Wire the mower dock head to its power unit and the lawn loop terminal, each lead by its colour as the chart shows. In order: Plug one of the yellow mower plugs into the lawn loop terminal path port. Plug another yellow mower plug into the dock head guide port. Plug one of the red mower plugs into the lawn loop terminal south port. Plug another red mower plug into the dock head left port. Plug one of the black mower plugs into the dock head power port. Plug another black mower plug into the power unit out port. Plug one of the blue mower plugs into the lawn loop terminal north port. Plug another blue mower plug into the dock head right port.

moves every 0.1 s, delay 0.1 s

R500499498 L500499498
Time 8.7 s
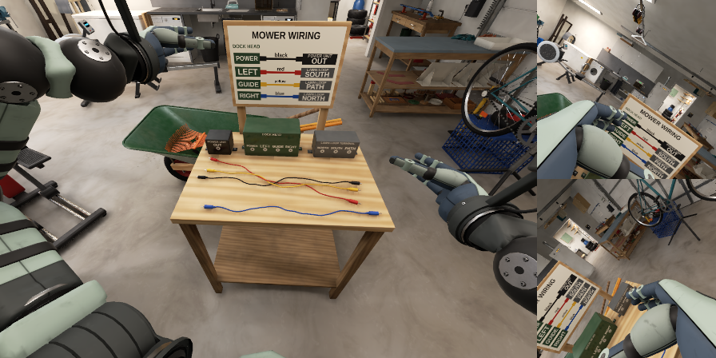C545 R560557317445503584578538550081t513490603i518589604m503590605r489590602e611531221 L469523363581508558558501419081t513510603i518411604m503411605r489410602e397553293 E522545

B503500502
B510499508
B520499517
B530499525
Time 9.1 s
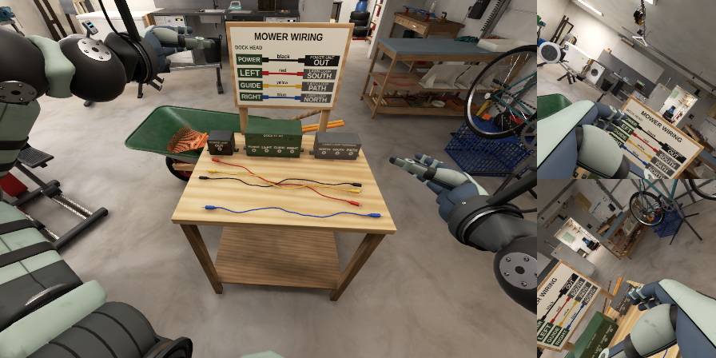C544 R560556318445503584578538550081t513490603i518589604m503590605r489590602e611531223 L469523363581508558559501419081t513510603i518411604m503411605r489410602e397553295 E522545

R502502504 B539498531
B546498536
B550498541
B553498543
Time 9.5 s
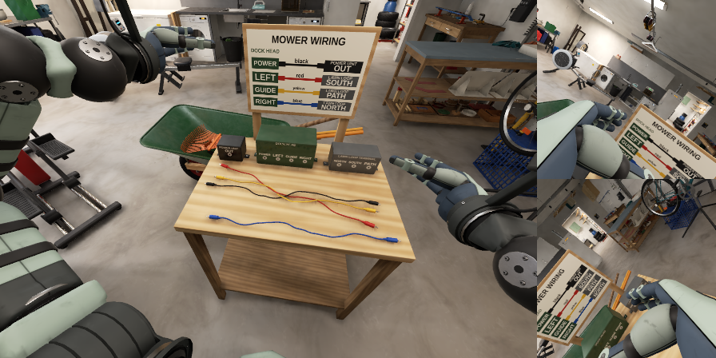C545 R560557317445503584578538549081t513490603i518589604m503590605r489590602e610531221 L469523363581509558559501419081t513510603i518411604m503411605r489410602e396553293 E522545

L499499498 B554498544
B553499543
B550499541
B545498537
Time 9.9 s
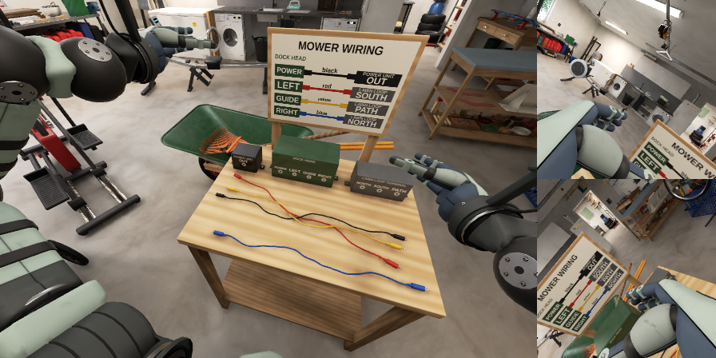C545 R560557317445503584578539549081t513490603i518589604m503590605r489590602e610531221 L469523363581509558559501419081t513510603i518411604m503411605r489410602e396553292 E522544

B538498531
B530499524
B521499517
B510499509
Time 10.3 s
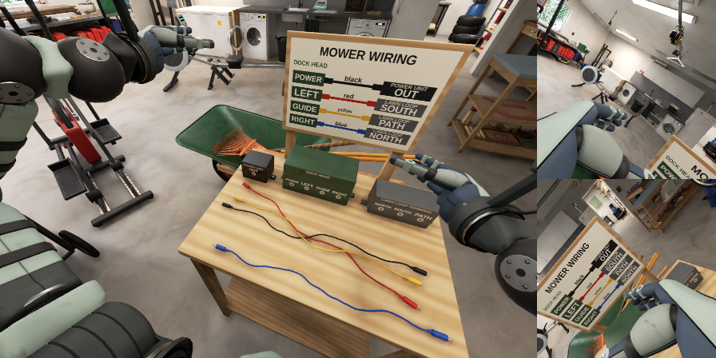C545 R560557316445503584578538549081t513490603i518589604m503590605r489590602e610530220 L469523362581509558559501419081t513510603i518411604m503411605r489410602e396553291 E522544

hold
hold
hold
hold
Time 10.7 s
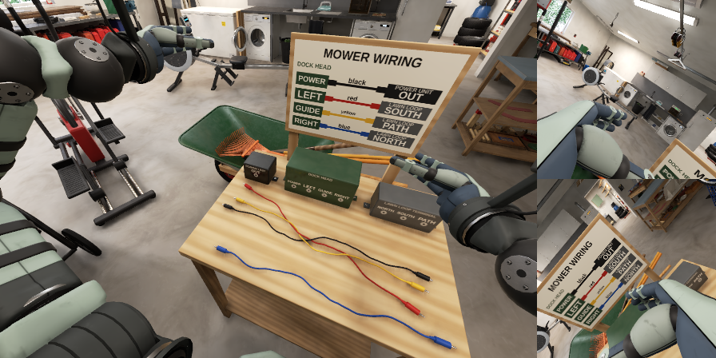C545 R560556317445503584578538550081t513490603i518589604m503590605r489590602e611531222 L469523363581508558558501419081t513510603i518411604m503411605r489410602e397553293 E522545

hold
hold
hold
hold
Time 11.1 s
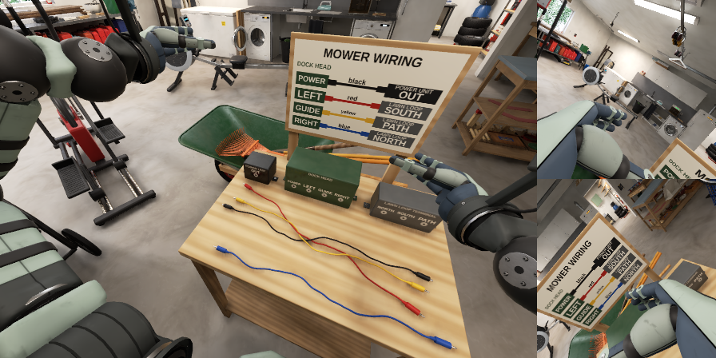C545 R560557317445503584578538549081t513490603i518589604m503590605r489590602e610531221 L469523363581509558559501419081t513510603i518411604m503411605r489410602e397553292 E522544

L500499497 E497501
E479508
E451519
E427529
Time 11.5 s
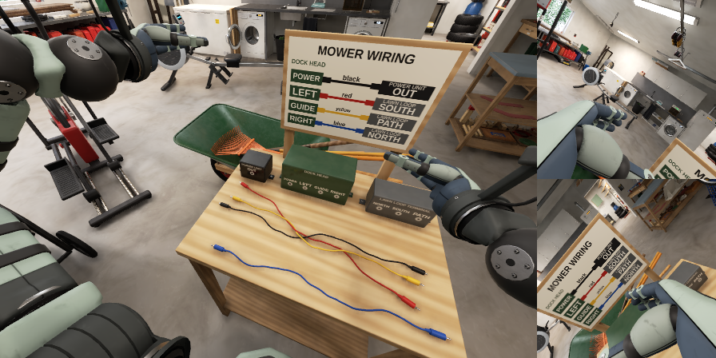C546 R553556322439503579574538555081t513490603i518589604m503590605r489590602e611530230 L459523361576508564565501424081t513510603i518411604m503411605r489410602e392552285 E518546

E421532
E438525
hold
hold
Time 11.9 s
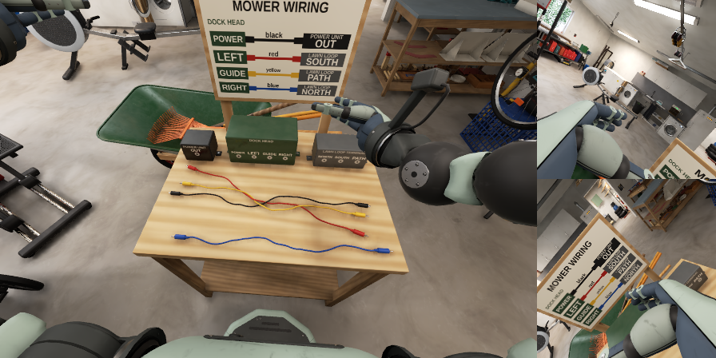C553 R525554334419503559555538574081t513490603i518589604m503590605r489590602e606528262 L424520345555508583583501445081t513510603i518411604m503411605r489410602e381550253 E501553

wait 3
R501500499
hold
Lm500501500
Li498500500m500516499r500509501
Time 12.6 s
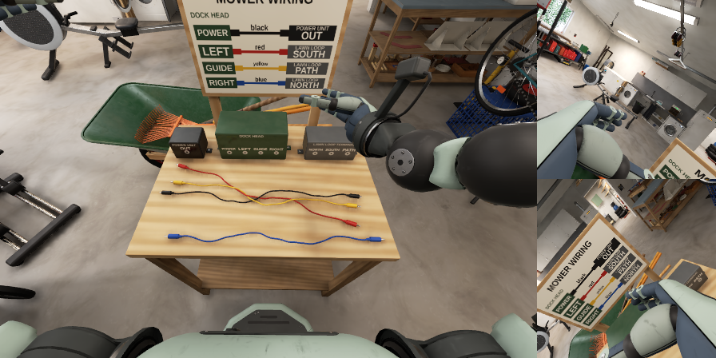C553 R523554334418503557554538575081t513490603i518589604m503590605r489590602e606528264 L422520343553508584584501446081t513510603i518411604m503411605r489410602e381550251 E500553

Li496500500m500537488r500536496
Li496500500m501546468r502553473
Li497500500m502534463r502543457
Lr502519463
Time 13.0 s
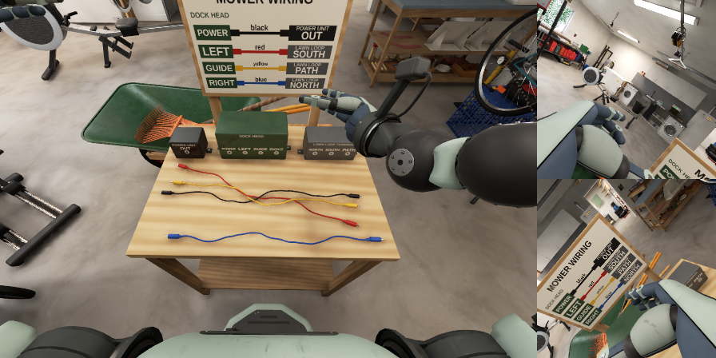C553 R523554334418503558554538575081t513490603i518589604m503590605r489590602e606528264 L422520343553508584584501446062t513510603i514411604m504460576r491464577e381550251 E500553

hold
Lm500501495r500501494
Lm500500496r500500496
Rm500499500 Lr500499497
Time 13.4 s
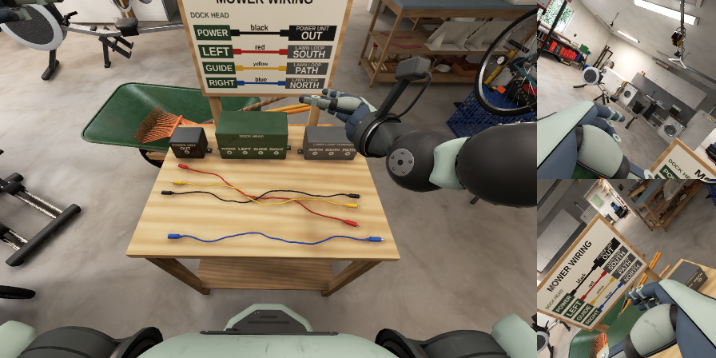C553 R523554334418503558554538575081t513490603i518589604m503590605r489590602e606528264 L422520343553508584584501446061t513511603i513411604m505464564r491467558e381550251 E500553

Ri498500500m500484499r500491501
Ri496500500m500463488r500464495
Ri496500500m501453468r502447472
Ri497500500m502466463r502458456
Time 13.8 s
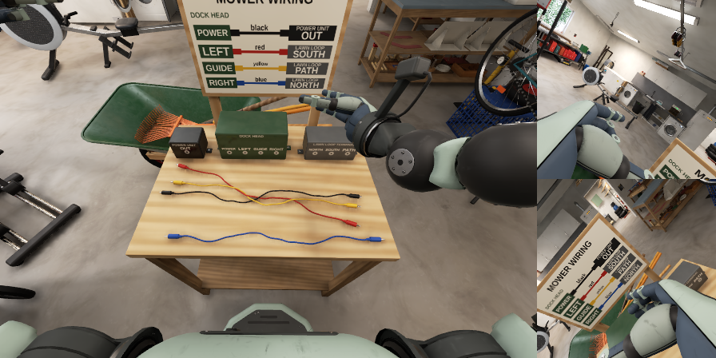C553 R523554334418503558554538575068t513490603i514589604m504551592r489552595e606528264 L422520343553508584584501446061t513511603i513411604m505463563r491466556e381550251 E500553

Rr502482465
Rr501497483
Rm500499495r500499494
Rm500500496r500500495
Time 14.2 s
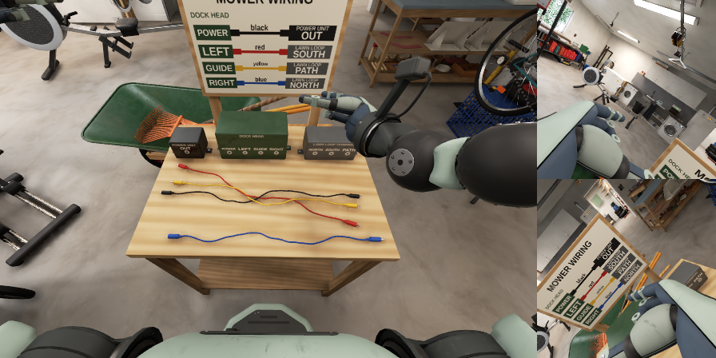C553 R523554334418503558554538575060t513489603i513589604m505536565r492533559e606528264 L422520343553508584584501446061t513511603i513411604m505463563r491466556e381550251 E500553

R502502499500499498500t500503501i500497501 L501503499499501502500t500496501i500503501
R505506499499498494500t500507501i500493501 L501509500497502505500t500493501i500507501
R508512499497496489500t500509499i500491498 L501516502495503509500t500491499i500509498
R511517499496495486500t500510494i500490493 L501523502493504513500t500490494i500510493
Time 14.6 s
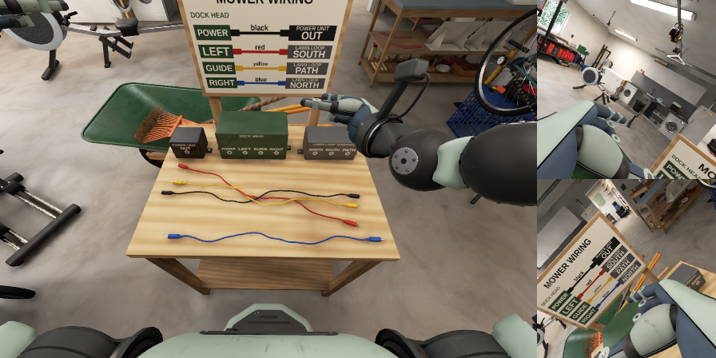C553 R525557334417512555555535576050t513496604i513581605m505537563r491534556e608530263 L422525344555516582583504444050t513504604i513419605m505463563r491466556e380551251 E500553

R513519499496494484500t500511489i500491489 L501527502492504515500t500490489i500509489
R513519500497493483500t500510488i500491489 L501529503492505515500t500490488i500509489
R513520500497493482500t500510491i500491493 L501529503492505516500t500490492i500509493
R512520499496494482500t501510496i501491497 L501529503492505516500t501490496i501509497
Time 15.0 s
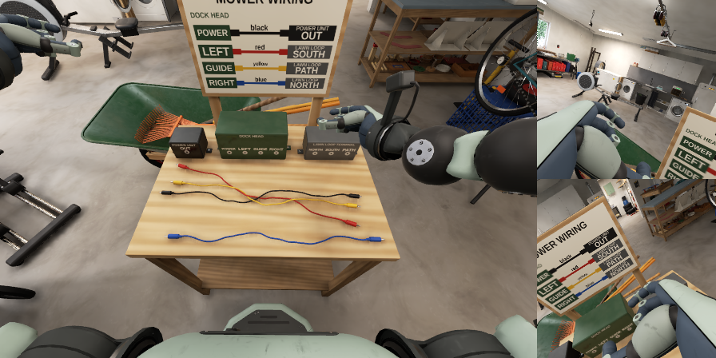C553 R530567334418535545555525580030t513510592i513568592m505537563r491534556e612535262 L422538345554538575576516437030t513490592i513432592m505463563r491466556e379554250 E500553

R512519499496494482500i500496500 L501529503492505515500i500504500
R512519500496494483500t500507499i501493498m500500499r500500499 L501529503491505515500t500493498i501507498m500500499r500500499
R512520500496494483500t499498500i500499500m500500499r501500500 L502529503491505516500t499501500i500501500m500500499
R512520500496494482500t500501500i500497500m501500500r500500501 L502528504492505516500t500499500i501503500m501500500
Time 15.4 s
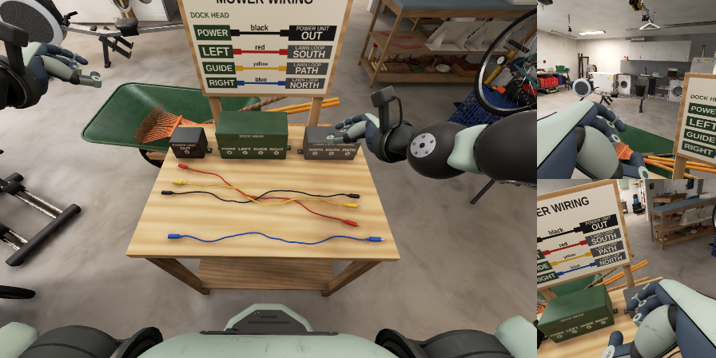C553 R536576334427559535553515584018t513518590i514561591m505537562r492534555e613536262 L422552347548560564566524429018t513482590i514439591m505463562r491466555e379555251 E500553

R511519500497494482500i500499501m500500501r500500501 L502529504492505515500i500501501m500500501
R511520500497494483500t501503500 L502529503492504515500t501497500i500501500r500500501
R511520500496494483500t500507498i501492497m500500499r500500499 L502529503492504516500t501490497i502511496m500500499r500500499
R511520499496494483500t501515495i503484493m500500497r500500497 L502529503491505516500t500499500i500501500m500500499r500500501
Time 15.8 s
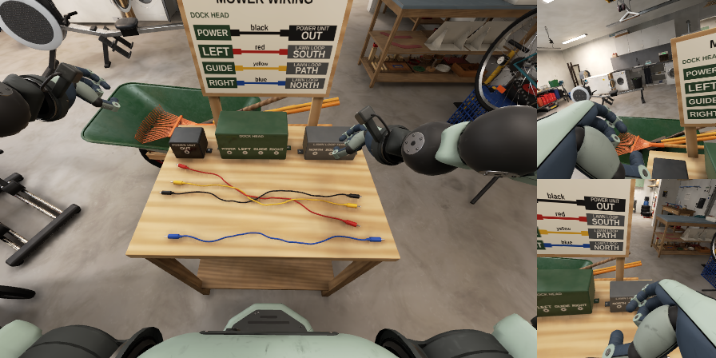C553 R541586334443578525547506588015t514520590i514558591m505537562r492534556e610534264 L422566349536577553554529421014t514479590i515443590m505463562r491466555e380554254 E500553

R511520499496494483500t500501500i500499500m500500499r500500499e492498512 L503529504491505515500m499500500
R511521500496494482500t500495502i499508503m500500501r500500501 L503529504492505515500i499495502m500500501r500500501
R511521500497494482500i498510504 L502530504492505515500
R510520500497494483500 L502530503492505515500e507498516
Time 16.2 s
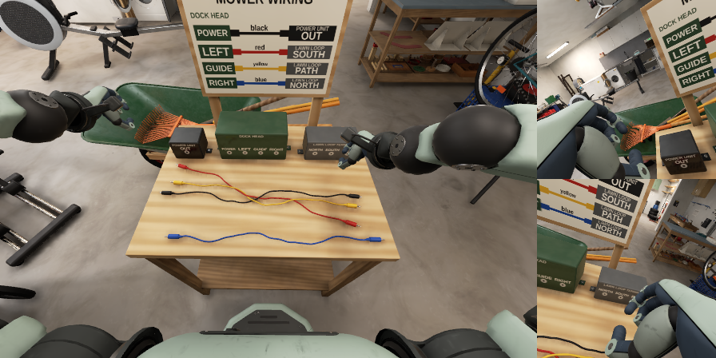C553 R546596334464592516539499592014t514521590i514558591m505537562r492534555e606532269 L423580350520590540541529414015t514480590i514441591m505463563r491466556e382552259 E500553

R510520500496494483500 L503530503492505516500e508498518
R510521500496494483500t500499500 L503529503492505516500e510496519
R510521500496494483500 L503530503491504515500e511495520
R511522499496494482500 L503530504491504515500
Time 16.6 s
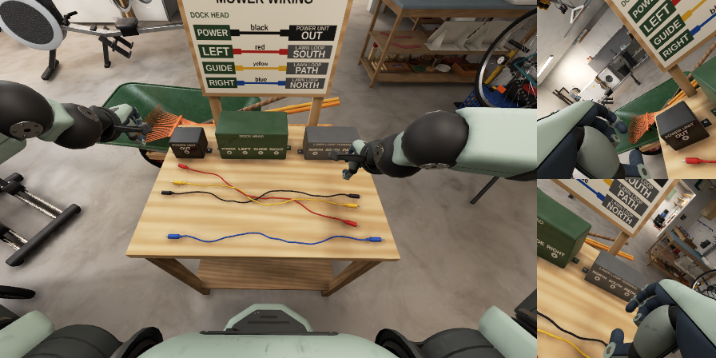C553 R551606334488599508530496595016t514520591i514559592m505537562r492534556e600530275 L423594352500596527528526407016t514481590i514441591m505463563r491466556e386551267 E500553

R510521499497493482500 L503530504492505515500
R510522499497493483500 L502531503492505516500
R510524499496494483500e473496517 L503533503492505516500
R512525500496494483500e470498518 L503536504492505515500
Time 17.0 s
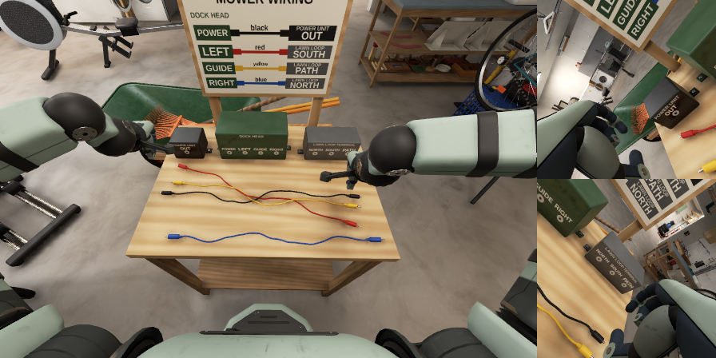C553 R557616334514599502519495598016t514519591i514559592m505537562r492534556e590529283 L423608353479597515515519403016t514481590i514441591m505463563r491466556e393549277 E500553

R513527500497494483500e473506522 L503538504492505515500
R513529499497494483500e472511524 L503540504492505515500
R514531499496494483500e465511523 L504542504492505515500
R514531499496494482500e464515523 L503542504492505515500
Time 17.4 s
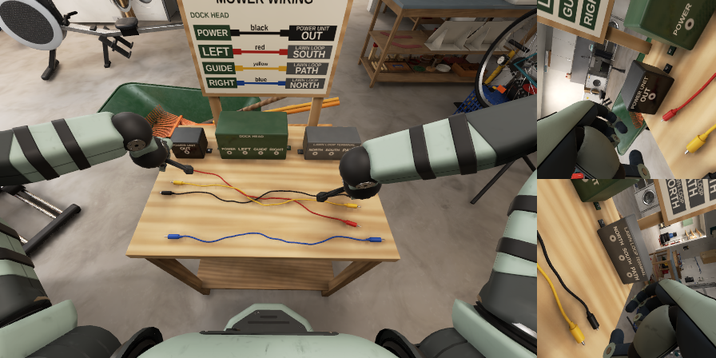C553 R564629334540592499508497600016t514519591i514559592m505537562r492534556e576532292 L423626355458591505504508400016t514481590i514441591m505463563r491466556e402553288 E500553

R512526499497494485500e472518520 L503535503493504513500
R509519499498496489500e478515515 L502526502495503510500
R506511499499498493500e483509509 L502515500497502506500
R502504498 L501505499
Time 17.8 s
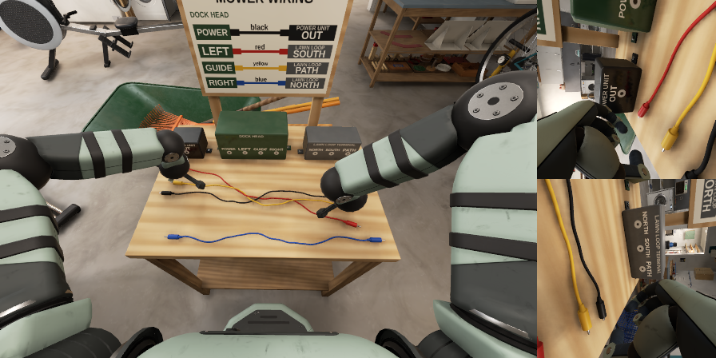C554 R568638334556583499501500600016t514519591i514559592m505537562r492534556e566538298 L424638356445583500499500400016t514481590i514441591m505463563r491466556e410558296 E500553

L500500498501500501500
hold
L501499499500500500500
hold
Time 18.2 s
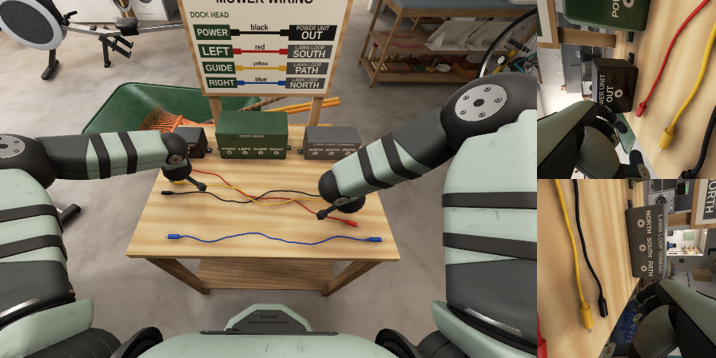C553 R568638334556583499501500600016t514519591i514559592m505537562r492534556e565538299 L424638356444583501499500400016t514481590i514441591m505463563r491466556e411558296 E500553

hold
hold
R501499498
L500498498
R501499498
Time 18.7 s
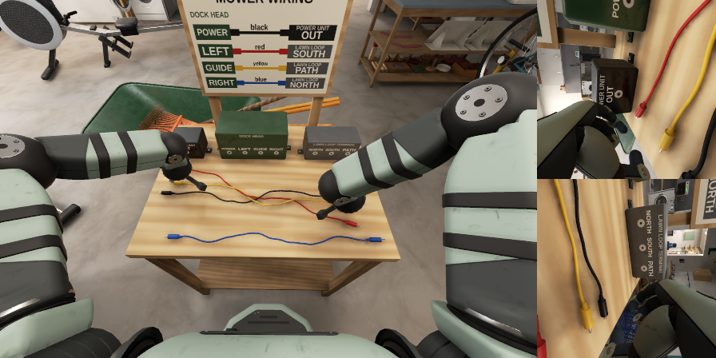C553 R568638334556583499501500600016t514519591i514559592m505537562r492534556e566538298 L424638356444583501499500400016t514481590i514441591m505463563r491466556e411558296 E500553

L501499498
hold
hold
R501505499501501500500 L500504498500501500500
R502511499503504500500 L499510497500502500500
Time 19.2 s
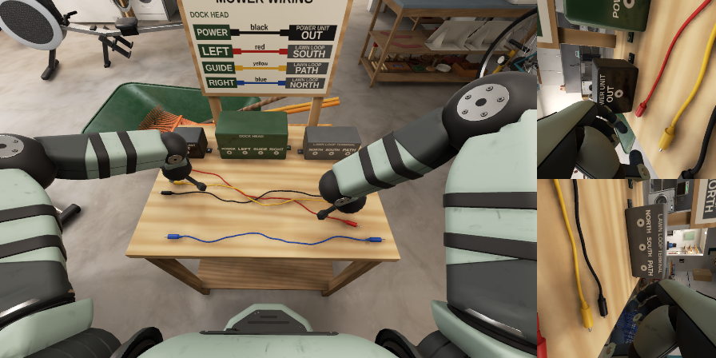C553 R568638334556583499502500600016t514519591i514559592m505537562r492534556e565539299 L424638356444583501499500400016t514481590i514441591m505463563r491466556e410558296 E500553

R502518499504506500500e480517511 L498518497500504500500
R502522499504507500500e474519511 L498522497500505500500
R502521499504506500500 L498521497500504500500
R502517499503505500500 L499517497500503500500
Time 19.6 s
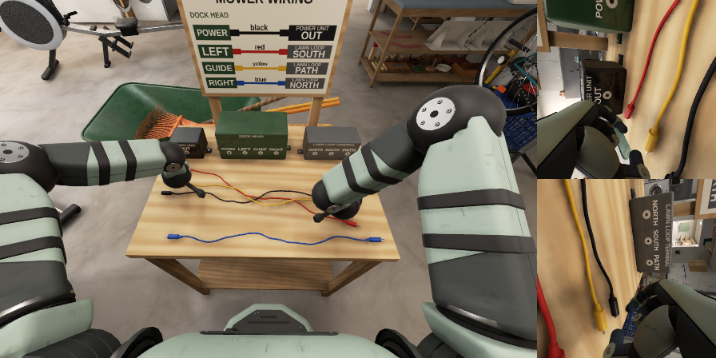C554 R570646334556583499510495599016t514519591i514559592m505537562r492534556e556546303 L423646355444583504493500400016t514481590i514441591m505463563r491466556e409562296 E500553

R502513499 L501512498
R502511498 L501509499
R501508499 L501507499
R500505499 L500505499
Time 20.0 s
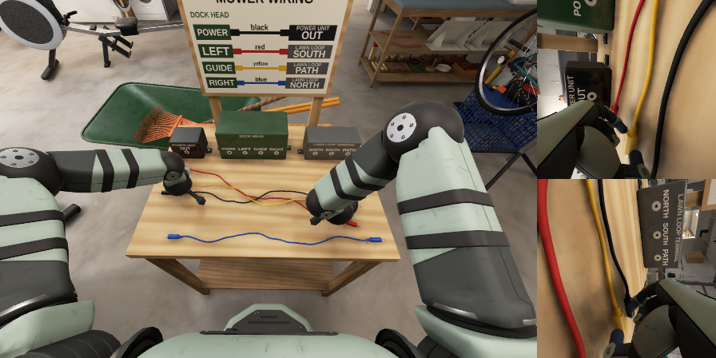C553 R570652333556583498514493599016t514519591i514559592m505537562r492534556e554551305 L423652355444583505491500400016t514481590i514441591m505463563r491466556e409565296 E500553

R500502499 L500502499
hold
Li500499500
hold
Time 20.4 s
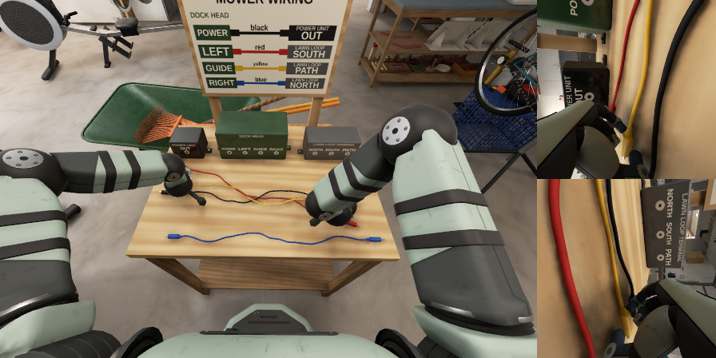C553 R570653334556583499514493599015t513520590i514559592m505537562r492534556e554552306 L423652355444583505491500400016t513481590i514441591m505463563r491466556e409565297 E500553

Rt502499501 Li500499501
Lt501500501
hold
Rt501502501i500497500 Lt501498501i500502501
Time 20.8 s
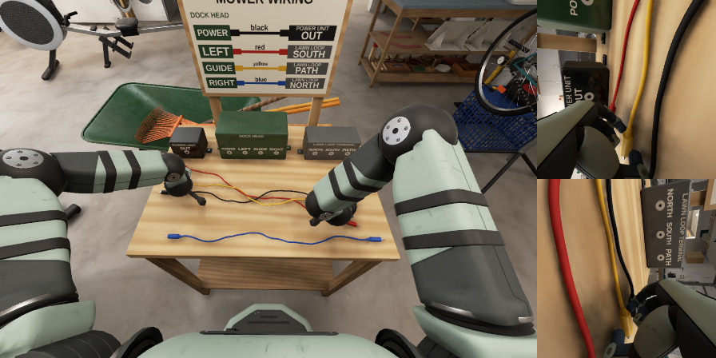C553 R570653334556583498514493599015t513520590i514559592m505537562r492534556e554552306 L423652355444583505491500400016t513481590i514441591m505463563r491466556e409565297 E500553

R500501500t501504500i500495500 L500502501t501495500i500504500
R501500501 L500502502i500505500
Rt502504500i501495500 Li500505500
Ri500495500 Li501504500
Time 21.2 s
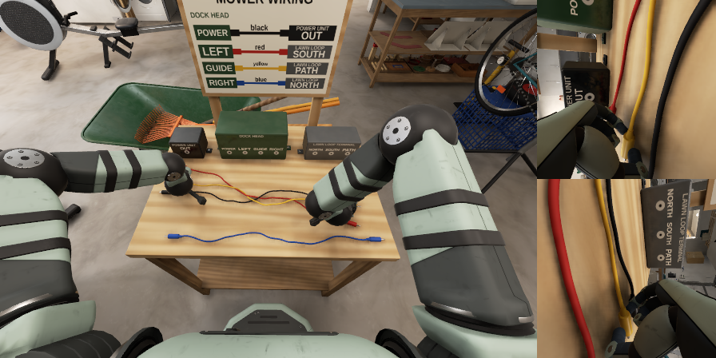C553 R570653334556583498514493599010t513523590i514555592m505537562r492534556e555552306 L423652356444583505491500400010t514477590i514445591m505463563r491466556e409565297 E500553

Ri501495500 Lt501498500i501504500
Rt501502501i501495500 Lt501498500i501504500
Rt501503501i501495500 Lt500497501i500504501
Rt501500500i500499499 Li500504501
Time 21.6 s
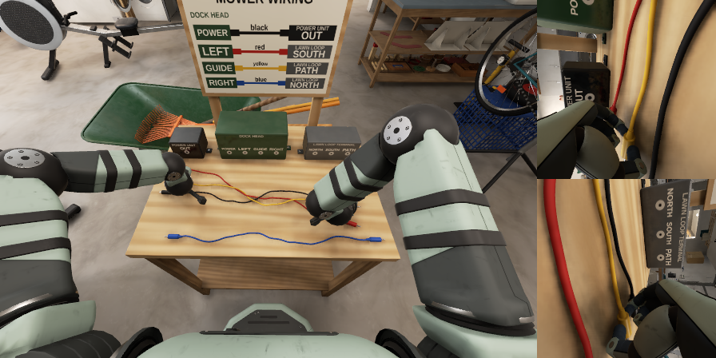C553 R570653334556583498514493599005t514525590i515549592m505537562r492534556e555552305 L423652356444583505491500400006t514475590i515448591m505463563r491466556e409565297 E500553

Rt501501499i500498498r500500499 Lt500497500i500504500
R500500500t501504498i501496497m500500498r500500498 L500501498t501501499i500501499
R500496499t501505498i501495497m500500497r500500497 L499498498t502498498i501503498m500500498r500500498e498502499
R500492499t500502499i500497499 L500494498t501496497i501505497m500500497
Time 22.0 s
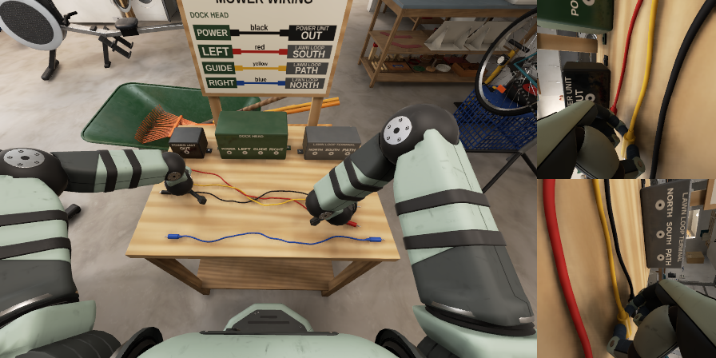C553 R570652334556583498514493599004t514526590i516548591m505537561r492534554e555551305 L423652356444583505491500400005t514474590i515450591m505463563r491466556e408565296 E500553

R500490499t500501500i500498500m500500497r500500498 L501491498t500497499i500503499r500500497
R499490498r500500498 L503489498t500498500i500502500m500500497
R499491499i500498499m500500497 L504490499r500500498
R498491499t500503499i500496498r500501498e491490496 L503489498m500500497r500500498
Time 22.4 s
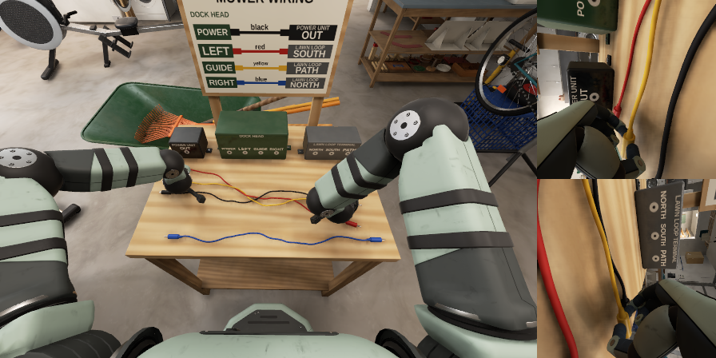C553 R570648334556583498514493599004t514526590i515549592m505537558r492534551e555548304 L423649356445583505491500400004t514473590i515450591m505463559r491466553e408563296 E500553

R498488496e487486494 L503487496t500497499i500503499
R498487494 L502487494
R499492495 L502492495r500499499
hold
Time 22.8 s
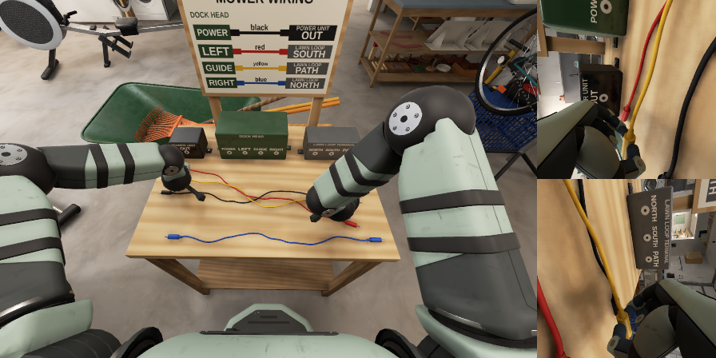C553 R569644333556583499513493599004t514526590i515548592m505537556r492535550e552543302 L424644354444583505491500400004t514473590i515451591m506463557r491466551e408561295 E500553

hold
hold
hold
R501496501500496499500 L505496499500503500500
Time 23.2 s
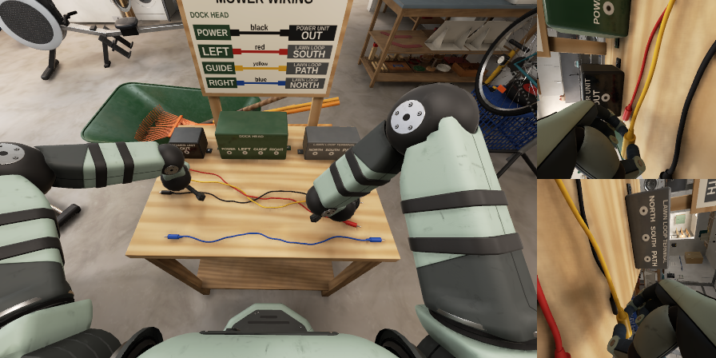C554 R568644333556583498514493599004t514526590i515548592m505537556r492535550e552543301 L424644354444583505491500400004t514473590i515451591m506463556r491465550e408561295 E500553

R502493504499491500500 L512493501500507500500
R503491508499487501500 L519490503500512500500
R504489511499483500500 L524487504500515500500
R504488512498481500500 L527486504500516499500e495495495
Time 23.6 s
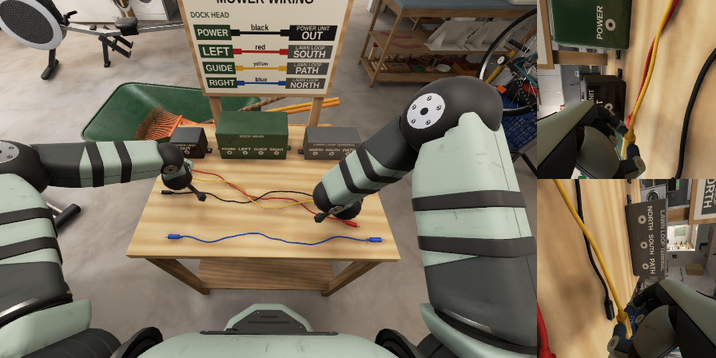C553 R569641336556583506498494600004t514526590i515548592m505537556r492535550e559537299 L430641356446583512478500403004t514473590i515451591m506463556r491465550e408558294 E500553

R503488512498481501500m500500501 L527486505499517499500e496496496
R503488511498481501500i501496499 L526487505499517500500e497495496
R503489511498481501500 L527488504500517500500
R503492512499481501500t501504498i501496498 L527491504500517499500
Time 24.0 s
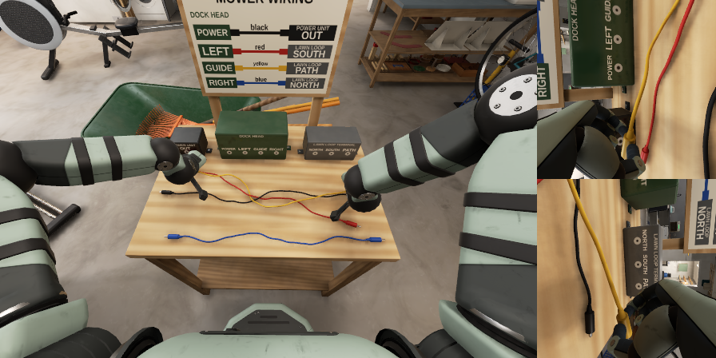C553 R570636342552583519471496596004t514526590i515548592m505537557r492535550e577531291 L442636359451584524454499411004t514473590i515451591m506463556r491465550e406556292 E500553

R503495513499481501500i501495497m500500499 L526494503499517499500
R502497513498481500500t501505498m500500498r500501499 L525497503499517499500
R502498513499480500500i501494497r500501498 L525499503500517499500
R502499513499480501500t500506498m500500498 L525500503500517499500
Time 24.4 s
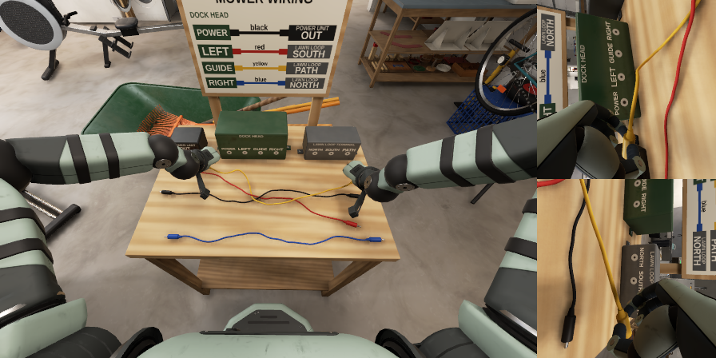C553 R571634349545584531446498584004t515526590i516548592m505537555r492535549e591533284 L453633361460584535432498426004t514473590i515451591m506463556r491465550e406555293 E500553

R503499512499481501500m500501498r500501498 L526499503499517499500e503506504
R504499512499481501500 L526499503499517499500
R503499512499481501500t500505498i500495498m500501499 L525499503500517499500
R503498513499481500500t500503499i500497499 L524499504500517500500
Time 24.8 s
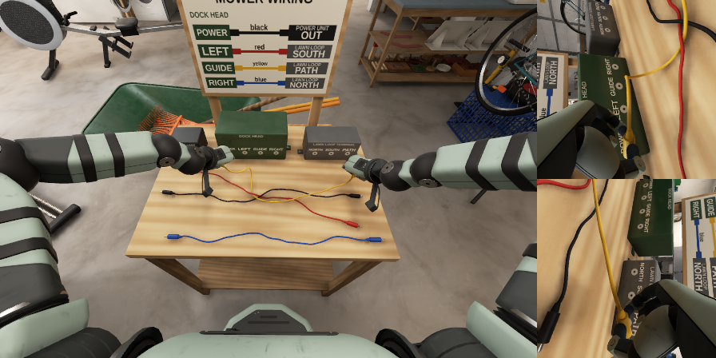C553 R572634355533585541424499565004t514526590i516548592m505538553r492536547e598536282 L465633363471585543416499446004t514473590i515451591m506463556r491465550e408557294 E500553

R504498513498481500500m500500501r500499501 L525499504499517500500
R503496513498481501500m500499502r500499502 L525497505499517499500
R503494513499482501500m500499503r500499503 L525495507500517499500
R504494512499482501500 L525493508500517499500
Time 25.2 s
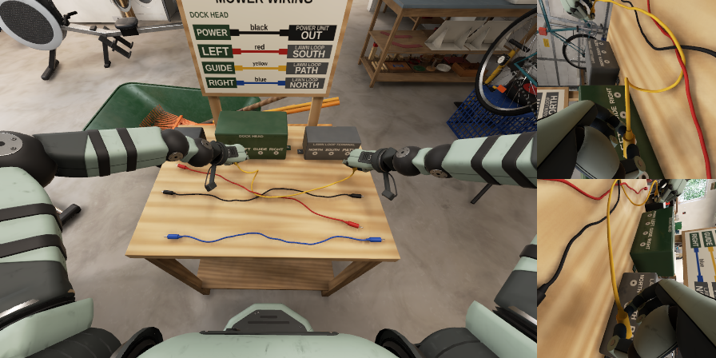C554 R574633361521586547409500541004t514526590i515548593m505537555r492536548e599540283 L477633366484586548405499470004t514473590i515451591m506463556r491465550e413557297 E500553

R504493512499482500500 L525493508499517499500
R503493513499482500500 L525494509499517499500
R503494513498482501500 L524494508500516499500
R503495510498486501500 L518495506500512499500
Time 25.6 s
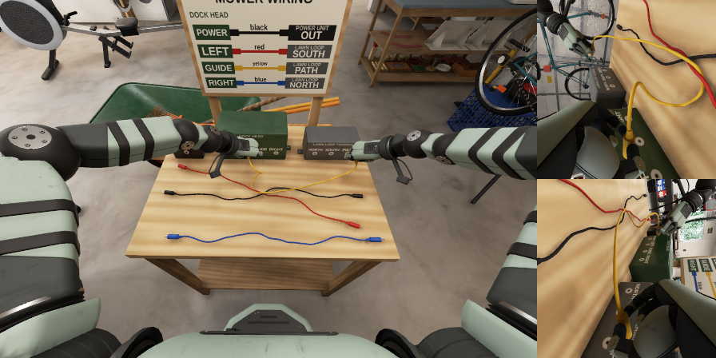C553 R575630367507587549401500514004t514526590i515548593m505537556r492535550e598546288 L488630370497587550400500495004t514473590i515451591m506463556r491465550e421557302 E500553

R501496507500490500500i501496497m500500501 L512496504500509500500
R500497502500495500500t500502499 L506497501e507506504
R499498499i501496498
hold
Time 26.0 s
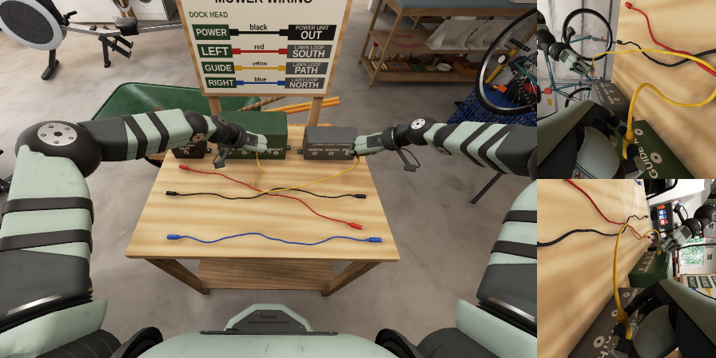C554 R575629370500587548400500501004t514526590i515548592m505537557r492535550e597549289 L493629372503587550400500507004t514473590i515451591m506463556r491465550e424558303 E500553

hold
hold
hold
L499500499
R498499498 L498500499
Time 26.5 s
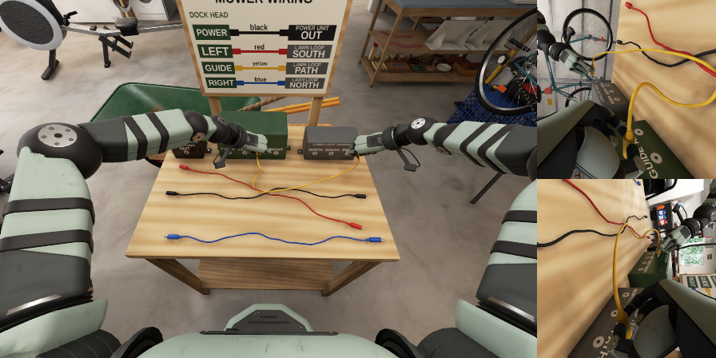C554 R575629370500588548400500501004t514526590i516548592m505537557r492535550e598549289 L493629372503587550400500506004t514473590i515451591m506463556r491465550e424558303 E500553

hold
hold
hold
hold
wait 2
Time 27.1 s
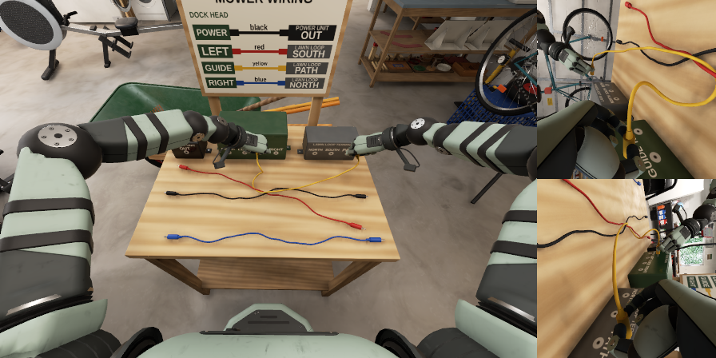C554 R575629370500588548400500501004t514526590i516548592m505537557r492535550e598549289 L493629372503587550400500506004t514473590i515451591m506463556r491465550e424558303 E500553

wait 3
R499505500501499500500 L500506499503500500500
R499512502501498500500 L501513500506500499500
R500519504501498500500 L501520500509500499500
R500522506502498500500 L501524500511500499500
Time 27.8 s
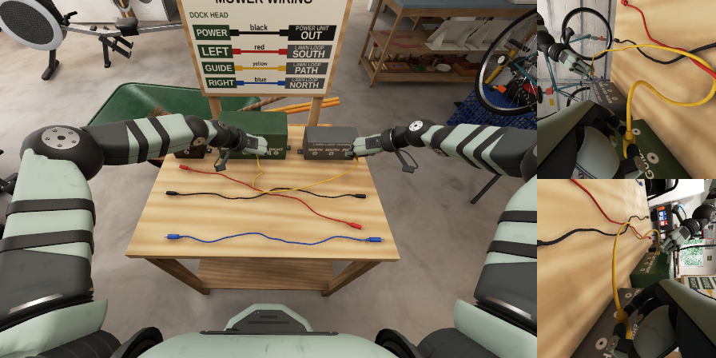C553 R575633371500587549400500499004t514526590i516548592m505537557r492535550e597553292 L493633373504583555400500506004t514473590i515451591m506463556r491465550e423562303 E500553

R499522506502498500500 L501524501511499500500
R499519505501498500500 L501520501509499500500
R500512504 L501513501506500500500
R500506503501500500500 L500506502
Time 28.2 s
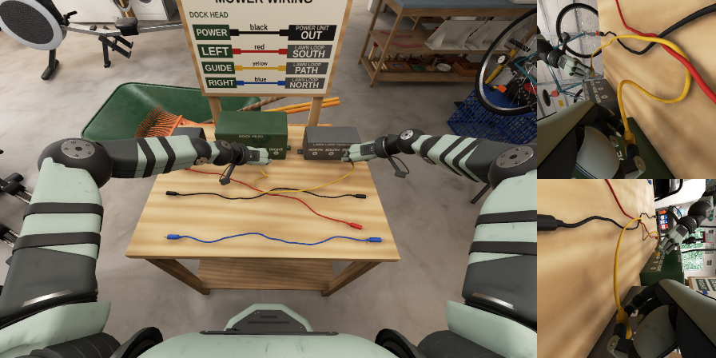C554 R575643374498586550400500496004t514526590i516548592m505537557r492535550e596562295 L494643373503575566400500505004t514473590i515451591m506463556r491465550e423569304 E500553

L499502501
hold
R499499498 L499499499
hold
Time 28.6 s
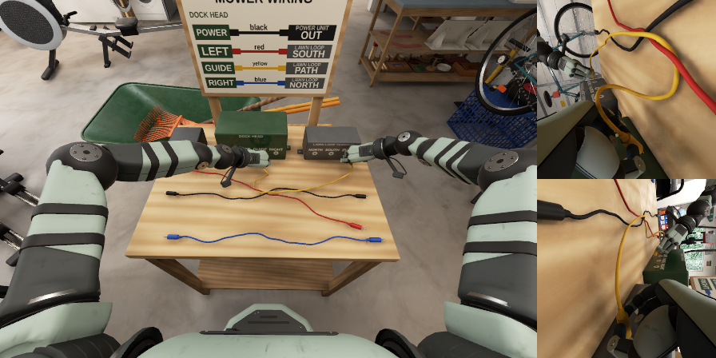C554 R575644375498586551400500496004t514526590i516548592m505537557r492535550e596563295 L494644375503574567400500506004t514473590i515451591m506463556r491465550e424569304 E500553

hold
hold
hold
hold
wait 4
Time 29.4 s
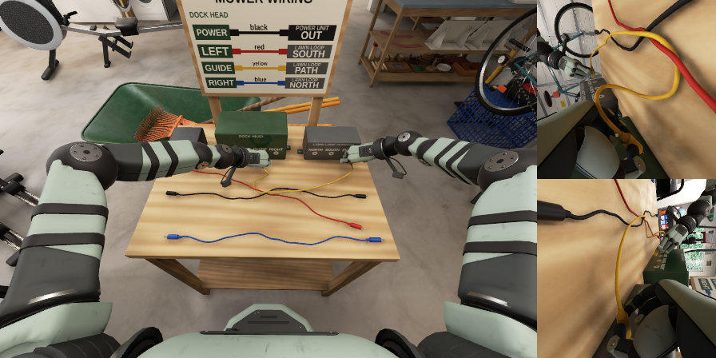C554 R575644375498586551400500496004t514526590i516548592m505537557r492535550e596563295 L494644375503574567400500506004t514473590i515451591m506463556r491465550e424569304 E500553

hold
hold
hold
hold
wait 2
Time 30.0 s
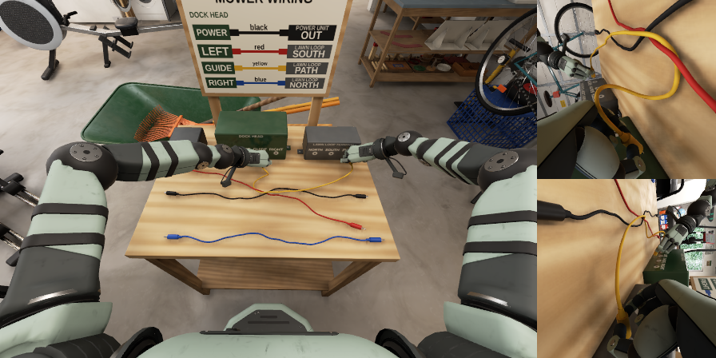C554 R575644375498586551400500496004t514526590i516548592m505537557r492535550e596563295 L494644375503574567400500506004t514473590i515451591m506463556r491465550e424569304 E500553

hold
hold
hold
hold
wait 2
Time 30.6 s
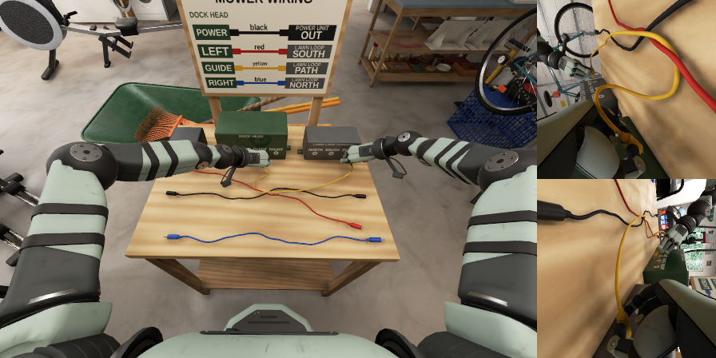C554 R575644375498586551400500496004t514526590i516548592m505537557r492535550e596563295 L494644375503574567400500506004t514473590i515451591m506463556r491465550e424569304 E500553

hold
hold
hold
hold
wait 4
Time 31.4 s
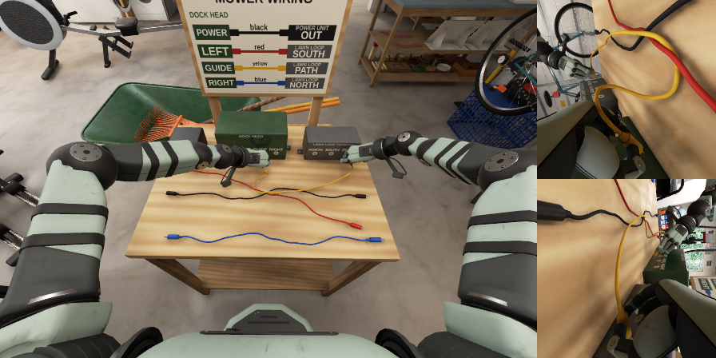C554 R575644375498586551400500496004t514526590i516548592m505537557r492535550e596563295 L494644375503574567400500506004t514473590i515451591m506463556r491465550e424569304 E500553

hold
hold
hold
hold
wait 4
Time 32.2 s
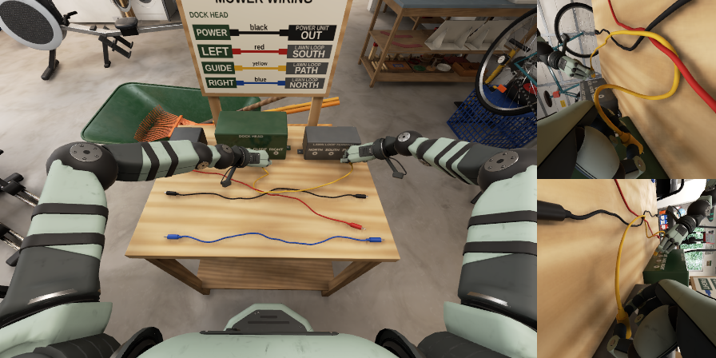C554 R575644375498586551400500496004t514526590i516548592m505537557r492535550e596563295 L494644375503574567400500506004t514473590i515451591m506463556r491465550e424569304 E500553

hold
hold
hold
hold
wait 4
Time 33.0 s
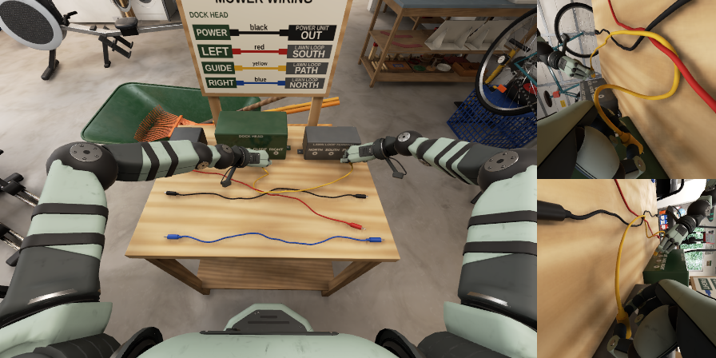C554 R575644375498586551400500496004t514526590i516548592m505537557r492535550e596563295 L494644375503574567400500506004t514473590i515451591m506463556r491465550e424569304 E500553

hold
hold
hold
hold
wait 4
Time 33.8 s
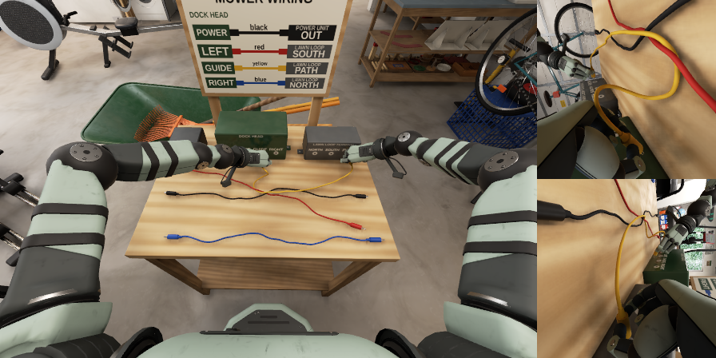C554 R575644375498586551400500496004t514526590i516548592m505537557r492535550e596563295 L494644375503574567400500506004t514473590i515451591m506463556r491465550e424569304 E500553

hold
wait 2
R503496492501503500500
R507494484501508500500
R512490474502512499500t500502500i500495497 L500498498
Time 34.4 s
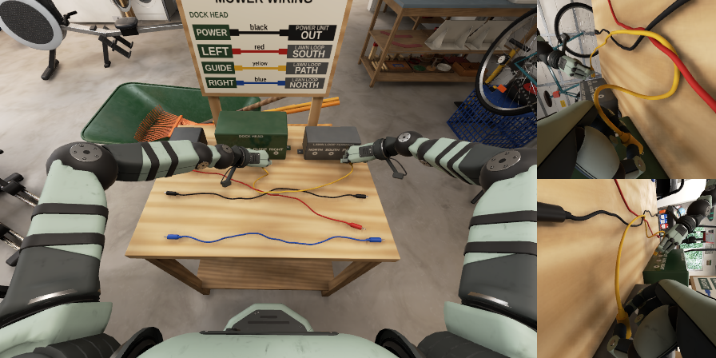C554 R577643373500586552400500500004t514526590i516548592m505537557r492535550e598559292 L494644374503574567400500506004t514473590i515451591m506463556r491465550e424569304 E500553

R516488467503515499500t500503500m500500499
R518487465504517499500i501494496r500500499
R518488465504517499500t500505498m500500498e519477468
R518491466503516499500i501494497m500500498r500500498e518483469
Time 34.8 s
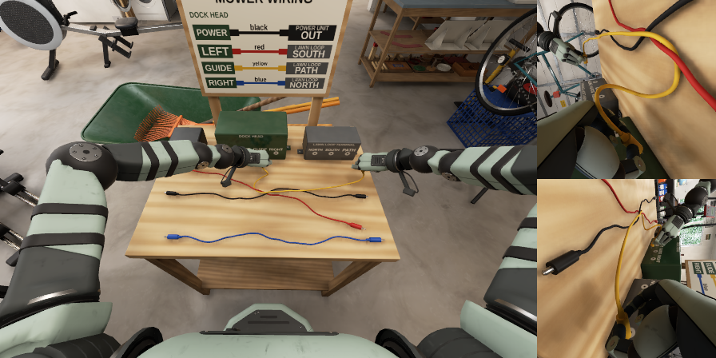C553 R584638360514583554403500524004t514525591i515548592m506537556r492535550e606545280 L494644375503574567400500506004t514473590i515451591m506463556r491465550e424569304 E500553

R518493468503515499500t500506498i501494497m500500498r500501498e515487471
R517495469503514498500m500501498e513490474
R517498469502514498500
R517498469502514498500
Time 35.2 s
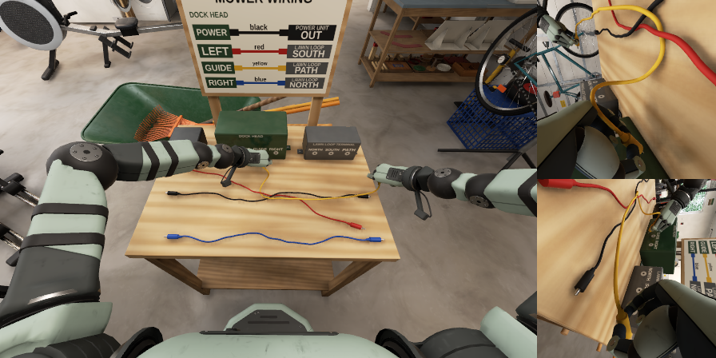C553 R593636346528580553411500546004t514526591i515548592m506537553r492536548e612540267 L494644375503574567400500506004t514473590i515451591m506463556r491465550e424569305 E500553

R518499469503514498500
R518498470503514498500
R517498471503513498500t500505498r500500499e501493486
R513499477502511498500e495491497
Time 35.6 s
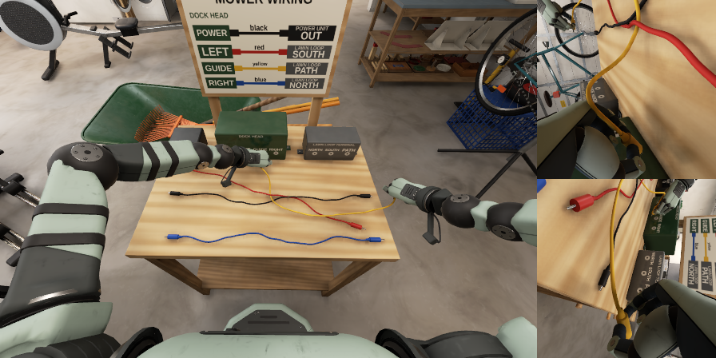C553 R601635333541577549423500564004t514526591i515548592m506538553r492536547e615538257 L494644375503574567400500506004t514473590i515451591m506463556r491465550e424569305 E500553

R509499484501508498500t500504499i501496498e493492504
R504499491501504499500t500502499m500500501r500499501e496496505
Rm500499502r500499503
Ri500497498m500499503
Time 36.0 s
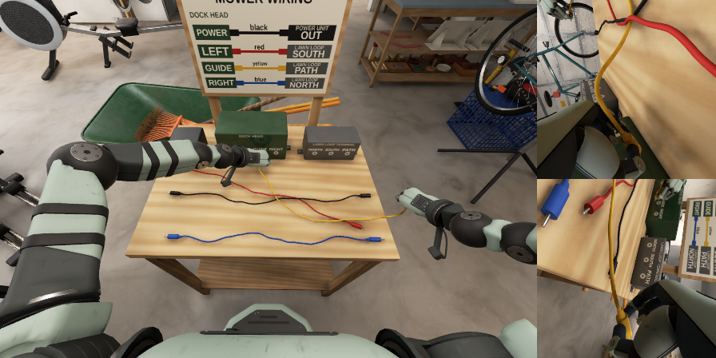C553 R606635327547575546430500572005t514525591i516548592m506538554r492536547e614535258 L494644375503574567400500506004t514473590i515451591m506463556r491465550e424569305 E500553

hold
hold
R493499504499497500500 L499502498498499499500
R486499511498493501500 L499505497497498499500
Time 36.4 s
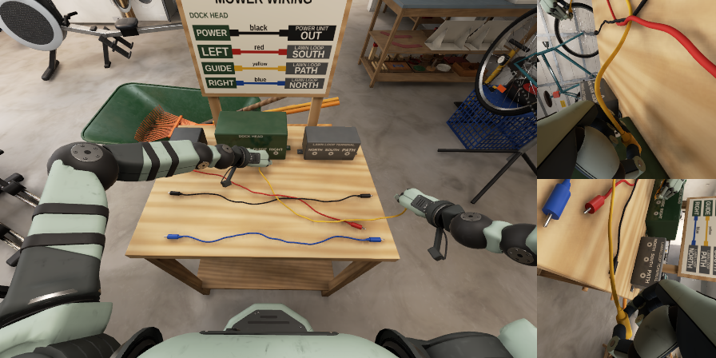C553 R605635327546576546430500571004t514525591i515548592m506537556r492535549e613535259 L494644375503574567400500505004t514473590i515451591m506463556r491465550e424570305 E500553

R480499518498489501500 L499508496495498500500
R475499523497486502500 L500509495494498501500
R472500524497485502500 L500509494493498500500
R472500524497484502500 L499509493493498500500
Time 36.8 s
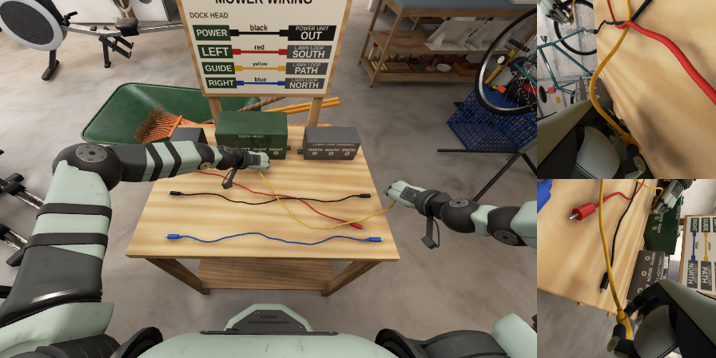C553 R596635336536578551418501557004t514525591i515548592m506537556r492535550e610536267 L495648373501579561400500502004t514473590i515451591m506463556r491465550e426571305 E500553

R472499525497484502500 L499508492494499500500
R474499525497485502500 L499507492494500500500
R478501526497485502500 L499506494494500500500
R483502528497485501500 L500505495495500500500
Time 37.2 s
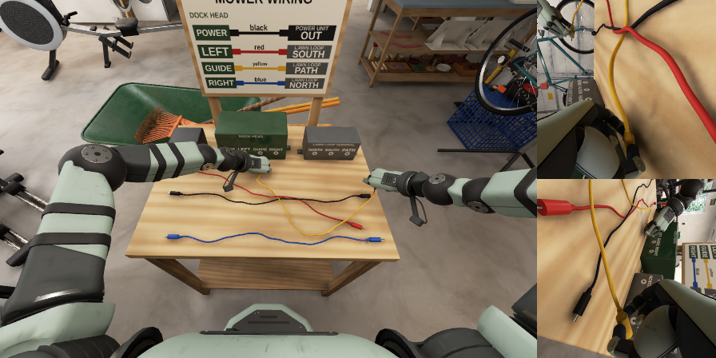C553 R584636348521582554407500536004t514525591i515548592m506537556r492535550e604539277 L494652370500585553400500501004t514473590i515451591m506463556r491465550e427571306 E500553

R487504528497485501500
R490505528497485501500 L499499498500501500500
R491505529497485501500t501504499m500500501r500500501 L499494500502501500500i500504498e499501500
R491505529497486501500 L499488503503501500500i500503499e497499499
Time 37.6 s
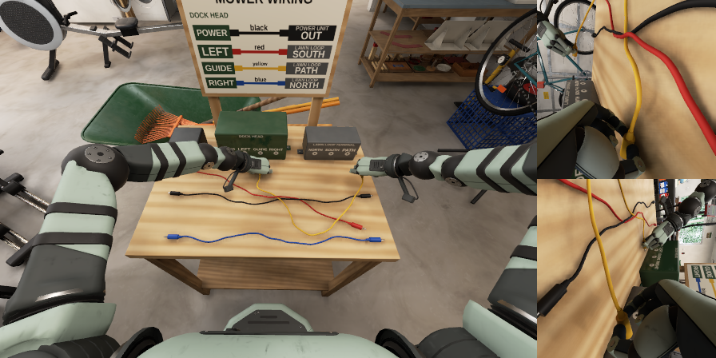C554 R578639361507585553401500513004t514525591i515548592m506537556r492535550e599548288 L494652369501586551400500502004t514473590i515451591m506463556r491465550e426571305 E500553

R492505525498489501500t501504498 L498485505503502500500t500498500
R495506520499493500500t500505498i501495498m500500499r500500499 L498484505503502500500
R498506515500497500500m500500498r500500498 L499486505503501500500
R499506511 L500490505502501500500t500497499
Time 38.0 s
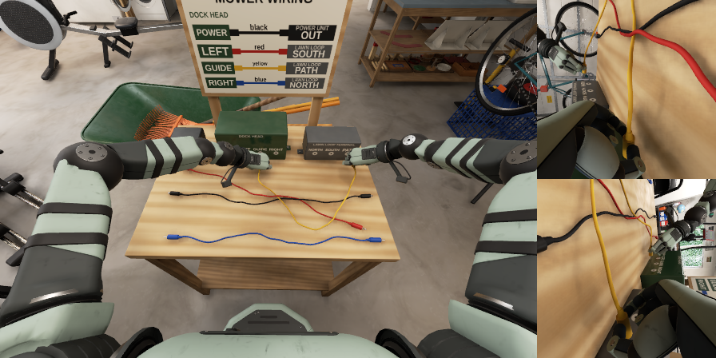C554 R575642371499586551400500498004t514526590i515548592m506537556r492535550e595559294 L494646372502584554400500504004t514474591i515451591m506463556r491465550e426569305 E500553

R499503507t500503499i500497499 L500494505
R499501503m500500501r500500501 L499496504
R499500500
R500499499
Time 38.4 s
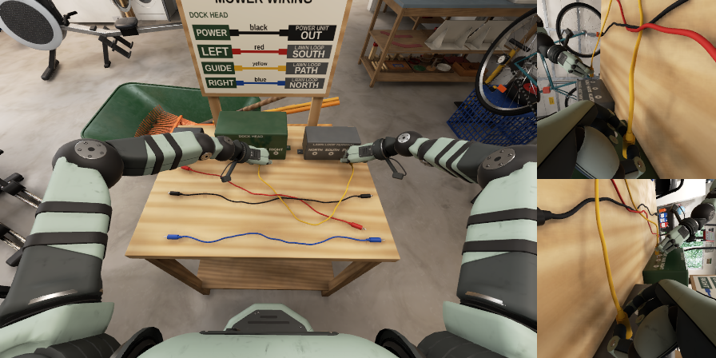C554 R575644374499586551400500498004t514526591i515548592m506537555r492535549e595562296 L494644374502583555400500505004t514474591i515451591m506463556r491465550e426568305 E500553

hold
hold
R499500500498501500500 L499500501506498500500
R499500502496501500500 L499500503511496499500
R499499503 L498500502508496499500
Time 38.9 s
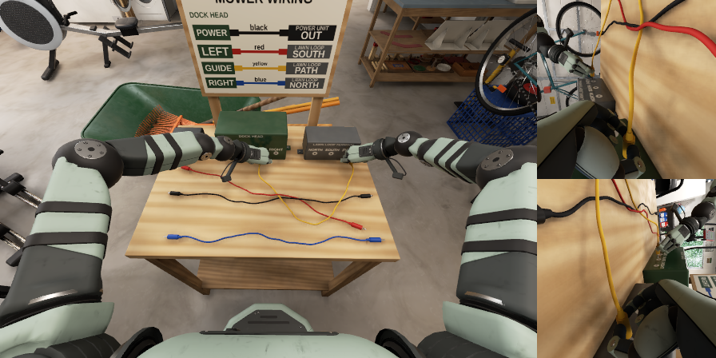C554 R575644375499587549400500499004t514526591i515548592m506537556r492535550e594564296 L494644375501580560400500503004t514474591i515451591m506463556r491465550e425569305 E500553

R499499503 L498499502
R499499502 L499499502
R499499501 L500499502
R499498502 L500499502
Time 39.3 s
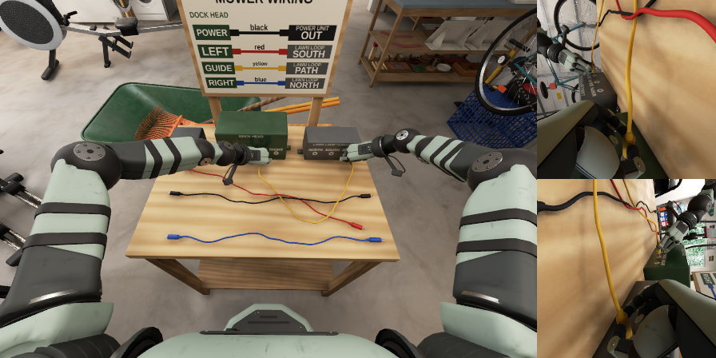C554 R575644376499588548400500499004t514526591i515548592m506537556r492535550e593565297 L494644376500577564400500500004t514474591i515451591m506463556r491465550e426569305 E500553

R499498502 L499499502
Rm500500501r500499501
Rt500504498i501496498
Ri501495498m500500499r500500499
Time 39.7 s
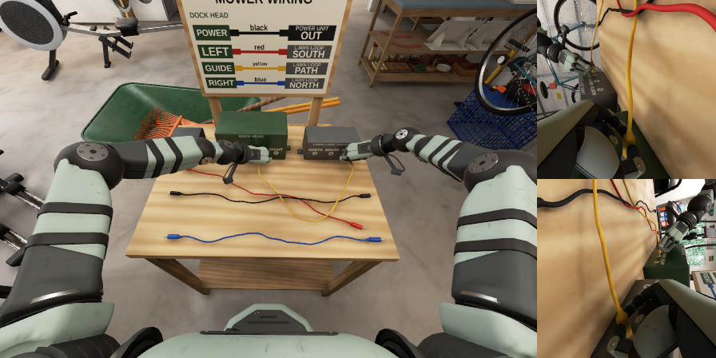C553 R575644377499588548400500499004t514526591i515548592m506537556r492535550e593566298 L494644377500577564400500500004t514474591i515451591m506463556r491465550e426570305 E500553

Rt500505498 Lt501496498i501504498
Rt501507497i501493496m500500498r500501498 Lt501494498i501505497m500499499r500500499
R499499502500501500500t501510496i502491495m500501498 L499499502t501492497i502508496m500499498r500499498
R499499504i502490495r500501499 L499499503t500494498i501506497m500500498
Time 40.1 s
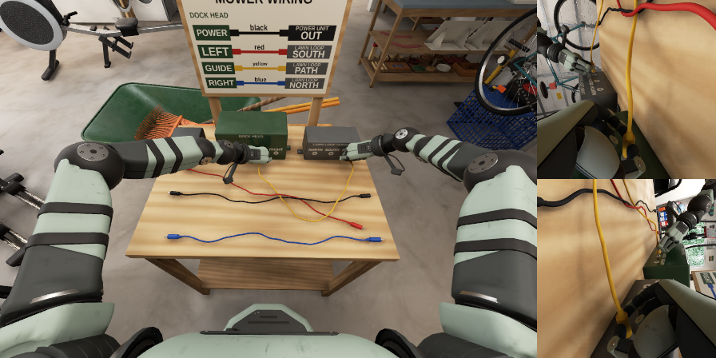C553 R575644378499588548400500499004t514526590i515548592m506537555r492535549e593566298 L494644378500577564400500500004t514473590i515451591m506463556r491465550e426570305 E500553

R499499505501501500500t501510496r500501499 L499499504t500493498m500500498r500499498
R498499505m500500499 L499500506t501492497i501507496
R498499506 L498500507501499500500i501508496m500499499
R498499506502500499500 L498500506t500491496i501509495
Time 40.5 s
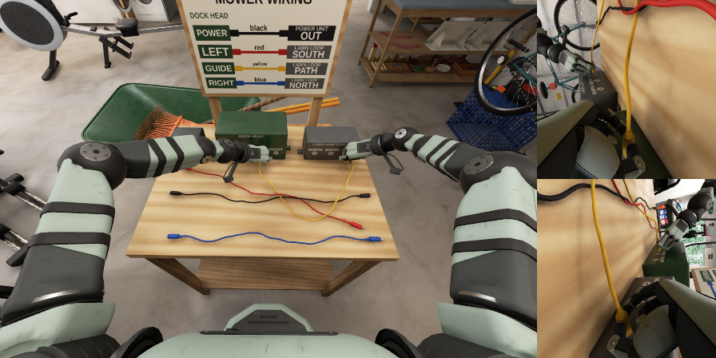C553 R575644379500588548400500500003t515527590i517547592m506538553r492536548e592568299 L494644379500577564400500500003t515473590i516451591m506463554r491464547e427570306 E500553

Lm500500499
R499498504501501500500
hold
hold
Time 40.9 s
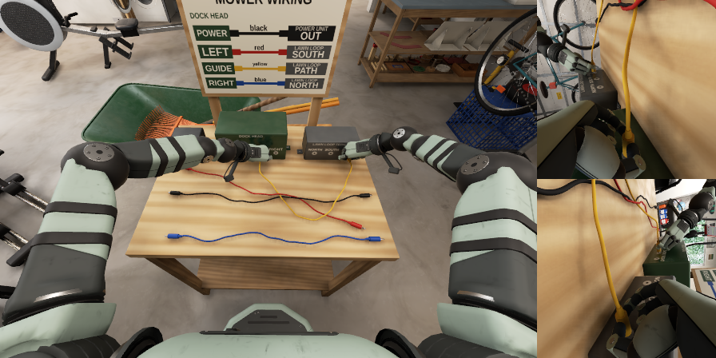C553 R575644380500587549400500501003t516527590i517547592m506538553r492536547e592568299 L494644380500577564400500500003t515473590i515451591m506462553r491464547e428570307 E500553

R499498502t500505498i500495497 L497499502t500495499i501505498
R499498500t500499500i500499500 L497499500t500501500i500501500
R499498498i500501500 L497499499i500499500
R499498497t500499500 L498499497t500501500
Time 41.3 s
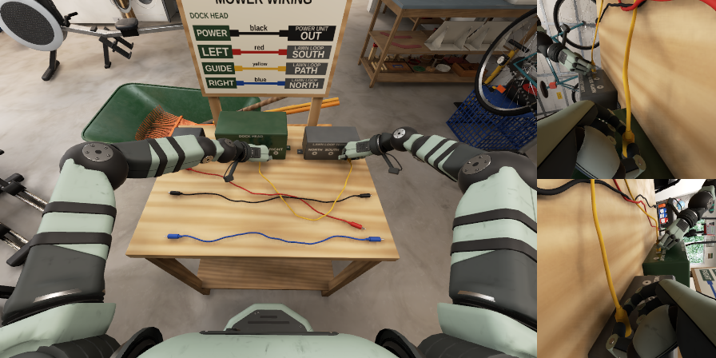C553 R575644380500587549400500501005t516526590i517548592m506538553r492536547e592567298 L494644379500577564400500500005t515474590i515450591m506462553r491464547e427570306 E500553

R499499496i500501500 L499499496t500501500i500499500
R499499495t500499500 L499499495499500500500i500499500
R499498492t499496500i500504499 L499499492496500500500t500502500i500498500
R499499489 L500499490492501500500i500498499
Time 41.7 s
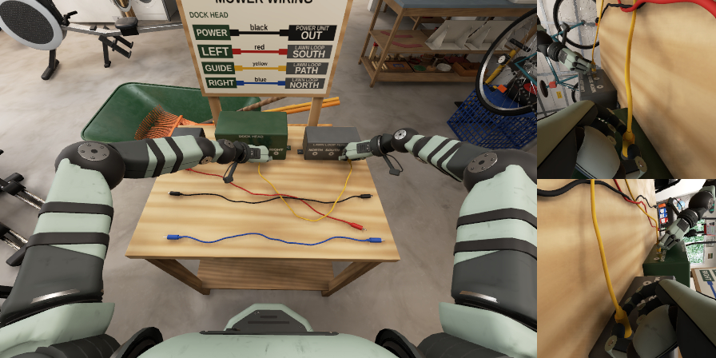C554 R575644378500587549400500501007t516524590i517550593m506538553r492536547e593565297 L494644377500578563400500499007t515475590i515448592m506462553r491464547e426569305 E500553

R500500488t500498500i500504500m500500501r500499501 L501499490490501500500t500500499
R500500489t500501500i499503500m500499505r500499504 L501500491491501500500t500499500i500498500m500501504r500501503
R499500493t499502500i498502500m500499506r500499504 L500500494494501500500t499500500m500500505r500502505
R499499497t499503500m500499506r500499505 Lt500500501m500500506r500502506
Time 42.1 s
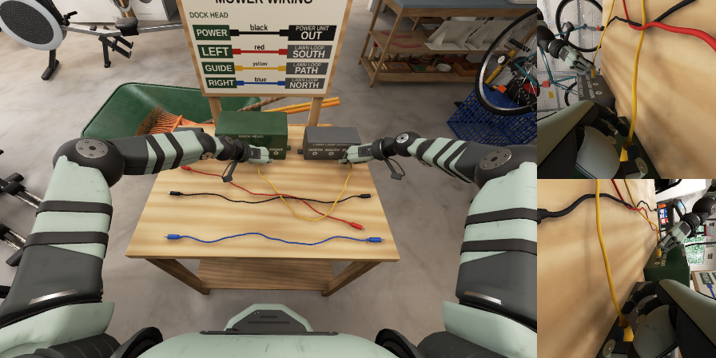C554 R575644374500587549400500501011t515522590i517555592m506537556r492535550e594562296 L494644374500585552400500501008t515475590i515446591m506463555r491465549e427567305 E500553

Rm500500504r500499504 Lm500500505
Ri499500500m500500503r500499503 Lm500501504r500500503
Ri499498500r500499502 Lt500499500i500501500m500500503r500500502
Rt500504500i500495500 Lt500495500i500504501
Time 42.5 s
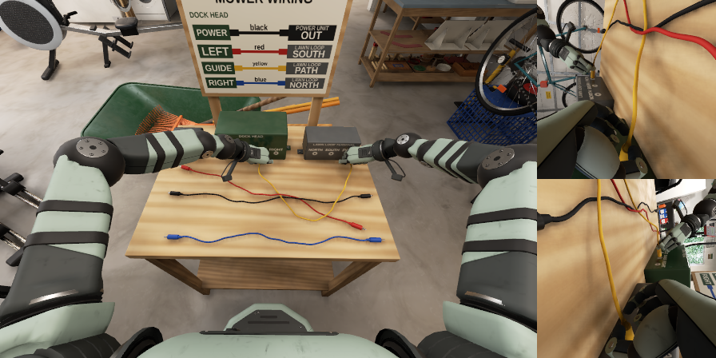C554 R575644374500587549400500501009t515524590i515555592m506536561r492534555e594562296 L494644374501586551400500501008t515476591i515446591m506464561r491466554e427567305 E500553

hold
R499499499i501495500 Li500505500
Rt500502500
hold
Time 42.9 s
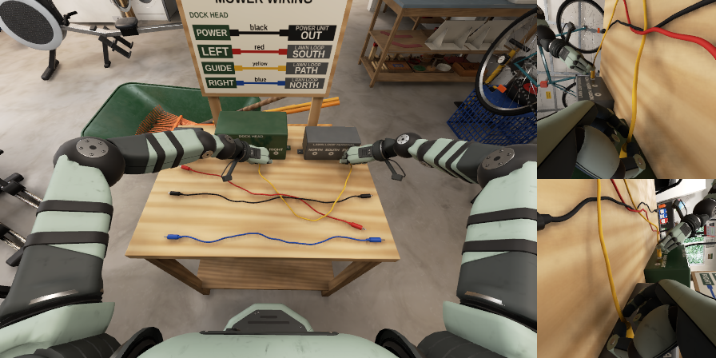C554 R575644374500587549400500501002t515528590i515549592m506536562r492533555e594562296 L494644374500586552400500501002t515471591i515450592m506463562r491466555e427567305 E500553

Rt500502500i500499500 Lt500502499i500502499
Rt500499500i500499500 Lt500498498i501505498m500500499r500500499
Rt500502499i500495498m500500499r500500499 Lt500494496i501507496m500500497r500500497
Rt500502500i499500500m500500501r500501500 Lt501491496i502508496
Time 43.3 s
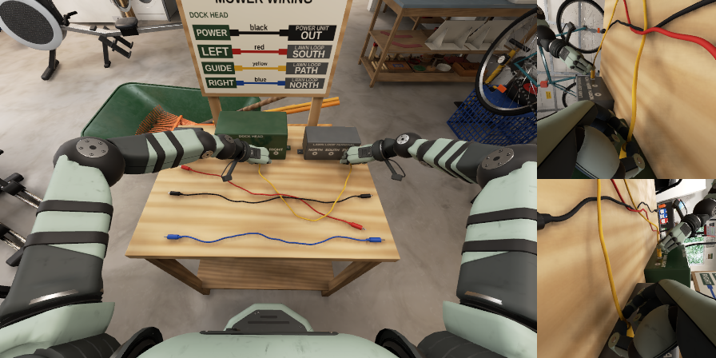C554 R575644374500587549400500501000t515529590i515547591m506536562r492533555e594562296 L494644374500586552400500501000t515470589i516455590m506463561r491466554e427567305 E500553

Rt500503499i500498499m499500500 Li502507497m500500497
R499498499t500502501i500502501m500500501r500500501 L500499499i501506497m500500497r500500498
Ri500501500 Lt500496498i499504498r500500498
L499499500t499499500i498501500m500500497r500500498
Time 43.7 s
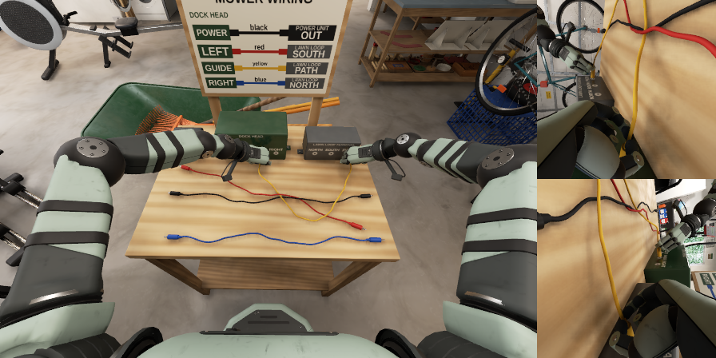C554 R575644374500587549400500501000t515531591i515548592m506536562r492534556e594562296 L494644374501586552400500501000t515469589i517455590m506463557r491466551e428567305 E500553

R499499500 L499499501r500499498
R499499502 L499499503m500500499
R499499504 L499499505m500500501r500499500
R499499505 L498499506t500499500i500501500m500500502r500500501
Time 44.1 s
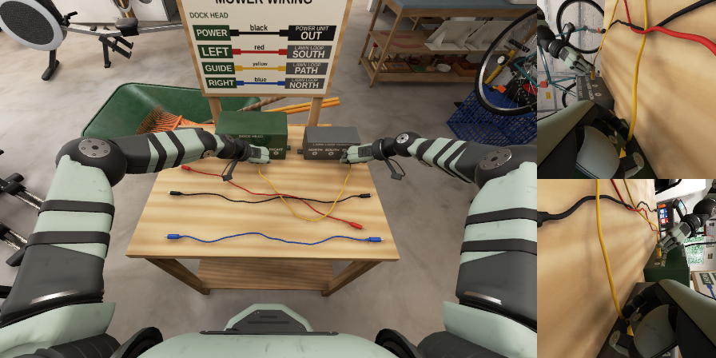C553 R575644375500587549400500501000t515531591i515548592m506536562r492534556e594563297 L494644375501586551400500501000t515470590i516455591m506463555r491465549e428568306 E500553

R499499505t499501499 L497499507m500500502r500500502
R499498506 L498499507i500501500m500500502
R499498508t498501499 L497498508t499499500m500500502r500501502
R499499511500501500500 L497499511501498500500m500500502
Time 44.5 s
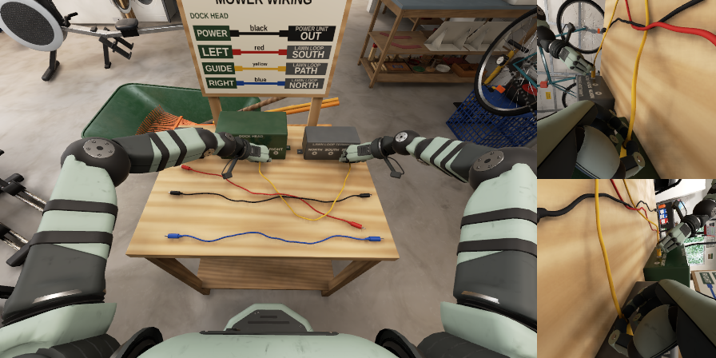C553 R575644377500587549400500501000t516531590i516548591m506536562r492534556e593565299 L494644377501586551400500502000t516470590i516454591m506463558r491465552e429568308 E500553

R500499513t499503499i500498500r500500499 L497499514t499500500m500500502r500500502
R500500512t499506497i500495498m500500498r500500498 L496499514
R499500511t500510495i501492496m500500497r500500497 L495499514t499497499i500502500
R499500512i501492497 L495500512t499496499m500500499r500500499
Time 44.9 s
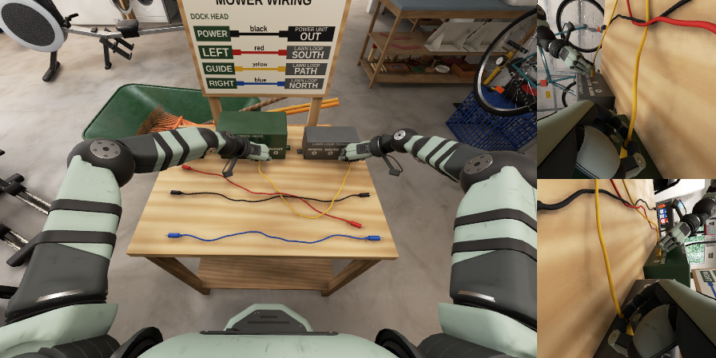C553 R575645379500588548400500501000t517531590i516548589m506536561r492534554e592568300 L494644379500586551400500501000t516471590i516455590m506463560r491466553e431569309 E500553

R500500512m500500497r500500498 L495500512i500503500m500500497r500500498
R500500512r500500498 L495500512t499495499
L495500512500498500500t499495498m500500497r500500498
Rm500500497r500500498 Lm500500497r500500498
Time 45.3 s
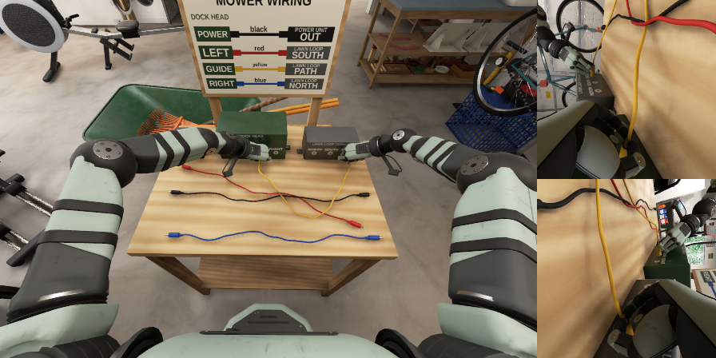C553 R575645380500588548400500501000t517531590i516547589m506536558r492534551e592569301 L494645380500586551400500501000t516471590i516455590m506463557r491465551e431570310 E500553

Lr500500498
Rr500500498
R500500510t498505498i500497500m500500501r499500500 L496499511t499499499i500499501m500500501r500500501
R500500508t498496501i499506502m499500504r500500503 L496499510t498505501i498491502m500500505r500501504
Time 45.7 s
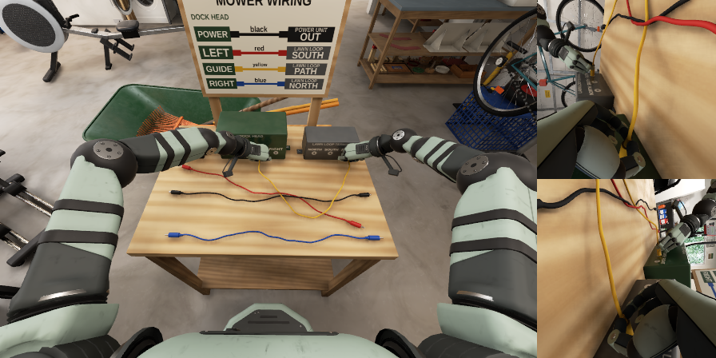C553 R575645380500588548400500501000t517531590i516547589m506536556r492534550e592568301 L494645379500586551400500500000t516471590i516455590m506463555r491466550e431570309 E500553

R499500504t497489501i498511503m499500505r500499505 L496499507t498510501i498486501m500501506r500501505e496502499
R499499499t497488501i498513503m500500502r500500505 L497499503t498510502i497486503m499500506r500500504
R498497496t498490501i498514504m500500502 L498498500t499506500i497487503
R499496491t499497500i499505501m500500503 L500497495i498490503
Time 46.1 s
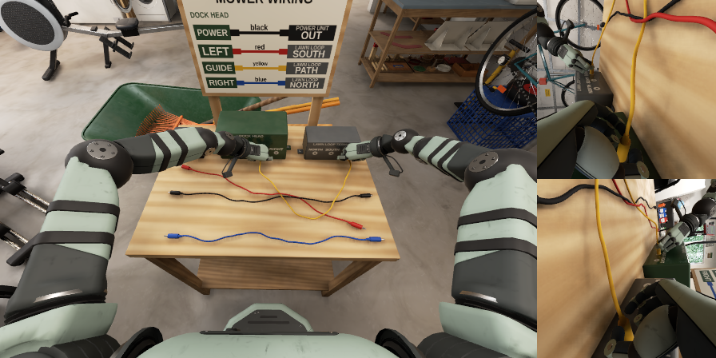C554 R575644377500587549400500502016t514520591i514560592m505536560r491533555e593564297 L494644378500586551400500499016t514480591i514441591m505463562r491466555e430569306 E500553

R500489489i499500500 L501496489i500499500
R500483489i500498500 L500493490
R498480488500502499500 L499492493
R497481487500505499500e504475490 L499491496i500501500
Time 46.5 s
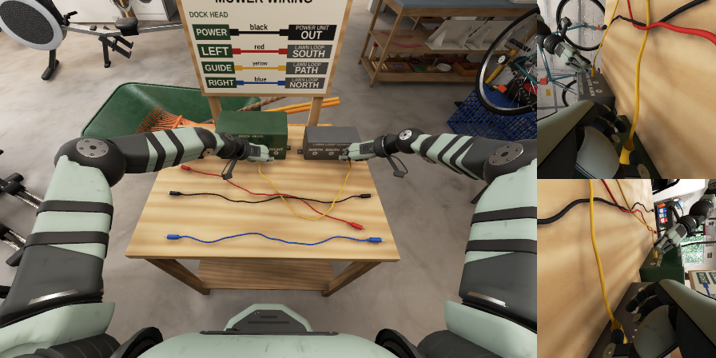C553 R575638373501587549400500503016t514519591i514560592m505536563r491534556e594556294 L494642375499586552400500499017t514481591i514440592m505463562r491466555e427567306 E500553

R496486485500510499500 L499488495i500501500
R495492482500514499500 L498485492500499500500
R495494480501517499500 L493484490501497500500
R495493480501518499500 L485486490501494500500
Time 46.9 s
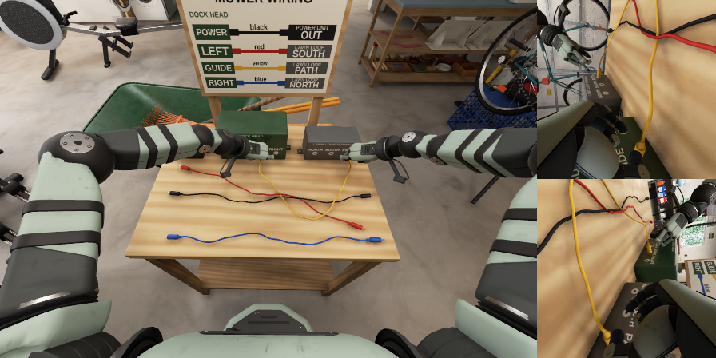C554 R574634366512587548403500523016t514519591i514560592m505536563r491534556e596543288 L492637372498585552400500497017t513481591i514440591m505463562r491466555e424562303 E500553

R494493481500518499500 L479490489500490500500
R494495481500518498500 L474493489500488500500
R495495482500518498500 L472494489500487500500
R496494482501518499500 L473494489500486500500e480497489
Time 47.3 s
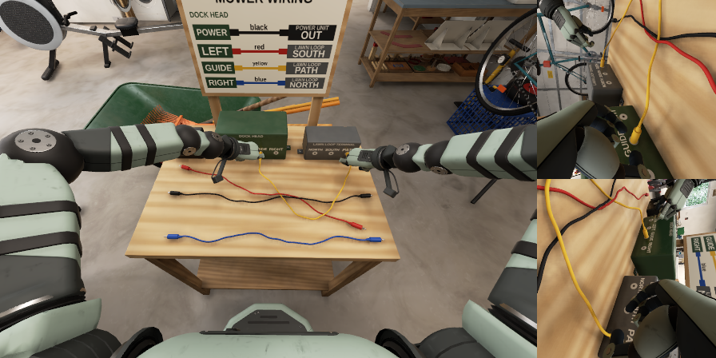C554 R572632358526586543413502549016t514519591i514560592m505536563r491534556e594534283 L482633368489585551402500480017t513481591i514440591m505463562r491466555e415558299 E500553

R496496481501518499500 L473494489501486500500
R496498481500518499500 L473494489501487501500
R495500482500518499500e487492502 L472496492500487501500
R495502483501518499500 L472498496500487500500
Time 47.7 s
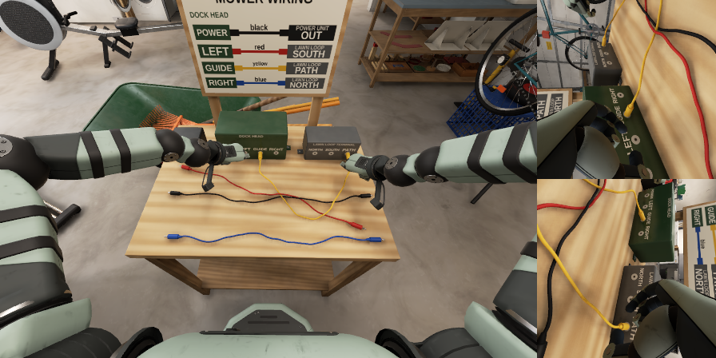C553 R571631350538586535430502571016t514519591i514560592m505536563r491534556e590529282 L470631364478585549408499460017t513481591i514440591m505463562r491466555e407556294 E500553

R497503483501518498500 L473501500500487500500
R497503482500518498500 L473502503501486501500
R496504482500519499500 L473503504501486501500
R497503482501519499500 L473503505501487500500
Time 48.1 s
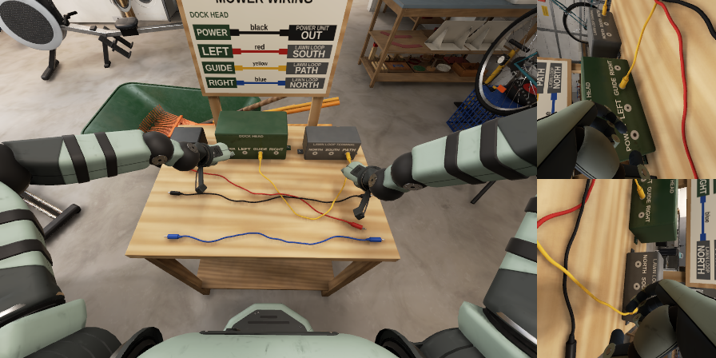C553 R570633342547585524452502588016t514519591i514560592m505536563r491534556e579526286 L458632365468584544418499442017t513481591i514440591m505463562r491466555e404556291 E500553

R497503482501519499500 L473503505501487500500e495506498
R497503482501519499500e461503514 L473504505500487501500e497506499
R497503483501519499500 L473504505500486501500
R498503483501519499500 L474504505501486500500
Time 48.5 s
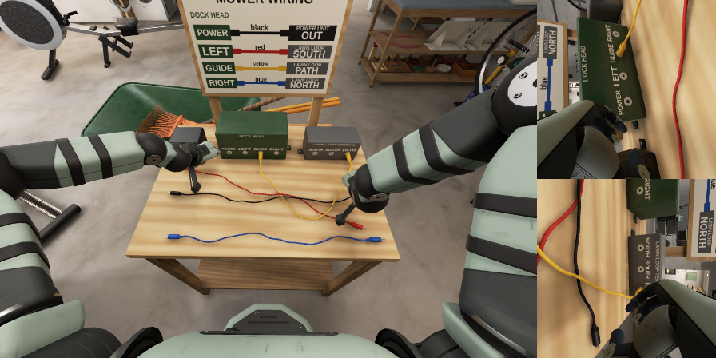C553 R568635335553584511478502597016t514519591i514560592m505536563r491534556e562526291 L446634367460584537432499427017t513481591i514440591m505463562r491466555e402558290 E500553

R498503482501519499500 L474503505501487500500
R498503482501519499500 L473503505500487501500
R497502483501519499500 L473503505500486501500
R497503483501519499500 L474504505501487500500
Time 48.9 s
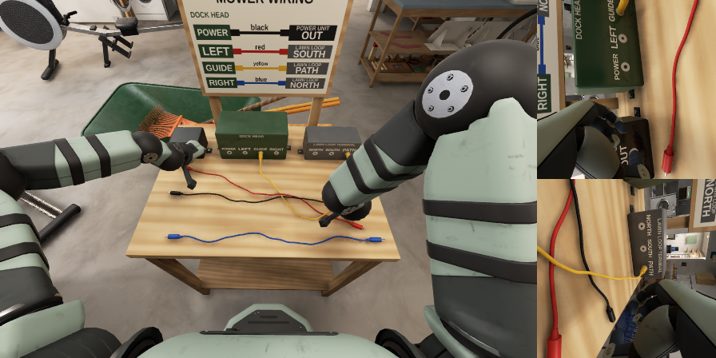C553 R567636327555584496506501600016t514519591i514560592m505536563r491534556e547529293 L433636370453584528448499414017t513481591i514440591m505463562r491466555e402559290 E500553

R498503483501519499500 L475503505501487501500
R498503483501518499500 L477502504501488501500e502506503
R499503486501514499500 L483501503501491500500e502506504
R500502489501510500500 L489501502500494500500e502505503
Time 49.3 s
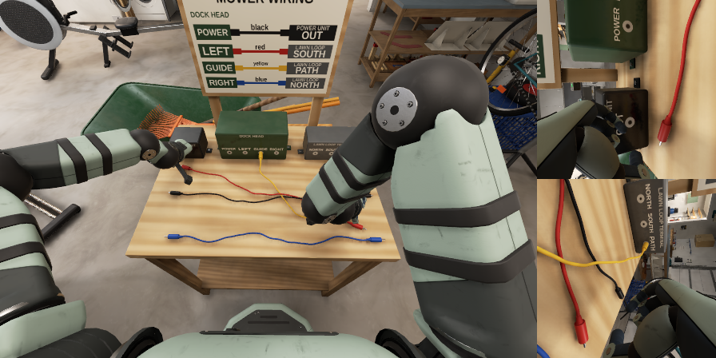C553 R566637320553583483531500595016t514519591i514560592m505536563r491534556e539532294 L423638372448583520464500407017t513481591i514440591m505463562r491466555e402561291 E500553

R500500494500505500500 L495500501
L500499499
R501500499500500500500
hold
hold
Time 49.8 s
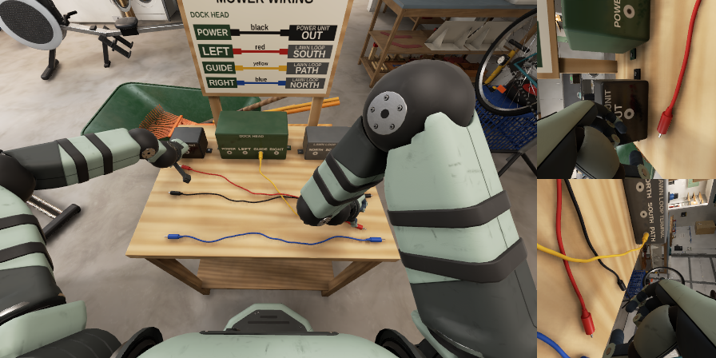C553 R566638318553583481535500594016t514519591i514560592m505536563r491534556e538533294 L422638372448583519466500406017t513481591i514440591m505463562r491466555e402561291 E500553

hold
R501500499
R502500499 L502499499
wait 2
R501500499
hold
R502503499 L502501499
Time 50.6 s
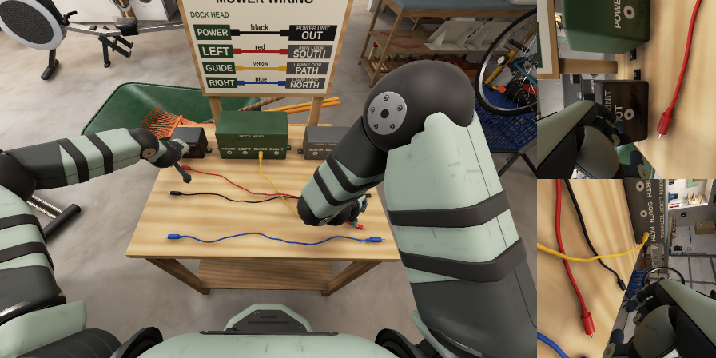C553 R566638318552583481535500594016t514519591i514560592m505536563r491534556e539533294 L422638372448583519466500406017t513481591i514440591m505463562r491466555e403561291 E500553

R504507497500502500500 L505506499
R506513496500503500500 L508513499
R508520495500504500500 L510519499
R508522495500505501500 L510520499
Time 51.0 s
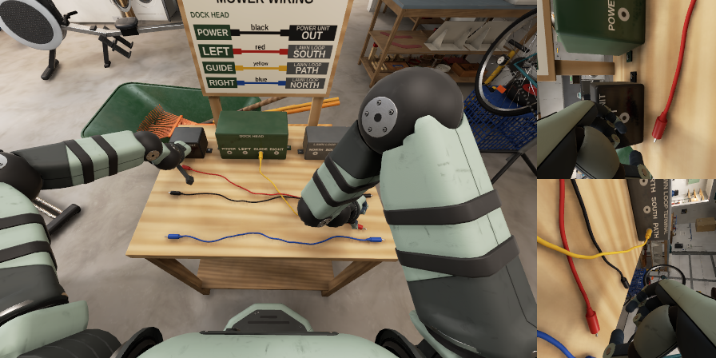C553 R568642317552583479538500593016t514519591i514560592m505536563r491534556e538539297 L424642372448583519466500406017t513481591i514440591m505463562r491466555e405564294 E500553

R506519496500504501500e503520511 L508518499
R503515497e501517508 L504514499
R501512498e500514506 L502511498
R501509499e501512505 L501509498
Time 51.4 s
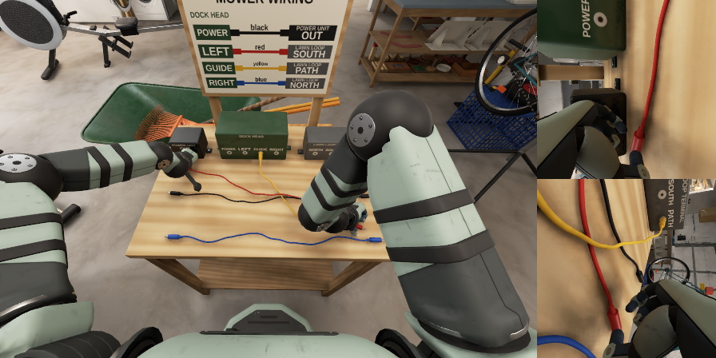C554 R569650316550583476542500591016t514519591i514560592m505536563r491534556e538546301 L426650372448583519466500406017t513481591i514440591m505463562r491466555e407567295 E500553

R501507499e504510505 L501506499
R501504499e506507504 L501503499
L501501499
R501501499500500500500 Lt501499500
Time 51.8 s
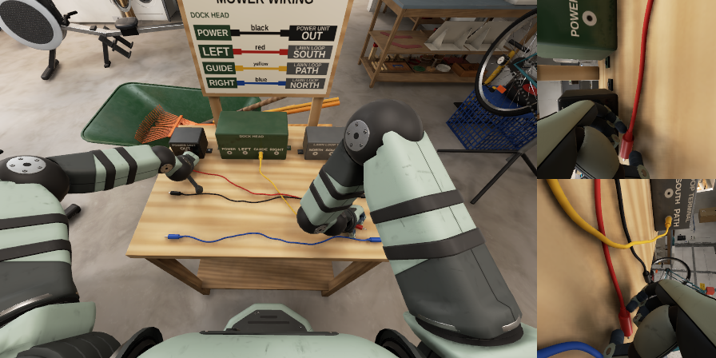C553 R570653316551583477542500591016t514519590i514559592m505536563r491534556e540548302 L427652372448583519466500406017t513481591i514441591m505463562r491466555e407569296 E500553

hold
Rt501500500
Rt501502500i501496500 L500501500t501497500i500503500
R501501500t501504500i501495500 L499501501t501495500i500505500
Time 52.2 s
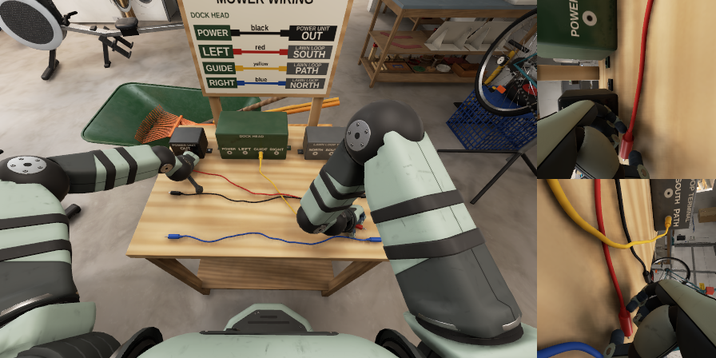C553 R570653317551583477542500591015t514520590i514559592m505536563r491534556e540548303 L427652373448583519466501406015t513480590i514441591m505463562r491466555e408569296 E500553

Rt501504500 L499501501
R501501499t501504500i501495500 Lt501497500i500504500
Ri500495500 Li501504500
Ri500495500 Lt501498500i501504500
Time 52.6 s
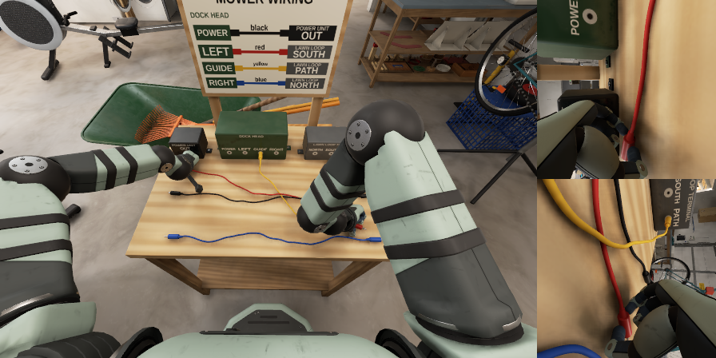C553 R570653317551583477542500591008t514524590i515553591m505536563r491534556e540548302 L426652373448583519466501406009t514476590i515446591m505463562r491466555e408569296 E500553

Rt500502500i500495500 Lt501498500i501504500
Rt500503500i500495500 Lt500497500i500504500
Rt500503500 Li500504501
Rt500499500i500499500 Lt500497501i500504501
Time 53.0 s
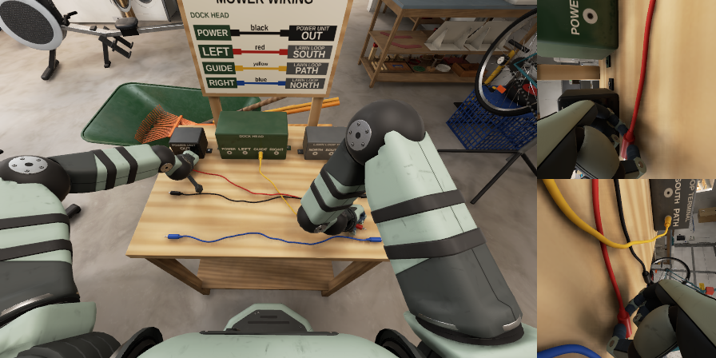C553 R570653317551583477542500591004t514526590i515550592m505536563r491534556e540548302 L426652373448583519466501406005t514474590i515449591m505463562r491466555e408569296 E500553

R500499498t501501499i501498499m500500499r500500499 L500500498t501501500i500501500
R500496498t501504498i501495498m500500497r500500497 L499497498t501498498i500502498m500500499r500500499
R500493499 L500493498t501495497i501505497m501500497r500500497
R500491499t500502499i500498499m500500497r500500498 L501490498t501496498i501504498
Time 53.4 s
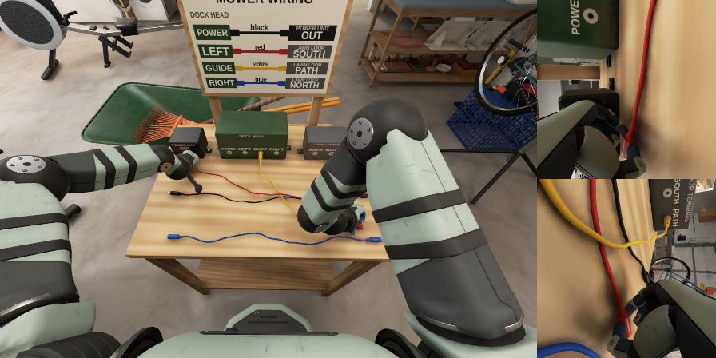C554 R570651316551583476542500591003t515526590i516549591m505536560r491534553e540546301 L426651373448583519466500406004t515473590i515450591m505463561r491466554e407568296 E500553

R499490499i500498499m500500497r500500498 L502489498t500497499i500503499m500500497r500500498
R499490500r500500498 L503489498t500498500i500502500m500500497r500500498
R499490498m500500498 L504489496r500500498
R498487496m500501499r500501499 L504486494m500500498r500499498
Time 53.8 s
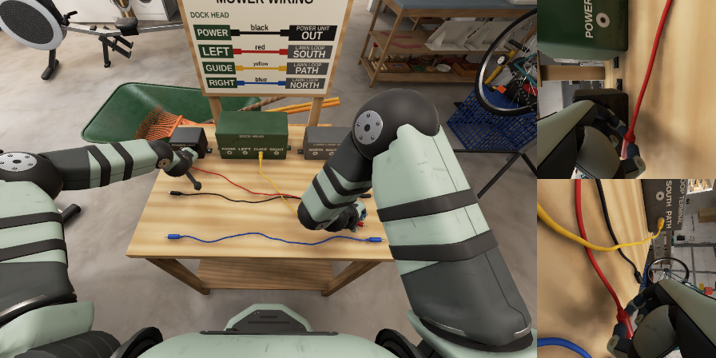C554 R569647316551583476542500591004t515526590i515549591m505536557r491534551e541542300 L427647372448583519466500406004t514473590i515450592m505463557r491466551e407565295 E500553

R499488495 L502487494t500497499i501504498
L502493495
L501498498
R501500500
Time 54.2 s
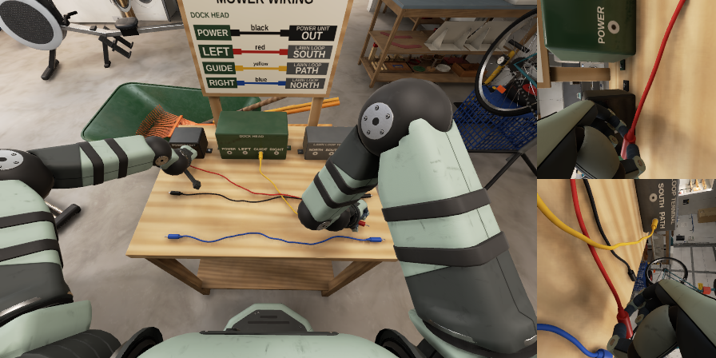C553 R568644316551583476542500591004t515526590i515549591m505537556r491535550e541540299 L427644371448583519466500406004t514473590i516451591m505463556r491465550e406563294 E500553

hold
hold
R505497498500496499500 L505496491500501501500
R511495498500491498500 L510494484501502501500e496499497
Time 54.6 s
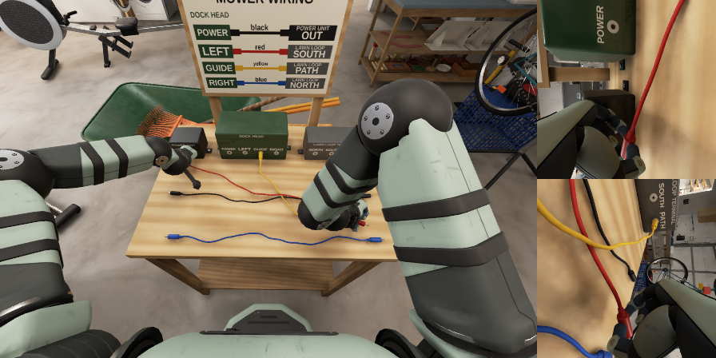C554 R569644315552583477540500592004t515526590i515549591m505537556r491535550e541539298 L428644369448583519465500406004t514473590i516451591m505463556r491465550e406563294 E500553

R518494498500487498500 L515491475501502502500e495499496
R522493498500483498500 L519489468501502502500e498494497
R524493498499481497500 L521488466501503502500e502491500
R524492498499481497500t500502500 L521488467500503502500t500496499e504492501
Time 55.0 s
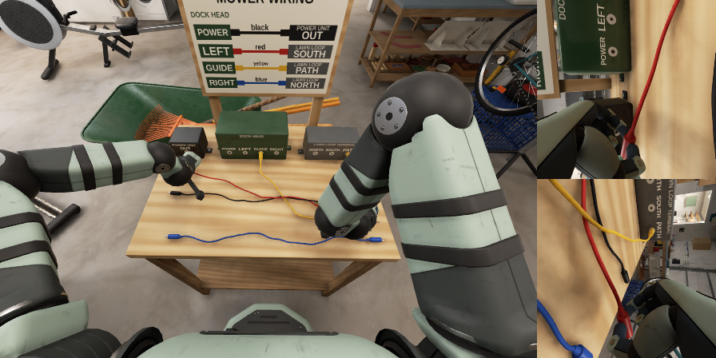C553 R578641316559580490517500599004t515526590i515549591m505537556r491535550e546537298 L435639357446581523462501408004t514473590i516451591m505463556r491465550e404560292 E500553

R523492500499481497500 L521489468500503502500i500504498
R521493501499481497500 L522490470500504501500t501495498i501505498m500499499r500500499
R517495504500482498500t500503499 L522492477500506501500m500499498r500499498
R513496507500483500500t500502499 L521494484500507501500i501504498
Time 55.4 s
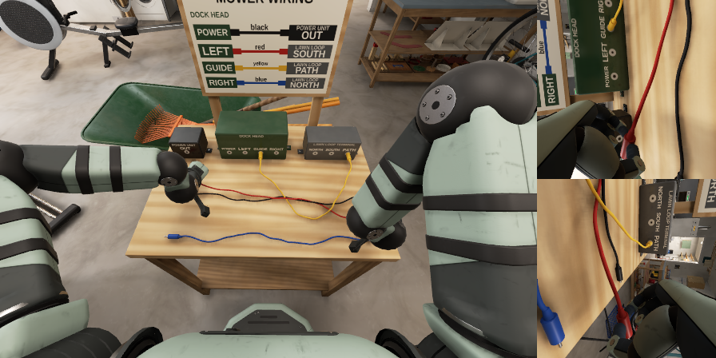C553 R587637317563578507489500599004t515526590i515549591m505537556r491535550e561533296 L444635346447580527455500411004t514473590i516451592m505462555r491465549e408556294 E500553

R510496509500484500500e575486471 L520496488500507501500t500498499i500503499
R508497508500486500500t500503499e569490464 L519497490500507500500m500501501r500501501
R506497507500486500500i501497499e561496461 L516497492500507500500m500501502r500501502
R504496509500485500500t500504498i501496498m500500499r500501499e555502460 L516497492500507500500
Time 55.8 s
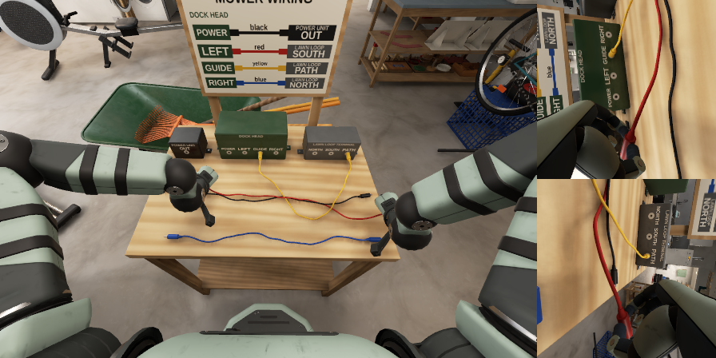C553 R591636321560577520469500595004t515526590i515549591m505537556r491535550e590529282 L452634342449580533446500416004t514474590i515451592m505463555r491465549e410555295 E500553

R504495511500484500500i501495498m500500498r500501498e544505464 L518497492500507500500
R504495512500483500500t500505498e530506473 L519498492500509500500
R498494516500481500500m500500498r500501498e518505483 L520497496500511500500
R489494520500480501500t500504499m500501498 L519497501499513499500
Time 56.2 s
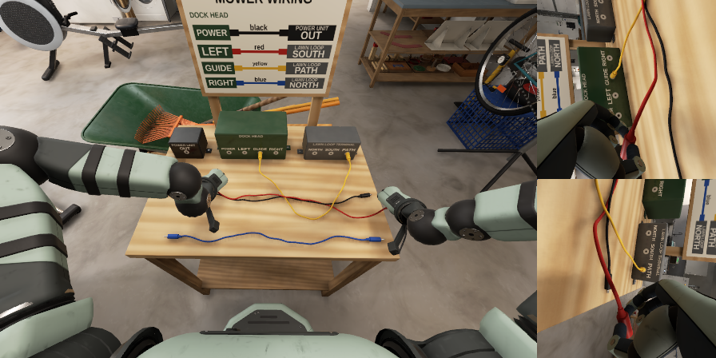C553 R592634328554577534447500585004t514527590i516549591m505537554r491536548e603531270 L460633340454580539435500424004t514474590i515451592m505463556r491465550e411555297 E500553

R481494523499480501500 L517498508499515499500
R476495524498481501500t500503499i500497498 L516497513499516499500t501497499m500500501
R474495525498481502500t501502500i500498499m500499501r500499501 L515497515499517499500t501496499i501503498e485512493
R474495525498481502500m500499502r500499502 L516497516499517499500i501504498m500500499
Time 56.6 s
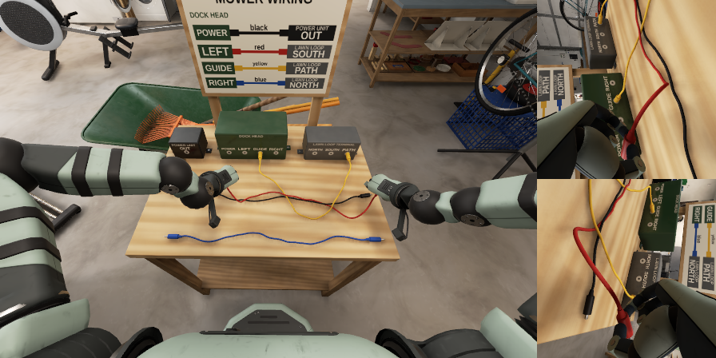C553 R583632340540579546425500566004t514526590i515549591m505538553r491536548e603532272 L469632345465581547419499442004t514474590i515451592m505463557r491465550e406558293 E500553

R476495524498481502500m500499503r500499502 L516497516499517499500t501495498i501505497r500500499
R478495525497481502500 L514496517499517499500t501494498m500500498r500499498
R481495526496482502500 L510496520498517499500i501506497m500499498
R482495526495482502500 L507497523498517499500r500499498
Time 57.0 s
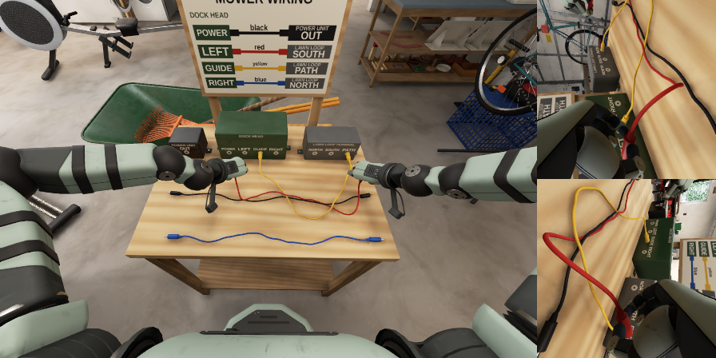C553 R572631352524582552409501541004t514526591i515549591m505537556r491535550e598533279 L475631353479583552407499464003t514473590i516451591m505463555r491464548e404560293 E500553

R483494527494482502500t500503499m500500501 L505497525497517499500m500499498
R484494527494482502500t500504498 L504497526497517499500
R484495527495482502500i501497498m500500499 L504496526497517499500e513506510
R485495526495483502500t501505498i501496498r500500499 L504497524497516499500
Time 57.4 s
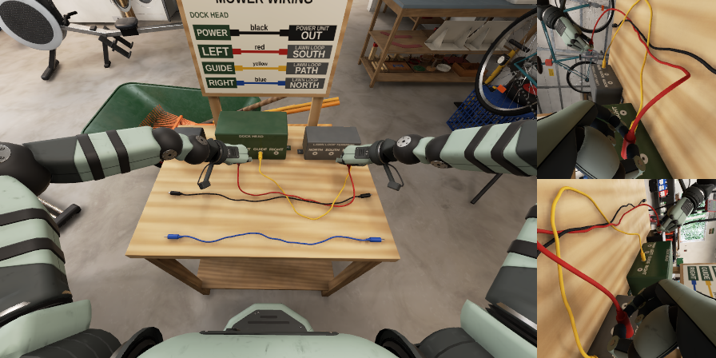C553 R565629364508587549401501514004t514526590i515549591m505537556r491535550e593539288 L478630365494585552401499490004t514473590i516451592m505462553r491464547e408561296 E500553

R488495520496487501500m500500498r500501498 L503497519498513499500
R491496513497491501500t501505498i500495498m500501498 L502497512499509500500
R495497505 L501497505
R499498500500499500500m500501498r500500499 Lt500496499i500504498
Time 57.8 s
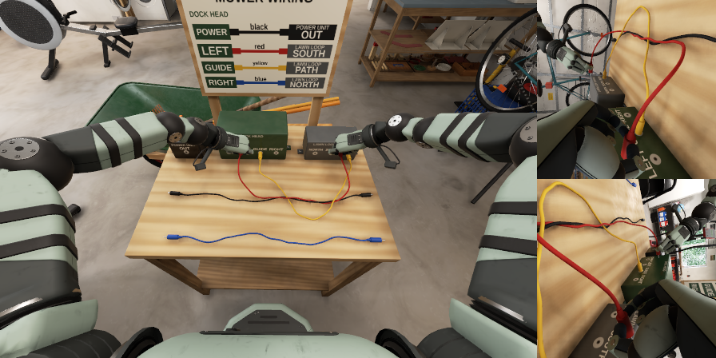C554 R560628370499589545400500499004t514527590i515549591m505537554r491536548e589544293 L480629371502586550400500504004t514473590i516451592m505462553r491464547e413561298 E500553

Rt501503499i501497499m500500499 Lt500498499i500503498m500501502r500501501
Rt501502499i501498499m500500501r500499501 Lm500501503r500501502
Ri500498499m500499503r500499502
Lm500500502r500501502
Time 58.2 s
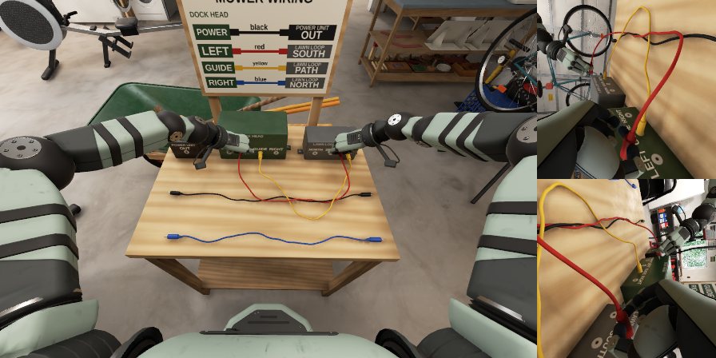C554 R561628370500589545400500499004t515526590i516549592m505537554r491535548e589545293 L479629371502586550400500504004t514474590i515451591m505463555r491465549e413561299 E500553

R499499499r500500502 L499500499
R498499499 L499500498
hold
hold
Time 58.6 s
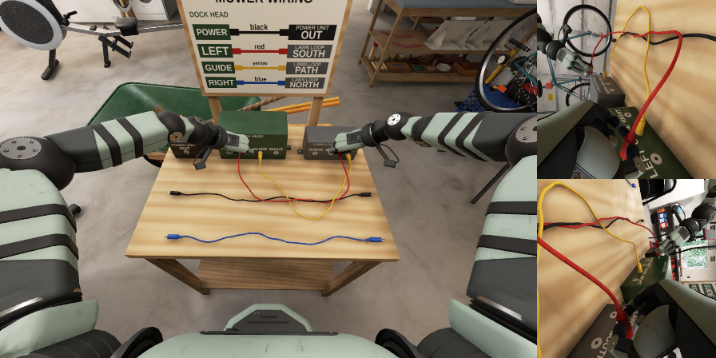C554 R560628371500589545400500499004t515526590i515549592m505537556r491535550e589545293 L479629371502586550400500503004t514474590i515451591m505463556r491465550e413561298 E500553

R500500499 L499500499
R500504500 L500504500
R500509501 L500508500500499500500
R499515503499501500500 L501514500501498500500
R499519504 L501519500502497500500
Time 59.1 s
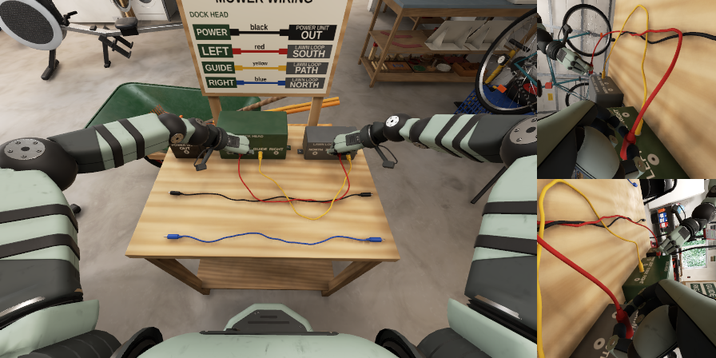C554 R560631371500589545400500499004t515526590i515549592m505537556r491535550e589548295 L479631372501586551400500502004t514474590i515451591m505463556r491465550e414563299 E500553

R499521504 L501520500502497500500
R499520504500501500500 L501519500502497500500
R499517505 L501516501502498500500
R500514505500501500500 L500512502
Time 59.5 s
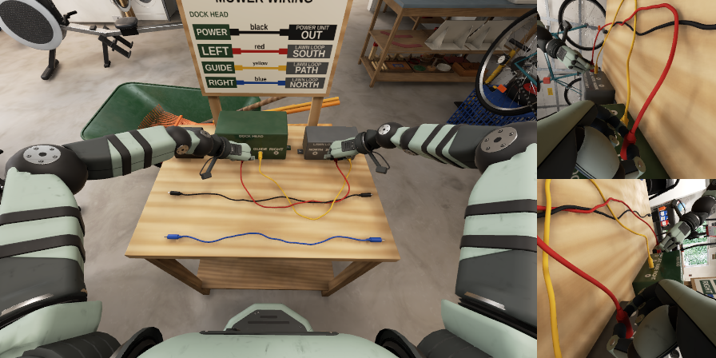C554 R560640374500590544400500501004t515526590i515549592m505537556r491535550e587556298 L480640372499585553400500498004t514474590i515451591m505463556r491465550e415568300 E500553

R500509503 L500507503
R500504502 L500504502
hold
R499499499 L499499499
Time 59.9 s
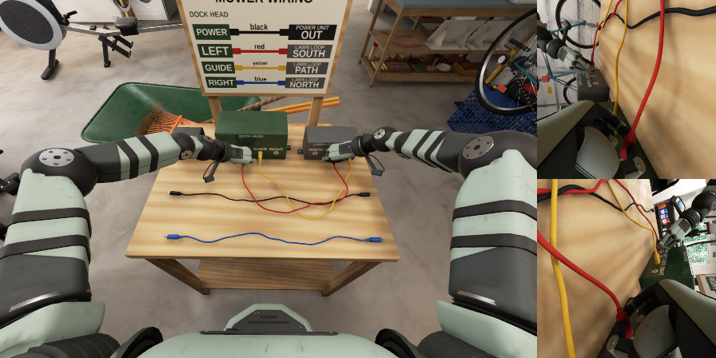C554 R560644375501590544400500501004t515526590i515549592m505537556r491535550e587559299 L480644374499585553400500498004t514474590i515451591m505463556r491465550e416570301 E500553

hold
hold
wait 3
R500498498
hold
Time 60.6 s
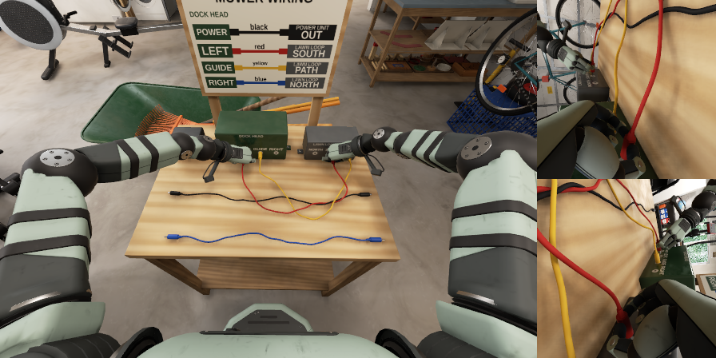C554 R560644376501590544400500501004t515526590i515549592m505537556r491535550e587559300 L480644374499585553400500498004t514474590i515451591m505463556r491465550e416570301 E500553

hold
hold
L500499501499500500500
R499500499 L501499503498500499500
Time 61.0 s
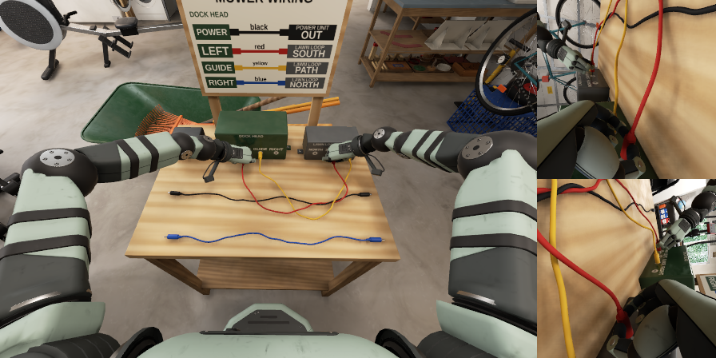C554 R560644376501590544400500501004t515526590i515549592m505537556r491535550e587559300 L480643374499585553400500498004t514474590i515451591m505463556r491465550e416570301 E500553

R500500501 L501499503
R500499502t500502499m500500501 L500500503
R499499502 L499499503
R499499501 L499499502
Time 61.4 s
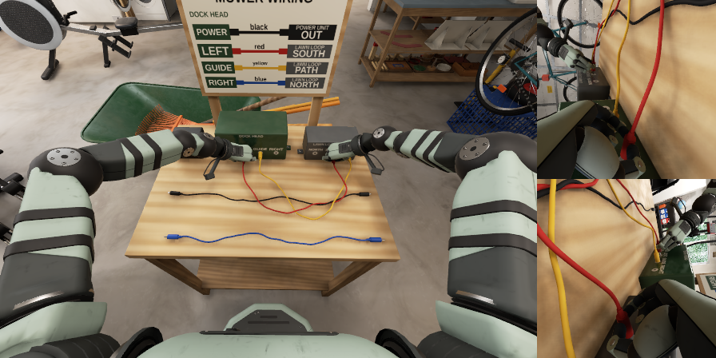C554 R560644377501590544400500501004t515526590i515549592m505537556r491535550e586560300 L480644376499586552400501498004t514474590i515451591m505463556r491465550e418570302 E500553

R500499501 L500499501
R500499502500500501500 L500499501
hold
R500499500500500500500i501497498 L500500501
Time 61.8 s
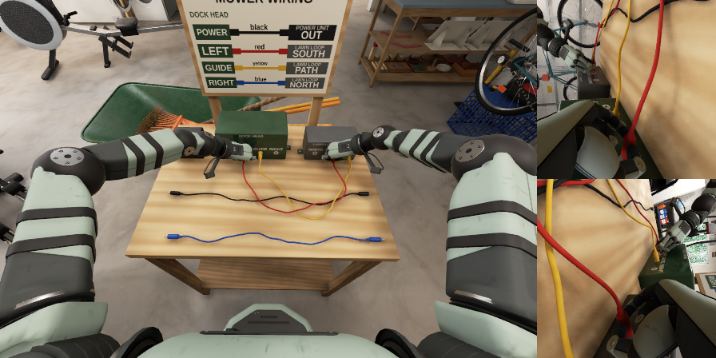C553 R560644378500590544400499501004t515526590i515549591m505537556r491535550e586562301 L480643377499586552400501498004t514474590i515451591m505463556r491465550e419570303 E500553

Lt500496499
R499499500t500503499i501496498m500500499r500500499 Lt500495499
Ri500497499 L499499500t501494498i501505498m500500499r500499499
R499499501t499505499i500496498m500501498r500500498 L499499502t501491497i502508496
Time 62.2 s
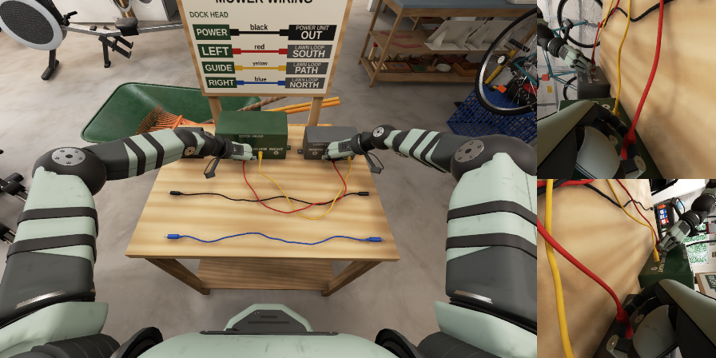C553 R560644378500590544400500501004t515526590i516548591m505537556r491535550e586561301 L480644377499586552400501498004t515473590i515451591m505463556r491465550e419570303 E500553

R500499503t500506498i501494497 L499499504t501490496i502509495m500500498r500499498
R500499505t500507498m500501498r500501498 L498500504
R500499506t500508497i502493496 L498500505501501500500m500499498
R500499506501500500500i502492496 L498500507t500491496r500500499
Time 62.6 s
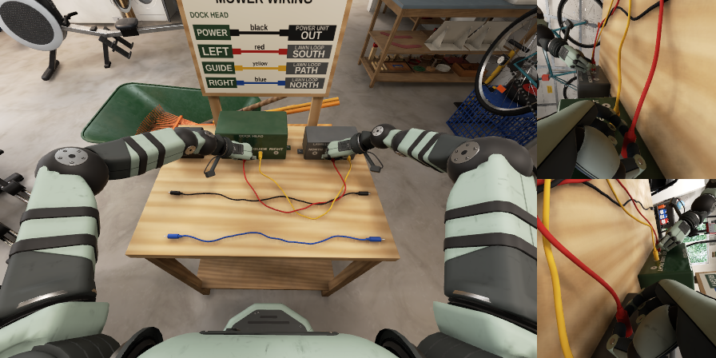C553 R560644380500590544400500501004t515527590i516548591m505538554r491536547e585563302 L480643379500585552400501499003t515472590i516451591m505463554r491464548e420571304 E500553

R500500505t500509496i501491495m500500499 L499500506
Ri500491495
L498498504
hold
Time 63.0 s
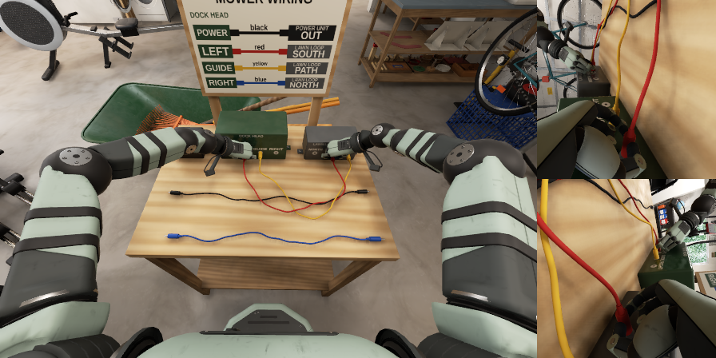C553 R560644381500590544400500501004t515527590i515548591m505538553r491536547e585565302 L480644380500585552400500499003t516472590i516451591m505462553r491464547e421571304 E500553

hold
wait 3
R500498501t500505498i501495497 L499499502t499495498i500506497
R500498499t500501500i500499500 L499499500t500499500i500501500
R500498498t500499500i500501500 L498499499t500501500i500499500
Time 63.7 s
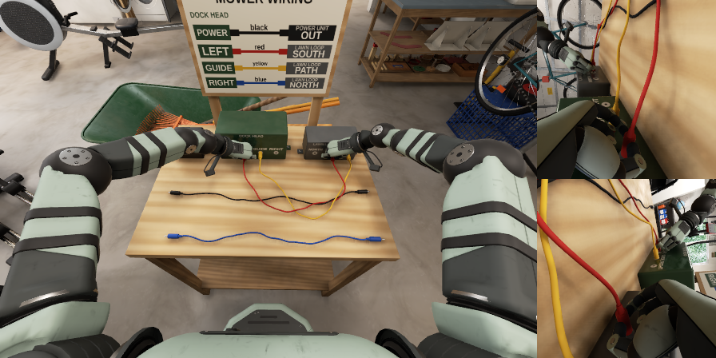C553 R560644380500590544400500501004t515527590i515549591m505538553r491536547e585564302 L480644379500585552400500499004t516473590i516451591m505462553r491464547e420571304 E500553

R500499497 L498499497
R500499496t500499500i500501500 L499499496t500501500i500499500
R499499495t500499500 L499499495t500501500i500499500e500502500
R499499491501500500500t500497500i500502500 L499499493499501501500t500503500i500498500e497502499
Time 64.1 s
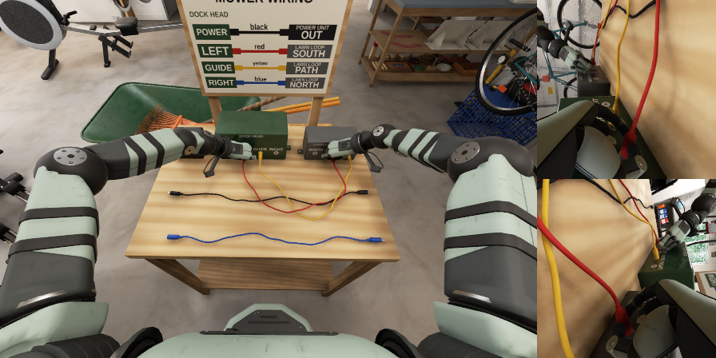C554 R560644378500590544400499501007t515525590i515550592m505538553r491536547e586562300 L480644378500585552400500499006t516474590i516449592m505462553r491464547e419570302 E500553

R499499488502500500500 L500500490t500502500
R499499486502500500500i500502500m500500501r500500501 L501499489500501500500t500501500
R499499487502500499500t499501500i499503500m500499504r500499504 L500499490500501500500t499499500i499498500m500501504r500501504
R500500492m500500505r500499504 L499500493500501500500m500500505
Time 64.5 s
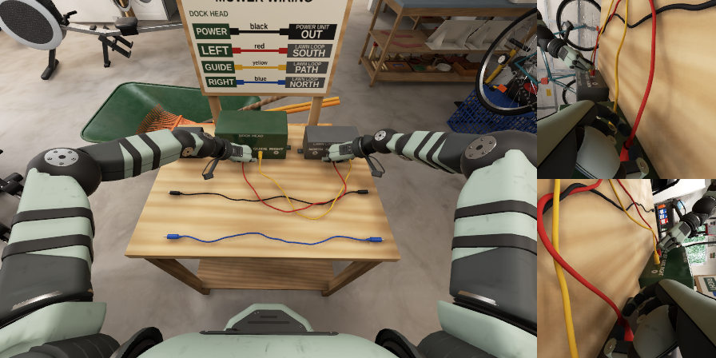C554 R560643374500588547400500501010t515523590i515553592m505537554r491536549e587557299 L480643374500586552400500500009t516476590i516447591m505462554r491465548e416570301 E500553

Rm500500505r500499505 L500500497m500500505r500501505
Rm500500505r500499504 Lm500500505r500501504
R499499499m500499504r500499504 Lm500501504r500501504
Rt500501500i500498500m500499503 Lt500499500i500502500m500501503
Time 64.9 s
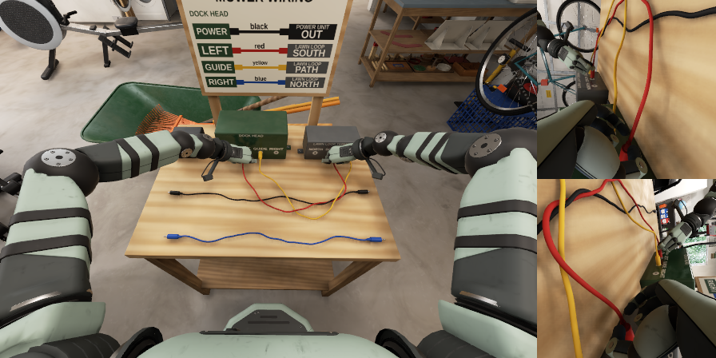C554 R560644373501588547400500501009t514524590i514555592m505537561r491534554e587557298 L480644374500586552400500501008t515475590i515446591m505463561r491466554e416570301 E500553

Rt500505500i500495500 Lt500495500i500505500
Rm500500501
Ri500495500 Li500504500
Ri500497500 L500499500
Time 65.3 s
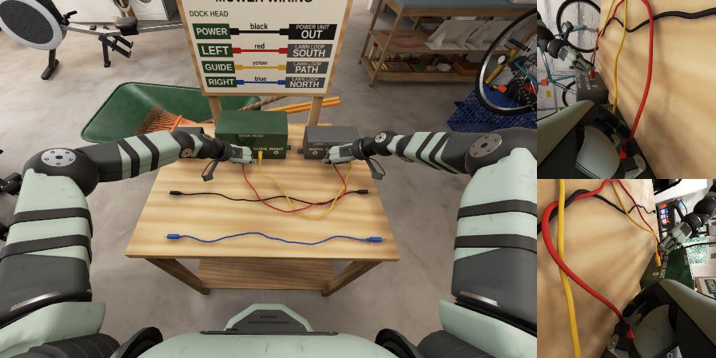C554 R560644373501588547400500501002t514528590i515550592m505536562r491534555e588557299 L480643374500586552400500501001t515471590i515450592m505464562r491466555e416570301 E500553

hold
R500499499t500502500 Lt500501499i501502499
Rt501500499i501497498 Lt500498499i501505498m500500498r500500499
Rt501504498i501494497m500500498r500500498 Lt500494497i501508496m500500497r500500497
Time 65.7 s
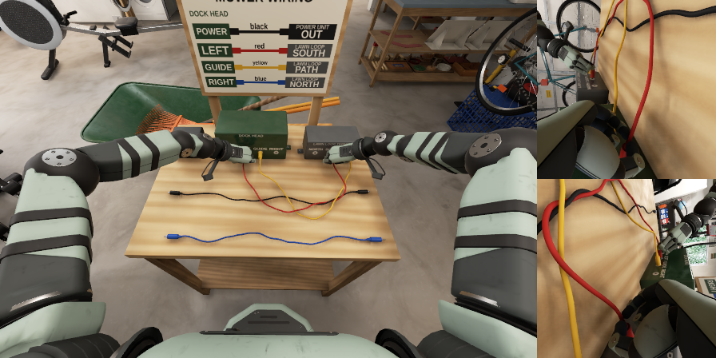C554 R560644374501588547400500501000t515530590i515548591m505536562r491534555e588557299 L480643374500586552400500501000t515471590i516453591m505464562r491466555e416570301 E500553

Rt501508496i502492495m500500497 Lt501492496i502508495
Ri502492496r500500498 Lt501492497i502507497m500500497
Ri501492496m500500497r500500498 L499499499t500494498i500506498r500500498
R499499499t500507497i499493497r500500498 Lt500498500i498502500m500500497r500500498
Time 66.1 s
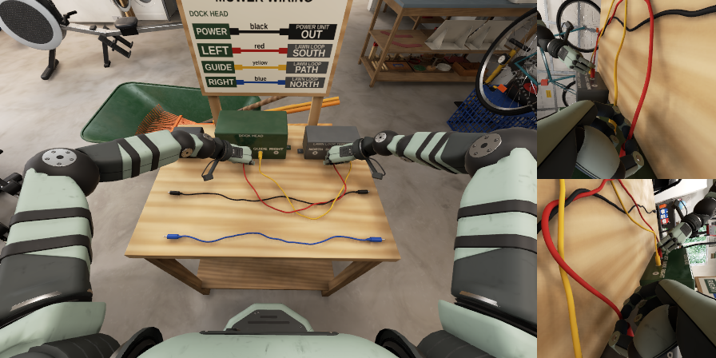C554 R560644374501588547400500501000t515530590i518545591m505536559r491534553e587557298 L480643374500586552400500501000t515469589i518455591m506464558r491466552e416570301 E500553

Rt500505498i498495498m500500497r500500498 Lt500499500i498501500r500500498
R499499501t501504498i501496498r500500498 L499499501m500499498r500499499
R500499503t500503499i500497499m500500497r500500498 L500499503i500502499m500499500
R500499505m500501498r500501498 L500499505m500500501
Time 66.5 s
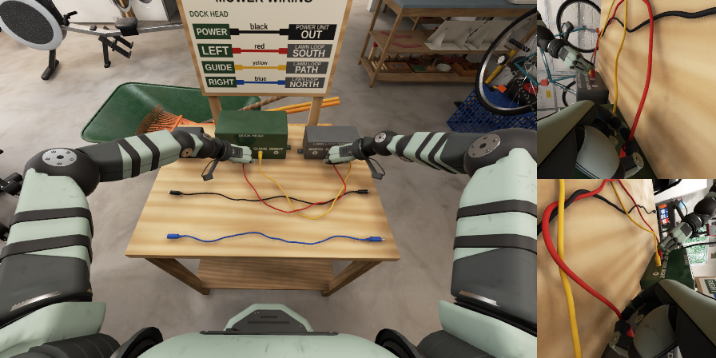C553 R560644374501588547400500501000t515530590i516545591m505536556r491534550e587557299 L480643374500586552400500501000t515470590i516455591m506463555r491466550e417570302 E500553

R500498507t499502499i500498499m500501500 L499499506t500499500i500502500m500500502r500500501
R500498507i500498499m500500502r500500501 L498499507i500501500m500500502r500500502
R499499507t499501500m500500503 L498499508t499499500m500500502
R500499507m500500503r500499503 L498499508500499500500m500500502r500500502
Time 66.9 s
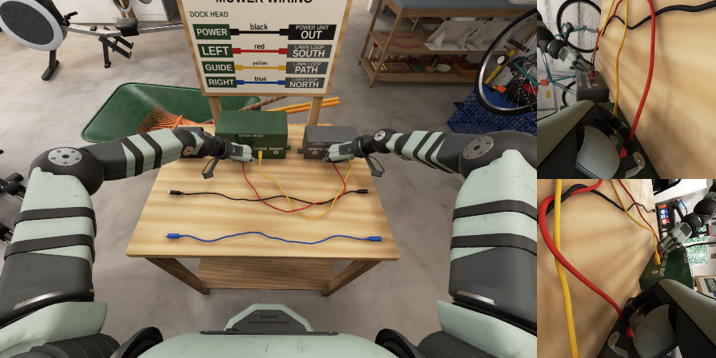C553 R560644376501588547400500501000t516529590i516546591m506537557r491535550e587559301 L480643376501586551400500502000t516470590i516454591m506463558r491466552e418570303 E500553

R500498510i500498500m500500503 L497499511m500500502
R501499513r500500502 L497499513t499499500
R501500513501501500500i500499500m500500502 L497500514m500500501r500500501
R501501510r500500501 L497501511m500500501
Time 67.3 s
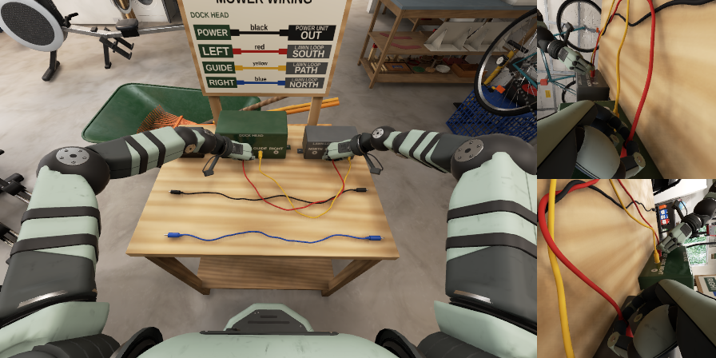C553 R560644379500589546400500500000t516529590i516545591m506537559r491534553e586562303 L480643379501586551400500502000t516471590i516454591m506463560r491466553e420571305 E500553

R502500511r500500501 L496500512501498500500
R502501512 Lt499498500
Rt499504499i500497500 L496501512t499497499i500502500m500500499r500500499
Rt499506498i501495499m500500498r500500498 Lt499496499i500503500m500500498r500500498
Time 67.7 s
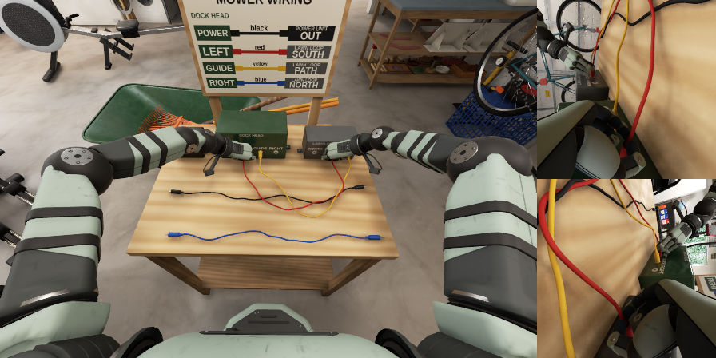C553 R560644380500589546400500500000t516529590i516546590m506537560r491534554e585563304 L480644380500586551400500501000t516471590i516454590m506463560r491466553e421572306 E500553

Rt499507497i501493498m500500497 Lm500500497
Rt499508497r500500498 Lt499495499i500505499r500500498
R502500511t499507497m500500498r500500498 Lm500500498r500500498
R502500508t498503499i500498500m500500501r500500499 L496500510t499498499i500501500m499500500r500500499
R501500505t498496501i499507501m500500503r500500503 L496500506t498505501i499492501m500500502r500500503
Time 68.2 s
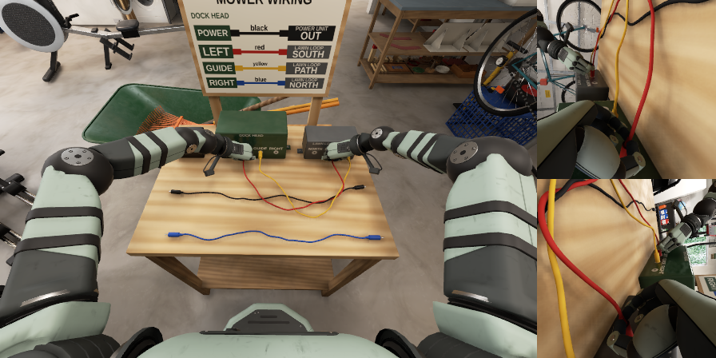C553 R560644380500588547400500501000t517529590i516545590m506537557r491534551e586562303 L480644379500586551400500501000t516470590i516454590m505463557r491466550e421571306 E500553

R501501501t498491501i498513501m500500505r500500505 L497500502t498510501i498487501m500499503r500500505
R500500497t497489502i497515502 L499499498t498511502i498486502m500499503r500501504
R499497494i497514502r500500502 L500497495t499506501i497487503m500500502
R500493490t499497499i499504500 L500494490t499502500i499496501m500501503r500500501
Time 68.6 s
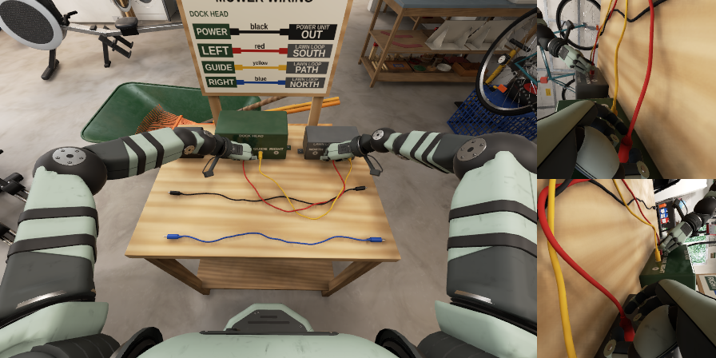C554 R560644376501588547400500501017t514519591i514560592m506537562r491534555e586559299 L480644376500586551400500500017t514480591i514440592m505462560r491466555e418570301 E500553

R500488489t500500499 L500488489t500500499m500501502
R499484490i500498500e505489496 L500484490i500502500
R499481488 L500482488e491493495
R500479484 L500480484
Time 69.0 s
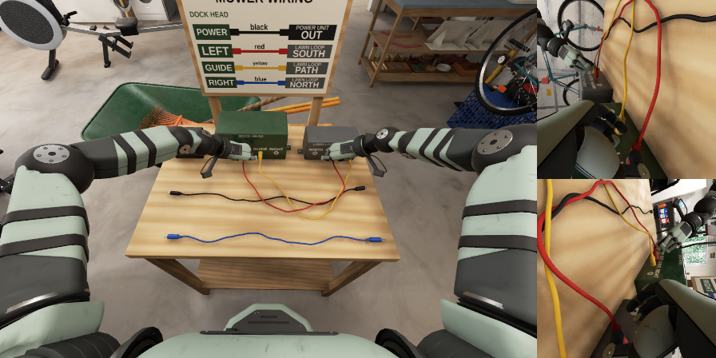C554 R560638373501588547400500502017t514519590i514560591m506537562r491534556e589552297 L480638372500586552400500500016t514481590i514440592m505463562r491466556e415567300 E500553

R500481474 L499481474
R499484465 L499482466
R499486464 L499486465
R500489471500499500500 L499489471
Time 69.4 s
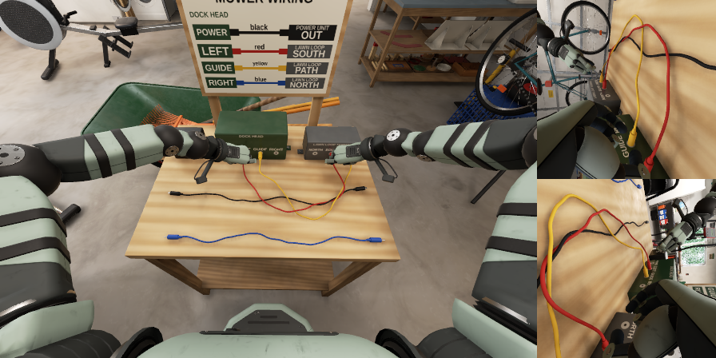C553 R560631360501588547400500502016t514519590i514559591m506537562r491534556e592540289 L480631360500586552400500500016t514481590i514441592m505463562r491466556e407561294 E500553

R500494484 L500494484
hold
hold
hold
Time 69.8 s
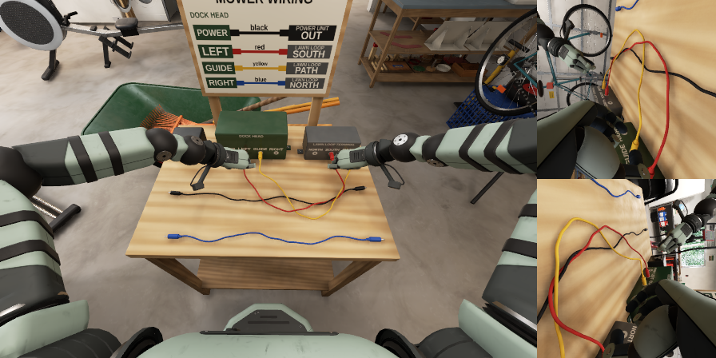C554 R560630356500588547400500502016t514519590i514559591m506537562r491534556e593537287 L480630356500586551400500500016t514481590i514441592m505463562r491466556e405560293 E500553

B500501500
B500508500
B500521499
B500536499
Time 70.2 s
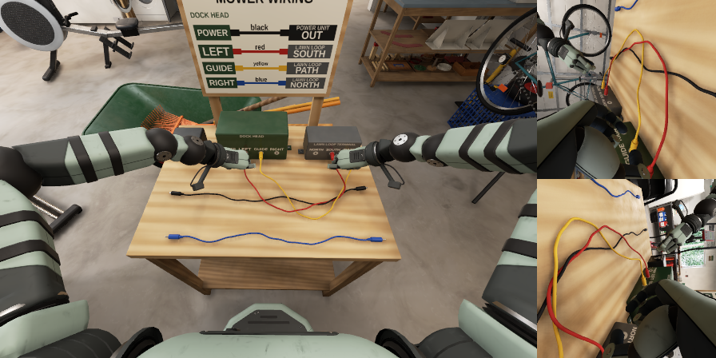C553 R559630356500588547400499501016t514519590i514559591m506537562r491534556e590537287 L479629356499586551400499500016t514481590i514441592m505463562r491466556e402560293 E500553

B500547499
B501554498
B501555498
B500550498
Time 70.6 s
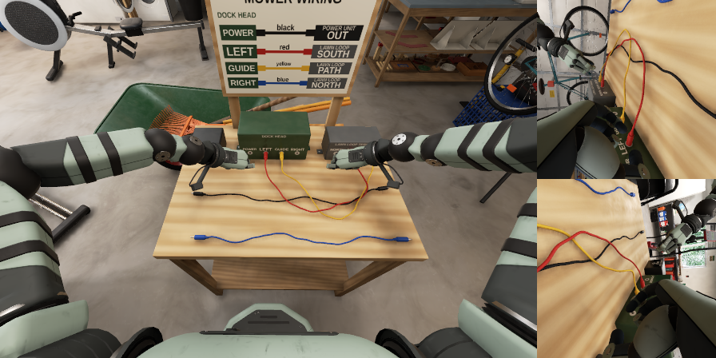C553 R560629356501588547400500501016t514519590i514559591m506537562r491534556e593537287 L480630356500586551400500500016t514481590i514441592m505463562r491466556e406560293 E500553

B500542499
R504500498 B500530499
B500514499
hold
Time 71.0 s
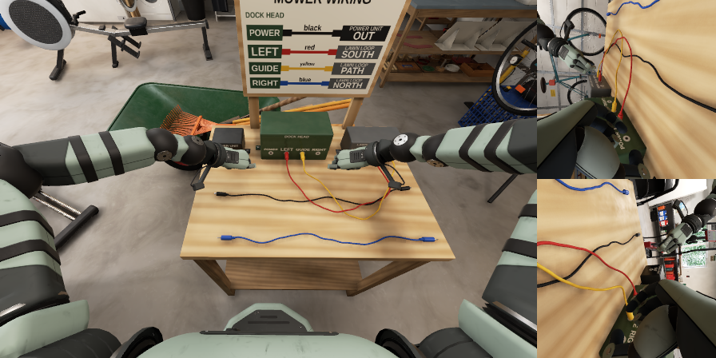C553 R561629356501588547400500502016t514519590i514559591m506537562r491534556e595537287 L481630356500586551400500500016t514481590i514441592m505463562r491466556e407560293 E500553

hold
hold
hold
hold
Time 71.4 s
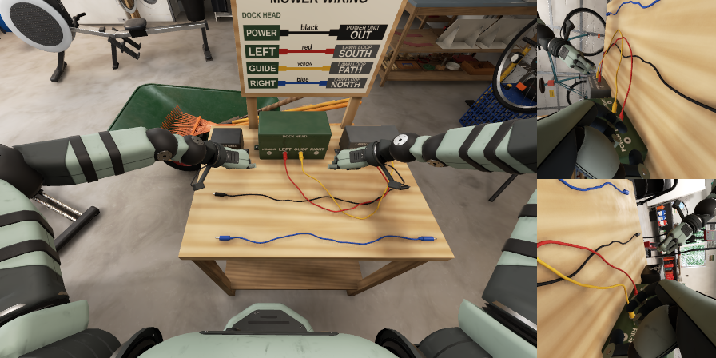C554 R559630356500588547400499502016t514519590i514559591m506537562r491534556e592537287 L479629356499586551400499500016t514481590i514441592m505463562r491466556e404560293 E500553

hold
hold
hold
hold
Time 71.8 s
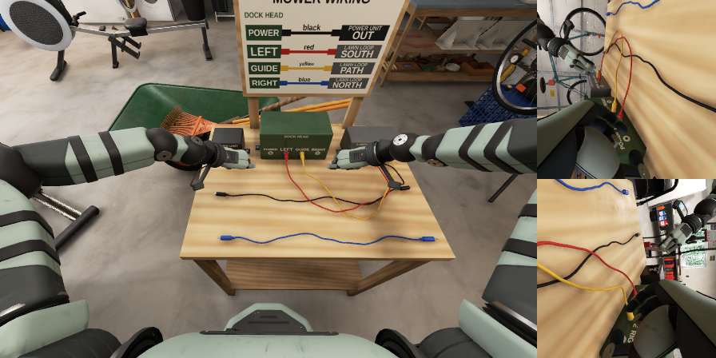C553 R560630356500588547400500501016t514519590i514559591m506537562r491534556e593537287 L480629356500586551400500500016t514481590i514441592m505463562r491466556e405560293 E500553

R504500498500503500500 L498500498500496500500
R509500498501507500500 L496501497500492500500
R516501497501511499500 L495501495501488500500
R521502497501515499500 L494502494501484500500
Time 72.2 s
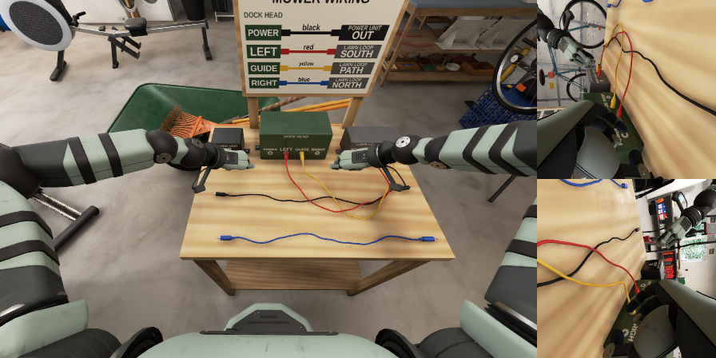C554 R564630356505588547401500511016t514519590i514559591m506537562r491534556e594536285 L478630355494586551401499489016t514481590i514441592m505463562r491466556e404560292 E500553

R523503497501516499500 L493503495501483500500
R524503497501516499500 L493503495501482501500
R524503498501517499500 L494503495501482501500
R524503498501517499500 L494503495500482500500
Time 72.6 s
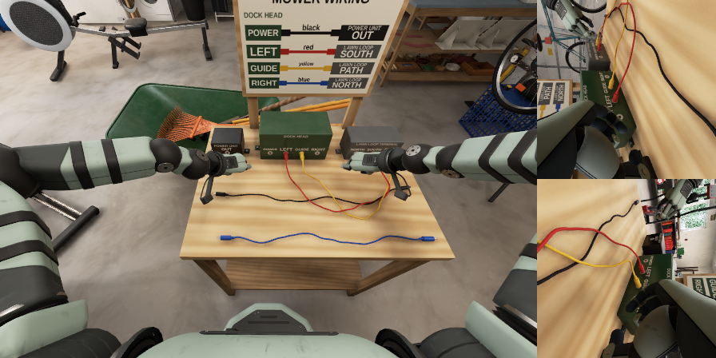C553 R575632355518587546407501536016t514519590i514559591m506537562r491534556e597535281 L475632353479585549407499463016t514481590i514441592m505463562r491466556e405559293 E500553

R524503498501517498500 L493503495500482500500
R523503497501516498500 L493503495501482501500e512499508
R523502497501516499500 L494503494501483501500e514500509
R523502498501517499500 L494503494500483500500e517498510
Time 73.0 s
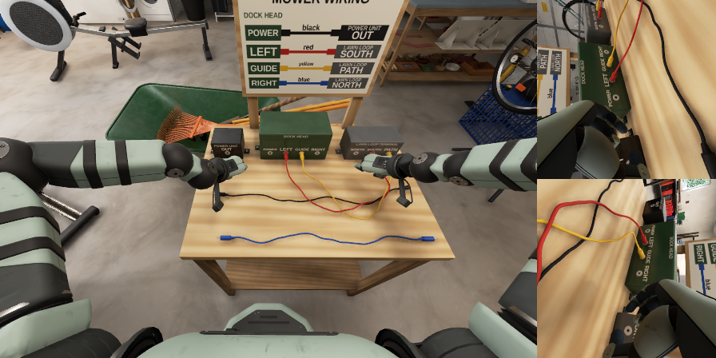C553 R586633354530586540418502558016t514519590i514559591m506537562r491534556e599535279 L471633351467584542421499439016t514480590i514441592m505463562r491466556e410558296 E500553

R524503498501517499500 L493503495500482500500e520497511
R524503498501517499500 L493503496501482501500e524497512
R524503498501517499500 L493503495501482501500e526498512
R524502498502516498500 L493503495500482500500
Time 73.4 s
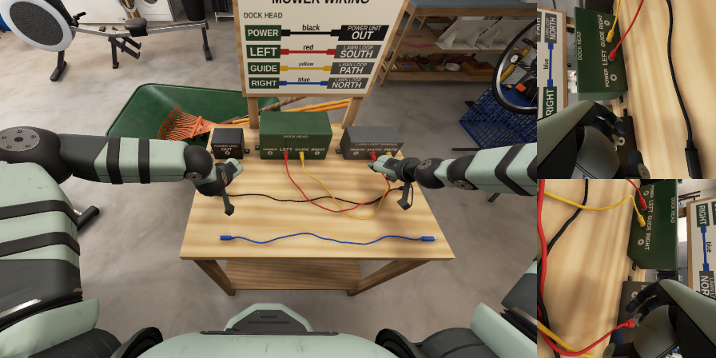C553 R597635353541585532436502577016t514519590i514559591m506537562r491534556e600535278 L468635349456584532440499420016t514480590i514441592m505463562r491466556e419557301 E500553

R523502498501516498500 L493503495500482500500e531497511
R523503498501517499500 L493504495501482500500e534492509
R523502499501517499500 L493503495501482500500e535491507
R524502498501517499500e501506504 L493503495500482500500e533492505
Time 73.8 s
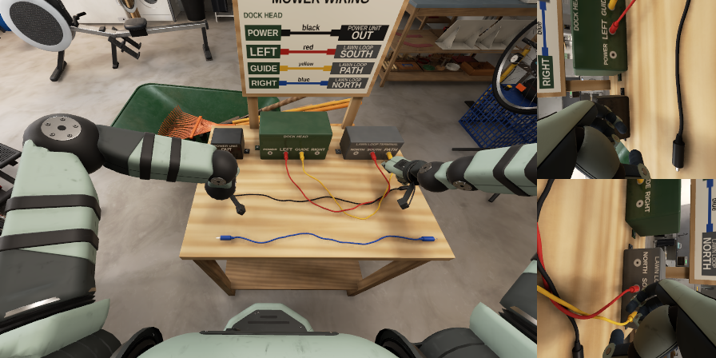C553 R608637352549584522458501591016t514519590i514559591m506537562r491534556e600536279 L465637347449583520463499407016t514480590i514441592m505463562r491466556e432554304 E500553

R523502498501516499500 L492503495501482501500e532494504
R522503498501516499500 L492502496501482501500e529495502
R517501498501513498500 L494502496500486500500e522497501
R511500498501509499500 L495502497500490500500e514500501
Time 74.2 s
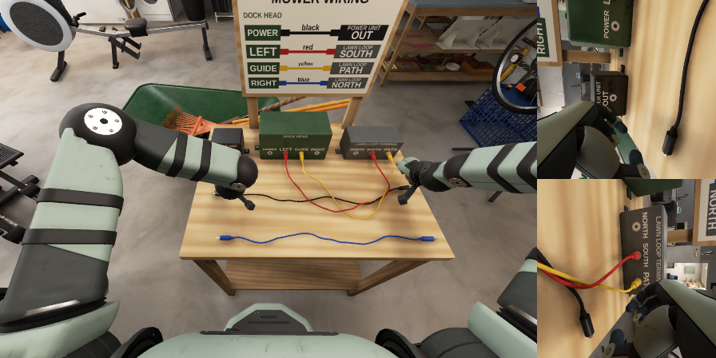C554 R618638351554583511479500598016t514519590i514559591m506537562r491534556e600538281 L461638346444583507488500401016t514480590i514441592m505463562r491466556e444551305 E500553

R505499499 Le508499500
hold
R500499499500500499500
R499499499
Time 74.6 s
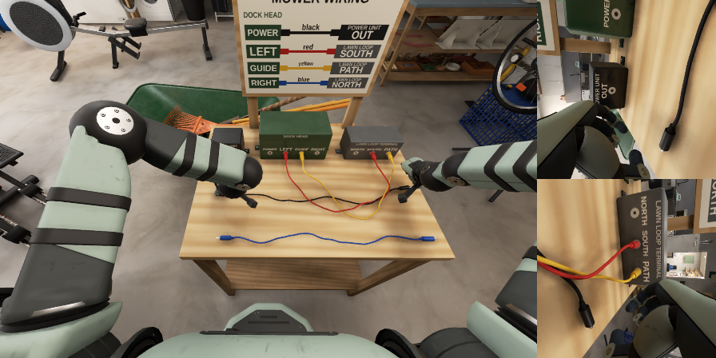C553 R620638351555583510483500598016t514519590i514559591m506537562r491534556e600538281 L461638345444583505492500400016t514480590i514441592m505463562r491466556e446551305 E500553

hold
hold
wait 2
R498498499
hold
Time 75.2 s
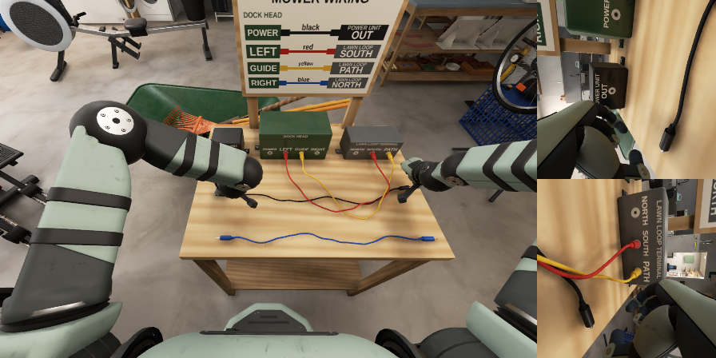C553 R619638352555583510483500598016t514519590i514559591m506537562r491534556e600538281 L461638345444583505492500400016t514480590i514441592m505463562r491466556e446551305 E500553

hold
hold
R499504499 L499505498
R500511498 L499511497e506505502
R500518498 L499518497e511505502
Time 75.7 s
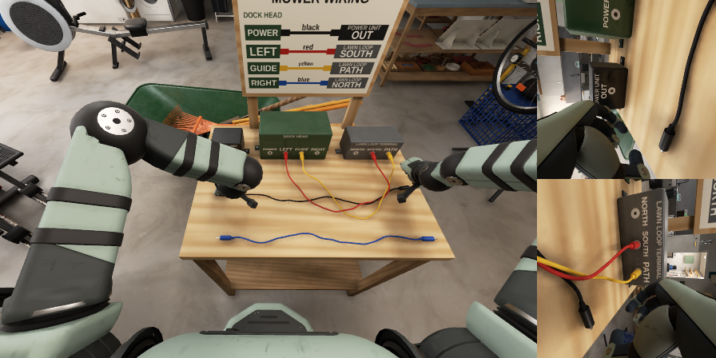C553 R619640352555583510483500598016t514519590i514559591m506537562r491534556e600540283 L461640345444583504492500400016t514480590i514441592m505463562r491466556e447552306 E500553

R500521499 L499522497e515507502
R500520499 L499520497e515506501
R499516499500500500500 L499516498e514504500
R498512499 L499513498e512504500
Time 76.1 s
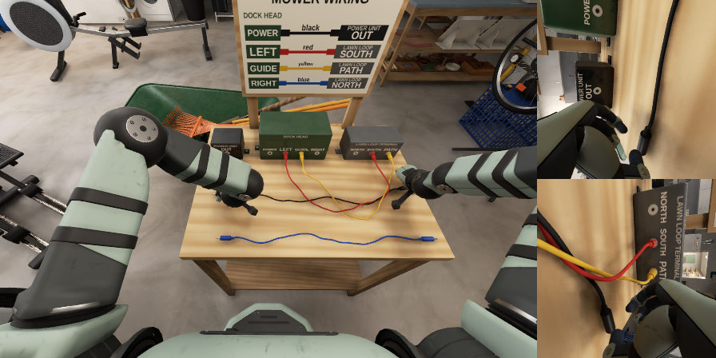C554 R620649351555583510483500599016t514519590i514559591m506537562r491534556e600546286 L461648344444583504492500400016t514480590i514441592m505463562r491466556e454554306 E500553

R498509499 L499510498e509503500
R499507499 L499507499
R500504499 L499505499
hold
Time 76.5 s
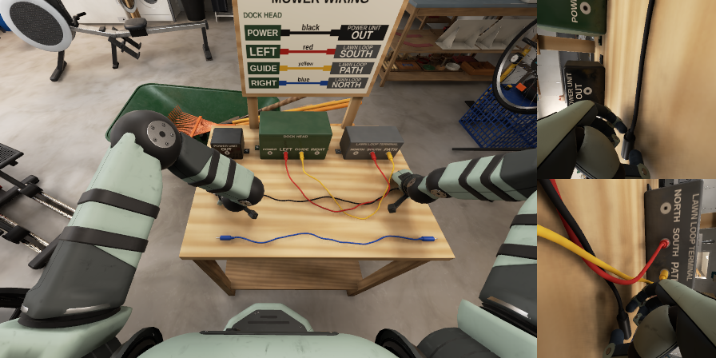C553 R619652352555583510483500599016t514519590i514559591m506537562r491534556e600549288 L460652344444583505492500400016t514480590i514441591m505463562r491466556e457555306 E500553

R499502499 L499504499
hold
Lt501500501i500499501
Rt500501501i500499501 Li500501501
Rt501504501i501496501 Lt501496501i501504501
R500502498t501504500 L499503500
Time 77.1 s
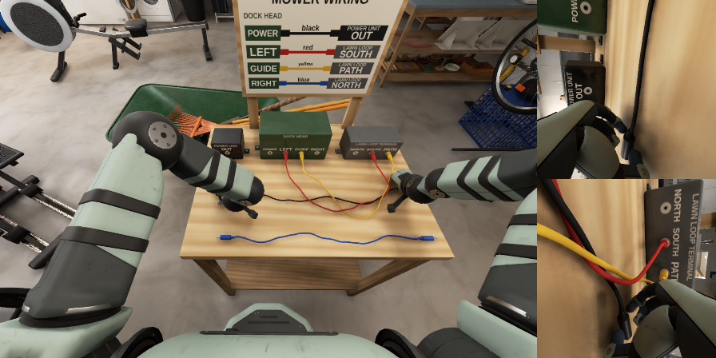C553 R619652352555583510483499598015t513520591i514558591m506537562r491534556e600549289 L461652345444583505492501400015t513480590i514442591m505463562r491466556e457556307 E500553

Rt501504500i500495500 Lt501496500i501505500
Rt501503500i501495500 Lt501497500i500505500
Ri501495500
Rt501502500i501495500 Lt501498500i501505500
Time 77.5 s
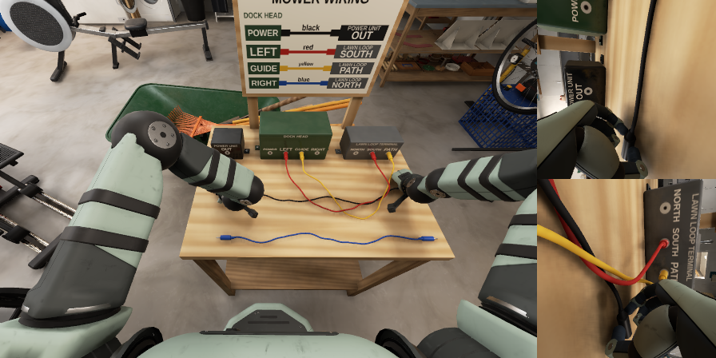C553 R620652352555583510483499598009t514524590i515554591m506537562r491534556e600549288 L461652345444583505492501400009t514476590i515445591m505463562r491466556e457555307 E500553

Rt500502500i500495500 Lt501498501
Rt500503500 Lt501498501i501504501
Ri500496501 Lt501497501i501504501
R500502498t501499500i500499500 Lt501497500i500504500
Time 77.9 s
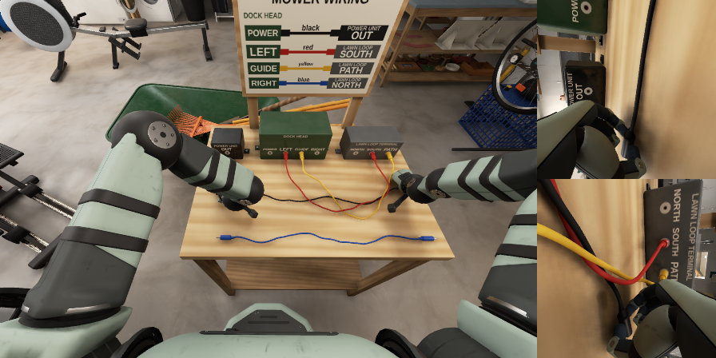C553 R620652352555583510483499598005t514526591i515550591m506537562r491534556e600549288 L461652345444583505492501400005t514474591i515449591m505463562r491466556e457555307 E500553

R500499498t501501499i500498499m500500499r500500499 L498501497t501497500i500505500
R500496497t501504498i501496498m500500497r500500497 L499497497t501501500i500501500
R499492497t501505498i501495498 L499494498t501498498i501503498m500500499r500500498
R498489498m500500497r500500498 L499491498t501496497i501504497m500500497
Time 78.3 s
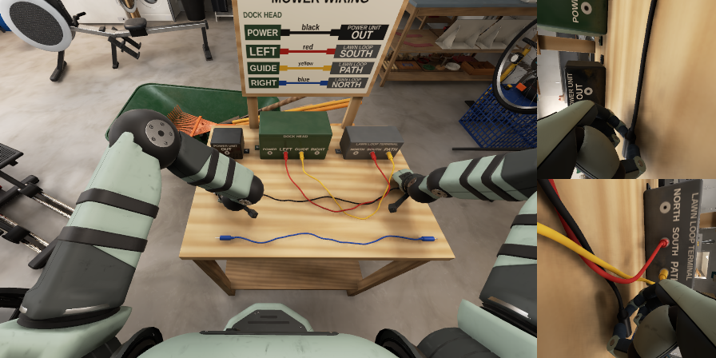C554 R619651351555583510483500598004t515526590i515549591m506537560r492534553e600547287 L460651344444583504492500400004t515474591i515450591m505463562r491466555e456554305 E500553

R497488498t500502500i500498500m500500497r500500498 L501490498t500497499i500502499r500500497
R496489497r500500498 L502490498i500502500m500500497
R496488496t500502499i500498499m500500498r500500498 L502488496m500500497r500500498e504488496
R497486494t500503499i501496499r500501498 L502486494i500503499r500500498e509483493
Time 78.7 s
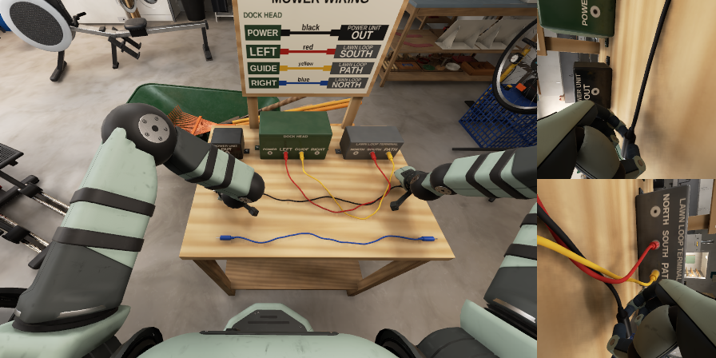C554 R618646350555583510483500598004t515526590i515549592m506537557r492534551e600543285 L461646344444583505492500400004t514473590i515450592m505463558r491466552e457550304 E500553

R498490495 L501490495t500497499m500500498
hold
R499499499
hold
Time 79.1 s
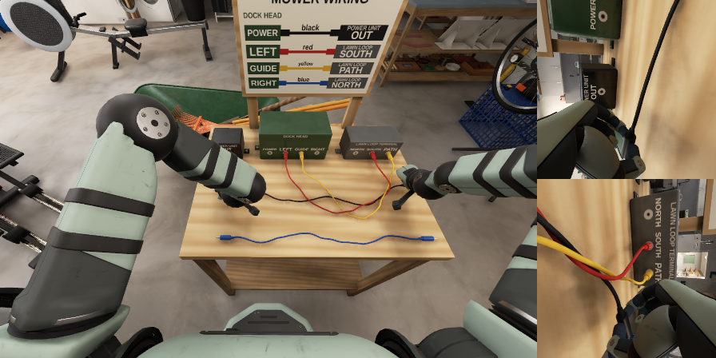C553 R618644350555583510483500599004t515526590i516549592m506537556r491535549e600542284 L462644343444583505492500400004t514473590i515450592m505463556r491466551e458547303 E500553

hold
hold
L499499498
hold
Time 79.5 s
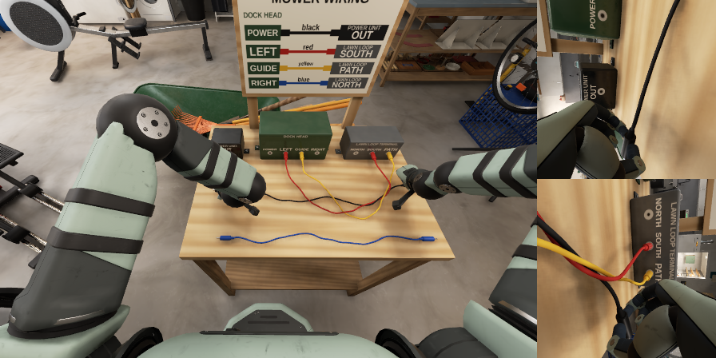C553 R618644349555583510483500599004t515526590i516549592m506537556r491535549e600541284 L462644343444583504492500400004t514473590i515450592m505463556r491466551e458547303 E500553

hold
hold
hold
hold
hold
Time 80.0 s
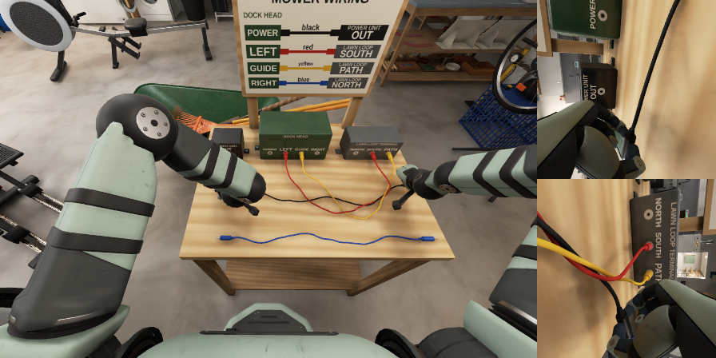C553 R618644349555583510483500599004t515526590i516549592m506537556r491535549e600541284 L462644343444583504492500400004t514473590i515450592m505463556r491466551e458547303 E500553

hold
hold
hold
hold
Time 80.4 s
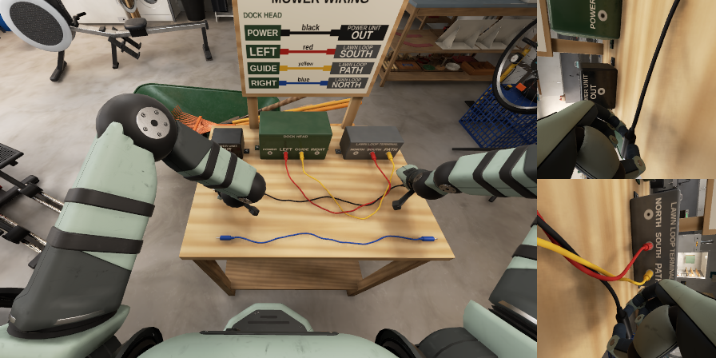C553 R618644349555583510483500599004t515526590i516549592m506537556r491535549e600541284 L462644343444583504492500400004t514473590i515450592m505463556r491466551e458547303 E500553

hold
hold
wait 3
R500498493500496500500 L500498493
R501497487500492499500 L502497488500501500500
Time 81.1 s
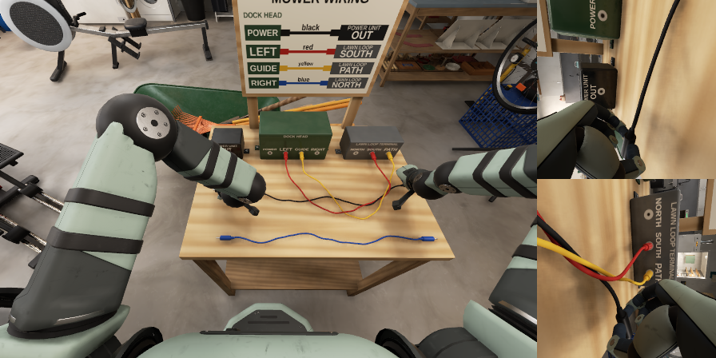C554 R618644349555583510482500598004t515526590i516549592m506537556r491535549e601541282 L462644342444583504492500400004t514473590i515450592m505463556r491466551e459547303 E500553

R502496481501487499500 L504496481t500497499i501504498r500499499e512494495
R502497476501483499500 L505496477e520491492
R503497474501481499500 L506496475500501501500
R502497475501481499500 L505496476
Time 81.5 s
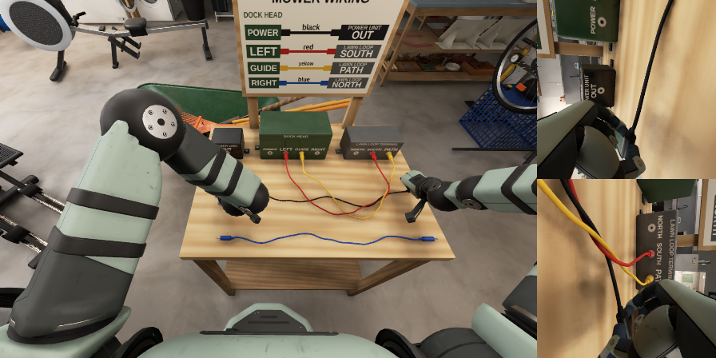C553 R619643341553582522462500593004t515526590i516549592m506537556r491535549e608539273 L464642335444582505491500400004t514473590i515451591m505463556r491465550e465543300 E500553

R497496481501481499500i500496497 L504497478500502501500
R492495488501480499500 L503497482
R487494496502480498500 L502498485500503500500
R484493503502481498500 L502499487500504501500
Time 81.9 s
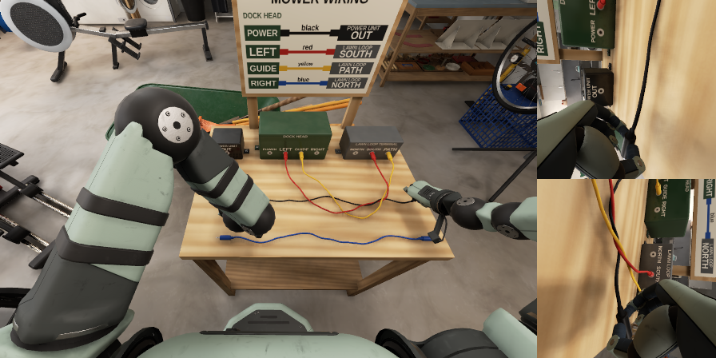C553 R617642335546581537437500578004t515526590i515549592m506537556r491535549e611539268 L466641326443582507488500401004t514473590i516451591m505463556r491465550e469542299 E500553

R482493505502481499500 L502499488500504501500
R480493506502481499500 L502499489500503501500
R478494506502481499500 L501499491500504501500
R476495507501481499500 L499499493500504500500
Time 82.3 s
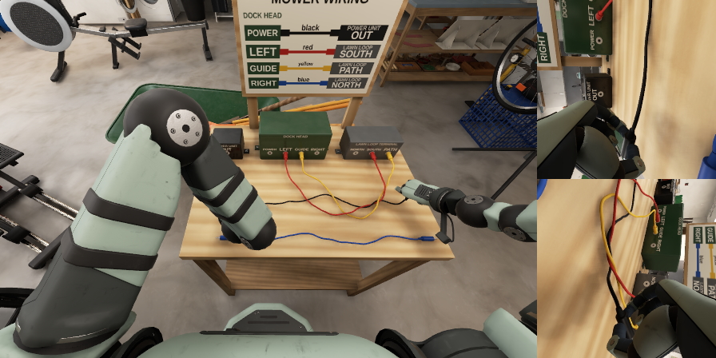C553 R609639338535578552417499556004t515526591i515548591m506537556r491535549e610539269 L467641322442581510482500402004t514473590i516451591m505463556r491465550e473542297 E500553

R473496508501482499500 L498499496500505500500
R470497509502482500500 L497499498500505501500
R469498509502482500500 L496499499501505501500
R469498509502482499500e494506513 L496500499501505500500
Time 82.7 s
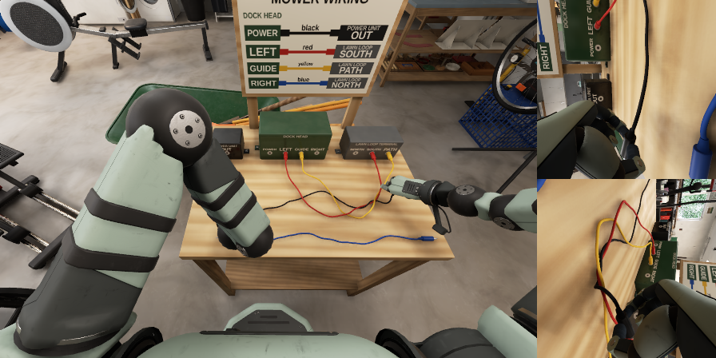C553 R597638343520577561405499531004t514526591i515548591m506537556r491535549e608541274 L466641321442580515475500403004t514473590i516451591m505463556r491465550e473542297 E500553

R468498507501484500500e493505513 L496500499500506500500
R467499504501486500500t501504499i501496498e491503513 L495500500500506501500
R465500499501488500500t501505499m500500499 L493499501501506501500
R463501496500490500500t501504499 L493499501501506501500
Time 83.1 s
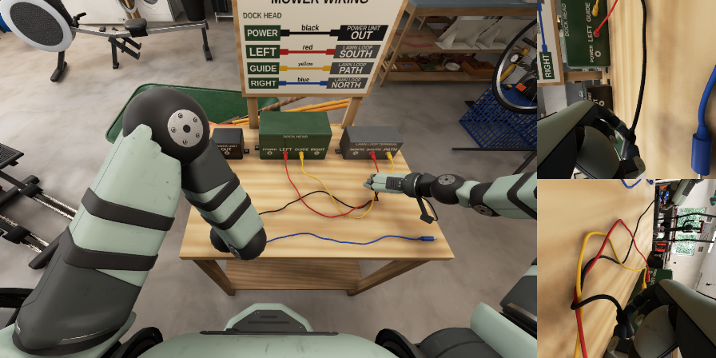C553 R582637346505575566400500508004t514526591i515548591m506537556r491535549e604542280 L465641321443579520467500406004t514473590i516451591m505463556r491465550e471542297 E500553

R463501495500491500500i500497498 L493499502500506501500
R464501495500491500500 L493500502500506500500
R464502494499492500500m500500501 L492500503501506500500
R464502492499493500500 L492500503501506500500
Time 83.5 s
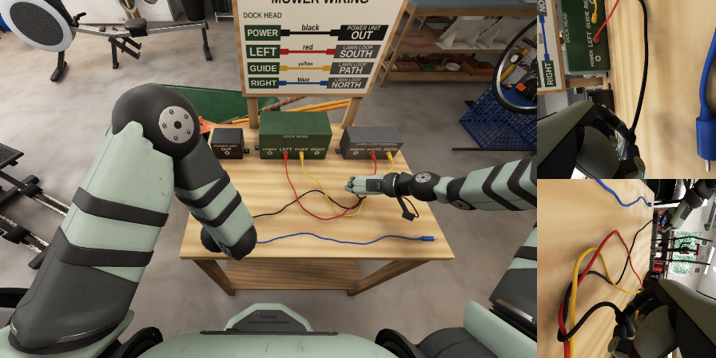C553 R566638344496576565400500494004t513526591i515548591m506537555r491535549e598541285 L462640323444579526458500409004t514473590i516451591m505463556r491465550e467541299 E500553

R464502489499493500500 L491499503500506500500
R464502486499494500500i501496498 L491499504500506500500
R464501486499495500500t503506498m500500499 L491499505500506500500
R465501486499495500500i501495498m500501498r500501499 L492499504500506500500
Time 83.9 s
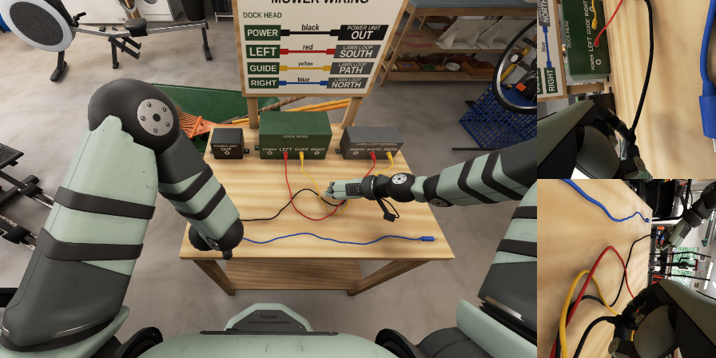C553 R551640340490577563401500485005t512525591i516548591m506537556r491535549e591540289 L459640325447579531450500414004t514473590i516451591m505463556r491465550e458540300 E500553

R471501488499496500500t504507497r500501498 L493499503500505500500
R479501491499497500500t504508496i501495497m500501498 L495499502501503500500e479501502
R489500495499498500500t504509496i501494497 L497499500e488502502
Rr500500499
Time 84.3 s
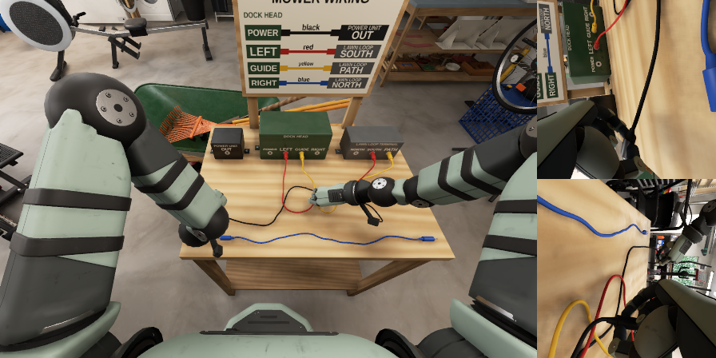C553 R540640336487578562402500479005t513525591i516548591m506538554r491536548e587539292 L457640327449579535444500417004t514473590i516451591m505463556r491465550e451539300 E500553

R499499499t503508497
hold
L500500499
hold
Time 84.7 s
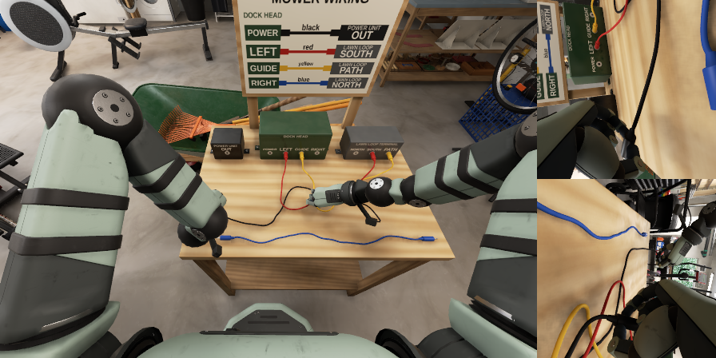C553 R540641336487578561402500479005t513525591i516548591m506538553r491536547e586539292 L456640327449579535444500417004t514473590i516451591m505463556r491465550e450540301 E500553

hold
R496499498500500499500 L499500499500502500500
R489500497500499498500 L498499501499504500500
R480500496500498496500t503507498i501496498 L497499504499506500500
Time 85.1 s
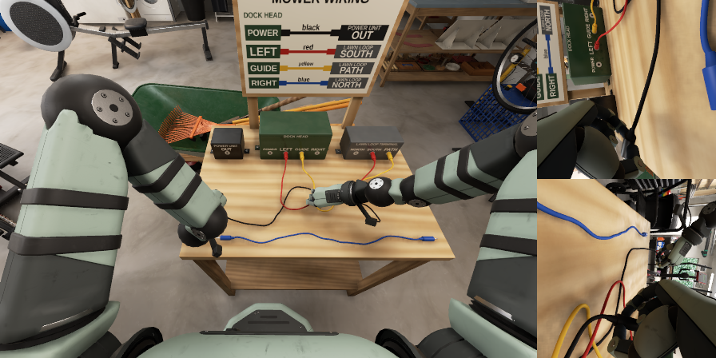C553 R538641336487578561402501479005t514525591i516548591m506538553r491536547e584539293 L456640327449579535443500418004t514473590i516451591m505463556r491465550e446539300 E500553

R472500494500497494500t503508497i501495497e476494507 L495500507500509500500
R468500493500496492500e470492507 L494499508500511499500
R466500493500496492500e466492507 L494498508500511499500
R467501494500496493500 L496498509500511500500t500496499i501504498
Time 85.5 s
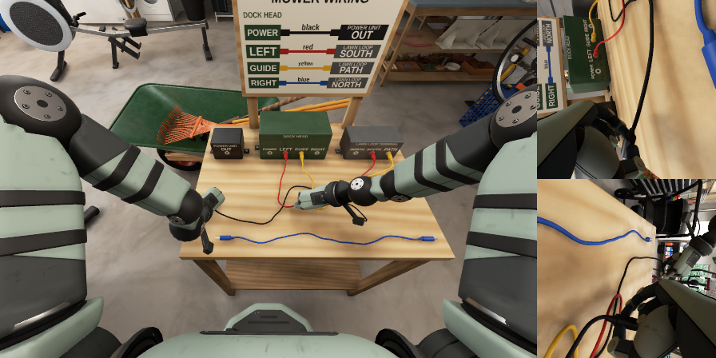C554 R527641334491579561404510473005t514525591i516548591m506538553r491536547e572535295 L455641331455579541432499426004t514473590i516451591m505463556r491465550e422540295 E500553

R469501495500496494500 L497498509500512500500i501505498m500499498r500499499e455512482
R471501497500496495500 L497498509500512500500t501495498i501506497r500499498e460513482
R472500499499497497500 L497498509499512499500t501494498m500500498e469511484
R473500500499497498500 L497498509499512499500t501495498m500500498r500500498
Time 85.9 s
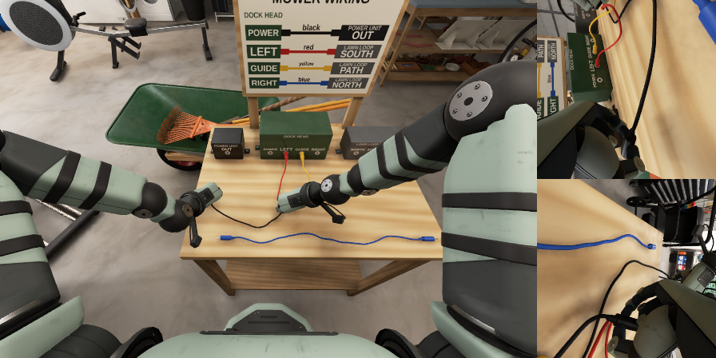C553 R514642333494580560407518467005t514525591i516548591m506538553r491536547e559534297 L454640335463580547421499439004t514473590i516451591m505462555r491464548e407544288 E500553

R473501501500497498500 L497498510500512500500t500497499i500503498m500500499r500500499
R473501501500497499500 L496499509500512500500m500500501r500500501
R474500501499497499500 L497499509500511500500m500500502r500501502
R478500500499497499500 L498499507500509500500
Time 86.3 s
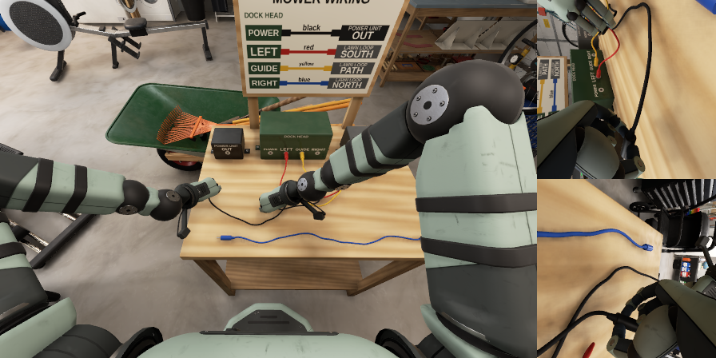C553 R502642334493581559409520463005t515526591i516548591m506538553r491536547e549535297 L453640340473581553411500454004t514473591i515451591m505463554r491464548e401546284 E500553

R484500500500498499500t502506497i500496498 L499498505500507500500
R491499500t501505498i499497499 L499499503500504500500
Rt501504498i500498499m500499501r500500501 L500499500500502500500
R500499499m500499502r500499502
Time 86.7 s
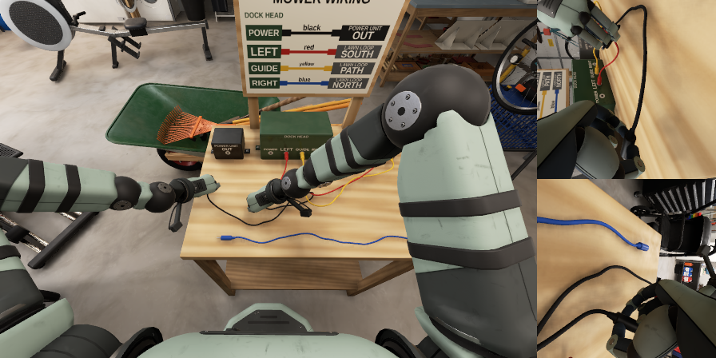C553 R495643334493581558411521460005t515526591i515549592m506538553r491536547e546535297 L453640342478581555407500462004t514473591i515451591m505463555r491465549e400547283 E500553

hold
Rt500504499i500497498m500500502r500499502
hold
hold
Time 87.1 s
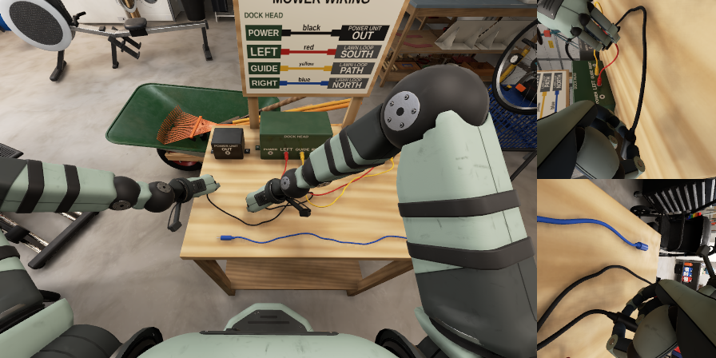C553 R495643334493581558410521460005t515526590i515549592m506537555r492535549e546535297 L453640342478581555407500463004t514473591i515451591m505463555r491465549e399547283 E500553

R502500499 L502500499
hold
R502499499 L502499500
hold
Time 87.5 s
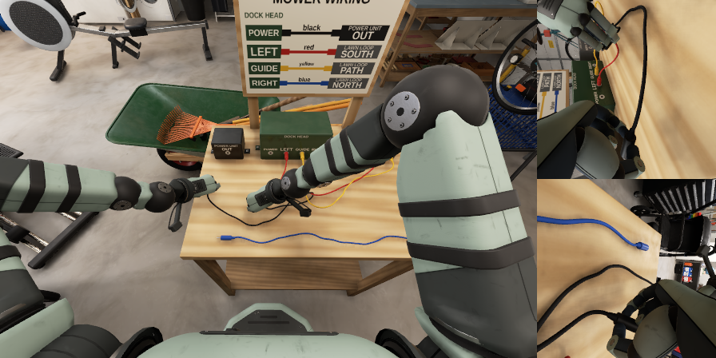C553 R495643334493581558410521460005t515526591i515549592m506537556r492535550e546536297 L453640342478581555407500463004t514473591i515451591m505463555r491465549e400547283 E500553

hold
hold
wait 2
R499501506499497502500
R497502514499494505500
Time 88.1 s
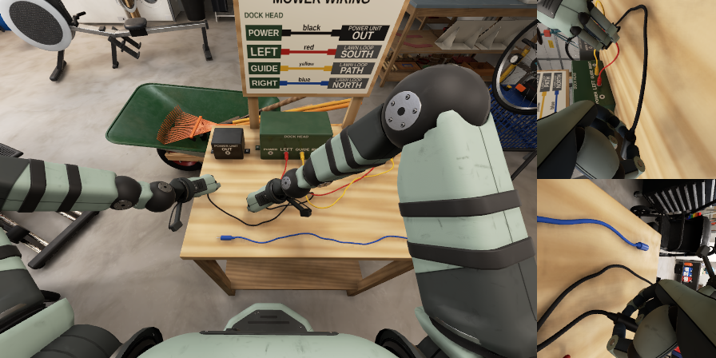C553 R495643334492581558411520460005t515526591i515549592m506537556r492535550e547536298 L453640343478581555407500463004t514473591i515451591m505463555r491465549e400547283 E500553

R496503520498493507500i501496498
R496504524498492508500i501495498
R495506525499492508500t501505498m500500499r500501499
R495507524499494508500t501506498i501494497m500500498r500501498
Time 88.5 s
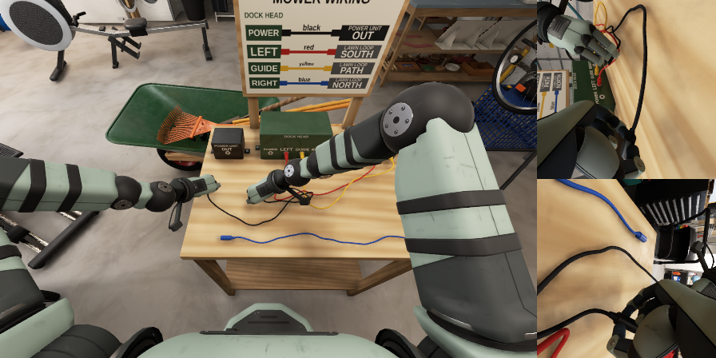C553 R493645344478581554414510449004t515526591i515549592m506537556r492535550e551547303 L453640343478581555407500463004t514473591i515451591m505463555r491465549e400547283 E500553

R494507523499496507500t501507498
R494507523499497506500t501507497i501493496m500500498
R494508521499498505500r500500499
R494508519500499503500
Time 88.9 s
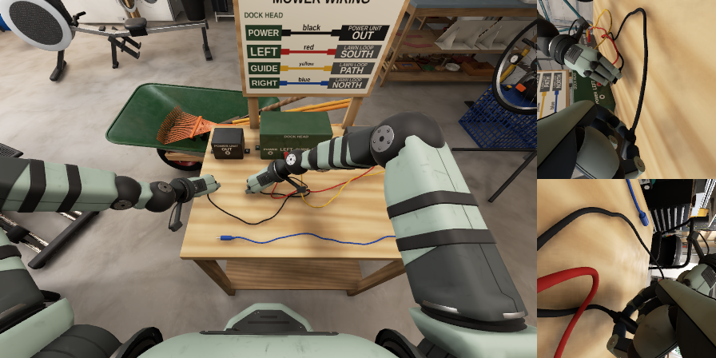C553 R490648354467579551418501443004t515527590i515549592m506537554r492536548e553561307 L453640343478581555407500463004t514473591i515451591m505463555r491465549e400547283 E500553

R494507516t500506498
R494506512500500501500
R496505508
R498503504
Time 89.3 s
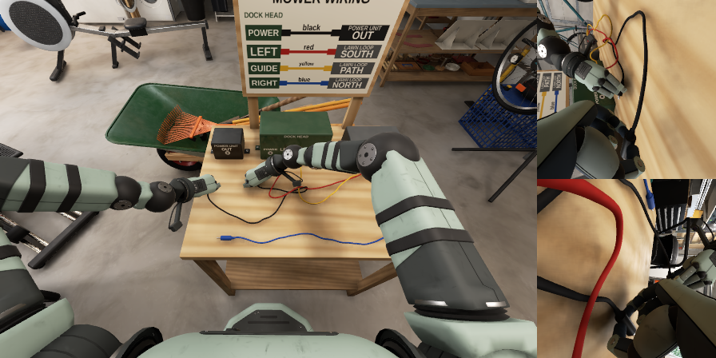C553 R487652361464579550418500443003t514527590i515548591m506537553r492536547e551569308 L453640342478581555407500463004t514473591i515451591m505463555r491465549e400547283 E500553

R499502501
hold
hold
hold
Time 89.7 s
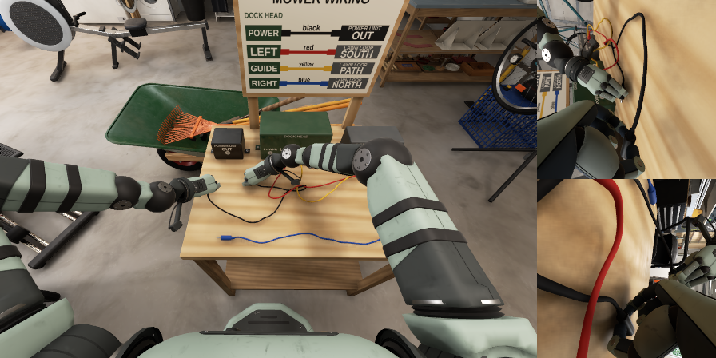C553 R486652362464579550418500443004t514526590i515548591m506537553r492536547e551570309 L453640343478581555407500463004t514473591i515451591m505463555r491465549e400547283 E500553

hold
hold
hold
hold
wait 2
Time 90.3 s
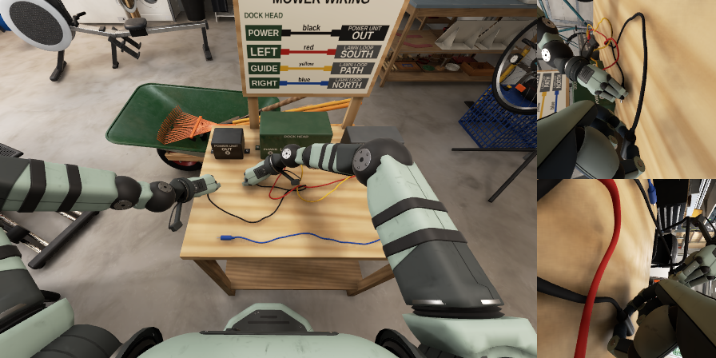C553 R486652362464579550418500443004t514526590i515548591m506537553r492536547e551570308 L453640343478581555407500463004t514473591i515451591m505463555r491465549e400547283 E500553

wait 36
Ri501494497
R501501498t501503499i501497498
R502501497t500499500i500499500
Ri500501500
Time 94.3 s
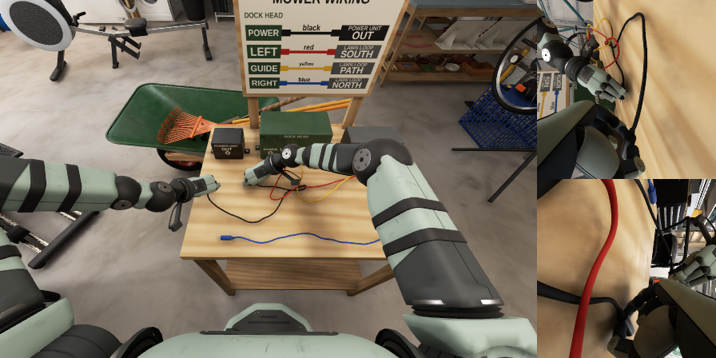C553 R486652362464579550418500443004t514526590i516548591m506537553r492536547e551570308 L453640343478581555407500463004t514473591i515451591m505463555r491465549e400547283 E500553

R502501497t500499500
Rt500499500i500502500
Rt500498500
Rt500494501i499506500m500500501r500500501
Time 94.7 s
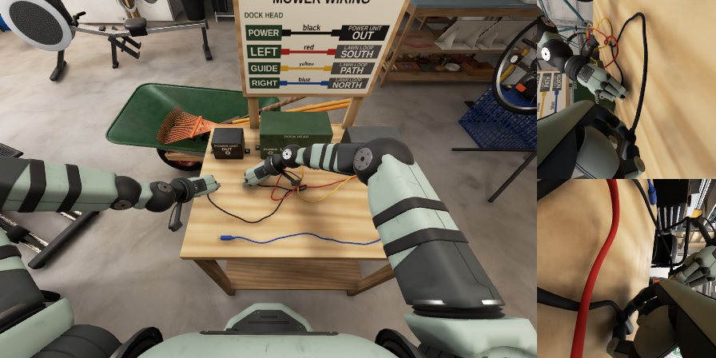C553 R487652361464579550418500443007t514524590i515550591m506537553r492536547e551570308 L453640343478581555407500463004t514473591i515451591m505463555r491465549e400547283 E500553

Ri498509501m500499505r500499504
Rt501495500i499509501m500500505r500498505
R502500499i499507501m500500505r500498505
Ri499503500m499500505r500499505
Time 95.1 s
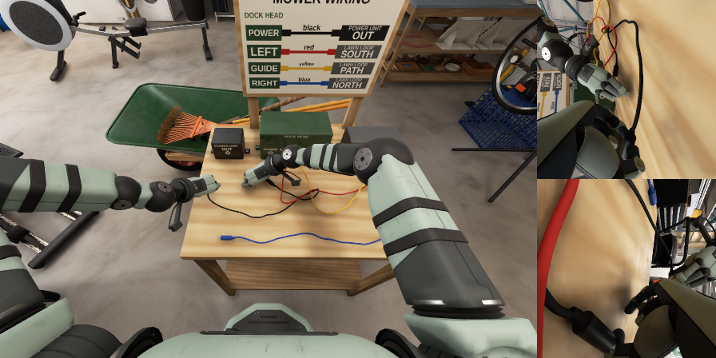C553 R487652361464579550418500443016t513519590i514558591m506537558r492534551e551569308 L453640343478581555407500463004t514473591i515451591m505463555r491465549e400547283 E500553

Rt500500501i500501500
Rt500503500i500496499r500501501
Rt501505499i501494498m500500498r500500498
R503496498501500500500t501506498i501494498
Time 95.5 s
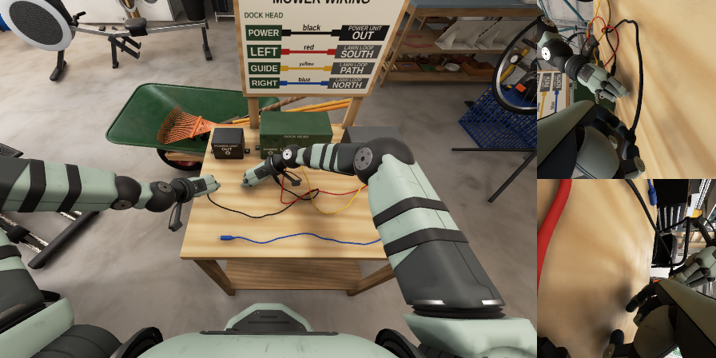C553 R487652361465579550418500443015t513520590i514558591m505537562r492534555e551569308 L453640343478581555407500463004t514473591i515451591m505463555r491465549e400547283 E500553

R506490497503501499500t500499501i499503501m500500501r500500501
R511486497504501499500i499505502m500500502
R516486497505501499500
R523491498505502499500m500500501
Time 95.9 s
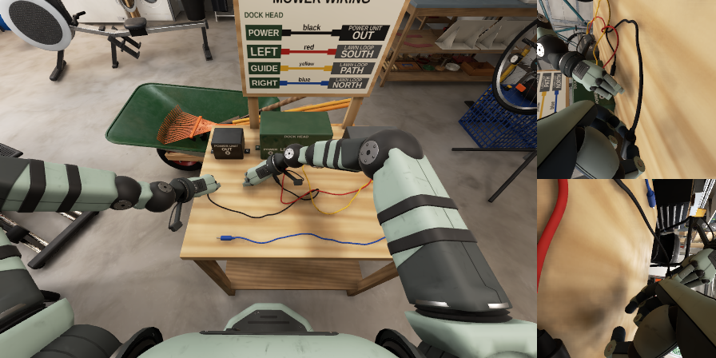C554 R490648361466577554417503444014t514521590i514559591m505536562r492534555e554561307 L453640342478581555407500463004t514473591i515451591m505463555r491465549e400547283 E500553

R528496498505502498500t500499500e516487497
R530500499506502498500
R528501499506502499500
R523504500504501500500
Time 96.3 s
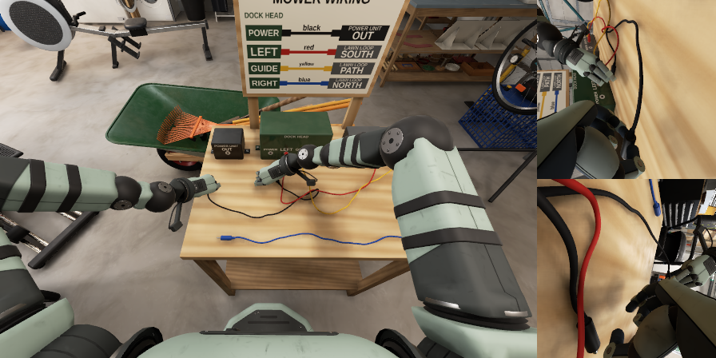C553 R502647361470573562416510447016t514520591i514559591m505536562r492534555e560556306 L453640343478581555407500463004t514473591i515451591m505463555r491465549e400547283 E500553

R517505501503501500500
R510508500
R504508499501500500500
R502508499
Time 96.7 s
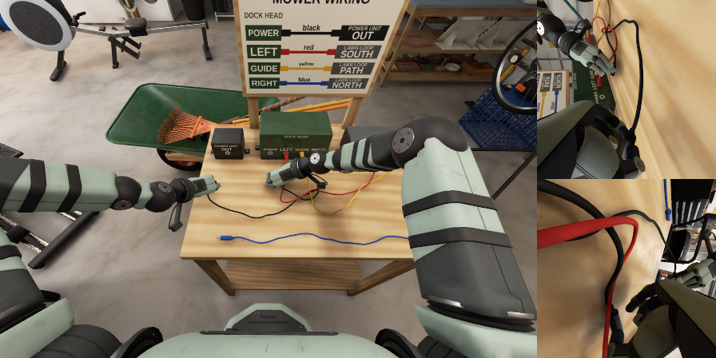C553 R508650361471570565415512449016t513519590i514559591m505536562r492534555e562559307 L453640343478581555407500463004t514473591i515451591m505463555r491465549e400547283 E500553

R502507499t501500500
R501504499
hold
hold
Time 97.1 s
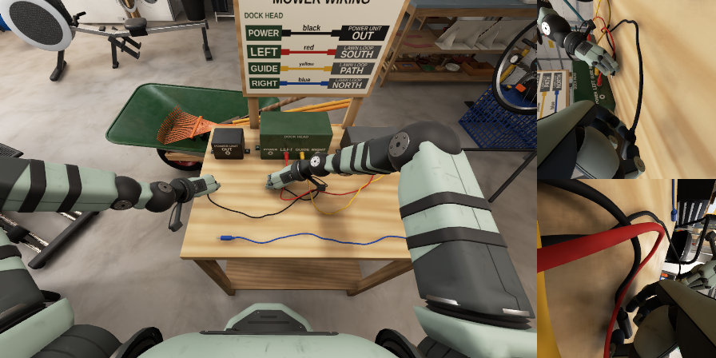C553 R508652362471570565415512448016t513519591i514559591m505536562r492534555e562560307 L453640343478581555407500463004t514473591i515451591m505463555r491465549e400547283 E500553

R501502499500500503500t501501500i500500501
R501502499500500505500t501505500i500496501
R501502499501500505500i500496501
R502502500501500503500i501495500
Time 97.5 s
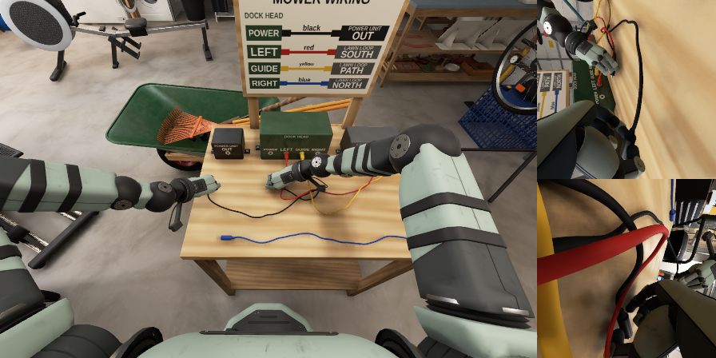C553 R508652362467568565415508448012t514522591i514557591m505536562r492534555e564563307 L453640343478581555407500463004t514473591i515451591m505463555r491465549e400547283 E500553

R502502500i501495500
Rt501502500i501495500
Ri500495500
Rt500503500i500495500 L501499500
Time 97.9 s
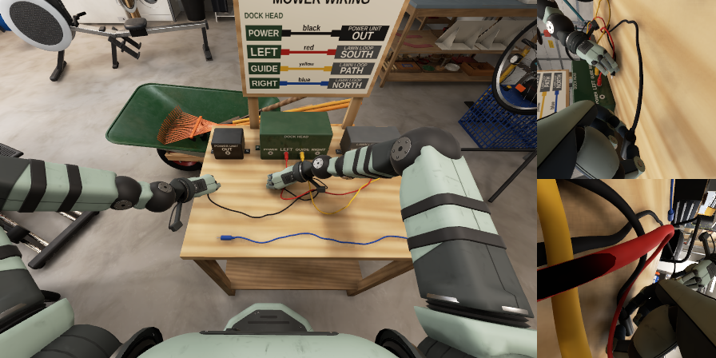C553 R508652362466567566415507448007t514525591i515553591m505536562r492534555e565563307 L453640343478581555407500463004t514473591i515451591m505463555r491465549e400547283 E500553

Rt500503500i500495500 L503496507499503500500
R501501500499501500500t500503500 L506493515498506500500
R501498501498501500500t500500499i500499499 L508492521497507500500
R499495503497502500500t501503498i501496498m500500499r500500499 L509491524497508499500
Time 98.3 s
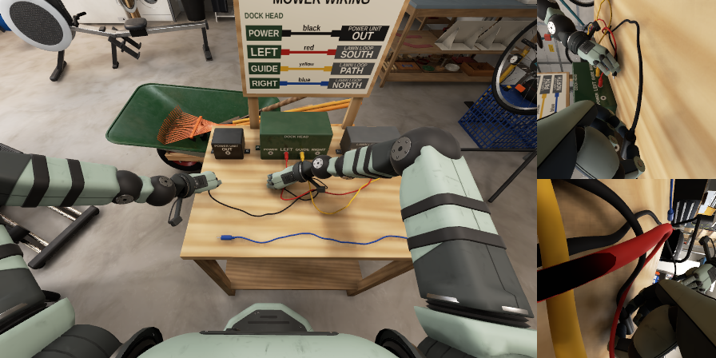C553 R508652362466568565414506449004t514527591i515550592m505536562r492534555e565563308 L455638347481582554405499468004t514473591i515451591m505463555r491465549e403545286 E500553

R495492506496505500500t501505497i501494497m500500497r500500497 L509490525497509499500
R492490506495507500500t501503499i501496499 L508490524498509499500
R491490507494508500500t500502499m500500497r500500498 L508490524498509499500
R490490509494509500500m500500497r500500498 L508490524498509500500
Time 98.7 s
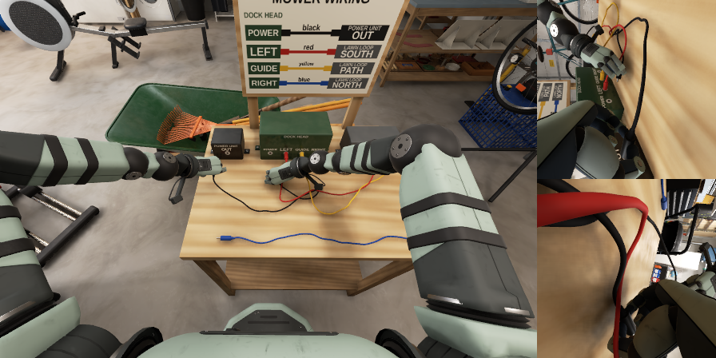C554 R506649364471572563410503456003t515527590i516549591m505536559r492534553e563561307 L458635358489584553402500481004t514473591i515451591m505463555r491465549e409544289 E500553

R488491509494510500500 L508490524498509500500
R487493508495510499500r500501498 L508490524497509499500
R488494508495509499500 L507491521497508499500
R490494506496508499500 L506492517498506500500
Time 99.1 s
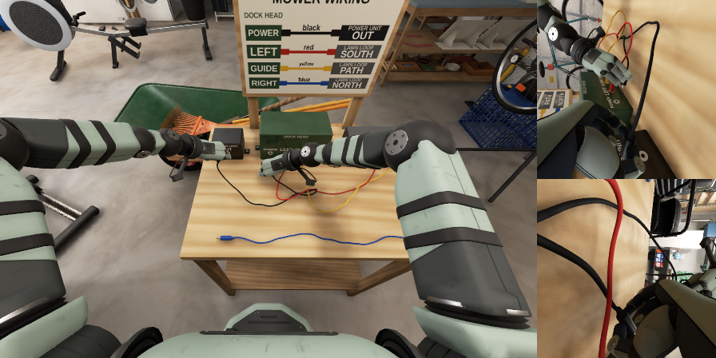C554 R501646369481578560405500469004t514526590i516549591m505536557r492535551e558559307 L462631369497587550400500494004t514473591i515451591m505463555r491465549e415547295 E500553

R495496503 L504495509500504500500i500503499m500500501
Lr500500501
R501499499500500500500 L501499499
hold
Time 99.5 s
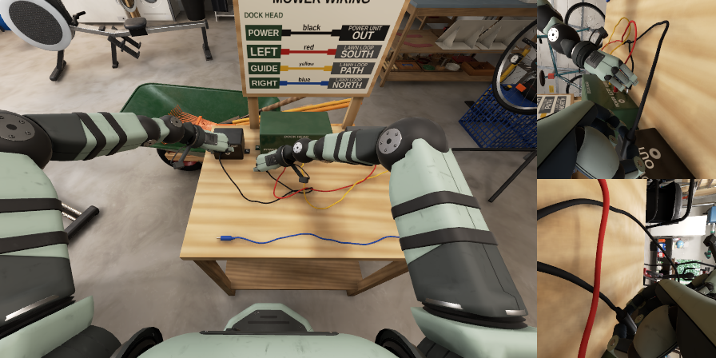C554 R499645370484580558404500474004t514526590i516549591m505536557r492535550e557558307 L463630373500587549400500499004t514473591i515451592m505463556r491465550e417548296 E500553

hold
hold
hold
R500499498
R501499499500501500500 L500500499
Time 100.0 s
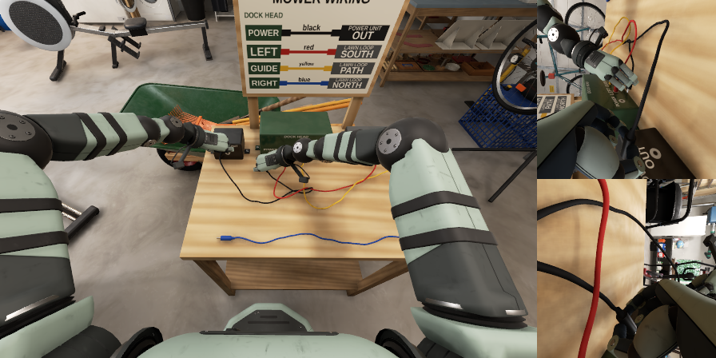C554 R499645370484580558404500474004t514526590i516549591m505536557r492535550e557558307 L463630373500587549400500499004t514473591i515451592m505463556r491465550e417548296 E500553

R503500502498504500500 L501506500
R505500505497508500500 L502513500501501500500
R507501508496512499500 L502520501502503500500
R508501510495515499500 L502524501502503500500e502522508
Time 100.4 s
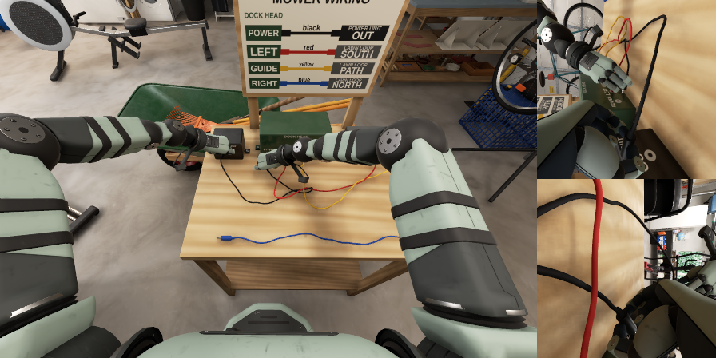C554 R501646373491582556401500485004t514526590i516549591m505536557r492535550e556558307 L463635374501586551400500501004t514473591i515451592m505463556r491465550e417552298 E500553

R508500510495514500500 L502523501502503500500e502523508
R507500509496511500500 L501519502
R504499506497507499500 L502512503501501500500
R502499503 L502505503
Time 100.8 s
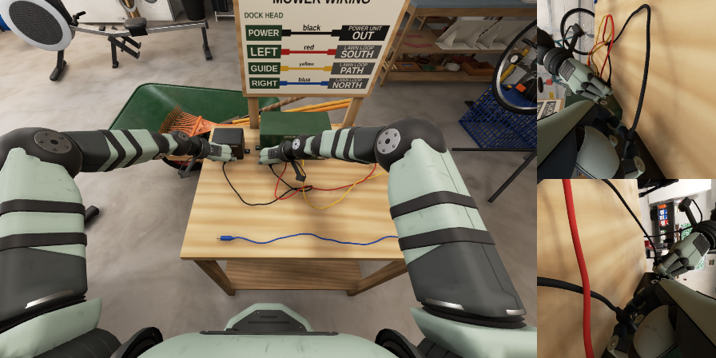C554 R504646377501586551400500501004t514526590i516549591m505536557r492535550e556559307 L464644375502585552400500504004t514473591i515451592m505463556r491465550e418559300 E500553

L501501501
hold
hold
hold
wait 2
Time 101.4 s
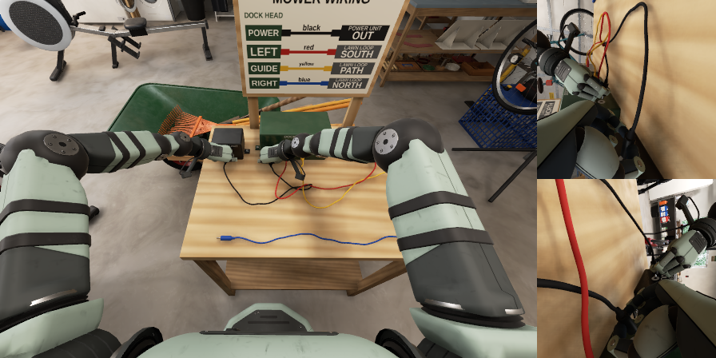C554 R504646377501586551400500501004t514526590i516549591m505536557r492535550e555559307 L464644376502585552400500504004t514473591i515451592m505463556r491465550e419560301 E500553

R503499503
R504498506
R504499504
R502499500
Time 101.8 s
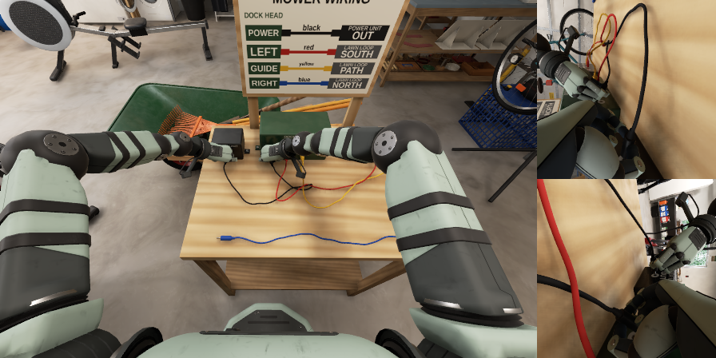C554 R505646379501586551400500501003t514527590i516548591m505536557r492535550e555560307 L464644376502585552400500504004t514473591i515451592m505463556r491465550e419560301 E500553

hold
hold
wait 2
R501500492500495501500
R501501485500489501500
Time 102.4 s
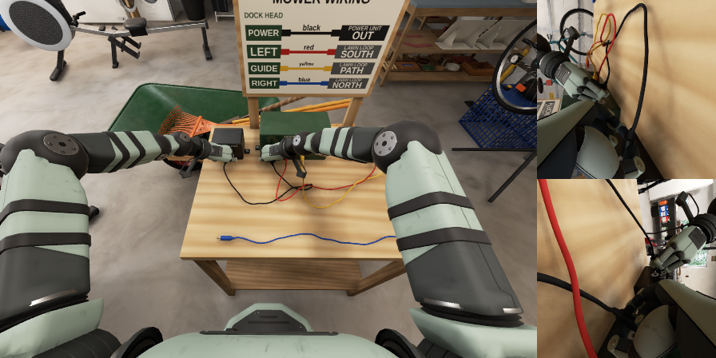C554 R505646379500586551400500500003t514527590i516548591m505536557r492535550e556560307 L464644376502585552400500504004t514473591i515451592m505463556r491465550e419560301 E500553

R502501481501486500500
R502502478501484500500
R503503479500483500500
R504503481500483501500
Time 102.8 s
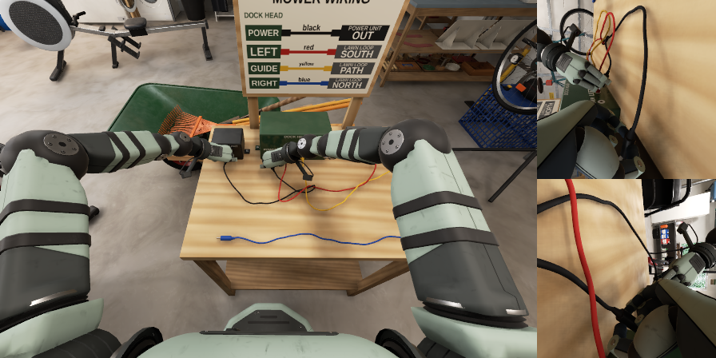C554 R505647371489586551402500479003t514527590i516548591m505536557r492535550e559559307 L464644376502585552400500504004t514473591i515451592m505463556r491465550e419560301 E500553

R506503483501483501500
R507503484501484501500
R505504489501488501500
R503505493502492501500
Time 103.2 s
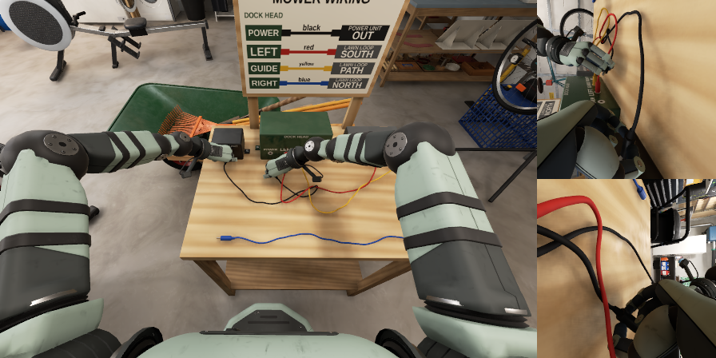C554 R507649364476585547410500456002t514527590i516548591m505536557r492535550e561562307 L464644376502585552400500504004t514473591i515451592m505463556r491465550e419560301 E500553

R501505497502495501500
R500504500502498501500
hold
Rt501503499
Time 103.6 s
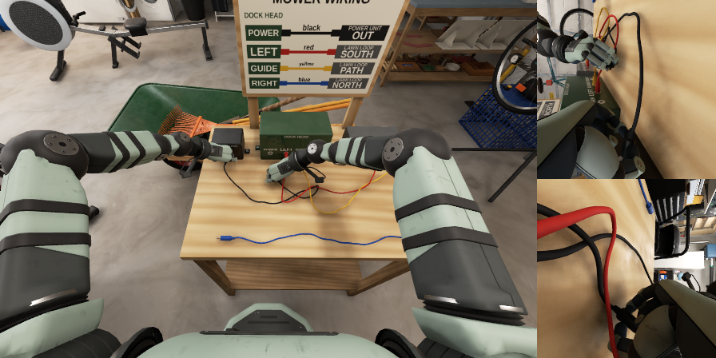C554 R507651363472583548413500450002t514527590i516548591m505536557r492535550e562564307 L464644376502585552400500504004t514473591i515451592m505463556r491465550e419560301 E500553

hold
hold
R500500498501500501500t500502500i500499499
R500500498502500501500t500498500i499503500m500500502r500499502
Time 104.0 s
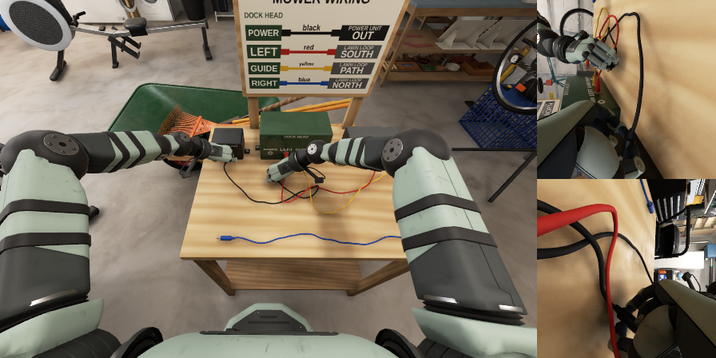C554 R507651363472583549413500450002t515528590i516548591m505536557r492535550e562564307 L464644376502585552400500504004t514473591i515451592m505463556r491465550e419560301 E500553

R501501498503500501500t499494501i498508500m500500505r500499504
R502500496504499502500t500493502i499509500m500500503r500499505e508504500
R504500493506499503500t499494500i499507500m500500502e510501499
R505500492508499503500t500496500m500500502
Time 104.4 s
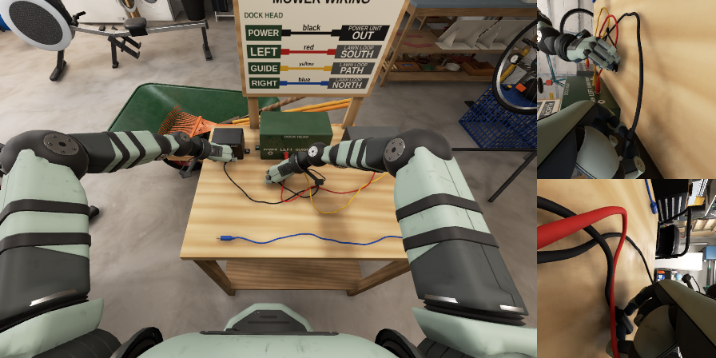C554 R507651363470579553414500450012t514522591i514556591m505536560r492534555e564563307 L464644376502585552400500504004t514473591i515451592m505463556r491465550e419560301 E500553

R506501491508499502500
R505500491507499502500
R503500493504499501500t501499500
hold
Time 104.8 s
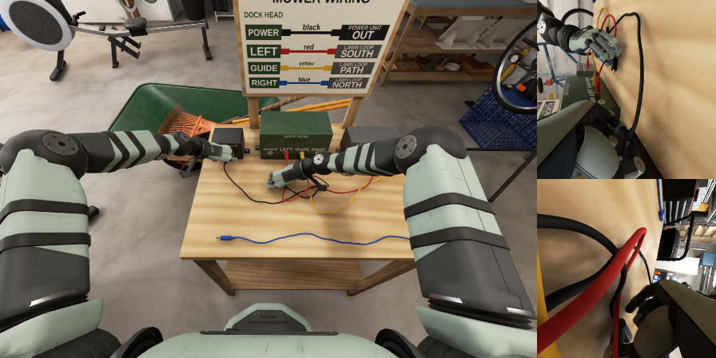C554 R509651360467572560414503449015t513519591i514558591m505536562r492534555e566562306 L464644376502585552400500504004t514473591i515451592m505463556r491465550e419560301 E500553

Rt501500500
hold
Rt501501500i500499500
R501500499499500501500t501505500i501495500
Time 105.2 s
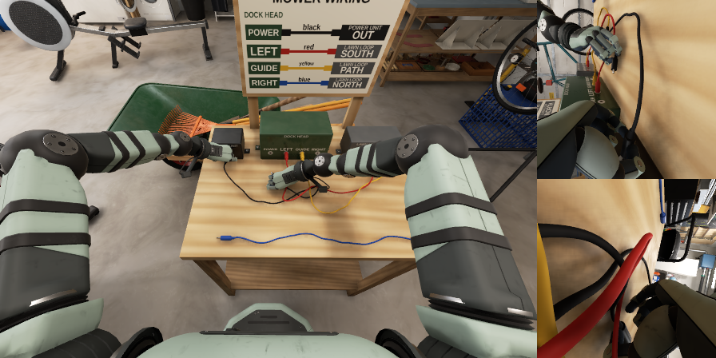C554 R509651359466572560414503448015t514520590i514558591m505536562r492534555e566562306 L464644376502585552400500504004t514473591i515451592m505463556r491465550e419560301 E500553

R502502500497500501500
R502502500497500501500i501495500
R501501500498501501500t500502500i500495500
Rt500502500
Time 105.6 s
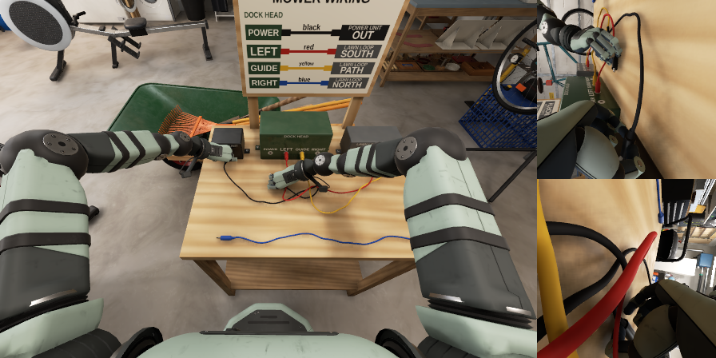C554 R509652360465574558415500448008t514524590i515553591m505536562r492534555e567564307 L464644376502585552400500504004t514473591i515451592m505463556r491465550e419560301 E500553

R502501499499500500500t500502500i500496500
Rt501503500i501495500
Rt501503500
Rt501499500i500499500
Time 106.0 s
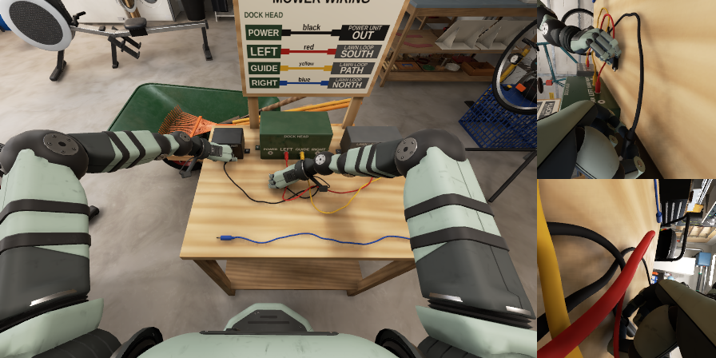C554 R509652360465574557414500448004t514526591i515549592m505536562r492534555e567564307 L464644376502585552400500504004t514473591i515451592m505463556r491465550e419560301 E500553

Rt501502499i500497499m500500499
R501501500t501506497i501494497m500500498r500500498
R500500500t501508496i501492496m500500497
R500497501499502499500m500500497r500500497
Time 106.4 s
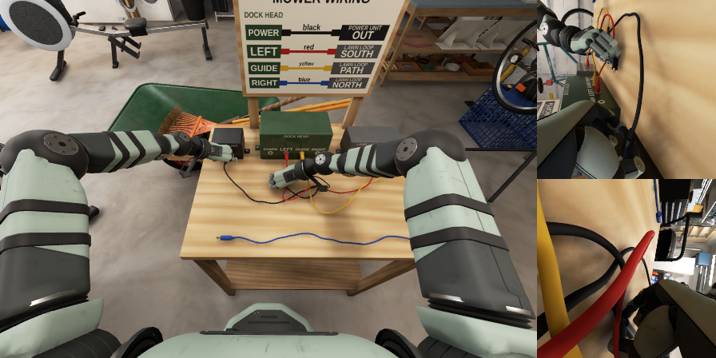C554 R509652360465575557414500448003t514527590i515549591m505536561r492534554e567564307 L464644376502585552400500504004t514473591i515451592m505463556r491465550e419560301 E500553

R499495502499503499500m500500497
R496493505498505499500t501505498i501495498m500500497r500500498
R495493508497508498500t501503499i501497499r500500498 L500499498
R495493509497510498500m500500498r500500498
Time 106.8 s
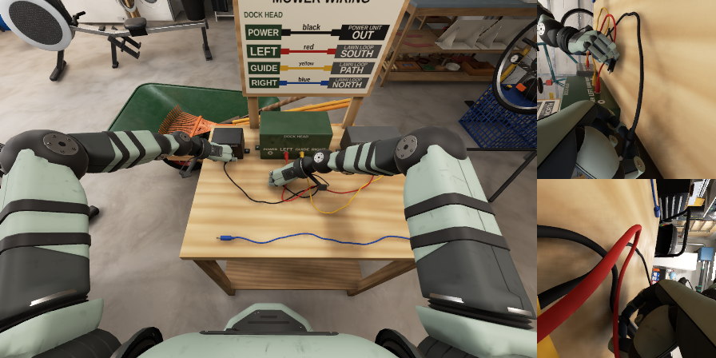C554 R508650362470577557411500454002t514527590i515548591m505536557r492534552e565561307 L464644376502585552400500504004t514473591i515451592m505463556r491465550e419560301 E500553

R495493509496511498500m500501498r500501498
R495493510496512499500i500496499
R495494511496513499500
R496495511496513499500
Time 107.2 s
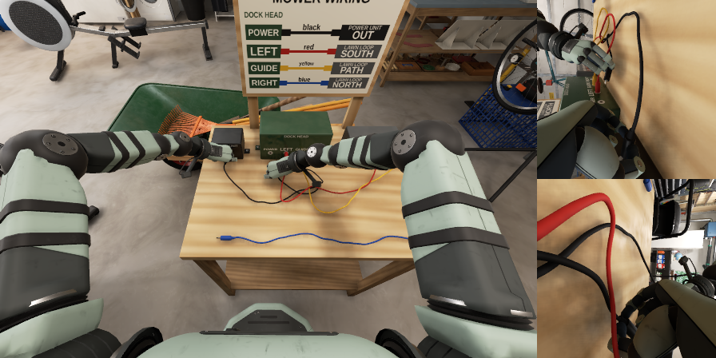C554 R507648367482581556405499470003t515527590i516547592m505537555r492535550e562559306 L464644376502585552400500504004t514473591i515451592m505463556r491465550e419560301 E500553

R496495512496513499500
R496495511496512499500
R497496509497510499500
R499498504499506499500
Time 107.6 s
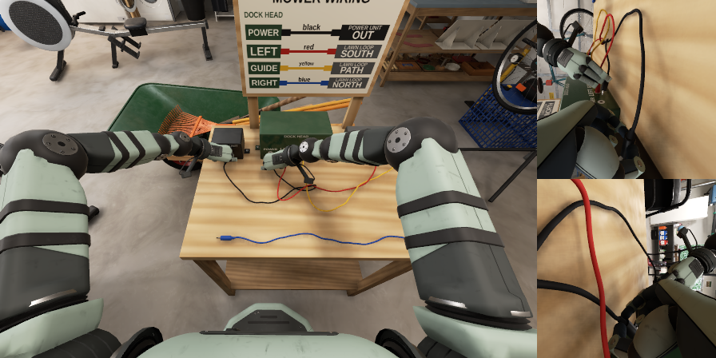C554 R505646372493584553401499488003t515527590i515547592m505537555r492535549e559558306 L464644376502585552400500504004t514473591i515451592m505463556r491465550e419560301 E500553

hold
hold
hold
R502499502
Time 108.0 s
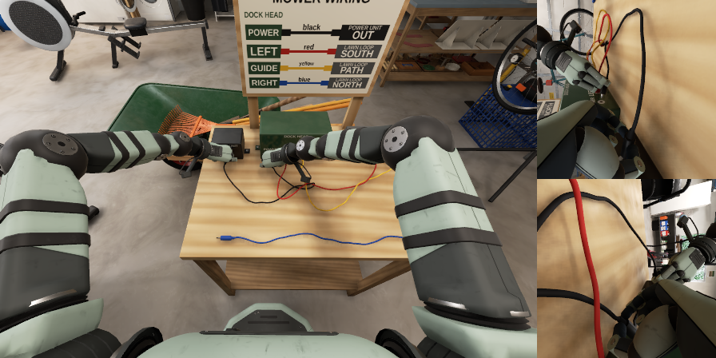C554 R505646373495585553400500491003t515527590i515547592m505537555r492535549e558558306 L464644376502585552400500504004t514473591i515451592m505463556r491465550e419560301 E500553

R504500505
R506500506
R505500505
R503500503
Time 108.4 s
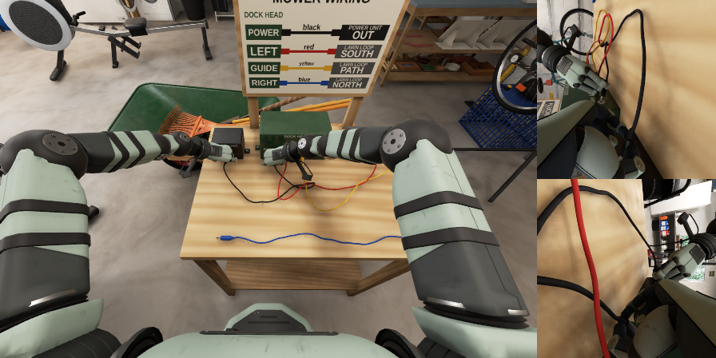C554 R507646376495585553400500491003t515527590i515547592m505537555r492535549e559560307 L464644376502585552400500504004t514473591i515451592m505463556r491465550e419560301 E500553

hold
hold
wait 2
R501498500
R501498501
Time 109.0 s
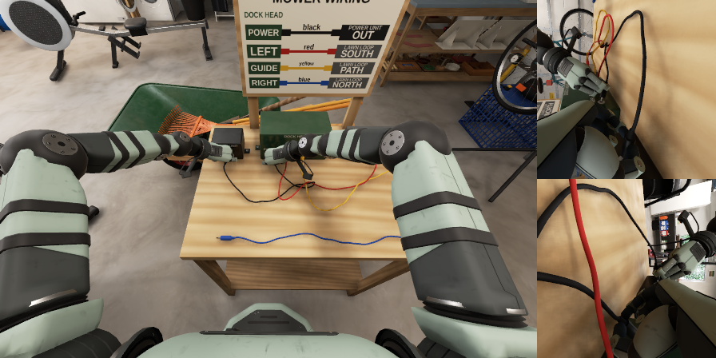C554 R507647376495585553400500491003t515527590i515547592m505537555r492535549e559560307 L464644376502585552400500504004t514473591i515451592m505463556r491465550e419560301 E500553

R500498502
hold
R499496501499502500500
R497495499498505500500t500505498i501496498
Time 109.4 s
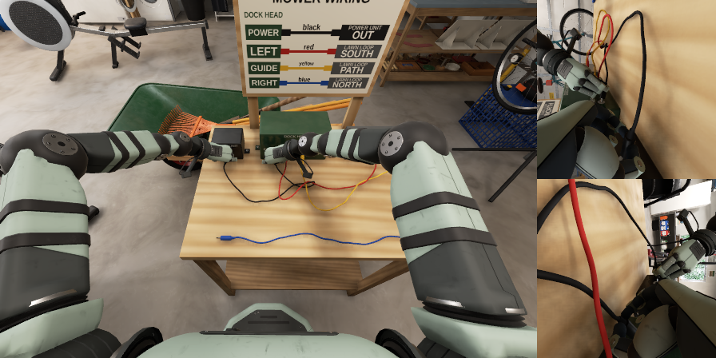C554 R507646377496585553400500491003t515527591i515547592m505537555r492535549e558560307 L464644376502585552400500504004t514473591i515451592m505463556r491465550e419560301 E500553

R496494499498505500500t500506498i501495497r500501499
R496494499498505500500m500500499
R495494499498505500500t500508497i501494497r500501498 L501499500
R496495499498505500500i501493496m500501498 L501499501500499501500
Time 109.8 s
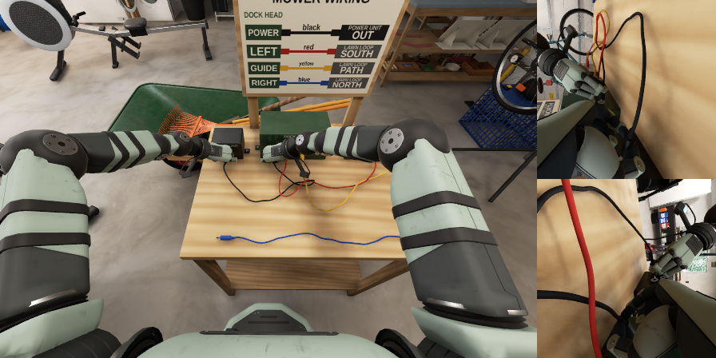C554 R505645377499587550400500499003t515527591i516547592m505537554r492536549e557558307 L464644376502585552400500504004t514473591i515451592m505463556r491465550e419560301 E500553

R496495499498504500500 L501499502
R497495500499504500500t499509496 L501499503
R497496500499503500500 L500499502
R498496501499502500500 L500499502
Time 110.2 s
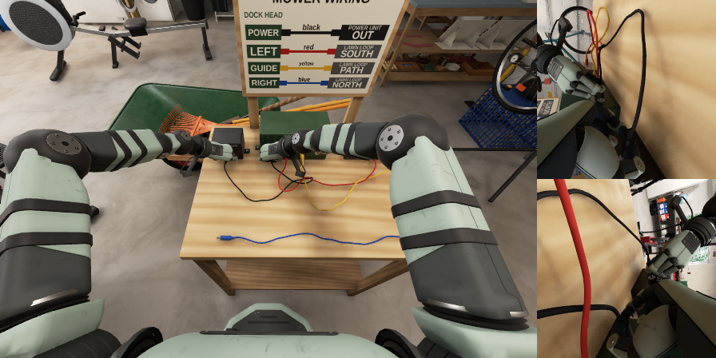C554 R504643377502588547400500505003t516527591i515547592m505538553r492536547e555556306 L464644377501585552400499503004t514473591i515451592m505463556r491465550e420560301 E500553

L500499503
R500498501 L501500503i501504498
Lt500496499r500500499
L500499502i501505498m500500499
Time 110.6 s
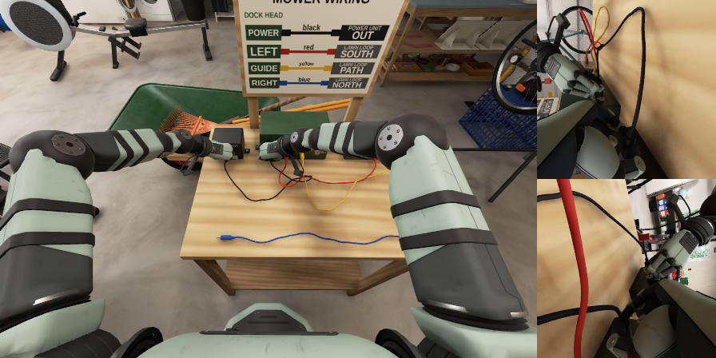C553 R504643377503589546400500506003t516527591i515547592m505538553r492536547e555556307 L464644379501585552400499504004t514473590i515451591m505463556r491465550e420561302 E500553

Lt500495498i501505497m500500498r500499498
R501499501501501500500 Lt500494498i501506497
Lm500500498r500499498
hold
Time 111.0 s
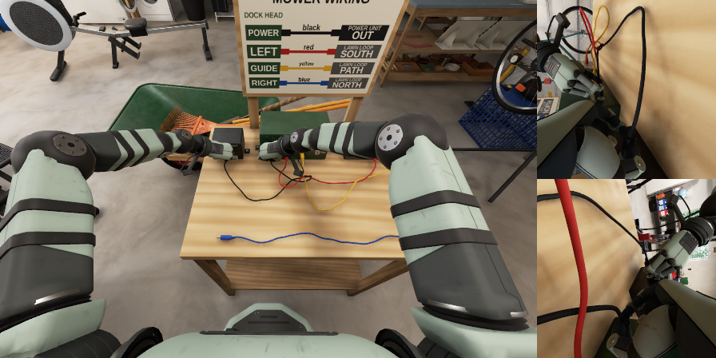C553 R504643377503588547400500507003t516527591i515547592m505538553r492536547e555556307 L464644379501585552400499504004t515473590i516451591m505463554r491464548e420561302 E500553

Rt499510495i502492495 Lt500492497i501508496
R500500502501498500500t499511494i502491494 Lt500490496i501510495
R500502502501497500500t499512494 L500499501499499500500
R501502502501497500500t501509497i501492496 L500499502
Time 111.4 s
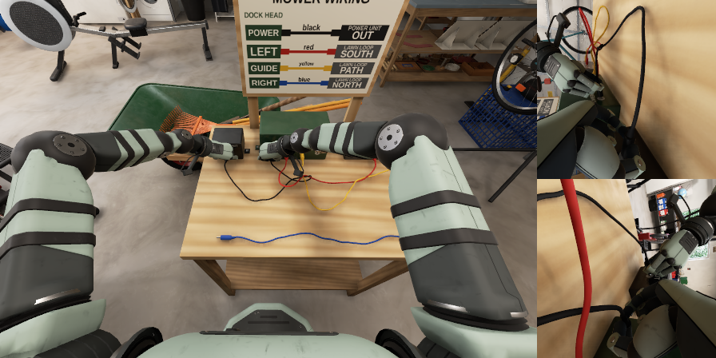C553 R503643377502588547400500505000t515532588i517542589m505538553r492536547e555557307 L464644379501585552400499503003t514473590i515451591m505463553r491464547e421561302 E500553

R501502502501498500500t500507498 L500499504i502510494
R502501504501499500500 L500499505
R502501506 L499499507
R503500508 L499499508
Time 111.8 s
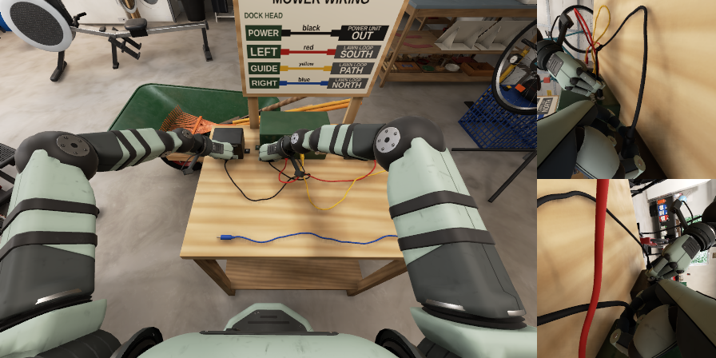C553 R503644378501588548400500503000t515533588i517542589m505538553r492536547e555558308 L464644380501586551400499503003t514473590i515451591m505463553r491464547e421562304 E500553

R503499509 L499498508
hold
R503500509
hold
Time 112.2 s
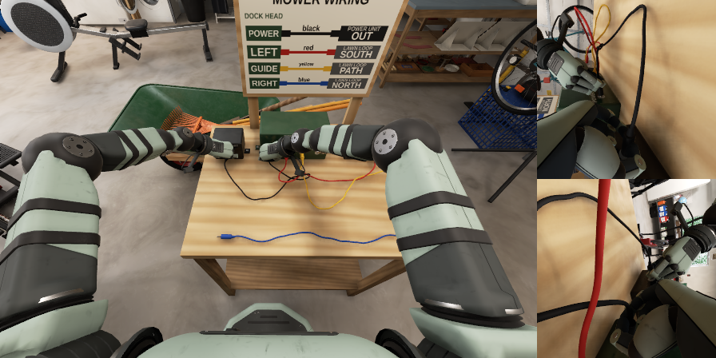C553 R503644379501588548400500502000t515533588i517542589m505538553r492536547e555559309 L464644381501586551400499503003t515473590i515451591m505463553r491464547e422563305 E500553

hold
Rt500508497i501494497
Lt499494498i501507497
R504500508 L500499504t500499499i500502499
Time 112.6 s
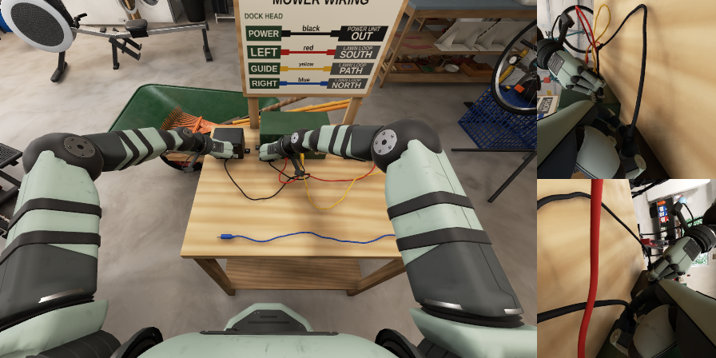C553 R503644379501588548400500502000t516533588i517542589m505538553r492536547e555559309 L464644381501586551400499503003t515473590i516451591m505463553r491464547e422563305 E500553

R505500507 L500499502t500501500i500499500
R505501507 L500499500
R504500506 L500500498t500501500i500499500
R504499506 L500500497t500501500i500499500
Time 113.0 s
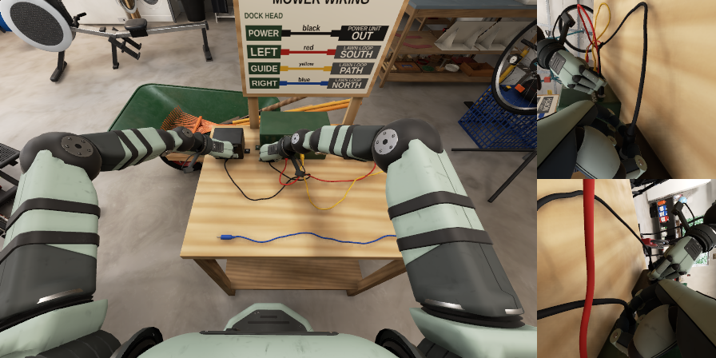C553 R504645378501588548400500502000t516533588i517542589m505538553r492536547e555559308 L464644381501586551400500503005t516474590i515450591m505463553r491464547e421562303 E500553

L500500495t500503500i500498500
R504499506 L501500492500499500500
Ri501493497 L501501489500498500500t500501500
L501502488500498500500t499499500i499498500m500501504r500501504
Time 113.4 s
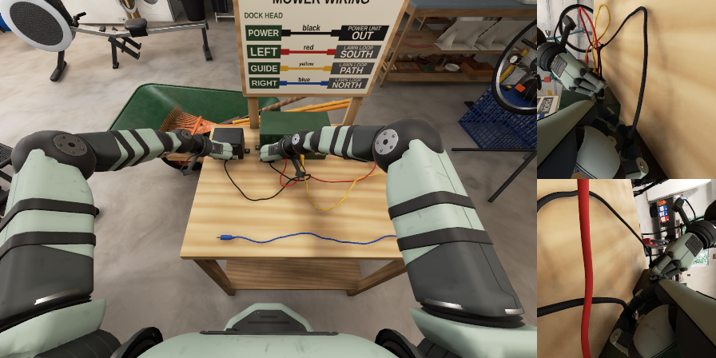C553 R504645378501588548400500502000t516533588i517542589m505538553r492536547e555559308 L464644378501586552400500502009t516477590i515448591m505463553r491464547e420560302 E500553

R503499506 L501501489m500500505
Rt500509496 L501500494m500500505r500501504
Li500499500m500500505r500501504
Rt501509496 Lm500500504r500501504
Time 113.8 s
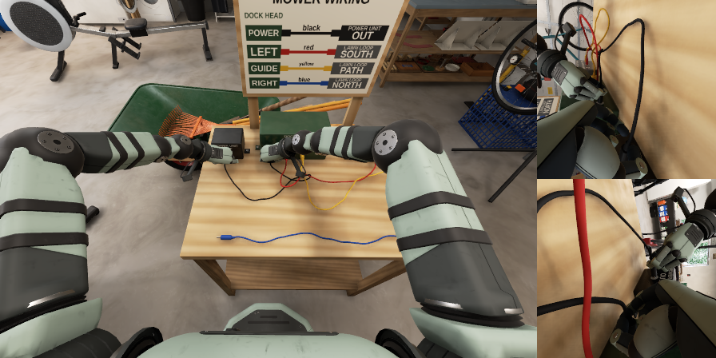C553 R504645378501588548400500502000t515533589i516541589m505538553r492536547e555560308 L464644374500586552400500500008t515476590i515446591m505463558r491465551e419558301 E500553

Ri502493496 Lt500500501m500500503r500501503
hold
Lr500500501
L501500500
L501501501
hold
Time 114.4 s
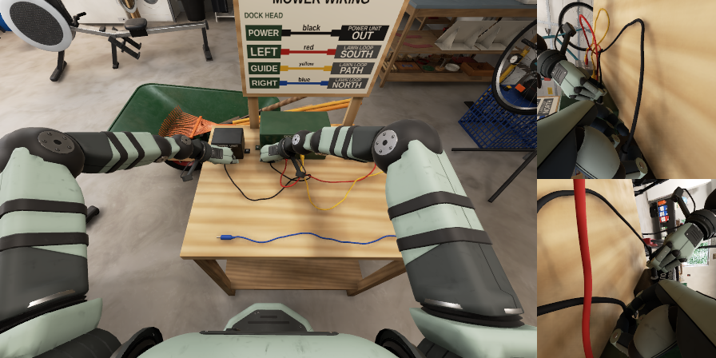C553 R504645378501588548400500502000t515533589i516541590m505538553r492536547e555560308 L464645374500586552400500500009t515476591i515445591m505463562r491466555e419559301 E500553

hold
R503498507
R504498509
R504497511
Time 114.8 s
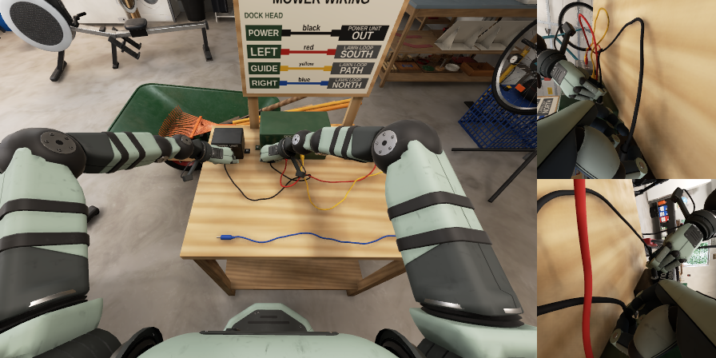C553 R505645379501588548400500502000t515533589i516541590m505538553r492536547e555560308 L464645375500586552400500500009t515476591i515445591m505463562r491466555e419559301 E500553

R503498510
hold
hold
hold
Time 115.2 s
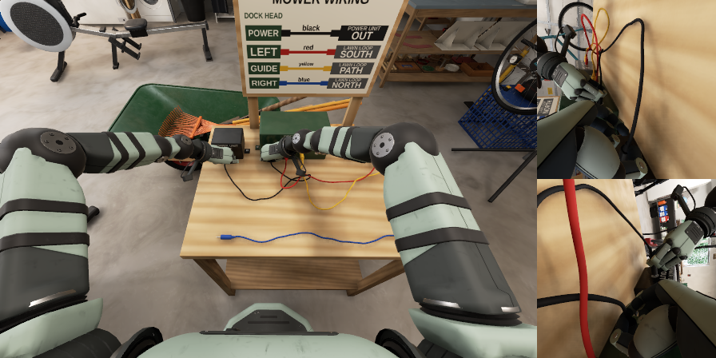C553 R504646380501588547400500502000t515533589i516541589m505538552r492536547e555561309 L464645375500586552400500500009t515476591i515445591m505463562r491466555e419559302 E500553

hold
Lt500499500i500501500
Lt500495499i501505500
R503496509501502500500
Lt500497500i500505500
Li500503500
Lt500499500
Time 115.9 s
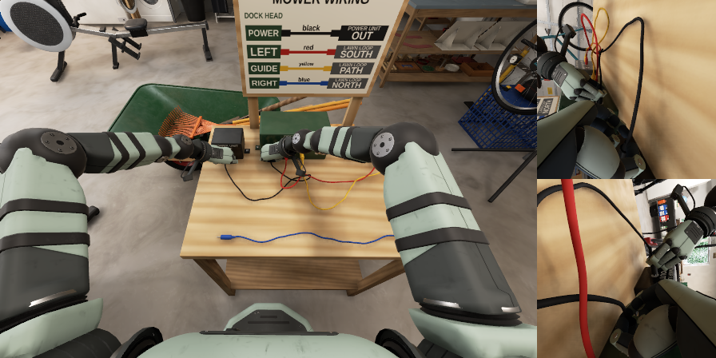C553 R505646380501588547400500503000t515533589i516541589m505538552r492536547e555561308 L464645375500586552400500500002t515471590i515451592m505463562r491466555e419559302 E500553

Lt500498500
Lt500499499i500503499
Lt499500500i500501500
L500500501t500499499i500501499
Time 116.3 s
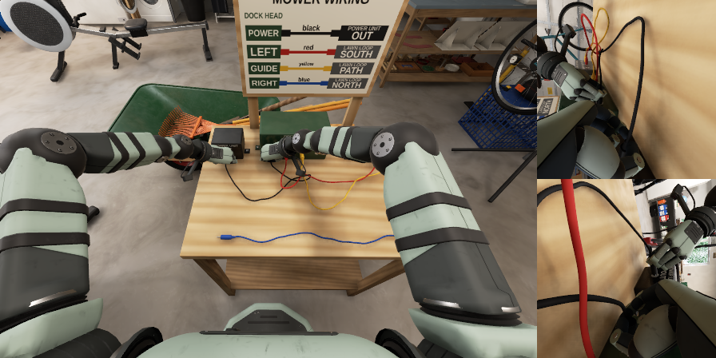C553 R505646380501588547400500503000t515533589i516541589m505538552r492536547e555561308 L464645375500586552400500500000t515470590i515453591m506463562r491466555e419559302 E500553

Lt500499500i500499500
L501500501
L501500502
L501500504t501496498i501504498m500500499r500500499
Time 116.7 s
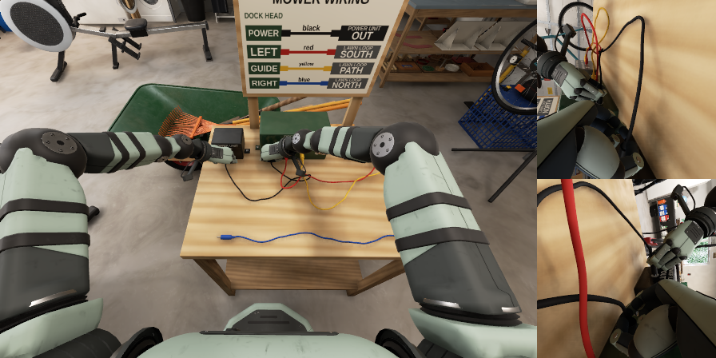C553 R505646380501588547400500503000t515533589i516541589m505538552r492536547e555561308 L464645375500586552400500500000t515470590i516452591m506463562r491466555e419559302 E500553

L500499505t501493496i501507496m500500497r500500497
L500498505t500496498i500505498
L500498506500499500500m500500497r500500498
L500498507t500496499i501504499m500500497r500500498
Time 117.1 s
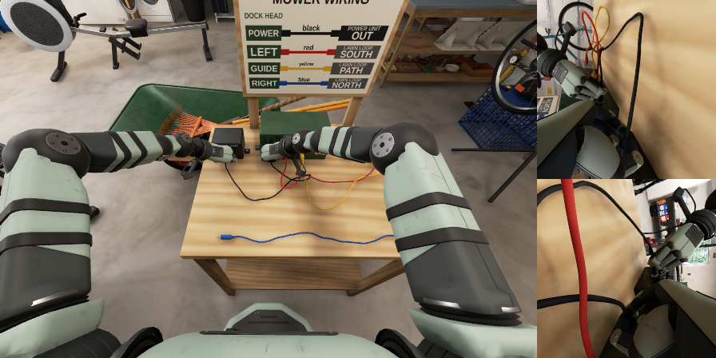C553 R505646380501588547400500503000t515533589i516541589m505538552r492536547e555561309 L464645377500586551400500500000t516468589i516454590m506463559r491466553e420560303 E500553

L499497509t500495498i501505498r500500498
L499497511t500494498i501505498m500500497r500500498
L499497512r500500498
L498497515t499495498i500503500m500500498r500499498
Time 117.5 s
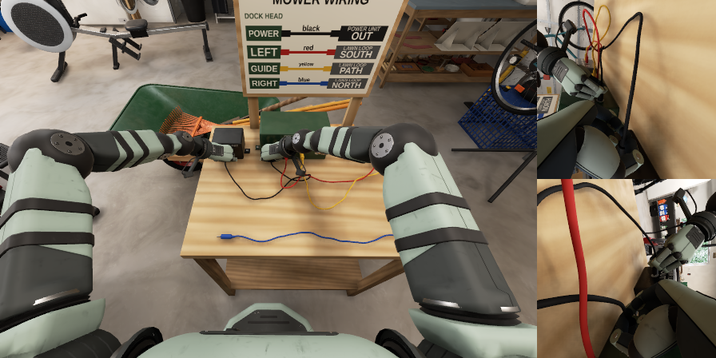C553 R505646380501588548400500503000t515533589i516541590m505538552r492536547e555562309 L464644378500586550400500500000t516467589i517457588m506463555r491466550e421561304 E500553

L498497516m500500498r500499498
L497497516502498500500t499497499i500501502r500499498
Lm500499498
Lt498496499r500499499
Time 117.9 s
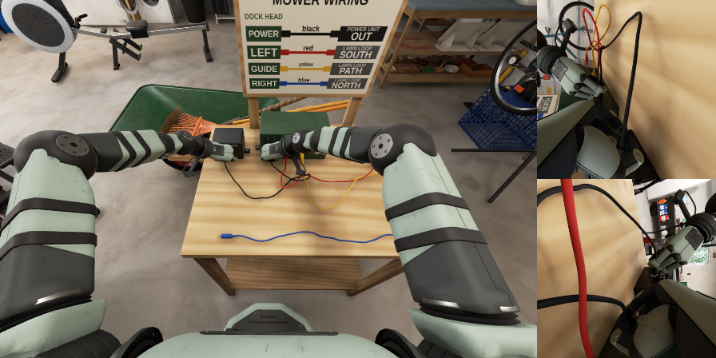C553 R505646381501588548400500503000t515533589i516541590m505538552r492536547e555562310 L464645379500586550400500500000t517467589i517457586m506463553r491465548e421561305 E500553

Lr500499499
hold
L497498515
L498499516
L498500516
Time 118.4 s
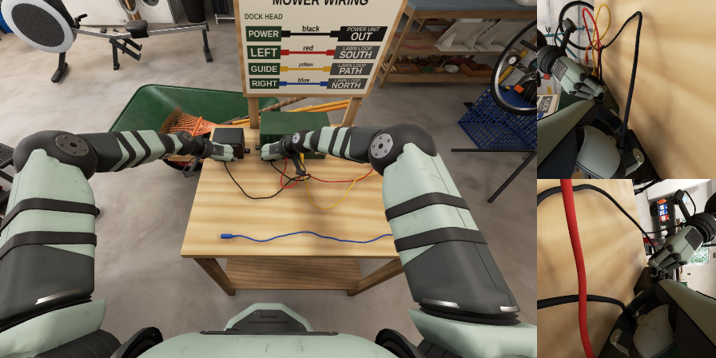C553 R505646381501588548400500503000t515533589i516541590m505538552r492536547e555562310 L464645379500586551400500500000t517467589i517457587m506462552r491464547e421562305 E500553

L498500515
L498499512t498498499i499500502
Lt498499500i499499503m500500501
Lt498500500i499498503m500501502r500501501
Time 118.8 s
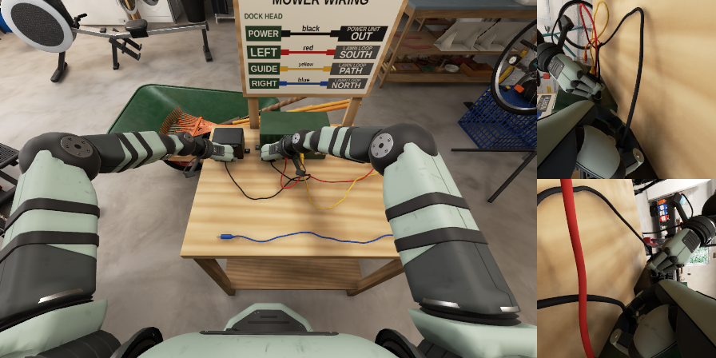C553 R505646380501588548400500503000t515533589i516541590m505538552r492536547e555562310 L464646379500586551400500500000t517467589i517457587m506462553r491464547e421563305 E500553

Lm500501503r500501502
hold
R501497507t500504498i500499499m500500502r500500501 L498496509t499500500i500500501m500499499r500499500
R500496504t499494501i499510502m500499505r500498505 L498495506t500501500i500499500m500499498r500499498
R499496500t499487502i498517502m500497507r500498507 L499495502
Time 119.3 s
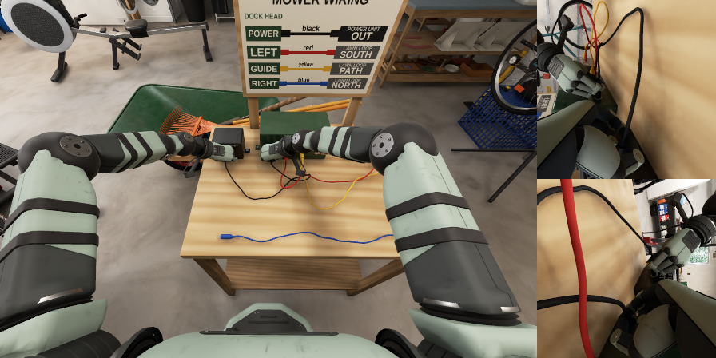C553 R505646380501588548400500503000t515532589i516542589m505538555r492535549e555561309 L464646379499586551400500500000t517468589i517457587m506462554r491464548e421562304 E500553

R498495497501500500500i497518502m500499507r500499505 L500494499t500501500r500500499
R498496494t500491502i498515501m500500505r500500504 L500493497t500502500i500498501
R499497493t499497500i499505500 L500493497t499504500i499496501
R500495496i500500501 L500493498t498508501i498491502m500501502r500501503
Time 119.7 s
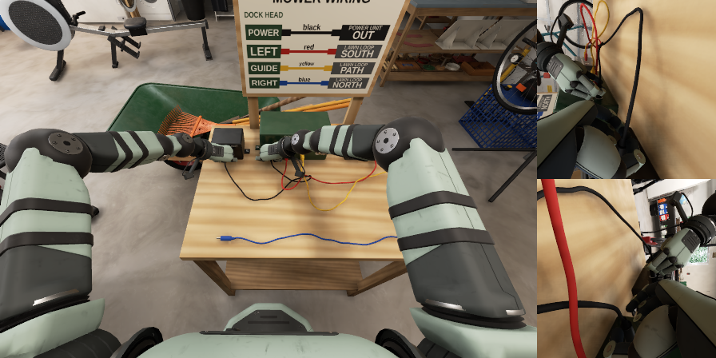C554 R504644377501587548400500503017t514520591i514562591m505536562r492534555e555558306 L464645376499586551400500499000t517470589i517454588m506462553r491464547e420559301 E500553

R501494497i500498500 L500492499t497510501i497485502m500501505r500501504
R501490497 L500488498t498508501i497484503m500501506r500501504
R501485495e506492498 L501486494i499492502m500500505r500501505
R500480490e507485496 L501480489i500499501m500500504r500501504e492487493
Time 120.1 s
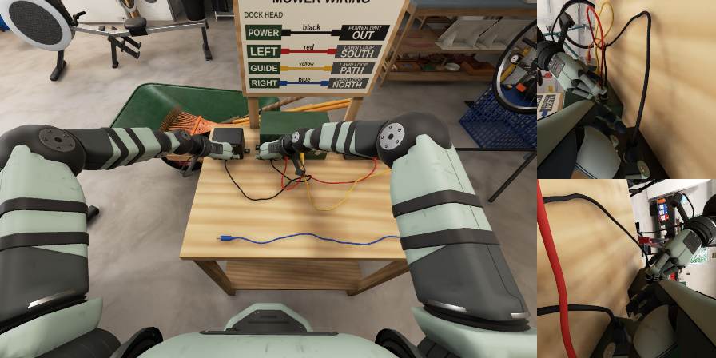C554 R504640376501588548400500503016t513520591i514560592m505536562r492534556e557554305 L464640376499586552400500499016t515480590i514438591m506463559r491465552e419556300 E500553

R501478483 L500477483t499501500i500503500r500501504
R500479472 L500479473i500502500
R501483464 L501483465
R502486464 L501486465m500500501
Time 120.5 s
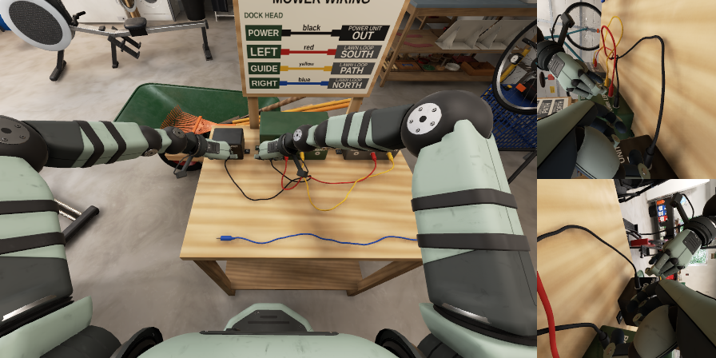C554 R504632366501587548400499504016t513520591i514560592m505536562r492534556e560542301 L464632365499586552400500499016t514480590i514440591m506463562r492466556e413546293 E500553

R501489470500499499500 L501489470
R501494483 L500494482
hold
hold
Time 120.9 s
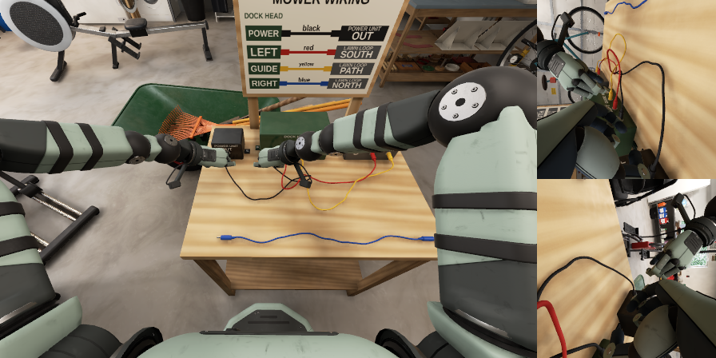C553 R504629358502587548400500503016t513520591i514560592m505536562r492534556e561536298 L464629358499586552400500499016t514481590i514440591m506463562r492466556e410542289 E500553

hold
hold
hold
R500498498 L501498498
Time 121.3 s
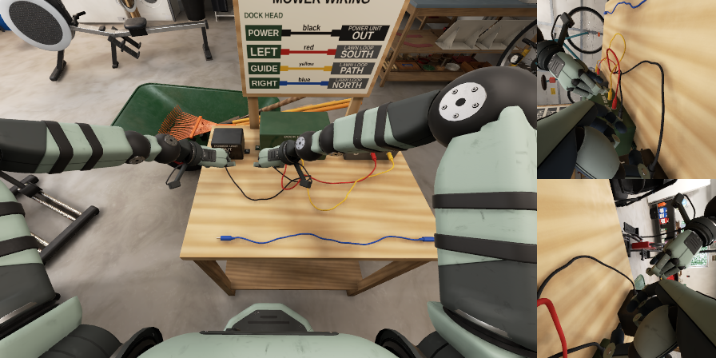C554 R504629358502588548400500503016t513520591i514560592m505536562r492534556e561536298 L464629357499586552400500499016t514481590i514440591m506463562r492466556e410542289 E500553

R500498498 L501498497
hold
hold
hold
B499496500
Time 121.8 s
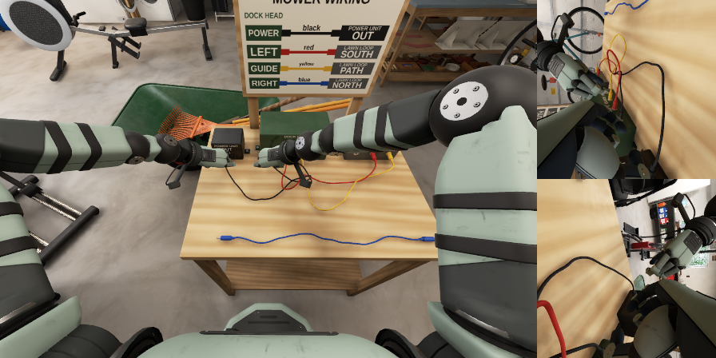C554 R504629358502588548400500503016t513520591i514560592m505536562r492534556e561536298 L464629357499586552400500499016t514481590i514440591m506463562r492466556e410542289 E500553

B496486500
L502498499 B492474500
B489462500
B486452500
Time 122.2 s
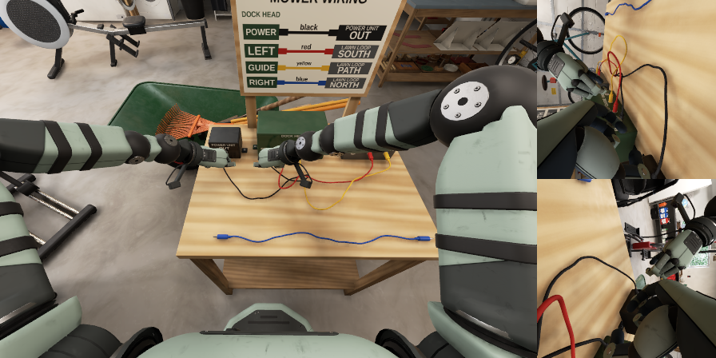C554 R505629357502588548400501503016t513520591i514560592m505536562r492534556e566536296 L465629357500586551400500499016t514481590i514440591m506463562r492466556e415541287 E500553

B484445500
B483441500
B483441501
B483442501
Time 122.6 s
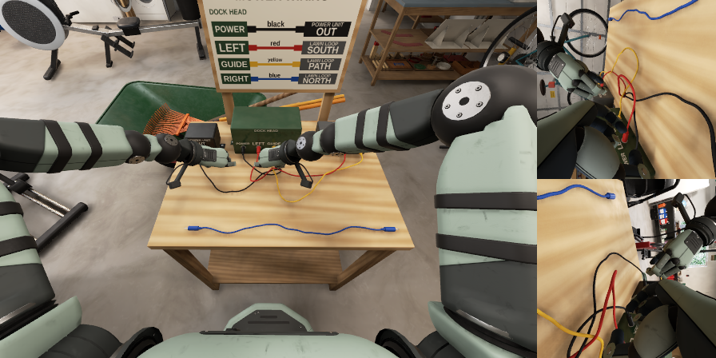C553 R504629358502588548400500503016t513520591i514560592m505536562r492534556e564536297 L464629357499586552400500499016t514481590i514440591m506463562r492466556e413542288 E500553

B485446500
B487453500
B489463500
B492474500
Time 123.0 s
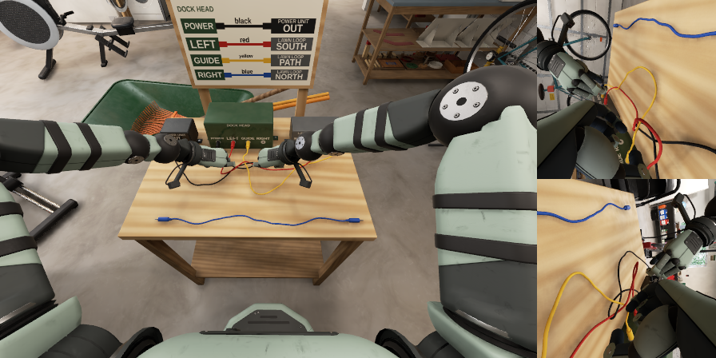C553 R503629358501588548400500503016t513520591i514560592m505536562r492534556e561536298 L463629357499586552400499499016t514481590i514440591m506463562r492466556e410542288 E500553

B496486500
hold
hold
hold
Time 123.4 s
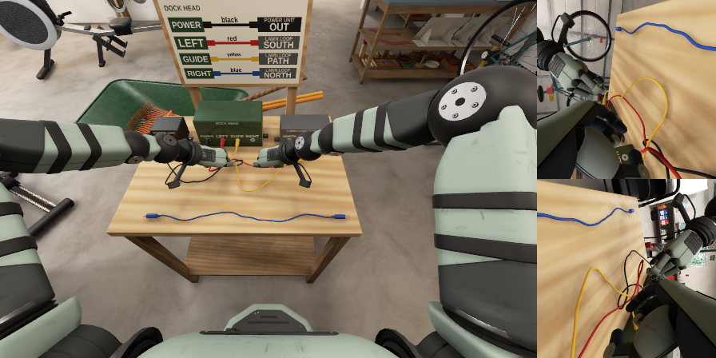C553 R503629358501588548400500503016t513520591i514560592m505536562r492534556e560536298 L464629357499586552400500499016t514481590i514440591m506463562r492466556e409542289 E500553

hold
hold
hold
hold
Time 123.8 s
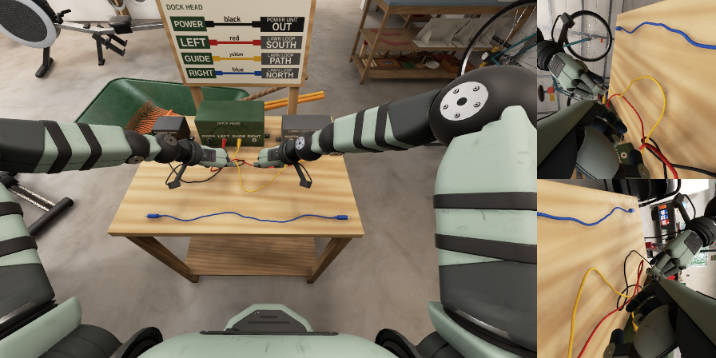C553 R504629358502588548400500503016t513520591i514560592m505536562r492534556e561536298 L464629357499586552400500499016t514481590i514440591m506463562r492466556e409542289 E500553

hold
R504500496500504500500 L496500496500496500500
R510501492501508500500 L491501492500492500500
R517502488501513499500 L486501489501487500500
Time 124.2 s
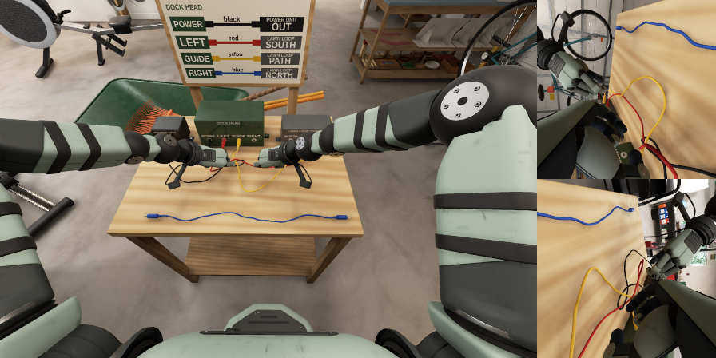C554 R505629357504588548400500507016t513520591i514560592m505536562r492534556e562534297 L463629356497586551400500495016t514481590i514440591m506463562r492466556e408541287 E500553

R521502486501516499500 L482502487501483501500
R523503485501518499500 L479503486501481501500
R523504486501519499500 L479504485500481500500
R522504486501518499500 L480503486500482500500
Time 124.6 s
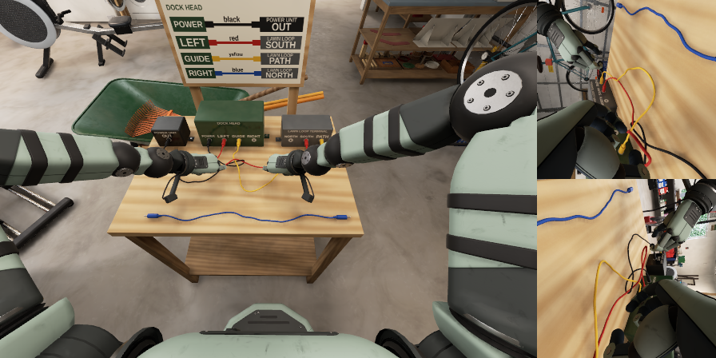C553 R514631351516587547405501532016t513520591i514560592m505536562r492534556e562530294 L454631351484585550405499470016t514481590i514440591m506463562r492466556e403540282 E500553

R522504486501518498500 L480503487501482501500
R523503486501519498500 L480503486501481501500
R523503485502519499500 L480503486501481501500
R523503485502518499500e490498499 L479503486500482501500
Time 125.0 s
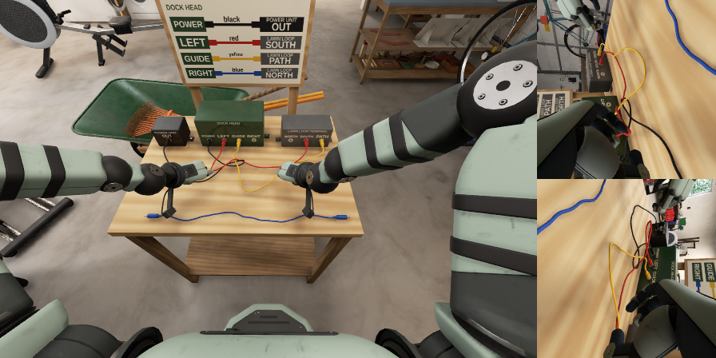C553 R524632345530586541418502557016t513520591i514560592m505536562r492534556e559527292 L444632345470585544417499444016t514481590i514440591m506463562r492466556e401538279 E500553

R523503486501518499500 L479503487500482500500
R523503487501519499500 L480503487501481500500e500499499
R523504486501519498500 L480504486501481501500
R523504486501519499500 L480503486500482501500
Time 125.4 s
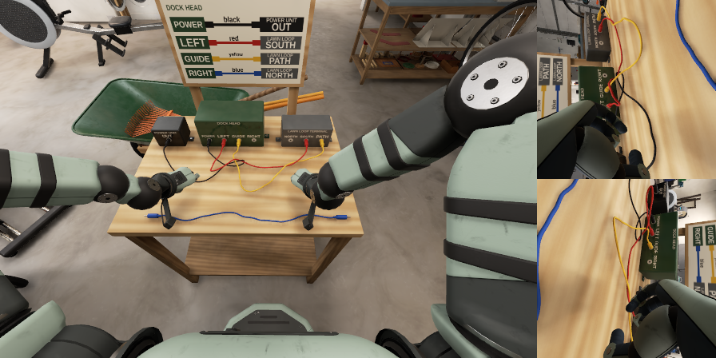C553 R534634339541585533436502577016t513520591i514560592m505536562r492534556e552526291 L435634339458584534436499423016t514481590i514440591m506463562r492466556e401537278 E500553

R523503486501519499500 L480503487500482501500
R524503486501519499500 L480503487501481501500
R524503486501519499500 L480503487501481500500
R523504486501519499500 L480503487500482500500
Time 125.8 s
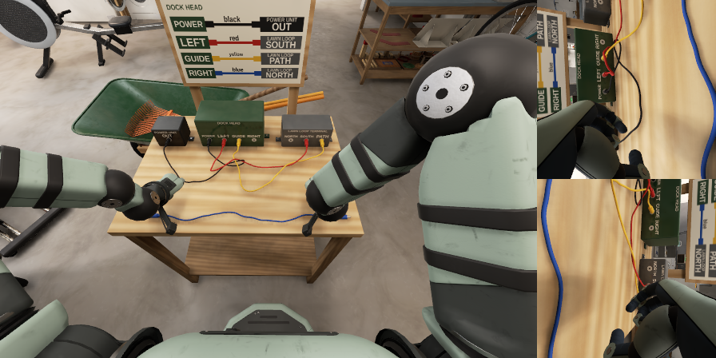C553 R545636333550584520460502592016t513520591i514560592m505536562r492534556e543528291 L425636333449584522460499408016t514481590i514440591m506463562r492466556e406535281 E500553

R523504487502519499500 L479503487500482501500
R523503486502518499500 L479503487501481501500
R523503486501517499500e495508505 L481503488501481500500
R519503489501515499500e502508507 L485503489500485500500
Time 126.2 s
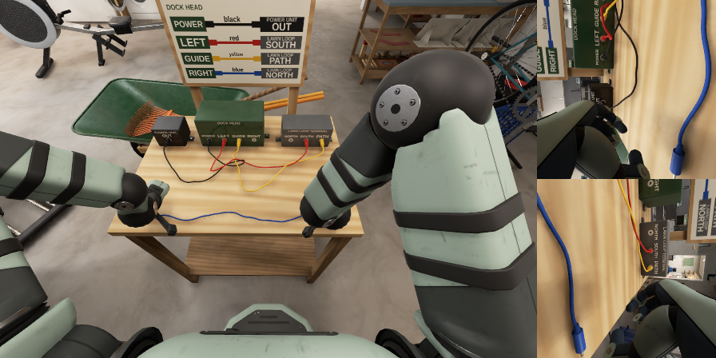C553 R555637327555583507487500599016t513520591i514560592m505536562r492534556e538531293 L415637327445583507487500401016t514481590i514440591m506463562r492466556e414534287 E500553

R513502492501511500500e505507506 L489502492500490500500
R506500496e503504503 L494500495500494501500
R502499498e501501501
Re501501501 L501499499500500500500
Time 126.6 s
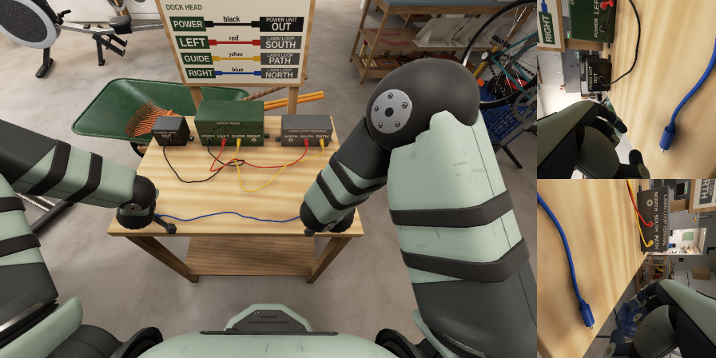C553 R559638324556583500500500600016t513520591i514560592m505536562r492534556e539533294 L411638325444583500500500400016t514481590i514440591m506463562r492466556e417534289 E500553

hold
hold
hold
hold
R501501499 L502500500
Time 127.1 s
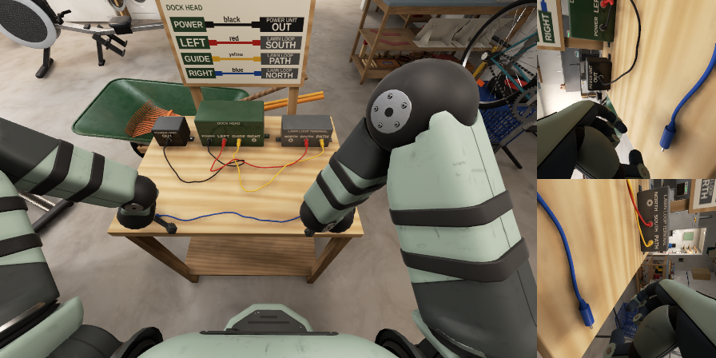C553 R559638324556583500500500600016t513520591i514560592m505536562r492534556e539533294 L411638325444583500500500400016t514481590i514440591m506463562r492466556e416535289 E500553

R502502499
hold
R501500499500501500500
R500499499
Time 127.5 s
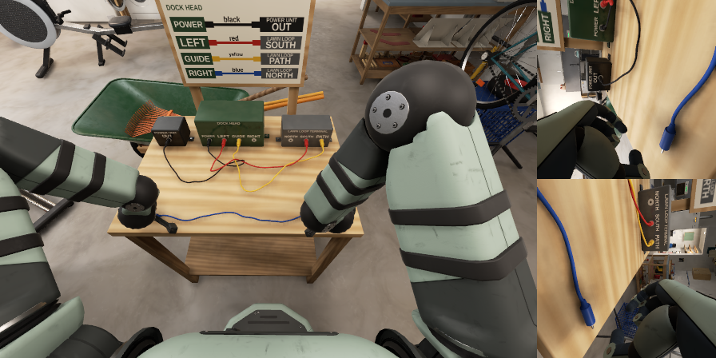C553 R559639324556583500500500600016t513520591i514560592m505536562r492534556e539533294 L411638325444583500500500400016t514481590i514440591m506463562r492466556e417535289 E500553

R500499499500500500500
R501502499 L501502499
R501508499 L502507498
R500515500 L502513497
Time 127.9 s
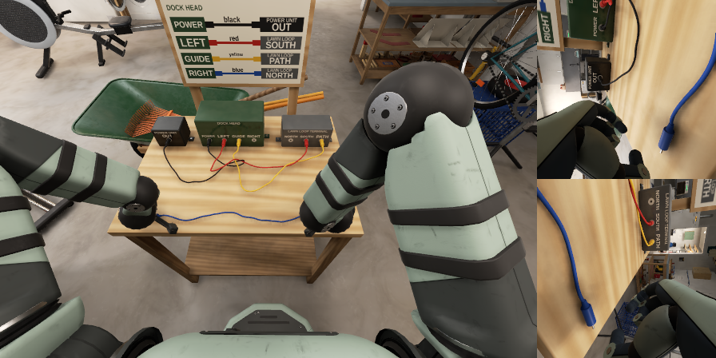C553 R559640324556583500500500600016t513520591i514560592m505536562r492534556e539535295 L411640325444583500500500400016t514481590i514440591m506463562r492466556e417536290 E500553

R500520501500501500500e498522512 L502519497500499500500
R500521501e506525515 L502521497
R501519500e507523513 L502518497
R501515499e503518509 L502514497
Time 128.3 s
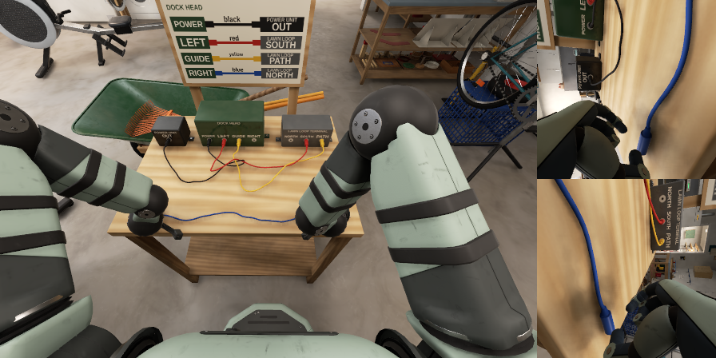C554 R559649324556583499501500600016t513520591i514560592m505536562r492534556e539544300 L411648324444583499501500400016t514481590i514440591m506463562r492466556e420543295 E500553

R500512498 L501511497
R500509498 L500508498
R500506499 L500506499
R501503499t501500500 L501503499
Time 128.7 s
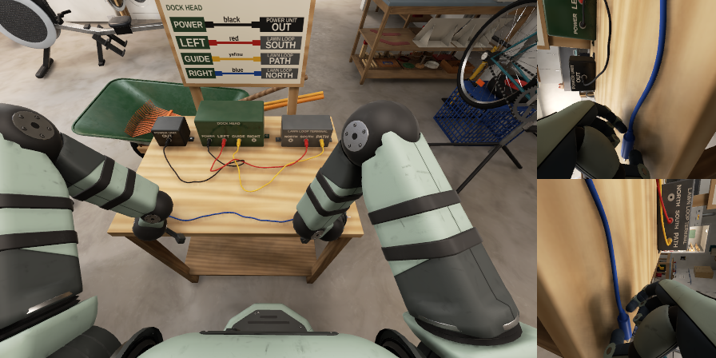C553 R559653325556583500501500600016t513520590i514560591m505536562r492534556e539549302 L411652324444583500501500400016t513480590i514441591m506463562r492466556e421547298 E500553

Li500500501
R500503499t501499500 Lt501500501
hold
Ri500500501 Lt501501501
R501503499t502500501 L501503499i500500501
R504503500i500500501 L501503500
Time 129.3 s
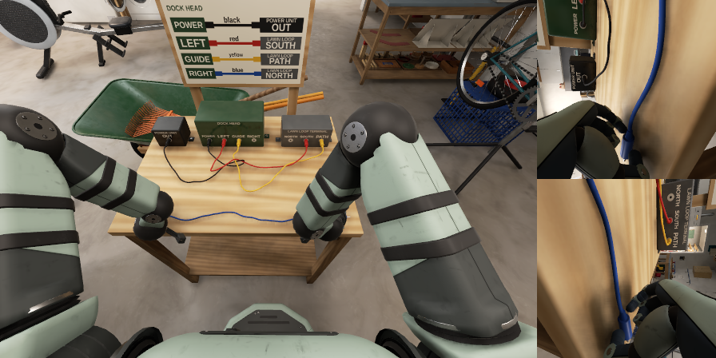C553 R559653325556583500501499600016t513519590i514559591m505536562r492534556e538549303 L411652324444583500501500400016t513481590i514441591m506463562r492466556e420548299 E500553

R505503500
hold
Ri500501502 Lt502500501
hold
Rt502499502
Rt501503501i500497501 Lt501497501i500503501
Rt500505501i500495501 Lt501495501i500504501
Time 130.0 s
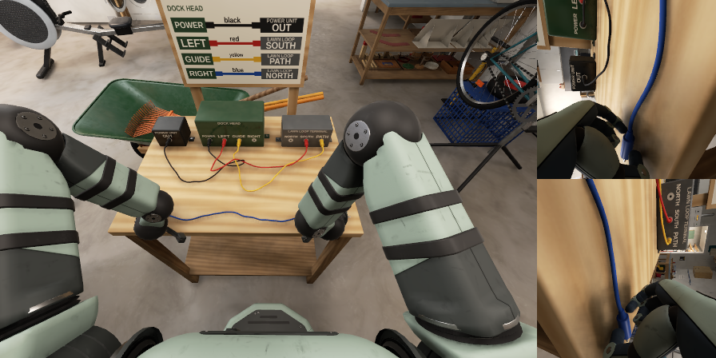C553 R560653326556583500501499600015t514520590i514558591m505536562r492534556e540549303 L412652325444583500501500400016t513481590i514441591m506463562r492466556e421547299 E500553

Lt501495500i500505500
Ri501495500 Li500505500
Rt501502500i500495500
Rt501502500 Lt501498500i501505500
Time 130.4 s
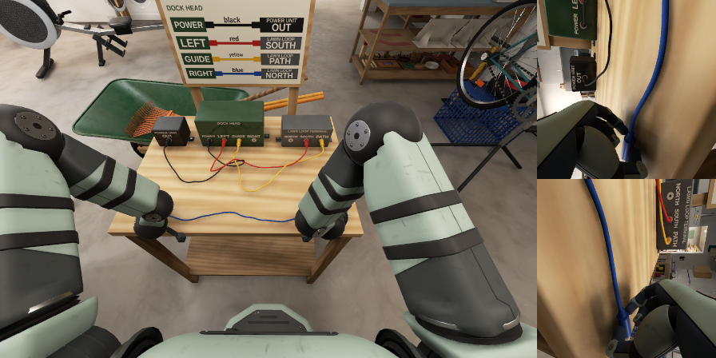C553 R560653326556583500501499600009t513524591i515554591m505536562r492534556e540549303 L411652325444583500501501400010t514476590i514444591m506463562r492466556e421547298 E500553

Rt501502500i500496501
Rt501503500i500496501 Lt501498500i501505500
Rt501503500i500496501 Lt501498500
Rt501503500i500495500 Lt501497501i500504501
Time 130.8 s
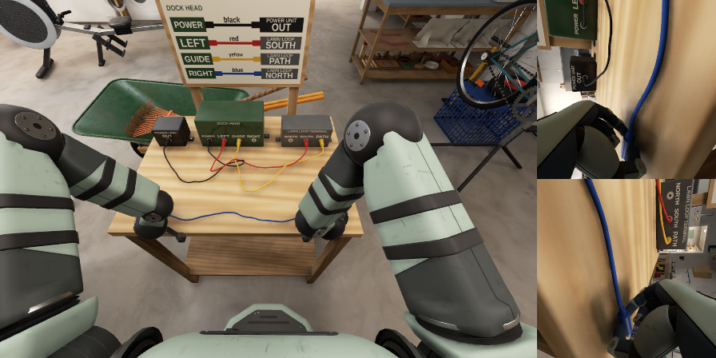C553 R560653326556583500501499600005t514526590i515551591m505536562r492534556e540549303 L411652325444583500501501400006t514474590i515447591m506463562r492466556e420547298 E500553

Rt501499500i500499500 Li500504501
Rt501502498i501497498m500500499r500500498
Rt501504497i501495497m500500497 Lt501501499i500501499
Ri501494498r500500497 Lt501498498i500503498m500500498r500500499
Rt501504499m500500497 Lt501496497i501506497m500500497r500500497
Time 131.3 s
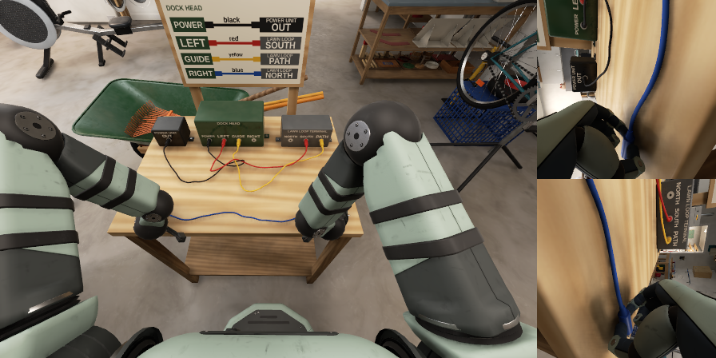C553 R560653326556583500501499600003t514528589i515550590m505537560r492534554e539549303 L411652325444583500501500400005t514473590i515448591m506463562r492466556e420547298 E500553

Rm500500497r500500498
Rt501504499r500500498 Lt502496499i501505499m500500497r500500497
Rm500500497r500500498 Lt501496499r500500498
Lm500500497r500500498
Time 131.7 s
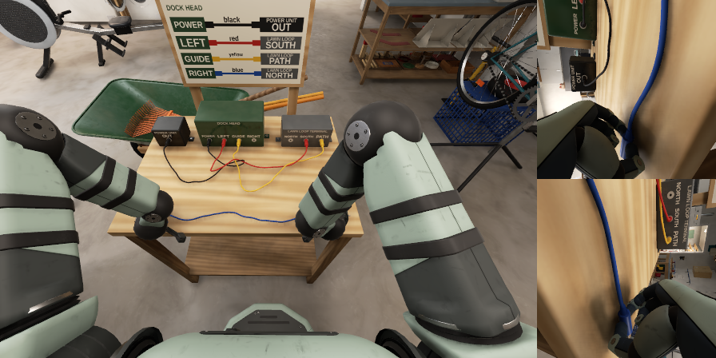C553 R561653325556583500501499600003t514528589i515550590m505537556r492534551e539549303 L411652324444583500501500400003t514472589i515450590m506463558r492466552e420547298 E500553

Rm500500498r500500498 Li501505499r500500498
hold
Rm500501498r500501498 Lt501496499i501506499m500500497r500499498
hold
hold
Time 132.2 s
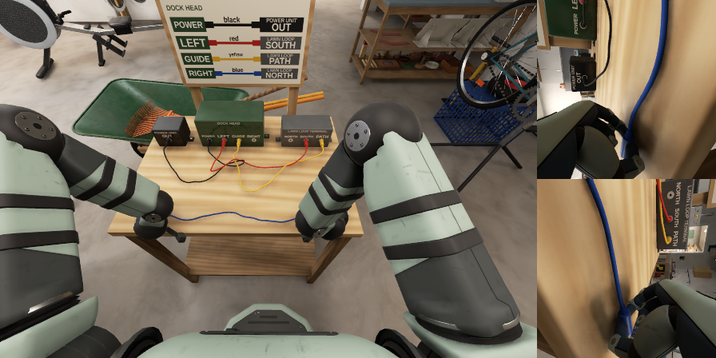C553 R561653325556583500501499600003t514528589i515550590m505537553r492535548e539549303 L411652325444583500501500400003t514472589i515450590m506463554r492466549e420547298 E500553

R500502497r500501499 L500501497t501495498m500499499r500499498
R500498497 L500498497
R500495497 L501494497
R500491498t500504499 L501491498t501496499m500500499r500499499
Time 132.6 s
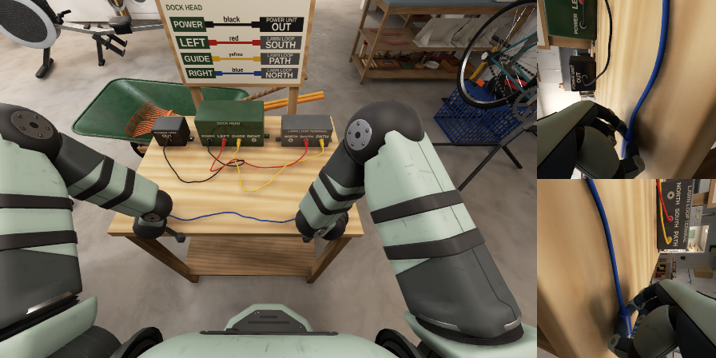C554 R560652325556583499501500600003t515528589i515550591m505538553r492536547e540547302 L411651324444583499501500400003t514472590i516450591m506462553r491465547e420546297 E500553

R499490499t500502500i501497499 L503490499t500498500i500503499r500499500
R498491499t500501500m500500501r500500501 L503491498i500502499m500500501r500500501
R498490497m500500502 L504489497m500500502r500501502
R498487494t500502499r500499502 L504486495m500500503r500501502
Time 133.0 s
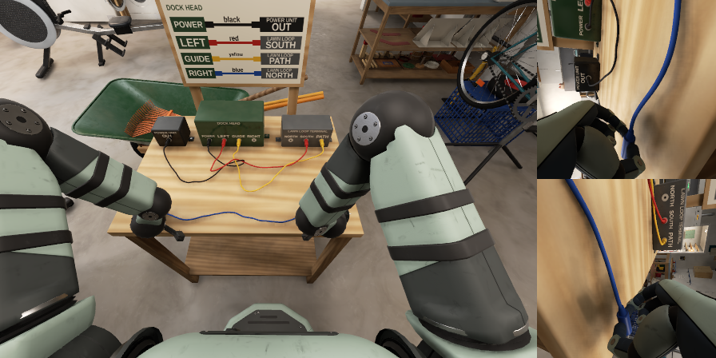C553 R559648324556583499501500600004t514527590i516549591m505538554r492536548e540543300 L412647323444583499501500400004t514473590i515450592m506463554r492464548e421542296 E500553

R499488495i500498499 L503488495
L502493496
R501499498
R501500499
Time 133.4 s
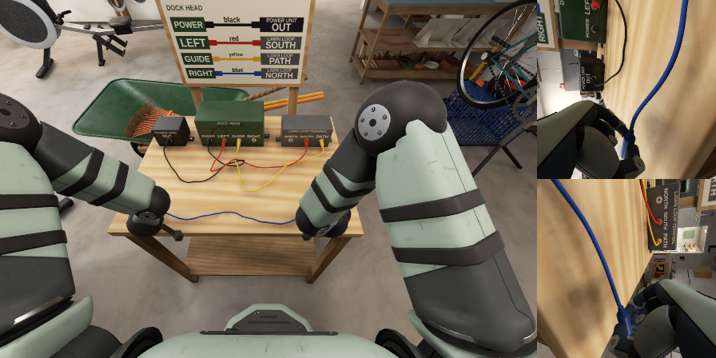C553 R559645323556583499501500600004t514527590i516549591m505538555r492535549e540540299 L413644322444583499501500400004t514473590i515450591m506463556r492465549e421540295 E500553

L500500500
hold
hold
hold
B504500500
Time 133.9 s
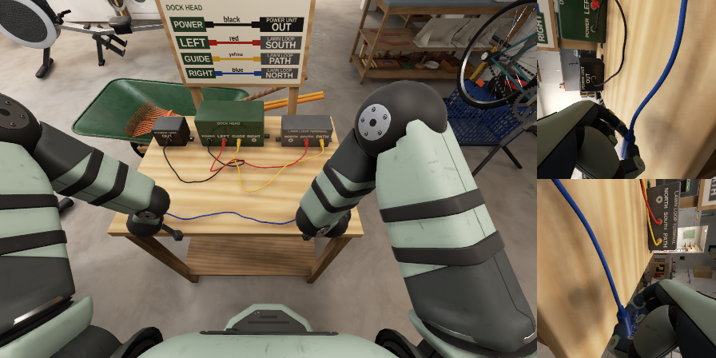C553 R559645323556583499501500600004t514527590i516549591m505538555r492535549e540540299 L413644322444583499501500400004t514473590i515450591m506463556r492465549e421540295 E500553

B513500500
B525501500
B533501500
B535501500
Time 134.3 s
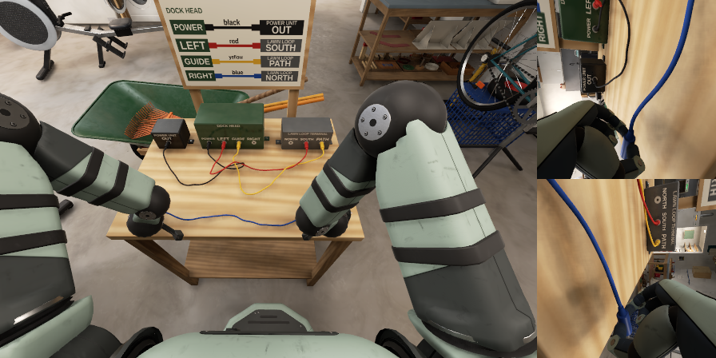C553 R559645325556583500501500600004t514527590i516549591m505538555r492535549e540541303 L413644324444583500501500400004t514473590i515450591m506463556r492465549e421540299 E500553

B528501500
B515501500
hold
hold
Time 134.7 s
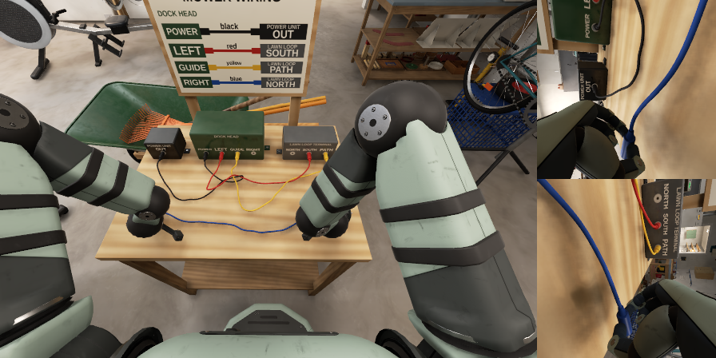C554 R559645322556583499501501600004t514527590i516549591m505538555r492535549e540540296 L413645321444583499501499400004t514473590i515450591m506463556r492465549e421539292 E500553

hold
hold
hold
hold
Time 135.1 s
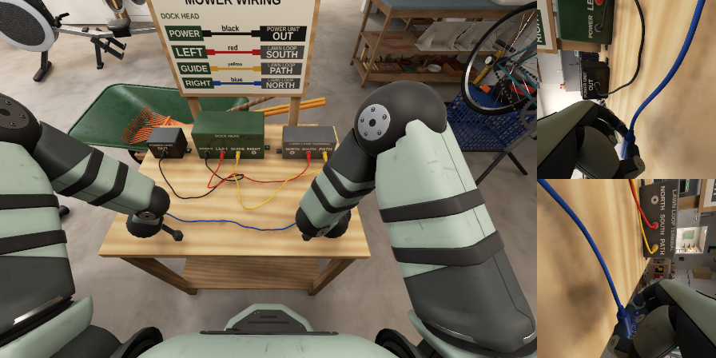C553 R559645324556583499501500600004t514527590i516549591m505538555r492535549e540540299 L413644323444583499501500400004t514473590i515450591m506463556r492465549e421540295 E500553

hold
hold
hold
hold
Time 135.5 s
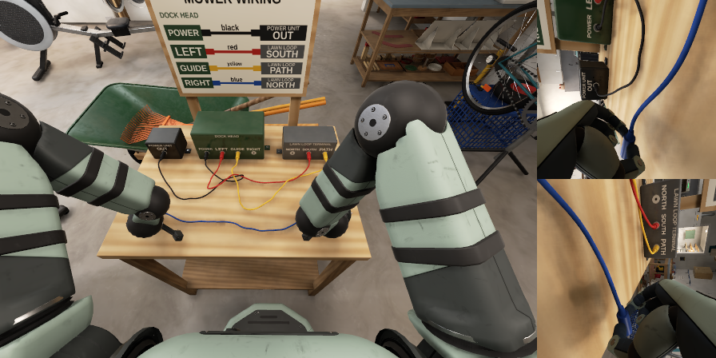C553 R559645323556583499501500600004t514527590i516549591m505538555r492535549e540540299 L413644322444583499501500400004t514473590i515450591m506463556r492465549e421540295 E500553

L502499500
R501498503500497500500m500499501 L510498499500503500500
R501496506500493500500 L520495498500508500500
R502493509500488500500 L531492497500512501500
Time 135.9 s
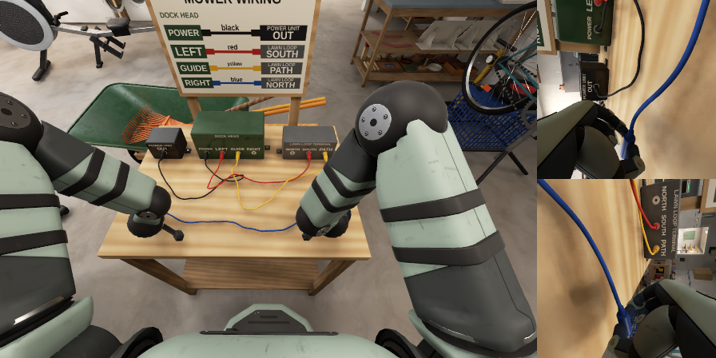C553 R559644324556583501498500600004t514527590i516550591m505537556r492535549e542539298 L416644322444583501497499400004t514473590i515450591m506463556r492465549e424539295 E500553

R502492513500484500500 L540491497501515501500
R502492515500482500500m500500501r500500501 L544491497501517501500m500501501r500500501
R501492516500482499500 L545491498500517501500
R498492516500483499500 L544490500500517501500e522494501
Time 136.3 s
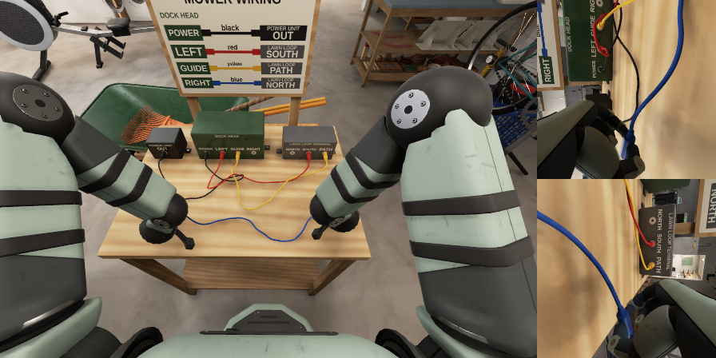C553 R559641331555582514474500597004t514527590i516549591m505537556r492535550e552534297 L432640322445582515474500403004t514473590i515450591m506463556r492465549e437536298 E500553

R495491516500483500500 L543490502501518501500e516494499
R491492517500482500500 L542490504501518501500e511494497
R489493519501481499500 L542489506501517502500e506494496
R489493520501482499500 L542489508502517502500e501494497
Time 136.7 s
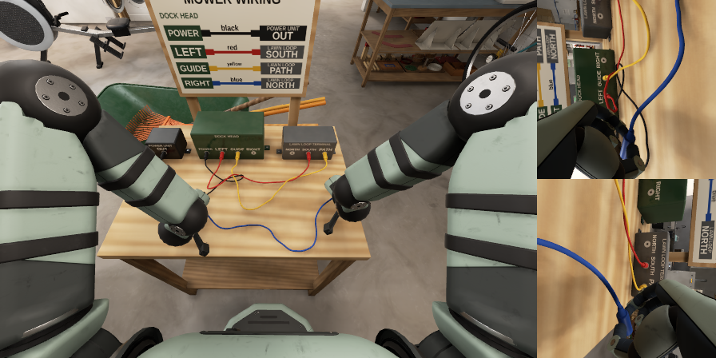C553 R556638340550582529450500587004t514527590i516549591m505537557r492535550e567531294 L451636325449581530449500414003t514473590i515450591m506464557r491465550e443533297 E500553

R488492519501482499500t500503499i500497499m500500499r500500499 L541490509502517501500
R486493519500481499500t500504499 L537491512501517501500
R484494519500481500500i501496498m500500498r500501498 L533493515500518501500
R482494518500482500500t501505498 L528495520500518500500
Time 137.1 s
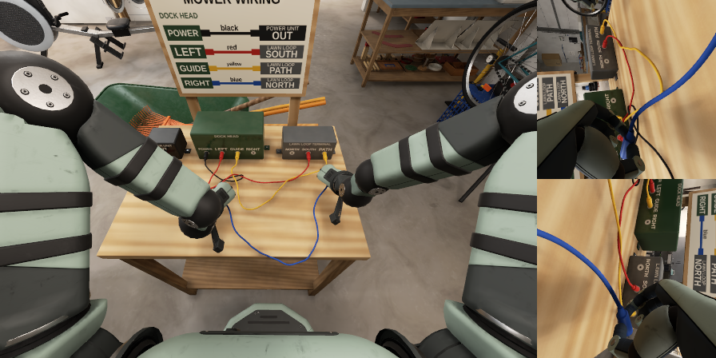C553 R551635349542580542429500570003t514527590i515549591m505537556r492535549e575531292 L468632331457579543429499430003t514473590i515450591m506464557r491465550e438532295 E500553

R480495518500482500500i501495497m500501498r500501498 L523497524499517499500i501503499
R480496518499482501500t501506498i501494498 L522497525499518498500t501496498i501504498m500499499
R481496517499482501500t501505498i501495498m500501498 L522497526499518498500m500499498r500500499
R481495517499483501500 L518498528498518499500t501495498i501505498r500499498e483516503
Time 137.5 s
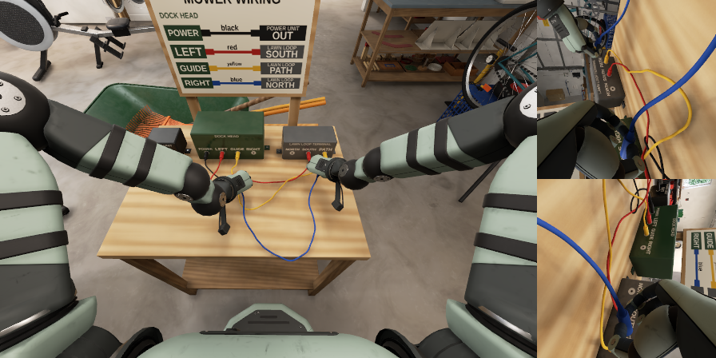C553 R543633358529581551413500549003t514527590i516549591m505538554r492536547e577534293 L480631341471580552413500451003t514473590i516450591m506463556r491465550e427537295 E500553

R481495516498483501500 L513498531497518499500m500500498e486516504
R480495516496483502500t500502499i500497498m500500501 L507498535496518499500m500500498r500499498e491514504
R480495515495484502500t500502500i500497499m500499502r500499501 L502498537496518499500t500494498i500505497
R480495515495484501500t500503499m500499503r500499502 L501498538496517499500
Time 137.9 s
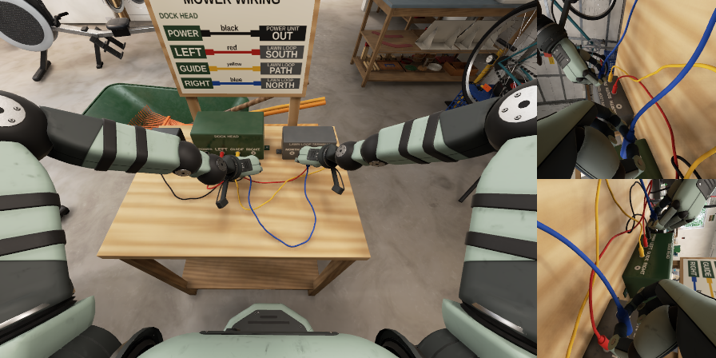C553 R533631366514583554403500524004t514527590i516549591m505538553r492536547e575538296 L486630356486583554403499476003t514473590i516451591m506463553r491464547e423543297 E500553

R481495514495485501500t500503499 L501498537496517499500
R485496511496488501500t501503499 L501498528496514499500
R490497508497492501500t501504499i500497498 L500498519497510499500
R495498503499496501500t501503499 L501498509
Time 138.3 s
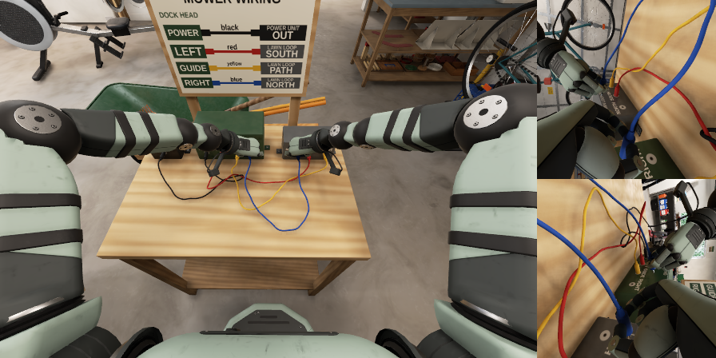C554 R526630371502587550400500504004t514527591i516549592m505537556r492535549e571543299 L487630370499587550400500499003t514472590i515451591m506463553r491464547e427549300 E500553

Rr500500501 L500499501500501500500
Rm500500501 Lt501495499i501505498
R500499498500500500500 Lt501497499i501503498
R500499499 Lt501498499i500503499m500500502r500501502
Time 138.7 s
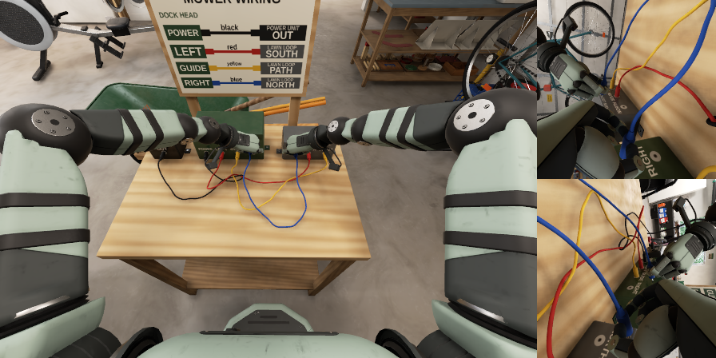C554 R525630372501587549400500502004t514527591i515549591m505537556r492535550e571543300 L487629372501587550400500502003t514472591i515450592m506463553r491464547e427549301 E500553

hold
Lm500500503r500501502
L499500499r500501502
hold
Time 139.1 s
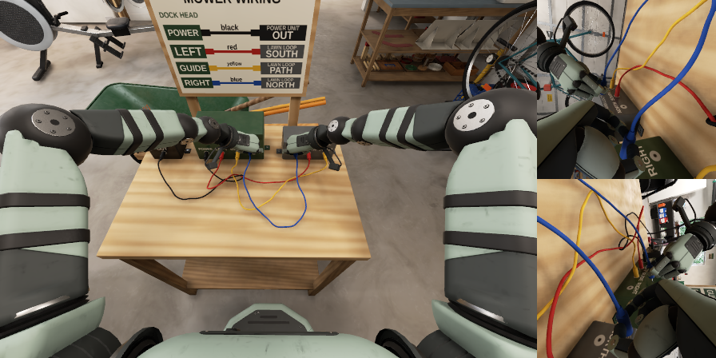C554 R525630372501587549400500502004t514527591i515549591m505537556r492535550e571543300 L487630372501587550400500502004t514473591i515450592m506463556r492465549e427550301 E500553

hold
hold
R500505501 L501506499
R500513503500501500500 L502513500501499500500
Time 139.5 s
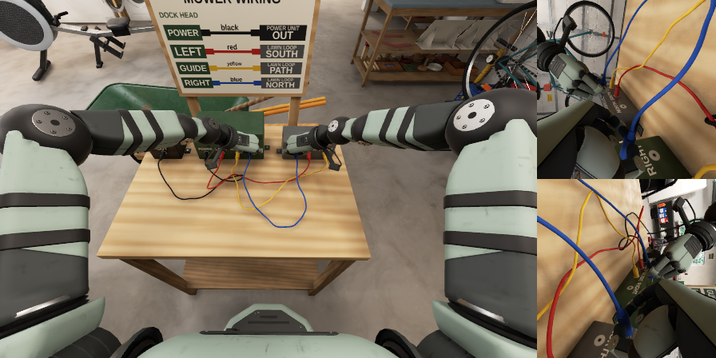C553 R525631373501587549400500502004t514527591i515549591m505537556r492535550e571544300 L486631372501587550400500501004t514473590i515450592m506463556r492465550e427550302 E500553

R499519504500502500500 L502520501
R499522506501503500500 L502523502501499500500
R500522506 L502523502501499500500
R500519506501502500500 L501520502502499500500
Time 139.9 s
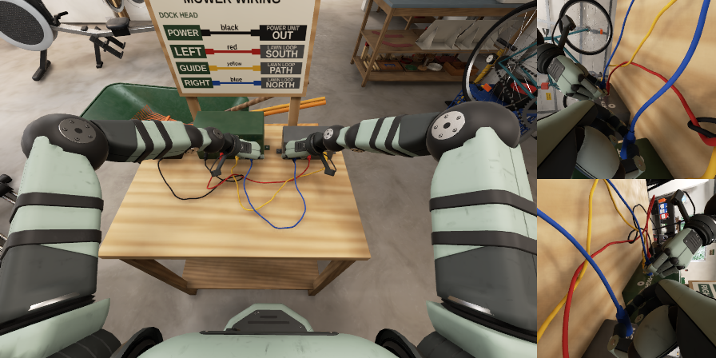C554 R525640375502587549400500505004t514527591i515549591m505537557r492535550e569551303 L487640373500586551400500500004t514473590i515450592m506463556r492465550e429557304 E500553

R500512505 L500513502
R500506503 L500506502
L500502501
hold
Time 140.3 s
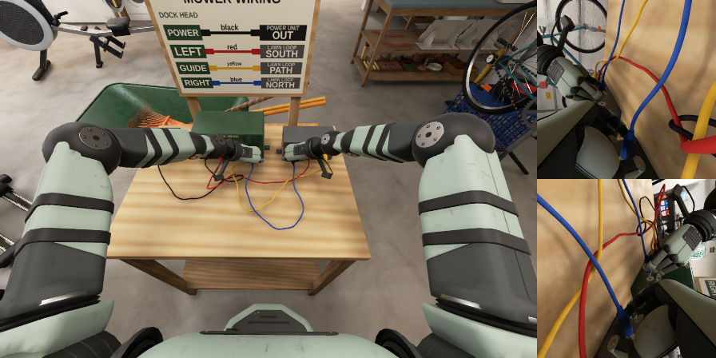C554 R525644377503587550400500506004t514527591i515549591m505537557r492535550e568555305 L487645375500586552400500499004t514473590i515450592m506463556r492465550e431560305 E500553

R500499499
hold
hold
R500499499
hold
R499498499 L500498498
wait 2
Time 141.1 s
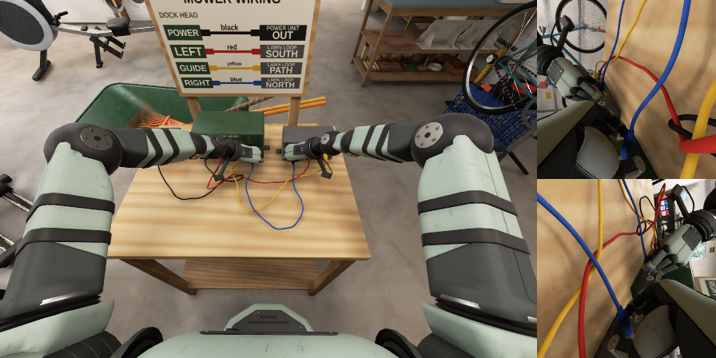C554 R524644377503587550400500506004t514527591i515549591m505537557r492535550e568555305 L487644375500585552400500499004t514473590i515450592m506463556r492465550e430560305 E500553

L500499499
hold
R500499499499499500500 L501499499499501500500
R500500500496497501500 L501499500499503500500
R500500501496497501500 L501499501499503500500
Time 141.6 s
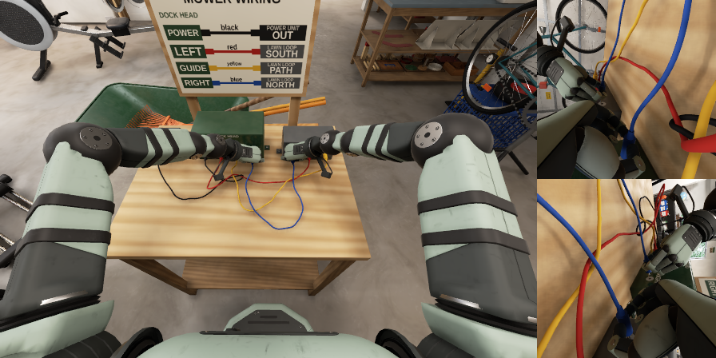C554 R524644378502587549400500505004t514527591i515549591m505537557r492535550e568556305 L488644375500586551400500501004t514473590i515450592m506463556r492465550e431560305 E500553

R501500502498499500500 L500499502
R500499502 L500499502
R500499502 L500499501
R500499502 L500499502
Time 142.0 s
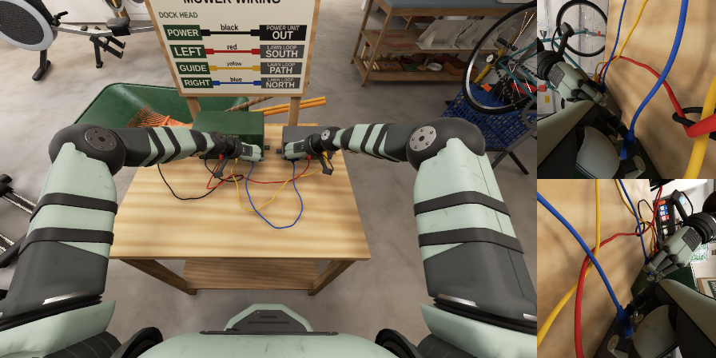C554 R524644379501589546400500503004t514527591i515549591m505537557r492535550e568558305 L488644376501586551400500503004t514473590i515450592m506463556r492465550e432561305 E500553

R500499502 L500499502
R500499502 L500499502
Rt499503499 Li501504498
R500499501t499504499 Lt499496499r500500499
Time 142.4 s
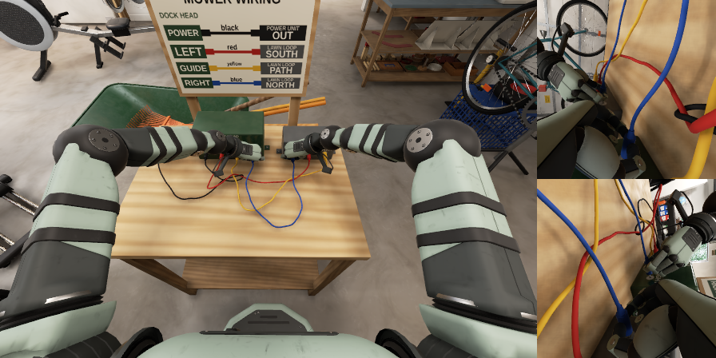C553 R524644380501589546400500503004t515527590i515549591m505537557r492535550e567559306 L488644377501586550400500503004t515473590i515451591m506463556r492465550e432562306 E500553

Rt499505498i501496498m500500499r500500499 Lm500500499r500499499
Ri501495498m500500498r500500498 Lt500495498i501505497m500500498r500499498
R500499502t499508497i501493497 L500500501t500492497i501508496
R501499503t500510496i502491496m500501498r500501498 L500500503t500490496i501509495m500500498
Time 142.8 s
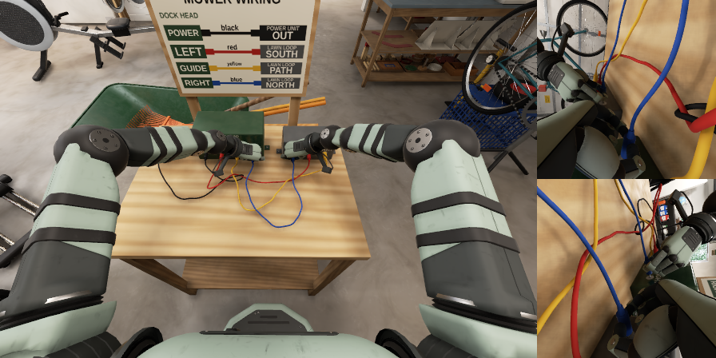C553 R524644380501589546400500503003t514527590i516549591m506537555r492535549e567559306 L488644377501586550400500503003t514473590i516451591m506463555r491464549e432562306 E500553

R501499505 L499499505i502509495r500499499
R501499506i501491495 L499499506501499500500
R500500506m500500499 L498499507m500500499r500500499
R501499506501500500500 L499499506
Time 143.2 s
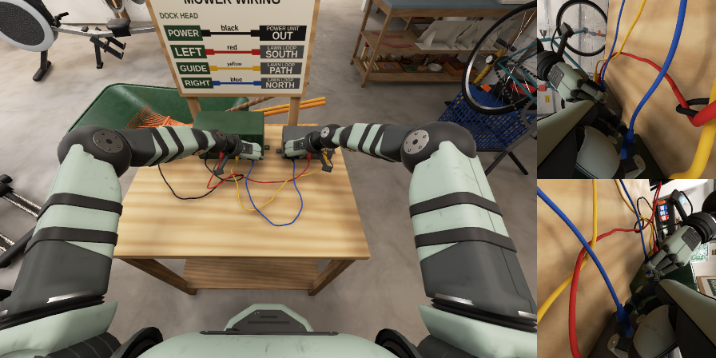C553 R524644381501589546400500502003t515528590i516549591m505538554r492536547e567561307 L488644379501586551400500502003t515472590i517451591m506463553r491464548e433563307 E500553

R502498506 L499498506
R502498506
hold
hold
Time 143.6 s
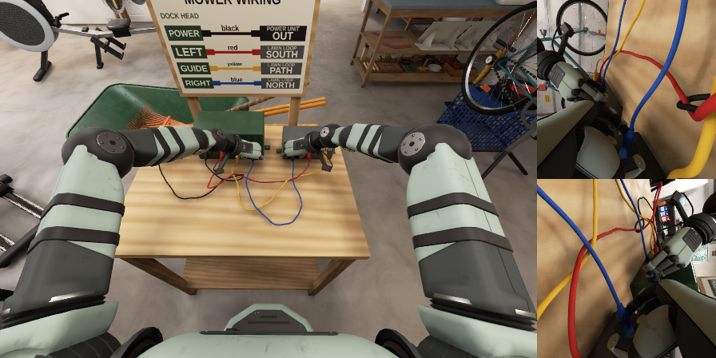C553 R524644383501589546400500502003t515528590i515549591m506538553r492536547e567561308 L488644380501586551400500503003t515472590i517451591m506463553r491464547e434563308 E500553

R502498504t500505498i501495497 L499499503t500495499i500505498
R502498502t499500500i500499500 L499499502t499500500i500501500
R502498500t500499500i500501500 L499500501t500501500i500499500
R501498499 L499500499
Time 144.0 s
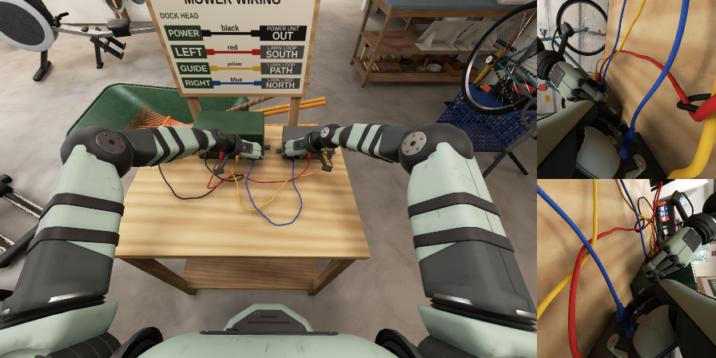C553 R525644382501589546400500502005t515527590i515550592m506538553r492536547e567560307 L488644380501586551400500502004t515473590i517450591m506463553r491464547e433563307 E500553

R501498498t500499500i500501500 L499499497t500501500i500499500
R501498496t500499500i500501500 L499498495t500501500i500499500e495502499
R500499492500499500500t500497500i500502499 L500499492t500503500i500498500
R499499487i500502499 L501500489500499500500t500502500
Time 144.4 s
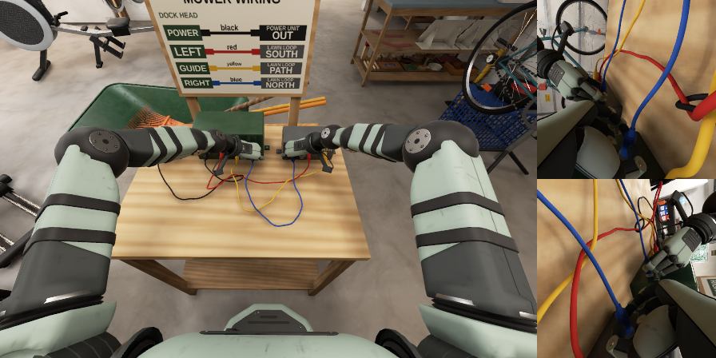C554 R525644380501589547400500502007t515525590i515552591m506538553r492536547e567559305 L488644377501586551400500502007t515475590i517448591m506463553r491464547e431562305 E500553

R499499485501499500500t500499500i500503500m500500501r500499501 L501500488501498500500t500501500i500498500m500500501r500501501
R500500486501499500500t500501500m500499505r500499504 L501499489i499498500m500501505r500501504
R500500491500499500500m500500505r500499504 L501499493m500500505r500502505
Rm500500505r500499505 Li498499500m499500505r500501505
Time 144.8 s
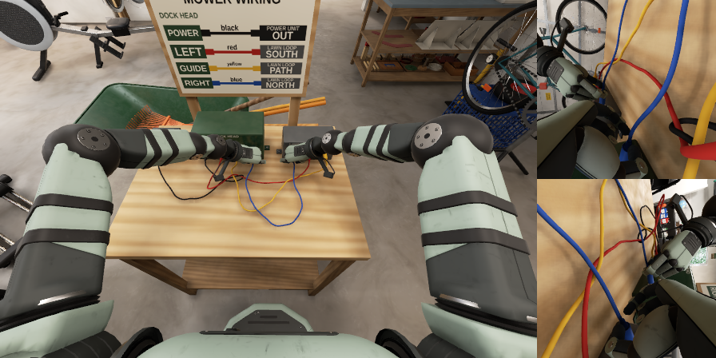C553 R524644375500588547400500500009t515524590i515554591m506537557r492535550e569555305 L488644374500586552400500500009t515476590i516446591m506463557r492466551e430560305 E500553

Rm500500505r500499504 L500500499m499500505r500501504
Rr500499504 Lr500500503
R500499498
Lm500500501
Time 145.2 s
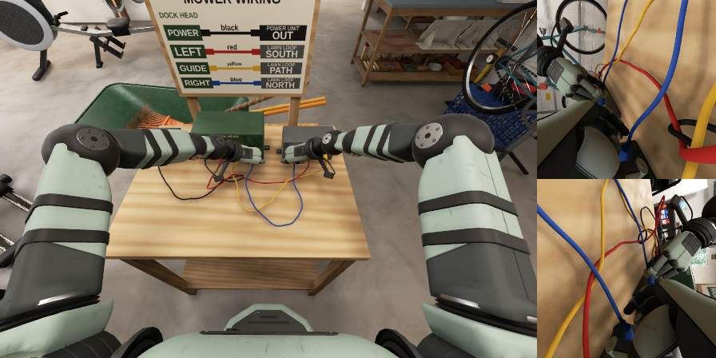C554 R524644375500588547400500500008t515525590i515555591m506537562r492534555e569555305 L488645374500586552400500500009t515476590i515445591m505463561r492466555e430560305 E500553

Rt500503500i500497500m500500501 Lt499497500i500503500
R500499500t500504500i500495500 L500499500t500495500i501505500
Lm500500501
R500500499i500496500 Li500504500
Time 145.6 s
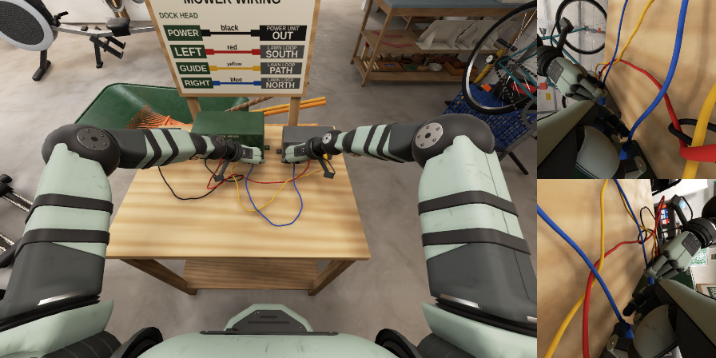C554 R524644375500588547400500500003t515528590i515551591m506537562r492534556e569555305 L488645374500586552400500500003t515472590i515449592m505464562r492466555e430561305 E500553

Rt499502500 Li500503500
hold
Rt500499500i500499500 Lt500501500
Rt501503498i501495498m500500498r500500499 Lt500498499i501505498m500500499r500500499
Rt500502500i500499500m499500500r500501500 Lt500494497i501508496m500500497r500500497
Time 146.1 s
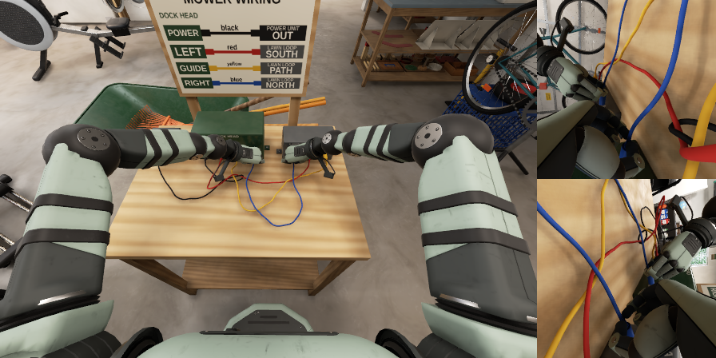C554 R524645375500588547400500500001t515529590i515548592m506537562r492534555e569556305 L488645374500586552400500500001t515471590i515452592m505464562r492466555e430561305 E500553

R500499499t500503499i500498499r500500499 Lt501491496i502509495
Rt501506498i501495498m500500498r500500498 L500499499t500499501i500497501m500500501r500500502
R500499500t501508496i502492496 L500499500r500500503
R500499501t500506497i501494497m500500497r500500498 L500499501i498496501
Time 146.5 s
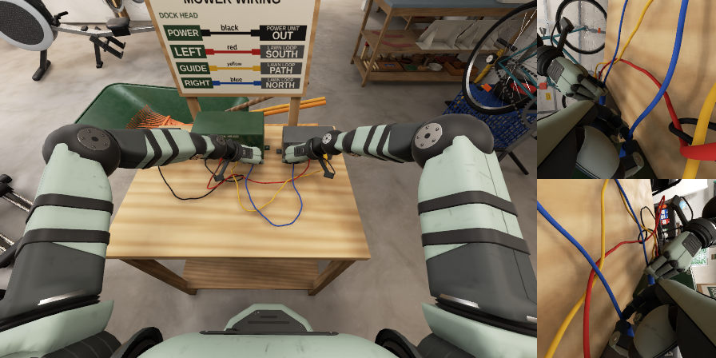C554 R525645375500588547400500500000t515531590i516546591m505537561r492534554e569556305 L488645374500586552400500500000t515469590i517453591m505464561r492466554e430561305 E500553

R500499503t500505498i500495498m500500497r500500498 L500499503
R500498505t500503499i500497499r500500498 L500499504i499500500
R501498507t499502500i500498499m500500497r500500498 L499499505t499499500i500501500
R502498508r500501498 L499499506500499500500
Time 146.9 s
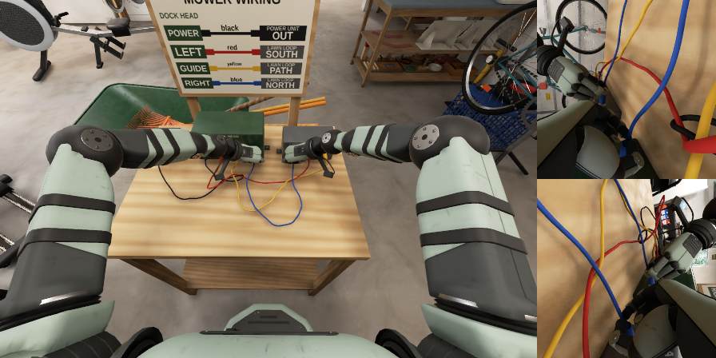C553 R524645377500588547400500500000t516531590i516546592m505537557r492534551e568557306 L488645376500586551400500501000t515470591i515451592m505464562r492466556e431562306 E500553

R502498509t499501500i500498499m500500499 L498498508i500501500
R502499510500501500500m500500501r500500501 L498498510t498499500
R502498513t499501500i500499500m500500502 L497498513
R502499514501502500500m500500503r500500502 L497499514501498500500t499497499i500502500
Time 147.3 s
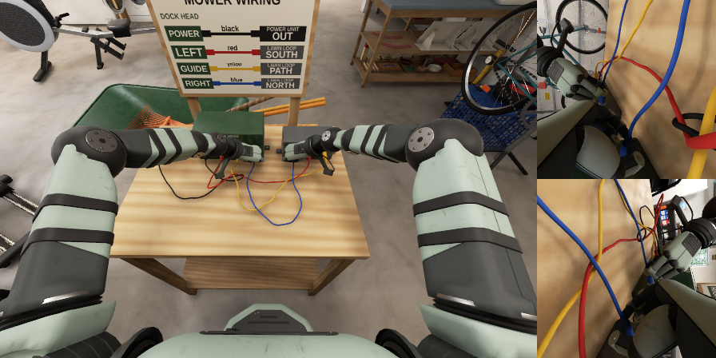C553 R524645379500589546400500500000t516530590i516547591m505537556r492535551e567559308 L488645378500586551400500500000t516470591i516452591m505464562r492466556e432563308 E500553

R502500512t499502499i500497499m500500502 L497500513t499493496i500505498m500500498r500500498
R503499512t499503499m501500500r500500499 L497500511t500490494i501508497m500500497
R503500513t499505498i500495499m500500498r500500498 L496500512r500500497
R504500513t499507497i501494498 L496500512i501507498m500500497
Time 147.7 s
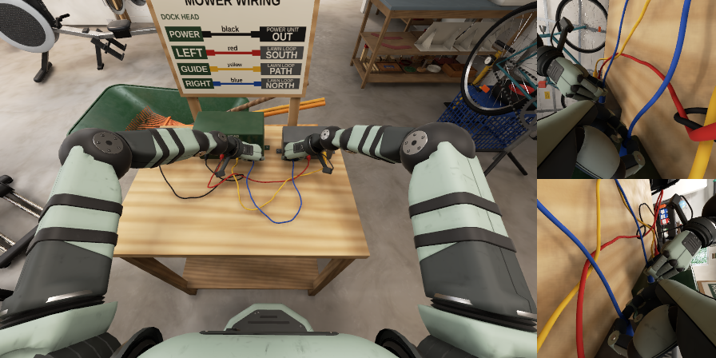C553 R524645381500589546400500500000t516530590i516546590m506537558r492535551e567561309 L488645380500586551400500500000t517469590i516453589m505464560r492466554e433564309 E500553

Rt499509496i501492497m500500497r500500498 Lr500500498
Rr500501498
Rt499509496m500500498 Lm500500497r500500498
Rt500510496i502491497m500501498r500501498
R504499511t499508497i501493498m500500499r500500499 L496500511t499492496i501505499m500500499
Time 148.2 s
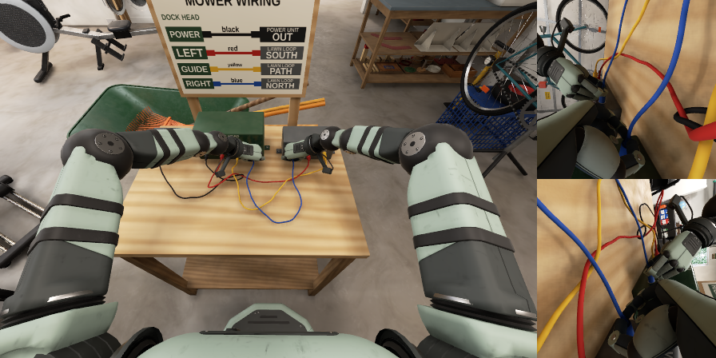C553 R524645381500589546400500500000t516530589i516546590m506537554r492536548e567561309 L488645380500586551400500500000t517469590i516453589m505464556r492466551e433564309 E500553

R502500507t498500500i499500500m500500503r500499503 L496500508t498500499i499498501m500500502r500500502
R501500502t496491501i496508501m500498506r500498507 L497500504t497508500i498491503m500500505r500500504
R500499499t497488502i498513501m500499507r500499507 L498500500t497512502i498488503m500500505r500500505
R499497496t498488502i498515502m500500505 L498497497t498512502i498487504m500500504
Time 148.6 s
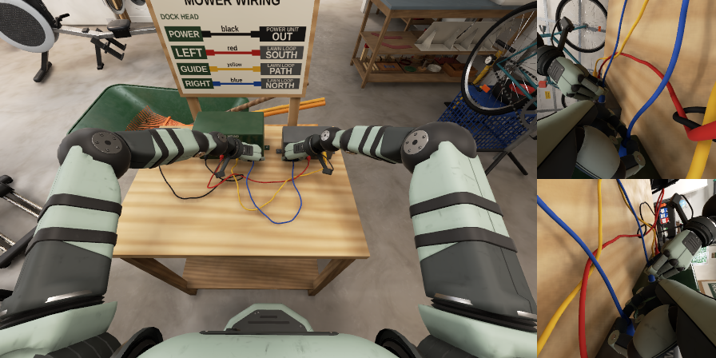C553 R525645379500589547400500501003t515527590i516549589m506536558r492534552e567559307 L488645378500586551400500499003t515473590i516451588m505464559r492466553e432563307 E500553

R499494493t499494500i497510501m500501503r500500502 L500494494t499506500
R500487490t500499500i499502500 L500488491t500501499i500498500m500500502
R500481489 L500482489
R500478486 L500477486i500501500
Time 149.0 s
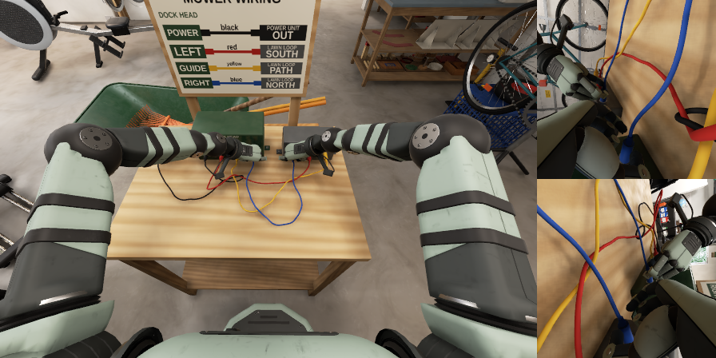C554 R524642376500588547400500502017t514519591i514561592m506537562r492534555e568552303 L487642375499586551400500499017t514481591i514440592m505464562r492466556e429558304 E500553

R500476480i500499500e509476489 L500475481
R500474474 L500473474
R500472468500499499500 L500472468
R501473466 L500474467e485478485
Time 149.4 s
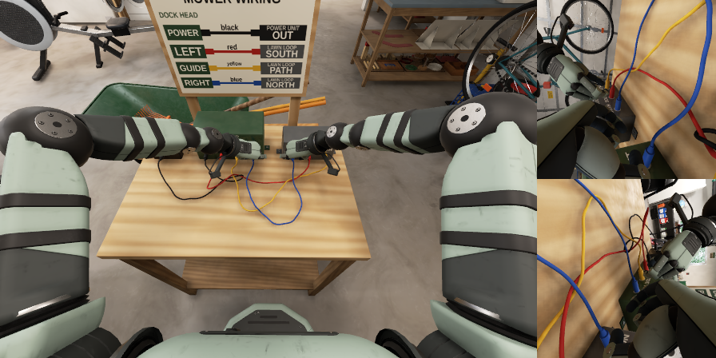C554 R524631367500588547400500502016t514520591i514559591m506537562r492534555e572539297 L487631366499586552400500499016t514481590i514440592m505464562r492466556e424546298 E500553

R500477469 L500477470
R500485479 L500484479
R500494491 L500493491
hold
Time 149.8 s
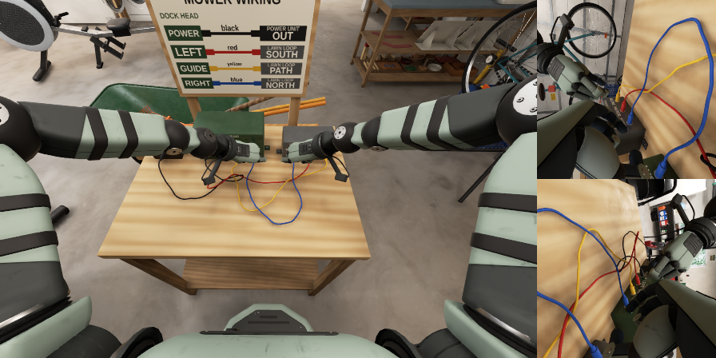C553 R524623357501588547400500501016t514520591i514559591m506537562r492534555e574531292 L488623356499585552400500499016t514481590i514440592m505464562r492466556e420540295 E500553

hold
R500499499
R500498498
hold
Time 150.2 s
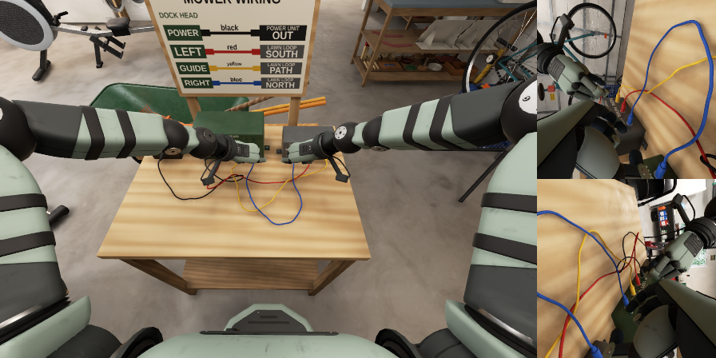C554 R524623356501588547400500501016t514520591i514559591m506537562r492534555e574531291 L487623356499586551400500499016t514481590i514440592m505464562r492466556e420540294 E500553

hold
hold
hold
hold
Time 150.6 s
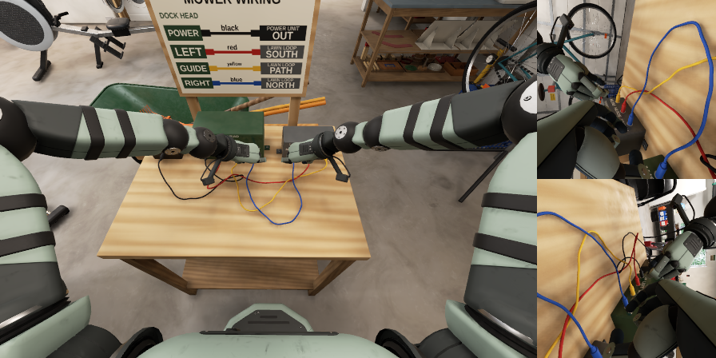C554 R524623357501588547400500501016t514520591i514559591m506537562r492534555e574531291 L487623356499586551400500499016t514481590i514440592m505464562r492466556e420540294 E500553

hold
hold
hold
hold
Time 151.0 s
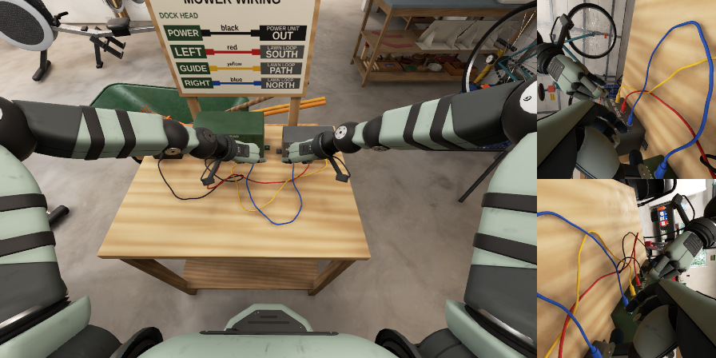C553 R524623357501588547400500501016t514520591i514559591m506537562r492534555e574531291 L487623356499586551400500499016t514481590i514440592m505464562r492466556e420540294 E500553

hold
hold
hold
hold
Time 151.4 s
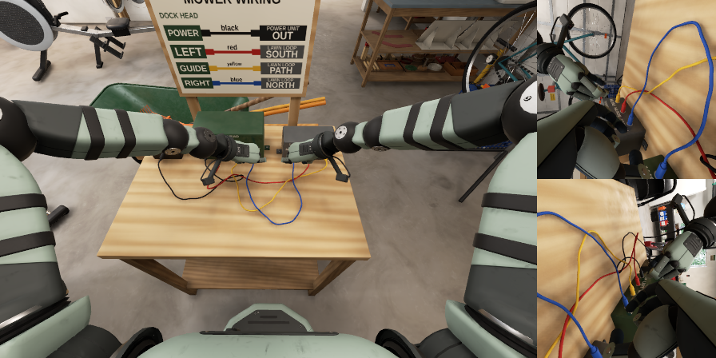C554 R524623357501588547400500501016t514520591i514559591m506537562r492534555e574531291 L487623356499586551400500499016t514481590i514440592m505464562r492466556e420540294 E500553

done
